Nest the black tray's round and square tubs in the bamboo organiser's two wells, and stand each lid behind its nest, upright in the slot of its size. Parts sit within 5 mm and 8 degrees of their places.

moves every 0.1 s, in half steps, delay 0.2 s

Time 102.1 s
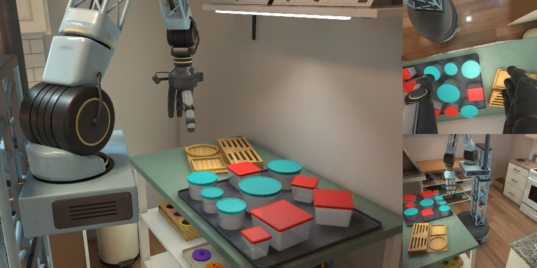C518 R485596594500600499475501597152t500408676i530590678m500590678r470590678e466448511

hold
B500500502
B500500507
B500500513
B500500520
B500500527
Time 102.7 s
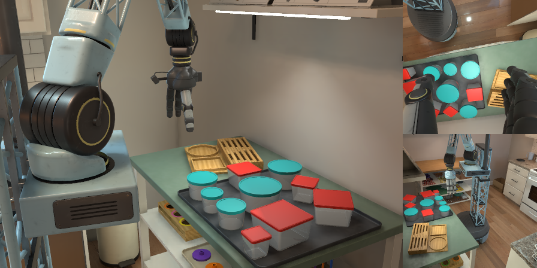C518 R483596595500600499473500596152t500408676i530590678m500590678r470590678e466448511

R497500500 B500500534
B500500540
B500500545
B500500550
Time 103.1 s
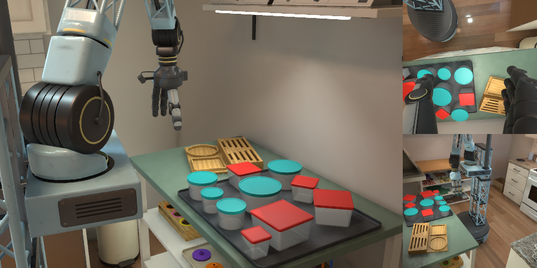C518 R469596599500600499465500594152t500408676i530590678m500590678r470590678e461448514

B500500556
B500500561
R497500500 B500500565
B500500569
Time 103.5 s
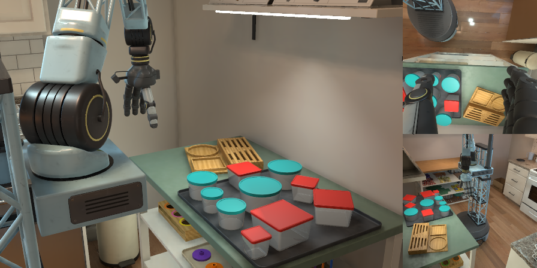C518 R445597605500600499451501587152t500408676i530590678m500590678r470590678e450448519

B500500572
B500500575
B500500578
B500500579
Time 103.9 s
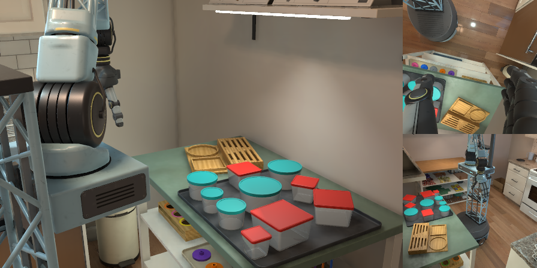C518 R411597607500600499434501575152t500408676i530590678m500590678r470590678e435448524

B500500580
B500500581
B500500581
B500500580
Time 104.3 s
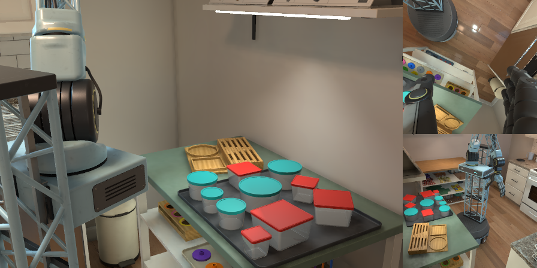C518 R374597600500600499418501557152t500408676i530590678m500590678r470590678e416448525

B500500579
R501498499 B500500577
B500500575
B500500572
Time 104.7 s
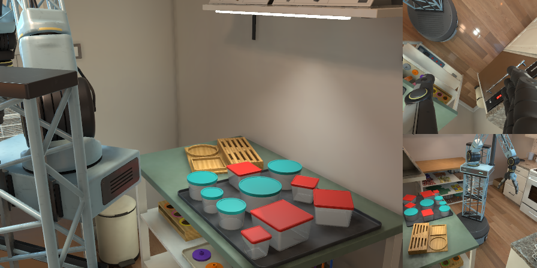C518 R339597584500600499407501536152t500408676i530590678m500590678r470590678e398448521

B500500569
B500500565
B500500560
B500500555
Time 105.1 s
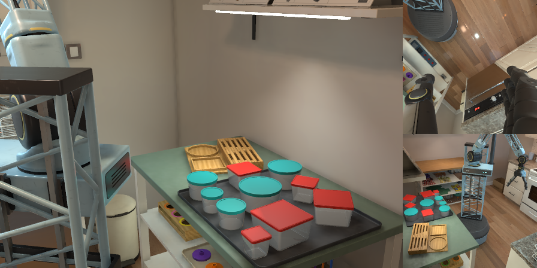C518 R312596563501600499401501515152t500408676i530590678m500590678r470590678e382448514

R501500501 B500500550
B500500545
B500500539
B500500533
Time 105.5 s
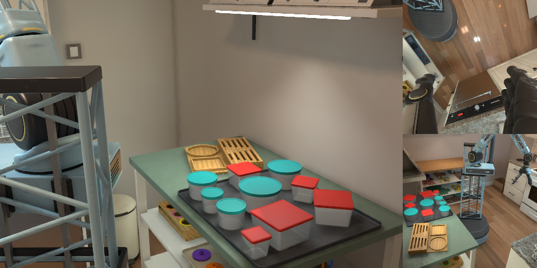C518 R294596544501600500400501499152t500408676i530590678m500590678r470590678e372448507

R501500501 B500500527
B500500520
B500500513
R503498503 B500500506
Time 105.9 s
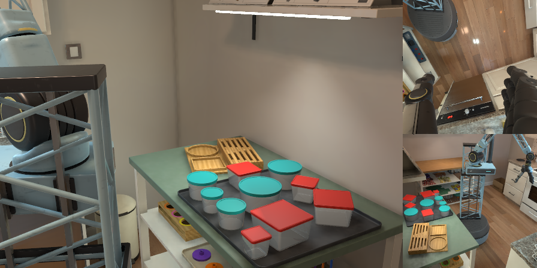C518 R286597532501600500401501490152t500408676i530590678m500590678r470590678e366448501

B505500498
B518500489
B533499480
B545499472
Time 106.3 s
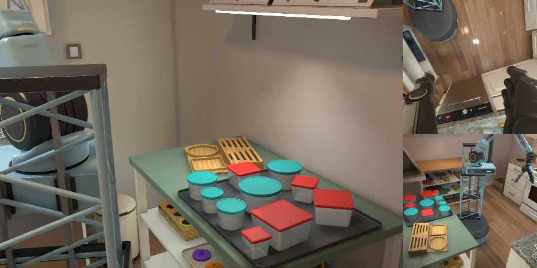C518 R285596531501600500401501489152t500408676i530590678m500590678r470590678e365448501

R502502507 B553498467
B556498465
B553498468
B546499473
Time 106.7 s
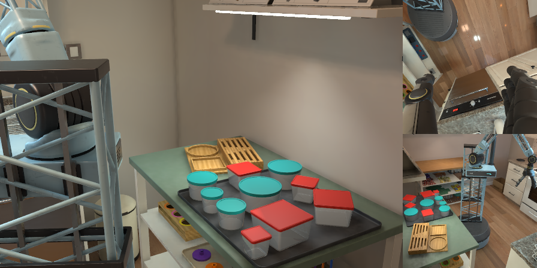C518 R292596564501600500400501498152t500408676i530590678m500590678r470590678e368448523

B535499480
B520500488
R500498494
hold
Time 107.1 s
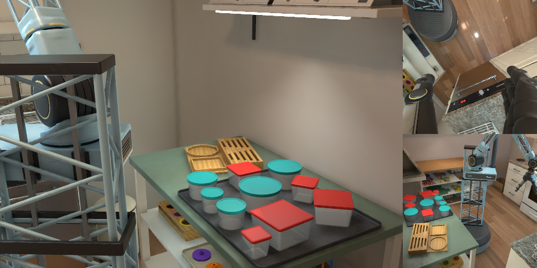C518 R299597591500600499400500505152t500408676i530590678m500590678r470590678e373448547

hold
hold
R533504502497502500500t500501500i500499500m500499500r500499500
R567506500t500505500i500495500m500495500r500495500
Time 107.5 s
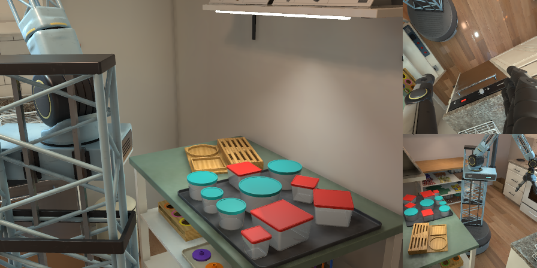C518 R299596591500600500400501505152t500408676i530590678m500590678r470590678e373448549

R598512504494506500500
R614518505493508499500t500503501i500499500m500499500r500499500
R619522505491508498500t500511504i500495502m500495502r500495502
R619522502491508498500t500501500i500499500m500499500r500499500
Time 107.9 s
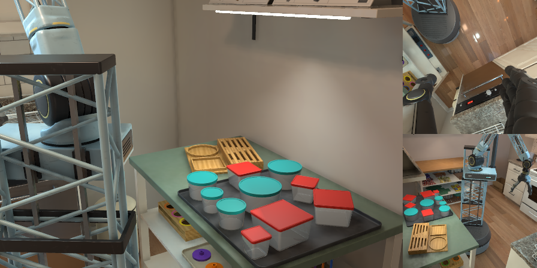C518 R315599592500600496400500509150t500412676i530585678m500585678r470585678e379445549

R619520502493508499500t500508502i500495501m500495501r500495501
R619520502494506497500t500514503i500492502m500492502r500492502
R619520499494506497500t500496498i500502499m500502499r500502499
R619520499494508497500
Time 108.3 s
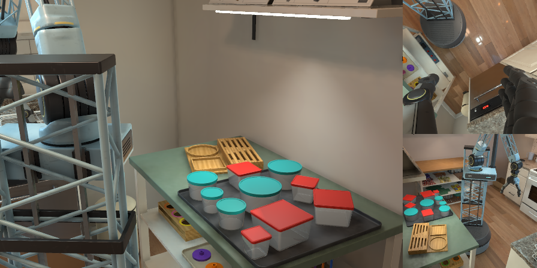C518 R340603592500600491401501514141t500418678i530582679m500582679r470582679e391442550

R620520500494508497500
R620522497494506497500
R620520497496506496500
R620518497496506496500
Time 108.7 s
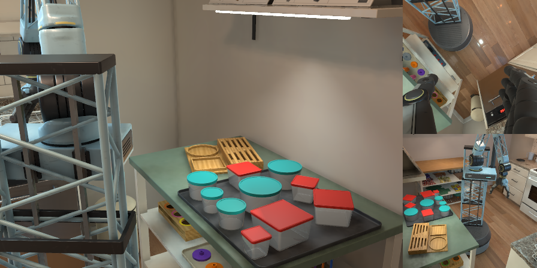C518 R366608592500599487402503519147t500414677i530584678m500584678r470584678e401440551

R619518496497506497500
R619520496497506497500
R619520496498508496500
R619518496e535502509
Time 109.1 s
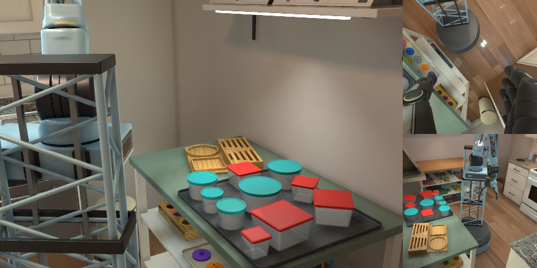C518 R392612591500599484403504523149t500413676i530585678m500585678r470585678e411440553

R619518493500506497500
R620518492500506497500
R621518493501506496500
R620516492501506496500
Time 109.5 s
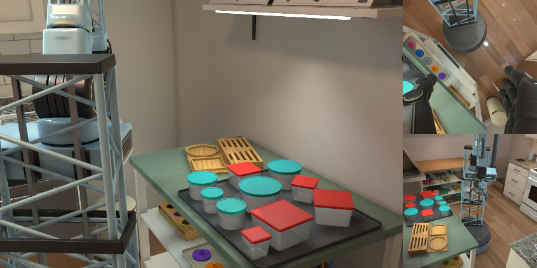C518 R418616589500599483404505528149t500413676i530585678m500585678r470585678e421440555

R618516490501506496500
R618516490501506496500
R620518492504506496500
R620518492504506496500
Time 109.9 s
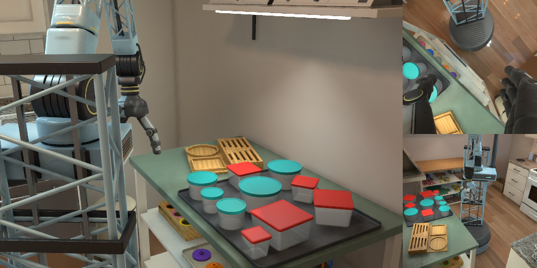C518 R444620587501599484405506532149t500413676i530585678m500585678r470585678e433442558

R621516490504506496500
R620516489505506497500
R620516489505504497500
R620516489505504497500
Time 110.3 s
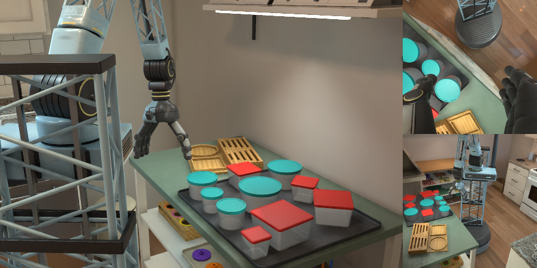C518 R470624585501599486407506537149t500413676i530585678m500585678r470585678e447445559

R620516489507506495500
R620516486508506497500e569522486
R619516483508506497500
R619516483508506497500
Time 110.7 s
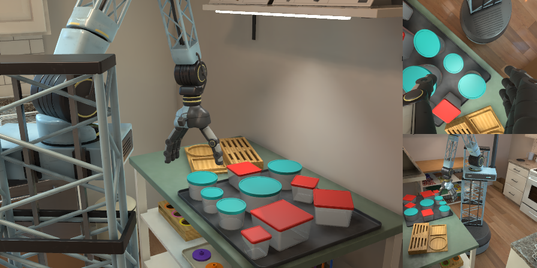C518 R496627582502600491409506540149t500413676i530585678m500585678r470585678e463449557

R617516483510506498500
R614516484510506498500
R614518484513508498500
R609520482513508498500
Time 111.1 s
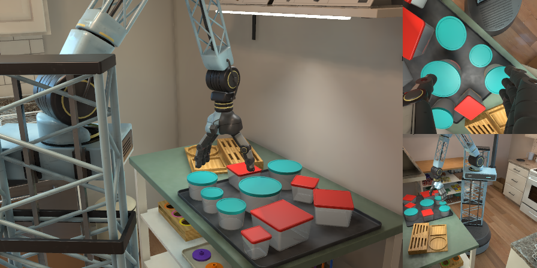C518 R521631579502600497411503545149t500413676i530585678m500585678r470585678e480455551

R590520484510506498500
R563518489510504498500
R531514495
R510510498
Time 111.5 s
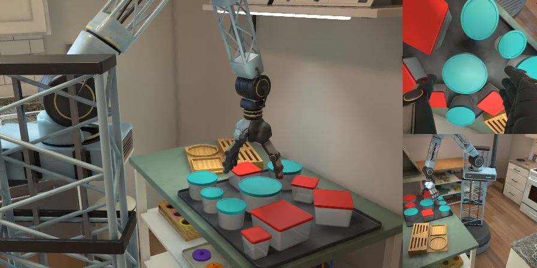C518 R542635575503600504413500549149t500413676i530585678m500585678r470585678e497462541

R499506501
R497504500
R499502499
hold
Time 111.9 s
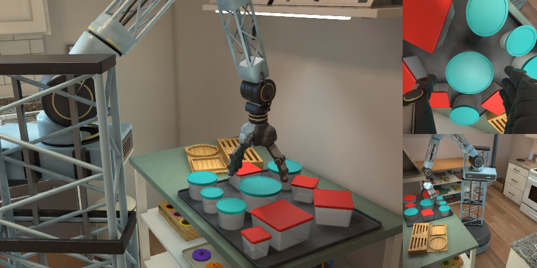C518 R545637575503600506413500550149t500413676i530585678m500585678r470585678e501464538

hold
hold
R500520500
R500538500500502500500
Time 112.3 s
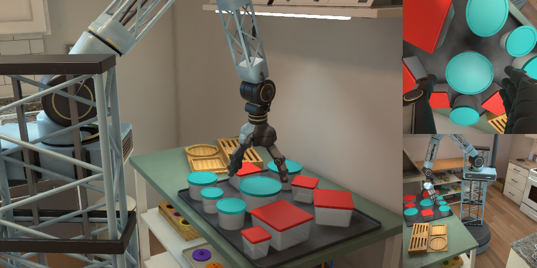C518 R545638575503600506413500550149t500413676i530585678m500585678r470585678e501464538

R500546500
R500540500
R500534500
R501528501
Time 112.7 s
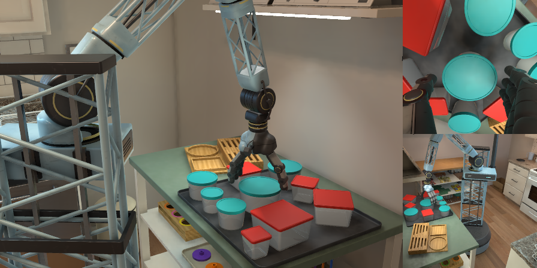C518 R545645575503600506414500550149t500413676i530585678m500585678r470585678e504469541

R501518501
R500506500t500502500i500499500m500499500r500499500
R500500500t500505500i500496500m500496500r500496500
R500500500500498500500t500505500
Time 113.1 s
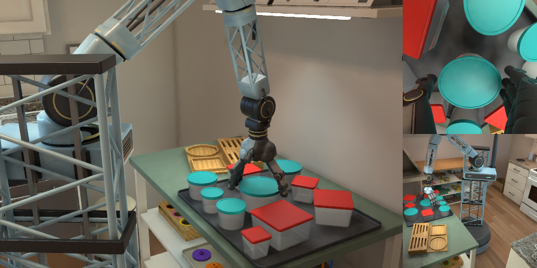C518 R545651575503600506414500550149t500413676i530585678m500585678r470585678e508473543

Rt500504500i500496500m500496500r500496500
Rt500503500i500496500m500496500r500496500
Rt500499500i500496500m500496500r500496500
Ri500501500m500501500r500501500
Rt500509503i500498501m500497501r500497501
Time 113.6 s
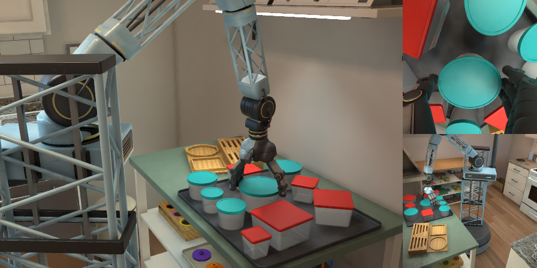C518 R545651575503600506413500550139t500418676i530579679m500580678r470580678e508474543

Rt500521504i500492502m500492502r500492502
Rt500528505i500487503m500486503r500486503
Rt500524504i500489502m500485503r500485503
Rt500524503i500492501m500482503r500483503
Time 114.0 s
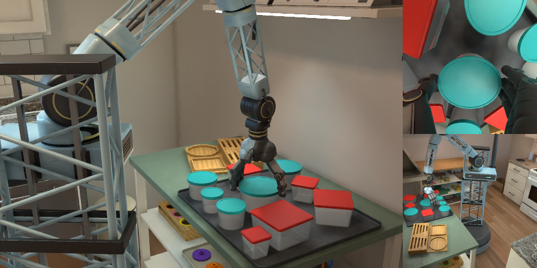C518 R545651575503600506413500550137t500420677i530576679m500580678r470579678e508473543

R499496501500502500500t500524502i500495500m500481503r500481503
R497480506501506499500
R498462514503514497500
R497448530508532494500
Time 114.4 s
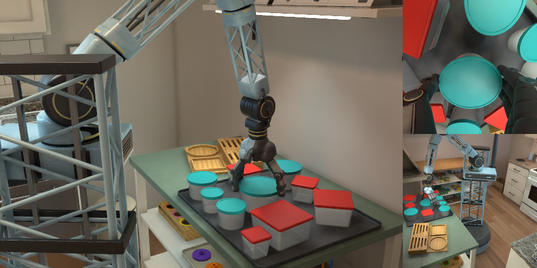C518 R545650575504600506413500550135t500422678i530568681m500580678r470580678e508473543

R494446546512550489500
R493448558516558488500t500522503i500497500m500483503r500483503
R493452568519560488500
R494458573522560490500t500521503i500498500r500484503
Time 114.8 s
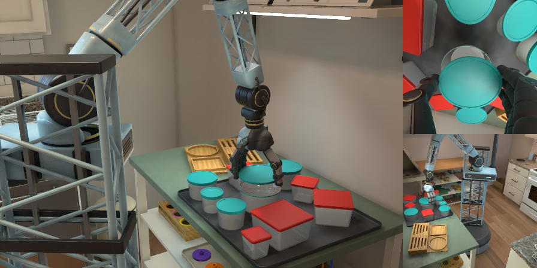C518 R545641581510599510427501569135t500421677i530568680m500580678r470579678e498466546

R494464575525560490500t500520502m500484502r500484502
R493468580526560491500t500519502i500499500r500485502
R491472583528558493500m500485502
R492474584528558493500t500518503i500500501m500486503r500487502
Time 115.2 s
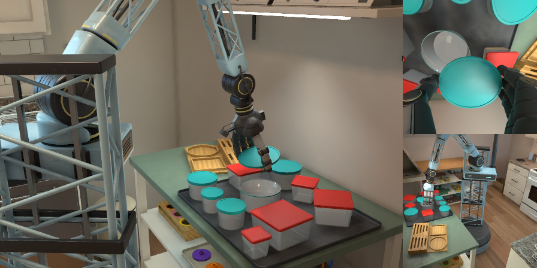C518 R544631597524595517465492593135t500421677i530568680m500580678r470579678e485460555

R493478583531556493500t500515503i500501500m500488503r500488503e454504545
R492480584534556492500t500513503i500502500r500489503e469508534
R493484583535554494500r500489502e478512534
R492486587538552496500t500515503i500499500m500488502
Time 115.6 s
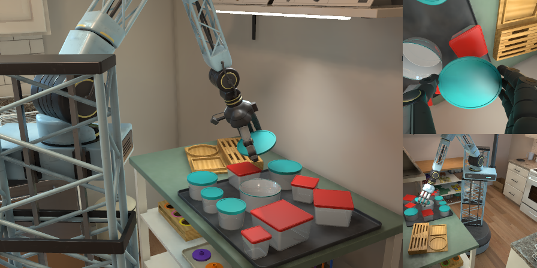C518 R543626615538589523507472596136t500421676i530569681m500579678r470579678e474460566

R492488590538552496500t500518503i500498500m500487502r500488502
R495490587539552495500t500520503i500497500r500487502
R492494587541550496500t500521503i500496500m500485502r500485502
R495494587544548496500t500520502
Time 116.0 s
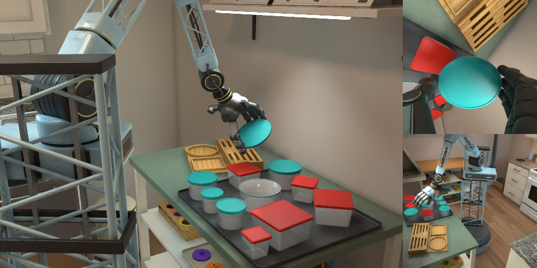C518 R542622634552581528542447574136t500420676i530569680m500579678r470578678e469463573

R495496587545548495500t500519502i500498500r500486502
R494498588547546496500t500517502i500500499m500487502r500487502e512548540
R494502588548544494500t500515503i500501500m500489502r500490502e512554543
R498504587549542493500t500512503i500502500m500491502r500491502e509560551
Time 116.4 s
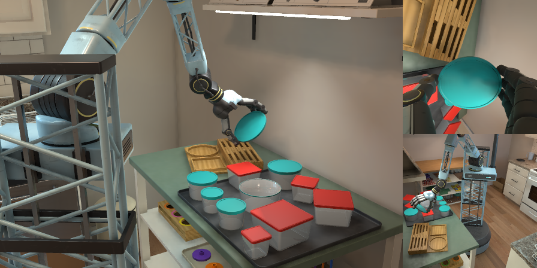C518 R541621652565570529562429533135t500420676i530567680m500579678r470578678e469470582

R496506588551542494500t500509502i500503500m500492502r500492502
R495508587552540493500t500508501i500503499m500493501r500493501
R496512585553538491500m500492501r500492501
R498514584555534490500t500510502i500501500m500491502r500491502
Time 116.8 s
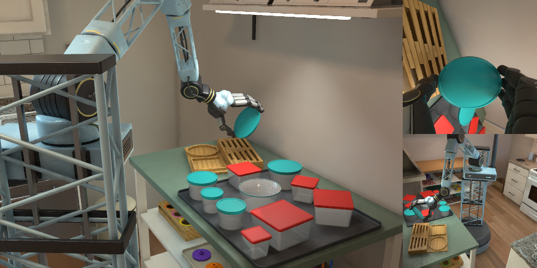C518 R541621671577557528563424484136t500420676i530569680m500579678r470578678e471482592

R498516584556532491500r500492501
R499518582557530490500t500509502m500493502r500493501
R502520579559530488500
R504524576559526485500t500510503m500492502
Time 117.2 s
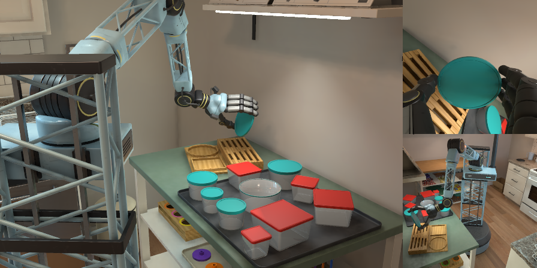C518 R541624689587542525548437439136t500419675i530571679m500578678r470578678e469500604

R505528569559522485500r500492502
R509530559559518485500t500511503i500499500
R511530548554514484500t500513503m500491502r500491502
R512528532545510486500t500515503i500498500m500490502r500490502
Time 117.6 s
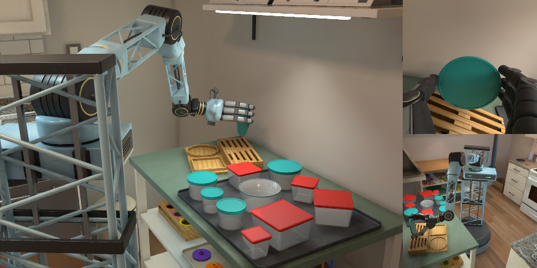C518 R542628705595524519527467409136t500419676i530571680m500578678r470578678e466524615

R511524518533506490500i500497500m500489502
R509514508517502493500i500498500r500489502
R503508503t500514502
R500506500t500513502m500490502r500490502
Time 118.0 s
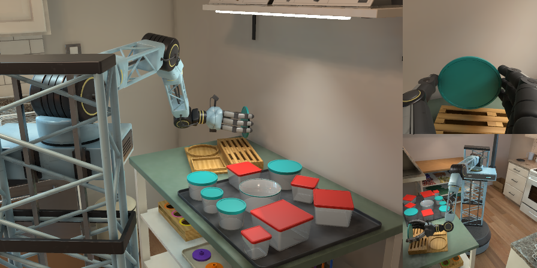C518 R544634712598510515515498401136t500419676i530570679m500579678r470578678e463546619

Rt500512502i500501500
Rt500511502m500491502r500491502
Rt500510502i500502500
Rr500492502
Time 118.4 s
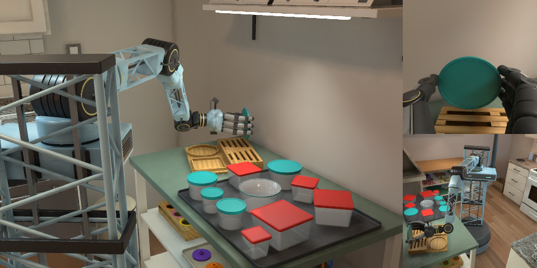C518 R545636712598508515515500401136t500419676i530569679m500579678r470578678e463548620

Rt500509502m500492502
R500504500t500510502m500492501
R499512499t500511503m500491502r500491502
R498520496501500499500t500512503i500499500m500490502r500490502
R500522497t500512502
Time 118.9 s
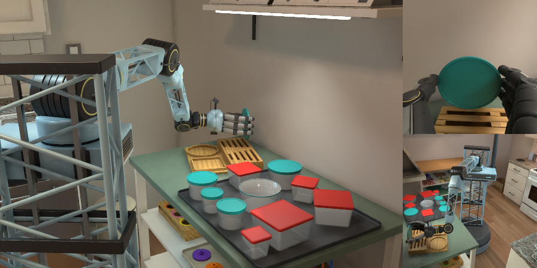C518 R545636712598508516516500401136t500419676i530570679m500579678r470578678e463549620

R499524499t500513502
R499522499
R500518500t500512502
hold
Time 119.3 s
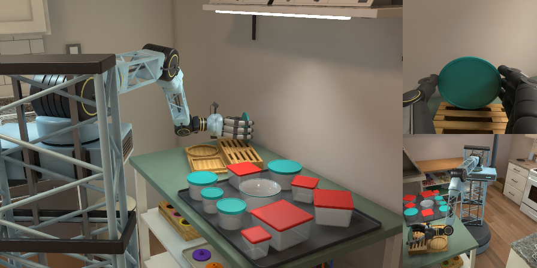C518 R544641712599508515516500401136t500420676i530570679m500579678r470578678e462553620

R500502500t500511502m500491502
Ri500501500r500491502
Rt500510502
R500506500
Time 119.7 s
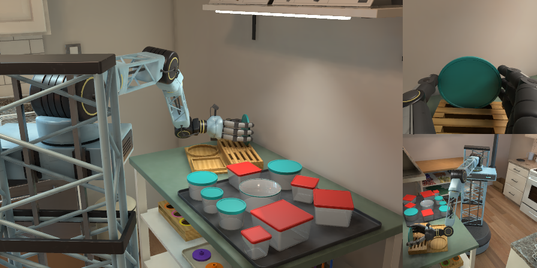C518 R544643712598508516516500401136t500419676i530570679m500579678r470578678e462555620

R500522500
R500532500t500507502m500494501r500494501
R500522500t500502500m500499500r500499500
Rt500499500m500501500r500501500
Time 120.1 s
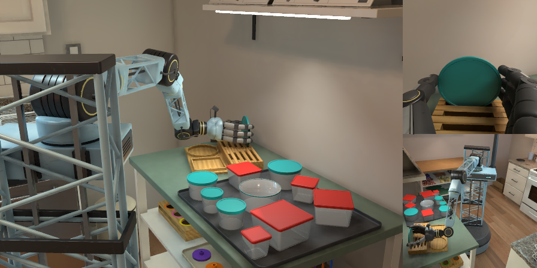C518 R544646712598508515515500401136t500419676i530570679m500579678r470578678e462557620

Ri500501500
R500500500t500499500i500502500m500501500r500501500
Rm500501500r500501500
Rt500496500i500504500m500504500r500504500
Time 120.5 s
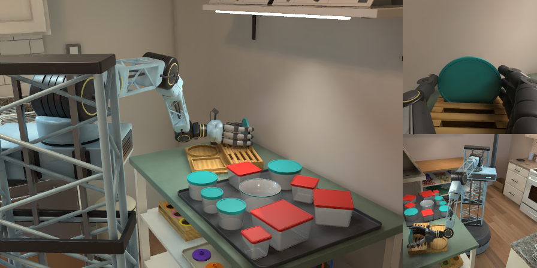C518 R544648712598508516516500401140t500417675i530571680m500580678r470580678e462560620

Rt500493500i500511499m500507500r500507500
Rt500495500i500512499m500505500r500505500
Rt500498501m500501501r500502501
Ri500505499
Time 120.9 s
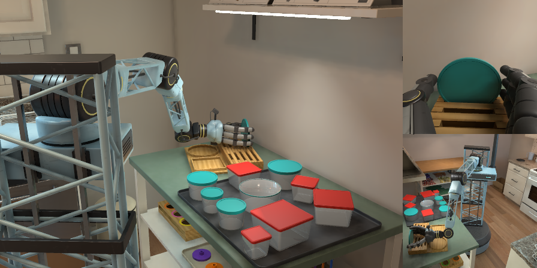C518 R544648712598508516516500401150t500413675i530578679m500586677r470586677e462560620

R493494499
R483486495500500503500r500499500
R467472489500500508500
R454456480501502517500
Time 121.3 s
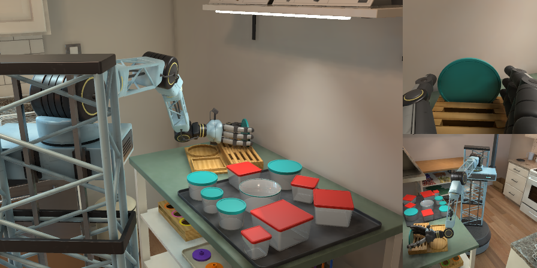C518 R543647712598508516516500401151t500412676i530585678m500586678r470586678e461560620

R456448466501504525500t500504500i500497500m500497500r500498500e531378480
R466446451499506534500t500505500i500495500m500494500r500495500e563370460
R484448437501508541500m500496500e576370445
R504454420503512548500t500503500i500496500m500496500r500496500
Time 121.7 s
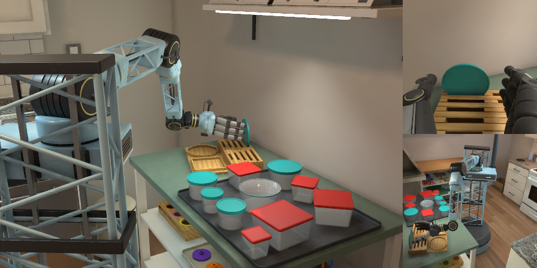C518 R534639706597522515514503401147t500414676i530583678m500584679r470584678e464541619

R522464407503516554500t500503500i500496500m500496500r500496500
R537474402506520553500r500496500
R548484401506522551500t500503500
R554490403506522548500t500499500i500501500m500501500r500501500
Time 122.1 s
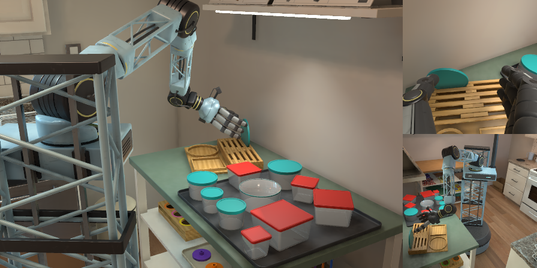C518 R535630689584553508504509401136t500418676i530578678m500578679r470578678e481513604

R558494405507522546500t500507502i500496501m500497501r500497501
R561498404508522545500t500501500i500500499m500500499r500500499
R563502406508520542500t500506501i500498500m500498500r500497500e586480392
R563504409508520539500t500514502i500494501m500494501r500493501e582490391
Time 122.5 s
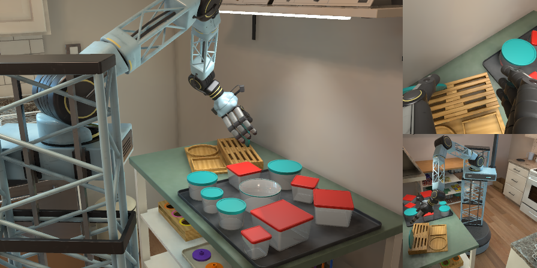C518 R546629668563577500484513402132t500421677i530576679m500576679r470576679e498499584

R561508410508520539500t500500499i500500501m500500499r500499500e577502392
R563508411508518539500t500496498i500502499m500502499r500502499e574510390
R564512410508518539500i500504499m500504499r500505499e574522387
R564514407508518539500e573536385
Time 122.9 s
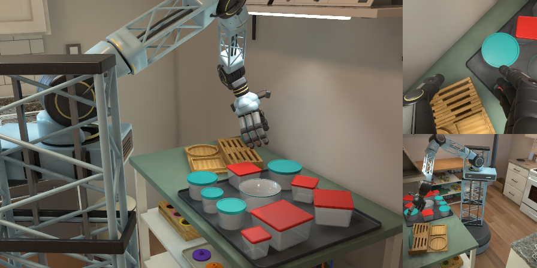C518 R558630649539592498467513407122t500428678i530573679m500573679r470572679e515496561

R567518407509518541500
R566522408508518542500
R560524414508516539500
R546524434504512528500
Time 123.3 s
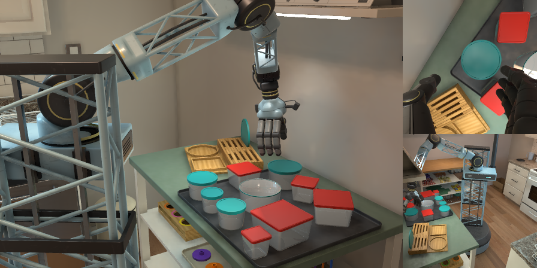C518 R570633630512599501452507413132t500421676i530576678m500577678r470577678e529502538

R530522457502508515500
R512516484502504507500
R504510493
R501504499
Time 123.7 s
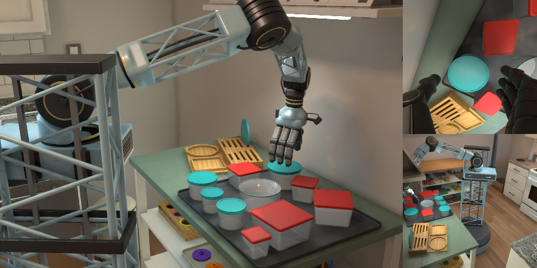C518 R578638618495600504444500417132t500421676i530576678m500577678r470577678e538513523

R500504500
hold
R499500501
hold
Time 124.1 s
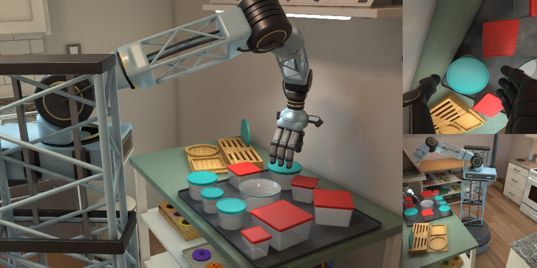C518 R579639618494600504444500417132t500421676i530576678m500577678r470577678e538515522

hold
hold
R500518506
R499536510
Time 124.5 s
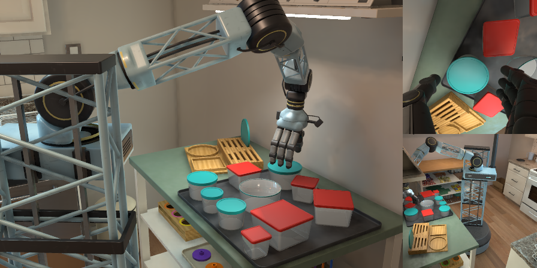C518 R578639618494600504444500417132t500421676i530576678m500577678r470577678e538515522

R498544511
R499538507500502500500
R497532503
R499528501
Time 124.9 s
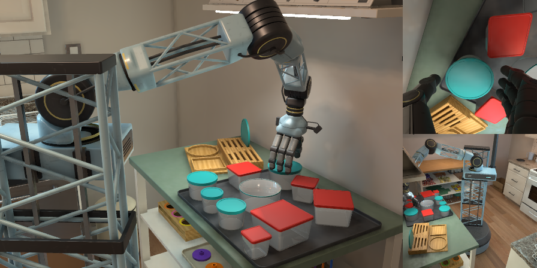C518 R578646620494600504444500417132t500421676i530576678m500577678r470577678e539519525

R500518500
R500508500t500504500i500499500m500498500r500498500
R499502501500498500500t500507500i500495500m500495500r500495500
R499500501r500495500
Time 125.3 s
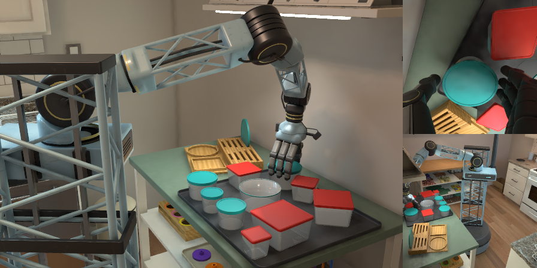C518 R578651620494600504444500417132t500421676i530576678m500577678r470577678e540523526

Ri500495500m500495500r500495500
Ri500495500m500495500r500495500
Rt500500501i500498500m500498500r500498500
Rt500511502i500494501m500494501r500494501
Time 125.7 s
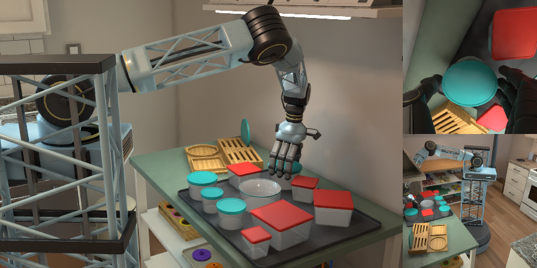C518 R578651620494600504444500417122t500427676i530571678m500572678r470572678e540523527

Rt500523503i500490502m500489502r500490502
Rt500526502i500489502m500487502r500488502
R499500499t500525500i500489500m500483501r500484501
Rt500524499m500481501r500482501
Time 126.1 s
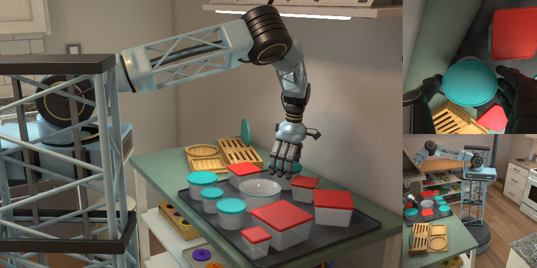C518 R578651620494600504444500417119t500430677i530563679m500572678r470571678e540523526

R500498500m500480501r500481501
R497482503t500523500i500497500m500482501r500482501
R492462509499498499500t500518501i500501500m500486501r500487501
R477442523498496490500t500513501i500503500m500489501r500489501
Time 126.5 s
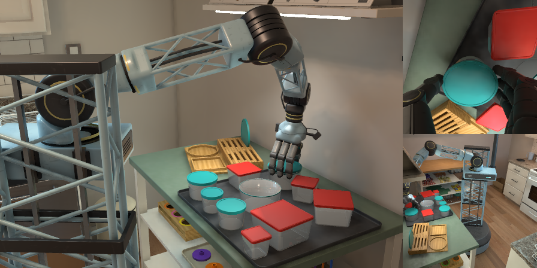C518 R578651620494600504444500417118t500430676i530558679m500571678r470570678e540523526

R461432540496494480500t500506501i500506500m500493501r500493501
R445432561491492471500t500499500i500509499m500496500r500496500
R439440574488488465500i500507499e439418590
R435450584486484461500t500504501i500502500m500494501r500495501e450456586
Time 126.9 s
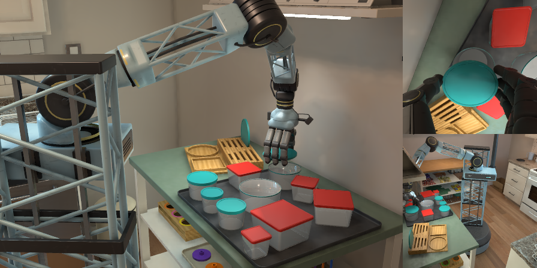C518 R572639626504600502447504415119t500429676i530562679m500571678r470571678e536512530

R436460587485484460500t500510501i500497500m500494501r500495501e463492580
R439472590486484461500t500515501i500495500m500492501r500493501e462506587
R440478594486482461500t500518501i500494500m500490501r500491501e446500602
R440484594488480460500t500518501i500495500m500489501r500489501e434500613
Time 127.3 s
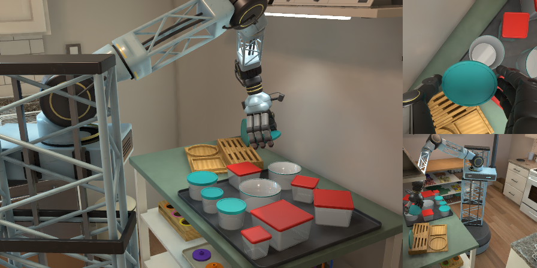C518 R560628644531595494459508409120t500427676i530565679m500570678r470570678e526502547

R443486594488478460500t500518501i500495500m500487501r500488501
R449494594489478458500t500515501i500498500m500488501
R453500598489478455500t500512501i500501500m500489501r500490501
R455504599490476454500t500508501i500503500m500492501r500492501
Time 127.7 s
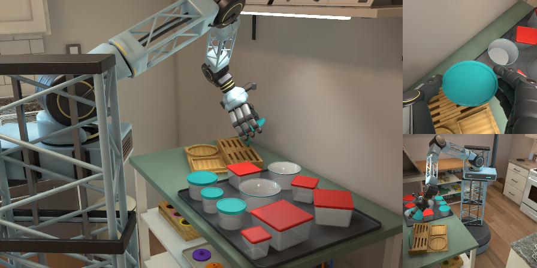C518 R548625664557582493476509403118t500429676i530559679m500571678r470570678e513503570

R457508599492476452500t500506501i500504500m500493501r500493501
R462516597494478449500t500504501i500504500m500494501r500494501
R467526600497478446500t500504501i500504500r500495501
R475534601497478444500i500502500e413610589
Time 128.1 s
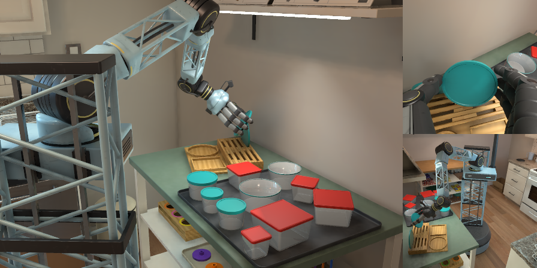C518 R540626685581558500495506400120t500428676i530562679m500571678r470570678e496510592

R485540589497480446500t500509501i500500499m500494501r500494500
R497544572499484451500t500513501i500497500m500492501r500493500
R506542551501488460500t500515501i500496500m500491501r500491500
R510540531501492472500t500513501r500492501
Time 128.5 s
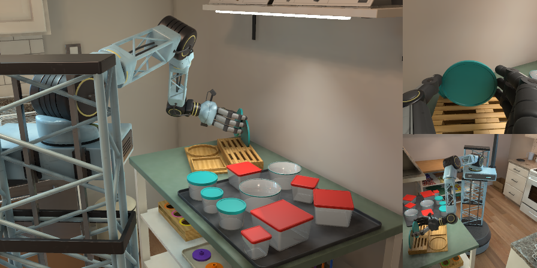C518 R536632705596525511511502401120t500427676i530564678m500570678r470569678e477532611

R512530513502494483500t500511501i500499500
R509520502t500509501i500501500m500492501r500493501
R504510498t500507501i500502500m500493501
R503506497t500506501i500503500m500494501r500494501
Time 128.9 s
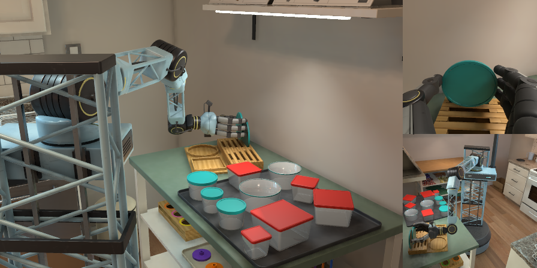C518 R538639711598507516516500401119t500428676i530561678m500570678r470570678e469551617

R501504499t500505501r500495501
R504502498
Rt500507501r500494501
Rt500510501i500499500m500493501
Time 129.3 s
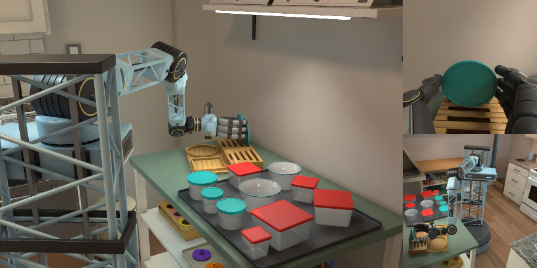C518 R538640711598507517517500401120t500427676i530563679m500570678r470570678e469552617

Rt500511501m500492501r500493501
Rt500512501i500498500
R497498500r500492501
Rt500511501
R496498502t500510501
Rt500509501r500493501
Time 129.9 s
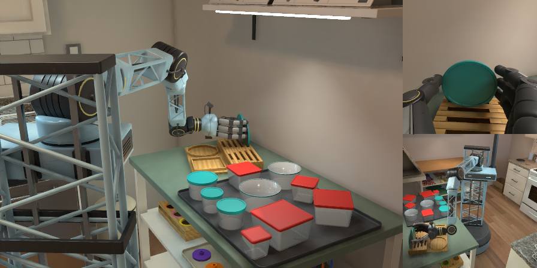C518 R538640711598507517517500401119t500428676i530562678m500570678r470570678e469552617

Ri500501500
Rt500508501
R500504500m500493501
R499514499499502501500
R500522497
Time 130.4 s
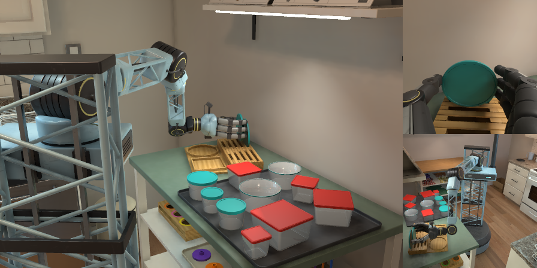C518 R538640711598507517517500401119t500428676i530562678m500570678r470570678e469552617

R500524497
R500522497
hold
R500502500
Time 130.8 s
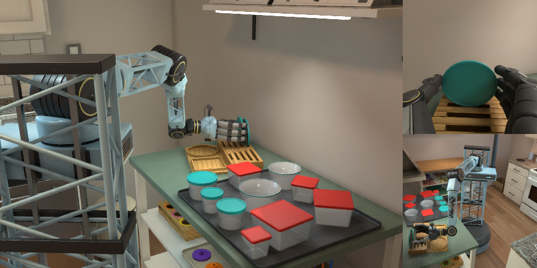C518 R538644711598508516516499401119t500428676i530562678m500570678r470570678e468556618

hold
hold
hold
hold
R501500499
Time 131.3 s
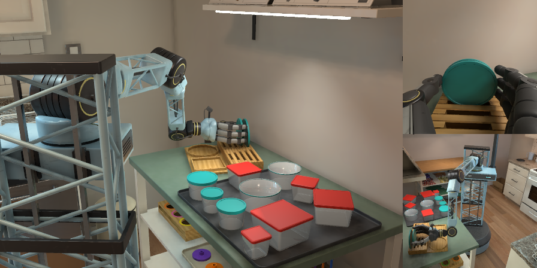C518 R538645711598508516516500401119t500428676i530562678m500570678r470570678e468557618

R503500500
hold
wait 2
R499518499
R500532500t500506501m500494501r500495501
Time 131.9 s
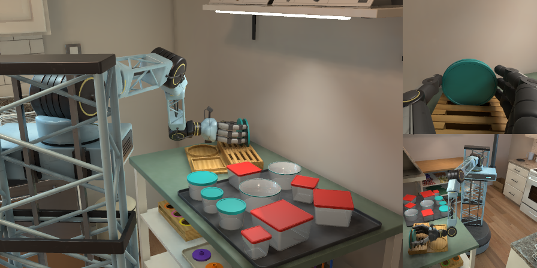C518 R538645711598508516516500401119t500428676i530562678m500570678r470570678e468557618

R500528500t500502500m500498500r500498500
R500508500t500499500m500501500r500501500
Ri500501500
Rt500499500i500502500m500501500r500501500
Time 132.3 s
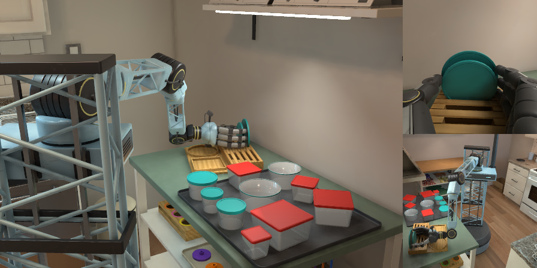C518 R538650711598508516516500401121t500427676i530562678m500571678r470570678e467562618

Rt500499500m500501500r500501500
Rt500497500i500504500m500503500r500503500
Rt500494500i500509500m500506500r500506500
Rt500495500i500511500
Rt500498500m500502500r500503500
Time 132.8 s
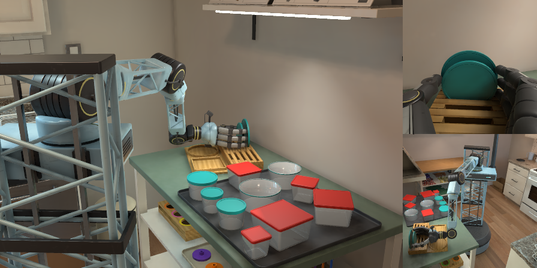C518 R538650711598508516516500401124t500425676i530564679m500573678r470572678e467562618

Ri500505499
R496496499499500501500
R484488497495498506500
R471480490491494510500i500501500
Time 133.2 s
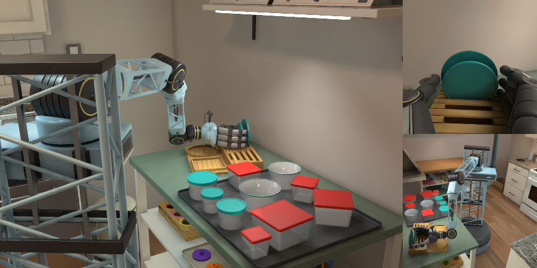C518 R538650711598508516516500401132t500421675i530575679m500577678r470577678e467562618

R462472482485490516500
R457472473479488521500t500504500i500497500m500497500r500497500
R454472464473486527500t500506500i500495500m500494500r500495500
R452474455471482530500i500495500r500495500
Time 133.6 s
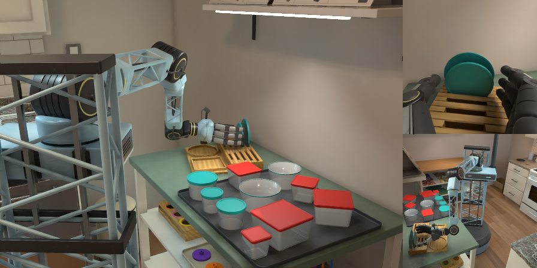C518 R532647709597516519521494402132t500422675i530576678m500577678r470577678e470550617

R453476439468480533500i500495500m500494500r500495500
R455480425462480536500i500496500r500495500
R457482410458478538500t500502500
R459482399457478542500t500503500e557388415
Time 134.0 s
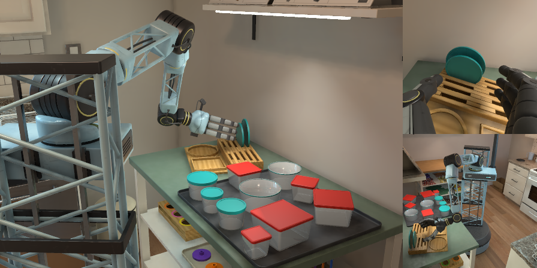C518 R522642699588540526536480409121t500427675i530571678m500571678r470572678e477524610

R465484389459480543500t500503501i500497501m500497501r500497501e559402410
R471488386461482540500t500499500i500499500m500499500r500499500e553414411
R474490385464486540500t500501500r500501500e550428411
R478492387467488540500r500501500e550442411
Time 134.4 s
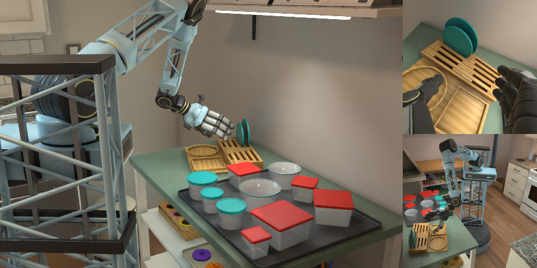C518 R512639678568569523557468424116t500429676i530568678m500568678r470568678e488500593

R482492385471490541500e553452408
R486494383475492540500e557464406
R489496383478494539500e560474403
R491498384479496538500
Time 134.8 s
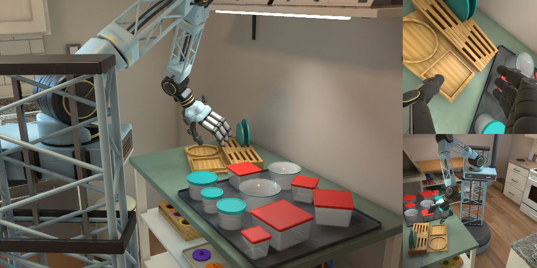C518 R506637654545589511573471438115t500430676i530567678m500567678r470568678e498487574

R492498386482496538500e535474413
R494500387487498539500e513464428
R495502391488498538500e509466433
R499504400491498535500e516480437
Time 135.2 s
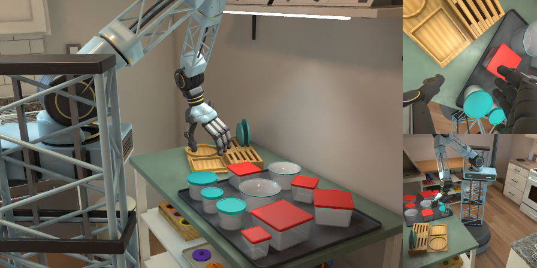C518 R503636629519598500582484445114t500430676i530568678m500568678r470568678e507480555

R501510421494500522500e519494452
R501514448498500511500e517502469
R497514476e511506488
R501510493e506506500
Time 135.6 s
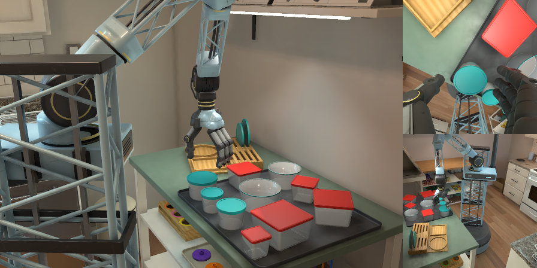C518 R502637608498600495585499447114t500430676i530568678m500568678r470568678e509474543

Re503506503
R500502500
hold
R499502501
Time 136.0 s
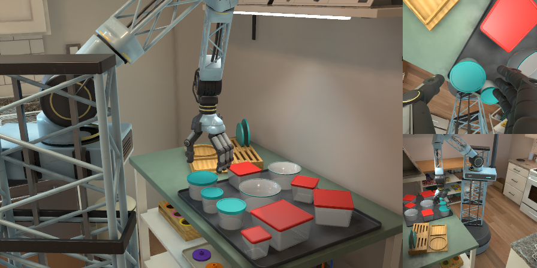C518 R502639605496600494585500447114t500430676i530568678m500568678r470568678e510475541

hold
hold
R494518497
R490536496500502500500
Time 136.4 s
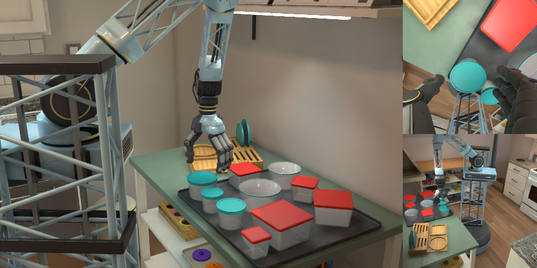C518 R502640605496600494585500447114t500430676i530568678m500568678r470568678e510476542

R490542499
R496538499
R497532497
R499526499
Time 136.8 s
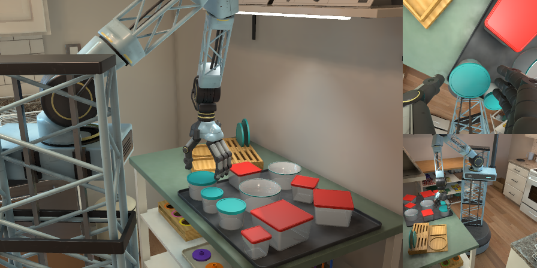C518 R500647604496600494584501446114t500430676i530568678m500568678r470568678e511479545

R500516500
R499508499t500502500i500498500m500498500r500499500
Rt500505500i500495500m500494500r500495500
Ri500494500
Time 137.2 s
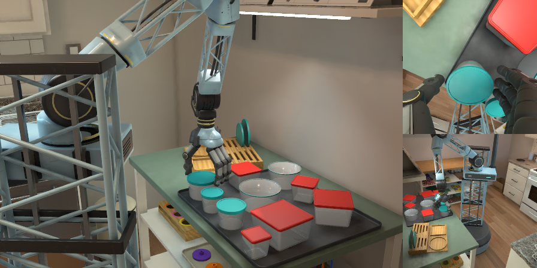C518 R500652604496600494584500446114t500430676i530568678m500568678r470568678e513483549

R500500500500498500500t500504500i500494500m500494500r500495500
Ri500494500m500495500r500495500
Rt500502500i500496500r500495500
Rt500498500i500499500m500499500r500499500
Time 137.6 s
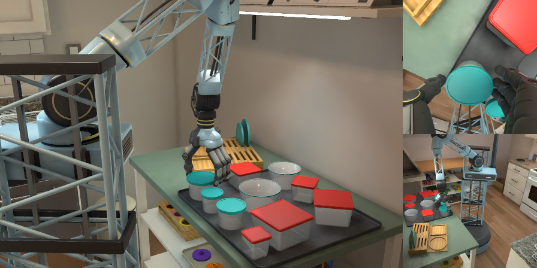C518 R500652604496600494585500447104t500434676i530561678m500562678r470563678e513483549

Rt500508501i500496500m500495500r500497500
Rt500519500i500491500m500490500r500492500
Rt500527499i500487500m500486500r500487500
Rt500523499i500490500
R500496500t500521499i500493500m500484500r500485500
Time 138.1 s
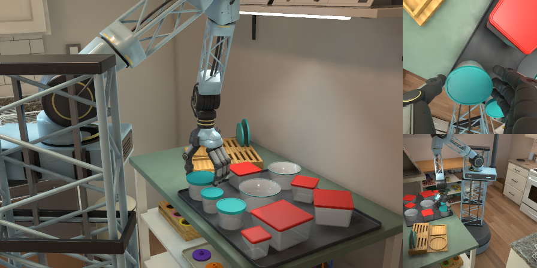C518 R500652604496600494585501447101t500436676i530556678m500560678r470561678e513483549

R503480508498502496500t500514500i500499500m500487500r500488500
R510462519498504490500t500510500i500503500m500490500r500491500
R518448543497510479500t500507500i500505500m500491500r500492500e464468519
R528442565494516468500t500505500i500506500m500492500r500493500e451472542
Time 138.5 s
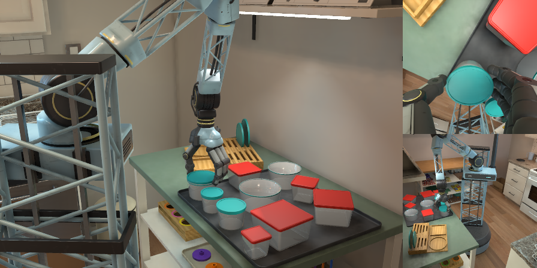C518 R500650604497600494584499446099t500438676i530546678m500560678r470561678e512482549

R533446586495518461500t500504500i500505500m500493500r500494500e459492555
R537452597498518458500t500503500i500504500m500495500r500496500e475514555
R540460603500516455500e485532562
R536464610503514454500t500503500i500502500e466532580
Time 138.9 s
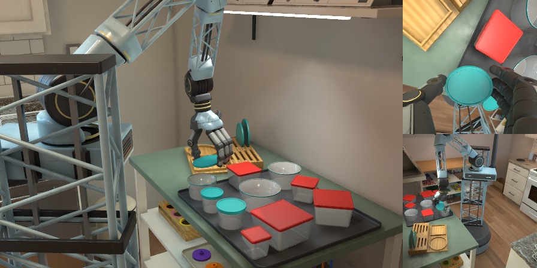C518 R506639617516598490577481439101t500436676i530552678m500560678r470561678e503477556

R531472616507514453500r500497500e444528595
R529476617513512453500m500496500e433530599
R528482616519510452500e433538596
R529488617521508452500t500503500i500501500e435548594
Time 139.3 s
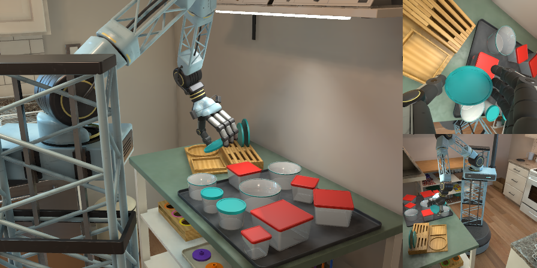C518 R515631640545589488559460430101t500435675i530554678m500559678r470560678e497483571

R525494619526508450500e436558593
R522500619531506450500
R520508619535504451500t500503501
R518514618541502451500
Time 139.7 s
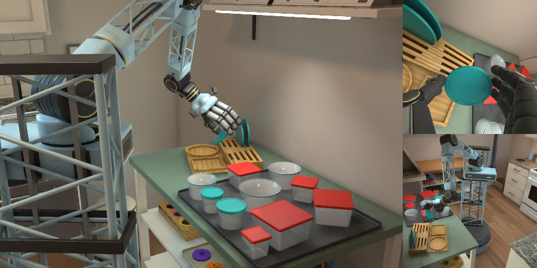C518 R522628665571570494539455420102t500434675i530555678m500559677r470560678e484493591

R515520610541500454500
R511524599541498457500t500505500
R513528587542498459500t500506500i500499500
R514534577539498462500e441624552
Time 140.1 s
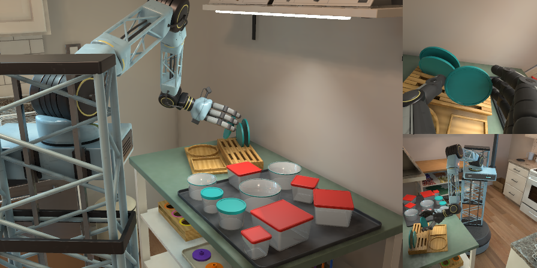C518 R527630689590543506522468408102t500434676i530555678m500559677r470560678e471512609

R514538566535498467500e439622542
R511536548527496476500e458602526
R513530528516496485500t500504501e480576514
R512520511
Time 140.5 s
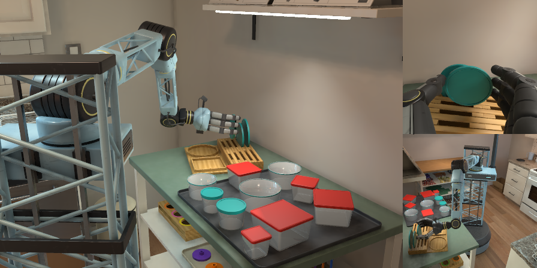C518 R530636706598515513515489402101t500435675i530554678m500559677r470560678e459538620

R503512503
R499506499
R499504499
hold
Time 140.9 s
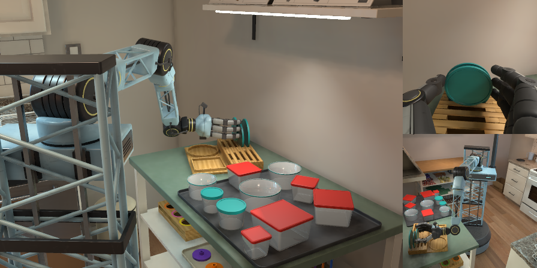C518 R532641710598508516516495401101t500435676i530554678m500559677r470560678e457548621

R503502500t500505500
hold
hold
R501510499
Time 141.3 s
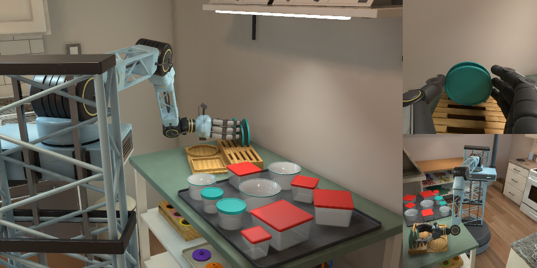C518 R532641710598508516516495401101t500435676i530554678m500559677r470560678e457549622

R500520497
R499526499499500499500t500504500
R499522501
R499514501
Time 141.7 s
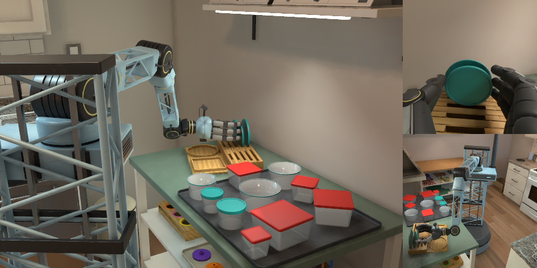C518 R532644709598508516516495401101t500435676i530554678m500559677r470560678e457551622

Ri500501500
Rt500503500
hold
R500502500
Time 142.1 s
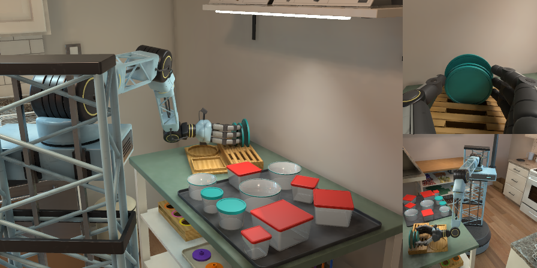C518 R532647710598507516516494402101t500435675i530555678m500559677r470560678e456554622

R500516500
R500530500m500497500
R499526499t500501500m500499500r500499500
R500510500t500499500m500501500r500501500
Ri500501500
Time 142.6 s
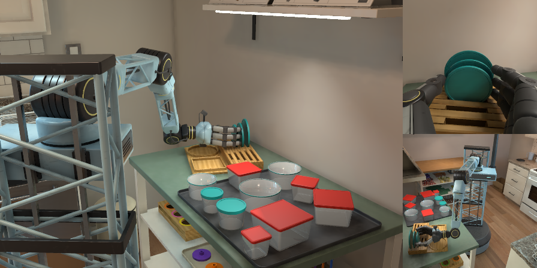C518 R532650710598508516516494401102t500434675i530555678m500559677r470560678e456558622

Rt500499500i500502500m500501500r500501500
Rt500499500m500502500r500502500
Rt500496500i500504500m500503500r500504500
Rt500494500i500509500m500507500r500506500
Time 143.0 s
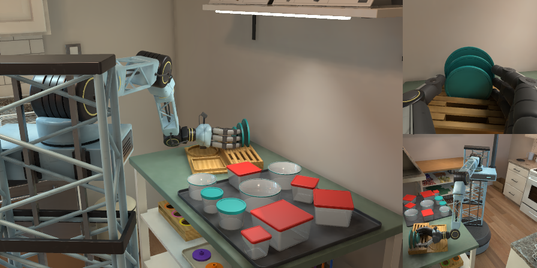C518 R532651710598507516516494402104t500433675i530555678m500560677r470561678e456559622

Rt500496500i500511500
Rt500499500
hold
Rt500501500
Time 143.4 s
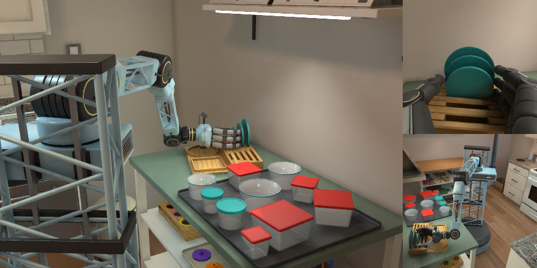C518 R532651710598507516516494402114t500429675i530563678m500566678r470566678e456559622

R499496499501500501500
R497484497503502505500
R495470493506502511500
R493452483510502519500
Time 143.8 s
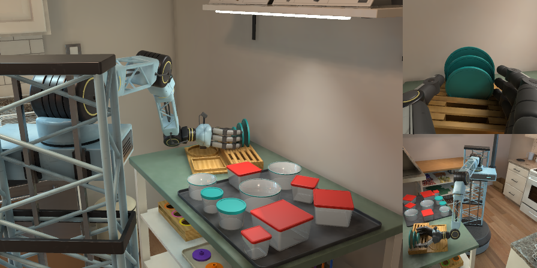C518 R532651710598508516516495401114t500430675i530567678m500567677r470567678e456558622

R493442472512504529500
R493438459515508537500e573370458
R491440447519510541500t500503500i500498500m500497500r500497500e587370441
R496444432520512544500t500506500i500495500m500493500r500494500e584370430
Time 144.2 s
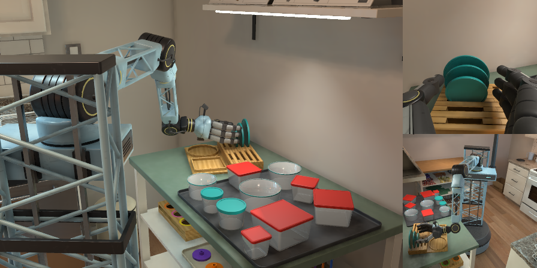C518 R530643706597520515515504401114t500430675i530567678m500567677r470567678e461540620

R494450420520514547500
R495458407521518548500i500494500m500494500r500494500
R498464394520522550500i500495500
R501472388520524550500t500502500
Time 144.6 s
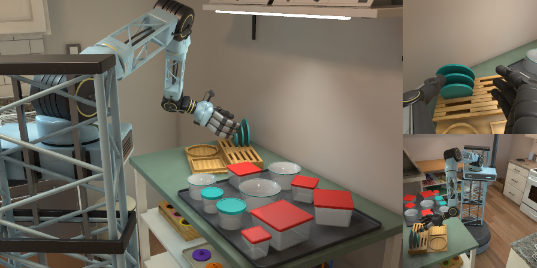C518 R528631693587547513503521402105t500434675i530564678m500562677r470563678e478513605

R501478385518524546500t500503500
R500486382517524544500t500501501i500498501m500499501r500498501e564426386
R499490381515526543500t500507501i500495501m500496501r500495501e560436385
R500494377514526539500t500502500i500500501m500500501r500500501e550444387
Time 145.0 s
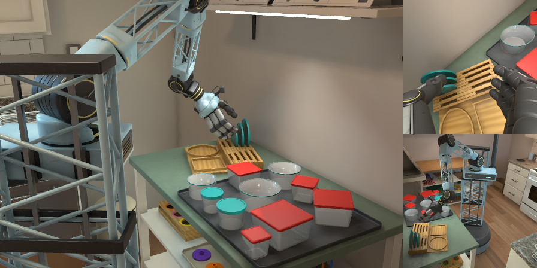C518 R527625670569572510479534408100t500436675i530559678m500559677r470559678e492491583

R500498377512526535500i500501500m500501500r500501500e540450389
R499500378512526535500e536456390
R499502378510526533500e532460392
R500506377509526529500e527466395
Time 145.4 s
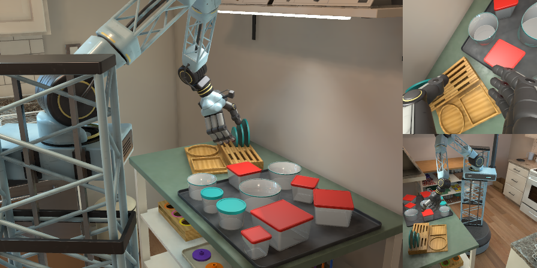C518 R526624644549587509453535419095t500440676i530558679m500558678r470558679e502478560

R499508378507524528500
R496510378506524527500
R496510378507524525500
R496514378506524524500e513484402
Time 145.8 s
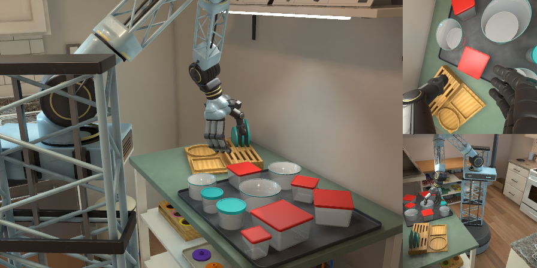C518 R525625618532594509432529432097t500439676i530559679m500559678r470559678e507470538

R499516378505522521500e513490402
R497518380504522520500e510494405
R495520380504522520500
R495522380502522518500
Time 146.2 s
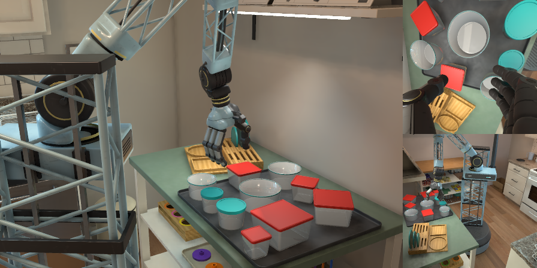C518 R524627592518598510418520447097t500439676i530559679m500559678r470559678e508465517

R495524380502522518500
R493526384501522517500
R494528387500522518500e500506431
R493530405499518516500e498502463
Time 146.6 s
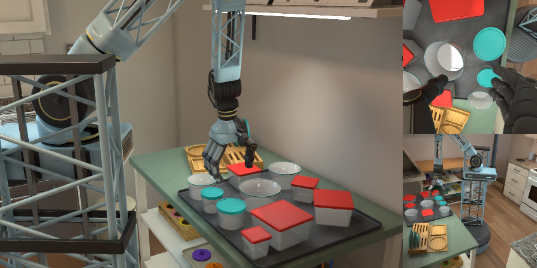C518 R523632567506599511408510461097t500439676i530559679m500559678r470559678e509464498

R496528435500512508500e501502487
R498522463
R499514483
R500508494497500500500
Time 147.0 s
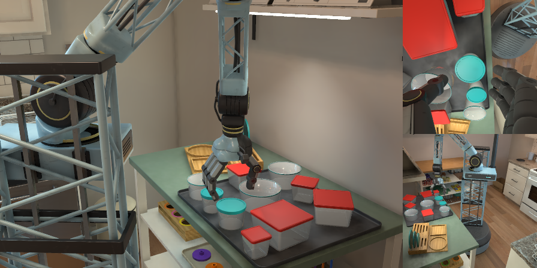C518 R521638547498599511403501474097t500439676i530559679m500559678r470559678e509465489

R500506500
R500502503
R499500501
hold
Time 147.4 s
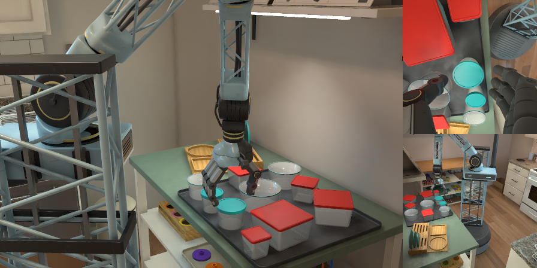C518 R521640545498599510403500474097t500439676i530559679m500559678r470559678e510466490

hold
hold
R503518500
R506536500500502500500
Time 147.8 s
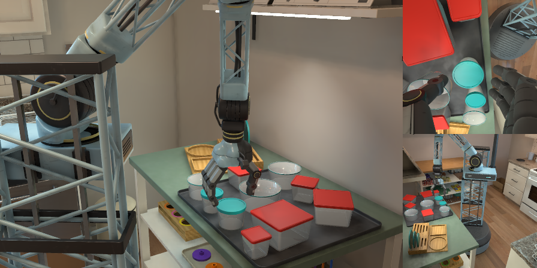C518 R521640545498599510403500474097t500439676i530559679m500559678r470559678e510466490

R504542501
R503538503
R500530503
R499526501500500500500
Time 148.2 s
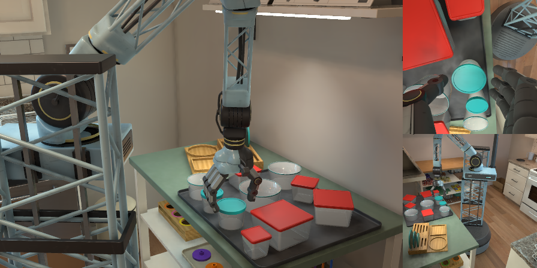C518 R522647545497599510403500475097t500439676i530559679m500559678r470559678e514470495

R499516501
R500506500t500502500i500499500m500498500r500499500
Rt500505500i500496500m500495500r500495500
R500500500500498500500i500492500
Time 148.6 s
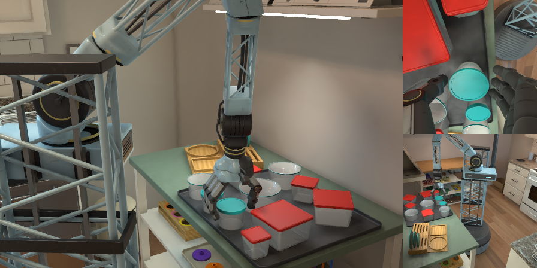C518 R522652545497599510403500475097t500439676i530559679m500559678r470559678e517473502

Ri500496500m500495500r500495500
Ri500496500m500495500r500495500
Rt500502500i500496500m500495500r500495500
Ri500498500m500498500r500498500
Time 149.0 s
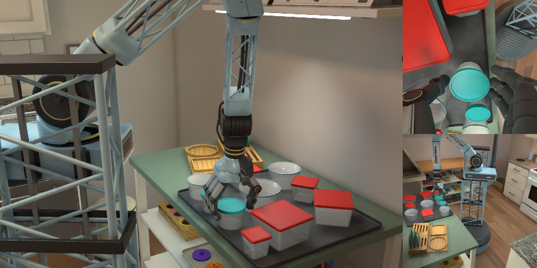C518 R522653545497599510403500474089t500443676i530553679m500555678r470554678e517473502

Rt500512500i500494500m500495500r500495500
Rt500522498i500490499m500490499r500490499
Rt500525498i500489499m500488499r500488499
Rt500526496i500488498m500483498r500483498
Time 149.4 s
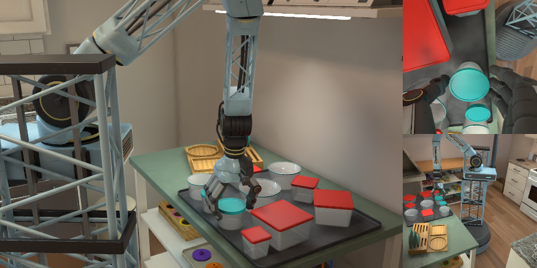C518 R522653545497599510403500474085t500444676i530549679m500553678r470552678e517473502

R500498500t500521497i500494499r500483498
R499482504t500516498i500499500m500486499r500486499
R499462516499498499500t500511499i500504500m500488499r500489499
R497448543497492495500t500508500i500506501m500490500r500491500
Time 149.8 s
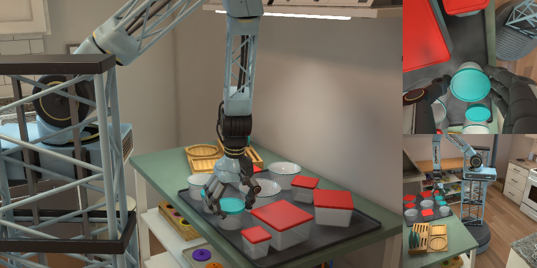C518 R522652545497599510403500474083t500447676i530537677m500554678r470553678e517473502

R494442573497486489500t500506500i500506501m500491500r500492500e464460535
R491448597495480485500t500506500m500492500e472472550
R495458605493476483500t500510499i500501500m500490499r500491499e477482568
R498468611492474482500t500515498i500497499m500488499r500488499e478488588
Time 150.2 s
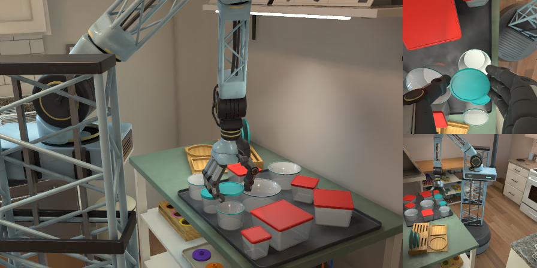C518 R521641557502600508406505467085t500445676i530543678m500553678r470552678e511466503

R495476616490474481500t500519498i500495499m500487499r500487499e479496596
R491480621489472479500t500518498e482506599
R493482622489470479500t500515499i500499500m500488499r500489499
R496486622487470478500t500513499i500502500m500490499r500490499
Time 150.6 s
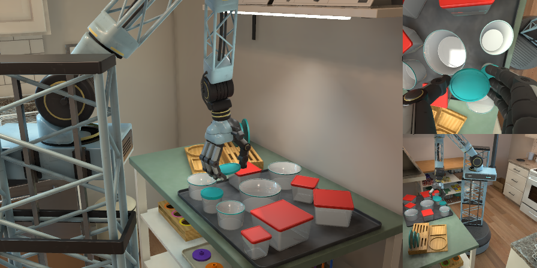C518 R520634581514599503415514449084t500446676i530541677m500553678r470552678e506464520

R497488623487470478500t500511500i500503501m500491500r500491500
R496492625486470477500t500510500i500503501r500492500e483530600
R496494622487470475500t500509500e480538600
R497496623486468474500t500511500m500490500r500490500e473540602
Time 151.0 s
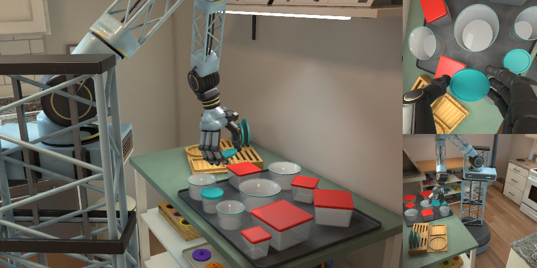C518 R520631607529596499432520430084t500445676i530542678m500553678r470552678e503467541

R496498622484468473500t500514499i500498499m500489499r500489499e469544604
R497500623486470471500t500516498m500488499e465548605
R498502622485470468500r500489499e459552603
R498504622485468465500m500489499
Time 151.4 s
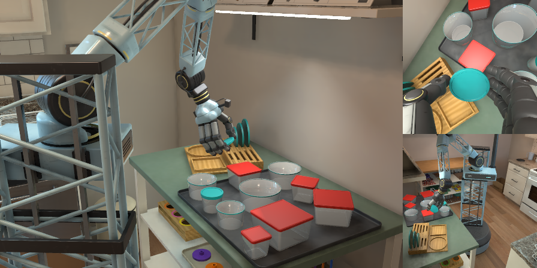C518 R519631633547588497454521414084t500445676i530542678m500552678r470552678e498476562

R498506622485468465500t500513499i500501500r500490499
R500508623484470464500t500512499m500490499r500491499
R503512620482470460500t500511500i500502501m500490500
R504516622482470457500t500510500
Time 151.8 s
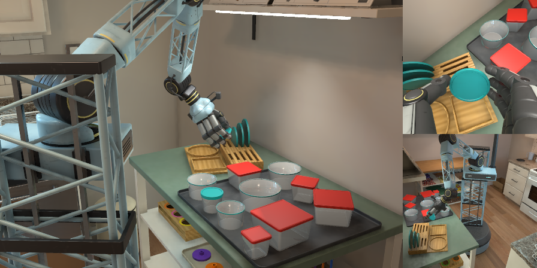C518 R520632660566575500480518404084t500446676i530541677m500553678r470552678e489488584

R505518620482472454500
R507520616482474451500t500512500
R508524611480476450500t500515499i500498500m500489500r500490500
R511528599480480450500t500516498m500489499r500489499
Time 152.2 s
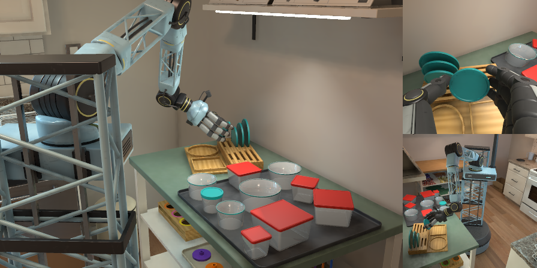C518 R521635686585552505503505400084t500445676i530543678m500552678r470552678e474507605

R515530583482482451500
R516530560485486457500t500515499
R516526536488490462500t500513499r500490499
R512520516493492475500t500511500i500501500m500490500r500491500
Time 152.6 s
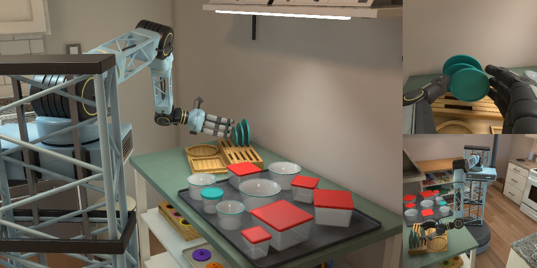C518 R524640706597522512515486402084t500446676i530541678m500553678r470552678e458534619

R509514502t500510500i500502500m500491500
R505508497500498497500t500509500
Rt500511499m500490499
R503504500t500514499i500499499m500489499r500490499
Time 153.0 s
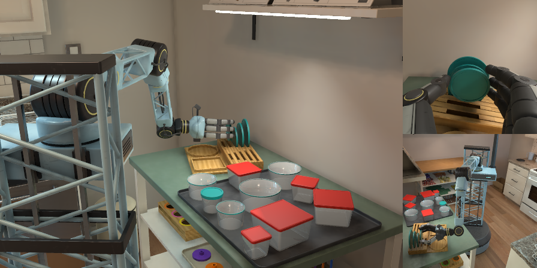C518 R525643709598509515516479404084t500445676i530542678m500553678r470552678e453549623

R504502498t500516498i500498499m500488499r500489499
hold
Rt500515499i500499500m500489499
Rt500513499i500500501
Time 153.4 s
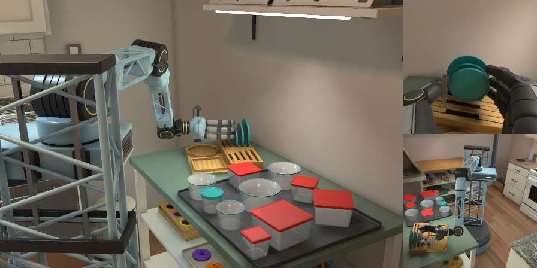C518 R526644709598509515517479404084t500446676i530541677m500553678r470552678e453550623

Rt500512499i500501500m500490499r500490499
Rt500511499
R497500500i500502500r500491499
R496500502t500511500r500491500
hold
Rt500512499i500499500
Rt500514499r500490499
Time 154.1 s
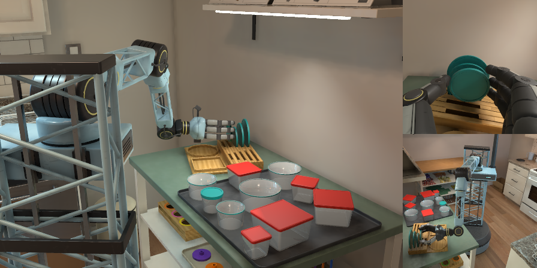C518 R525644709598509515517479404084t500445676i530543677m500552678r470552678e453550623

R500502500t500516499i500498500m500489499r500489499
R500514500500502500500t500515499
R500524500t500514499r500490499
R500526500t500513499i500501500m500490499
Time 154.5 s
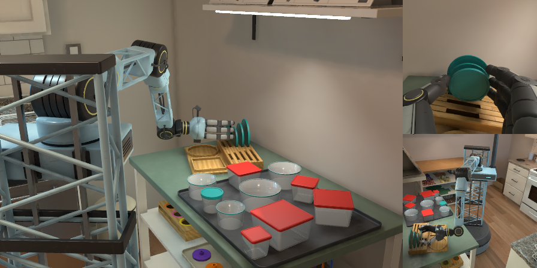C518 R525644710598509515516479404084t500445676i530542678m500552678r470552678e453550623

R500520500500500500500
R500512500t500512499r500491499
hold
Rr500491500
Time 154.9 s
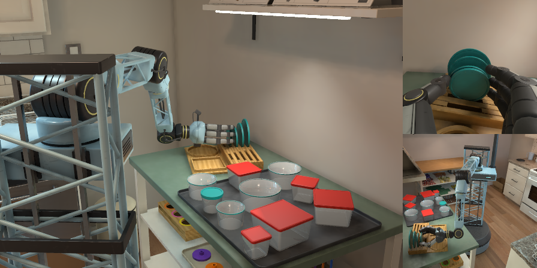C518 R525650709599509514515479403084t500445676i530542678m500552678r470552678e452555623

hold
hold
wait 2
R503498500
hold
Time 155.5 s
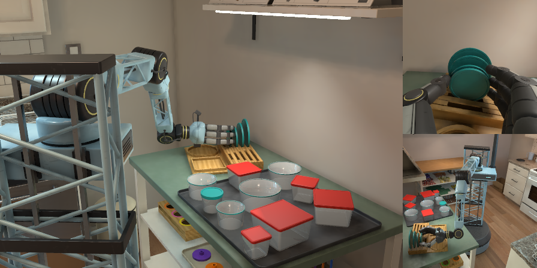C518 R525650710599509514516479403084t500445676i530542678m500553678r470552678e452556623

hold
R500500500
hold
R500512500
R500528500t500511500m500491500
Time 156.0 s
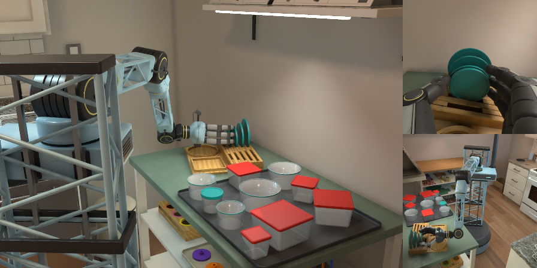C518 R526649710599509514516479403084t500445676i530542678m500553678r470552678e452556623

R500528500t500505500m500496500r500496500
R500514500t500499500m500501500r500501500
Ri500501500
Rt500499500m500501500r500501500
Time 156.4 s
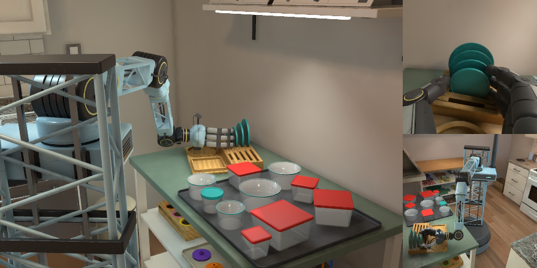C518 R526654710599509514516479403085t500445676i530542678m500553678r470552678e452560623

Rt500499500i500502500m500501500r500501500
Rt500498500i500503500m500502500r500502500
Rt500494500i500507500m500506500r500506500
Rt500493500i500512500m500506500r500507500
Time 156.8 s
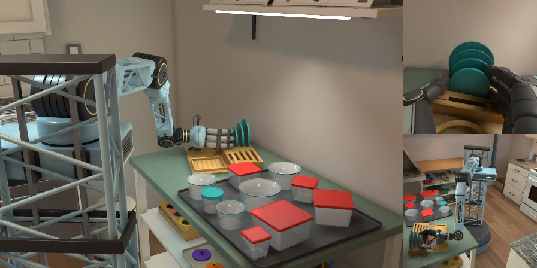C518 R526654710599509514516479403088t500443676i530543678m500555678r470554678e452561623

Rt500496500i500513500m500504500r500504500
Rt500499500m500501500r500501500
Rt500501500m500499500
R500498500
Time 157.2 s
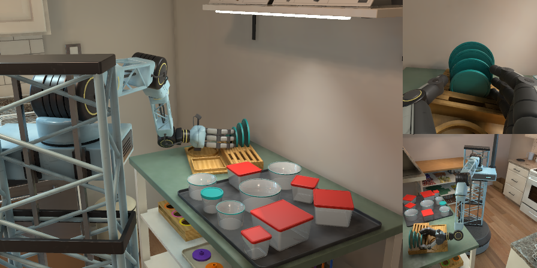C518 R526654710599509514516479403099t500438676i530553678m500560678r470560678e452561623

R497486500
R493470499
R487448496499500501500e493438505
R484436488493502505500t500502500i500497501m500498500r500499500e499418499
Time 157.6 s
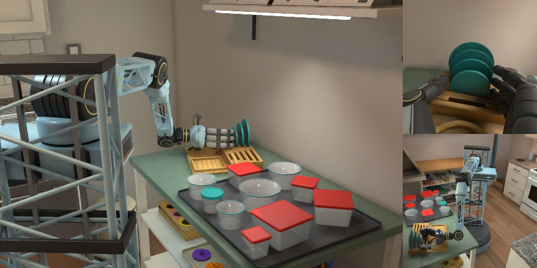C518 R525653710599509514516479403098t500439676i530558678m500559678r470560678e452559623

R480430474479502511500t500506500i500494501m500495500r500495500e532396485
R481432461466502520500r500496500e559386473
R481440446456502525500t500504500i500495500m500495500r500496500e557380463
R479452430449500530500t500502500m500495500r500496500
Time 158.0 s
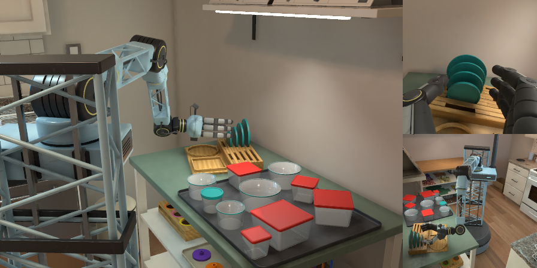C518 R522641707598514513517473405094t500440676i530556678m500558678r470559678e454543622

R478464416447496536500t500502500i500498500r500495500
R483474405445494537500t500503500m500497500
R488484393447492538500t500503500i500498500r500499500
R487494389448490540500t500511500i500494500m500494500r500496500
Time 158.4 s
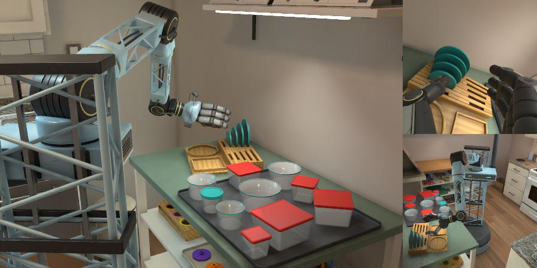C518 R517631693593537506527446420085t500444676i530551678m500552678r470553678e465516613

R488498385451488542500t500502500i500499500m500499500r500499500e565424427
R489500383457486542500i500501500e568432421
R490504382463484542500e565438418
R490506382467482540500e562446416
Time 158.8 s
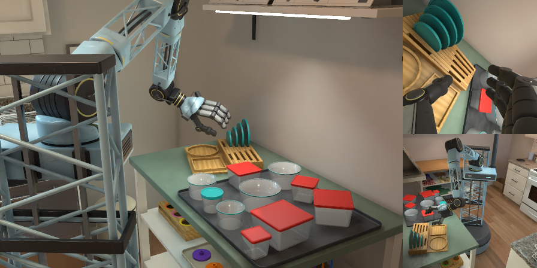C518 R513629669578562496550432447075t500450676i530548678m500548678r470550678e476497599

R492508380470480540500
R493510381473480540500
R493510381477478538500
R492512380481476539500
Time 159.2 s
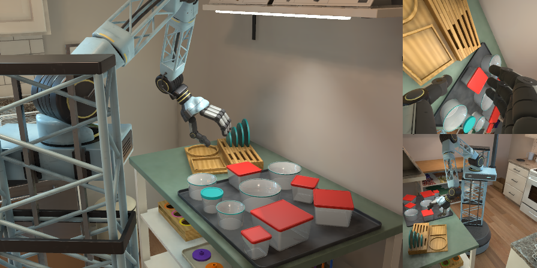C518 R511630644560579489575440472079t500448676i530550678m500550678r470550678e488484581

R492514380484474539500e559472397
R493514381487474539500e561480393
R495516383488472538500e537472404
R493516381491470537500e501456426
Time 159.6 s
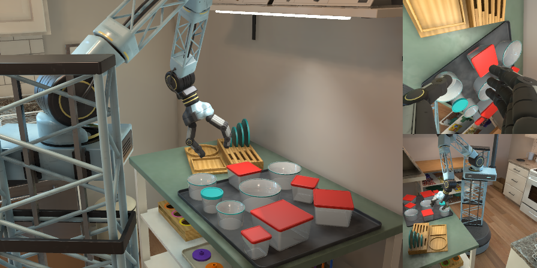C518 R508633619539591486591460495079t500448676i530550678m500550678r470550678e499476561

R492516386494470537500e487454443
R495516394498472536500e494466447
R501518409499478528500e507484450
R499518432500486518500e516500461
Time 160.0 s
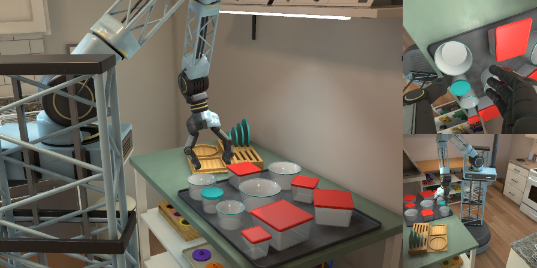C518 R506636594518597486597485518079t500448676i530550678m500550678r470550678e501468545

R498518458499494510500e517506478
R498514482499498504500
R498508496
R501504499
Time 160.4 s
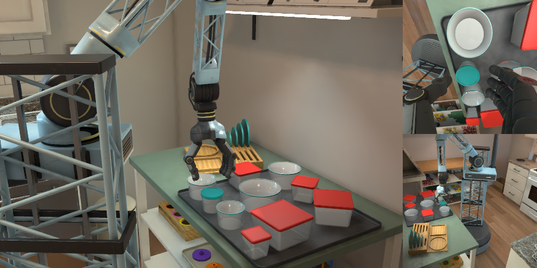C518 R505640579505599488595499530079t500448676i530550678m500550678r470550678e503466537

R501504499
R500502500
hold
hold
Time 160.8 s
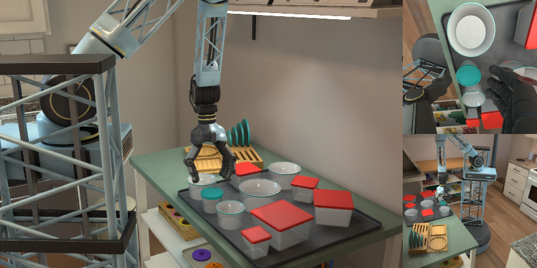C518 R505641578504599487595500530079t500448676i530550678m500550678r470550678e504467538

hold
R499520499
R494538497
R494544497500502500500
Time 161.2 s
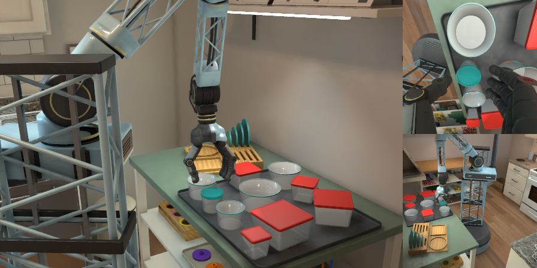C518 R505641578504599487595500530079t500448676i530550678m500550678r470550678e504467538

R500536497
R501530496
R501526496
R500518497
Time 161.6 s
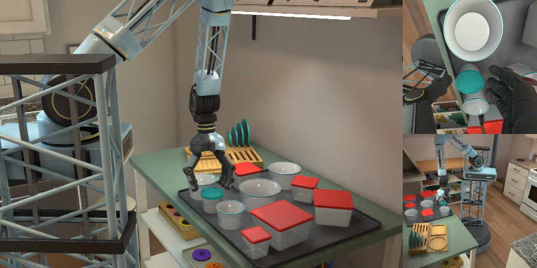C518 R504649578504599487596500529079t500448676i530550678m500550678r470550678e507473543

R501508499t500502500i500498500m500498500r500498500
R500502500500498500500t500505500i500495500m500495500r500495500
hold
Rt500505500i500495500m500495500r500495500
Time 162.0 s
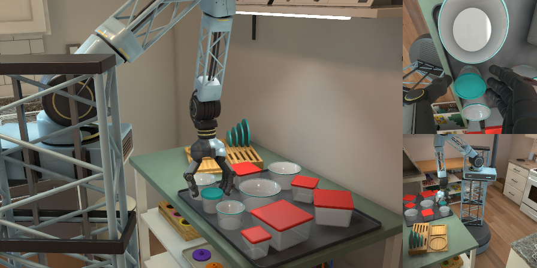C518 R505654577504599487596500529079t500448676i530550678m500550678r470550678e508476546

Rt500505500i500495500m500495500r500495500
Rt500505500i500495500r500495500
Ri500498500m500498500r500498500
Rt500513498i500495499m500494499r500494499
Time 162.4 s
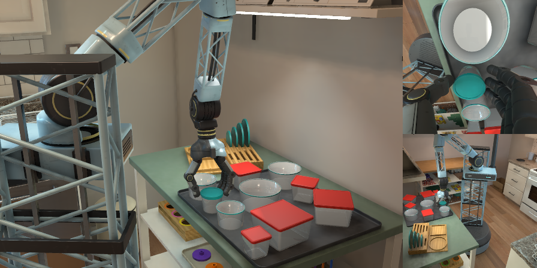C518 R505654577504599487595500530068t500453676i530544678m500544678r470545678e508476546

Rt500522495i500491498m500489498r500489498
Rt500524495i500490498m500487498r500487498
Ri500491498m500485497r500484497
R500496500t500515497i500498500m500487498r500486498
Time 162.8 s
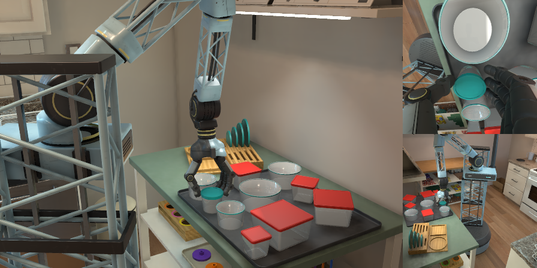C518 R505654577504599487595500530064t500457675i530537677m500544678r470545678e508476546

R500480508500502497500t500512499i500502501m500490499r500489499
R500462521500504494500t500509499i500504501m500492499r500491499
R498448547501514484500t500506499i500505501m500493499r500493499e454464515
R500442572501524472500t500505499i500505501r500492499e439464542
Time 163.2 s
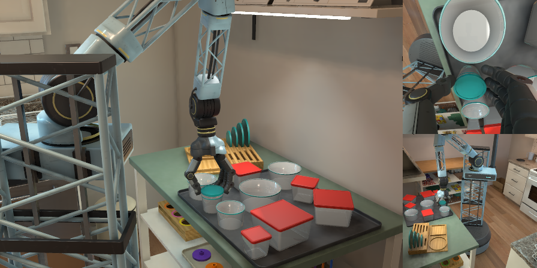C518 R505651578505599487596499529064t500457676i530533677m500544678r470545678e507474546

R500446594504528466500t500507499i500502500m500492499r500491499e446478551
R502454603505528464500t500512498i500499500m500491499r500490499e448490561
R502462609509528465500t500516497i500496499m500490498r500489498
R500468618512528465500
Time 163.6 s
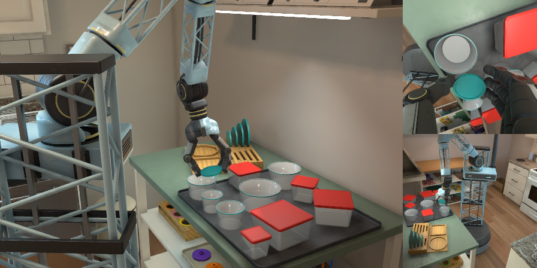C518 R505639594522596486597479512065t500455676i530537677m500543678r470544678e497468552

R498472619515526465500m500490499
R501478619516524464500t500513498i500499500
R503482620522522463500i500501500m500491499r500490499
R501486622525522463500t500512498
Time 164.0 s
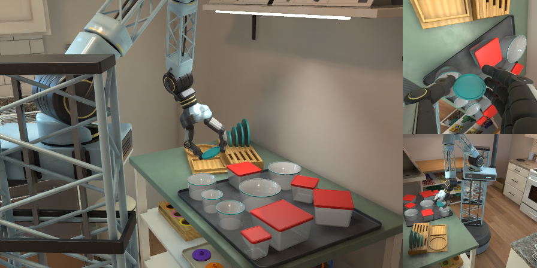C518 R506632619543589488589456489064t500456675i530534677m500543678r470544678e485469568

R503492620526522465500t500511499
R505496620529520464500i500501501m500492499e451556579
R505498620533518463500e451562579
R505502620536518463500r500491499e452570578
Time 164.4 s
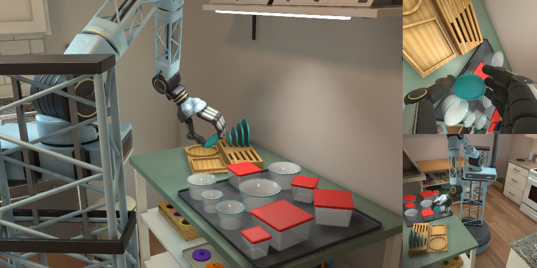C518 R508630645563578493571439466064t500456676i530535677m500543678r470544678e473476585

R505508620538516464500t500511498e459584576
R508512620539514462500e457594575
R511518620543514464500
R511522617545512462500t500510498i500501499
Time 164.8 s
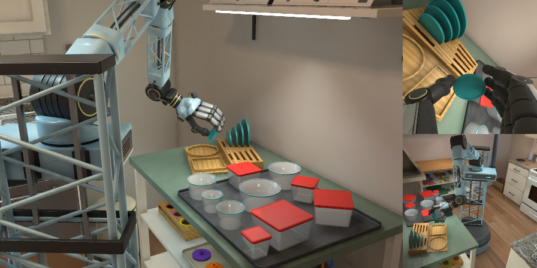C518 R509630671580560500548435441064t500456676i530535678m500543678r470544678e464491601

R515528607543510464500t500509499i500501500m500493499
R517532595543506466500r500492499
R520534582541504469500t500511498m500492499r500491499
R522540571538502470500t500512498i500499500
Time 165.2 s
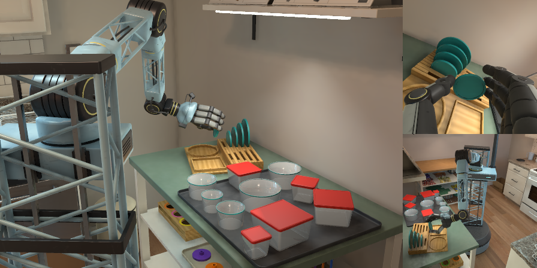C518 R513634695593536506525448418064t500456676i530536677m500543678r470544678e454515616

R524542551531502474500r500490499e462618525
R523540531523500480500
R516526515515498486500
R509518505t500511498r500491499
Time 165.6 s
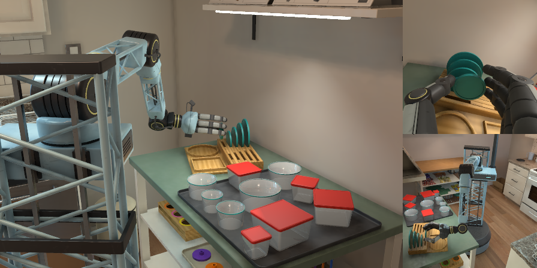C518 R517642708598516508514467407064t500456676i530536678m500543678r470544678e446541624

R504510501
R501506499500498500500
Rt500510498
R501502499
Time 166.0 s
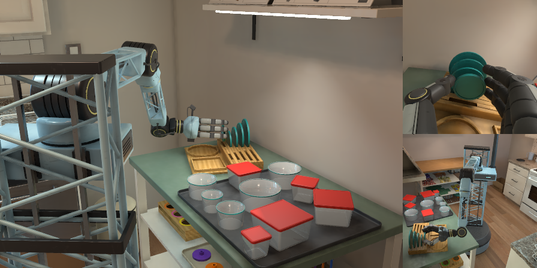C518 R519645710599512510513470405064t500456676i530536678m500543678r470545678e444550625

R503502497i500501500
hold
hold
R500508500499502504500t500512498i500499500r500490499
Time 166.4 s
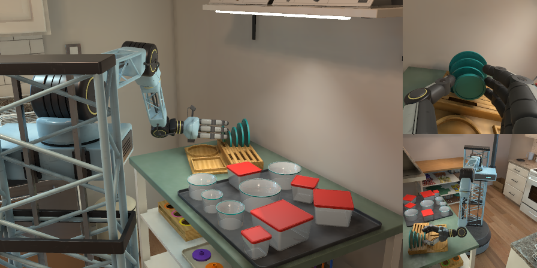C518 R519645709599512510513470405064t500456676i530536678m500543678r470544678e444550625

R503518500497504506500m500491499
R503526500497504506500
R501526501
R500516500
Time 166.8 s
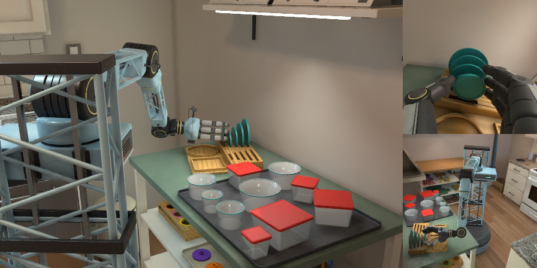C518 R520648709599515508512470406064t500456676i530536678m500543678r470544678e445551624

hold
R500502500
R500500500
Rt500511499i500501500m500492499r500491499
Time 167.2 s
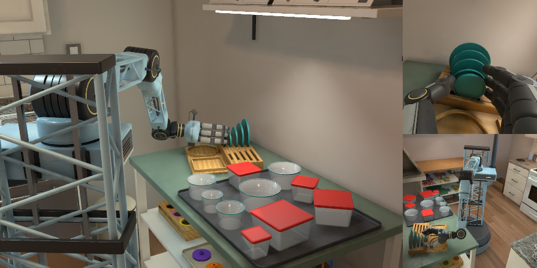C518 R520651709598515508512470406064t500456676i530535678m500543678r470544678e445555624

R500510500
R500526500t500509499m500493499r500492499
R500526500t500504500m500497500r500496500
R500512500t500500499i500499500m500501500r500501500
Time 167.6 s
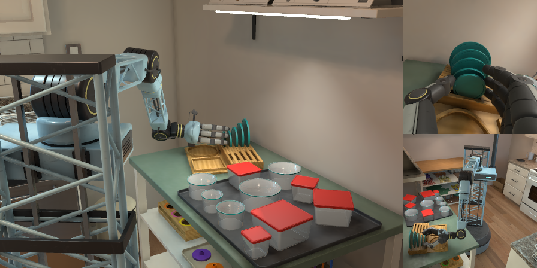C518 R520653709598516508512470406064t500456676i530536678m500543678r470544678e445556624

Rt500499500i500501500
Rt500499500
Rt500499500i500502500m500501500r500501500
Rt500497500i500503500m500502500r500501500
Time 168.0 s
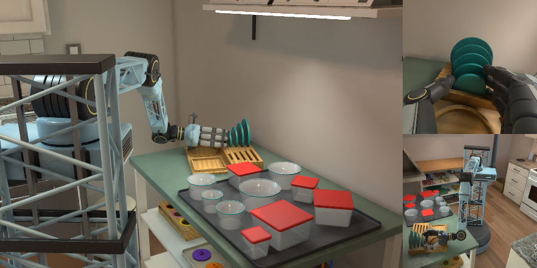C518 R519655709598515508512470405067t500455676i530536678m500545678r470546678e445559624

Rt500493500i500507500m500506500r500505500
Rt500490500i500511500m500506499r500507499
Rt500489500i500511500m500504499r500505499
Rt500490500m500501500r500501500
Rt500491500r500498500
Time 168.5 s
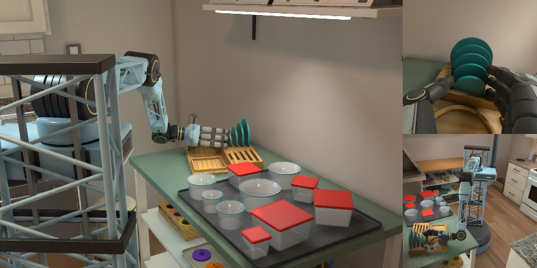C518 R520655709598515508512470405076t500451675i530544678m500550678r470552678e445559624

hold
Rr500498500
hold
R499498501
R496484499
R493464496
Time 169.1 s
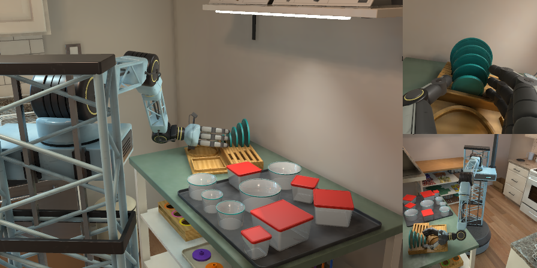C518 R520655709598515508512470405080t500447675i530550678m500550678r470550678e445559624

R490442494t500501500
R489430488495502506500t500499500i500506500m500505500r500505500
R492426476487502515500t500496500i500509500m500508500r500509500e546394482
R494422468483504522500t500493500i500512500m500511500r500512500e577388467
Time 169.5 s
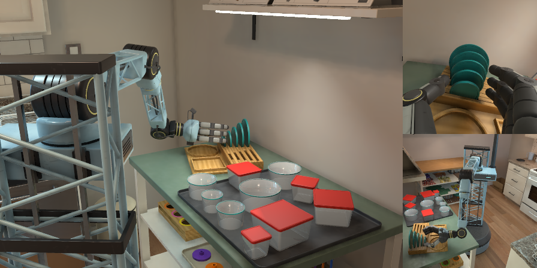C518 R518648708598515508513470406085t500442676i530550678m500550678r470550678e445551624

R506430452479504530500t500490500i500512500m500512500r500512500e584384457
R510444434477504535500t500489500i500512500m500512500r500512500e575382449
R515454417474504538500t500487500i500512500m500512500r500512500e574384438
R521468401474504544500t500486500i500512500m500512500r500512500
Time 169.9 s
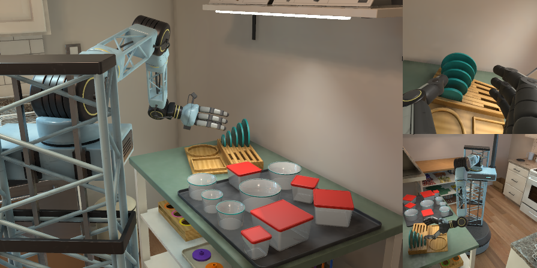C518 R517633701595531504517461409100t500437676i530561678m500561678r470561678e458527618

R531480391476502545500t500488500i500512500m500512500r500511500
R534490383480500544500t500488500i500511500m500511500r500511500
R534496383484500542500t500493500
R534500383488500540500t500495500
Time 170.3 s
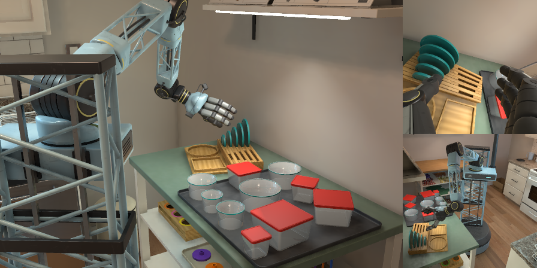C518 R521626681582557496529452417129t500423676i530576678m500575679r470576678e474503603

R536504385489498539500m500501500
R535506386494496537500e575450395
R535506389495496536500e572458393
R533508390496494534500e565464394
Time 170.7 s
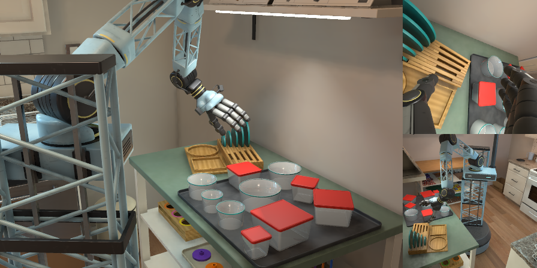C518 R527626657563577491544455422144t500416676i530583678m500583678r470583678e489488583

R532510395498494533500e559470395
R531512396499494531500e555478393
R531512399500492530500e553486392
R531512402502492528500
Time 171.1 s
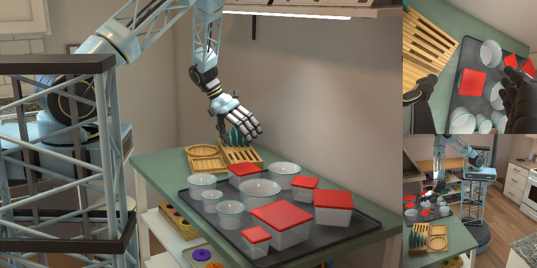C518 R533628634544589492557465426145t500415676i530583678m500583678r470583678e503479561

R531512405502492528500
R530514406502492528500
R529516405503492527500e532500408
R529516408504492525500e516492425
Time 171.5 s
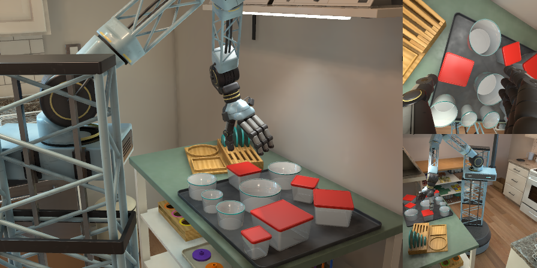C518 R539630613526596495567478429145t500415676i530583678m500583678r470583678e512477539

R529518408503490527500e512496433
R528520412503490524500e518506435
R523522429502494515500e520512448
R514522451500498508500e518514465
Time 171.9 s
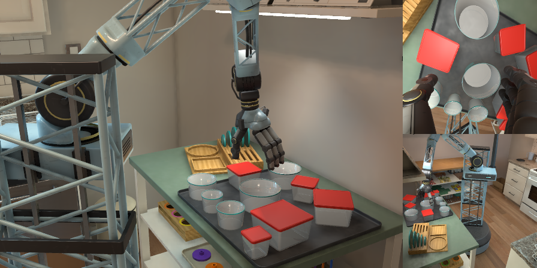C518 R545634593508600499575493434145t500415676i530583678m500583678r470583678e517476522

R504516477
R503510494
R501506499
hold
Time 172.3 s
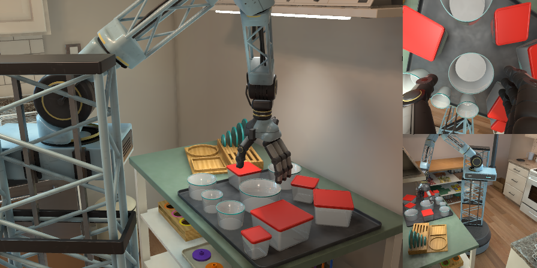C518 R548638582500600500577500437145t500415676i530583678m500583678r470583678e520478514

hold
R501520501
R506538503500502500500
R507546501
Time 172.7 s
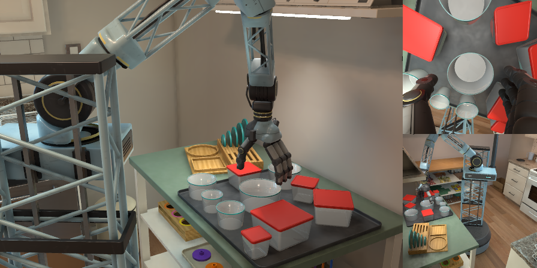C518 R548639582500600500577500436145t500415676i530583678m500583678r470583678e520479514

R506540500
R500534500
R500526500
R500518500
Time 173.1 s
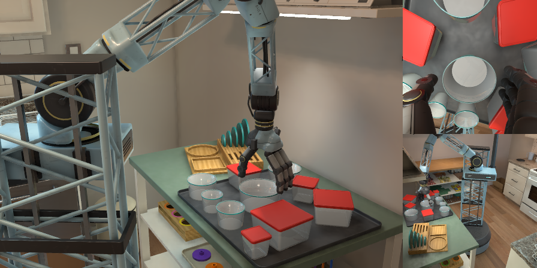C518 R549647582500600500577500436145t500415676i530583678m500583678r470583678e524485517

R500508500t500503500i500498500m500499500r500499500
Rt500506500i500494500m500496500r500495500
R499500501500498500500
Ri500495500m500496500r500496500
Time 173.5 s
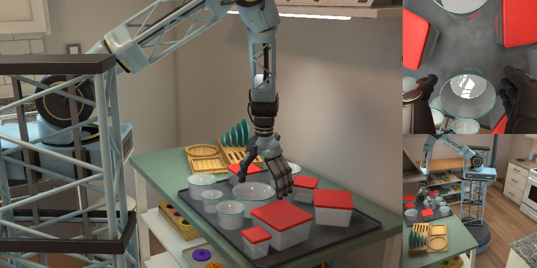C518 R549652582500600500577500436144t500415676i530583678m500583678r470583678e526487518

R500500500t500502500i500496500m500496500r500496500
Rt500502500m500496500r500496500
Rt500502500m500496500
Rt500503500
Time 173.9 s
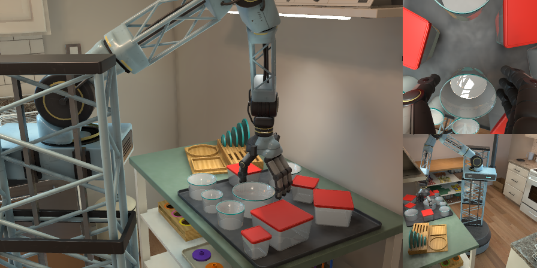C518 R549652582500600500577500436134t500421676i530576678m500577679r470577678e526487518

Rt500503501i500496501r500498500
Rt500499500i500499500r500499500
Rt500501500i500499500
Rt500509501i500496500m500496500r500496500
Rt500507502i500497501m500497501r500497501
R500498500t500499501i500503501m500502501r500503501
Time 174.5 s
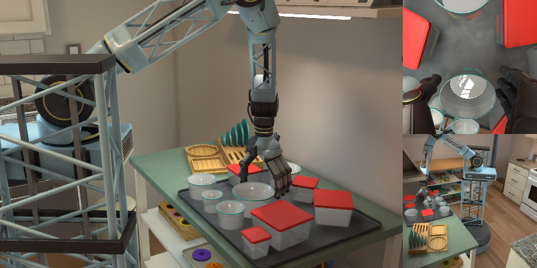C518 R549652582500600500577500436128t500423676i530573678m500574678r470574678e526487518

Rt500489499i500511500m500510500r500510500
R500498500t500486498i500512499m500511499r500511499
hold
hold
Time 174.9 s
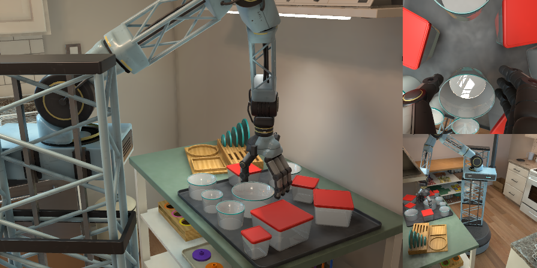C518 R549651582500600500577500436127t500425678i530575679m500575679r470576679e526487518

R499490499
R499472499
R499458499
R499452499
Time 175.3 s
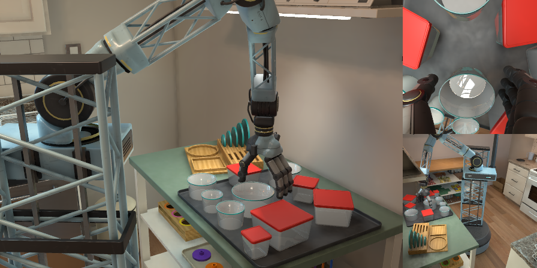C518 R549651582500600500577500436144t500415676i530582678m500582678r470583678e526487518

R500458500
R500470500
R500484500
R500492500
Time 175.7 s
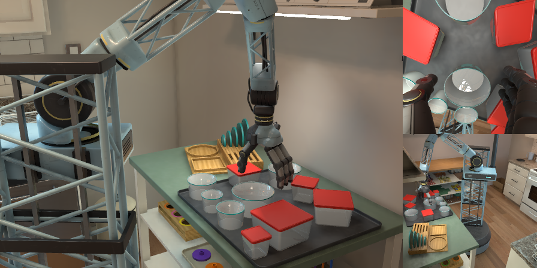C518 R549641582500600500577500436145t500414676i530583678m500583678r470583678e522481514

hold
hold
hold
R484490485e486480498
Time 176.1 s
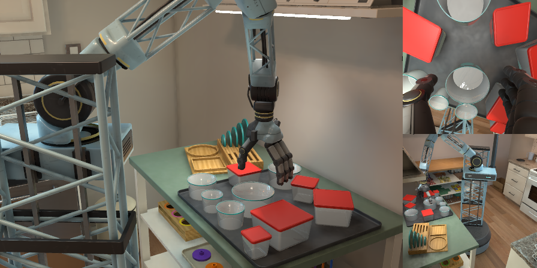C518 R549639582500600500577500436145t500414676i530583678m500583678r470583678e521480513

R469482472500498500500
R466488469
R474502475500502500500
R487510488
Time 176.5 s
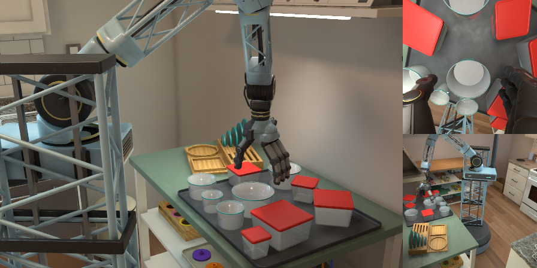C518 R545637578500600500578500437145t500414676i530583678m500583678r470583678e519476512

R494508497
R500504500
R501504499
hold
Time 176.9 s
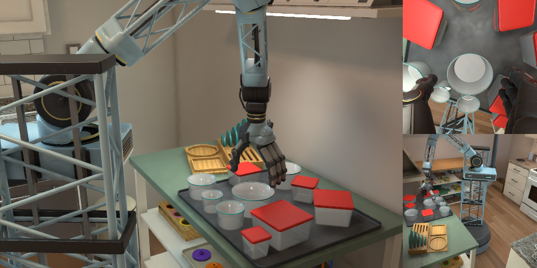C518 R542638576500600500577500436145t500414676i530583678m500583678r470583678e518474512

hold
hold
R501518501
R501538501
R501546501500502500500
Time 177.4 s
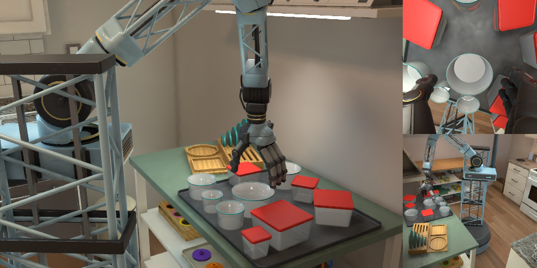C518 R543639575500600500577500436145t500414676i530583678m500583678r470583678e518475512

R500540500
R499534499
R500528500
R501516499
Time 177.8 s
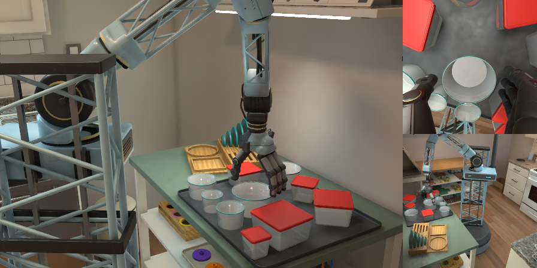C518 R543647576500600500576500435145t500414676i530583678m500583678r470583678e522480516

R500508500t500503500i500498500m500499500r500498500
Rt500507500i500495500m500495500r500495500
R499500501500498500500t500506500i500495500
Ri500495500m500496500r500495500
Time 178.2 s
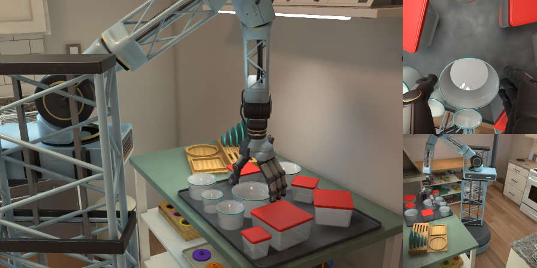C518 R543651575500600500576500435145t500415676i530582678m500582678r470582678e523483517

Rt500502500i500495500m500496500r500495500
Rt500500501i500499500m500499500r500499500
Rt500509503i500496501m500495501r500496501
Rt500518504i500493502m500492502r500493502
Rt500521503i500491502m500491502r500490502
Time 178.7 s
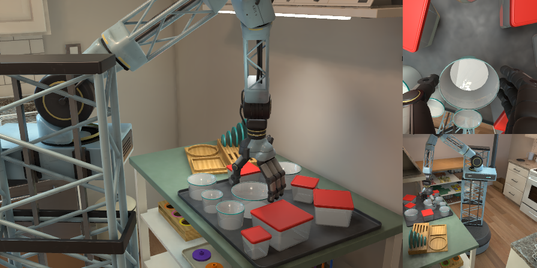C518 R543652576500600500577500436133t500420676i530575678m500576678r470576678e523483517

Rt500520502i500491501m500488502r500487502
Rm500486502r500486502
R500498500t500520502i500494500m500484502r500484502
R500486500501498499500r500484502
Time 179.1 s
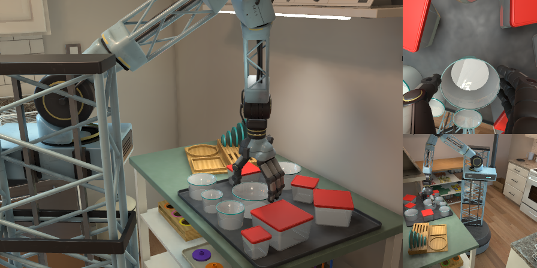C518 R543651576500600500577500436128t500425677i530567680m500576678r470577678e523483517

R497468503500494497500t500518501
R491446513498488496500t500514501i500501500m500489501r500488501
R483428525498480496500t500509500i500504499m500491501r500491501
R472418547498470493500t500506501i500505499m500493501r500493501e454446510
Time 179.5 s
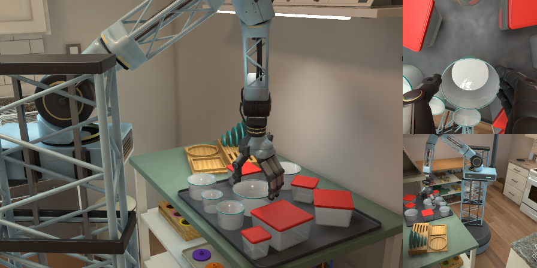C518 R543648576501600500578500438127t500425677i530563680m500575678r470576678e522481516

R461418567497462492500t500504501i500506499m500495501r500494501
R451430588495460490500t500503501m500496501r500495501
R450442595495460490500t500502500i500504499
R450454601495460493500t500502500m500497500r500496500
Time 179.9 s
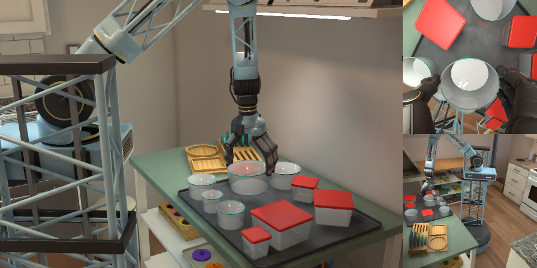C518 R537632586506600500589494456129t500423676i530567679m500575678r470576678e513470518

R451464606494460495500t500502500r500497500
R450474611494460495500i500502500m500498500
R450480613494460497500t500502501
R451486612496460499500
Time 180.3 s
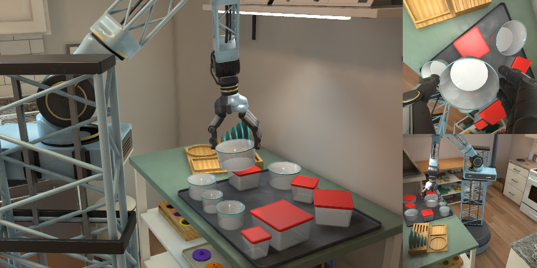C518 R527621607512599499598488484131t500421676i530571678m500575678r470575678e507467529

R454490612496460499500
R457496614494462500500t500506501i500499500m500497501r500497501
R456500616494462500500t500509501i500497500m500496501r500496501
R458506616496460502500t500510502e497552578
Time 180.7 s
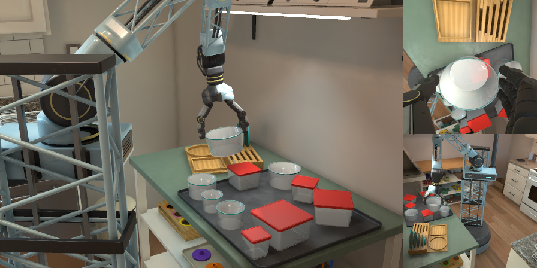C518 R517618631514599499598486515132t500420676i530572678m500575678r470575677e507473544

R458508616497460503500i500497501m500494501r500494502
R461512616496462504500
R464518615496460504500t500507501m500494501r500493501
R465524614497460506500
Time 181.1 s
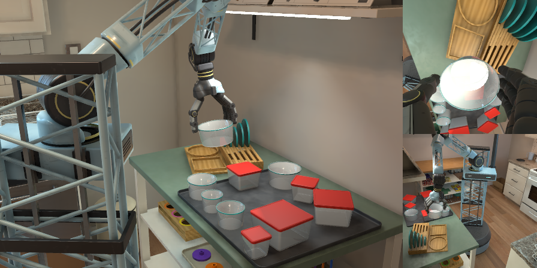C518 R507619656513599499589489544130t500422676i530570678m500575678r470576678e508486561

R465528614499460507500t500508501r500493501
R470536612500458508500
R472544609500458508500t500507501r500494501
R476554599502458507500t500505501i500501500m500495501r500495501
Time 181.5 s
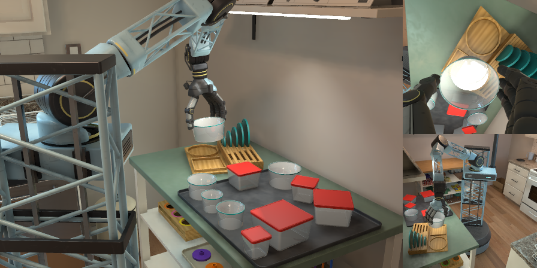C518 R500624681508600498573495568130t500422676i530569679m500575678r470575678e507504578

R479560586502460507500t500504501m500496501
R489558557503472505500t500504501i500502500
R496550531503484503500t500503501m500497501r500496501
R501530511
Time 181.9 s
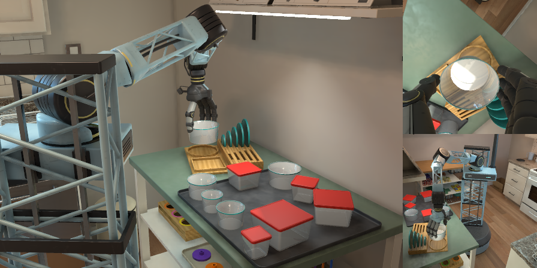C518 R494635702501600499548501588130t500422676i530569679m500575678r470575678e501526594

R500514503503498500500t500505501m500496500
R500504500t500508502i500499500m500495501r500495501
R501502499t500510502i500498500m500494501r500494501
hold
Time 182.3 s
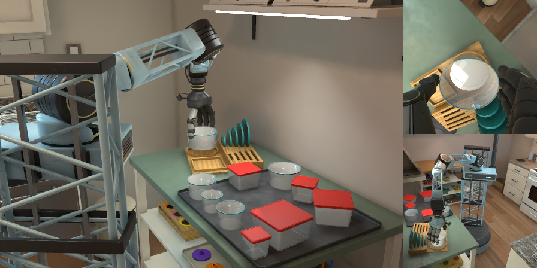C518 R494643706500600499541501591131t500421676i530570679m500575678r470575678e499534598

R500500500r500493501
Rt500508501
hold
R501500499501502499500t500506501r500494501
R499506499503502494500i500501500m500495501
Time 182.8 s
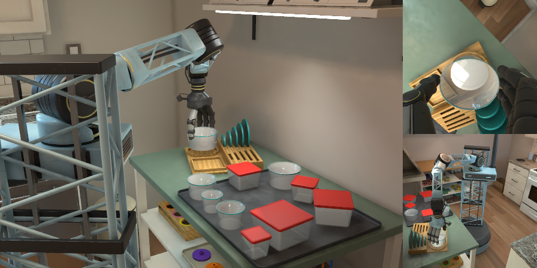C518 R494643706500600500541500591129t500422676i530569679m500575678r470575678e499534597

R494510497501502490500t500505501r500495501
R491512498502502489500t500504501m500496501
R494512500502502491500e484482509
R496510499501500496500r500496501e488490508
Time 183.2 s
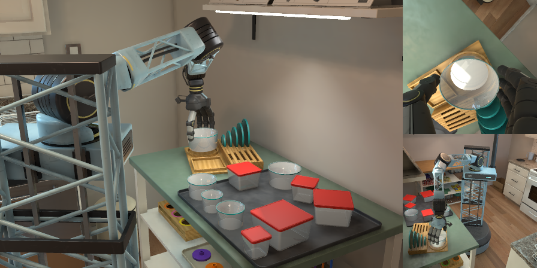C518 R493645706505600501543497590130t500422676i530569679m500575678r470575678e499533598

R497510500500500497500e496504504
R496508499t500506501r500495501
R493502499
R491500498t500507502m500495501r500494501
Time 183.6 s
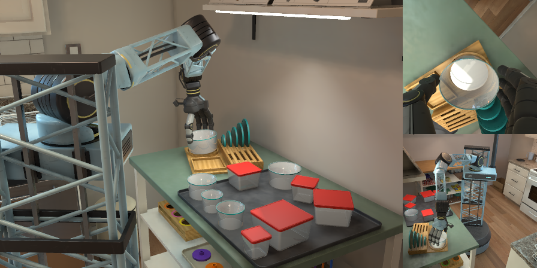C518 R492647706508600502543495590130t500421676i530569679m500575678r470575678e497531599

R496500499500500503500
R503502500499500507500t500508502i500499500
R507506501498500509500t500508501
R507508501499500510500t500509501m500494501r500493501
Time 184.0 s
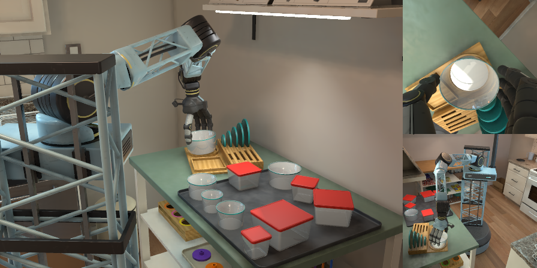C518 R491647706507600502543496590130t500422676i530569679m500575678r470575678e497531599

R507508501499500510500
R507506501t500508501
R504506501t500507501
Rt500506501i500501500m500495501r500494501
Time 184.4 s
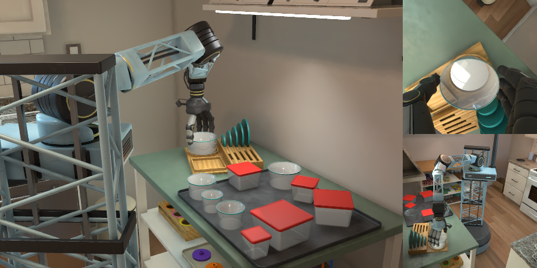C518 R493649706500600500543500590129t500422676i530569679m500575678r470575678e499536598

R500500500500500500500t500505501r500495501
R501498501t500504501m500496501
Ri500501499
Rt500503501m500497501r500497501
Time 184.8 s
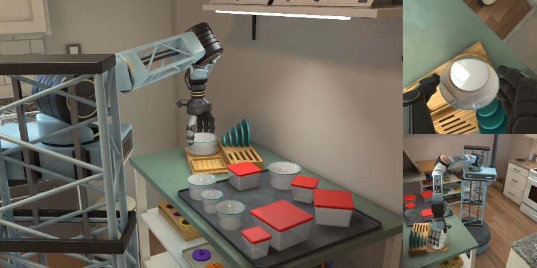C518 R493650706500600500543500590130t500422676i530569679m500575678r470575678e499537598

R499500499t500501500i500501500m500499500r500499500
R499502499t500501500i500500501m500501500r500501500
Rt500499500i500500501
Ri500501500m500501500r500501500
Rt500499500m500501500r500501500
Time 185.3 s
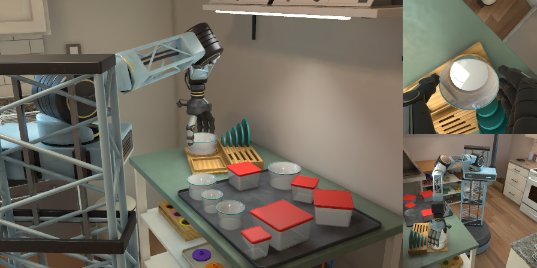C518 R493650706500600500543500590132t500421675i530571679m500575678r470576678e499537598

R501496499t500497500i500504500m500503500r500503500
R503482497503504500500t500494500i500509500m500506500r500506500
R508464494504508498500i500510499m500507500r500506500
R527446479510516498500t500497500i500508499m500504500r500503500
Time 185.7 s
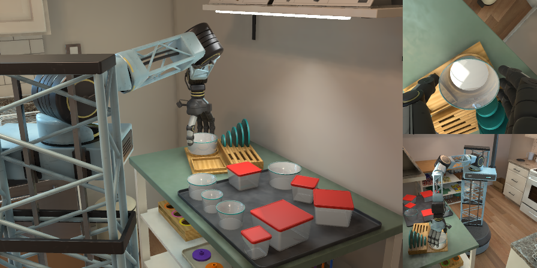C518 R493650706500600500543500590135t500419675i530572679m500577678r470578678e499537598

R547440462514524496500t500507500i500500499m500497500r500496500
R569444441517528496500t500509500i500496499m500495500r500494500
R580458429517530499500i500496500m500495500r500494501
R588472423513530501500t500503500i500496500m500495500r500495500
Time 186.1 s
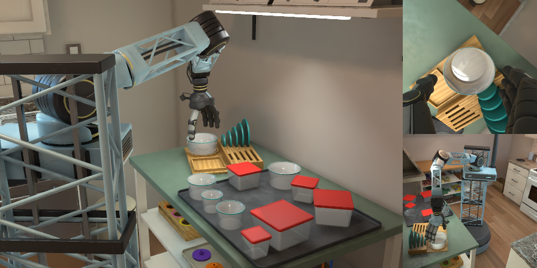C518 R499640702503600507553492584144t500415675i530581678m500583678r470582678e505526590

R590482420510530501500m500496500e545448417
R590488417507528504500t500497501i500499500m500501500r500499500e539456420
R587492414504526504500t500505502i500496501m500497501r500497501
R589496413502526504500t500500501i500499500m500499500r500500501
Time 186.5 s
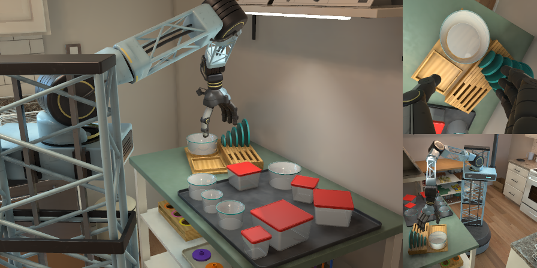C518 R517633687507598517570483569130t500423676i530576678m500576678r470575678e516512571

R587500414500526506500t500504500i500498500r500498500
R586500416497526506500t500510502i500495501m500495501r500494501
R584502414496524507500t500518502i500491501m500491501r500490501
R582504415493524507500t500498499i500502500m500501500r500502500
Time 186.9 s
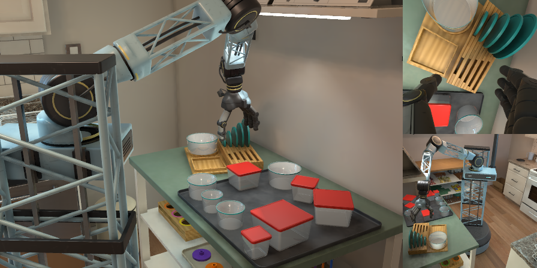C518 R536632668507598518583484553128t500423677i530574678m500574678r470574679e524506555

R582506415491526508500r500505499
R582508415491526508500i500506499
R579512415489526506500m500502499
R576514415488526505500e514508469
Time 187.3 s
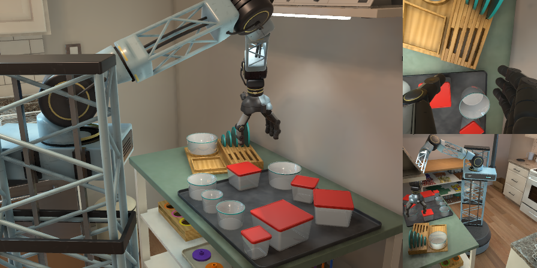C518 R554632649505599513592491537120t500429677i530572679m500572679r470571679e530506542

R569518422486526506500e512512478
R552520442488520505500
R535520461492514503500
R516516482494508500500
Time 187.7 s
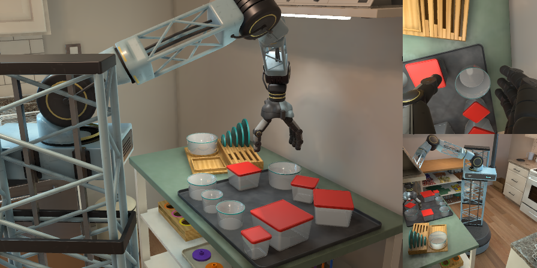C518 R570635631501600504598498519127t500424676i530574678m500574678r470574678e533508534

R504510493
R499504501
R499502501
hold
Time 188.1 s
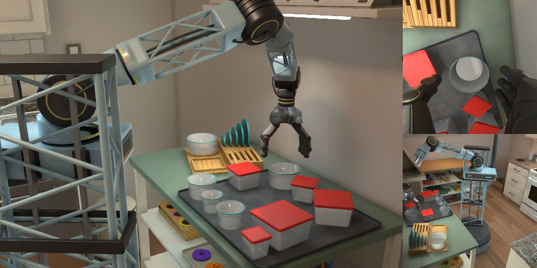C518 R575639625500600500599500512127t500424676i530574678m500574678r470574678e534511533

hold
R500500500
hold
R500504500
R499518501
R499536501500502500500
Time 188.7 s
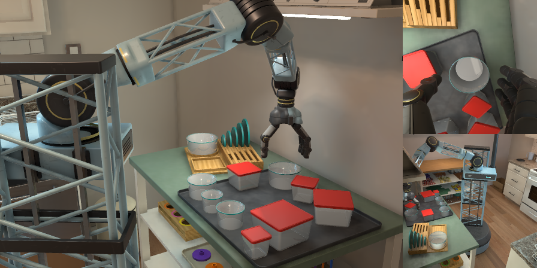C518 R575640626500600500599500512127t500424676i530574678m500574678r470574678e534511534

R499544501
R499540501
R499532499
R499526499
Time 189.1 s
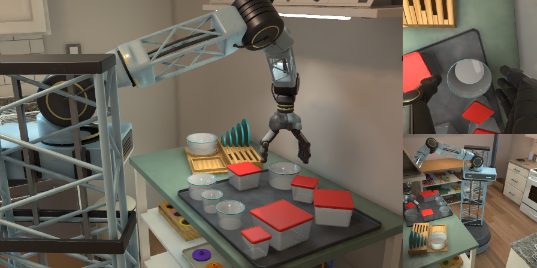C518 R574646626500600500599500511127t500424676i530574678m500574678r470574678e535515535

R500516500
R499508501t500504500i500499500m500498500r500499500
Rt500507500i500496500m500495500r500496500
R500500500m500495500
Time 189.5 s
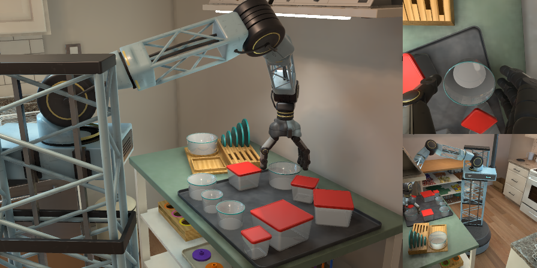C518 R574652626500600500599500511127t500424676i530574678m500574678r470574678e536519536

R500500500500498500500t500503500i500496500m500495500r500496500
R500500500t500501500i500496500m500495500r500496500
Rt500501500i500495500r500495500
Rt500502500
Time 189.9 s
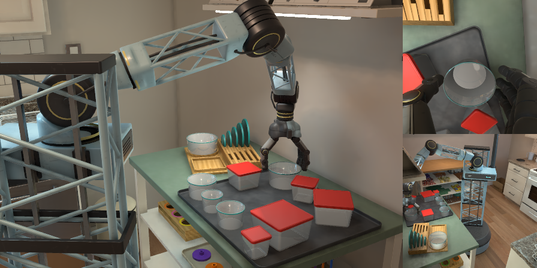C518 R574652626500600500599500511117t500430676i530571678m500569678r470570678e536519536

Ri500499500r500499500
Rt500510502i500496501m500494501r500496501
Rt500518501i500492501m500490501r500491501
Rt500520501i500491501m500489501r500490501
R500496500t500520501m500488501r500489501
R497482503t500518501
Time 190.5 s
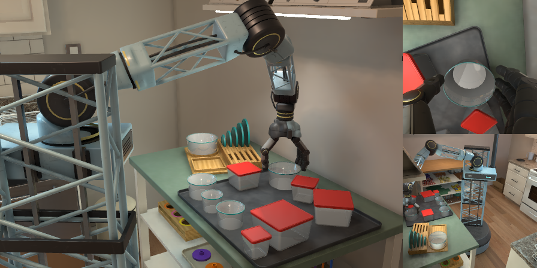C518 R574652626500600500599500512112t500431676i530564679m500567678r470567678e536519536

R494462510t500518500i500496499m500485500r500486500
R480440528501498499500t500515500i500499499m500487500r500489500
R466428547500494497500t500511500i500502499m500489500r500491500
R450432568499492499500t500508500i500505500m500492501r500493501e470462546
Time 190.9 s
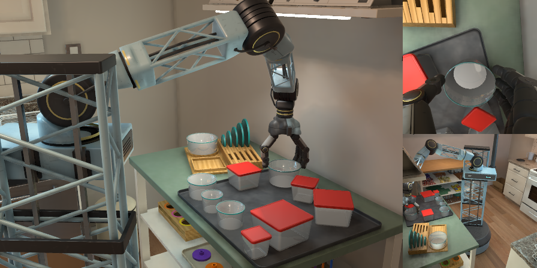C518 R574648627500600500599500512111t500433677i530557679m500567678r470568678e536517536

R438442584499494499500t500505500i500505500m500493501r500494501
R431454589499494499500t500504500i500505500m500494501r500495501
R427460588499492499500t500503501i500504500m500495501r500496501
R424468588499492499500t500503500
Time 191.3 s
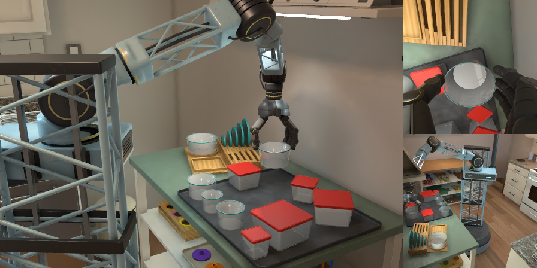C518 R564634641502600500599498516112t500431676i530560678m500567678r470567678e530509544

R420472592500492500500t500503500i500502500m500496500r500497500
R417478593500494500500
R419480588500494500500t500507501i500499500m500495500r500496500
R416484586500492500500t500508501
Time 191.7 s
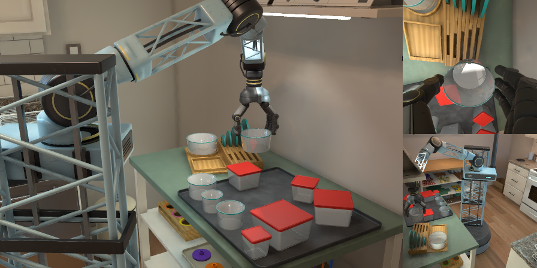C518 R548627660502600499598498522113t500430676i530563679m500566678r470567678e523508558

R413486586500492500500t500509501i500498500m500495500r500495500e454510569
R413488586501492501500t500507501e450510571
R411490584501492501500e450516568
R410496580501492501500t500506501i500501500r500496501
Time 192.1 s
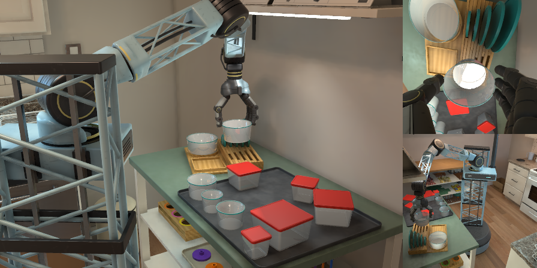C518 R530623679502600499596498527112t500430676i530563678m500566678r470567678e514510573

R408502579501492501500t500505501m500496501r500497501
R409508575501492501500t500504501
R413514570503492500500i500501500r500497500
R435524549503492500500t500506500m500495500r500496500
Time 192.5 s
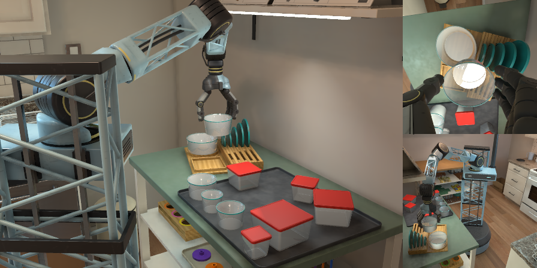C518 R511623697501600499595500532113t500430676i530562678m500566678r470567678e503515588

R459528531t500509500i500499500m500494500r500495500
R484522512500498500500i500498500
R496512504t500508501
Rt500506501i500499500
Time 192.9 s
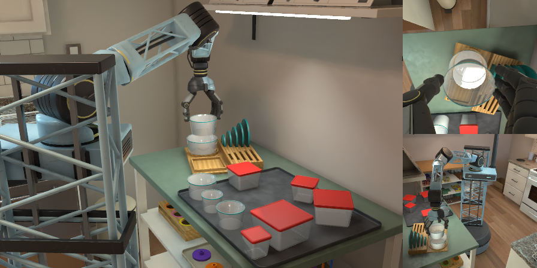C518 R496627708501600500593499537112t500430676i530563679m500566678r470567678e495522598

R500502497t500505501i500501500m500495501
R501502499t500504501i500502500r500496501
Rm500496501r500497501
Rt500503500r500498500
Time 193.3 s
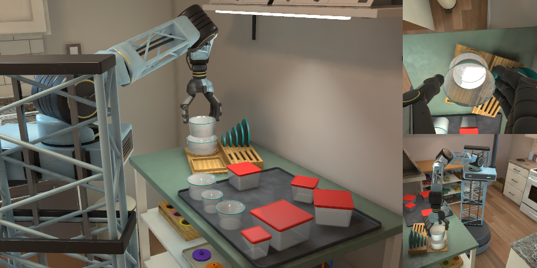C518 R496629709501600500593500537113t500430676i530562678m500566678r470567678e494523598

Rt500506500r500497500
R501502499t500509501i500499500m500494500r500495500
R500516494501502501500i500498500
R498534493500504503500
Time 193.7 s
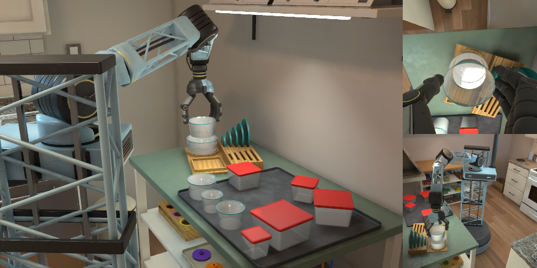C518 R496629709501600500593500537113t500430676i530563679m500566678r470567678e495524598

R500548494t500507501i500499500
R497552500t500506501
R497546500t500505501i500501500m500495501r500496501
R500536500
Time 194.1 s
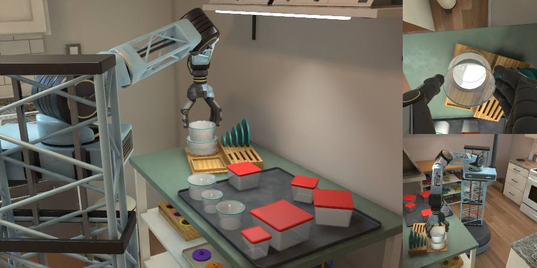C518 R496636707499600500593501536112t500431676i530562678m500566678r470567678e496527598

R501524501t500504500m500496500r500497500
R500518500t500503500i500501500m500497500r500498500
R499512499t500501500m500499500r500499500
Rt500500501i500499500m500501500r500501500
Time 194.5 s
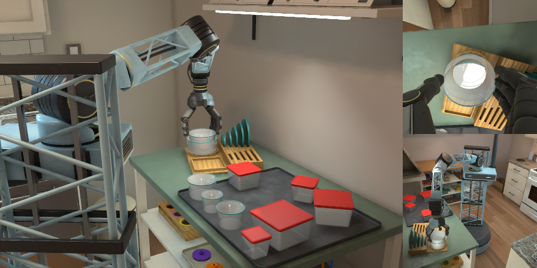C518 R496644708499600500593501536113t500430676i530562679m500566678r470567678e496532600

R500500500t500499500i500501500
Rm500501500r500501500
Rt500499500i500502500m500502500r500502500
Rt500497500i500504500m500503500r500504500
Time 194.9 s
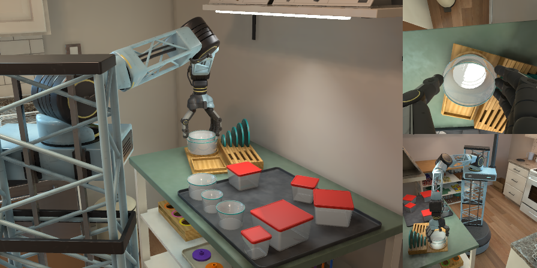C518 R496646708499600500593501536115t500428676i530562679m500567678r470568678e496533600

R500496500t500494500i500509500m500507500r500507500
R500494500t500495500i500510500
R500494500t500497500r500503500
R499496499
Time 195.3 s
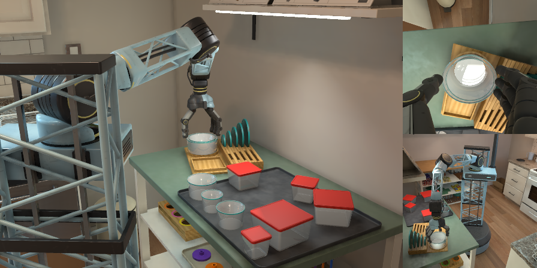C518 R496646708499600500593501536121t500426676i530566679m500570678r470571678e496533600

Rt500501500
hold
hold
hold
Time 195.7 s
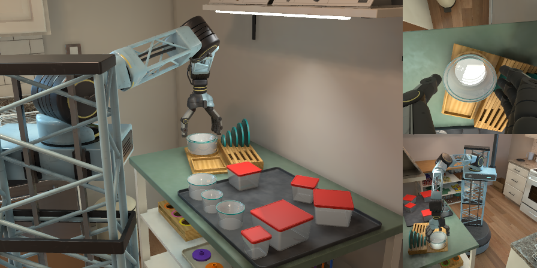C518 R496645708499600500593501536127t500424676i530574679m500574678r470574678e496532600

R502482483e507474493
R502466462497504500500t500502500m500498500r500499500
R506460427496510499500t500505500i500497499m500494500r500495500
R506472398493514499500
R507482381492516500500t500504500i500496499m500494500r500495500
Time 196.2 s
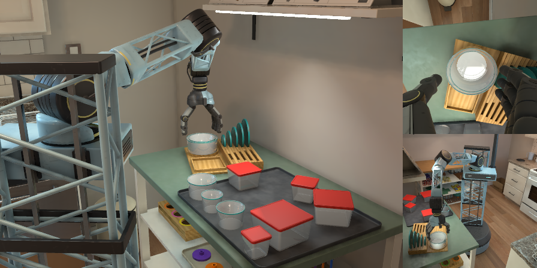C518 R496640702500600499594501534125t500425676i530574679m500573678r470574678e497527597

R506488374492516500500i500495500r500495500
R506492374493514499500t500502500e529428432
R506496374493514499500t500502500e520428432
R504498372494516500500t500499500i500499500m500499500r500499500
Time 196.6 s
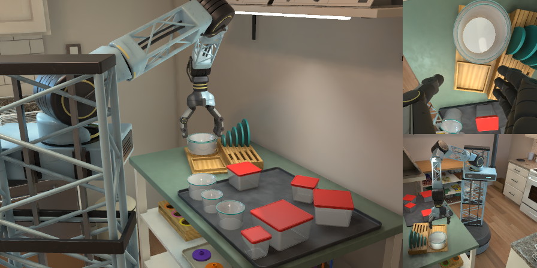C518 R497636677501600495597501523115t500429676i530568678m500567678r470568678e506510583

R505498371497516500500t500505501i500496501m500496501r500496501
R507500369500516500500t500501500i500499500m500499500r500499500
R504500372500516500500t500504500i500498500m500498500r500498500
R501502372501516501500t500501500i500501500m500501500r500501500
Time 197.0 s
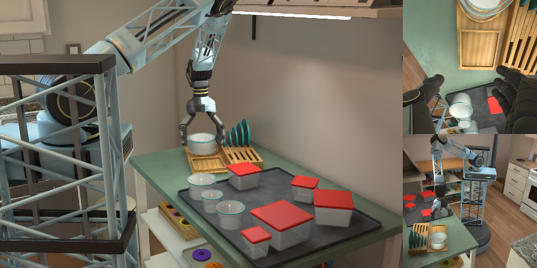C518 R498636650501600493599500512111t500431676i530565678m500565678r470565678e510495567

R501504375503516500500i500501500e496440429
R501506375504518501500e491442433
R500508382507518501500m500501500
R502514408507516501500
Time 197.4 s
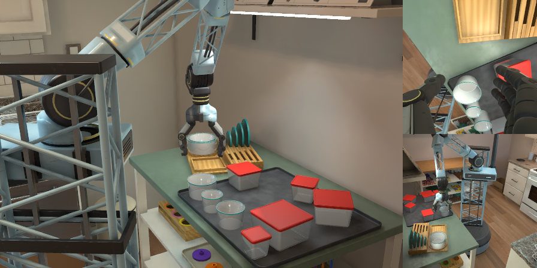C518 R498636622501600496600499499110t500432676i530565678m500565678r470565679e511482551

R501516439504512501500
R501514472
R500510492
R501506499
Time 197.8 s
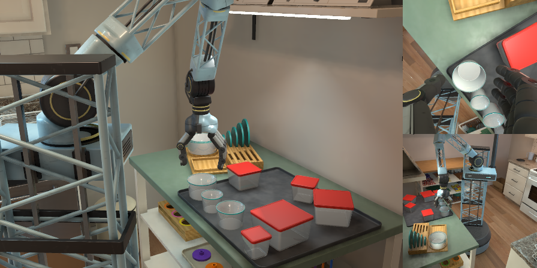C518 R498639605500600501599500489110t500432676i530565678m500565678r470565679e509473541

R501504501
R500502500500502500500
R499500501
R499500501500500500500
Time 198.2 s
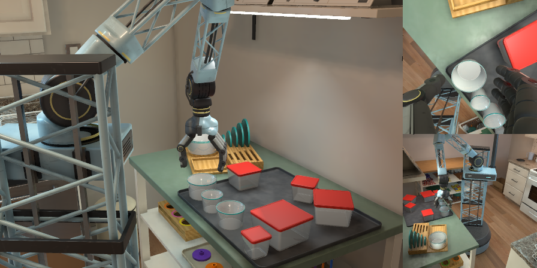C518 R498641605500600500599500489110t500432676i530565678m500565678r470565679e509474541

hold
R500502500
R499516499
R497534500
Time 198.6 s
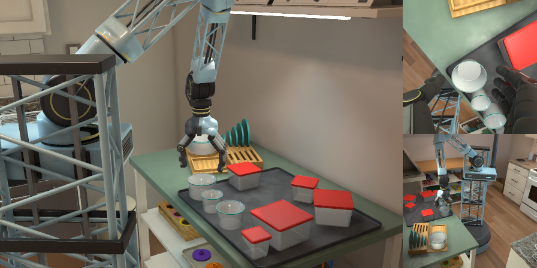C518 R498641605500600500599500488110t500432676i530565678m500565678r470565679e509474541

R497542500500502500500
R499540499
R499532499
R500526500
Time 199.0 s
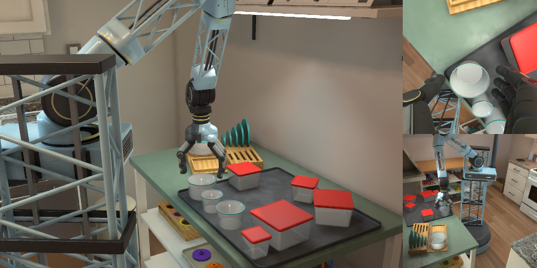C518 R498648605500600500599500487110t500432676i530565678m500565678r470565679e511478545

R500516500
R500506500t500502500i500499500m500498500
Rt500505500i500496500m500495500r500496500
R500500500500498500500r500493500
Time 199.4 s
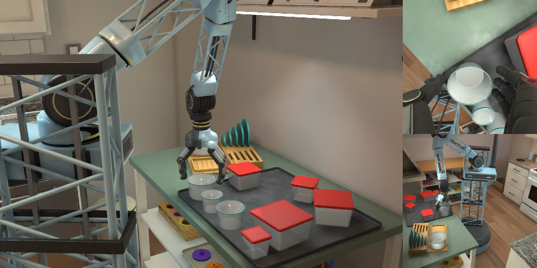C518 R498653605500600500599500487110t500432676i530565678m500565678r470565679e512482549

Rt500504500i500496500m500495500r500496500
Ri500495500m500495500r500496500
Rt500502500m500495500r500496500
Rt500502500i500495500
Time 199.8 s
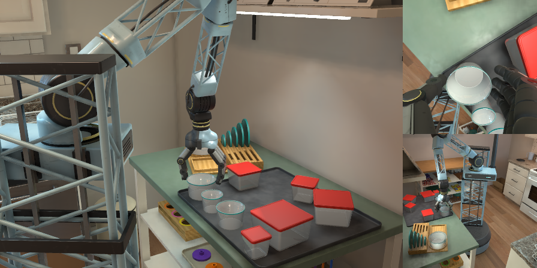C518 R498653605500600500599500488101t500436676i530562678m500560678r470560678e512482549

Rt500499500i500501500m500499500r500501500
Rt500507500i500497500m500497500r500498500
Rt500515500i500494500m500493500r500494500
Rt500522499i500490500m500490500r500489500
R500496500t500522499i500490500m500487500r500488500
R499480504t500519499i500494500
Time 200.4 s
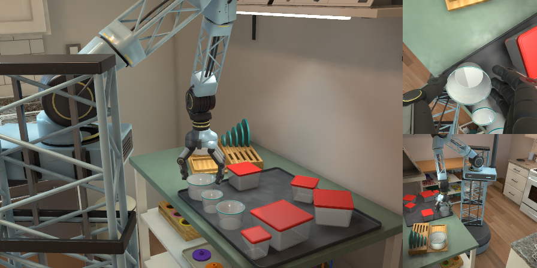C518 R498653605500600500599500488096t500439676i530556678m500557678r470559678e512482549

R498460514i500495499m500485499r500485499
R500444543494496497500t500513500i500499500m500488500r500489500
R500438572490492496500t500509500i500503500m500490500r500491500
R499444601490490496500t500506500i500505500m500492500r500493500
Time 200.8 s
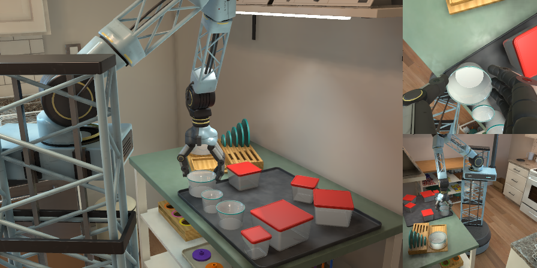C518 R498648606500600500599500488094t500441676i530547678m500558678r470559678e511479547

R499452612489492498500t500504500i500505500m500493500r500494500
R500462618490492499500t500503500i500504500m500494500r500495500
R498468622493490499500t500503500i500504500m500495500
R496472622494490497500t500503500r500496500e481538572
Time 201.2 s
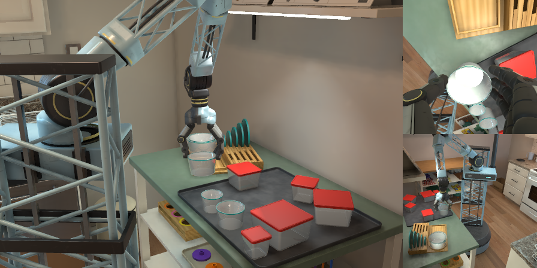C518 R498636625503600493600497494095t500439676i530550678m500557678r470559678e509481553

R496474622497492497500t500504500m500495500r500495500e477540574
R496478622500492500500t500506500i500499500m500494500r500494500e480544568
R500480620503492500500t500507500
R498482622504492501500
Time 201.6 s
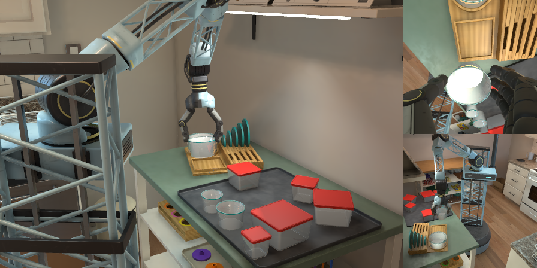C518 R498630651504599488600496501096t500438676i530553678m500557678r470559678e506490568

R496484622507492501500
R497488621507492501500
R498490619510492501500t500506500m500495500r500495500
R497496618511492502500i500501500
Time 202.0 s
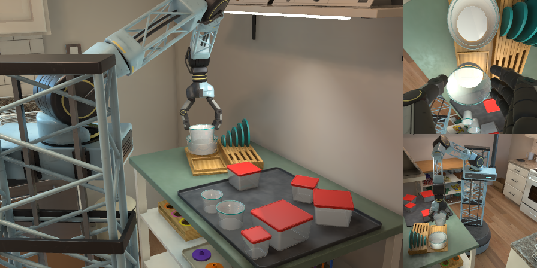C518 R497626677503599490600498507095t500438676i530552678m500556678r470558678e502502582

R496504609513492504500t500505500
R499518582511494502500
R500526551510496501500
R501522523
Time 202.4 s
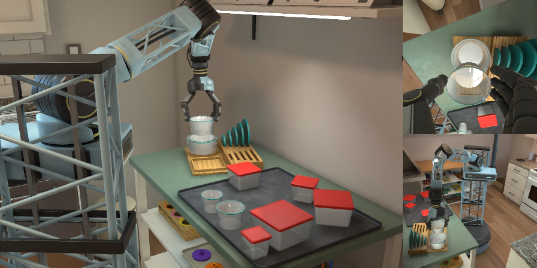C518 R497625702500600496599500512095t500438676i530553678m500556678r470558678e496517595

R502512507504498498500
R500506500
R500504500
hold
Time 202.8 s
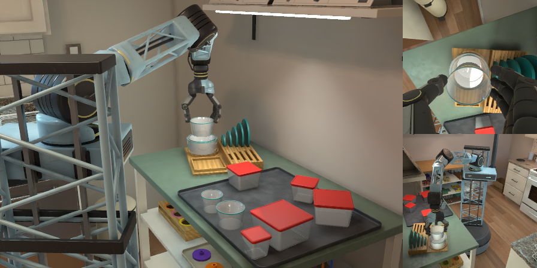C518 R497630709500600500599500515095t500438676i530553678m500556678r470558678e494524599

hold
hold
R498524496500502500500
R500548494501504501500e502516504
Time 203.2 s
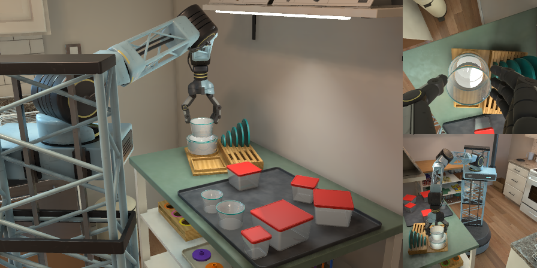C518 R497630709500600501599500515095t500438676i530553678m500556678r470558678e494524599

R501558496
R500550500
R500540500
R500528500500500500500t500504500m500497500r500497500
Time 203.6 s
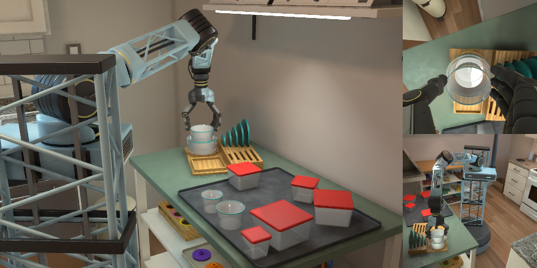C518 R497640708499600501599500513095t500438676i530553678m500556678r470558678e494527599

R500514500t500501500m500499500r500499500
Rt500499500m500501500r500501500
Ri500501500
Rt500499500i500502500m500501500r500501500
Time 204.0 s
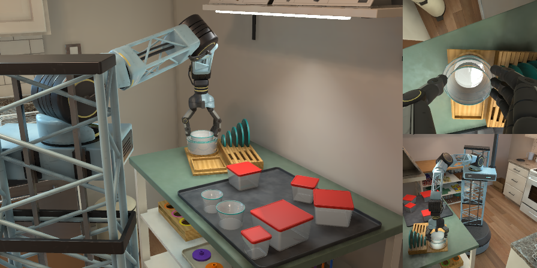C518 R497645708499600501599500513096t500437676i530553678m500557678r470559678e494531601

Rt500499500m500501500r500501500
Rt500497500i500504500m500504500r500504500
R500496500t500493500i500509500m500507500r500507500
R500494500t500495500i500510500m500507500
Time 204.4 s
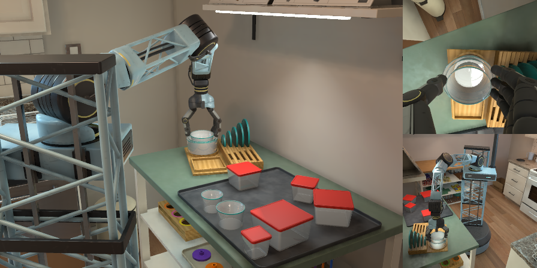C518 R497645708500600501599500513099t500436676i530554678m500558678r470560678e494531601

Rt500498500i500508500r500503500
R499496499
hold
hold
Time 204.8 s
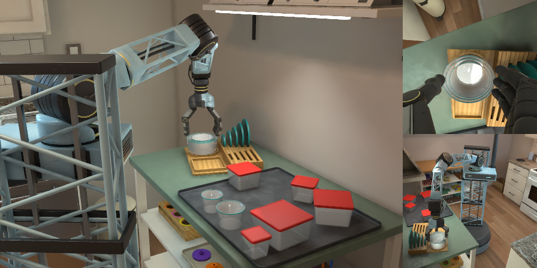C518 R497645708500600501599500513110t500432676i530564678m500565678r470566678e494531600

hold
R504482487499500499500
R507464466t500505500i500498500m500498500r500499500
R513458434496498499500t500508500i500495500m500495500r500496500
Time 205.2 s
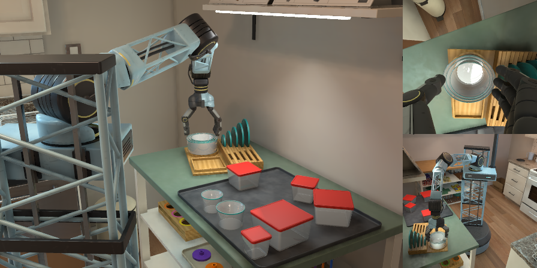C518 R497644708500600501599500513109t500432676i530565678m500565678r470566678e494530600

R517466403493496499500
R520476384493496499500t500503500i500495500m500495500r500495500
R521484377494496500500i500496500m500496500r500495500e542422423
R521490374494498500500r500495500e535428424
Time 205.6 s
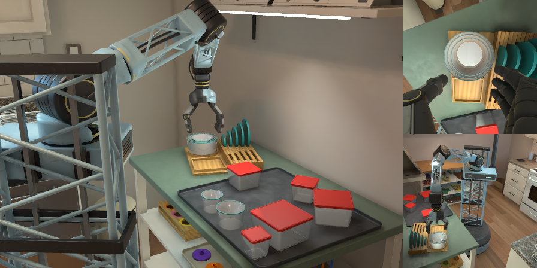C518 R500636692501600498599499515099t500439676i530561678m500561678r470563678e501518591

R521494374493498499500t500501500i500498500m500498500
R521496374t500501500i500498500m500498500r500499500
R521498374494498500500t500509500i500494500m500494500r500495500
R523500373t500502500i500499500m500499500r500499500
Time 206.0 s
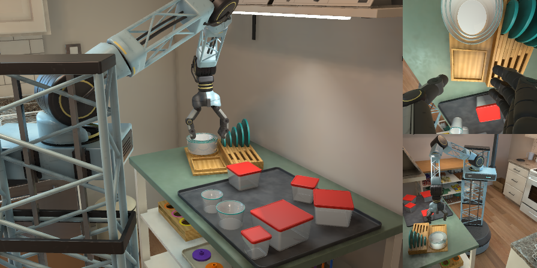C518 R504634666503600495599498517096t500439676i530558678m500558678r470558678e509502574

R521502374t500506500i500497500m500497500r500496500
R520502373497500500500t500498500i500503500m500502500r500501500
R518502374i500502500m500502500e506452427
R518502374497502500500r500502500
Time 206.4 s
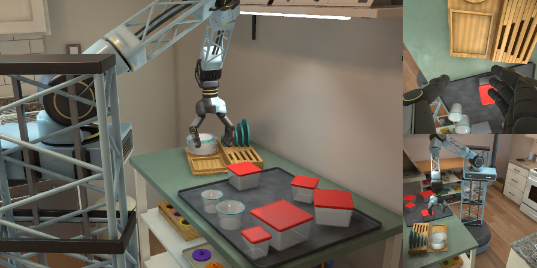C518 R508634638503600494598498518088t500443676i530555678m500555678r470555678e514490557

R520502376
R518504374499502501500
R518504374500504503500
R518506374
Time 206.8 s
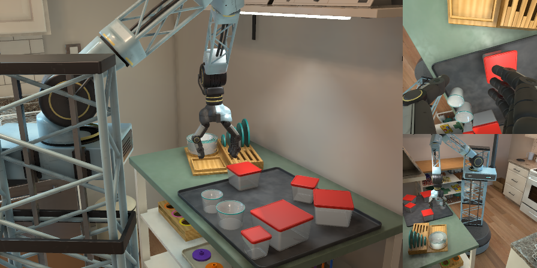C518 R512634612504600494598498517092t500442676i530556678m500556678r470557678e515480540

R518506374501504501500
R516508374503504503500
R517508376503504503500
R517510376503506503500
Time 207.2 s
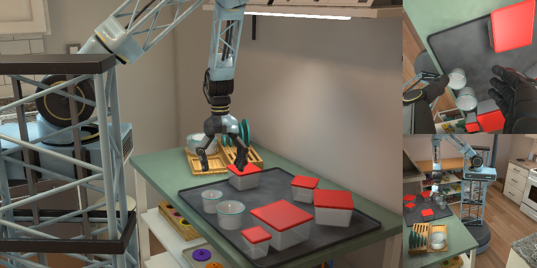C518 R516636585502600496599498514092t500441676i530556678m500557678r470557678e514472522

R515512384504506501500
R510516407504504501500
R508516437503504503500
R505514470
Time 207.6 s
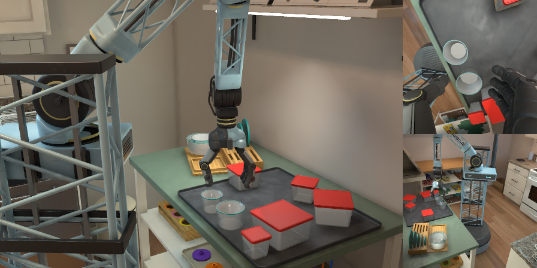C518 R519638559501600499599499511092t500441676i530556678m500557678r470557678e512468505

R502510489
R500506500
hold
R500502500
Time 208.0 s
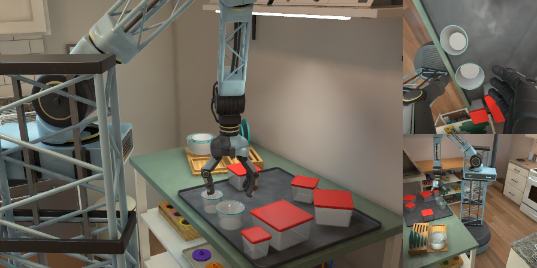C518 R520641553500600500600500509092t500441676i530556678m500557678r470557678e513468499

hold
R499500501
hold
hold
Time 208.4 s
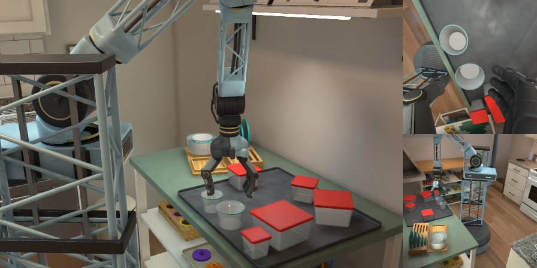C518 R520641553500600500600500510092t500441676i530556678m500557678r470557678e513469500

hold
R500518500
R500536500501502499500
R501544501
R503538500e519524530
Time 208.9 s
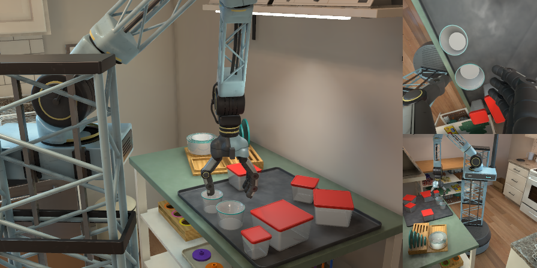C518 R520642553500600500600500510092t500441676i530556678m500557678r470557678e514470501

R500532500e516522525
R500526500e512518519
R500516500e508512512
R499508499t500502500i500498500m500498500r500498500e505506507
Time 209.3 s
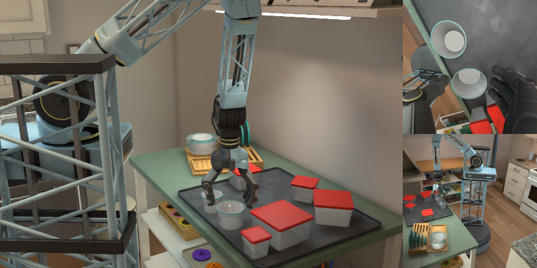C518 R520651553500600501600500509092t500441676i530556678m500557678r470557678e519475506

Rt500505500i500495500m500495500r500495500e500502503
R500500500500498500500
Rt500505500i500495500m500495500r500495500
Rt500505500i500495500m500495500r500495500
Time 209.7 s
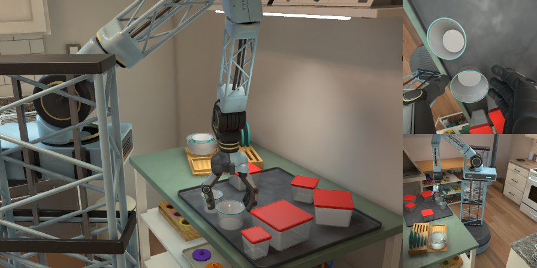C518 R520654553500600500600500509089t500443676i530555678m500555678r470555678e520477508

Rt500500501i500499500m500499500r500500499
Rt500506500i500497500m500497500r500497500
Rt500513499i500494500m500494500r500494500
Rt500521497i500490499m500490499r500489499
Rm500489499
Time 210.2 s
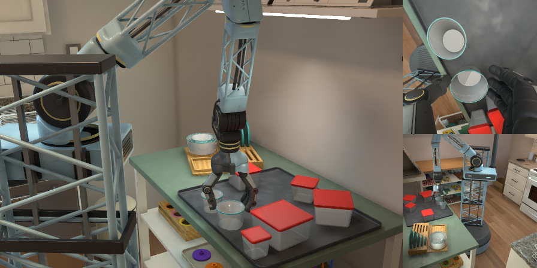C518 R520654553500600500600500510081t500447676i530550678m500550678r470551678e520477508

Rt500519497i500493499m500486499r500486499
R499496501t500513498i500498500m500490499r500489499
R499484501t500507500i500502501m500492500r500492500
R500468503499500499500t500505500i500505501m500493500r500493500
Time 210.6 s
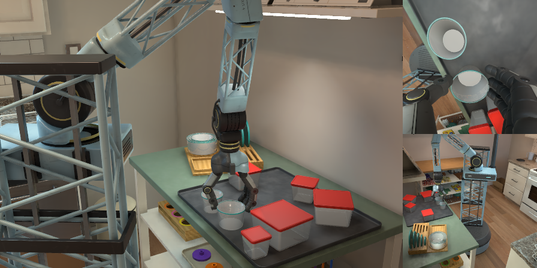C518 R520654553500600500600500510076t500451676i530540677m500550678r470551678e520477508

R499450510497498497500t500504500m500494500r500494500
R500434524496498496500t500503500i500504500m500495500r500495500
R500422548494496495500t500505500i500502500m500494500r500494500
R499420574493496493500t500508500i500500499m500493500r500493500
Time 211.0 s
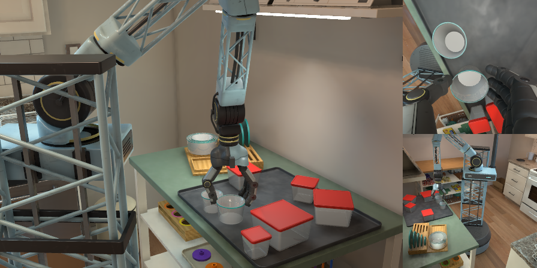C518 R520647554501600500599499510078t500449676i530543678m500550678r470551678e516472507

R497432596493496493500t500512499i500497500m500492500r500491500
R496448609493494493500t500513498m500491499r500491499
R497460615494494492500
R493470619495496493500t500511499m500492499r500492499
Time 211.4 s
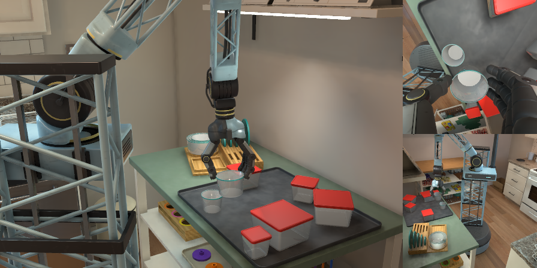C518 R520631569506600495599494513077t500449676i530544677m500549678r470550678e507463511

R487478623496496496500t500508499i500501500m500494499r500493499
R487484623496496496500t500506500i500502500r500494500
R487486623t500504500i500503500m500495500r500495500
R484490620500498497500i500503500
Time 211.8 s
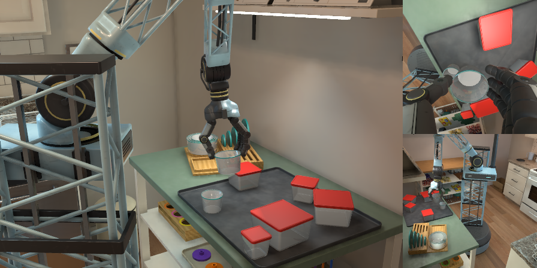C518 R518624594511599491598491517077t500450676i530542678m500550678r470551678e506465526

R483492619500498497500t500506500i500501500m500494500r500494500
R484494620t500509499i500499500m500493499r500492499
R481496620501498499500t500512498i500497499m500492499r500491499
R478498620503498500500i500497500
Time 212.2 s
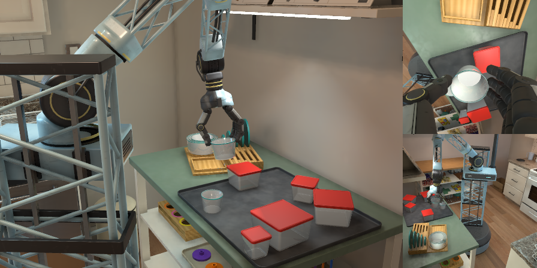C518 R516622620513599489598489518078t500449676i530544678m500550678r470550678e507473543

R478500620504498501500t500512499
R478500620503498503500t500509500i500500501m500493500r500493500
R477502616504498504500t500507500i500502501m500494500r500494500
R476504618506500503500t500505500i500503500m500495500r500495500
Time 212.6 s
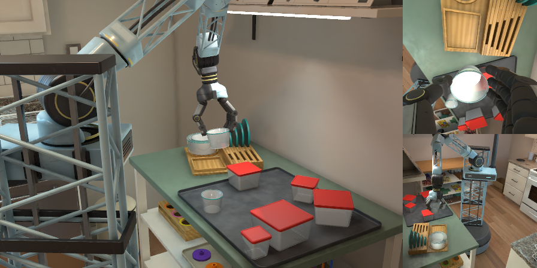C518 R511621646512599490598490519077t500450676i530542678m500550678r470550678e507484559

R474506616507500504500
R471508619507500504500r500494500e476558572
R473510618506500505500t500509499i500499500m500493500r500492500e470562573
R471510616507500507500t500511499i500498500m500492500e469568571
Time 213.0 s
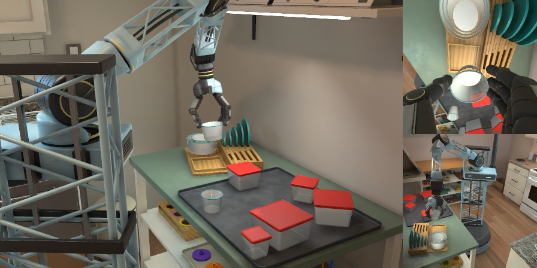C518 R506622671509599492598493519078t500449676i530544678m500550678r470551678e505497575

R470516612510500506500r500491499e467570567
R471520605510500506500m500492499
R476524581509500505500t500509499m500493499r500492499
R486526552506500503500t500508499r500494499
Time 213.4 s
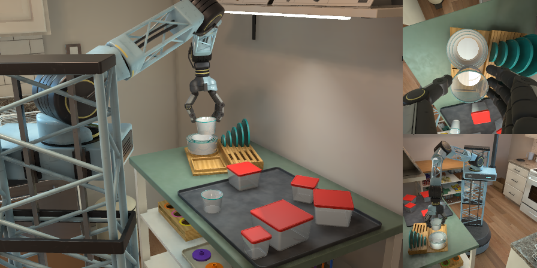C518 R500625696503600496598497519077t500449676i530543678m500549678r470550678e498512591

R496520523i500501500m500495500
R499512507t500507500
R501506501503500500500
R501504499503500500500i500501500
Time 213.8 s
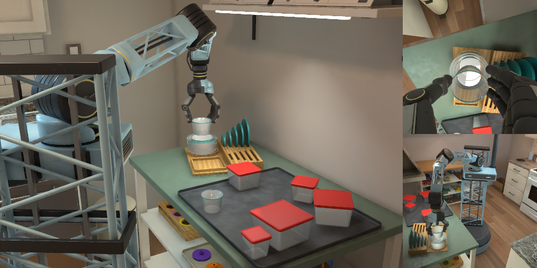C518 R496630709500600499598500519077t500449676i530543678m500549678r470550678e493523599

Rt500508499m500494499r500493500
Rt500510499i500499500m500493500
Rr500492500
hold
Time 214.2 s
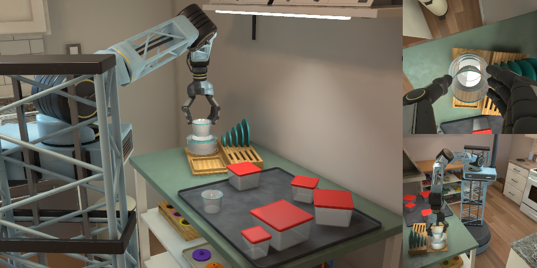C518 R496631709501600501598499519077t500449676i530544678m500549678r470550678e493523599

R500502500t500508499m500493499
R503520497500502500500i500501500m500494499r500493499
R501542496500504503500t500507499r500494499
R500552497
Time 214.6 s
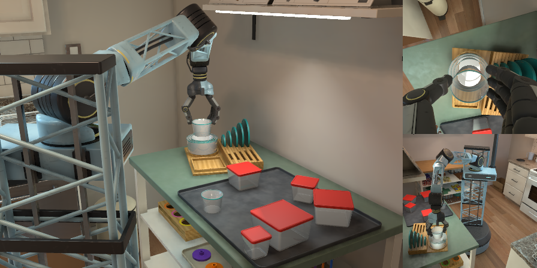C518 R496631709501600501598499519077t500449676i530543678m500550679r470550678e494523599

R500546500
R499534501
R500526500t500506500m500496500r500495500
R500514500t500502500m500499500r500498500
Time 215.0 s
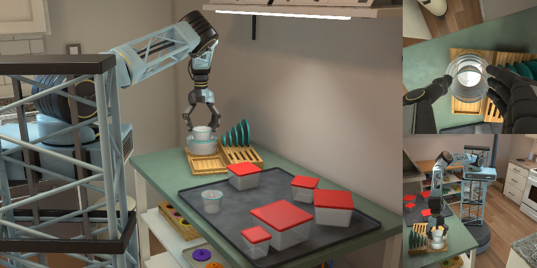C518 R497641709499600501599501517077t500449676i530544678m500549678r470550678e494529600

Rt500499500m500501500r500501500
R499500499i500501500
Rt500499500i500502500m500501500r500501500
Rt500499500m500501500r500501500
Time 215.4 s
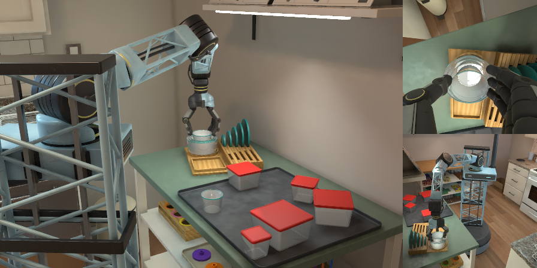C518 R496644709499600501599500517079t500448676i530544678m500550678r470551678e494531600

Rt500497500i500504500m500503500r500503500
R500496500t500493500i500509500m500507500r500507500
R500494500i500511500m500506500
R500494500t500496500m500503500r500503500
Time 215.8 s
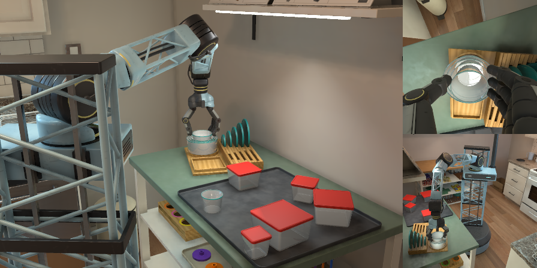C518 R496644709499600501599500517082t500447676i530545678m500551678r470552678e494531600

hold
R500498500r500499500
hold
Rr500499500
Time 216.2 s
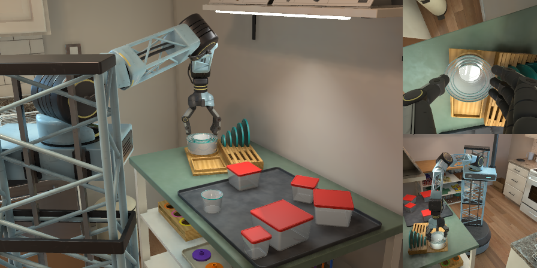C518 R496643709499600501599500517092t500442676i530556678m500557678r470557678e494530600

hold
R500496497
R500484492499508499500
R501468484497520497500
R506460473494536495500
R513462461494550492500e492444491
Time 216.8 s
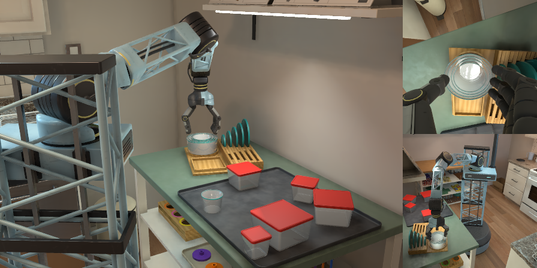C518 R496641707500600500599500513092t500442676i530556678m500557678r470557678e495529600

R523476456492556488500e488450492
R531492456493556483500e486462498
R536514463493552481500e479478505
R541524469496546480500e479490511
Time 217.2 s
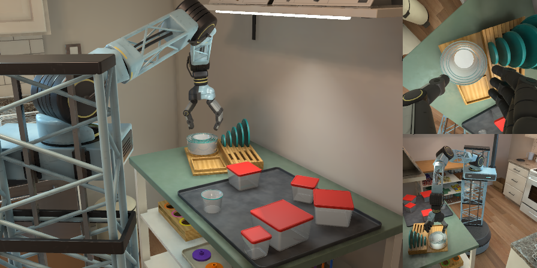C518 R500635699507600495597492476092t500442676i530556678m500557678r470557678e493518597

R531526480498534482500e482502514
R521520489499522486500
R508514497500512492500
R503510500
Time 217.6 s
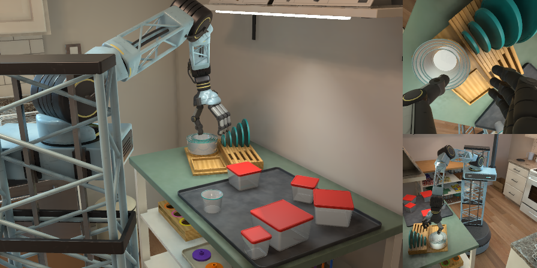C518 R508640693517598489583480448092t500442676i530556678m500557678r470557678e490515599

R500506500
hold
hold
hold
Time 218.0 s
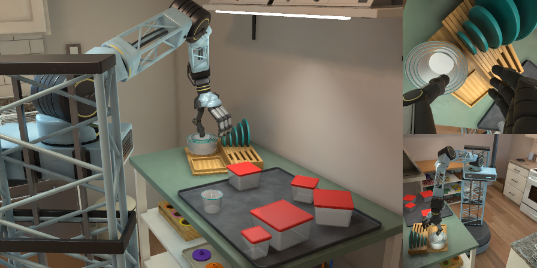C518 R509642693519597488581477446092t500442676i530556678m500557678r470557678e489517600

R499514499
R499526499
R500532500
R501528499
R502518491
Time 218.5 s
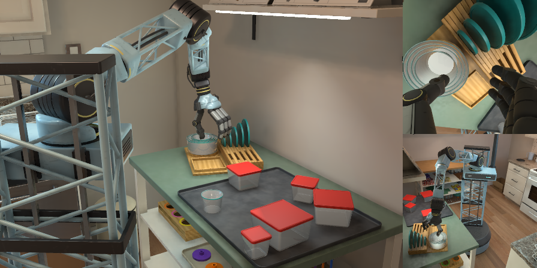C518 R508644693519597488581477446092t500442676i530556678m500557678r470557678e489518601

R502506486
R502500489
hold
R500498503
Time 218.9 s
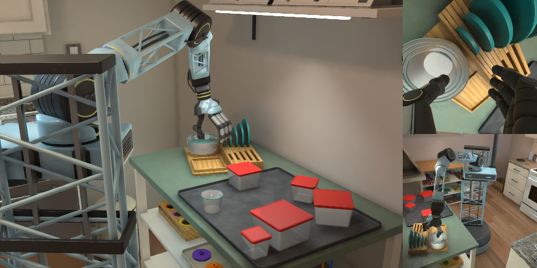C518 R509649691519597488581477446092t500442676i530556678m500557678r470557678e490520601

R499496507
R497480506
R499464501
R500466500
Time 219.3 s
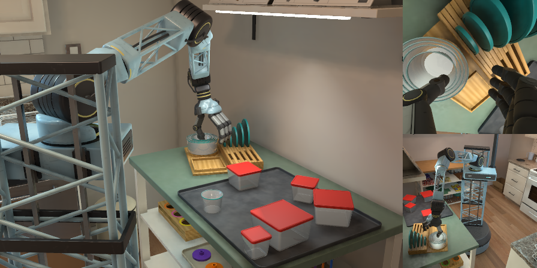C518 R509648691519597488581477446092t500442676i530556678m500557678r470557678e490520601

R500482500
hold
R500498500
hold
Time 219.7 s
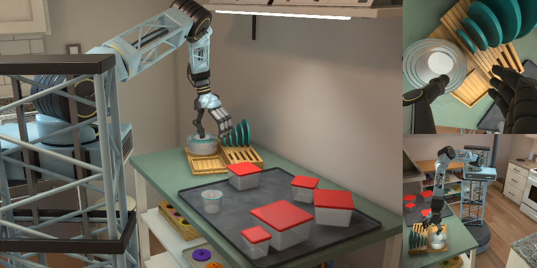C518 R509642692519597488581477446092t500442676i530556678m500557678r470557678e490516599

hold
R501486484499496507500
R502472462499492513500t500501500i500498500m500498500r500498500
R507468426502488518500t500504500i500495500m500495500r500495500
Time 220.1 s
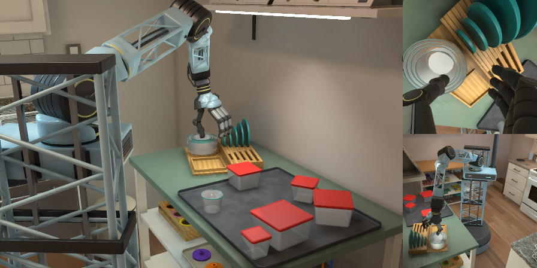C518 R509642692519597488581477446092t500442676i530556678m500557678r470557678e490516599

R507478396503486521500r500495500
R506486379501486520500t500504500i500495500m500495500r500495500e562436403
R501492375501488517500t500504500i500495500m500495500r500495500e554440403
R500496374502488515500t500504500e550446402
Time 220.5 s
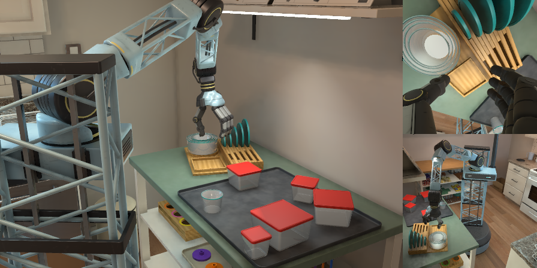C518 R509637678509599490587488452086t500444676i530553678m500553678r470553678e500506586

R503500374502486513500t500501500i500499500m500499500r500499500
R504502372501486511500t500507500i500496500m500497500r500496500
R500502374502486510500t500501500i500499500m500499500r500499500
R498502373502486507500t500504500i500498500m500498500r500498500
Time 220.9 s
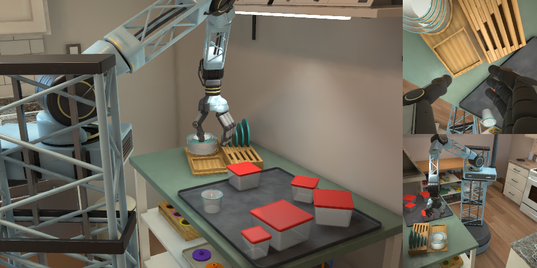C518 R509636651500600493592497461079t500447676i530549678m500549678r470549678e510493565

R497502371503484505500t500500499i500501500m500501500r500501500e512456414
R496504376503484503500t500500499m500501500e505456419
R494504377501484501500t500499500e501458423
R494506374503482500500
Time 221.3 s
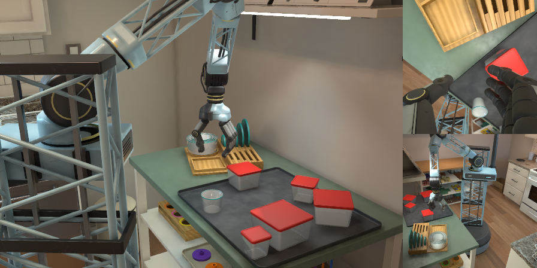C518 R509636624496600496596502472074t500450676i530547678m500548678r470548678e515483546

R496508376504482498500
R493510379503482497500
R494512387501482496500
R494514411500484497500
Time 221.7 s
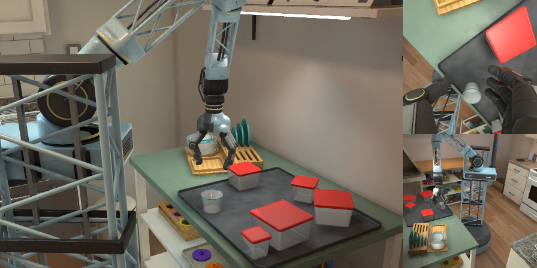C518 R508637597498600499599502485076t500449676i530548678m500548678r470548678e514474530

R495516439501490499500
R497514470500494500500
R500510492
R500506500
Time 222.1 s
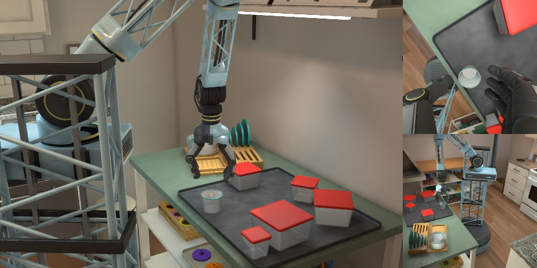C518 R506640578500600501600500496076t500449676i530548678m500548678r470548678e511469522

R501504501
hold
hold
hold
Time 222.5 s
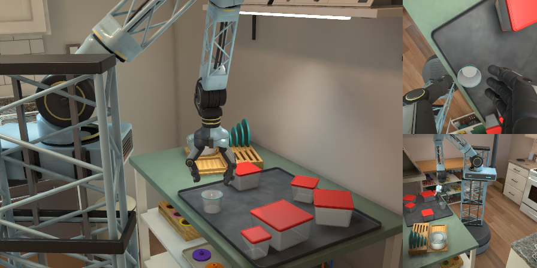C518 R507642577500600500600500498076t500449676i530548678m500548678r470548678e512470522

R499518501500502500500
R500538500
R500544500
R501538501
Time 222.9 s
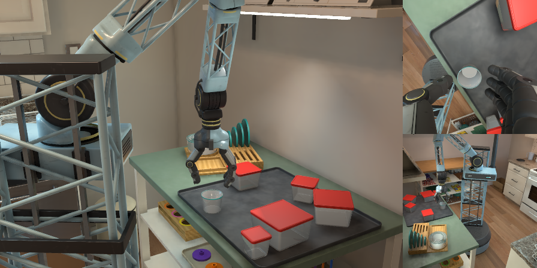C518 R506644577500600500600500497076t500449676i530548678m500548678r470548678e512471523

R500532500
R500526500
R500516500
R500506500t500502500i500498500m500498500r500498500
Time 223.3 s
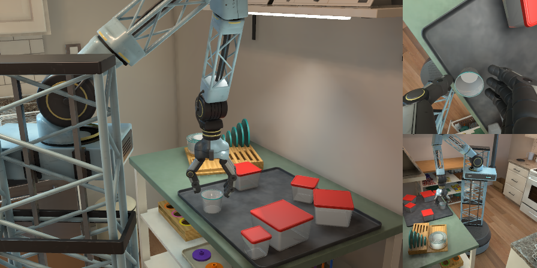C518 R507653577500600500600500497076t500449676i530548678m500548678r470548678e516477529

Rt500505500i500495500m500495500r500495500
R500500500
Rt500505500i500495500m500495500r500495500
Rt500505500i500495500m500495500r500495500
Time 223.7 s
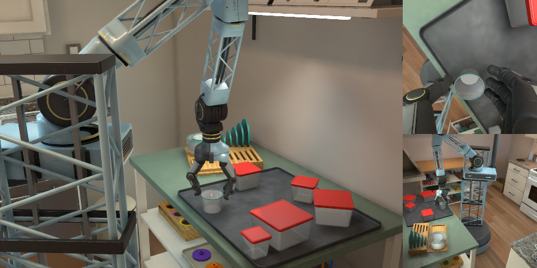C518 R507654577500600500600500497071t500451676i530545678m500546678r470546678e517478531

Rt500505500i500495500m500495500r500495500
Rt500501500i500500501m500499500r500499500
Rt500507499i500498500m500497500r500497500
Rt500514497i500494499m500494499r500493499
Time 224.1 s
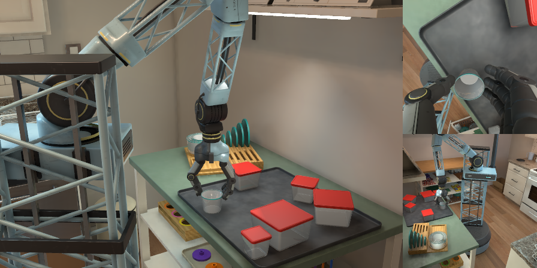C518 R507654577500600500600500497062t500456676i530540678m500541678r470542678e517478531

Rt500520496i500491498m500491498r500489498
Rm500490498
R500496500i500494499m500488498r500486498
R499482504t500513498i500498500m500489499r500489499
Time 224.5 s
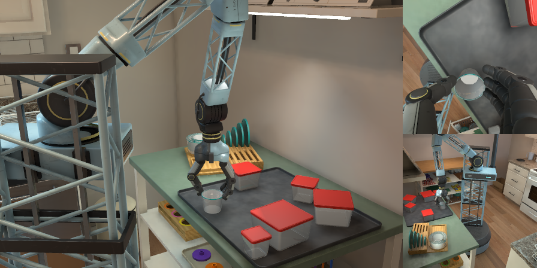C518 R507654577500600500600500497058t500459675i530534677m500541678r470542678e517478531

R498464514500498500500t500510499i500501501m500492499r500490499
R498446541499496499500t500507499i500503501m500493499r500492499
R497438570496494499500t500505499i500504501m500495499r500493499
R494442597494492497500t500504499i500504500r500494499
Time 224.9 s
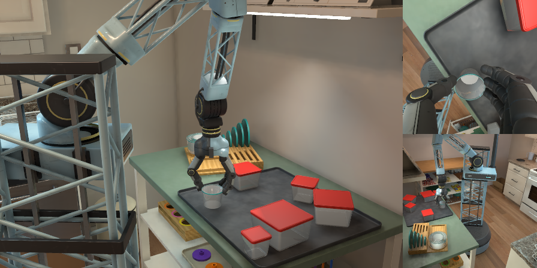C518 R507649579500600500600500497058t500459676i530532677m500541678r470542678e515476529

R494454612493492499500t500503499m500496499
R493464622494492500500t500505499i500501500m500495499r500493499
R493470622494492500500t500509499i500499500m500494499r500492499
R493474622496492499500t500514498i500496500m500492499r500490499
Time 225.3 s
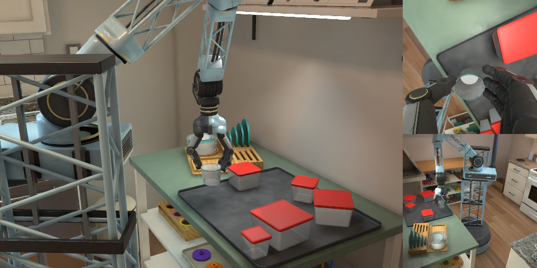C518 R506637600502600496600499503060t500457676i530536677m500540678r470542678e512474533

R491476624497492497500
R491480624499492499500
R490482622499492499500t500510498i500500499m500493499r500491499
R490484622500492500500t500507499i500502500m500494499r500493499e486542576
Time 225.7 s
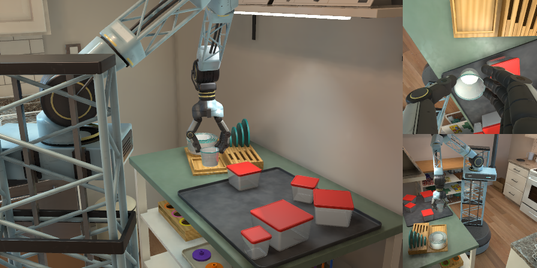C518 R504632627502600492600498509058t500459676i530533677m500540678r470542678e512481547

R489484624500492500500t500505499i500503500m500496499r500494499
R489484624501494499500t500504500i500504501
R487486623503494500500
R487488623504494501500t500506499i500501500m500494499r500492499
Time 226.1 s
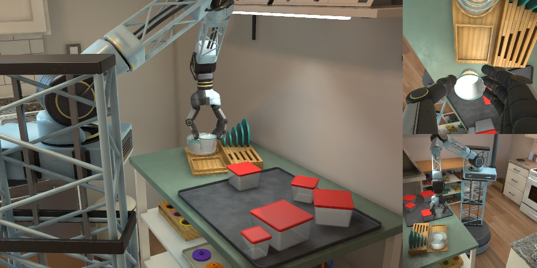C518 R502628653502600491599499514059t500458676i530534677m500540678r470542678e510491563

R488490621506494500500t500510498i500498500r500491499
R487492623507494501500t500511498m500494500
R484496623507494501500
R485502618510494501500t500509499e456560573
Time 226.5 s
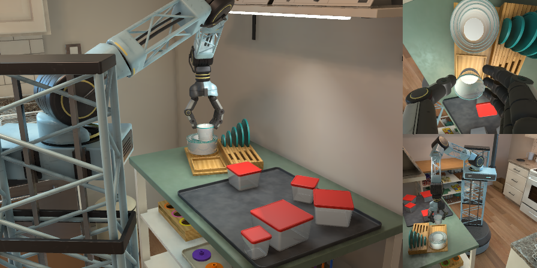C518 R500626680501600493598500519059t500458676i530535678m500540678r470541678e506503579

R486508611510494501500t500508499r500493499
R489516584508496500500t500507499i500501500m500495499
R493526553507498498500t500506499i500502500m500496499r500494499
R500522524t500505499
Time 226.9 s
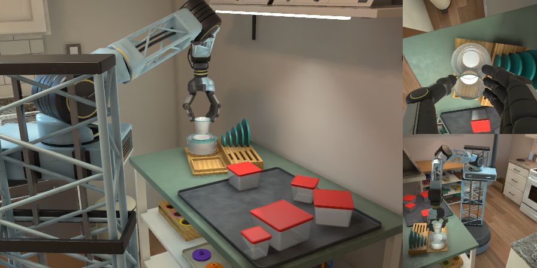C518 R497627704499600498597501523059t500458676i530534678m500540678r470542678e497517594

R502512507r500495499
R500506500503500500500t500506499r500493499
R501504499t500509499i500499500m500495500r500492499
Rt500510498i500498500m500494499r500491499
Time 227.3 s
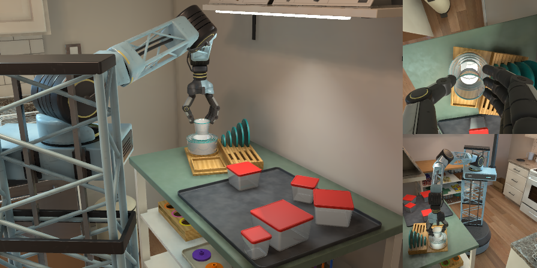C518 R496631709500600500597500523059t500458676i530535678m500540678r470542678e493524599

hold
hold
R498522496t500508499i500501500m500495499r500493499
R500542492501502501500t500506499r500494499
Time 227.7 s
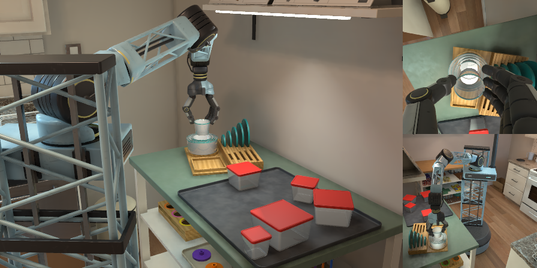C518 R496631709500600500597500523058t500458676i530534678m500540678r470542678e494524599

R501552493
R501546499m500496499r500493499
R497536500
R499524501t500505499m500496500r500494499
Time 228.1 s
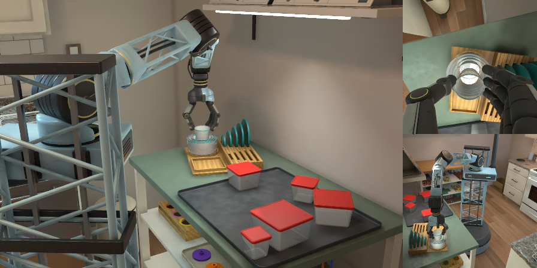C518 R496639708499600501597500522059t500458676i530535678m500540678r470542678e495527599

R500512500t500502500m500499500r500498500
Rt500499500m500501500r500501500
Ri500501500
R500500500t500499500i500502500m500501500r500501500
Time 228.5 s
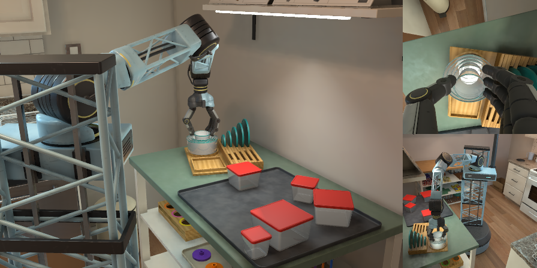C518 R496644708499600501597500522060t500457676i530535678m500540678r470542678e495531600

R500500500t500499500m500501500r500501500
Rt500497500i500504500m500503500r500503500
R500496500t500493500i500509500m500507500r500507500
R500494500i500510500m500506500
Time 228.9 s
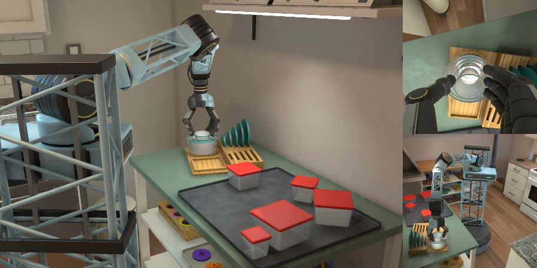C518 R496645708499600501597500522063t500456676i530536678m500542678r470544678e495531600

R500494500t500496500m500504500r500503500
R499496499r500499500
hold
R500498500
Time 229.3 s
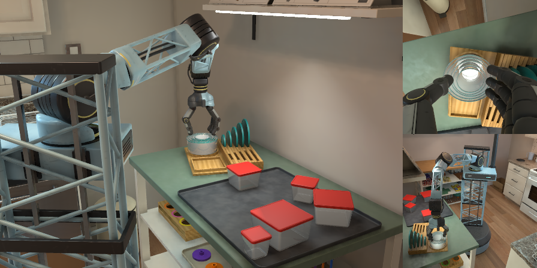C518 R496644708499600501597500522074t500450676i530546678m500547678r470549678e495530600

hold
Ri500501501
R500498497499500499500
R505488483498496493500
R512478465498490487500t500498500i500502500m500502500r500501500
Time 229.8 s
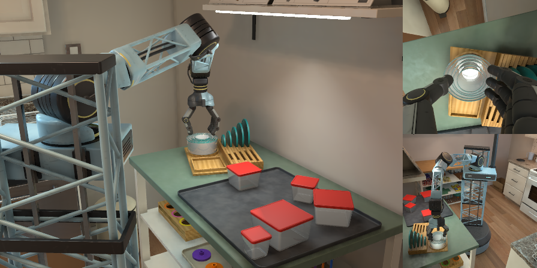C518 R496643708500600501597500522074t500450676i530547678m500547678r470548679e495530599

R523474435496486483500t500495500i500505500m500505500r500505500e512428468
R533480409495484482500t500491500i500508500m500509500r500508500
R539486393495484482500t500489500i500511500m500511500r500511500
R540490386493486483500t500488500i500512500m500512500r500512500
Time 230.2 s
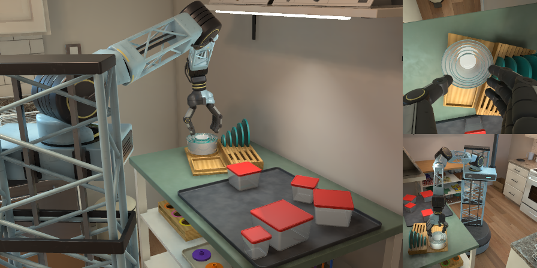C518 R500639698510600499595491530079t500448676i530550678m500550678r470550679e497521596

R540492386494488486500t500488500i500512500m500512500r500512500
R540494386492488488500t500487500i500512500m500512500r500512500
R542494384494488489500t500487500i500512500m500512500r500511500
R540496383494490492500t500487499i500512499m500511499r500511499
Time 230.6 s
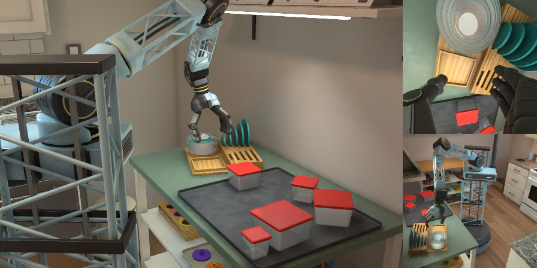C518 R508637674522598498589481541106t500435676i530564679m500564678r470564679e502503583

R539496384495492493500t500488499i500511499m500511499r500511499
R539498384494492495500t500491500i500509500m500509500r500509500
R539496384494494495500t500493500i500505500r500506500
R540496383494494497500
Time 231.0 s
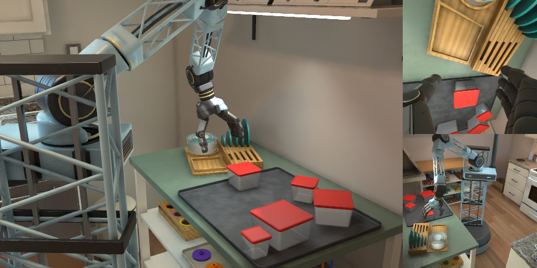C518 R517636649528596497585476548133t500421676i530578678m500578678r470577678e505490569

R540496383496494499500
R539498384497496500500
R539498384496496502500
R539498384496498504500
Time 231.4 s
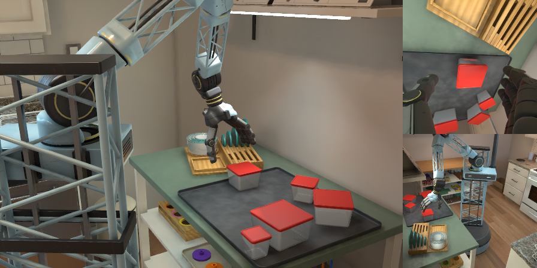C518 R525635623531595496581476553143t500416676i530581678m500582678r470581678e507480555

R539496384497498506500
R539496384497498506500
R537498383497498506500
R537498383498500509500
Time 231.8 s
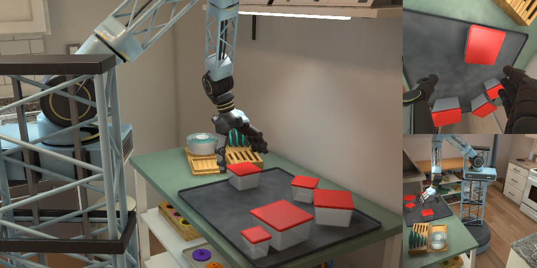C518 R534635598528596496581479555143t500416676i530581678m500582678r470581678e509473539

R537498383498500511500
R537498383498500511500
R536500385499500513500
R536502387501502514500e506496409
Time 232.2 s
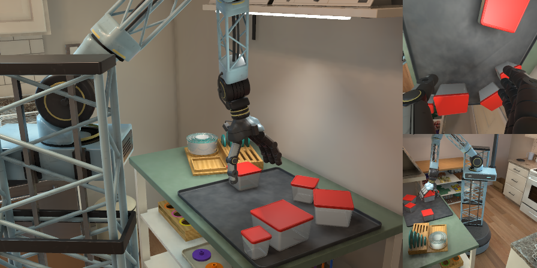C518 R542634573522597495581485556143t500416676i530581678m500582678r470581678e510468521

R536502387501502517500e497492431
R534504393501502517500e496492448
R528506418499502516500e505506446
R521510441501502514500e516522440
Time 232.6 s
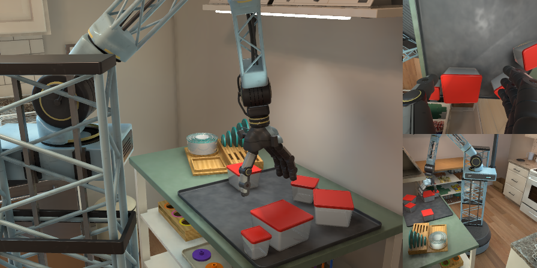C518 R549635549511599496583493556143t500416676i530581678m500582678r470581678e510466503

R511512467
R502510489500500503500
R499506501
R501504501
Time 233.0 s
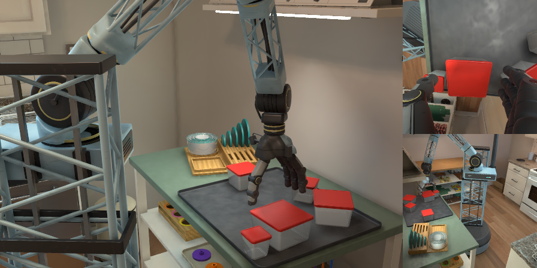C518 R552637538503600496583499555143t500416676i530581678m500582678r470581678e512468492

hold
hold
R497500503
hold
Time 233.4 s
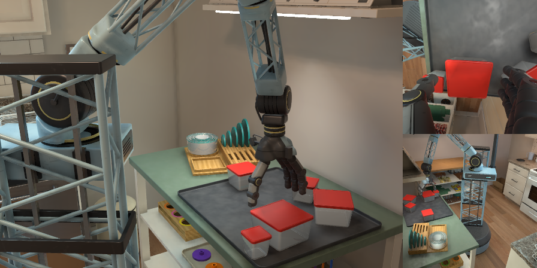C518 R553638538503600496584500555143t500416676i530581678m500582678r470581678e513469492

hold
R499516499500502500500
R498534496
R500544497500502500500
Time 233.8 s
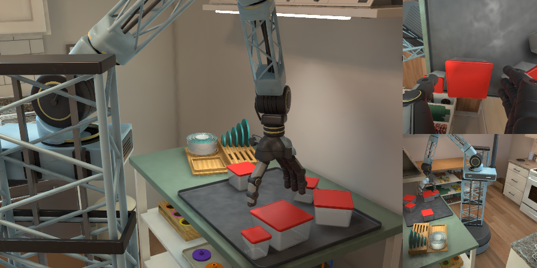C518 R552638538503600496584499555143t500416676i530581678m500582678r470581678e513469492

R500540497
R500532497
R500528497
R500518500
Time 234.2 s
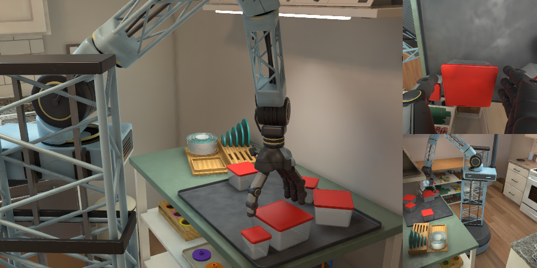C518 R552647537503600496584500554143t500416676i530581678m500582678r470581678e518474495

R500510500t500503500i500499500m500499500r500499500
Rt500507500i500496500m500496500r500496500
R500500500500498500500i500496500
Rt500504500i500496500m500496500r500496500
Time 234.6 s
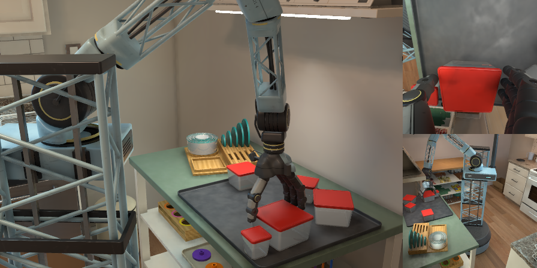C518 R552650537503600496584500554141t500417676i530581678m500581678r470581678e520477496

Ri500496500m500496500r500496500
Rt500496500i500496500m500496500r500496500
Rt500501501i500499500m500499500r500499500
Rt500513503i500496501m500496501r500496501
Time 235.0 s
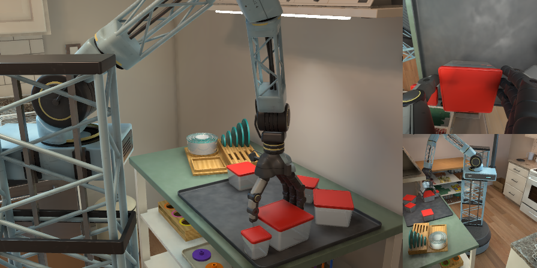C518 R552650537503600496584500555132t500421676i530576678m500576678r470576678e520477496

Rt500525504i500490502m500490502r500490502
Rt500527503i500487502m500487502r500487502
Ri500486502m500486502r500486502
R500498500t500526502i500484502m500484502r500484502
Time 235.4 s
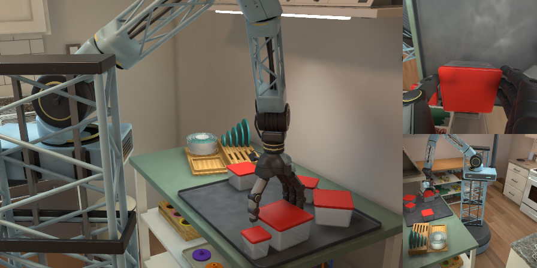C518 R552650537503600496584500555129t500424677i530575678m500575678r470575678e520477496

R499482507e489484506
R498460517500502497500e476470508
R495448533498512490500e467460525
R493448544495520482500e463456547
R493454556496524478500e459456573
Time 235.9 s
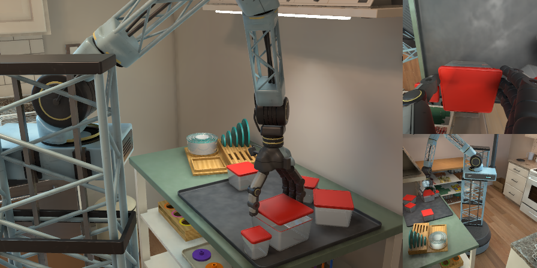C518 R552645540505600496585498553128t500423677i530574678m500575678r470575678e518474497

R493460558496524478500t500525502i500485502m500485502r500485502e453460589
R493464558497522476500e451464593
R492466560500522476500e451470591
R492468566500520476500t500524502m500486502e454476585
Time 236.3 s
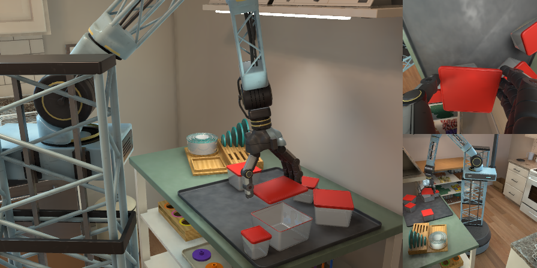C518 R551635551519598491592486538128t500423677i530574678m500575678r470575678e509465511

R491470567502520477500
R491472570504520474500
R491474573507520474500
R492476578510520474500t500523502i500486502r500486502
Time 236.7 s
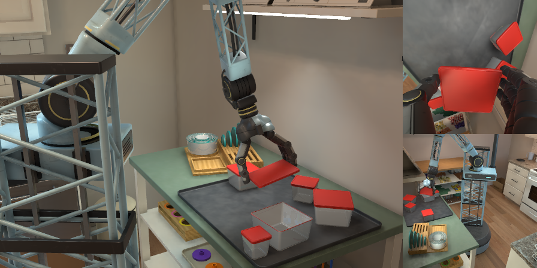C518 R550629565534593488593469523128t500423677i530574678m500575678r470574678e499460528

R492478581511522472500
R491480586515522471500
R491480591519522469500t500522502i500487502m500487502r500487502e485514556
R490482595524520470500e489520554
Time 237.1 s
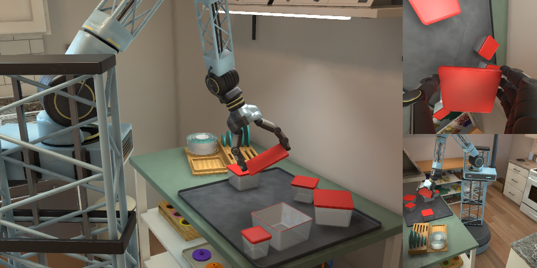C518 R549623582550586488587451505128t500423677i530574678m500575679r470574679e492459542

R491484600527520470500e491524559
R489486605532520470500e489530563
R489490608536520468500e494538567
R491494610541520469500e495546568
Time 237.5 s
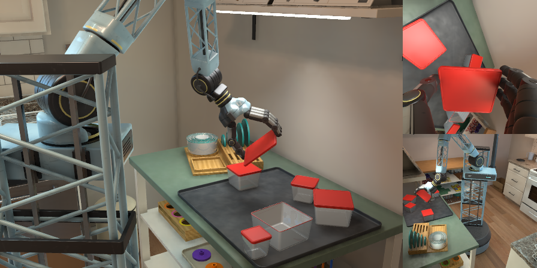C518 R547619603566575493573434481128t500423676i530574679m500574679r470574679e489463554

R492498614545520471500e498554571
R492504614549518469500t500521502i500488501m500488501r500488501e500564575
R494508615554516470500e500574578
R497514615556516470500e502584579
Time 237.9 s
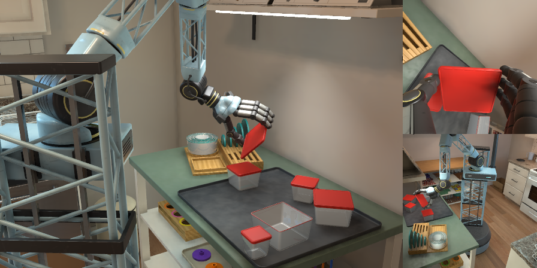C518 R546618627580560502552431449128t500423676i530574679m500574679r470574679e488472569

R498518613559514470500t500520503i500490502m500490502r500490502e500596581
R502526606562512472500t500518503i500491502m500491502r500491502
R506530599562510472500t500516502i500492501m500492501r500492501
R512536589561510474500
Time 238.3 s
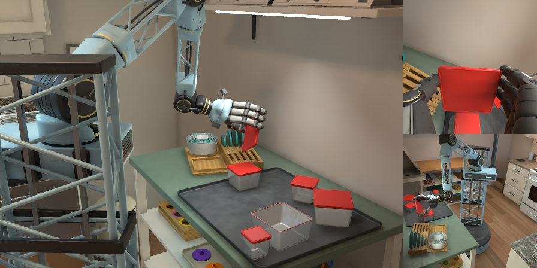C518 R545621652592538512531451419129t500422676i530573678m500574678r470574678e489490585

R517544577560508475500t500517502i500491501m500491501r500491501
R520544553551504479500
R520540529539502484500t500516503i500492502m500492502r500492502
R516528512522500490500t500515502
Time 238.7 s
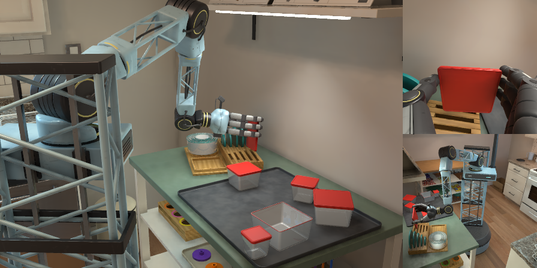C518 R548628670598515515517487402129t500422676i530573678m500574678r470574678e488514600

R509516502t500514502i500493501
R504508498t500516502i500491501r500491501
Rt500520502i500489501m500489501r500489501
R501504499
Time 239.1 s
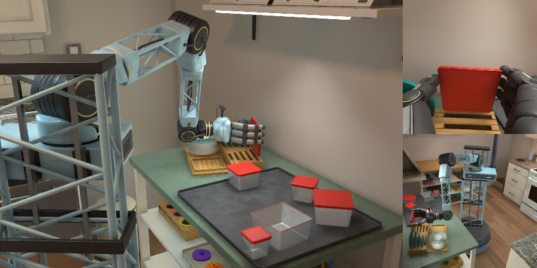C518 R551633673598507516516500401129t500422676i530574679m500574679r470574679e488527604

hold
Rt500518503i500491502m500491502r500491502
R501500499t500517503
R500500500t500516502i500492501m500492501r500492501
Rm500491501r500491501
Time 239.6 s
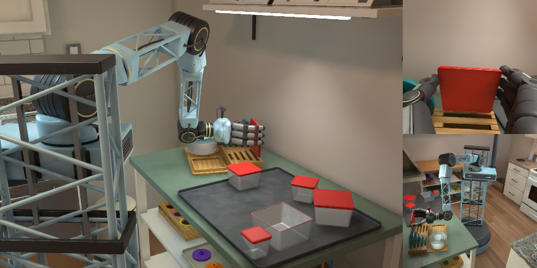C518 R551634673598507517517499401129t500422676i530574678m500574678r470574679e488527604

R497502500t500519502i500490501m500490501r500490501
R494512497500500497500t500518503
R491522498500502497500t500517503i500491502m500491502r500491502
R496528499t500516502i500492501m500492501r500492501
R500522500
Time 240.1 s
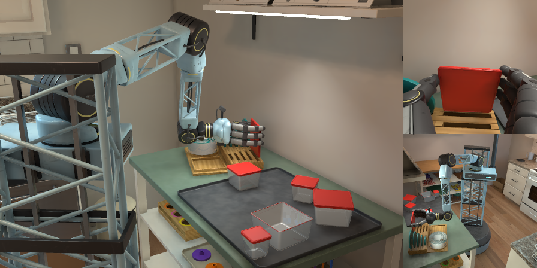C518 R551635673598506516517499401129t500422676i530573678m500574678r470574678e488529605

R500512500
hold
Rt500515502
Rt500514502i500493501r500493501
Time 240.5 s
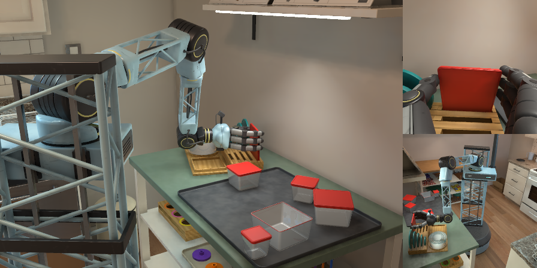C518 R550639673599506516516499401129t500422676i530574678m500574678r470574678e487533606

R500506500t500513502m500493501
R500520500
R500530500t500509502i500496501m500496501r500496501
R500522500t500502500i500499500m500499500r500499500
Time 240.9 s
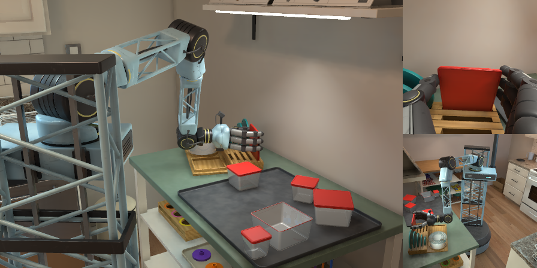C518 R550640673599506516516499401129t500422676i530574678m500574678r470574678e487533606

R500508500t500499500i500501500m500501500r500501500
hold
R500500497t500499500i500501500m500501500r500501500
Ri500501500m500501500r500501500
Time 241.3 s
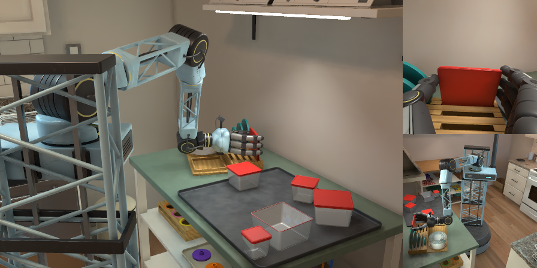C518 R550644673599506516516499401132t500420675i530575678m500575678r470575678e487537607

R500500497t500497500i500504500m500504500r500504500
Rt500496500i500505500m500505500r500505500
hold
Rt500498501m500501500
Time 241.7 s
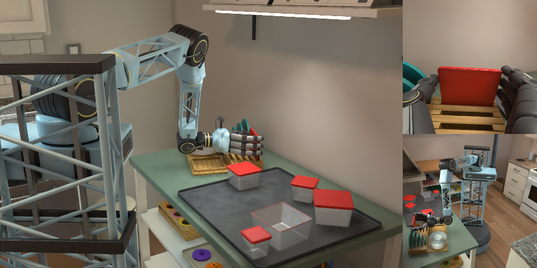C518 R550644672599506516516499401136t500418675i530577678m500578678r470578678e487537607

hold
R497498500499498501500t500499500
R487490496497496506500
R478480491495494509500
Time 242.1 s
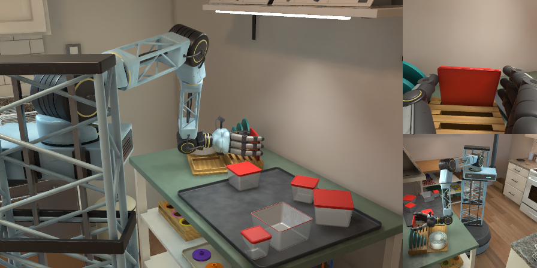C518 R550644672599506516516499401140t500418676i530581678m500580678r470581678e487537607

R472470478491488516500e518424471
R475468459488480522500t500502500i500497500m500497500r500498500
R491470438486474528500t500505500i500495500m500495500r500495500
R508478422481470531500i500495500m500495500
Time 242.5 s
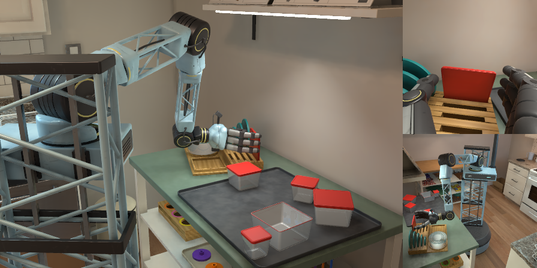C518 R545640669596516523523496403140t500417676i530581678m500580678r470581678e489528604

R529486405476466533500t500504500i500495500m500495500r500495500
R543490391474462533500m500497500r500496500
R553494387471460530500t500502500
R557498388470462527500t500503500
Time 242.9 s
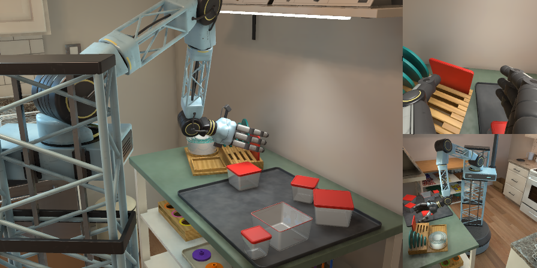C518 R547636652583540540547490412129t500422676i530574678m500574678r470575678e498503587

R563500390470464524500t500503501i500497501m500497501r500498501
R567500391470466522500t500499500i500499500m500499500r500500499
R567498391469470520500t500500499i500501500m500501500r500501500
R568498394469472520500i500501500m500501500r500501500
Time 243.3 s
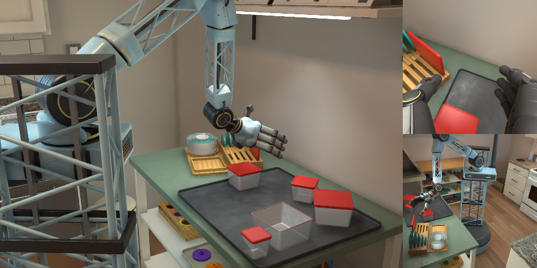C518 R559636629562562549571484431125t500424676i530572678m500572678r470572678e507485561

R569498396467474519500t500501500i500501500m500501500
R571498397466476518500t500501500
R569498401466480518500
R568496403467482519500
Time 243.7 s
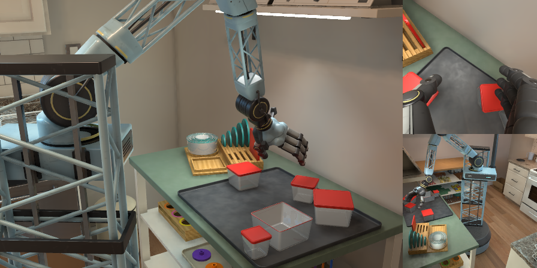C518 R572637607543580543585480451126t500424676i530573678m500573678r470573678e512476540

R567496404467484519500
R568496405466486520500
R563498414466490520500
R560498417467492522500
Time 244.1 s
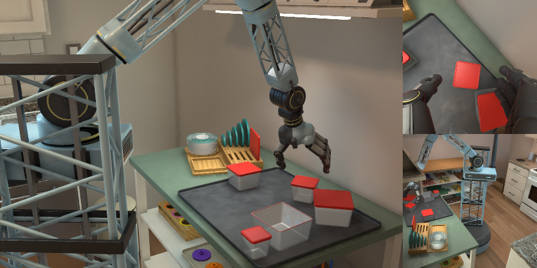C518 R586636586527593527593483468125t500425676i530573678m500573678r470573678e515475528

R558498423467494525500
R551500431470496524500
R538506451476496521500
R525510469483498517500
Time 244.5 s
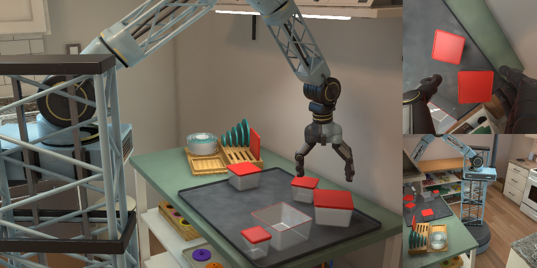C518 R598636568509599506597493477125t500425676i530573678m500573678r470573678e520481526

R511510488
R504508498496500502500
R500504500
R500504500
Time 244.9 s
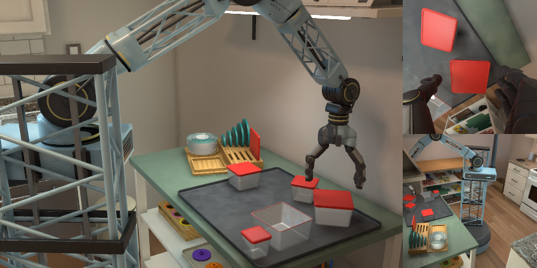C518 R602638561499600496598500478125t500425676i530573678m500573678r470573678e525489528

hold
hold
hold
R499520499
R498538496
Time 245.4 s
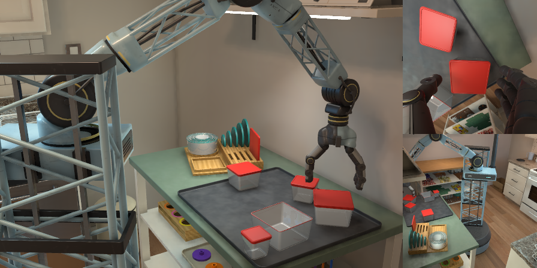C518 R602638561499600495598500478125t500425676i530573678m500573678r470573678e525490529

R498546496
R500540497
R500534497
R499528499
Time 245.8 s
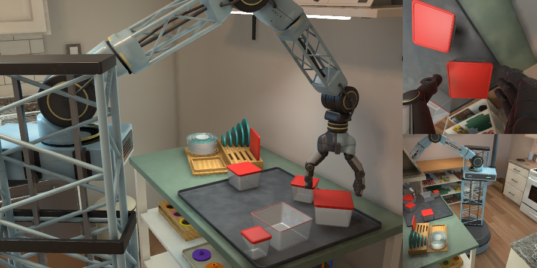C518 R602645561499600495598500478125t500425676i530573678m500573678r470573678e527494530

R499516499
R499508499t500502500i500499500m500499500r500499500e505506494
R500502500500498500500t500505500i500496500m500496500r500496500
hold
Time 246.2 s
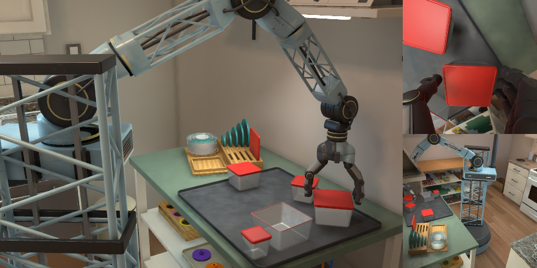C518 R602651560499600495598500478125t500425676i530573678m500573678r470573678e529498530

Rt500504500i500496500m500496500r500496500
Ri500496500m500496500r500496500
Rt500502500i500496500m500495500r500496500
Rt500500501i500496500r500496500
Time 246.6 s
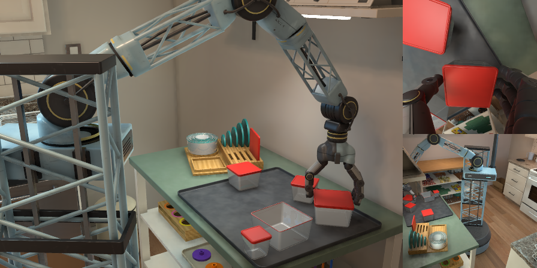C518 R602651561499600495598500479117t500429676i530569678m500569678r470570678e530498529

Rt500507501
Rt500518502i500492501m500493501r500492501
Rt500528500i500489501m500489501r500489501
Rt500526500i500488501m500488501r500488501
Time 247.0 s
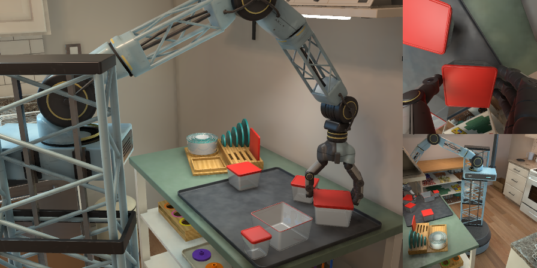C518 R602651561499600495598500479114t500429676i530566678m500566678r470566678e530498529

R500498500t500527500i500485501m500485501r500485501
R497484500501500499500
R493466505503500497500t500524500
R481444518509504490500t500523500i500486501m500486501r500487501
R469432534517510483500t500522500i500487501m500487501
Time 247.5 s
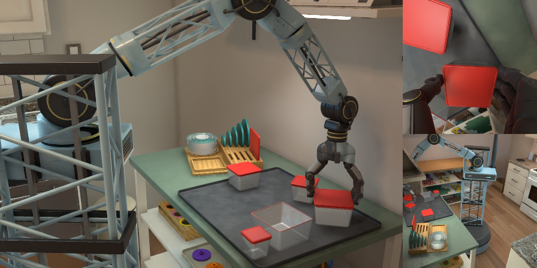C518 R602650561499600495598500479111t500432676i530566678m500566678r470566678e529497529

R451430552526516480500t500521500i500488500m500488500r500488500
R439438569531520477500t500520500r500489500
R432450582534522477500t500519500i500489500m500489500
R430460588534522480500t500518501i500490501m500490501r500491501
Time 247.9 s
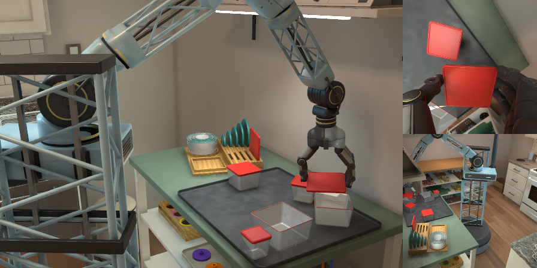C518 R596637568510599507596492472111t500432676i530566678m500566678r470566678e520481527

R431470589534524480500t500516501i500492501m500492501r500492501
R433478590534526480500t500514501i500493501m500493501r500493501
R433484593533526481500t500513501
R433486596530526481500
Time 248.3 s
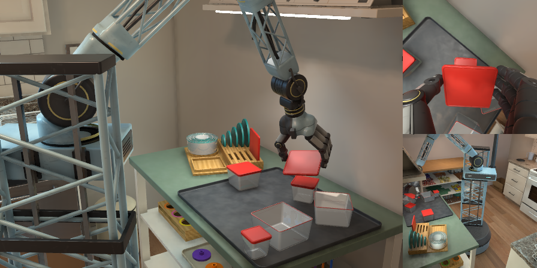C518 R582628587530592527587486453112t500431676i530566678m500566678r470566678e508468529

R436492596529526480500t500515501e458500589
R439496596527528481500e460510596
R442498595526528480500e475524582
R443500594524528479500t500516501i500491501m500491501r500492501e482534583
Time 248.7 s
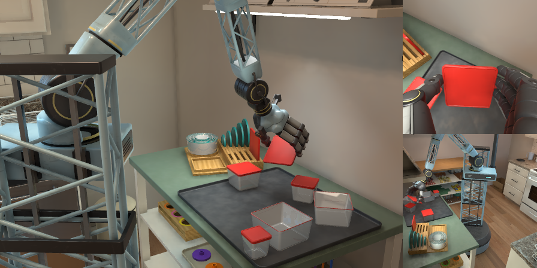C518 R569624607549578539574487434112t500431676i530566678m500566678r470566678e500465543

R446504597523528477500e476546599
R445508604523528475500e468560614
R445514609521530470500t500517501r500491501e462576624
R447516611521532468500
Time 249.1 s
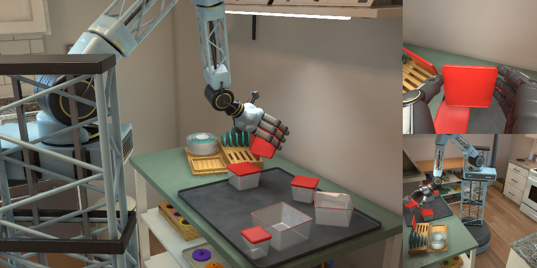C518 R557624628567563539556491418112t500431676i530566678m500566678r470566678e494471562

R451522609519530466500t500518500i500490500m500490500r500491500
R459526603519526466500
R468530592518522465500
R481536582515518465500t500517501i500491501m500491501
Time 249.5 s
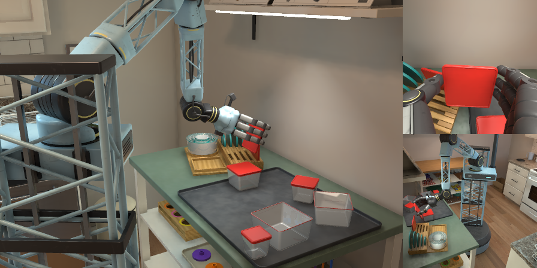C518 R547626650586541530535494406112t500431676i530566678m500566678r470566679e485489588

R488542570514516467500t500515501i500492501m500492501r500493501e450630584
R500542551511512472500t500513501i500493501m500493501r500494501e457614563
R508538534507506480500t500512501
R512528516504502490500
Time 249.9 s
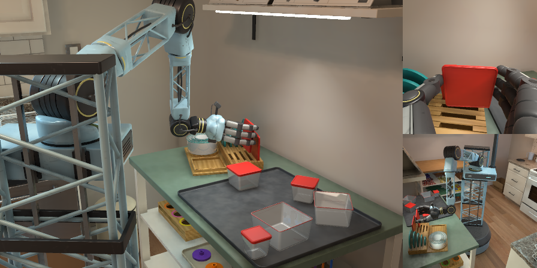C518 R543633667597515519520498402112t500431676i530566678m500566678r470566678e476515607

R507516507t500514501r500493500
R503508500r500492500
Rt500515501
Ri500492501m500492501
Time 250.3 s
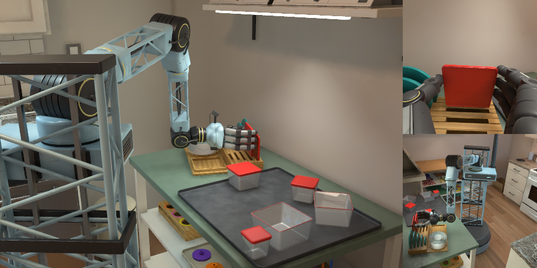C518 R544638672599506516516500401112t500431676i530566678m500566678r470566678e472528613

R503500500
hold
hold
R499512501499502499500
R497522503
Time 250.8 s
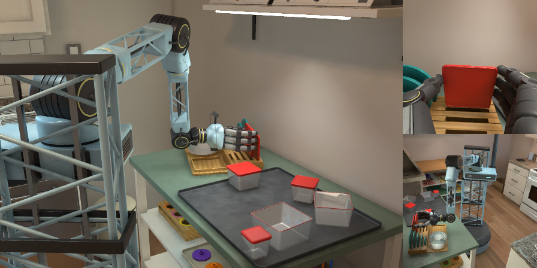C518 R544639671598506517517500401112t500431676i530566678m500566678r470566678e473528613

R497526503
R499522501500500497500
R500514500
R499506501
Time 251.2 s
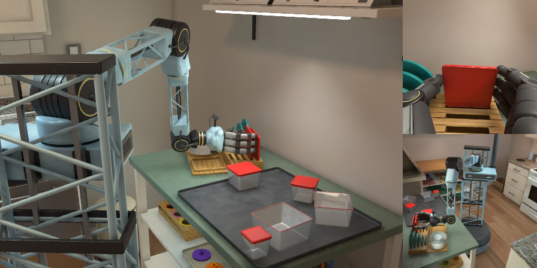C518 R544643672599506516516499401112t500431676i530566678m500566678r470566678e472532614

hold
hold
R500518500
R500532500t500511501i500494500m500494500r500494500
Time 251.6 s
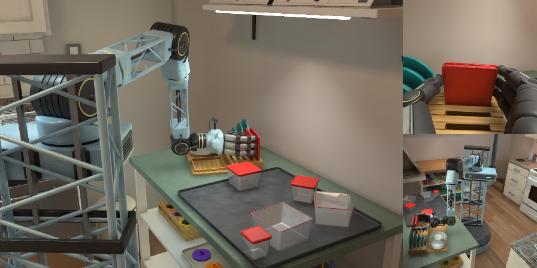C518 R544645672599504516516499401112t500431676i530566678m500566678r470566678e472535614

R500526500t500504500i500498500m500498500r500498500
R500508500t500499500i500501500m500501500r500501500
R499502499
Rt500499500i500501500m500501500r500501500
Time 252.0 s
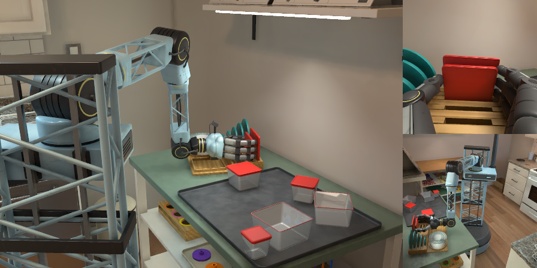C518 R544649672599504515516499401113t500430676i530566678m500566678r470566678e472539615

Ri500501500m500501500r500501500
Rt500497500i500503500m500503500r500503500
Rt500494500i500506500m500506500r500506500
Rt500495500m500505500r500505500
Rt500498500i500503500m500503500
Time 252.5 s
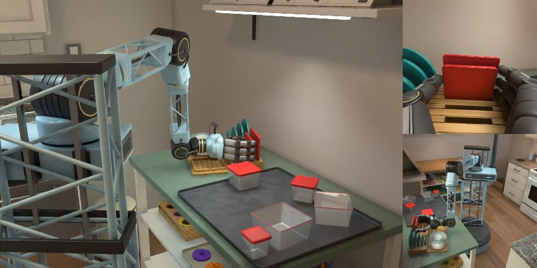C518 R544650672599504516516499401117t500428675i530568678m500568678r470568678e472539615

R496496499497500503500
R484486497492500512500
R474478490484498521500e514428481
R466468481475496531500e532402464
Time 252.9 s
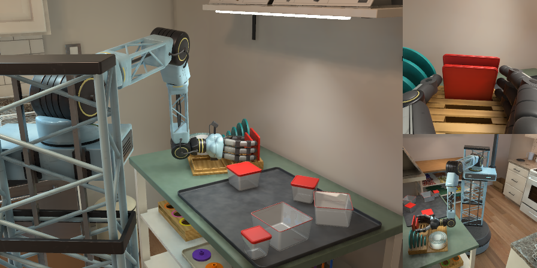C518 R543649672599505516516498401125t500425676i530573678m500573678r470573678e472538615

R466468472468496541500t500504500i500499500m500499500r500498500
R474468463463496550500t500507500i500496500m500496500r500495500
R480472453462496555500r500495500
R492474442465498557500t500504500i500496500m500495500r500494500
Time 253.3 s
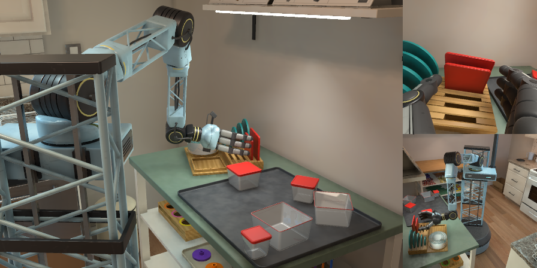C518 R537644668595529515520486403124t500425676i530573678m500573678r470573678e477519608

R502478435468498560500i500496500m500495500r500495500
R510480431474498560500i500496500m500495500e570422394
R516482431479498556500t500502500i500496500e576442394
R519486434485498553500t500498500i500500499m500499500e569458401
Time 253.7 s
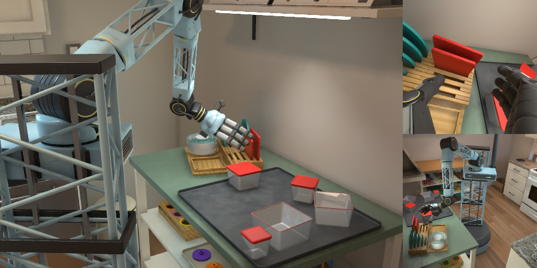C518 R533640656575566505531471409113t500431675i530568678m500567678r470566678e487495591

R521488438489498549500t500505501i500497500m500497500r500496500e560468409
R521492441493498544500t500501500i500499500m500499500r500499500e563484409
R524494441494498543500t500505500i500497500m500498500r500498500e562494413
R528496439497498546500t500501500i500499500m500501500r500501500e558500417
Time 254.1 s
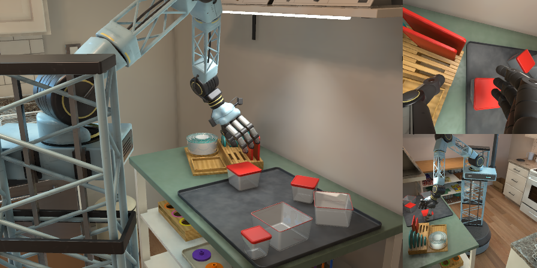C518 R536637642546589497543475413110t500431676i530566678m500564678r470564678e500485571

R528500439498498547500e562510416
R525504445500498545500e572530414
R519510458501496541500r500501500e577552416
R514514475502496534500e564556434
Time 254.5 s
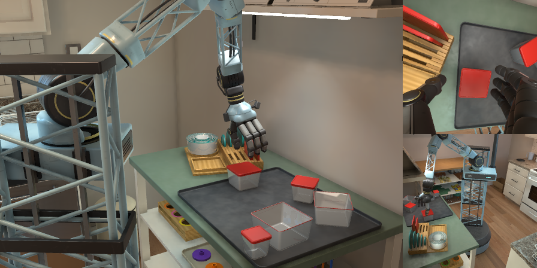C518 R540636630517598495551487415106t500434676i530564678m500564678r470563678e512484553

R506512490e538538467
R503508497e515518489
R500506500e504506498
Re501504501
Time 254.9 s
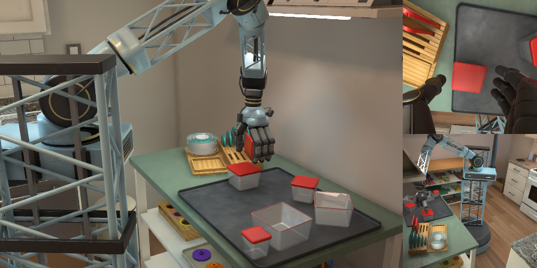C518 R543639623495600496554500416107t500434676i530564678m500564678r470564678e523493541

R500502500
hold
hold
hold
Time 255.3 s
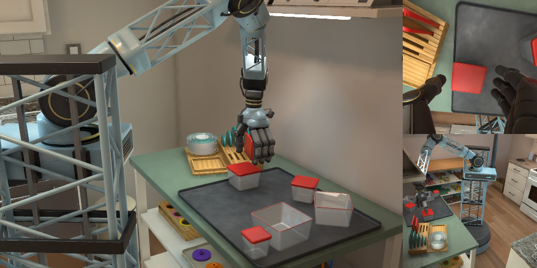C518 R543640623495600496554500416107t500434676i530564678m500564678r470564678e524494540

R500518503
R500536503
R500544503
R500538500
R499532499
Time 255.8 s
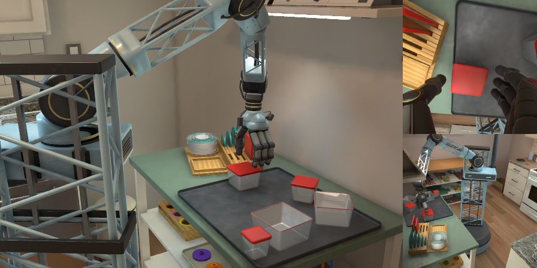C518 R543643624494600496554500416107t500434676i530564678m500564678r470564678e525497542

R497526500
R499516501
R500508500t500502500i500498500m500498500r500498500
Rt500505500i500494500m500495500r500494500
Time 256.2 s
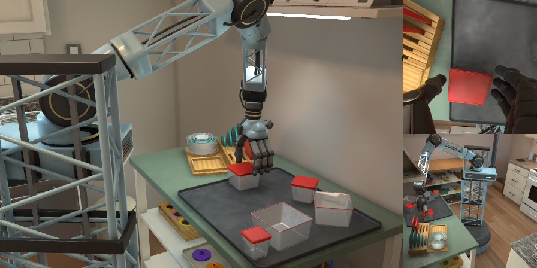C518 R542651624494600496554500416107t500434676i530564678m500564678r470564678e527502544

Rt500509500m500491500
R500500500500498500500t500504500i500494500m500495500r500494500
Rt500499500i500494500m500499500r500494500
Rt500502500i500498500m500497500r500498500
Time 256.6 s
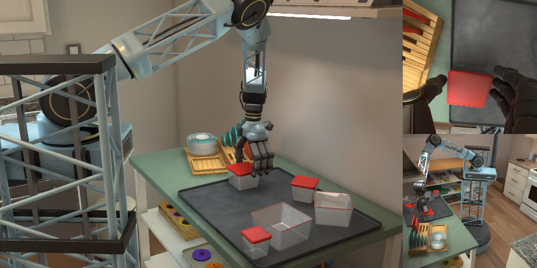C518 R543652624495600496554500416100t500437676i530559678m500560678r470559678e527502544

Rt500513500i500494500m500492500r500494500
Rt500524499i500490500m500487500r500490500
Rt500525499i500489500m500486500r500488500
Rt500526497i500488499m500481499r500484499
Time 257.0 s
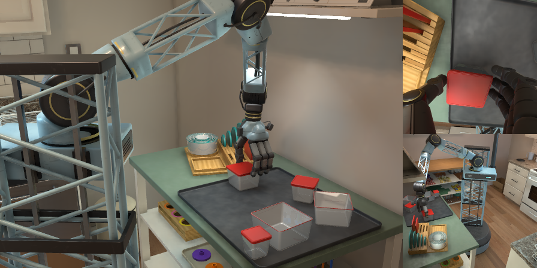C518 R543652624495600496555500416097t500438676i530555678m500559678r470556678e527502544

Rt500526497m500479499r500482499
R500496500t500523498i500496500m500480499r500483499
R499478504500502497500t500519499i500501501m500483500r500485500
R499458507498502493500t500515499i500504501m500485500r500487500
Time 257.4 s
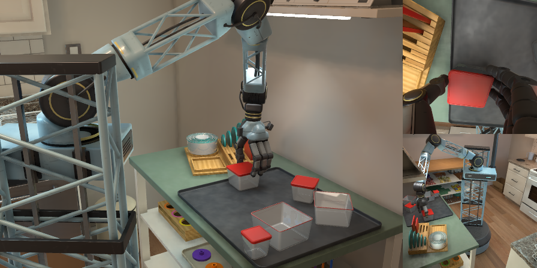C518 R543652624495600496555500416095t500442676i530542677m500560678r470557678e527502544

R495442517494504476500t500512500i500505501m500487500r500489500
R493440526492508461500t500511500i500504500r500488500e427426561
R489444536492510452500t500511500m500486500e430442563
R492456536494508449500t500514499i500500499m500485499r500487499e441466560
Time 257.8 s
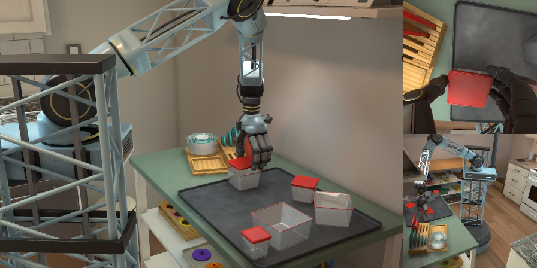C518 R543644625502600495553494415095t500442676i530544678m500560678r470557678e521495547

R492464539497506449500t500517499i500498499m500484499e443478564
R488468546499504451500t500518499i500498500e432482576
R482474551501502450500t500518499m500486500r500488500e423488587
R483478552506500449500t500516499r500489500
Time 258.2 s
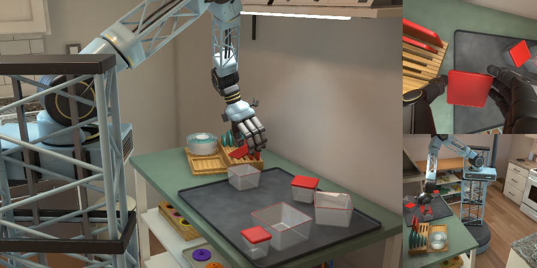C518 R542634633536593490542474413095t500440676i530545677m500559678r470555678e508486560

R485484553511498448500t500515499i500501500m500487500
R483488555517498448500t500514500r500490500
R481496558520496448500i500502500m500487500
R482502562524496446500t500513500
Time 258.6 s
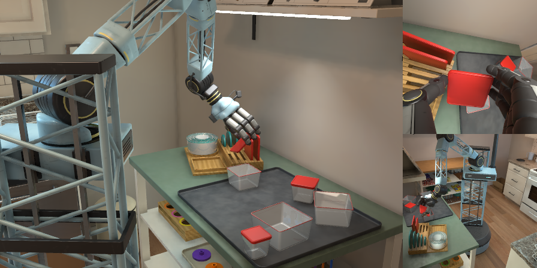C518 R539629644566575493531465412095t500441676i530544678m500559678r470556678e493485578

R483510568531494444500t500514500
R484518569535494443500e450604592
R489530563535494448500t500515500r500489500
R496538555534494453500i500499500
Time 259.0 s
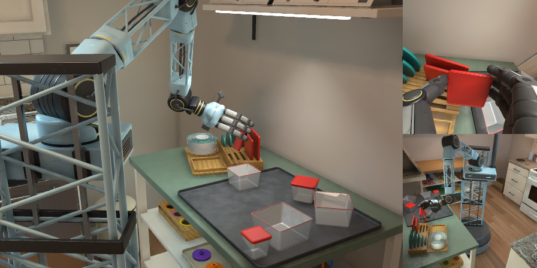C518 R537628657589545505520471406095t500440676i530546678m500559678r470556678e480496596

R505540542525494463500m500486500
R510540528516496476500
R512530513508498488500
R507518504
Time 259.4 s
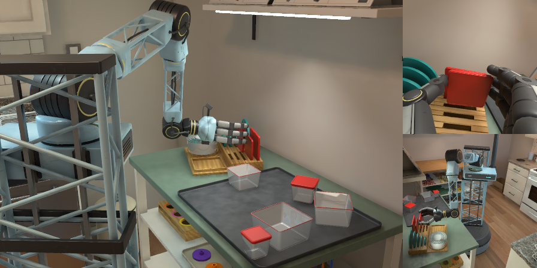C518 R536635669598513515517487402095t500440676i530545678m500559678r470556678e473520611

R500508500
R499506499
hold
hold
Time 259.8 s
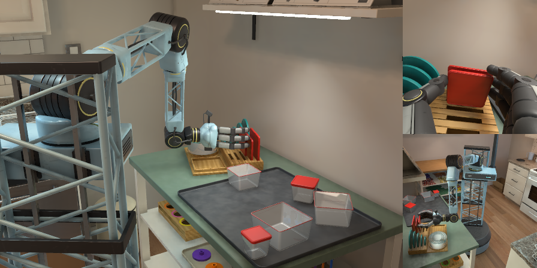C518 R537639671598507516517489402095t500440676i530545678m500559678r470556678e472527613

R503500497
hold
hold
R500506500
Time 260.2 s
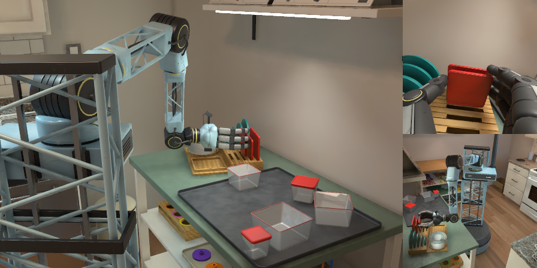C518 R538639671598507516517489402095t500440676i530545678m500559678r470556678e472528613

R499518501500502503500
R499524501
R500524500499502501500
R499516499
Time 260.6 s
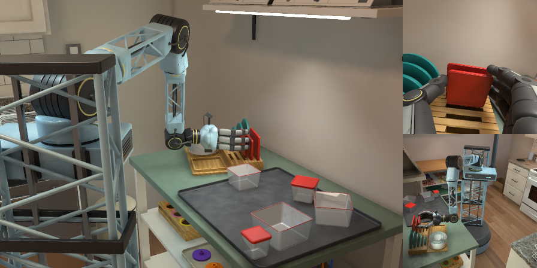C518 R538641671598508516516489402095t500440676i530545678m500559678r470556678e472529613

hold
R500500500
hold
hold
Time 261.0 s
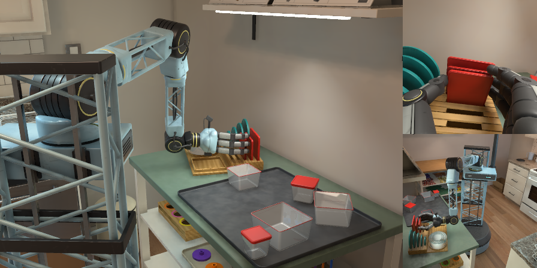C518 R538645671599508515515489402095t500440676i530545678m500559678r470556678e472532614

R500512500
R500530500t500513500i500501500m500488500r500491500
R500530500t500506500i500501500m500495500r500496500
R500516500t500499500i500501500m500501500r500501500
hold
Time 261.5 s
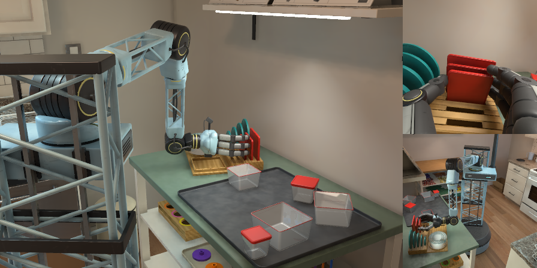C518 R538648671599509514515489402095t500440676i530545678m500559678r470556678e472535614

Rt500499500i500501500
Ri500502500m500501500r500501500
Rt500498500i500503500m500502500r500502500
Rt500494500i500507500m500506500r500506500
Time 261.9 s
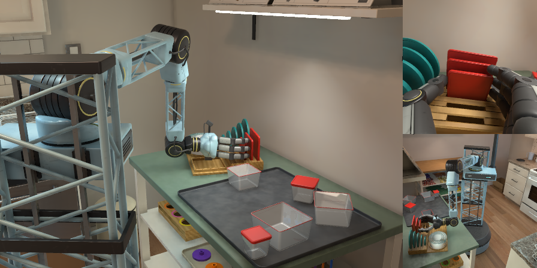C518 R538650671599508515515489402099t500438676i530546678m500561678r470557678e472537615

Rt500492500i500512500m500507500r500507500
Rt500495500i500514500m500505500r500505500
Rt500499500i500512500m500501500r500502500
Rt500502500m500498500
hold
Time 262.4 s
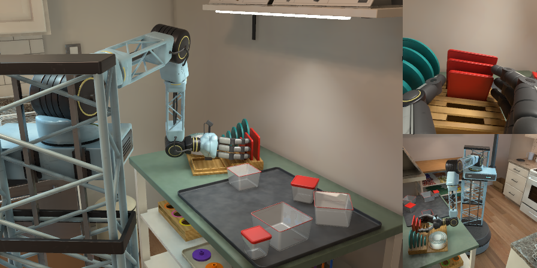C518 R538650671599508515515489402111t500432676i530557678m500567678r470564678e472537615

R497498500m500497500
R489490498503498505500
R477480493508498512500
R466464483518498524500
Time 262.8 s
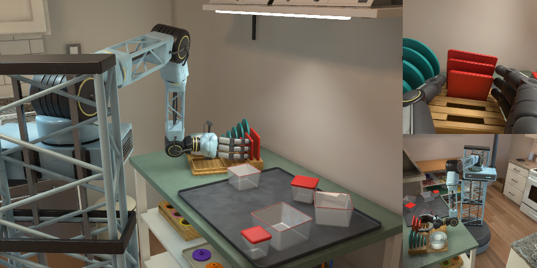C518 R537650671599509515516489402107t500434676i530564678m500565678r470564678e472537615

R460454473526498537500t500501500i500498500m500498500r500499500
R470450462531500546500t500505500i500495500m500495500r500495500
R482452451531504552500m500495500
R498460445531512552500i500494500m500495500r500495500
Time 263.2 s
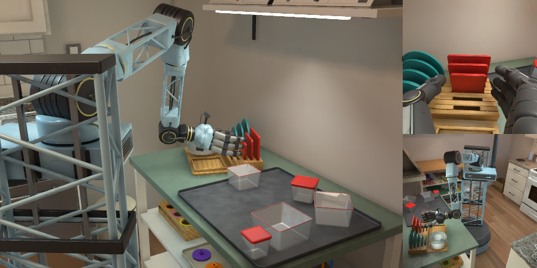C518 R530642667594526519518508402106t500434676i530563678m500563678r470564678e476521609

R512466441528518552500i500495500m500495500r500495500
R523474438527522551500t500502500
R533478433525526550500t500502500e554422395
R541482427525532550500t500504500
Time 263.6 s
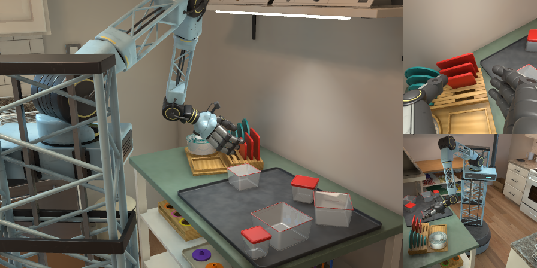C518 R529634656581555520500534406096t500438676i530557678m500557678r470557678e489497590

R549486424524538548500i500497500m500497500r500498500
R559490416522544547500t500501500i500500501m500499500r500499500
R566494411521550546500t500502500i500499500m500499500r500498500
R571496408521552543500t500501500i500501500m500501500r500501500
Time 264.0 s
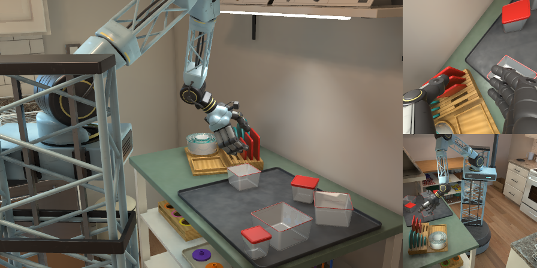C518 R538631640563576515464546419090t500441676i530555678m500555678r470555678e500483568

R574500408521554540500e553490392
R577502408519556539500r500501500e555504391
R580506408516556536500e555514393
R580510408516556533500e555526393
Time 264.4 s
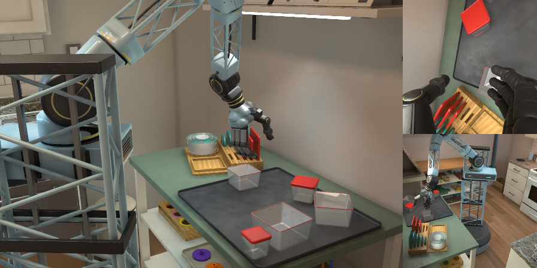C518 R552631620542590507424540448090t500442676i530555678m500555678r470555678e510478546

R583514407516558533500e558538390
R584518406513560533500e558550390
R580518410512560532500e554558398
R572522422512556529500
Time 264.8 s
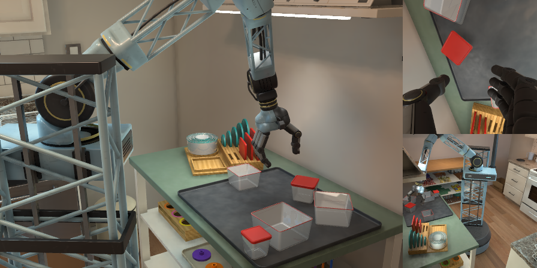C518 R569633601521598505403522490090t500442676i530555678m500555678r470555678e522482523

R553522443507542522500
R536520463505528515500
R516516482502516507500
R504512493
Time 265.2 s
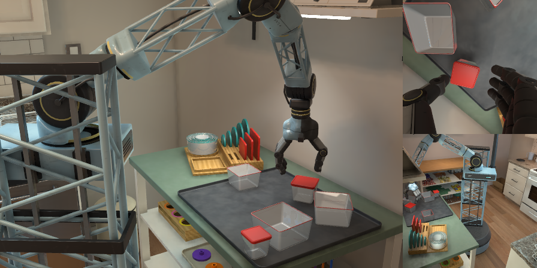C518 R582638586504600507404502527090t500442676i530555678m500555678r470555678e531494505

R500506500
R500504500
R500502500
R499500501
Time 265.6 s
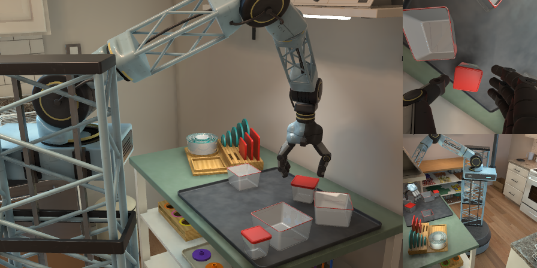C518 R583640584502600507405500532090t500442676i530555678m500555678r470555678e533497503

hold
hold
R503518503
R506536505
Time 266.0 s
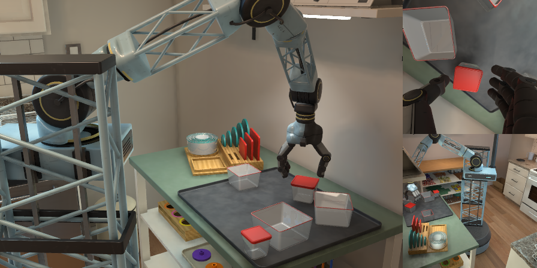C518 R583640584503600507405500531090t500442676i530555678m500555678r470555678e533498503

R507544507
R504538504
R501532501
R500526503
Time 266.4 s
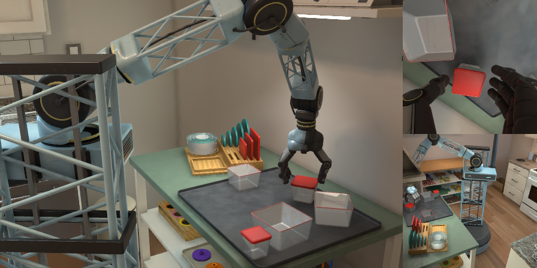C518 R585647585502600507405500531090t500442676i530555678m500555678r470555678e535502505

R500516503
R499508501t500502500i500498500m500498500r500498500
R499502499500498500500t500505500i500495500m500495500r500495500
Rt500509500r500491500
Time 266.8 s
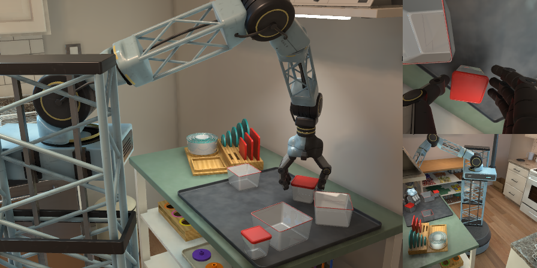C518 R585652586502600507405500531090t500442676i530555678m500555678r470555678e536506507

R500500500500498500500t500505500i500495500m500495500r500495500
Rt500501500i500495500m500495500r500495500
Rt500499500i500495500m500499500r500496500
Rt500504500i500499500m500498500r500498500
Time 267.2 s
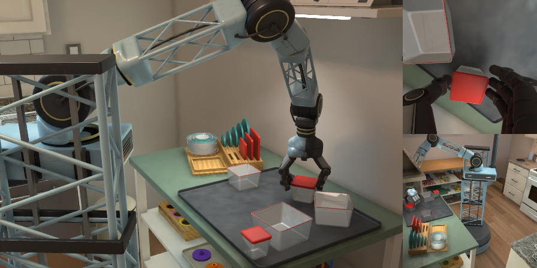C518 R585653585502600507405500530082t500447676i530550678m500552678r470549678e537506507

Rt500515499i500495500m500494500r500494500
Rt500525497i500491499m500489499r500490499
Rt500526496i500489499m500486499r500488499
Rt500526495i500489498m500482498r500484497
Ri500493499m500480498r500482497
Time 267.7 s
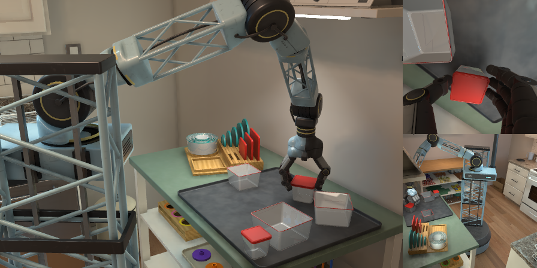C518 R585653585502600507405500530079t500451676i530542678m500552678r470548678e537506507

R499494501t500522496i500497499m500481498r500483497
R495478506498494496500t500519497i500501500m500485499r500486498
R485460514495486490500t500516498i500503501m500486499r500488499
R469446531489472482500t500514498i500504501r500487499
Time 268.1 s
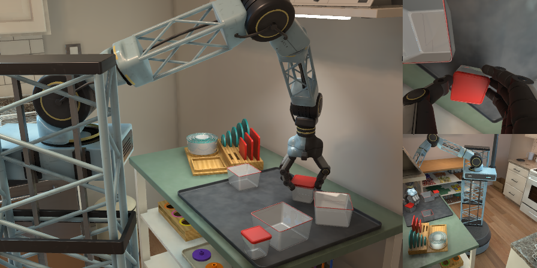C518 R585652586503600507404501530078t500451676i530534676m500553678r470548678e537506507

R455440551484462475500t500513498i500504501
R442440568478454470500t500514498
R433444575474450469500t500515498i500501500m500485499e439434604
R431452580471448469500t500517498i500499500e445456601
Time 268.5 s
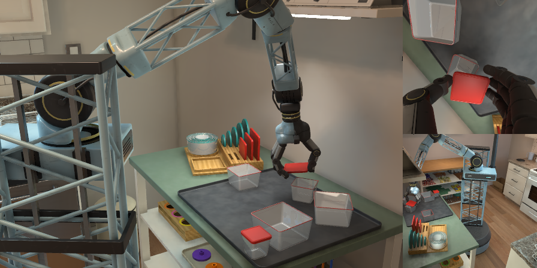C518 R578640594516599500402516507079t500451676i530538677m500553678r470548678e530493516

R434462583470448471500t500518498m500484499r500486499e445470604
R434472586470448471500e441480608
R431476586467448471500e441490608
R433480585467448471500e442500607
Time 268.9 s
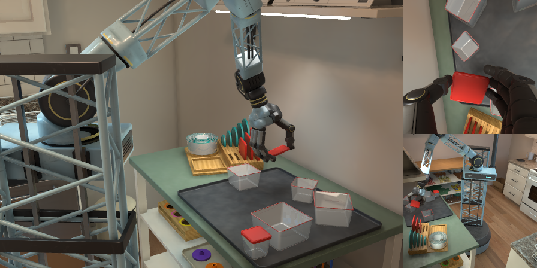C518 R564631611539592492413534464079t500451676i530538677m500552678r470548678e517482537

R437486583467450468500e444508605
R438494584468452466500
R441498584468452466500t500517498m500486499r500487498
R442504583468454464500
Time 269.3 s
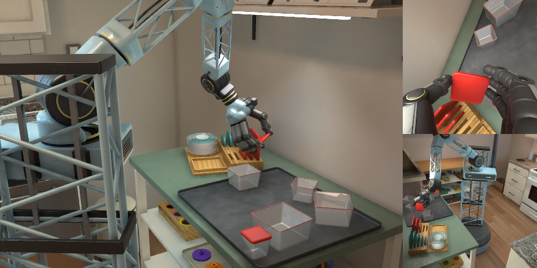C518 R551627629562578491443537427079t500451676i530537677m500552678r470548679e505481559

R445508580468456461500
R449516581468458458500
R453520579468462455500
R456528576468466452500
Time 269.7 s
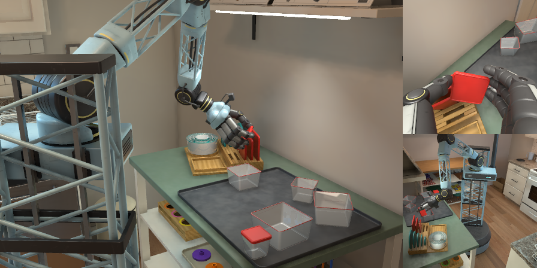C518 R539628646582558499481527406079t500450676i530537677m500552678r470548678e493488581

R463534574467468449500
R473544567467474449500e433618590
R486546555472480453500
R499544537481486464500
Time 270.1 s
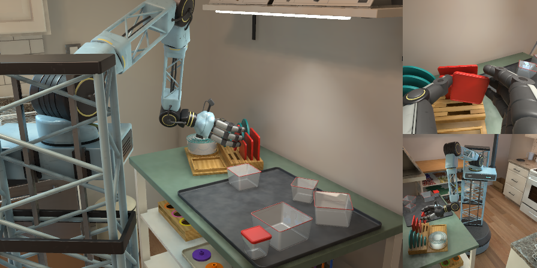C518 R531633663595529511511503401079t500450676i530537677m500552678r470548678e477505603

R508536521489492477500
R507524507
R504514501
R501508499
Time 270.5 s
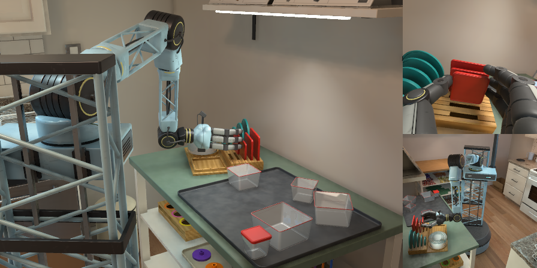C518 R531641670598509517518487403079t500450676i530537677m500552678r470548678e468525614

hold
hold
R503500497
hold
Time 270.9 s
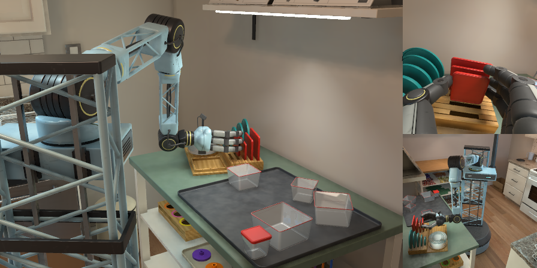C518 R531642670598509517518487403079t500450676i530537677m500552678r470548678e468528615

hold
R499512501499502499500
R499522501496504499500
R499528501496504499500
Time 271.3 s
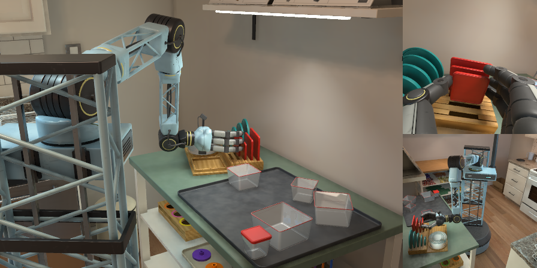C518 R532643670598508517518487402079t500450676i530537677m500552678r470548678e468528615

R499524501
hold
R500504500
hold
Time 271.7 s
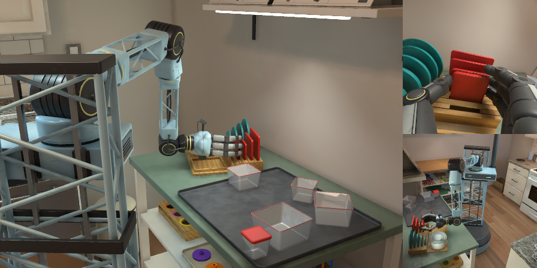C518 R531648670599508514516485402079t500450676i530537677m500552678r470548678e468534616

hold
R499518501
R499532501t500513499m500489500r500491499
R500526500t500504500m500496500r500497500
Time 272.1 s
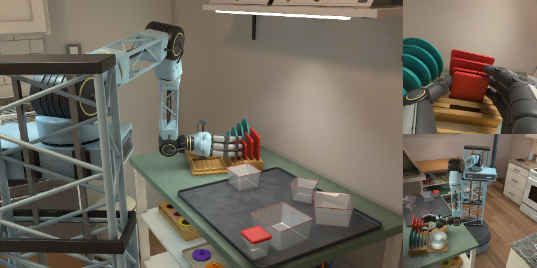C518 R531648670599508515516485402079t500450676i530537677m500552678r470548678e468534616

R500508500t500499500m500501500r500501500
R500502497i500501500
Rt500499500i500502500m500501500r500501500
Rm500501500
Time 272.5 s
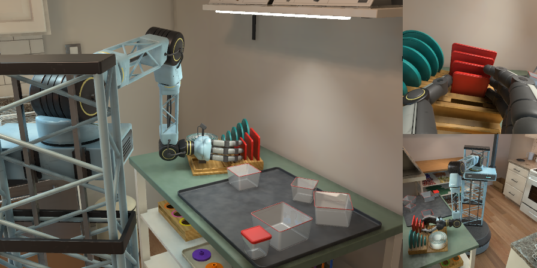C518 R531653670599508514516485402081t500449676i530537677m500553678r470549678e467539617

Rt500497500i500504500m500503500r500503500
Rt500493500i500509501m500507500r500507500
Rt500492500i500513501m500506500
Rt500496500i500513501m500503500r500503500
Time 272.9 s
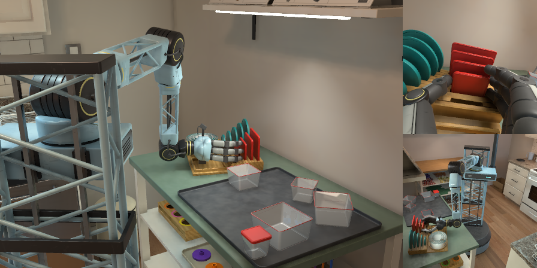C518 R531653670599508515516485402085t500447676i530540677m500555678r470551678e467539617

Ri500509500m500499500
hold
R499498499499500501500t500501500m500497500
R493492496492498503500m500497500
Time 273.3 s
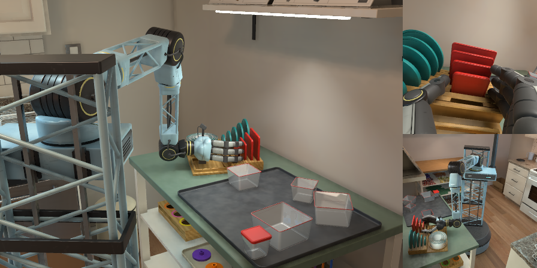C518 R531653670599508515516485402094t500442676i530554678m500559678r470555678e467539617

R485486490482494508500m500497500
R476480482471488514500
R473474473463484521500m500498500
R472472462453478525500
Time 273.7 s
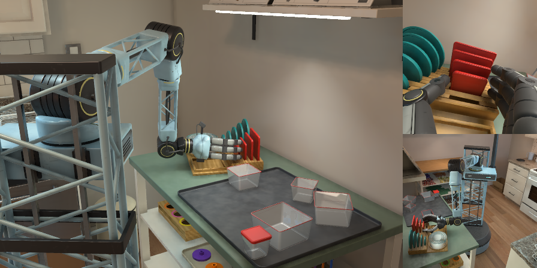C518 R529651669598514517520476405091t500442676i530555678m500556678r470555678e467535616

R476474452448472526500t500502500i500498500m500498500r500498500
R481476443446468524500t500505500i500494500m500495500r500495500
R482478439447466523500t500509500i500495500m500492500r500491500
R486480434447464523500t500505500i500495500m500495500r500495500
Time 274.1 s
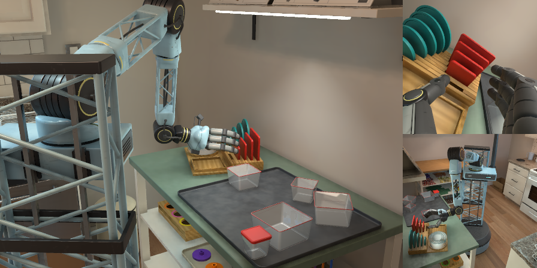C518 R523646660589537526542451424088t500443676i530554678m500555678r470555678e469512610

R490482430449460521500t500505500i500495500m500495500r500495500
R494484425451456518500t500500499i500499500m500500499r500500499e520410429
R496484421454454518500t500507499i500497499m500496499r500496499e519418428
R500486416456452517500t500501500i500498500m500498500r500498500e516424428
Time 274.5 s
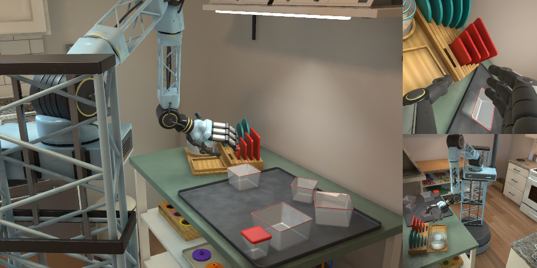C518 R520643646574560531567437462076t500449676i530548678m500548678r470548678e471490597

R501488412457450515500t500504500r500498500e513432428
R501490409458448514500t500512499i500493500m500493500r500493500e516440428
R502490405461446511500t500501500i500499500m500499500r500499500
R506490401464444511500
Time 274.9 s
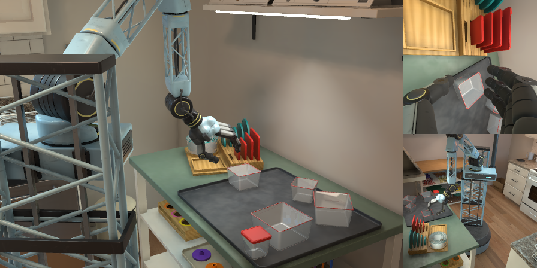C518 R518640628555577532579440510070t500453676i530546678m500546678r470545678e475475583

R507492396465444509500
R509492390468442509500
R509494388471442506500
R513494383472440504500
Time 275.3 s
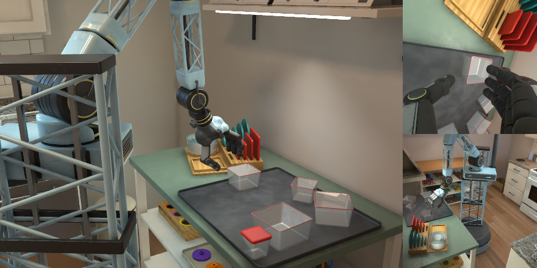C518 R518639607536588529568453556067t500454676i530544678m500545678r470544678e479464568

R512496382473440503500
R513496380477442501500
R515496382480446501500
R514498379480446501500
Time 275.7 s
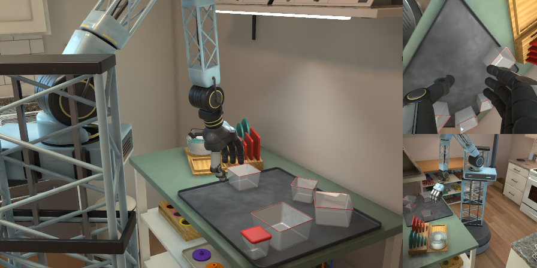C518 R520637582522594524535469588068t500454676i530545678m500545678r470544678e486458550

R516500380482448500500
R517500381484450497500
R516500383487450496500
R515502384487452496500
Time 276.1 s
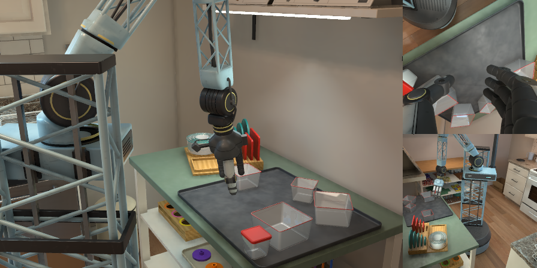C518 R523637556514597519497481598068t500454676i530545678m500545678r470544678e493456530

R516504386487454496500
R514504392487456496500
R514504397490458496500
R514506403490458496500
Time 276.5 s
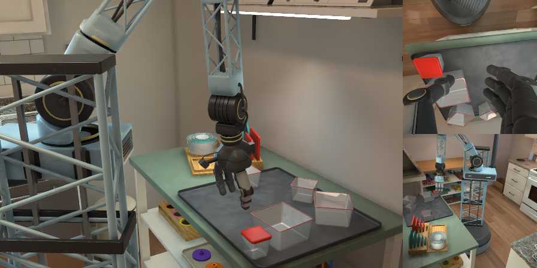C518 R526637531511598515461490592068t500454676i530545678m500545678r470544678e498455511

R516508407490458496500
R514510421493464496500
R511510440494474497500
R507512466496484499500
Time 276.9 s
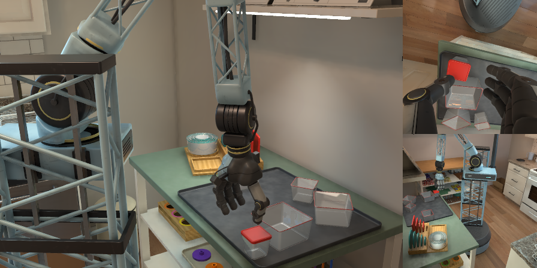C518 R529639510510599512434498575068t500454676i530545678m500545678r470544678e499456491

R504510487
R501506499
R500502500
R500502500
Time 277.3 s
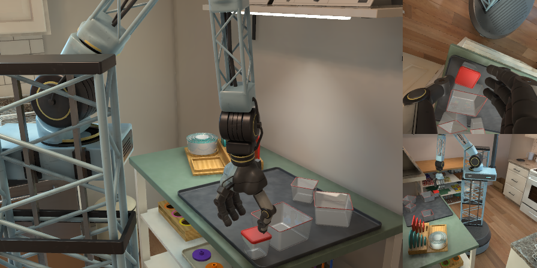C518 R530641503509599511427499568068t500454676i530545678m500545678r470544678e501459484

hold
hold
hold
R500514500e517508544
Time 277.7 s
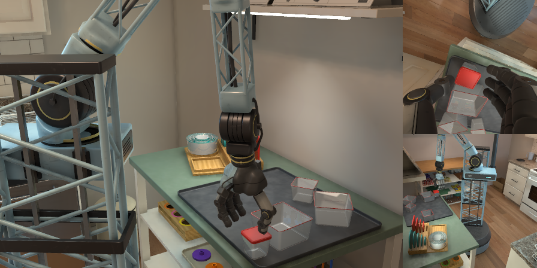C518 R530642503509599510427500568068t500454676i530545678m500545678r470544678e502459486

R499530499e532520569
R500536500499500499500e536528567
R503534497e534530558
R504530498
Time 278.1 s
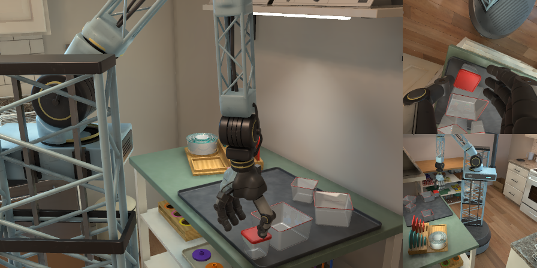C518 R530646503509599511427499568068t500454676i530545678m500545678r470544678e505461493

R504528504
R502522504500502500500
R501512501
Rt500503500i500497500m500497500r500497500
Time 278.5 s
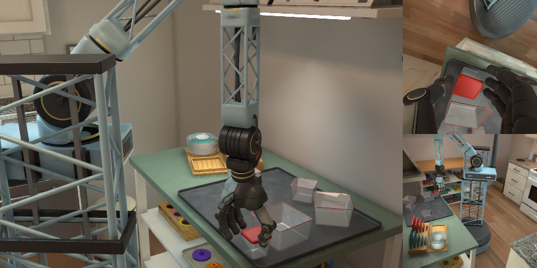C518 R530653503510599510427500568068t500454676i530545678m500545678r470544678e512468502

R500500500499498499500t500505500i500495500m500495500r500495500
hold
R499500501500498500500t500505500i500495500m500495500r500495500
Rt500505500i500495500m500495500r500495500
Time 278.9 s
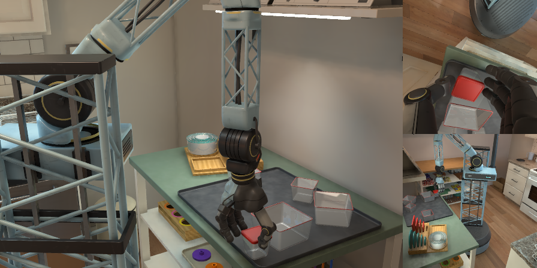C518 R530654503510599510427501568063t500456676i530542678m500542678r470541678e513469505

Rt500501500i500500501m500499500r500499500
Rt500509498i500497499m500496499r500496499
Rt500518496i500493498m500491498r500492498
Rt500525493i500488497m500487497r500488497
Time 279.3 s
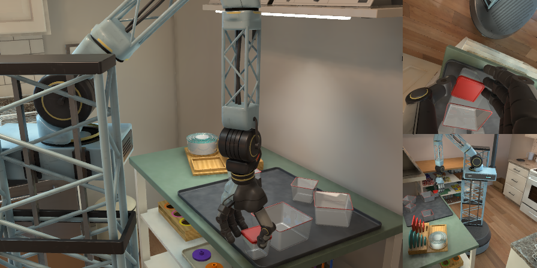C518 R530654504510599510426500568059t500458676i530538678m500540678r470539678e513469505

Rt500523494i500491498r500487497
Rt500523494i500492499m500484497r500483497
R500490500t500521495r500482497
R500472506t500516497i500500501m500486498r500484498
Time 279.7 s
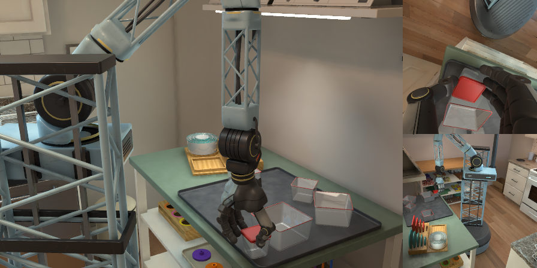C518 R530654504510599510427500568055t500463675i530528676m500541678r470540678e513469505

R498454520503512500500t500515497
R497442543506530500500t500514497i500503501r500485498
R497440567510546501500t500514497i500503500m500489498r500487498
R497444591516558501500t500512497i500503500r500489498
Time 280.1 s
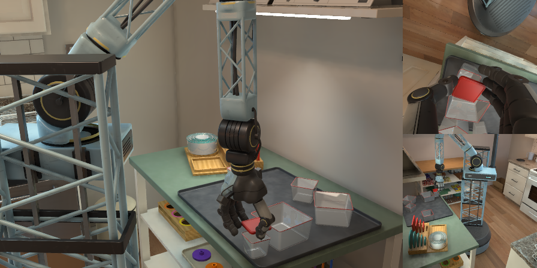C518 R530647506511599511431500573055t500462675i530527676m500540678r470540678e509464501

R496454606520564502500t500511498m500490499
R494464618520564502500
R495472616520562502500t500513497r500488497
R495478614521558500500r500488498
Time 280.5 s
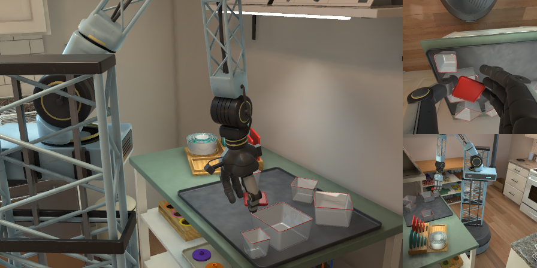C518 R530635527516597516469490595055t500462676i530529676m500540678r470540678e497454505

R492484608521554500500m500490498
R492488608521552500500
R493490607521552500500
R493492607521552497500
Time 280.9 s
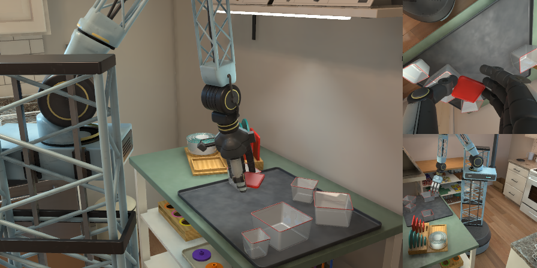C518 R529631551524595521512476596055t500461676i530530676m500540678r470539678e491451521

R493494607522552496500e475508577
R491496612527554494500e475514577
R489498614529554494500e474518584
R490500617531554493500e474524586
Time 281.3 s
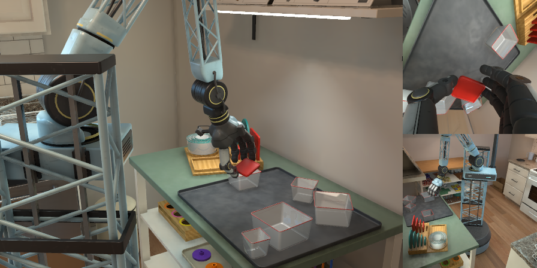C518 R528629575534591524547461579055t500461676i530530676m500539678r470539678e485452538

R490500620532556491500e475530588
R490504620535556491500
R490506622538554488500
R488510621539554486500
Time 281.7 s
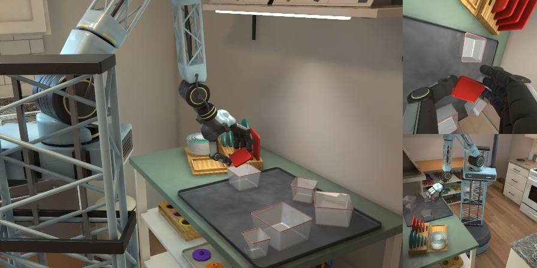C518 R526629600549583527571444542055t500461676i530530676m500539678r470539678e479457556

R487510623542552483500
R490512620544550480500e491576591
R491516615546548479500
R491518612548544479500
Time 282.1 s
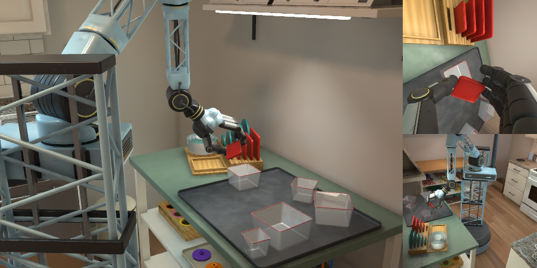C518 R524631626568569525573432494055t500461676i530530676m500539678r470539678e475468576

R491520612550540477500
R495522605552538474500
R497524599554536473500
R498528589555532471500
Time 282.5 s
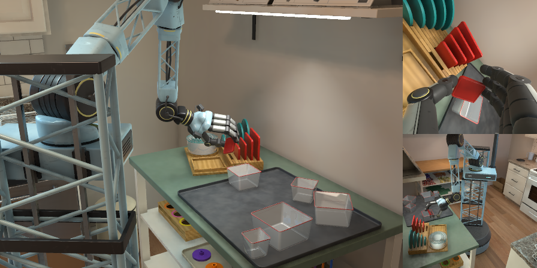C518 R523634650584550521552433448055t500461676i530530676m500539678r470539678e472487595

R502530576556526470500
R507530555548520473500e484618550
R512526535538514478500
R509518516523506486500
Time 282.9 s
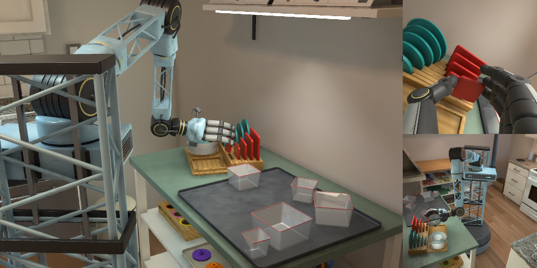C518 R523640667596525514524453415055t500461676i530530676m500539678r470539678e466512611

R503512505509500492500
R501506501
hold
hold
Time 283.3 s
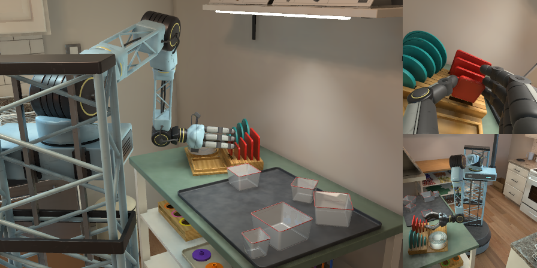C518 R524643670598514511516464408055t500461676i530530676m500539678r470539678e465526616

R501502499
hold
R501500499
R501500499
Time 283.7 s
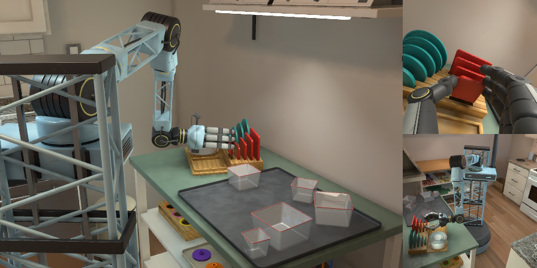C518 R525644670598514512516464408055t500461676i530530676m500539678r470539678e465527616

R500508500496502499500
R501522501493502496500
R500528503494502497500
R500526503
R500516500
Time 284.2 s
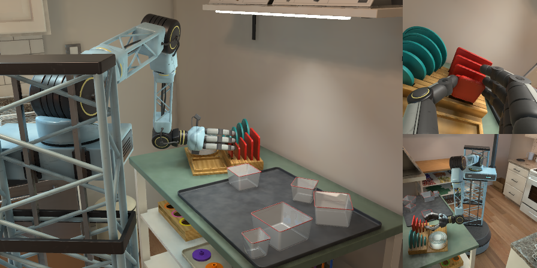C518 R525646670599514511515461409055t500461676i530530676m500539678r470539678e464530617

R500506500
hold
hold
R500518500
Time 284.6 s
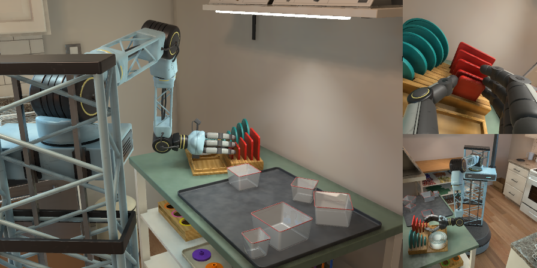C518 R525650671599513510514461409055t500461676i530530676m500539678r470539678e464533617

R500532500t500510498m500492499r500491498
R500528500t500503500m500497500r500497500
Rt500499500m500501500r500501500
Ri500501500
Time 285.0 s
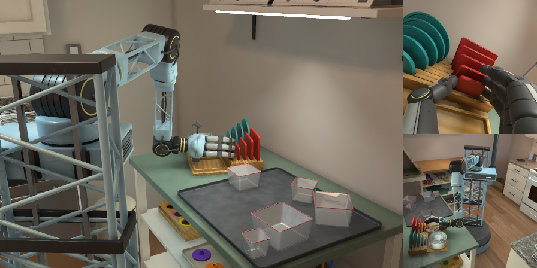C518 R525654671599513510514460409055t500461676i530530676m500540678r470540678e464537618

Rt500499500i500502500m500501500r500501500
Rt500499500m500501500r500501500
Rt500497500i500504500m500503500r500503500
Rt500492500i500510501m500507500r500507500
Rt500491500i500512501m500505500
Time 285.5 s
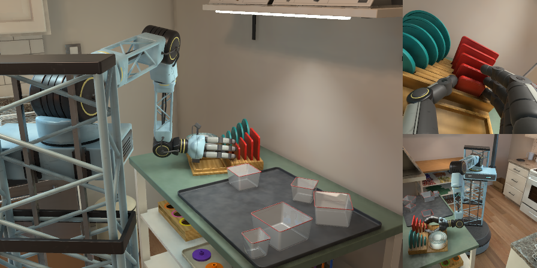C518 R525654671599513510514461409059t500460676i530531677m500541679r470542679e464538618

Rt500490500m500502500r500503500
Rt500491500i500506501r500499500
R499500501t500492500m500498500r500497500
R497488500502500504500
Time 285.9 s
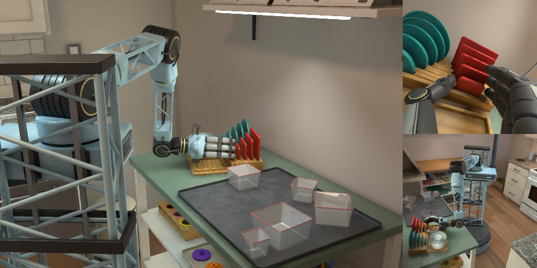C518 R525654670599513510514461409068t500456676i530542677m500546678r470548679e464538618

R498472496506502511500t500493500
R501450490514504518500t500498500
R503438479518506524500t500499501i500504500m500504500r500504500
R502432464525512533500t500497501i500508500m500507500r500507500
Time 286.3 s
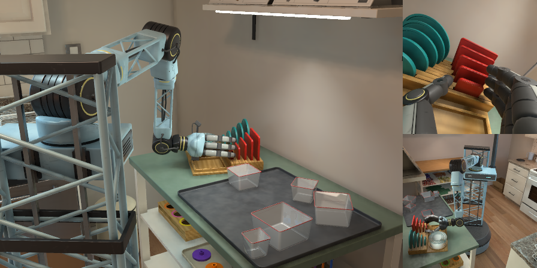C518 R525651670598517510515464408073t500449676i530545678m500545679r470545679e465533617

R503430452529516539500t500494500i500511500m500510500r500510500
R505432437531522544500t500491500i500512500m500512500r500511500
R507438423532528545500t500489500i500512500m500512500r500512500
R509448412534534546500t500488500i500512500m500512500r500512500e569392387
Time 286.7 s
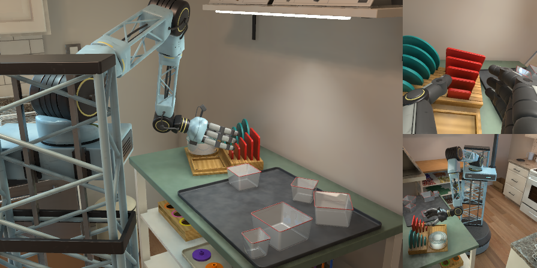C518 R525638664593537508514484402081t500446676i530551678m500551679r470551679e475509606

R512456406532540545500t500488499i500512499m500512499r500512499e566404382
R515464399531544544500t500487499i500511499m500512499r500512499e557418382
R517470394528548541500t500487500i500511500m500512500r500512500e543424386
R519476388528554538500i500511500m500511500r500511500e517424400
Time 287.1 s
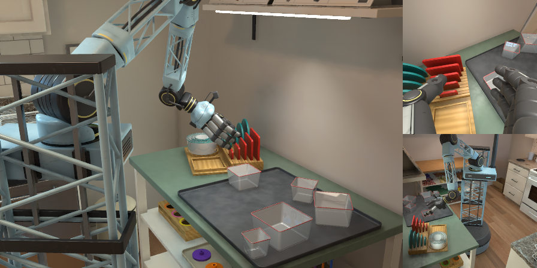C518 R526627646577563500491511401108t500434676i530565678m500565679r470565679e488486583

R522482385527558535500t500491500e510432405
R523488384526560531500t500495500e520448403
R527494382523560528500e528462399
R530498379520562526500e528470402
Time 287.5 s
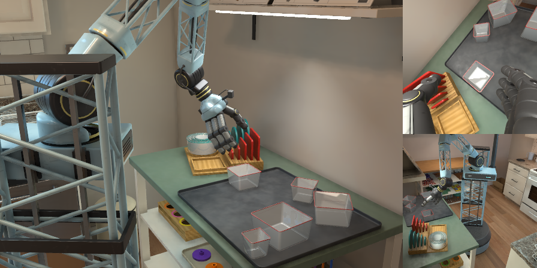C518 R529622622556582491451524416134t500421676i530578678m500578678r470578678e493470561

R531502378518566522500e524476407
R531506378519566517500e522482410
R534510378518566516500r500501500
R537512378518566513500
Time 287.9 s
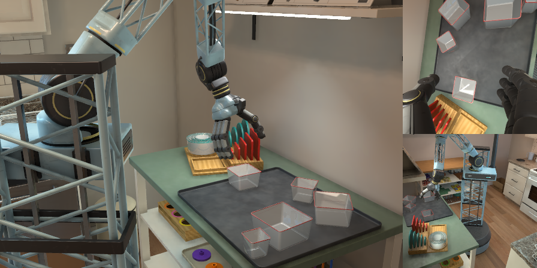C518 R534621597535593485416524452138t500418676i530579678m500579678r470579678e498463541

R538516379518568510500
R537520380516568509500
R540522383516566509500
R543524386517566508500e525510412
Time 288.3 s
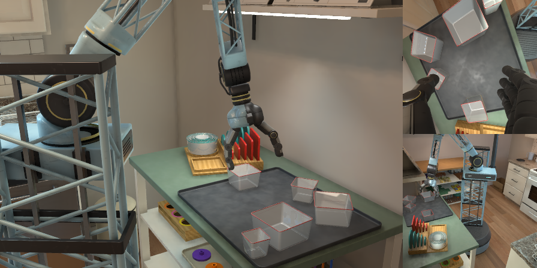C518 R541624571519597485402519502138t500418676i530579678m500579678r470580678e501460523

R543528388516566506500e526516414
R539530396516566506500e527522419
R537532410513564506500e527526425
R530532430512554505500e523526438
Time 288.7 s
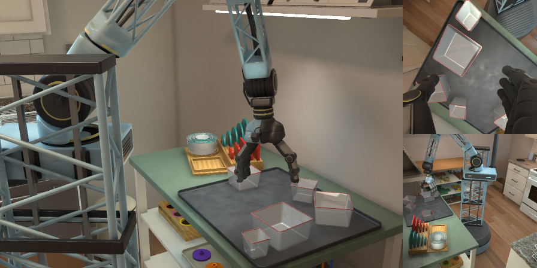C518 R550629546507599491415511551138t500418676i530579678m500579678r470580678e506462505

R521528452509540505500e519524458
R510520474504524504500e514516478
R504512490501510501500
R501508499
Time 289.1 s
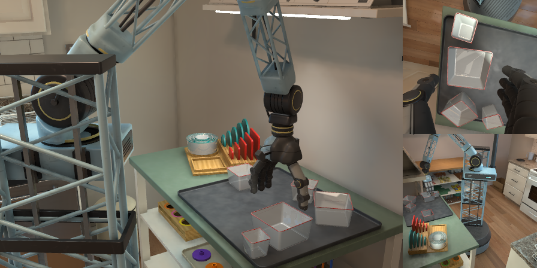C518 R556636531500600499442501581138t500418676i530579678m500579678r470580678e511467492

R500506500
hold
R499500501
hold
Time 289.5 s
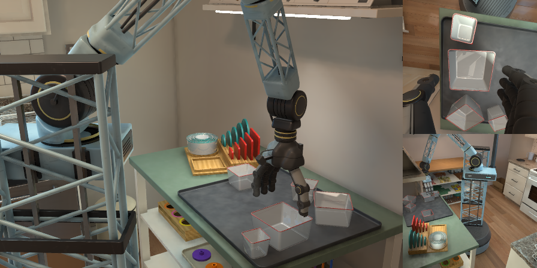C518 R557638529500600500445500584138t500418676i530579678m500579678r470580678e512469491

hold
hold
R499518501
R500538503
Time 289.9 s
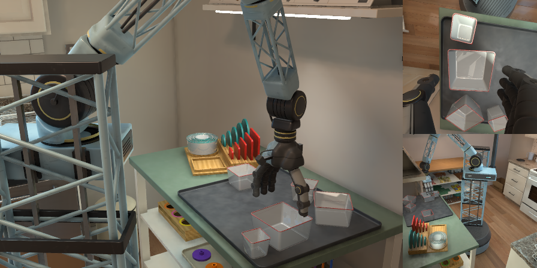C518 R557639530500600499445500584138t500418676i530579678m500579678r470580678e512469491

R502544504500502500500
R500540503
R497532500
R497526500
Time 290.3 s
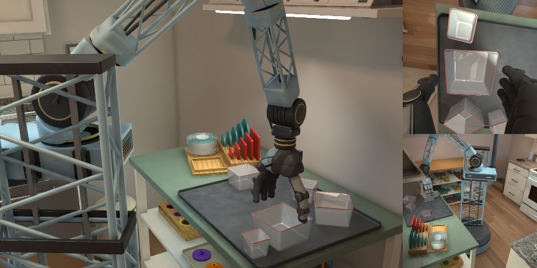C518 R557645530499600500446500584138t500418676i530579678m500579678r470580678e516473493

R501516501
R500508500t500502500i500498500m500499500r500499500
R500502500501498499500t500505500i500495500m500496500r500496500
Rt500505500i500495500
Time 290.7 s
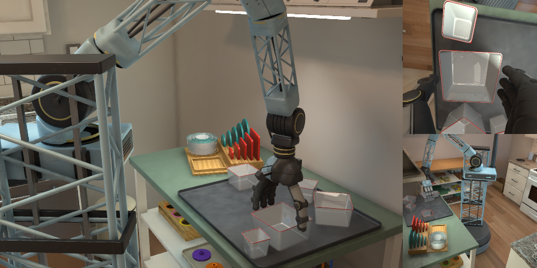C518 R557651530499600500446500584138t500418676i530579678m500579678r470580678e520476496

R500500500t500504500i500495500m500496500r500496500
Ri500496500m500496500r500496500
Rt500497500i500499500m500496500r500496500
Rt500501501i500498501m500499500r500499500
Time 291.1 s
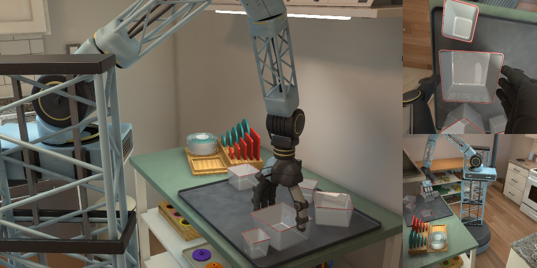C518 R557651530500600500445500584129t500423676i530574678m500575678r470575678e520477496

Rt500510502i500495501m500497501r500496501
Rt500519503i500490502m500492502r500493502
Rt500521503i500489502m500489502r500491502
Rt500521502i500486501m500488501r500489501
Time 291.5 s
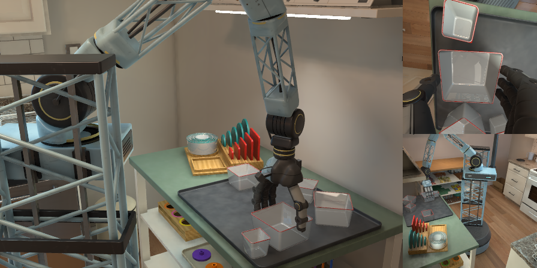C518 R557651530500600500445500584127t500423677i530573678m500573678r470573679e520477496

R499498501t500524502i500485501m500487501r500488501
R497484503t500526501i500484501m500486501r500487501
R494466510499496501500t500527501i500485501
R483446528497488500500t500526501i500486501m500487501r500488501
R473436548497480500500t500524502i500487501m500488501r500489501
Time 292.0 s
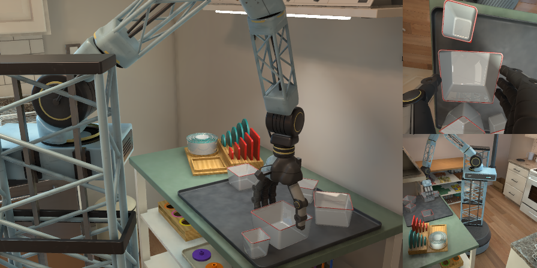C518 R557649531500600500445500583124t500424677i530571678m500571679r470571679e519476496

R462438573494476500500t500522502i500488501m500489501r500490501
R454446588494472500500t500519502i500489501m500490501r500492501
R450456598496470502500t500518502i500490501m500491501r500493501
R450464601495470503500t500516502m500492501
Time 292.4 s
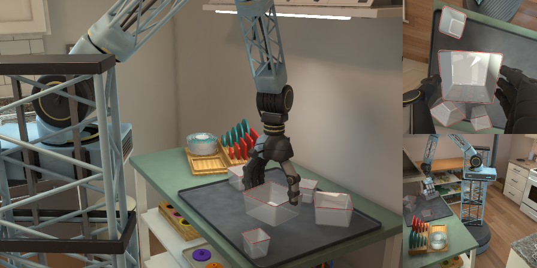C518 R550636543501600497433503574124t500424676i530571678m500571678r470571679e511467500

R451472603495472503500t500515502i500491501r500494501
R452476608496472502500t500514502m500493501
R452480608499472501500e496504550
R451484606497472503500e501510549
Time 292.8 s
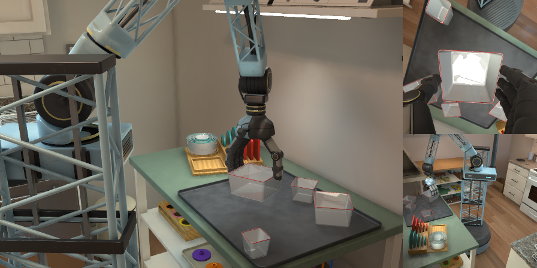C518 R540629565500600493418504557125t500424676i530572678m500572678r470572679e506463512

R454490606497474503500e502516555
R455492610499476501500e503518559
R454494609500476503500e505522561
R457498609500476503500e505526561
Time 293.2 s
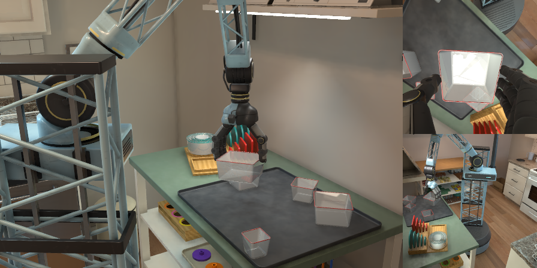C518 R530626588501600491408504539125t500424676i530572678m500572678r470572679e506464524

R458502610501476501500e505532563
R458504610501476501500
R458506610503476503500
R459512609504478501500
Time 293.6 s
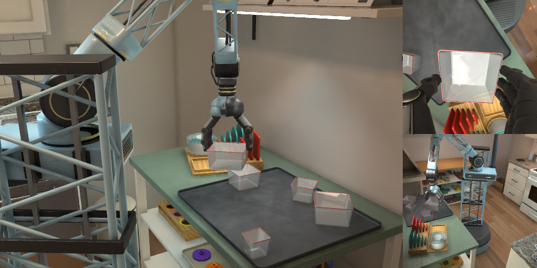C518 R520625612501600491403503522125t500424676i530572678m500572678r470572679e507470538

R461516610504478501500
R461518610506478503500
R464524610507480501500
R469530607507480501500
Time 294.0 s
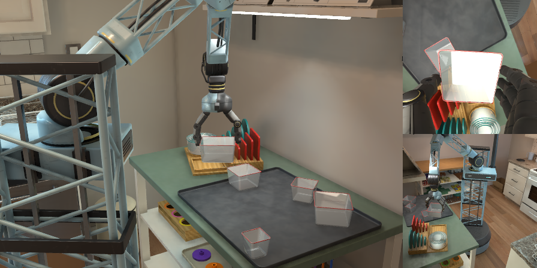C518 R511628636500600493400501505125t500424676i530572678m500572678r470572679e508479553

R470538602507478501500
R476544593508478500500
R484544566507484498500
R491540537506492500500
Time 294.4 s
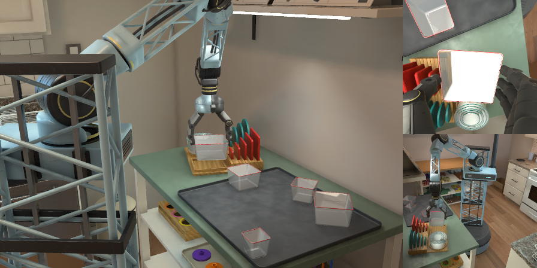C518 R505636658500600497401499489125t500424676i530572678m500572678r470572679e508492568

R498526514503496500500
R500514503
hold
R500502497
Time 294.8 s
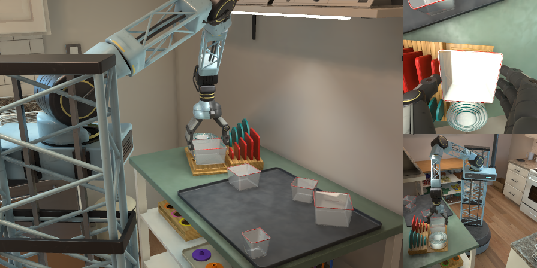C518 R503643666500600499401500483125t500424676i530572678m500572678r470572679e508501575

hold
hold
R500500500
hold
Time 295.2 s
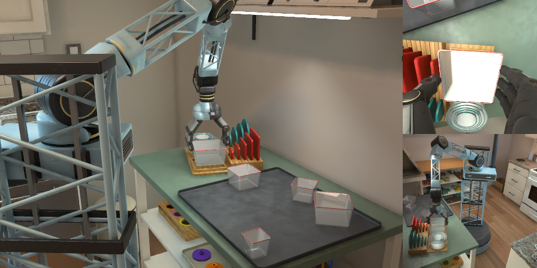C518 R503644666500600500401500483125t500424676i530572678m500572678r470572679e508501575

R500500500501500499500
R499498499507502495500
R496496499512502492500
R494498497514502491500
R495504493512500492500
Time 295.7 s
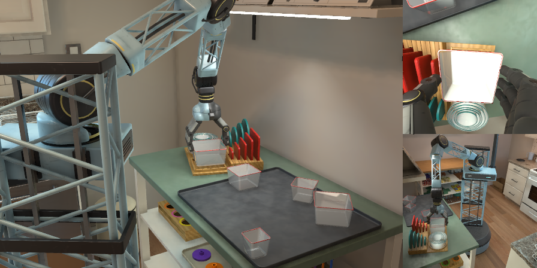C518 R503644666502600503401503484125t500424676i530572678m500572678r470572679e507500575

R498508496
R498510496
R497508495
R492502491
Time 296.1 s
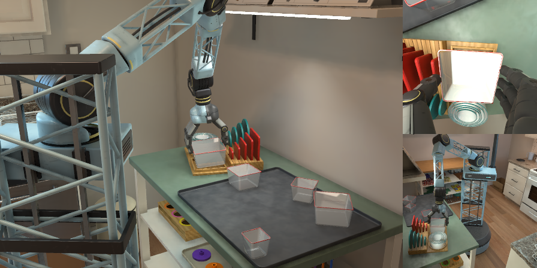C518 R502645665507599510402508485125t500424676i530572678m500572678r470572679e504495575

R492500491
R496502496499500501500
R501506501493500505500
R505510507489500506500
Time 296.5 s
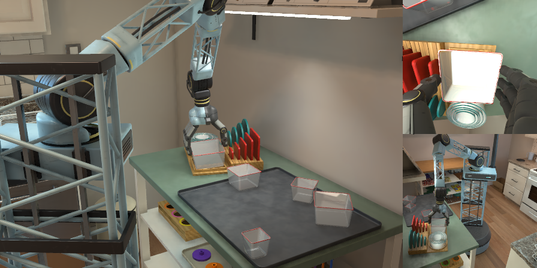C518 R501645664507599510402508485125t500423676i530571678m500572678r470572679e504494575

R506514508488500508500
R508514509488500508500
R506512508492500506500
R504508504
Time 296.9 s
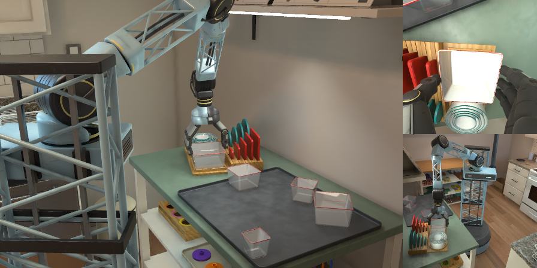C518 R502648665502600503401502484125t500423676i530571678m500571678r470572679e506500576

R501502501
hold
hold
R501502501t500511502i500493501m500495501r500496501
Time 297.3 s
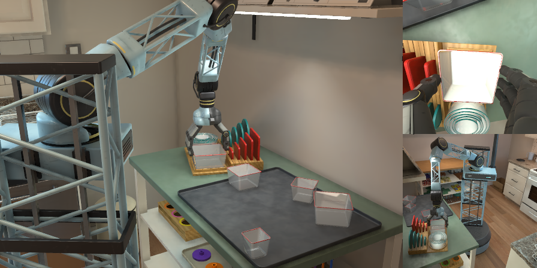C518 R503649666500600500401500484125t500423676i530571678m500572678r470572679e508505577

Rt500504500i500498500m500498500r500499500
Rt500499500i500501500m500501500r500501500
hold
Rt500499500m500501500
R500498500t500499500i500501500r500501500
R501482496499502501500t500497500i500503500m500503500r500503500
R505462488t500494500i500507500m500506500r500507500
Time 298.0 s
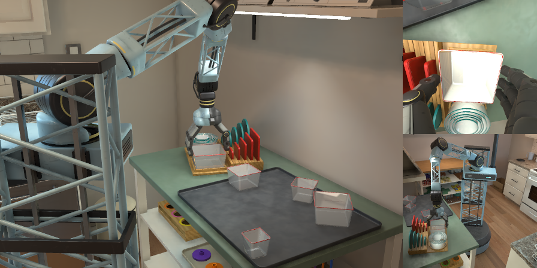C518 R503649666500600500401500484129t500422676i530574678m500574678r470573679e508505577

R518442471500504506500t500496500i500506500r500506500
R531434447499506510500t500505500i500497500m500498500r500499500
R551442422499508510500t500509500e542462411
R560456406499508510500
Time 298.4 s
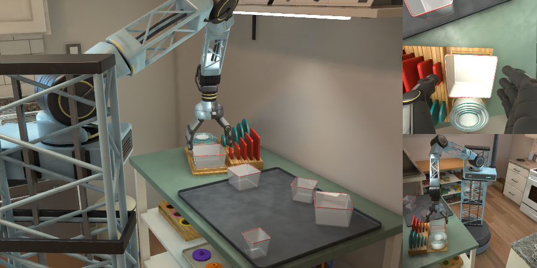C518 R506640662497600500401497487139t500417676i530580678m500579678r470580679e509500572

R568470400498508509500i500496500m500496500r500496500
R574482400498508509500t500501500i500497500m500496500
R576490399496508507500m500497500r500496499
R579494399497508506500t500499500i500498500m500499500r500500499
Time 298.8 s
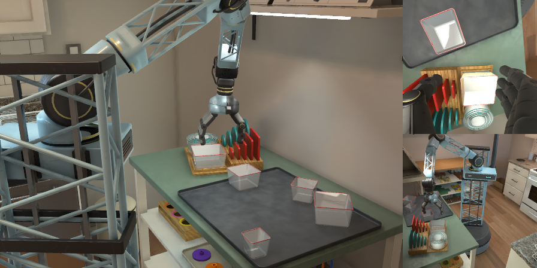C518 R519631642491600500401491493124t500426676i530573678m500573678r470574679e517492553

R579496402497508503500t500508502i500494501m500495501r500496501
R581498403497508500500t500501500i500499500m500499500r500499500
R582500405497508500500t500506501i500497501m500497501r500495501
R584502406497508500500t500498499i500503500m500502500r500500499
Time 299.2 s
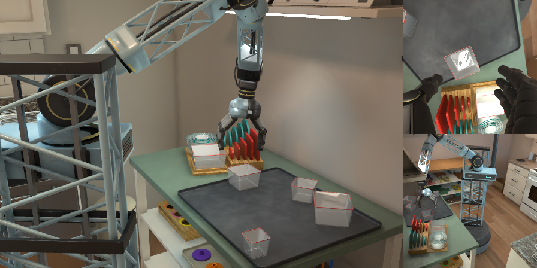C518 R535630621488599500401488498119t500428677i530569678m500570679r470571678e523489534

R585504407499508499500i500502500
R584504412500506497500m500502499
R584506412498508496500
R586508413498508496500
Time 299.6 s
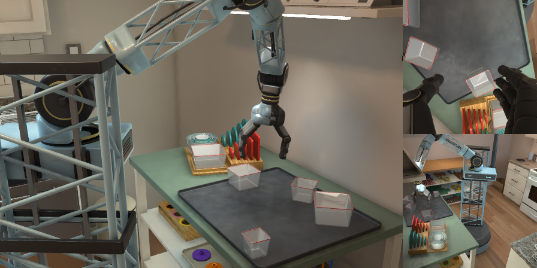C518 R554630600489599500401489504120t500428676i530570678m500570679r470570678e527489519

R587508414500508494500
R590508414498508493500e510516447
R590510414498510493500
R589514416500510492500
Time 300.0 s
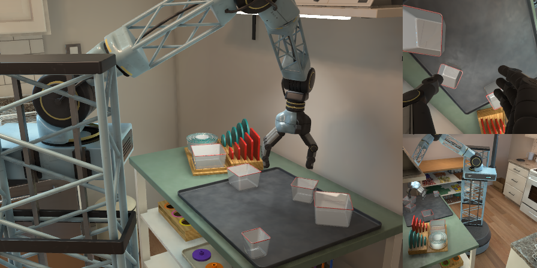C518 R573632581492600500401492510121t500427676i530571678m500571678r470571678e529490506

R589514418500510492500
R585514426500508492500
R569516441500506492500
R547518459500506494500
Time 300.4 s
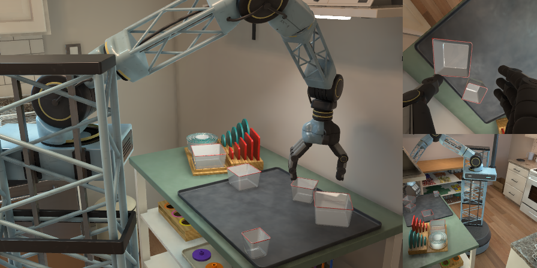C518 R592635563497600500402497517121t500427676i530571678m500571678r470571678e531495496

R524514482
R507510495
R499506501
hold
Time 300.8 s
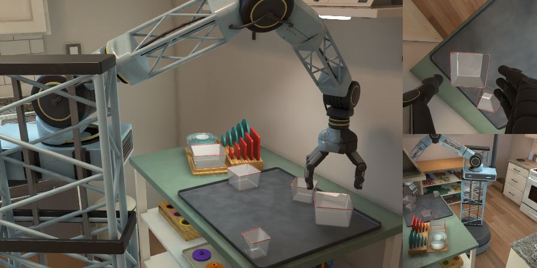C518 R601639556499600500402499520121t500427676i530571678m500571678r470571678e533499492

R499500501
hold
hold
hold
R501520499
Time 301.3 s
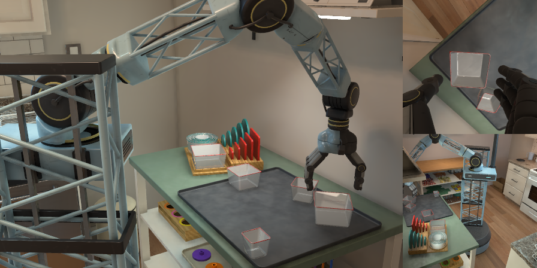C518 R601639556500600500402500520121t500427676i530571678m500571678r470571678e533500492

R503540500
R503546500500502500500
R501540499
R499534499
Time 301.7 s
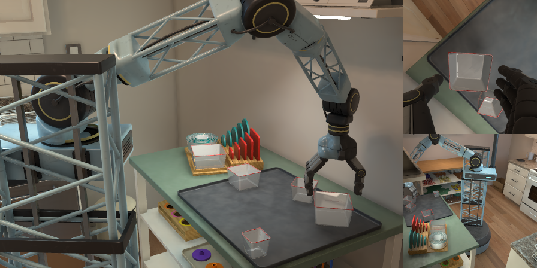C518 R601645556499600500402499520121t500427676i530571678m500571678r470571678e535502493

R500528500
R500518500
R500508500t500503500i500499500m500498500r500497500
Rt500506500i500496500m500495500r500494500
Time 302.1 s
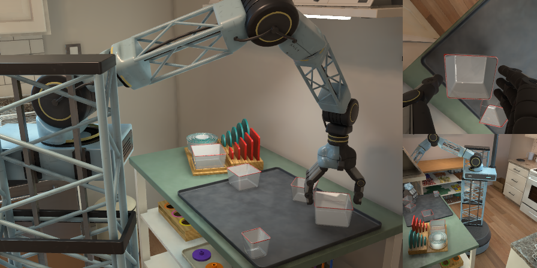C518 R601652556499600500402499521121t500427676i530571678m500571678r470571678e537507494

R500500500500498500500m500495500r500494500
Ri500496500m500494500r500494500
Ri500496500m500495500
Rt500497500i500501500m500499500r500498501
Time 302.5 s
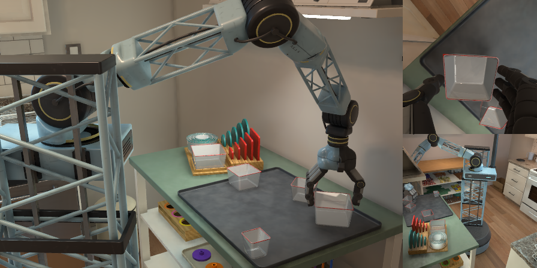C518 R601652556499600500402500520112t500431676i530567678m500567678r470566678e537508494

Rt500505501i500497500m500497501r500495501
Rt500514501i500493501m500493501r500492501
Rt500522501i500490501m500489501r500489501
hold
Rt500522500i500489500m500488500r500487500
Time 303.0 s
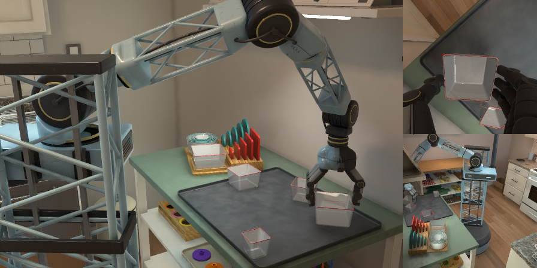C518 R601652556500600500402500520109t500432676i530564678m500564678r470563678e537508494

R499498501t500523500i500488500m500486500r500486500
R499484501499498499500
R495468503499496499500t500522500i500489500m500488500r500487500
R485444511496494499500t500519500i500491500m500490500r500489500
R474428520493490502500t500516500i500493500m500491500r500491500
R456418541490486502500t500514500i500494500m500493500r500492500
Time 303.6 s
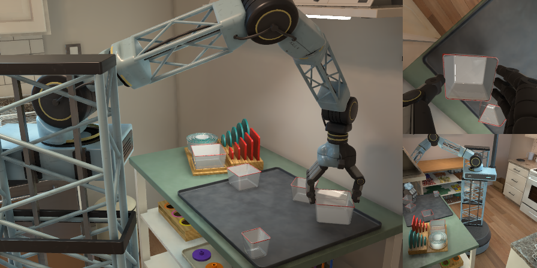C518 R601649556500600499402500519107t500432676i530563678m500563678r470562678e536505494

R438422557489484501500t500512500i500495500m500494500r500493500
R425434569489484501500t500511500i500496500m500495500r500494500
R416448576490486502500t500509500i500497500r500495500
R415460580490486502500t500508501m500496501
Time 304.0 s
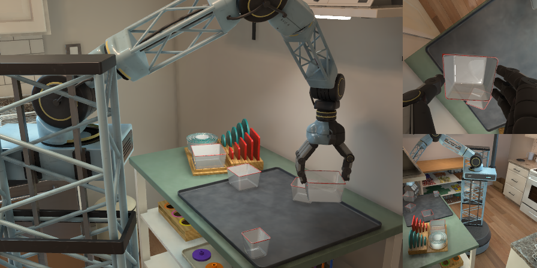C518 R592633564501600493400501509108t500432676i530564678m500563678r470563678e530493500

R415468583492486503500t500507501r500496501
R414474590495488503500i500497501
R416480588496490502500t500508501m500496500
R416484588497490503500t500511501i500496501m500494500r500494500e485492556
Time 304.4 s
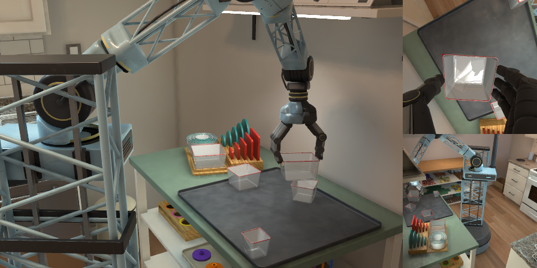C518 R575624581501599487400501499109t500431676i530564678m500563678r470563678e524483513

R417488590497492503500t500515501i500493500m500492500r500492500e489498554
R420492590500492503500t500517501i500492500m500491500r500491500
R419494591501494501500
R419496591501494501500t500515501i500494500m500492500
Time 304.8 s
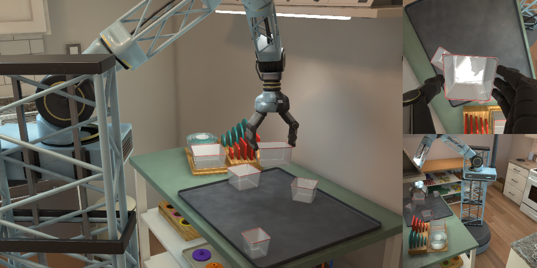C518 R557620600501599484400500491108t500432676i530564678m500563678r470563678e520481525

R420496592504494501500t500514501m500493500r500493500
R423500592506496503500t500512501i500495500m500494500
R423500592506496503500t500511500i500496500m500495500r500494500
R422504594507496501500t500510500i500497500r500495500
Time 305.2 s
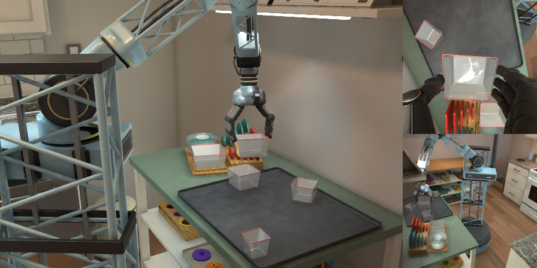C518 R539619620501599486401499487108t500432676i530563678m500563678r470562678e517481539

R422506594507496501500t500509500m500496500
R425508594510498501500t500508501r500495500
R427512593510498501500r500496500
R429518592510498501500t500507501i500497500e483530558
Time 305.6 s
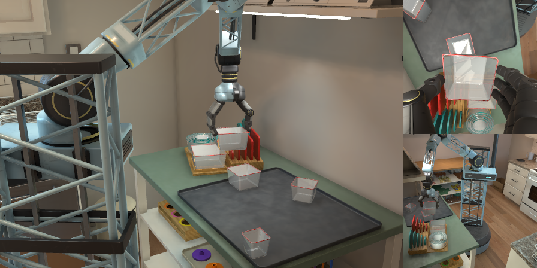C518 R523620640500599490401499484108t500432676i530564678m500563678r470563678e513485552

R433522587510498501500m500496501
R450528568510498501500
R470528543
R487522518t500509501i500497501
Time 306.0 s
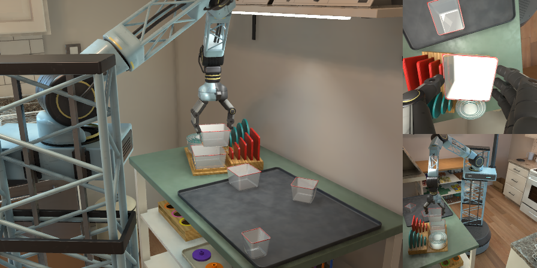C518 R507624660500600496401499483109t500431676i530564678m500563678r470563678e508491566

R496512504503500500500t500510501m500495500r500495500
Ri500496501
R501502499t500512501i500495500m500494500r500494500
Rt500513501i500494500r500493500
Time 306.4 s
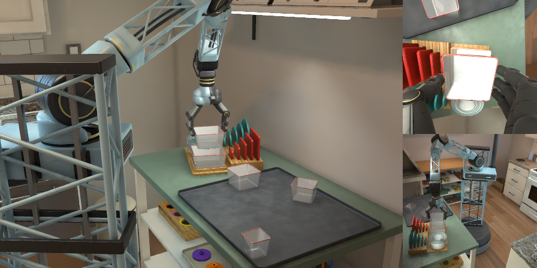C518 R503628666500600499402499483109t500432676i530564678m500563678r470563678e507495570

R500502500
Rt500512501
Rt500511501i500496501r500494501
R500504500t500510501r500495501
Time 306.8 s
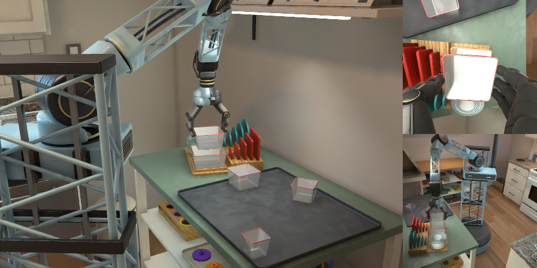C518 R503629666500600499402499482108t500432676i530564678m500563678r470563677e507495570

R503524500500502500500t500509501m500495501
R501548501499504499500t500511501i500496500
R499562501t500513501i500495500m500494500r500493500
R499560501t500515501i500493500m500492500r500492500
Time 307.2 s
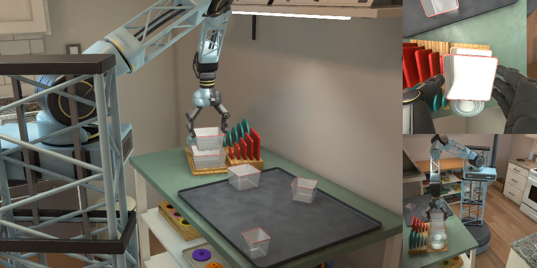C518 R503631666500600499401499483108t500432676i530564679m500563678r470563678e508496571

R501544499t500516501r500491500
R501528499t500512501i500495500m500494500r500494500
R499514501t500504500i500499500m500498500r500498500
R499506501t500499500i500501500m500501500r500501500
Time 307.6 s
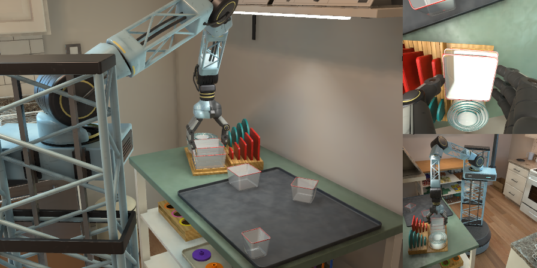C518 R504643666500600498401500484108t500432676i530564678m500563678r470563678e508503575

hold
Rt500499500i500501500m500501500r500501500
Rt500499500i500502500m500501500r500501500
Rt500497500i500504500m500504500r500504500
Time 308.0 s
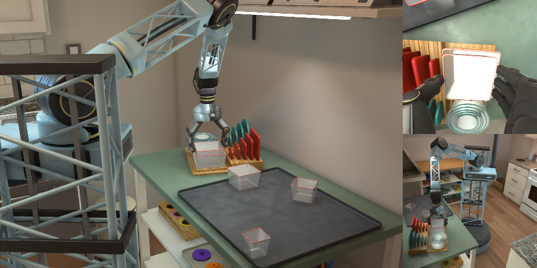C518 R503645667500600499401500484111t500430676i530565678m500564678r470564678e509504576

R500496500t500495500i500506500m500506500r500507500
R499494499t500497500i500504500r500506500
R499494499r500503500
R500496500
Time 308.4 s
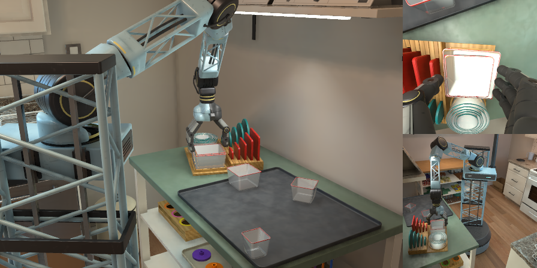C518 R503645667500600499401500484118t500427676i530569678m500569678r470569678e509504576

Rt500501500
hold
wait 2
R491480492499494501500
R482460481499486504500
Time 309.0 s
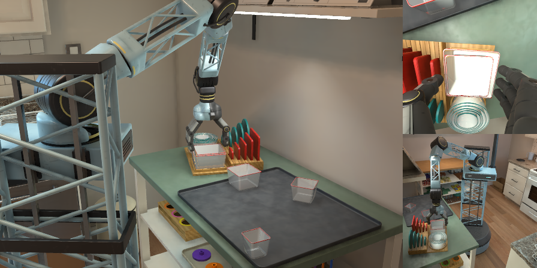C518 R503644667500600499401500484120t500428676i530570678m500570678r470570678e508503576

R470450462498474509500
R462460447495462512500
R460488440494458516500
R461516441491462519500
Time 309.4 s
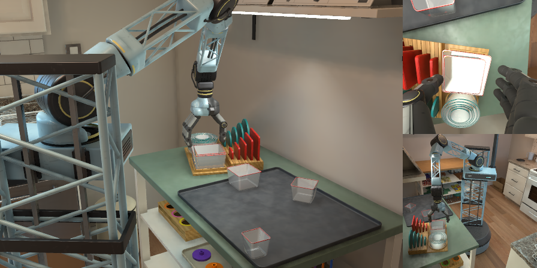C518 R500637662497600498404497474120t500428676i530570678m500570678r470570678e510499571

R475532456492472517500
R489532474494484513500
R495524488496492507500
R498514496
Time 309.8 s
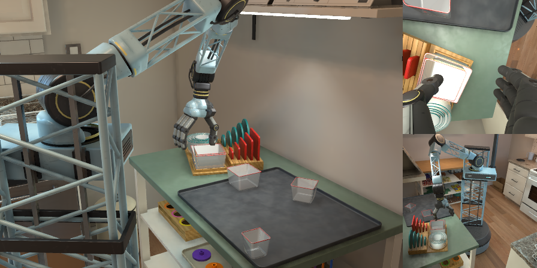C518 R492638651488599492415485449120t500428676i530570678m500570678r470570678e516501564

R500506500
R500504500
hold
hold
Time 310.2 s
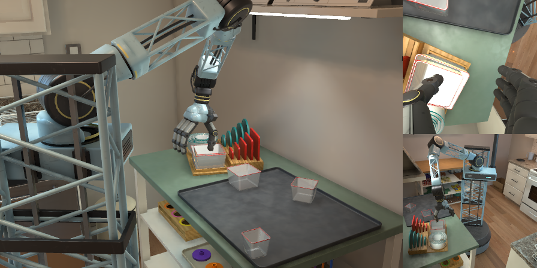C518 R491642649485598490418482447120t500428676i530570678m500570678r470570678e518505564

hold
R501512499
R501524499
R500530500
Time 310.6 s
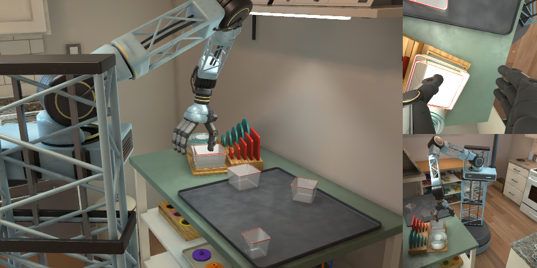C518 R491642649485598490417482447120t500428676i530570678m500570678r470570678e518505564

R499528499
R501516493
R504506487
R502500489
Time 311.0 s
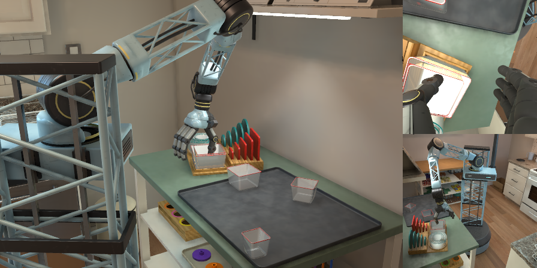C518 R491648649485598489418481447120t500428676i530570678m500570678r470570678e518508566

hold
R499500504
R496500510
R485500514
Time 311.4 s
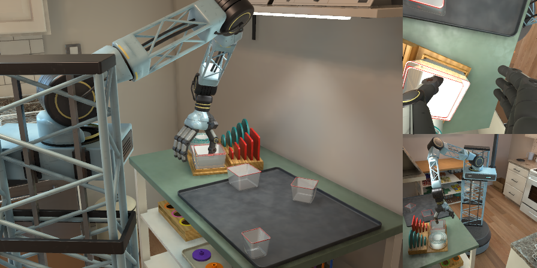C518 R492649647485598490417482447120t500428676i530570678m500570678r470570678e519508565

R473500519
R467498522
R467498522
R467500522
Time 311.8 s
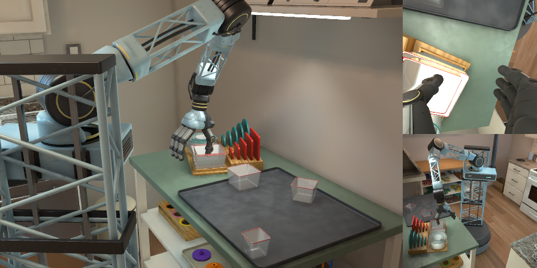C518 R488649651485598489417481447120t500428676i530570678m500570678r470570678e517509568

R467500519
R474500511
R482500502
R491500498e503502497
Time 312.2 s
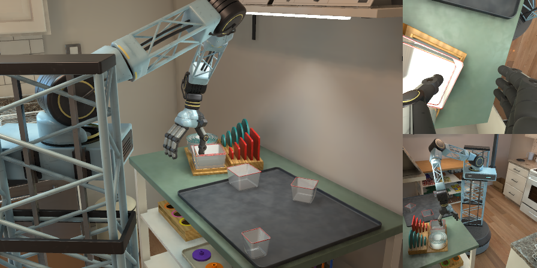C518 R481649655485598489417482447120t500428676i530570678m500570678r470570678e514509573

R496500499
R503500500
R507496501
R507478501
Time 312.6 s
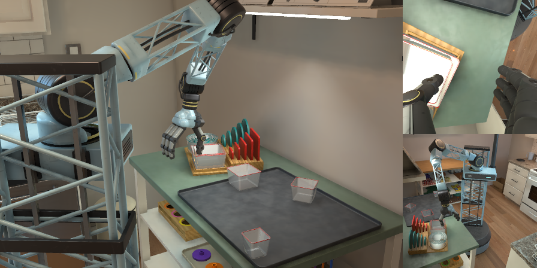C518 R479649655485598489417482447120t500428676i530570678m500570678r470570678e513509573

R503462500
R500468500
R499484501
hold
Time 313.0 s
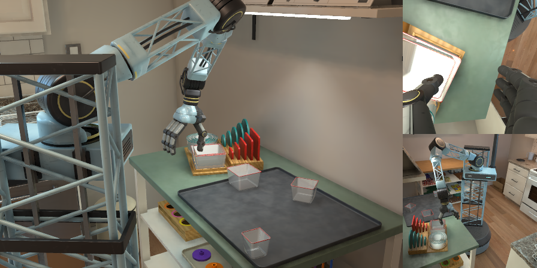C518 R480643655485598490417482447120t500428676i530570678m500570678r470570678e514507572

R500498500
hold
hold
R512484492503502497500
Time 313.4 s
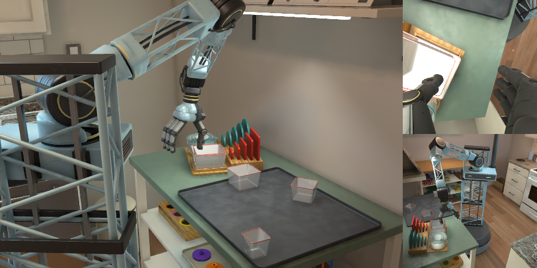C518 R480642655485598490417482447120t500428676i530570678m500570678r470570678e513506571

R527470481505504491500t500502500i500499500m500498500r500498500
R553466464505504488500t500505500i500496500m500495500r500494500
R575474452506504487500m500495500
R590482444506506487500i500496500m500495500r500494500
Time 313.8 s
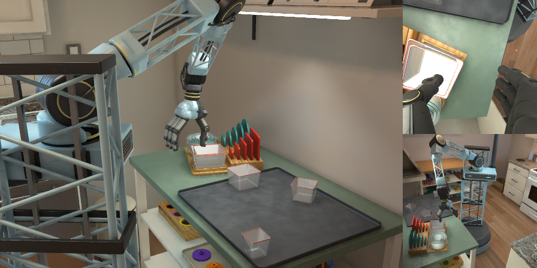C518 R484638653489599492416486448119t500428676i530570678m500570678r470570678e513501568

R593486441505506488500t500502500i500496500m500496500
R593492441502504491500t500502500i500496500
R594498442503504494500t500503500
R596502441503504497500t500501500i500499500m500498500r500498500e529494435
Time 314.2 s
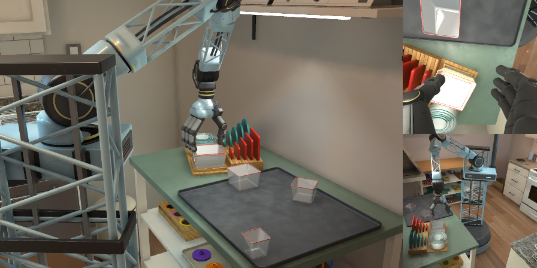C518 R504635641497600497413496451109t500432676i530565678m500564678r470563678e515491556

R594504439503506497500t500509501i500496500m500494501r500494501e530500436
R590510441t500502500i500499500m500499500r500500501
R583514449501504499500r500501500
R564518461501504499500i500501500
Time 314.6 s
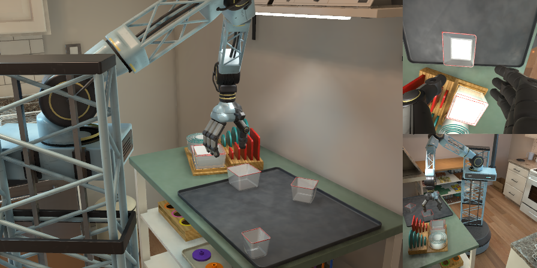C518 R524635628500600499411499454102t500436676i530562678m500561678r470560678e520490543

R542520474501504499500
R520516486500502500500m500501500
R507510495
R500504500
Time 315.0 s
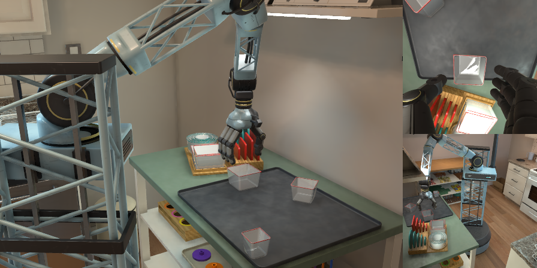C518 R536639620500600500410500456103t500436676i530562678m500562678r470562678e525492534

R497502500
R497502500
R499502501
R499500501
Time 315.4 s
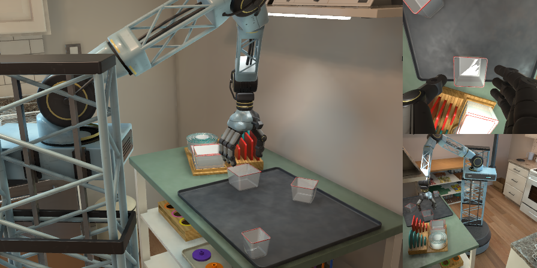C518 R537640620500600499410500456103t500436676i530562678m500562678r470562678e526493534

hold
hold
hold
R499518501
R499536501
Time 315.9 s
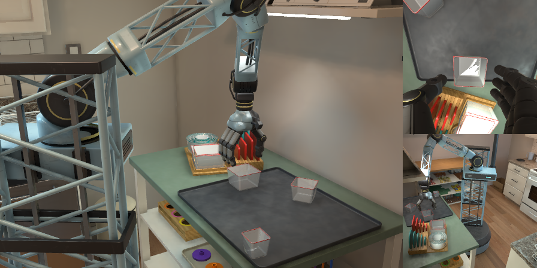C518 R537640620500600499410500456103t500436676i530562678m500562678r470562678e526493535

R499544501
R499540501
R499532501
R499526501
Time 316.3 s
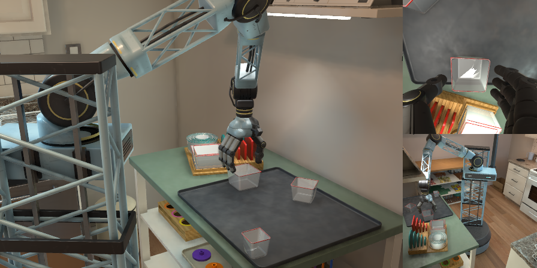C518 R536648620500600499410499456103t500436676i530562678m500562678r470562678e527497537

R501516501
R501506499t500502500i500499500m500498500r500498500
Rt500505500i500496500m500495500r500495500
R500500500r500495500
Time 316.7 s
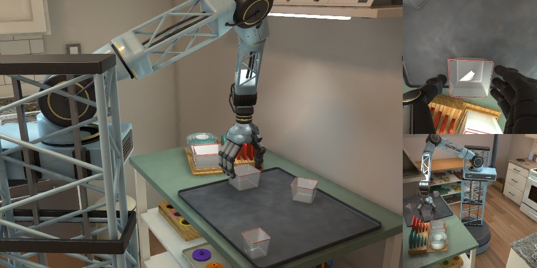C518 R536653621500600499410499456103t500436676i530562678m500562678r470562678e528501539

Ri500495500m500495500r500495500
Ri500495500m500495500r500495500
Rt500502500
Ri500499500m500499500r500498500
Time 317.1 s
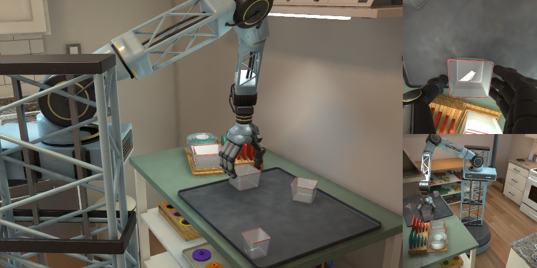C518 R536653621500600499410500456095t500440676i530558678m500557678r470557678e528501539

Rt500511500i500496500m500496500r500496500
Rt500519499i500492500m500492500r500492500
Rt500520499i500491500m500491500r500491500
Rt500521499i500488500m500487500r500487500
R500496500i500487499
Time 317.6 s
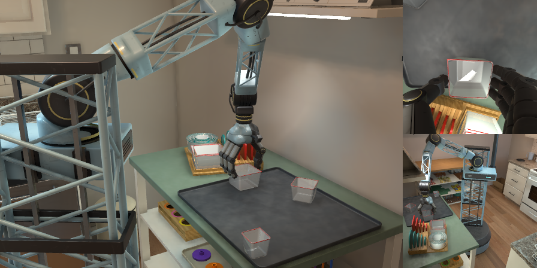C518 R536653621500600499410500456092t500441676i530556678m500556678r470556678e528501539

R499482501t500519499
R495460506t500519499i500489500m500489500r500489500
R484436521501502499500t500518499i500490500
R472420537503506497500i500491500m500490500
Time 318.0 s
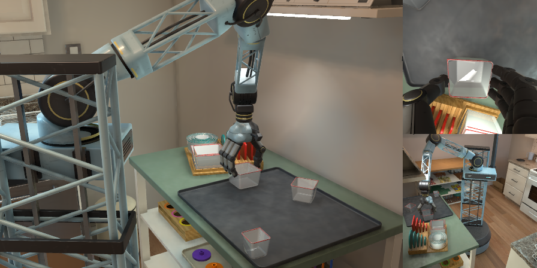C518 R536650621500600499410500456090t500441676i530555678m500555678r470555678e528500539

R458418556503508497500
R447426571501510499500e464464535
R440440583500512497500e463478550
R436452590500514497500
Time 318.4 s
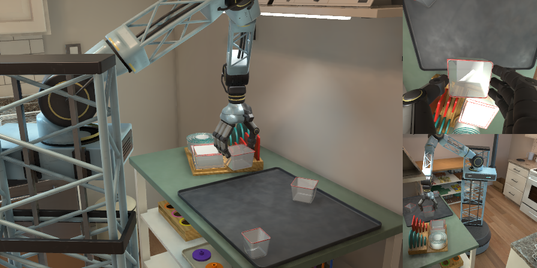C518 R530634630502600501408502460091t500441676i530555678m500555678r470555678e522490540

R433464593500516500500
R429476595500518503500
R432492592499518504500
R435506584499518504500
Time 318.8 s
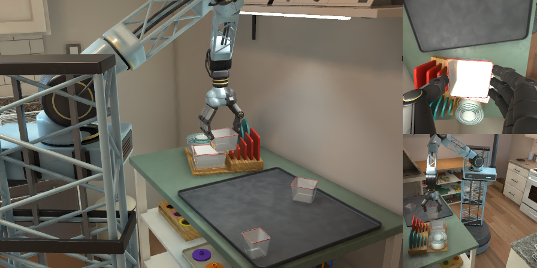C518 R516624650503600501404503471091t500441676i530555678m500555678r470555678e514487553

R454522561497514503500
R474530533499508501500
R489524512501504501500
R497512503
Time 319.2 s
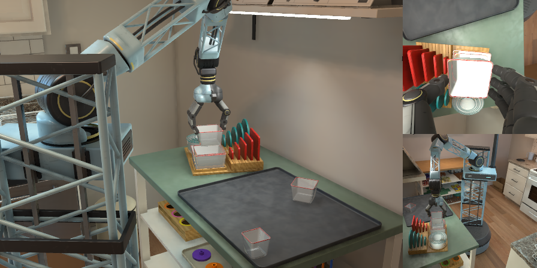C518 R504627665500600498402500482091t500441676i530555678m500555678r470555678e508492568

hold
R500504500
hold
hold
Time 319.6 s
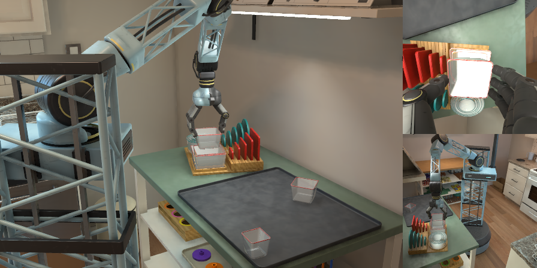C518 R503629666500600499401499483091t500441676i530555678m500555678r470555678e508495570

hold
R503524500500502500500
R504548498
R503560500
R501552501
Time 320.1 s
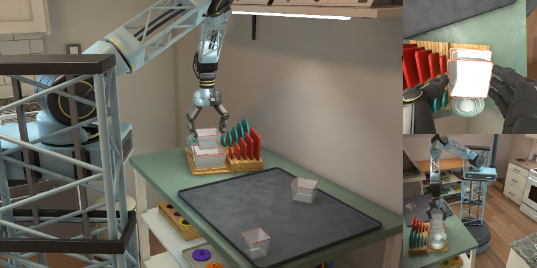C518 R503631666500600499401499484091t500441676i530555678m500555678r470555678e508496571

R497540500
R500526500t500514500i500492500m500492500r500492500
R500514500t500505500i500497500m500497500r500497500
R500504500t500499500i500501500m500501500r500501500
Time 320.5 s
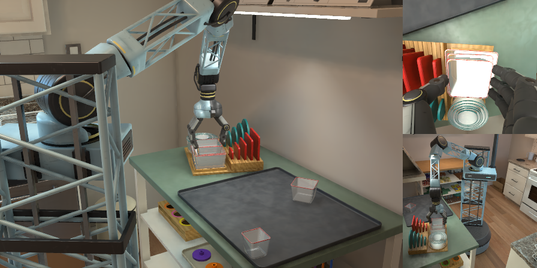C518 R504643666499600499401499484091t500441676i530555678m500555678r470555678e509503574

hold
Ri500501500m500501500r500501500
R500500500t500499500i500501500m500501500r500501500
Rt500497500i500503500m500503500r500503500
R500496500t500495500i500506500m500506500r500506500
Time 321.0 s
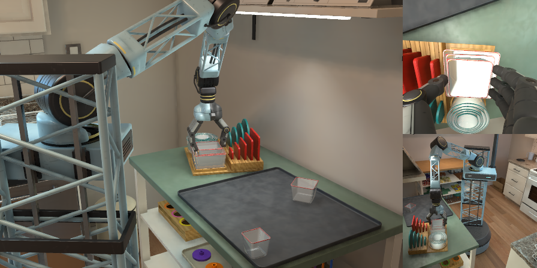C518 R504645666500600499401499484094t500439676i530557678m500557678r470556678e509504575

R500494500i500505500m500505500r500505500
R500494500t500498500
R499496499
hold
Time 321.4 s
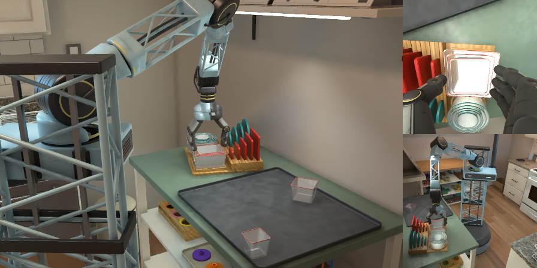C518 R504644666500600499401499484103t500435676i530562678m500561678r470561678e509503575

hold
R500500500
hold
R501496499
R508482494500504500500
R522466485500506500500t500504500i500499500m500499500r500499500
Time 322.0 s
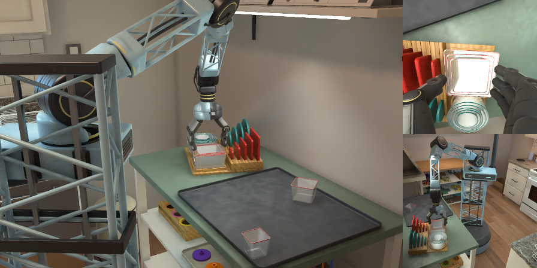C518 R504644666500600499401499484103t500435676i530562678m500562678r470562678e509503575

R549460463499512501500t500507500i500496500m500496500r500496500
R576466442497518503500
R591478428499520504500t500504500i500496500m500496500r500495500
R595488424497520503500i500496500m500495500r500495500
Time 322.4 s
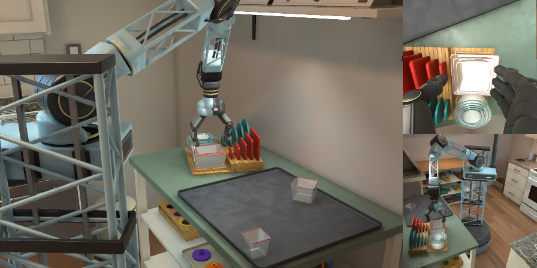C518 R509638662499600499401499489100t500438676i530561678m500561678r470561678e511499570

R595492424499520501500i500496500
R593496422499518501500t500501500
R595500418499518501500t500498500i500500499m500500499r500500499
R593502420499518501500t500505500i500497500m500497500r500496500e532502434
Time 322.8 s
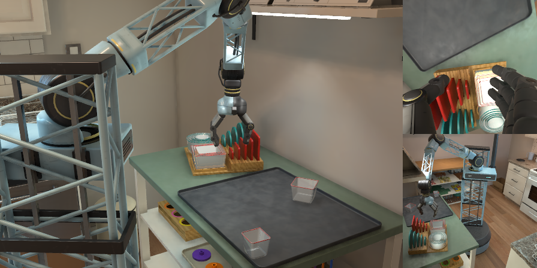C518 R529634647497600498400497504091t500441676i530556678m500556678r470555678e518495555

R592502418499518499500t500501500i500499500m500499500r500499500e528502436
R590502417499518499500t500502500i500498500m500498500r500498500
R589502418499516499500i500501500m500501500r500501500
R590504417500516497500i500501500
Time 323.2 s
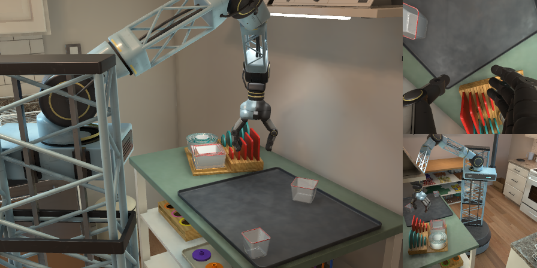C518 R549634629496600498402497518087t500443676i530554678m500553678r470553678e524495541

R589506416500518497500i500501500m500501500
R587508414500518497500
R583510416501518496500
R576512421501518496500
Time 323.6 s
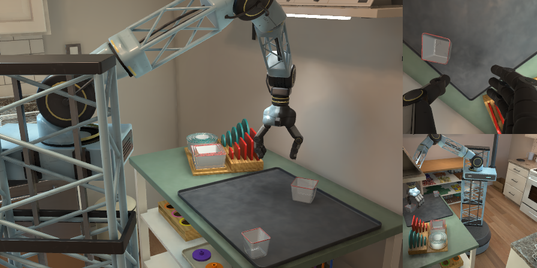C518 R568635611497600498405498530088t500443676i530554678m500554678r470553678e528496529

R559516437501514496500
R539518460500510497500
R519514482
R505510494
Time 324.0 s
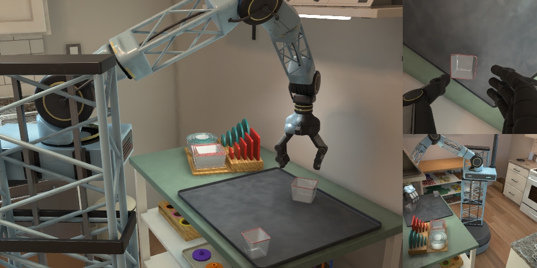C518 R584638594499600500409499542088t500443676i530554678m500554678r470553678e532498519

R500506497
hold
hold
R499500501
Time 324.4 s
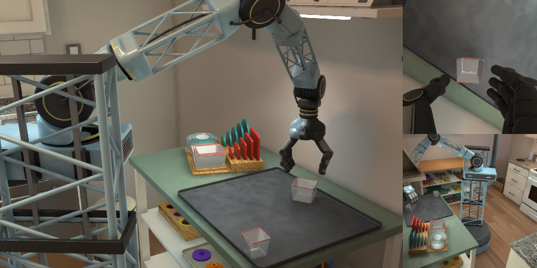C518 R587641591500600499410500544088t500443676i530554678m500554678r470553678e533499518

hold
hold
R499520499
R499538499500502500500
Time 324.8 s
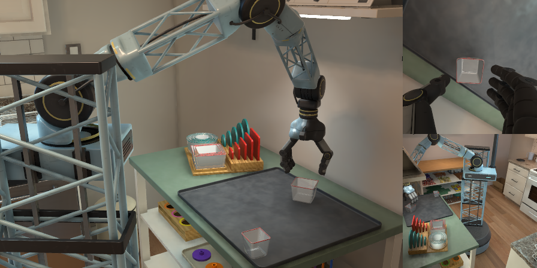C518 R587641591500600499410500544088t500443676i530554678m500554678r470553678e533499518

R500546500
R500540500
R499534499
R501526499501500499500
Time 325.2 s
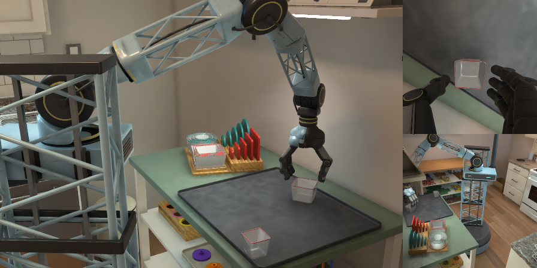C518 R587648591500600499410500545088t500443676i530554678m500554678r470553678e534503520

R500516500
R500508500t500502500i500498500m500498500r500498500
Rt500505500i500495500m500495500r500495500
hold
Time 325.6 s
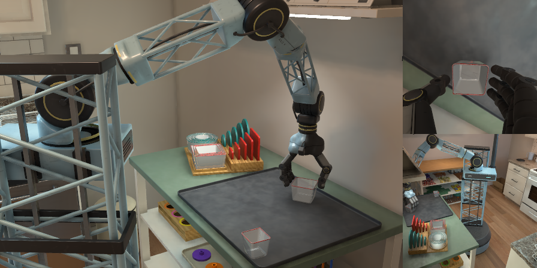C518 R587654591500600500410500545088t500443676i530554678m500554678r470553678e536507520

R500498500500498500500t500505500i500495500m500495500r500495500
Rt500505500i500495500m500495500r500496500
Rt500505500
Rt500507500r500497500
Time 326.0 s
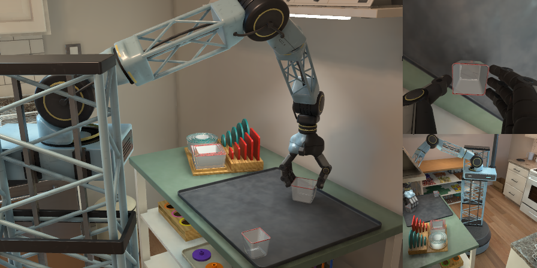C518 R587654591500600500410500544078t500448676i530549678m500549678r470549678e536507521

Rt500514498i500494499m500494499r500493499
Rt500521497i500490499m500490499r500490499
hold
Rt500521497i500488499m500488499r500488499
R497498500t500519497
R496482502i500489499m500489499r500489499
R492464506t500518497i500490499m500490499r500490499
R479444521500496500500t500517497
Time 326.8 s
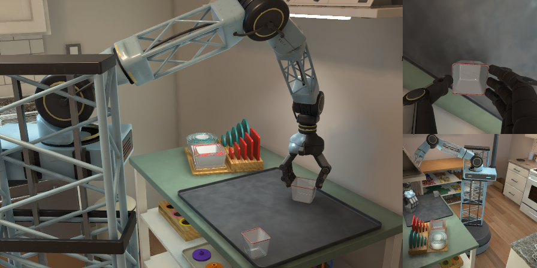C518 R587653591500600500410500544073t500450676i530547678m500547678r470547678e536507520

R460432536497490500500i500491499
R441434554496484502500t500517498m500491499r500491499
R427442569496480502500
R418456577496478502500
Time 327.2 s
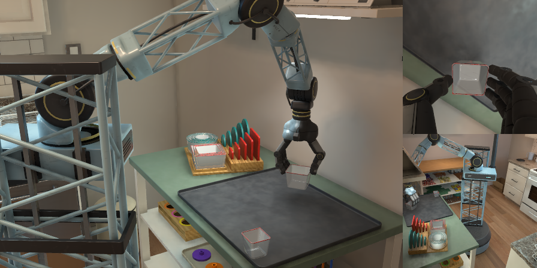C518 R581641597500600499408501539074t500450676i530547678m500547678r470547678e532499521

R415464577496478502500
R414470579496478502500
R412476580496480502500
R411480582497480503500
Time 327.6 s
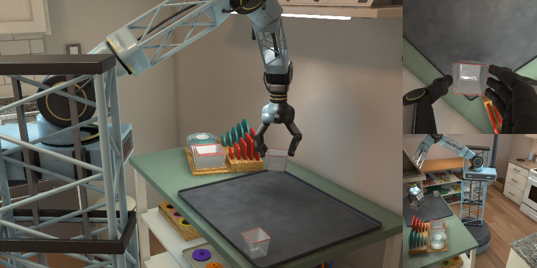C518 R563631613500600496403501524074t500450676i530547678m500547678r470547678e526492531

R411480582499480501500
R411482579499482501500e480500549
R409486577500484503500e480502549
R411488579503484503500e476502551
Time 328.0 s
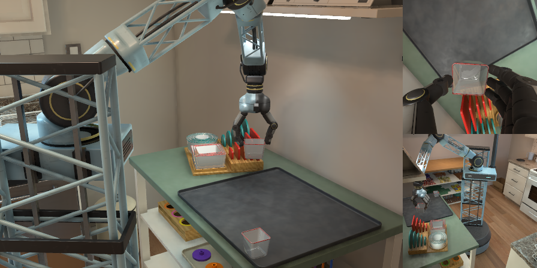C518 R544627631500600494400501509074t500450676i530547678m500547678r470547678e520489543

R410488580503482500500e473502554
R408490579503484500500
R409496577504484501500
R414504576504484501500
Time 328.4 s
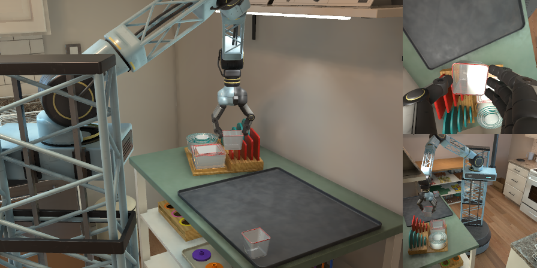C518 R525624648500600495400500496074t500450676i530547678m500547678r470547678e515490554

R419508570506484500500
R438518552506488500500
R462526530504492501500
R485522514
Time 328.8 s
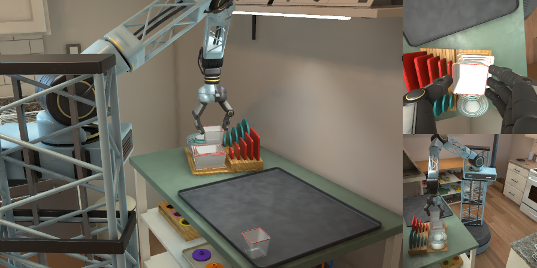C518 R507626664500600498401500485074t500450676i530547678m500547678r470547678e509492566

R496512504
R499506499
hold
hold
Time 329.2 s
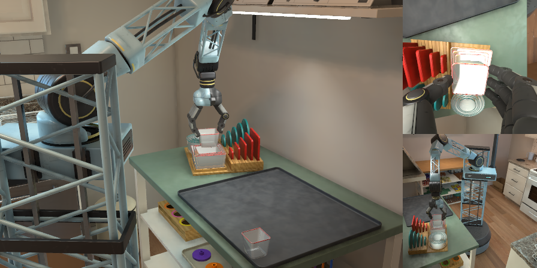C518 R504630667500600499402500483074t500450676i530547678m500547678r470547678e508495570

R500500500
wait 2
R501522499500500497500
R503546497
R500556500
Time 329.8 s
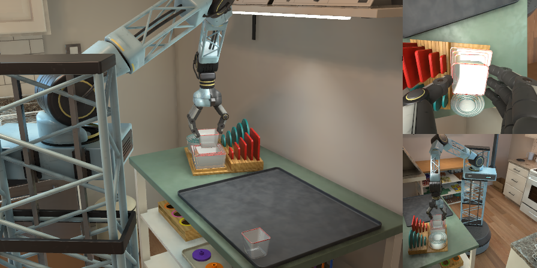C518 R504630666500600500402500483074t500450676i530547678m500547678r470547678e508496570

R500548500
R499536499
R499524499t500513499i500493500m500493500r500493500
R500514500t500504500i500498500m500498500r500498500
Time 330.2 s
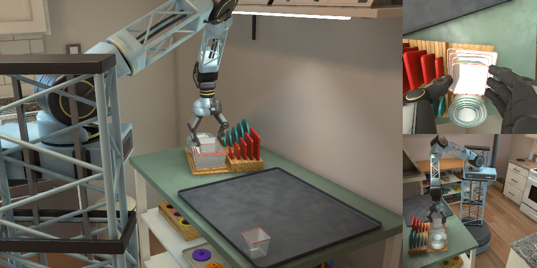C518 R504640666501600499402500483074t500450676i530547678m500547678r470547678e509501574

R500506500t500499500i500501500m500501500r500501500
hold
Rt500499500i500501500m500501500r500501500
Ri500501500m500501500r500501500
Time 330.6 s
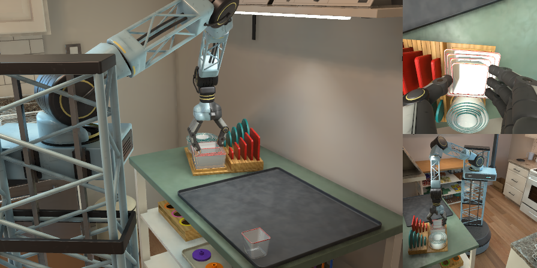C518 R504644666501600499402501483076t500449676i530548678m500548678r470547678e509503575

Rt500497500i500503500m500503500r500503500
R500496500t500495500i500505500m500505500r500505500
R500494500i500504500
R500494500t500498500
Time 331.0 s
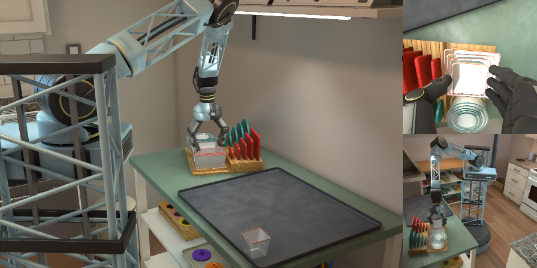C518 R504644666501600499402501483080t500447676i530550678m500550678r470550678e509503575

hold
hold
hold
R502482486500502500500
R505468467500506500500t500502500i500498500m500498500r500498500
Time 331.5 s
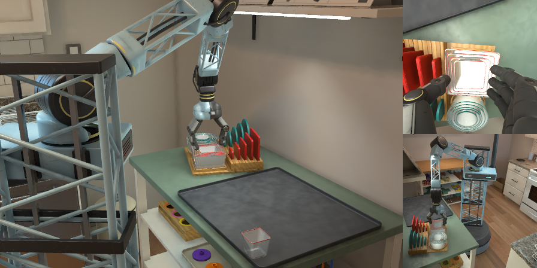C518 R504643666501600499402501483086t500444676i530553678m500553678r470553678e509502575

R515462435500514503500t500505500i500495500m500495500r500495500
R520470408499522504500
R525480391499526504500t500505500i500495500m500495500r500495500
R523486384500526503500t500505500i500496500m500496500r500496500
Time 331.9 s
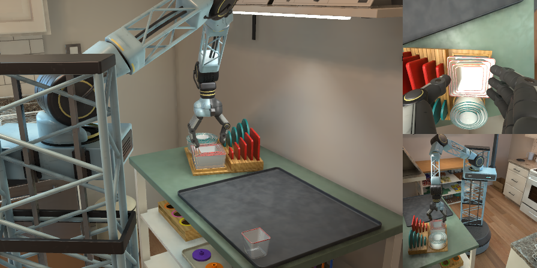C518 R505638659500600500401500488084t500445676i530552678m500552678r470552678e510496569

R524490382497524503500t500503500i500499500m500499500r500499500
R526494381497524503500t500511499i500494500m500494500r500494500
R526498381497524503500t500502500i500499500m500499500r500499500e510464423
R526500381497524503500t500508499i500495500m500495500r500495500e507466423
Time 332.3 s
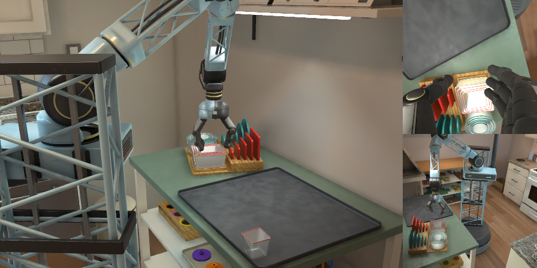C518 R510634635499600500400499506074t500450676i530547678m500547678r470547678e511483553

R524500382497524503500t500497500i500501500m500501500r500501500
R524500382499522501500
R524502382499522501500
R524502382499524501500
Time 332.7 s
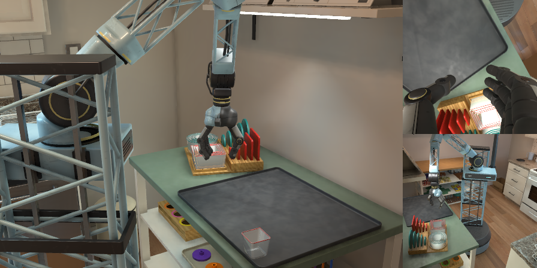C518 R515634610497600499403497524064t500456675i530544678m500544678r470543678e511474537

R526502384497526500500
R524502382497526500500
R524502382497526500500
R524504382497526500500e495484434
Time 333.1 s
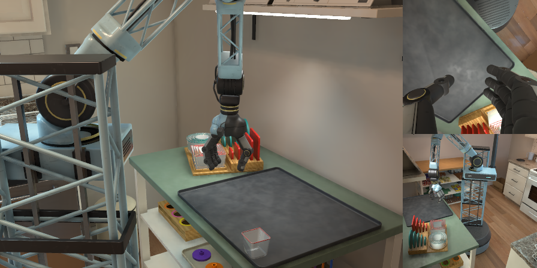C518 R521634584496600500409497541069t500453676i530545678m500545678r470545678e509467523

R525504385499526499500e495486434
R523506384499526499500e489486440
R524504382499528499500e487486445
R523506384499528499500e488488444
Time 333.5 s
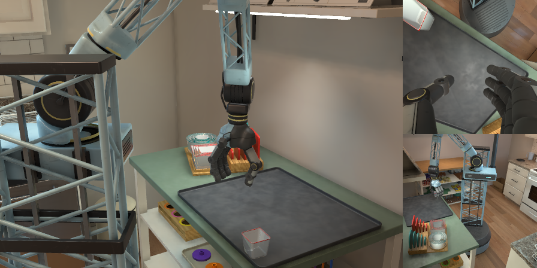C518 R526635559497600500419497558070t500453676i530545678m500545678r470545678e507463508

R525506385499530499500
R523508384499530499500
R525508388498532496500
R522510397498532496500
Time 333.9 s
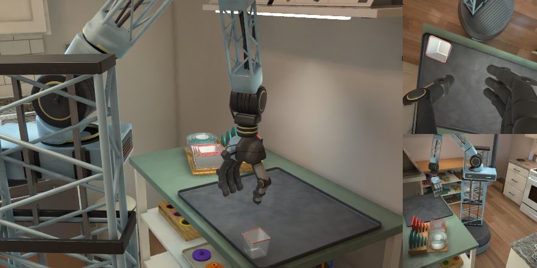C518 R531637534497600500433498574070t500452676i530545678m500545678r470545678e505461495

R517514421500526497500
R511514446500516497500
R506512473499508499500
R503508494
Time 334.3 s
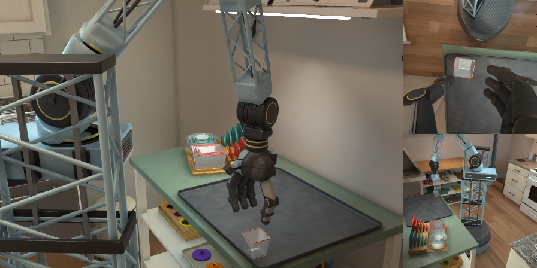C518 R536639512499600501451499587070t500452676i530545678m500545678r470545678e504461485

R500506500
R500504500
hold
hold
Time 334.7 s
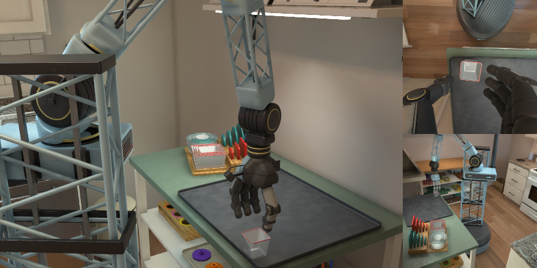C518 R536641508500600500454500589070t500452676i530545678m500545678r470545678e505462485

R499518501500504500500
R499538501500508500500
R499546501500508500500
R499540501499506499500
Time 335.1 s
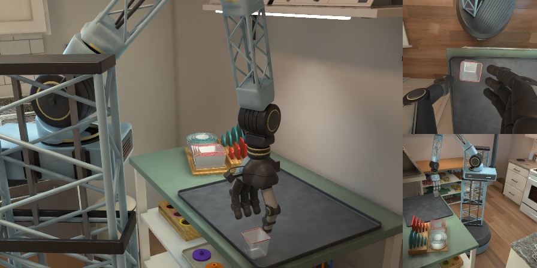C518 R536643508500600500455500590070t500452676i530545678m500545678r470545678e506463486

R497532500499504499500
R499526501
R500518500500500500500
R500508500t500502500i500498500m500498500r500498500
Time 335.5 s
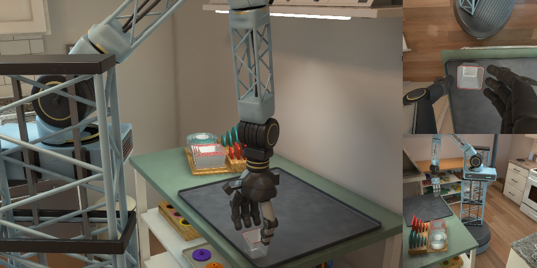C518 R536652509500600500460500592070t500452676i530545678m500545678r470545678e513469494

Rt500505500i500495500m500495500r500495500
R500500500500498500500
Rt500505500i500495500m500495500r500495500
Rt500505500i500495500m500495500r500495500
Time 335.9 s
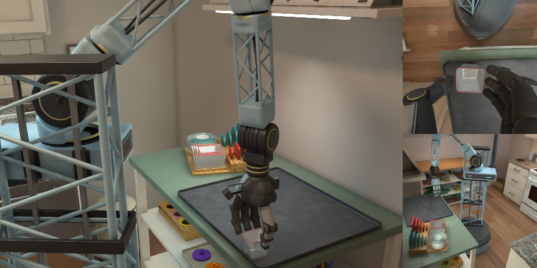C518 R536654509500600500460500592067t500454676i530544678m500544678r470544678e515471496

Rt500503500i500498500m500498500r500498500
Rt500510498i500495499m500495499r500495499
Rt500518496i500492498m500492498r500492498
Rt500520495i500491498m500491498r500491498
Rt500520495i500489498m500489498r500489498
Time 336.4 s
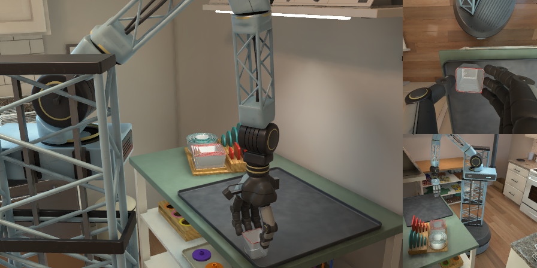C518 R536654509500600500459500591058t500458676i530539678m500539678r470539678e515471496

hold
R500496500t500521495i500488498
R499482504m500488498r500488498
R495464514500498500500
R491446540500488500500
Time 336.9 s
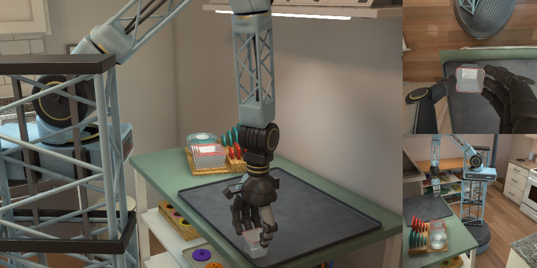C518 R536654509500600500459500591056t500459675i530539678m500539678r470538678e515471495

R487440569499478499500
R484444593499472499500
R479456610500470500500
R477466616500470500500
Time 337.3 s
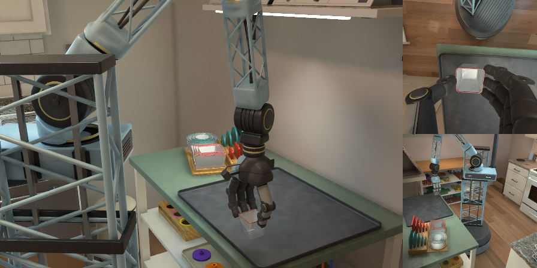C518 R534642520501600499449501586056t500459675i530538678m500538678r470538678e508463496

R477472619500472500500
R477476622500472500500e491496549
R477478622501470499500e496502547
R477482622501472499500e499506550
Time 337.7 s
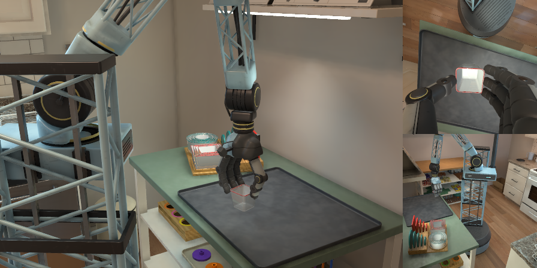C518 R529635545501600499432502573056t500459675i530538678m500538678r470538678e502458507

R476484623500472500500
R476486623500472500500
R476486620500474500500
R474486619500474500500
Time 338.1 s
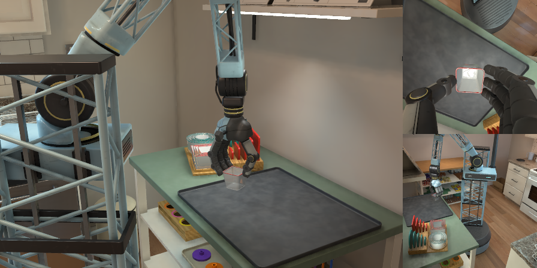C518 R524631571502600499418503556056t500459675i530538678m500538678r470538678e502459518

R474486622500474500500
R473490623500474500500
R473490623501474501500
R472490622501472501500e516538554
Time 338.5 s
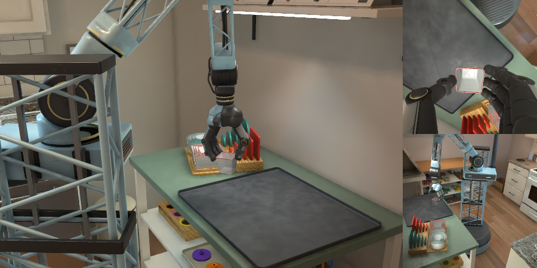C518 R519628598503600498408503539056t500459675i530538678m500538678r470538678e503463531

R473490621500472500500e515540556
R474492622500474500500
R473494623501474501500
R472496622501472501500
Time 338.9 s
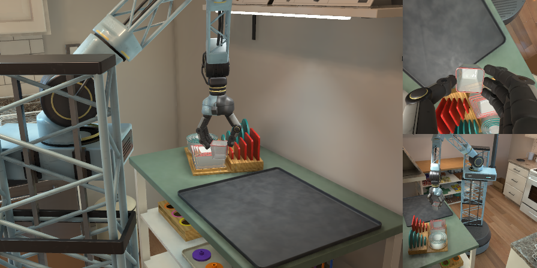C518 R513626624502600498402502520056t500459675i530538678m500538678r470538678e506471543

R471498619501472501500
R470502618501470501500
R472508609501470501500
R479516583501478501500
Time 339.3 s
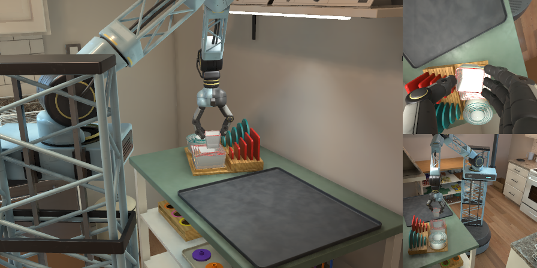C518 R507625650501600499400501499056t500459675i530538678m500538678r470538678e507482558

R487522553503486500500
R494520524
R497512506501498499500
hold
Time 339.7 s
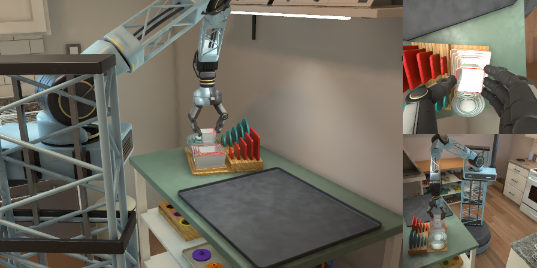C518 R503629666500600499401500484056t500459675i530538678m500538678r470538678e507494570

R500502497
R501502499
hold
hold
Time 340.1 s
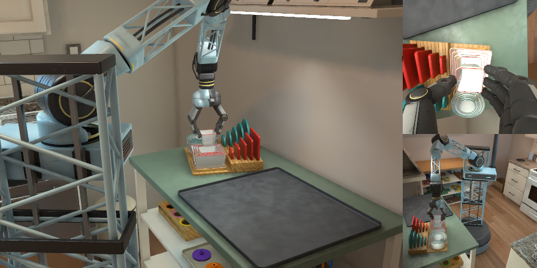C518 R503631666500600499401500484056t500459675i530538678m500538678r470538678e506495571

hold
R501522499
R503544500501502501500
R501552501
R501544499
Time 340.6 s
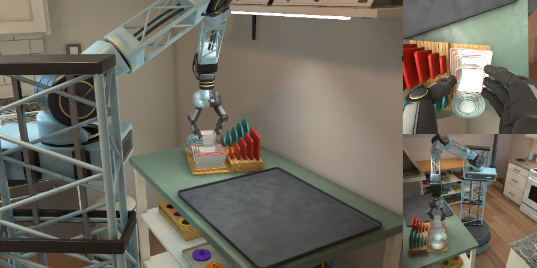C518 R503632666500600499401500484056t500459675i530538678m500538678r470538678e507496572

R499534499
R500522500t500515497i500492499m500492499r500492499
R500512500t500505500i500497500m500497500r500497500
Rt500499500i500501500m500501500r500501500
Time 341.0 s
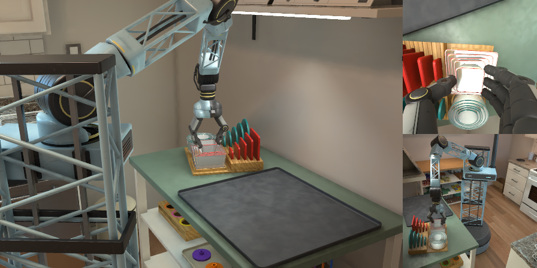C518 R504642666500600500401500485056t500459675i530538678m500538678r470538678e508501575

hold
R499500501i500501500m500501500r500501500
Rt500500499i500501500m500501500r500501500
R500500500t500498500i500503500m500503500r500503500
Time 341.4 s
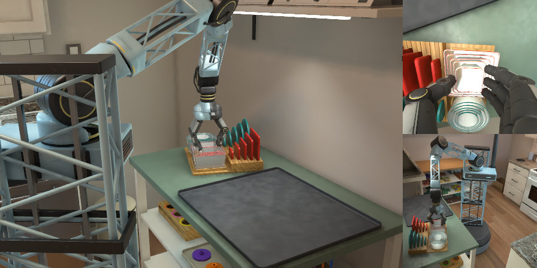C518 R504644666500600500401500485060t500457676i530540678m500540678r470540678e508502575

R501498499t500496500i500505500m500505500r500505500
R500494500t500496500i500504500m500504500r500504500
R500494500t500497500
R499496499
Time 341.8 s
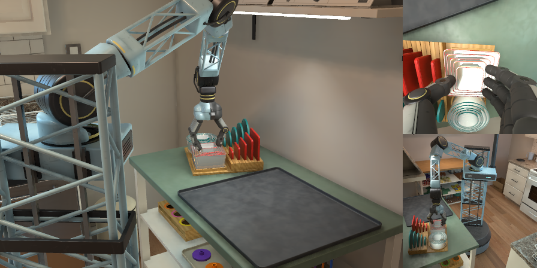C518 R504644666500600500401500485063t500456675i530542678m500542678r470542678e508502575

hold
R500498500
hold
hold
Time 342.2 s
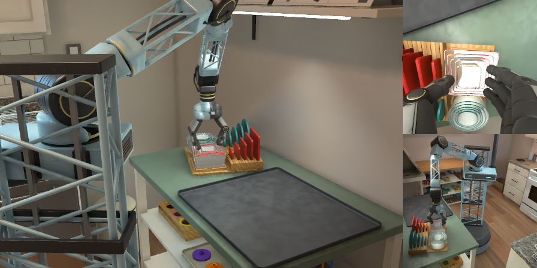C518 R504643666500600500401500485068t500453675i530545678m500544678r470544678e508502575

R493486493496490507500t500500501
R484476485492476515500
R476478476489462525500
R471490472488456532500
R476502476489460530500
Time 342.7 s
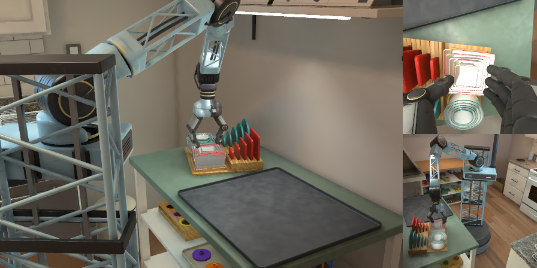C518 R502640665495600497403494476069t500453676i530545678m500544678r470544678e511503573

R483508483493470523500
R491510492495484514500
R496508499
R500506500
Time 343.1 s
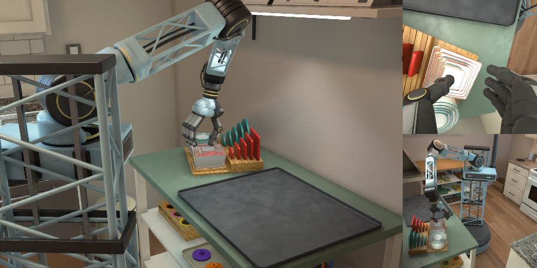C518 R497639659478597486417474451068t500453676i530545678m500545678r470544678e518513569

R500504500
hold
R500502500
hold
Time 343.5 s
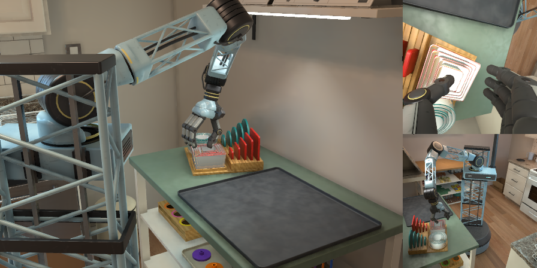C518 R496641659475596485418471450068t500453676i530545678m500545678r470544678e519515570

hold
R499512499
R499526499
R499532499
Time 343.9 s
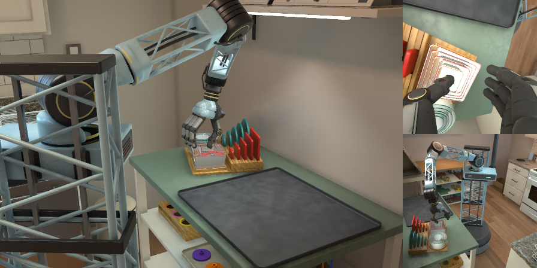C518 R496641659475596485418471450068t500453676i530545678m500545678r470544678e519516570

R500528497
R500516492
R499506489
R502500491
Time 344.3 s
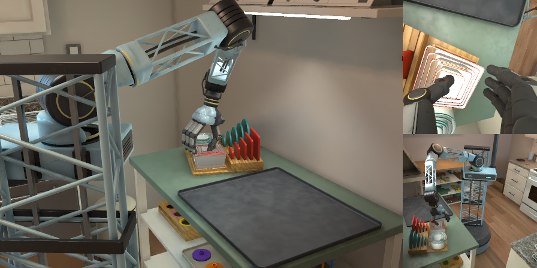C518 R496647659475596485418471450068t500453676i530545678m500545678r470544678e519519571

hold
R500500503
R495500509
R485500514
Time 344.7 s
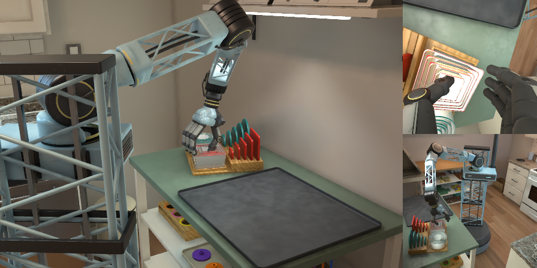C518 R496648657476596485418471450068t500453676i530545678m500545678r470544678e520519570

R475500516
R475500510
R482498502
R491498498
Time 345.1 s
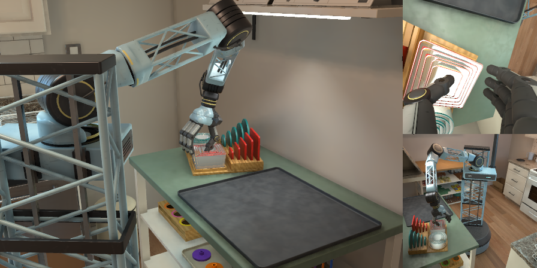C518 R493648660475596485418471450068t500453676i530545678m500545678r470544678e518519572

hold
R503500500
R507496501
R507480501
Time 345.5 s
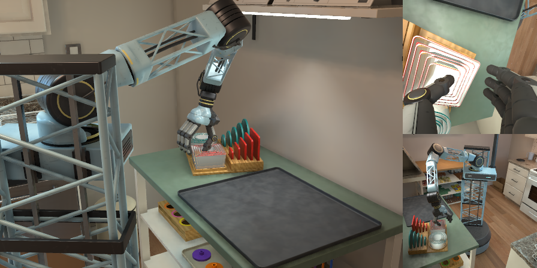C518 R491648660476596485418471450068t500453676i530545678m500545678r470544678e518519573

R501464501
R500468500
R500482500
hold
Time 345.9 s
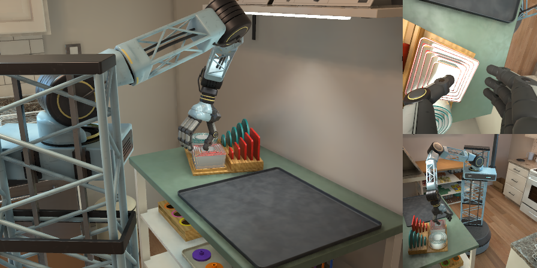C518 R492643660476596485418471450068t500453676i530545678m500545678r470544678e518517572

R500498500
hold
hold
R496476499500502497500
R489448498500502494500t500498500i500502500m500502500r500502500
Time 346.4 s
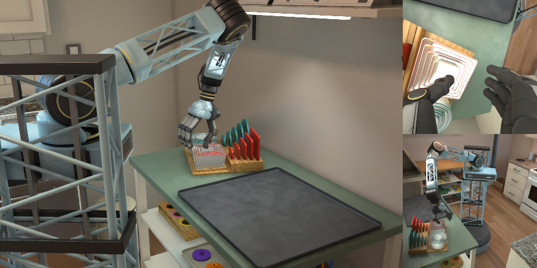C518 R492641660475596485418471450068t500453676i530545678m500545678r470544678e518515571

R470416495501504487500t500495500i500505500m500505500r500505500e474424487
R451400491502508480500t500492500i500509500m500509500r500509500
R446390492502510477500t500489500i500511500m500511500r500511500
R444394490500510479500t500488500i500511500m500511500r500512500
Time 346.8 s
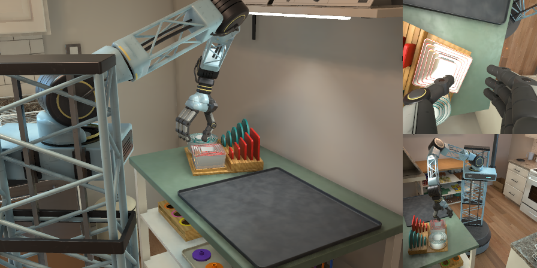C518 R489631660480597486416475452071t500452676i530546678m500546678r470546678e515506570

R458422492501510484500i500508500m500508500r500508500
R473454494499508489500
R487484496
R494500500
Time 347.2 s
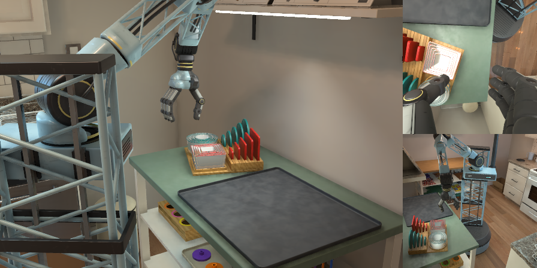C518 R479610658494599488410490458095t500440676i530558678m500558678r470558678e502484567

R500506500
hold
R500502500
hold
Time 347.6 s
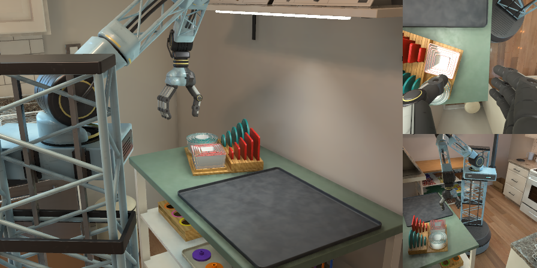C518 R477609658496599488409491460098t500438676i530560678m500560678r470560678e499482568

hold
hold
hold
hold
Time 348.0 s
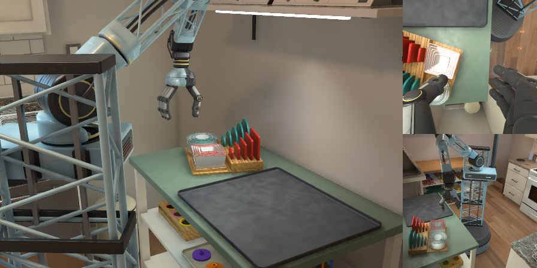C518 R477609658496599488409491460099t500438676i530560678m500560678r470560678e500482568

hold
hold
hold
hold
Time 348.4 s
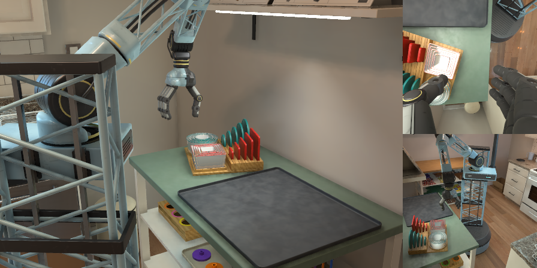C518 R477609658496599488409491460099t500438676i530560678m500560678r470560678e500482568

hold
hold
hold
hold
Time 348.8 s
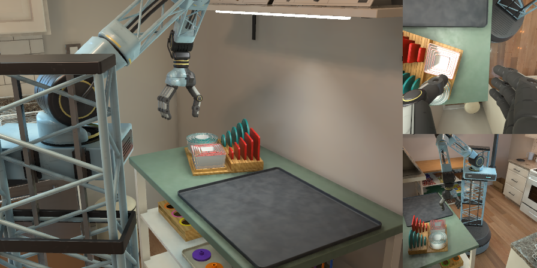C518 R477609658496599488409491460099t500438676i530560678m500560678r470560678e500482568

done
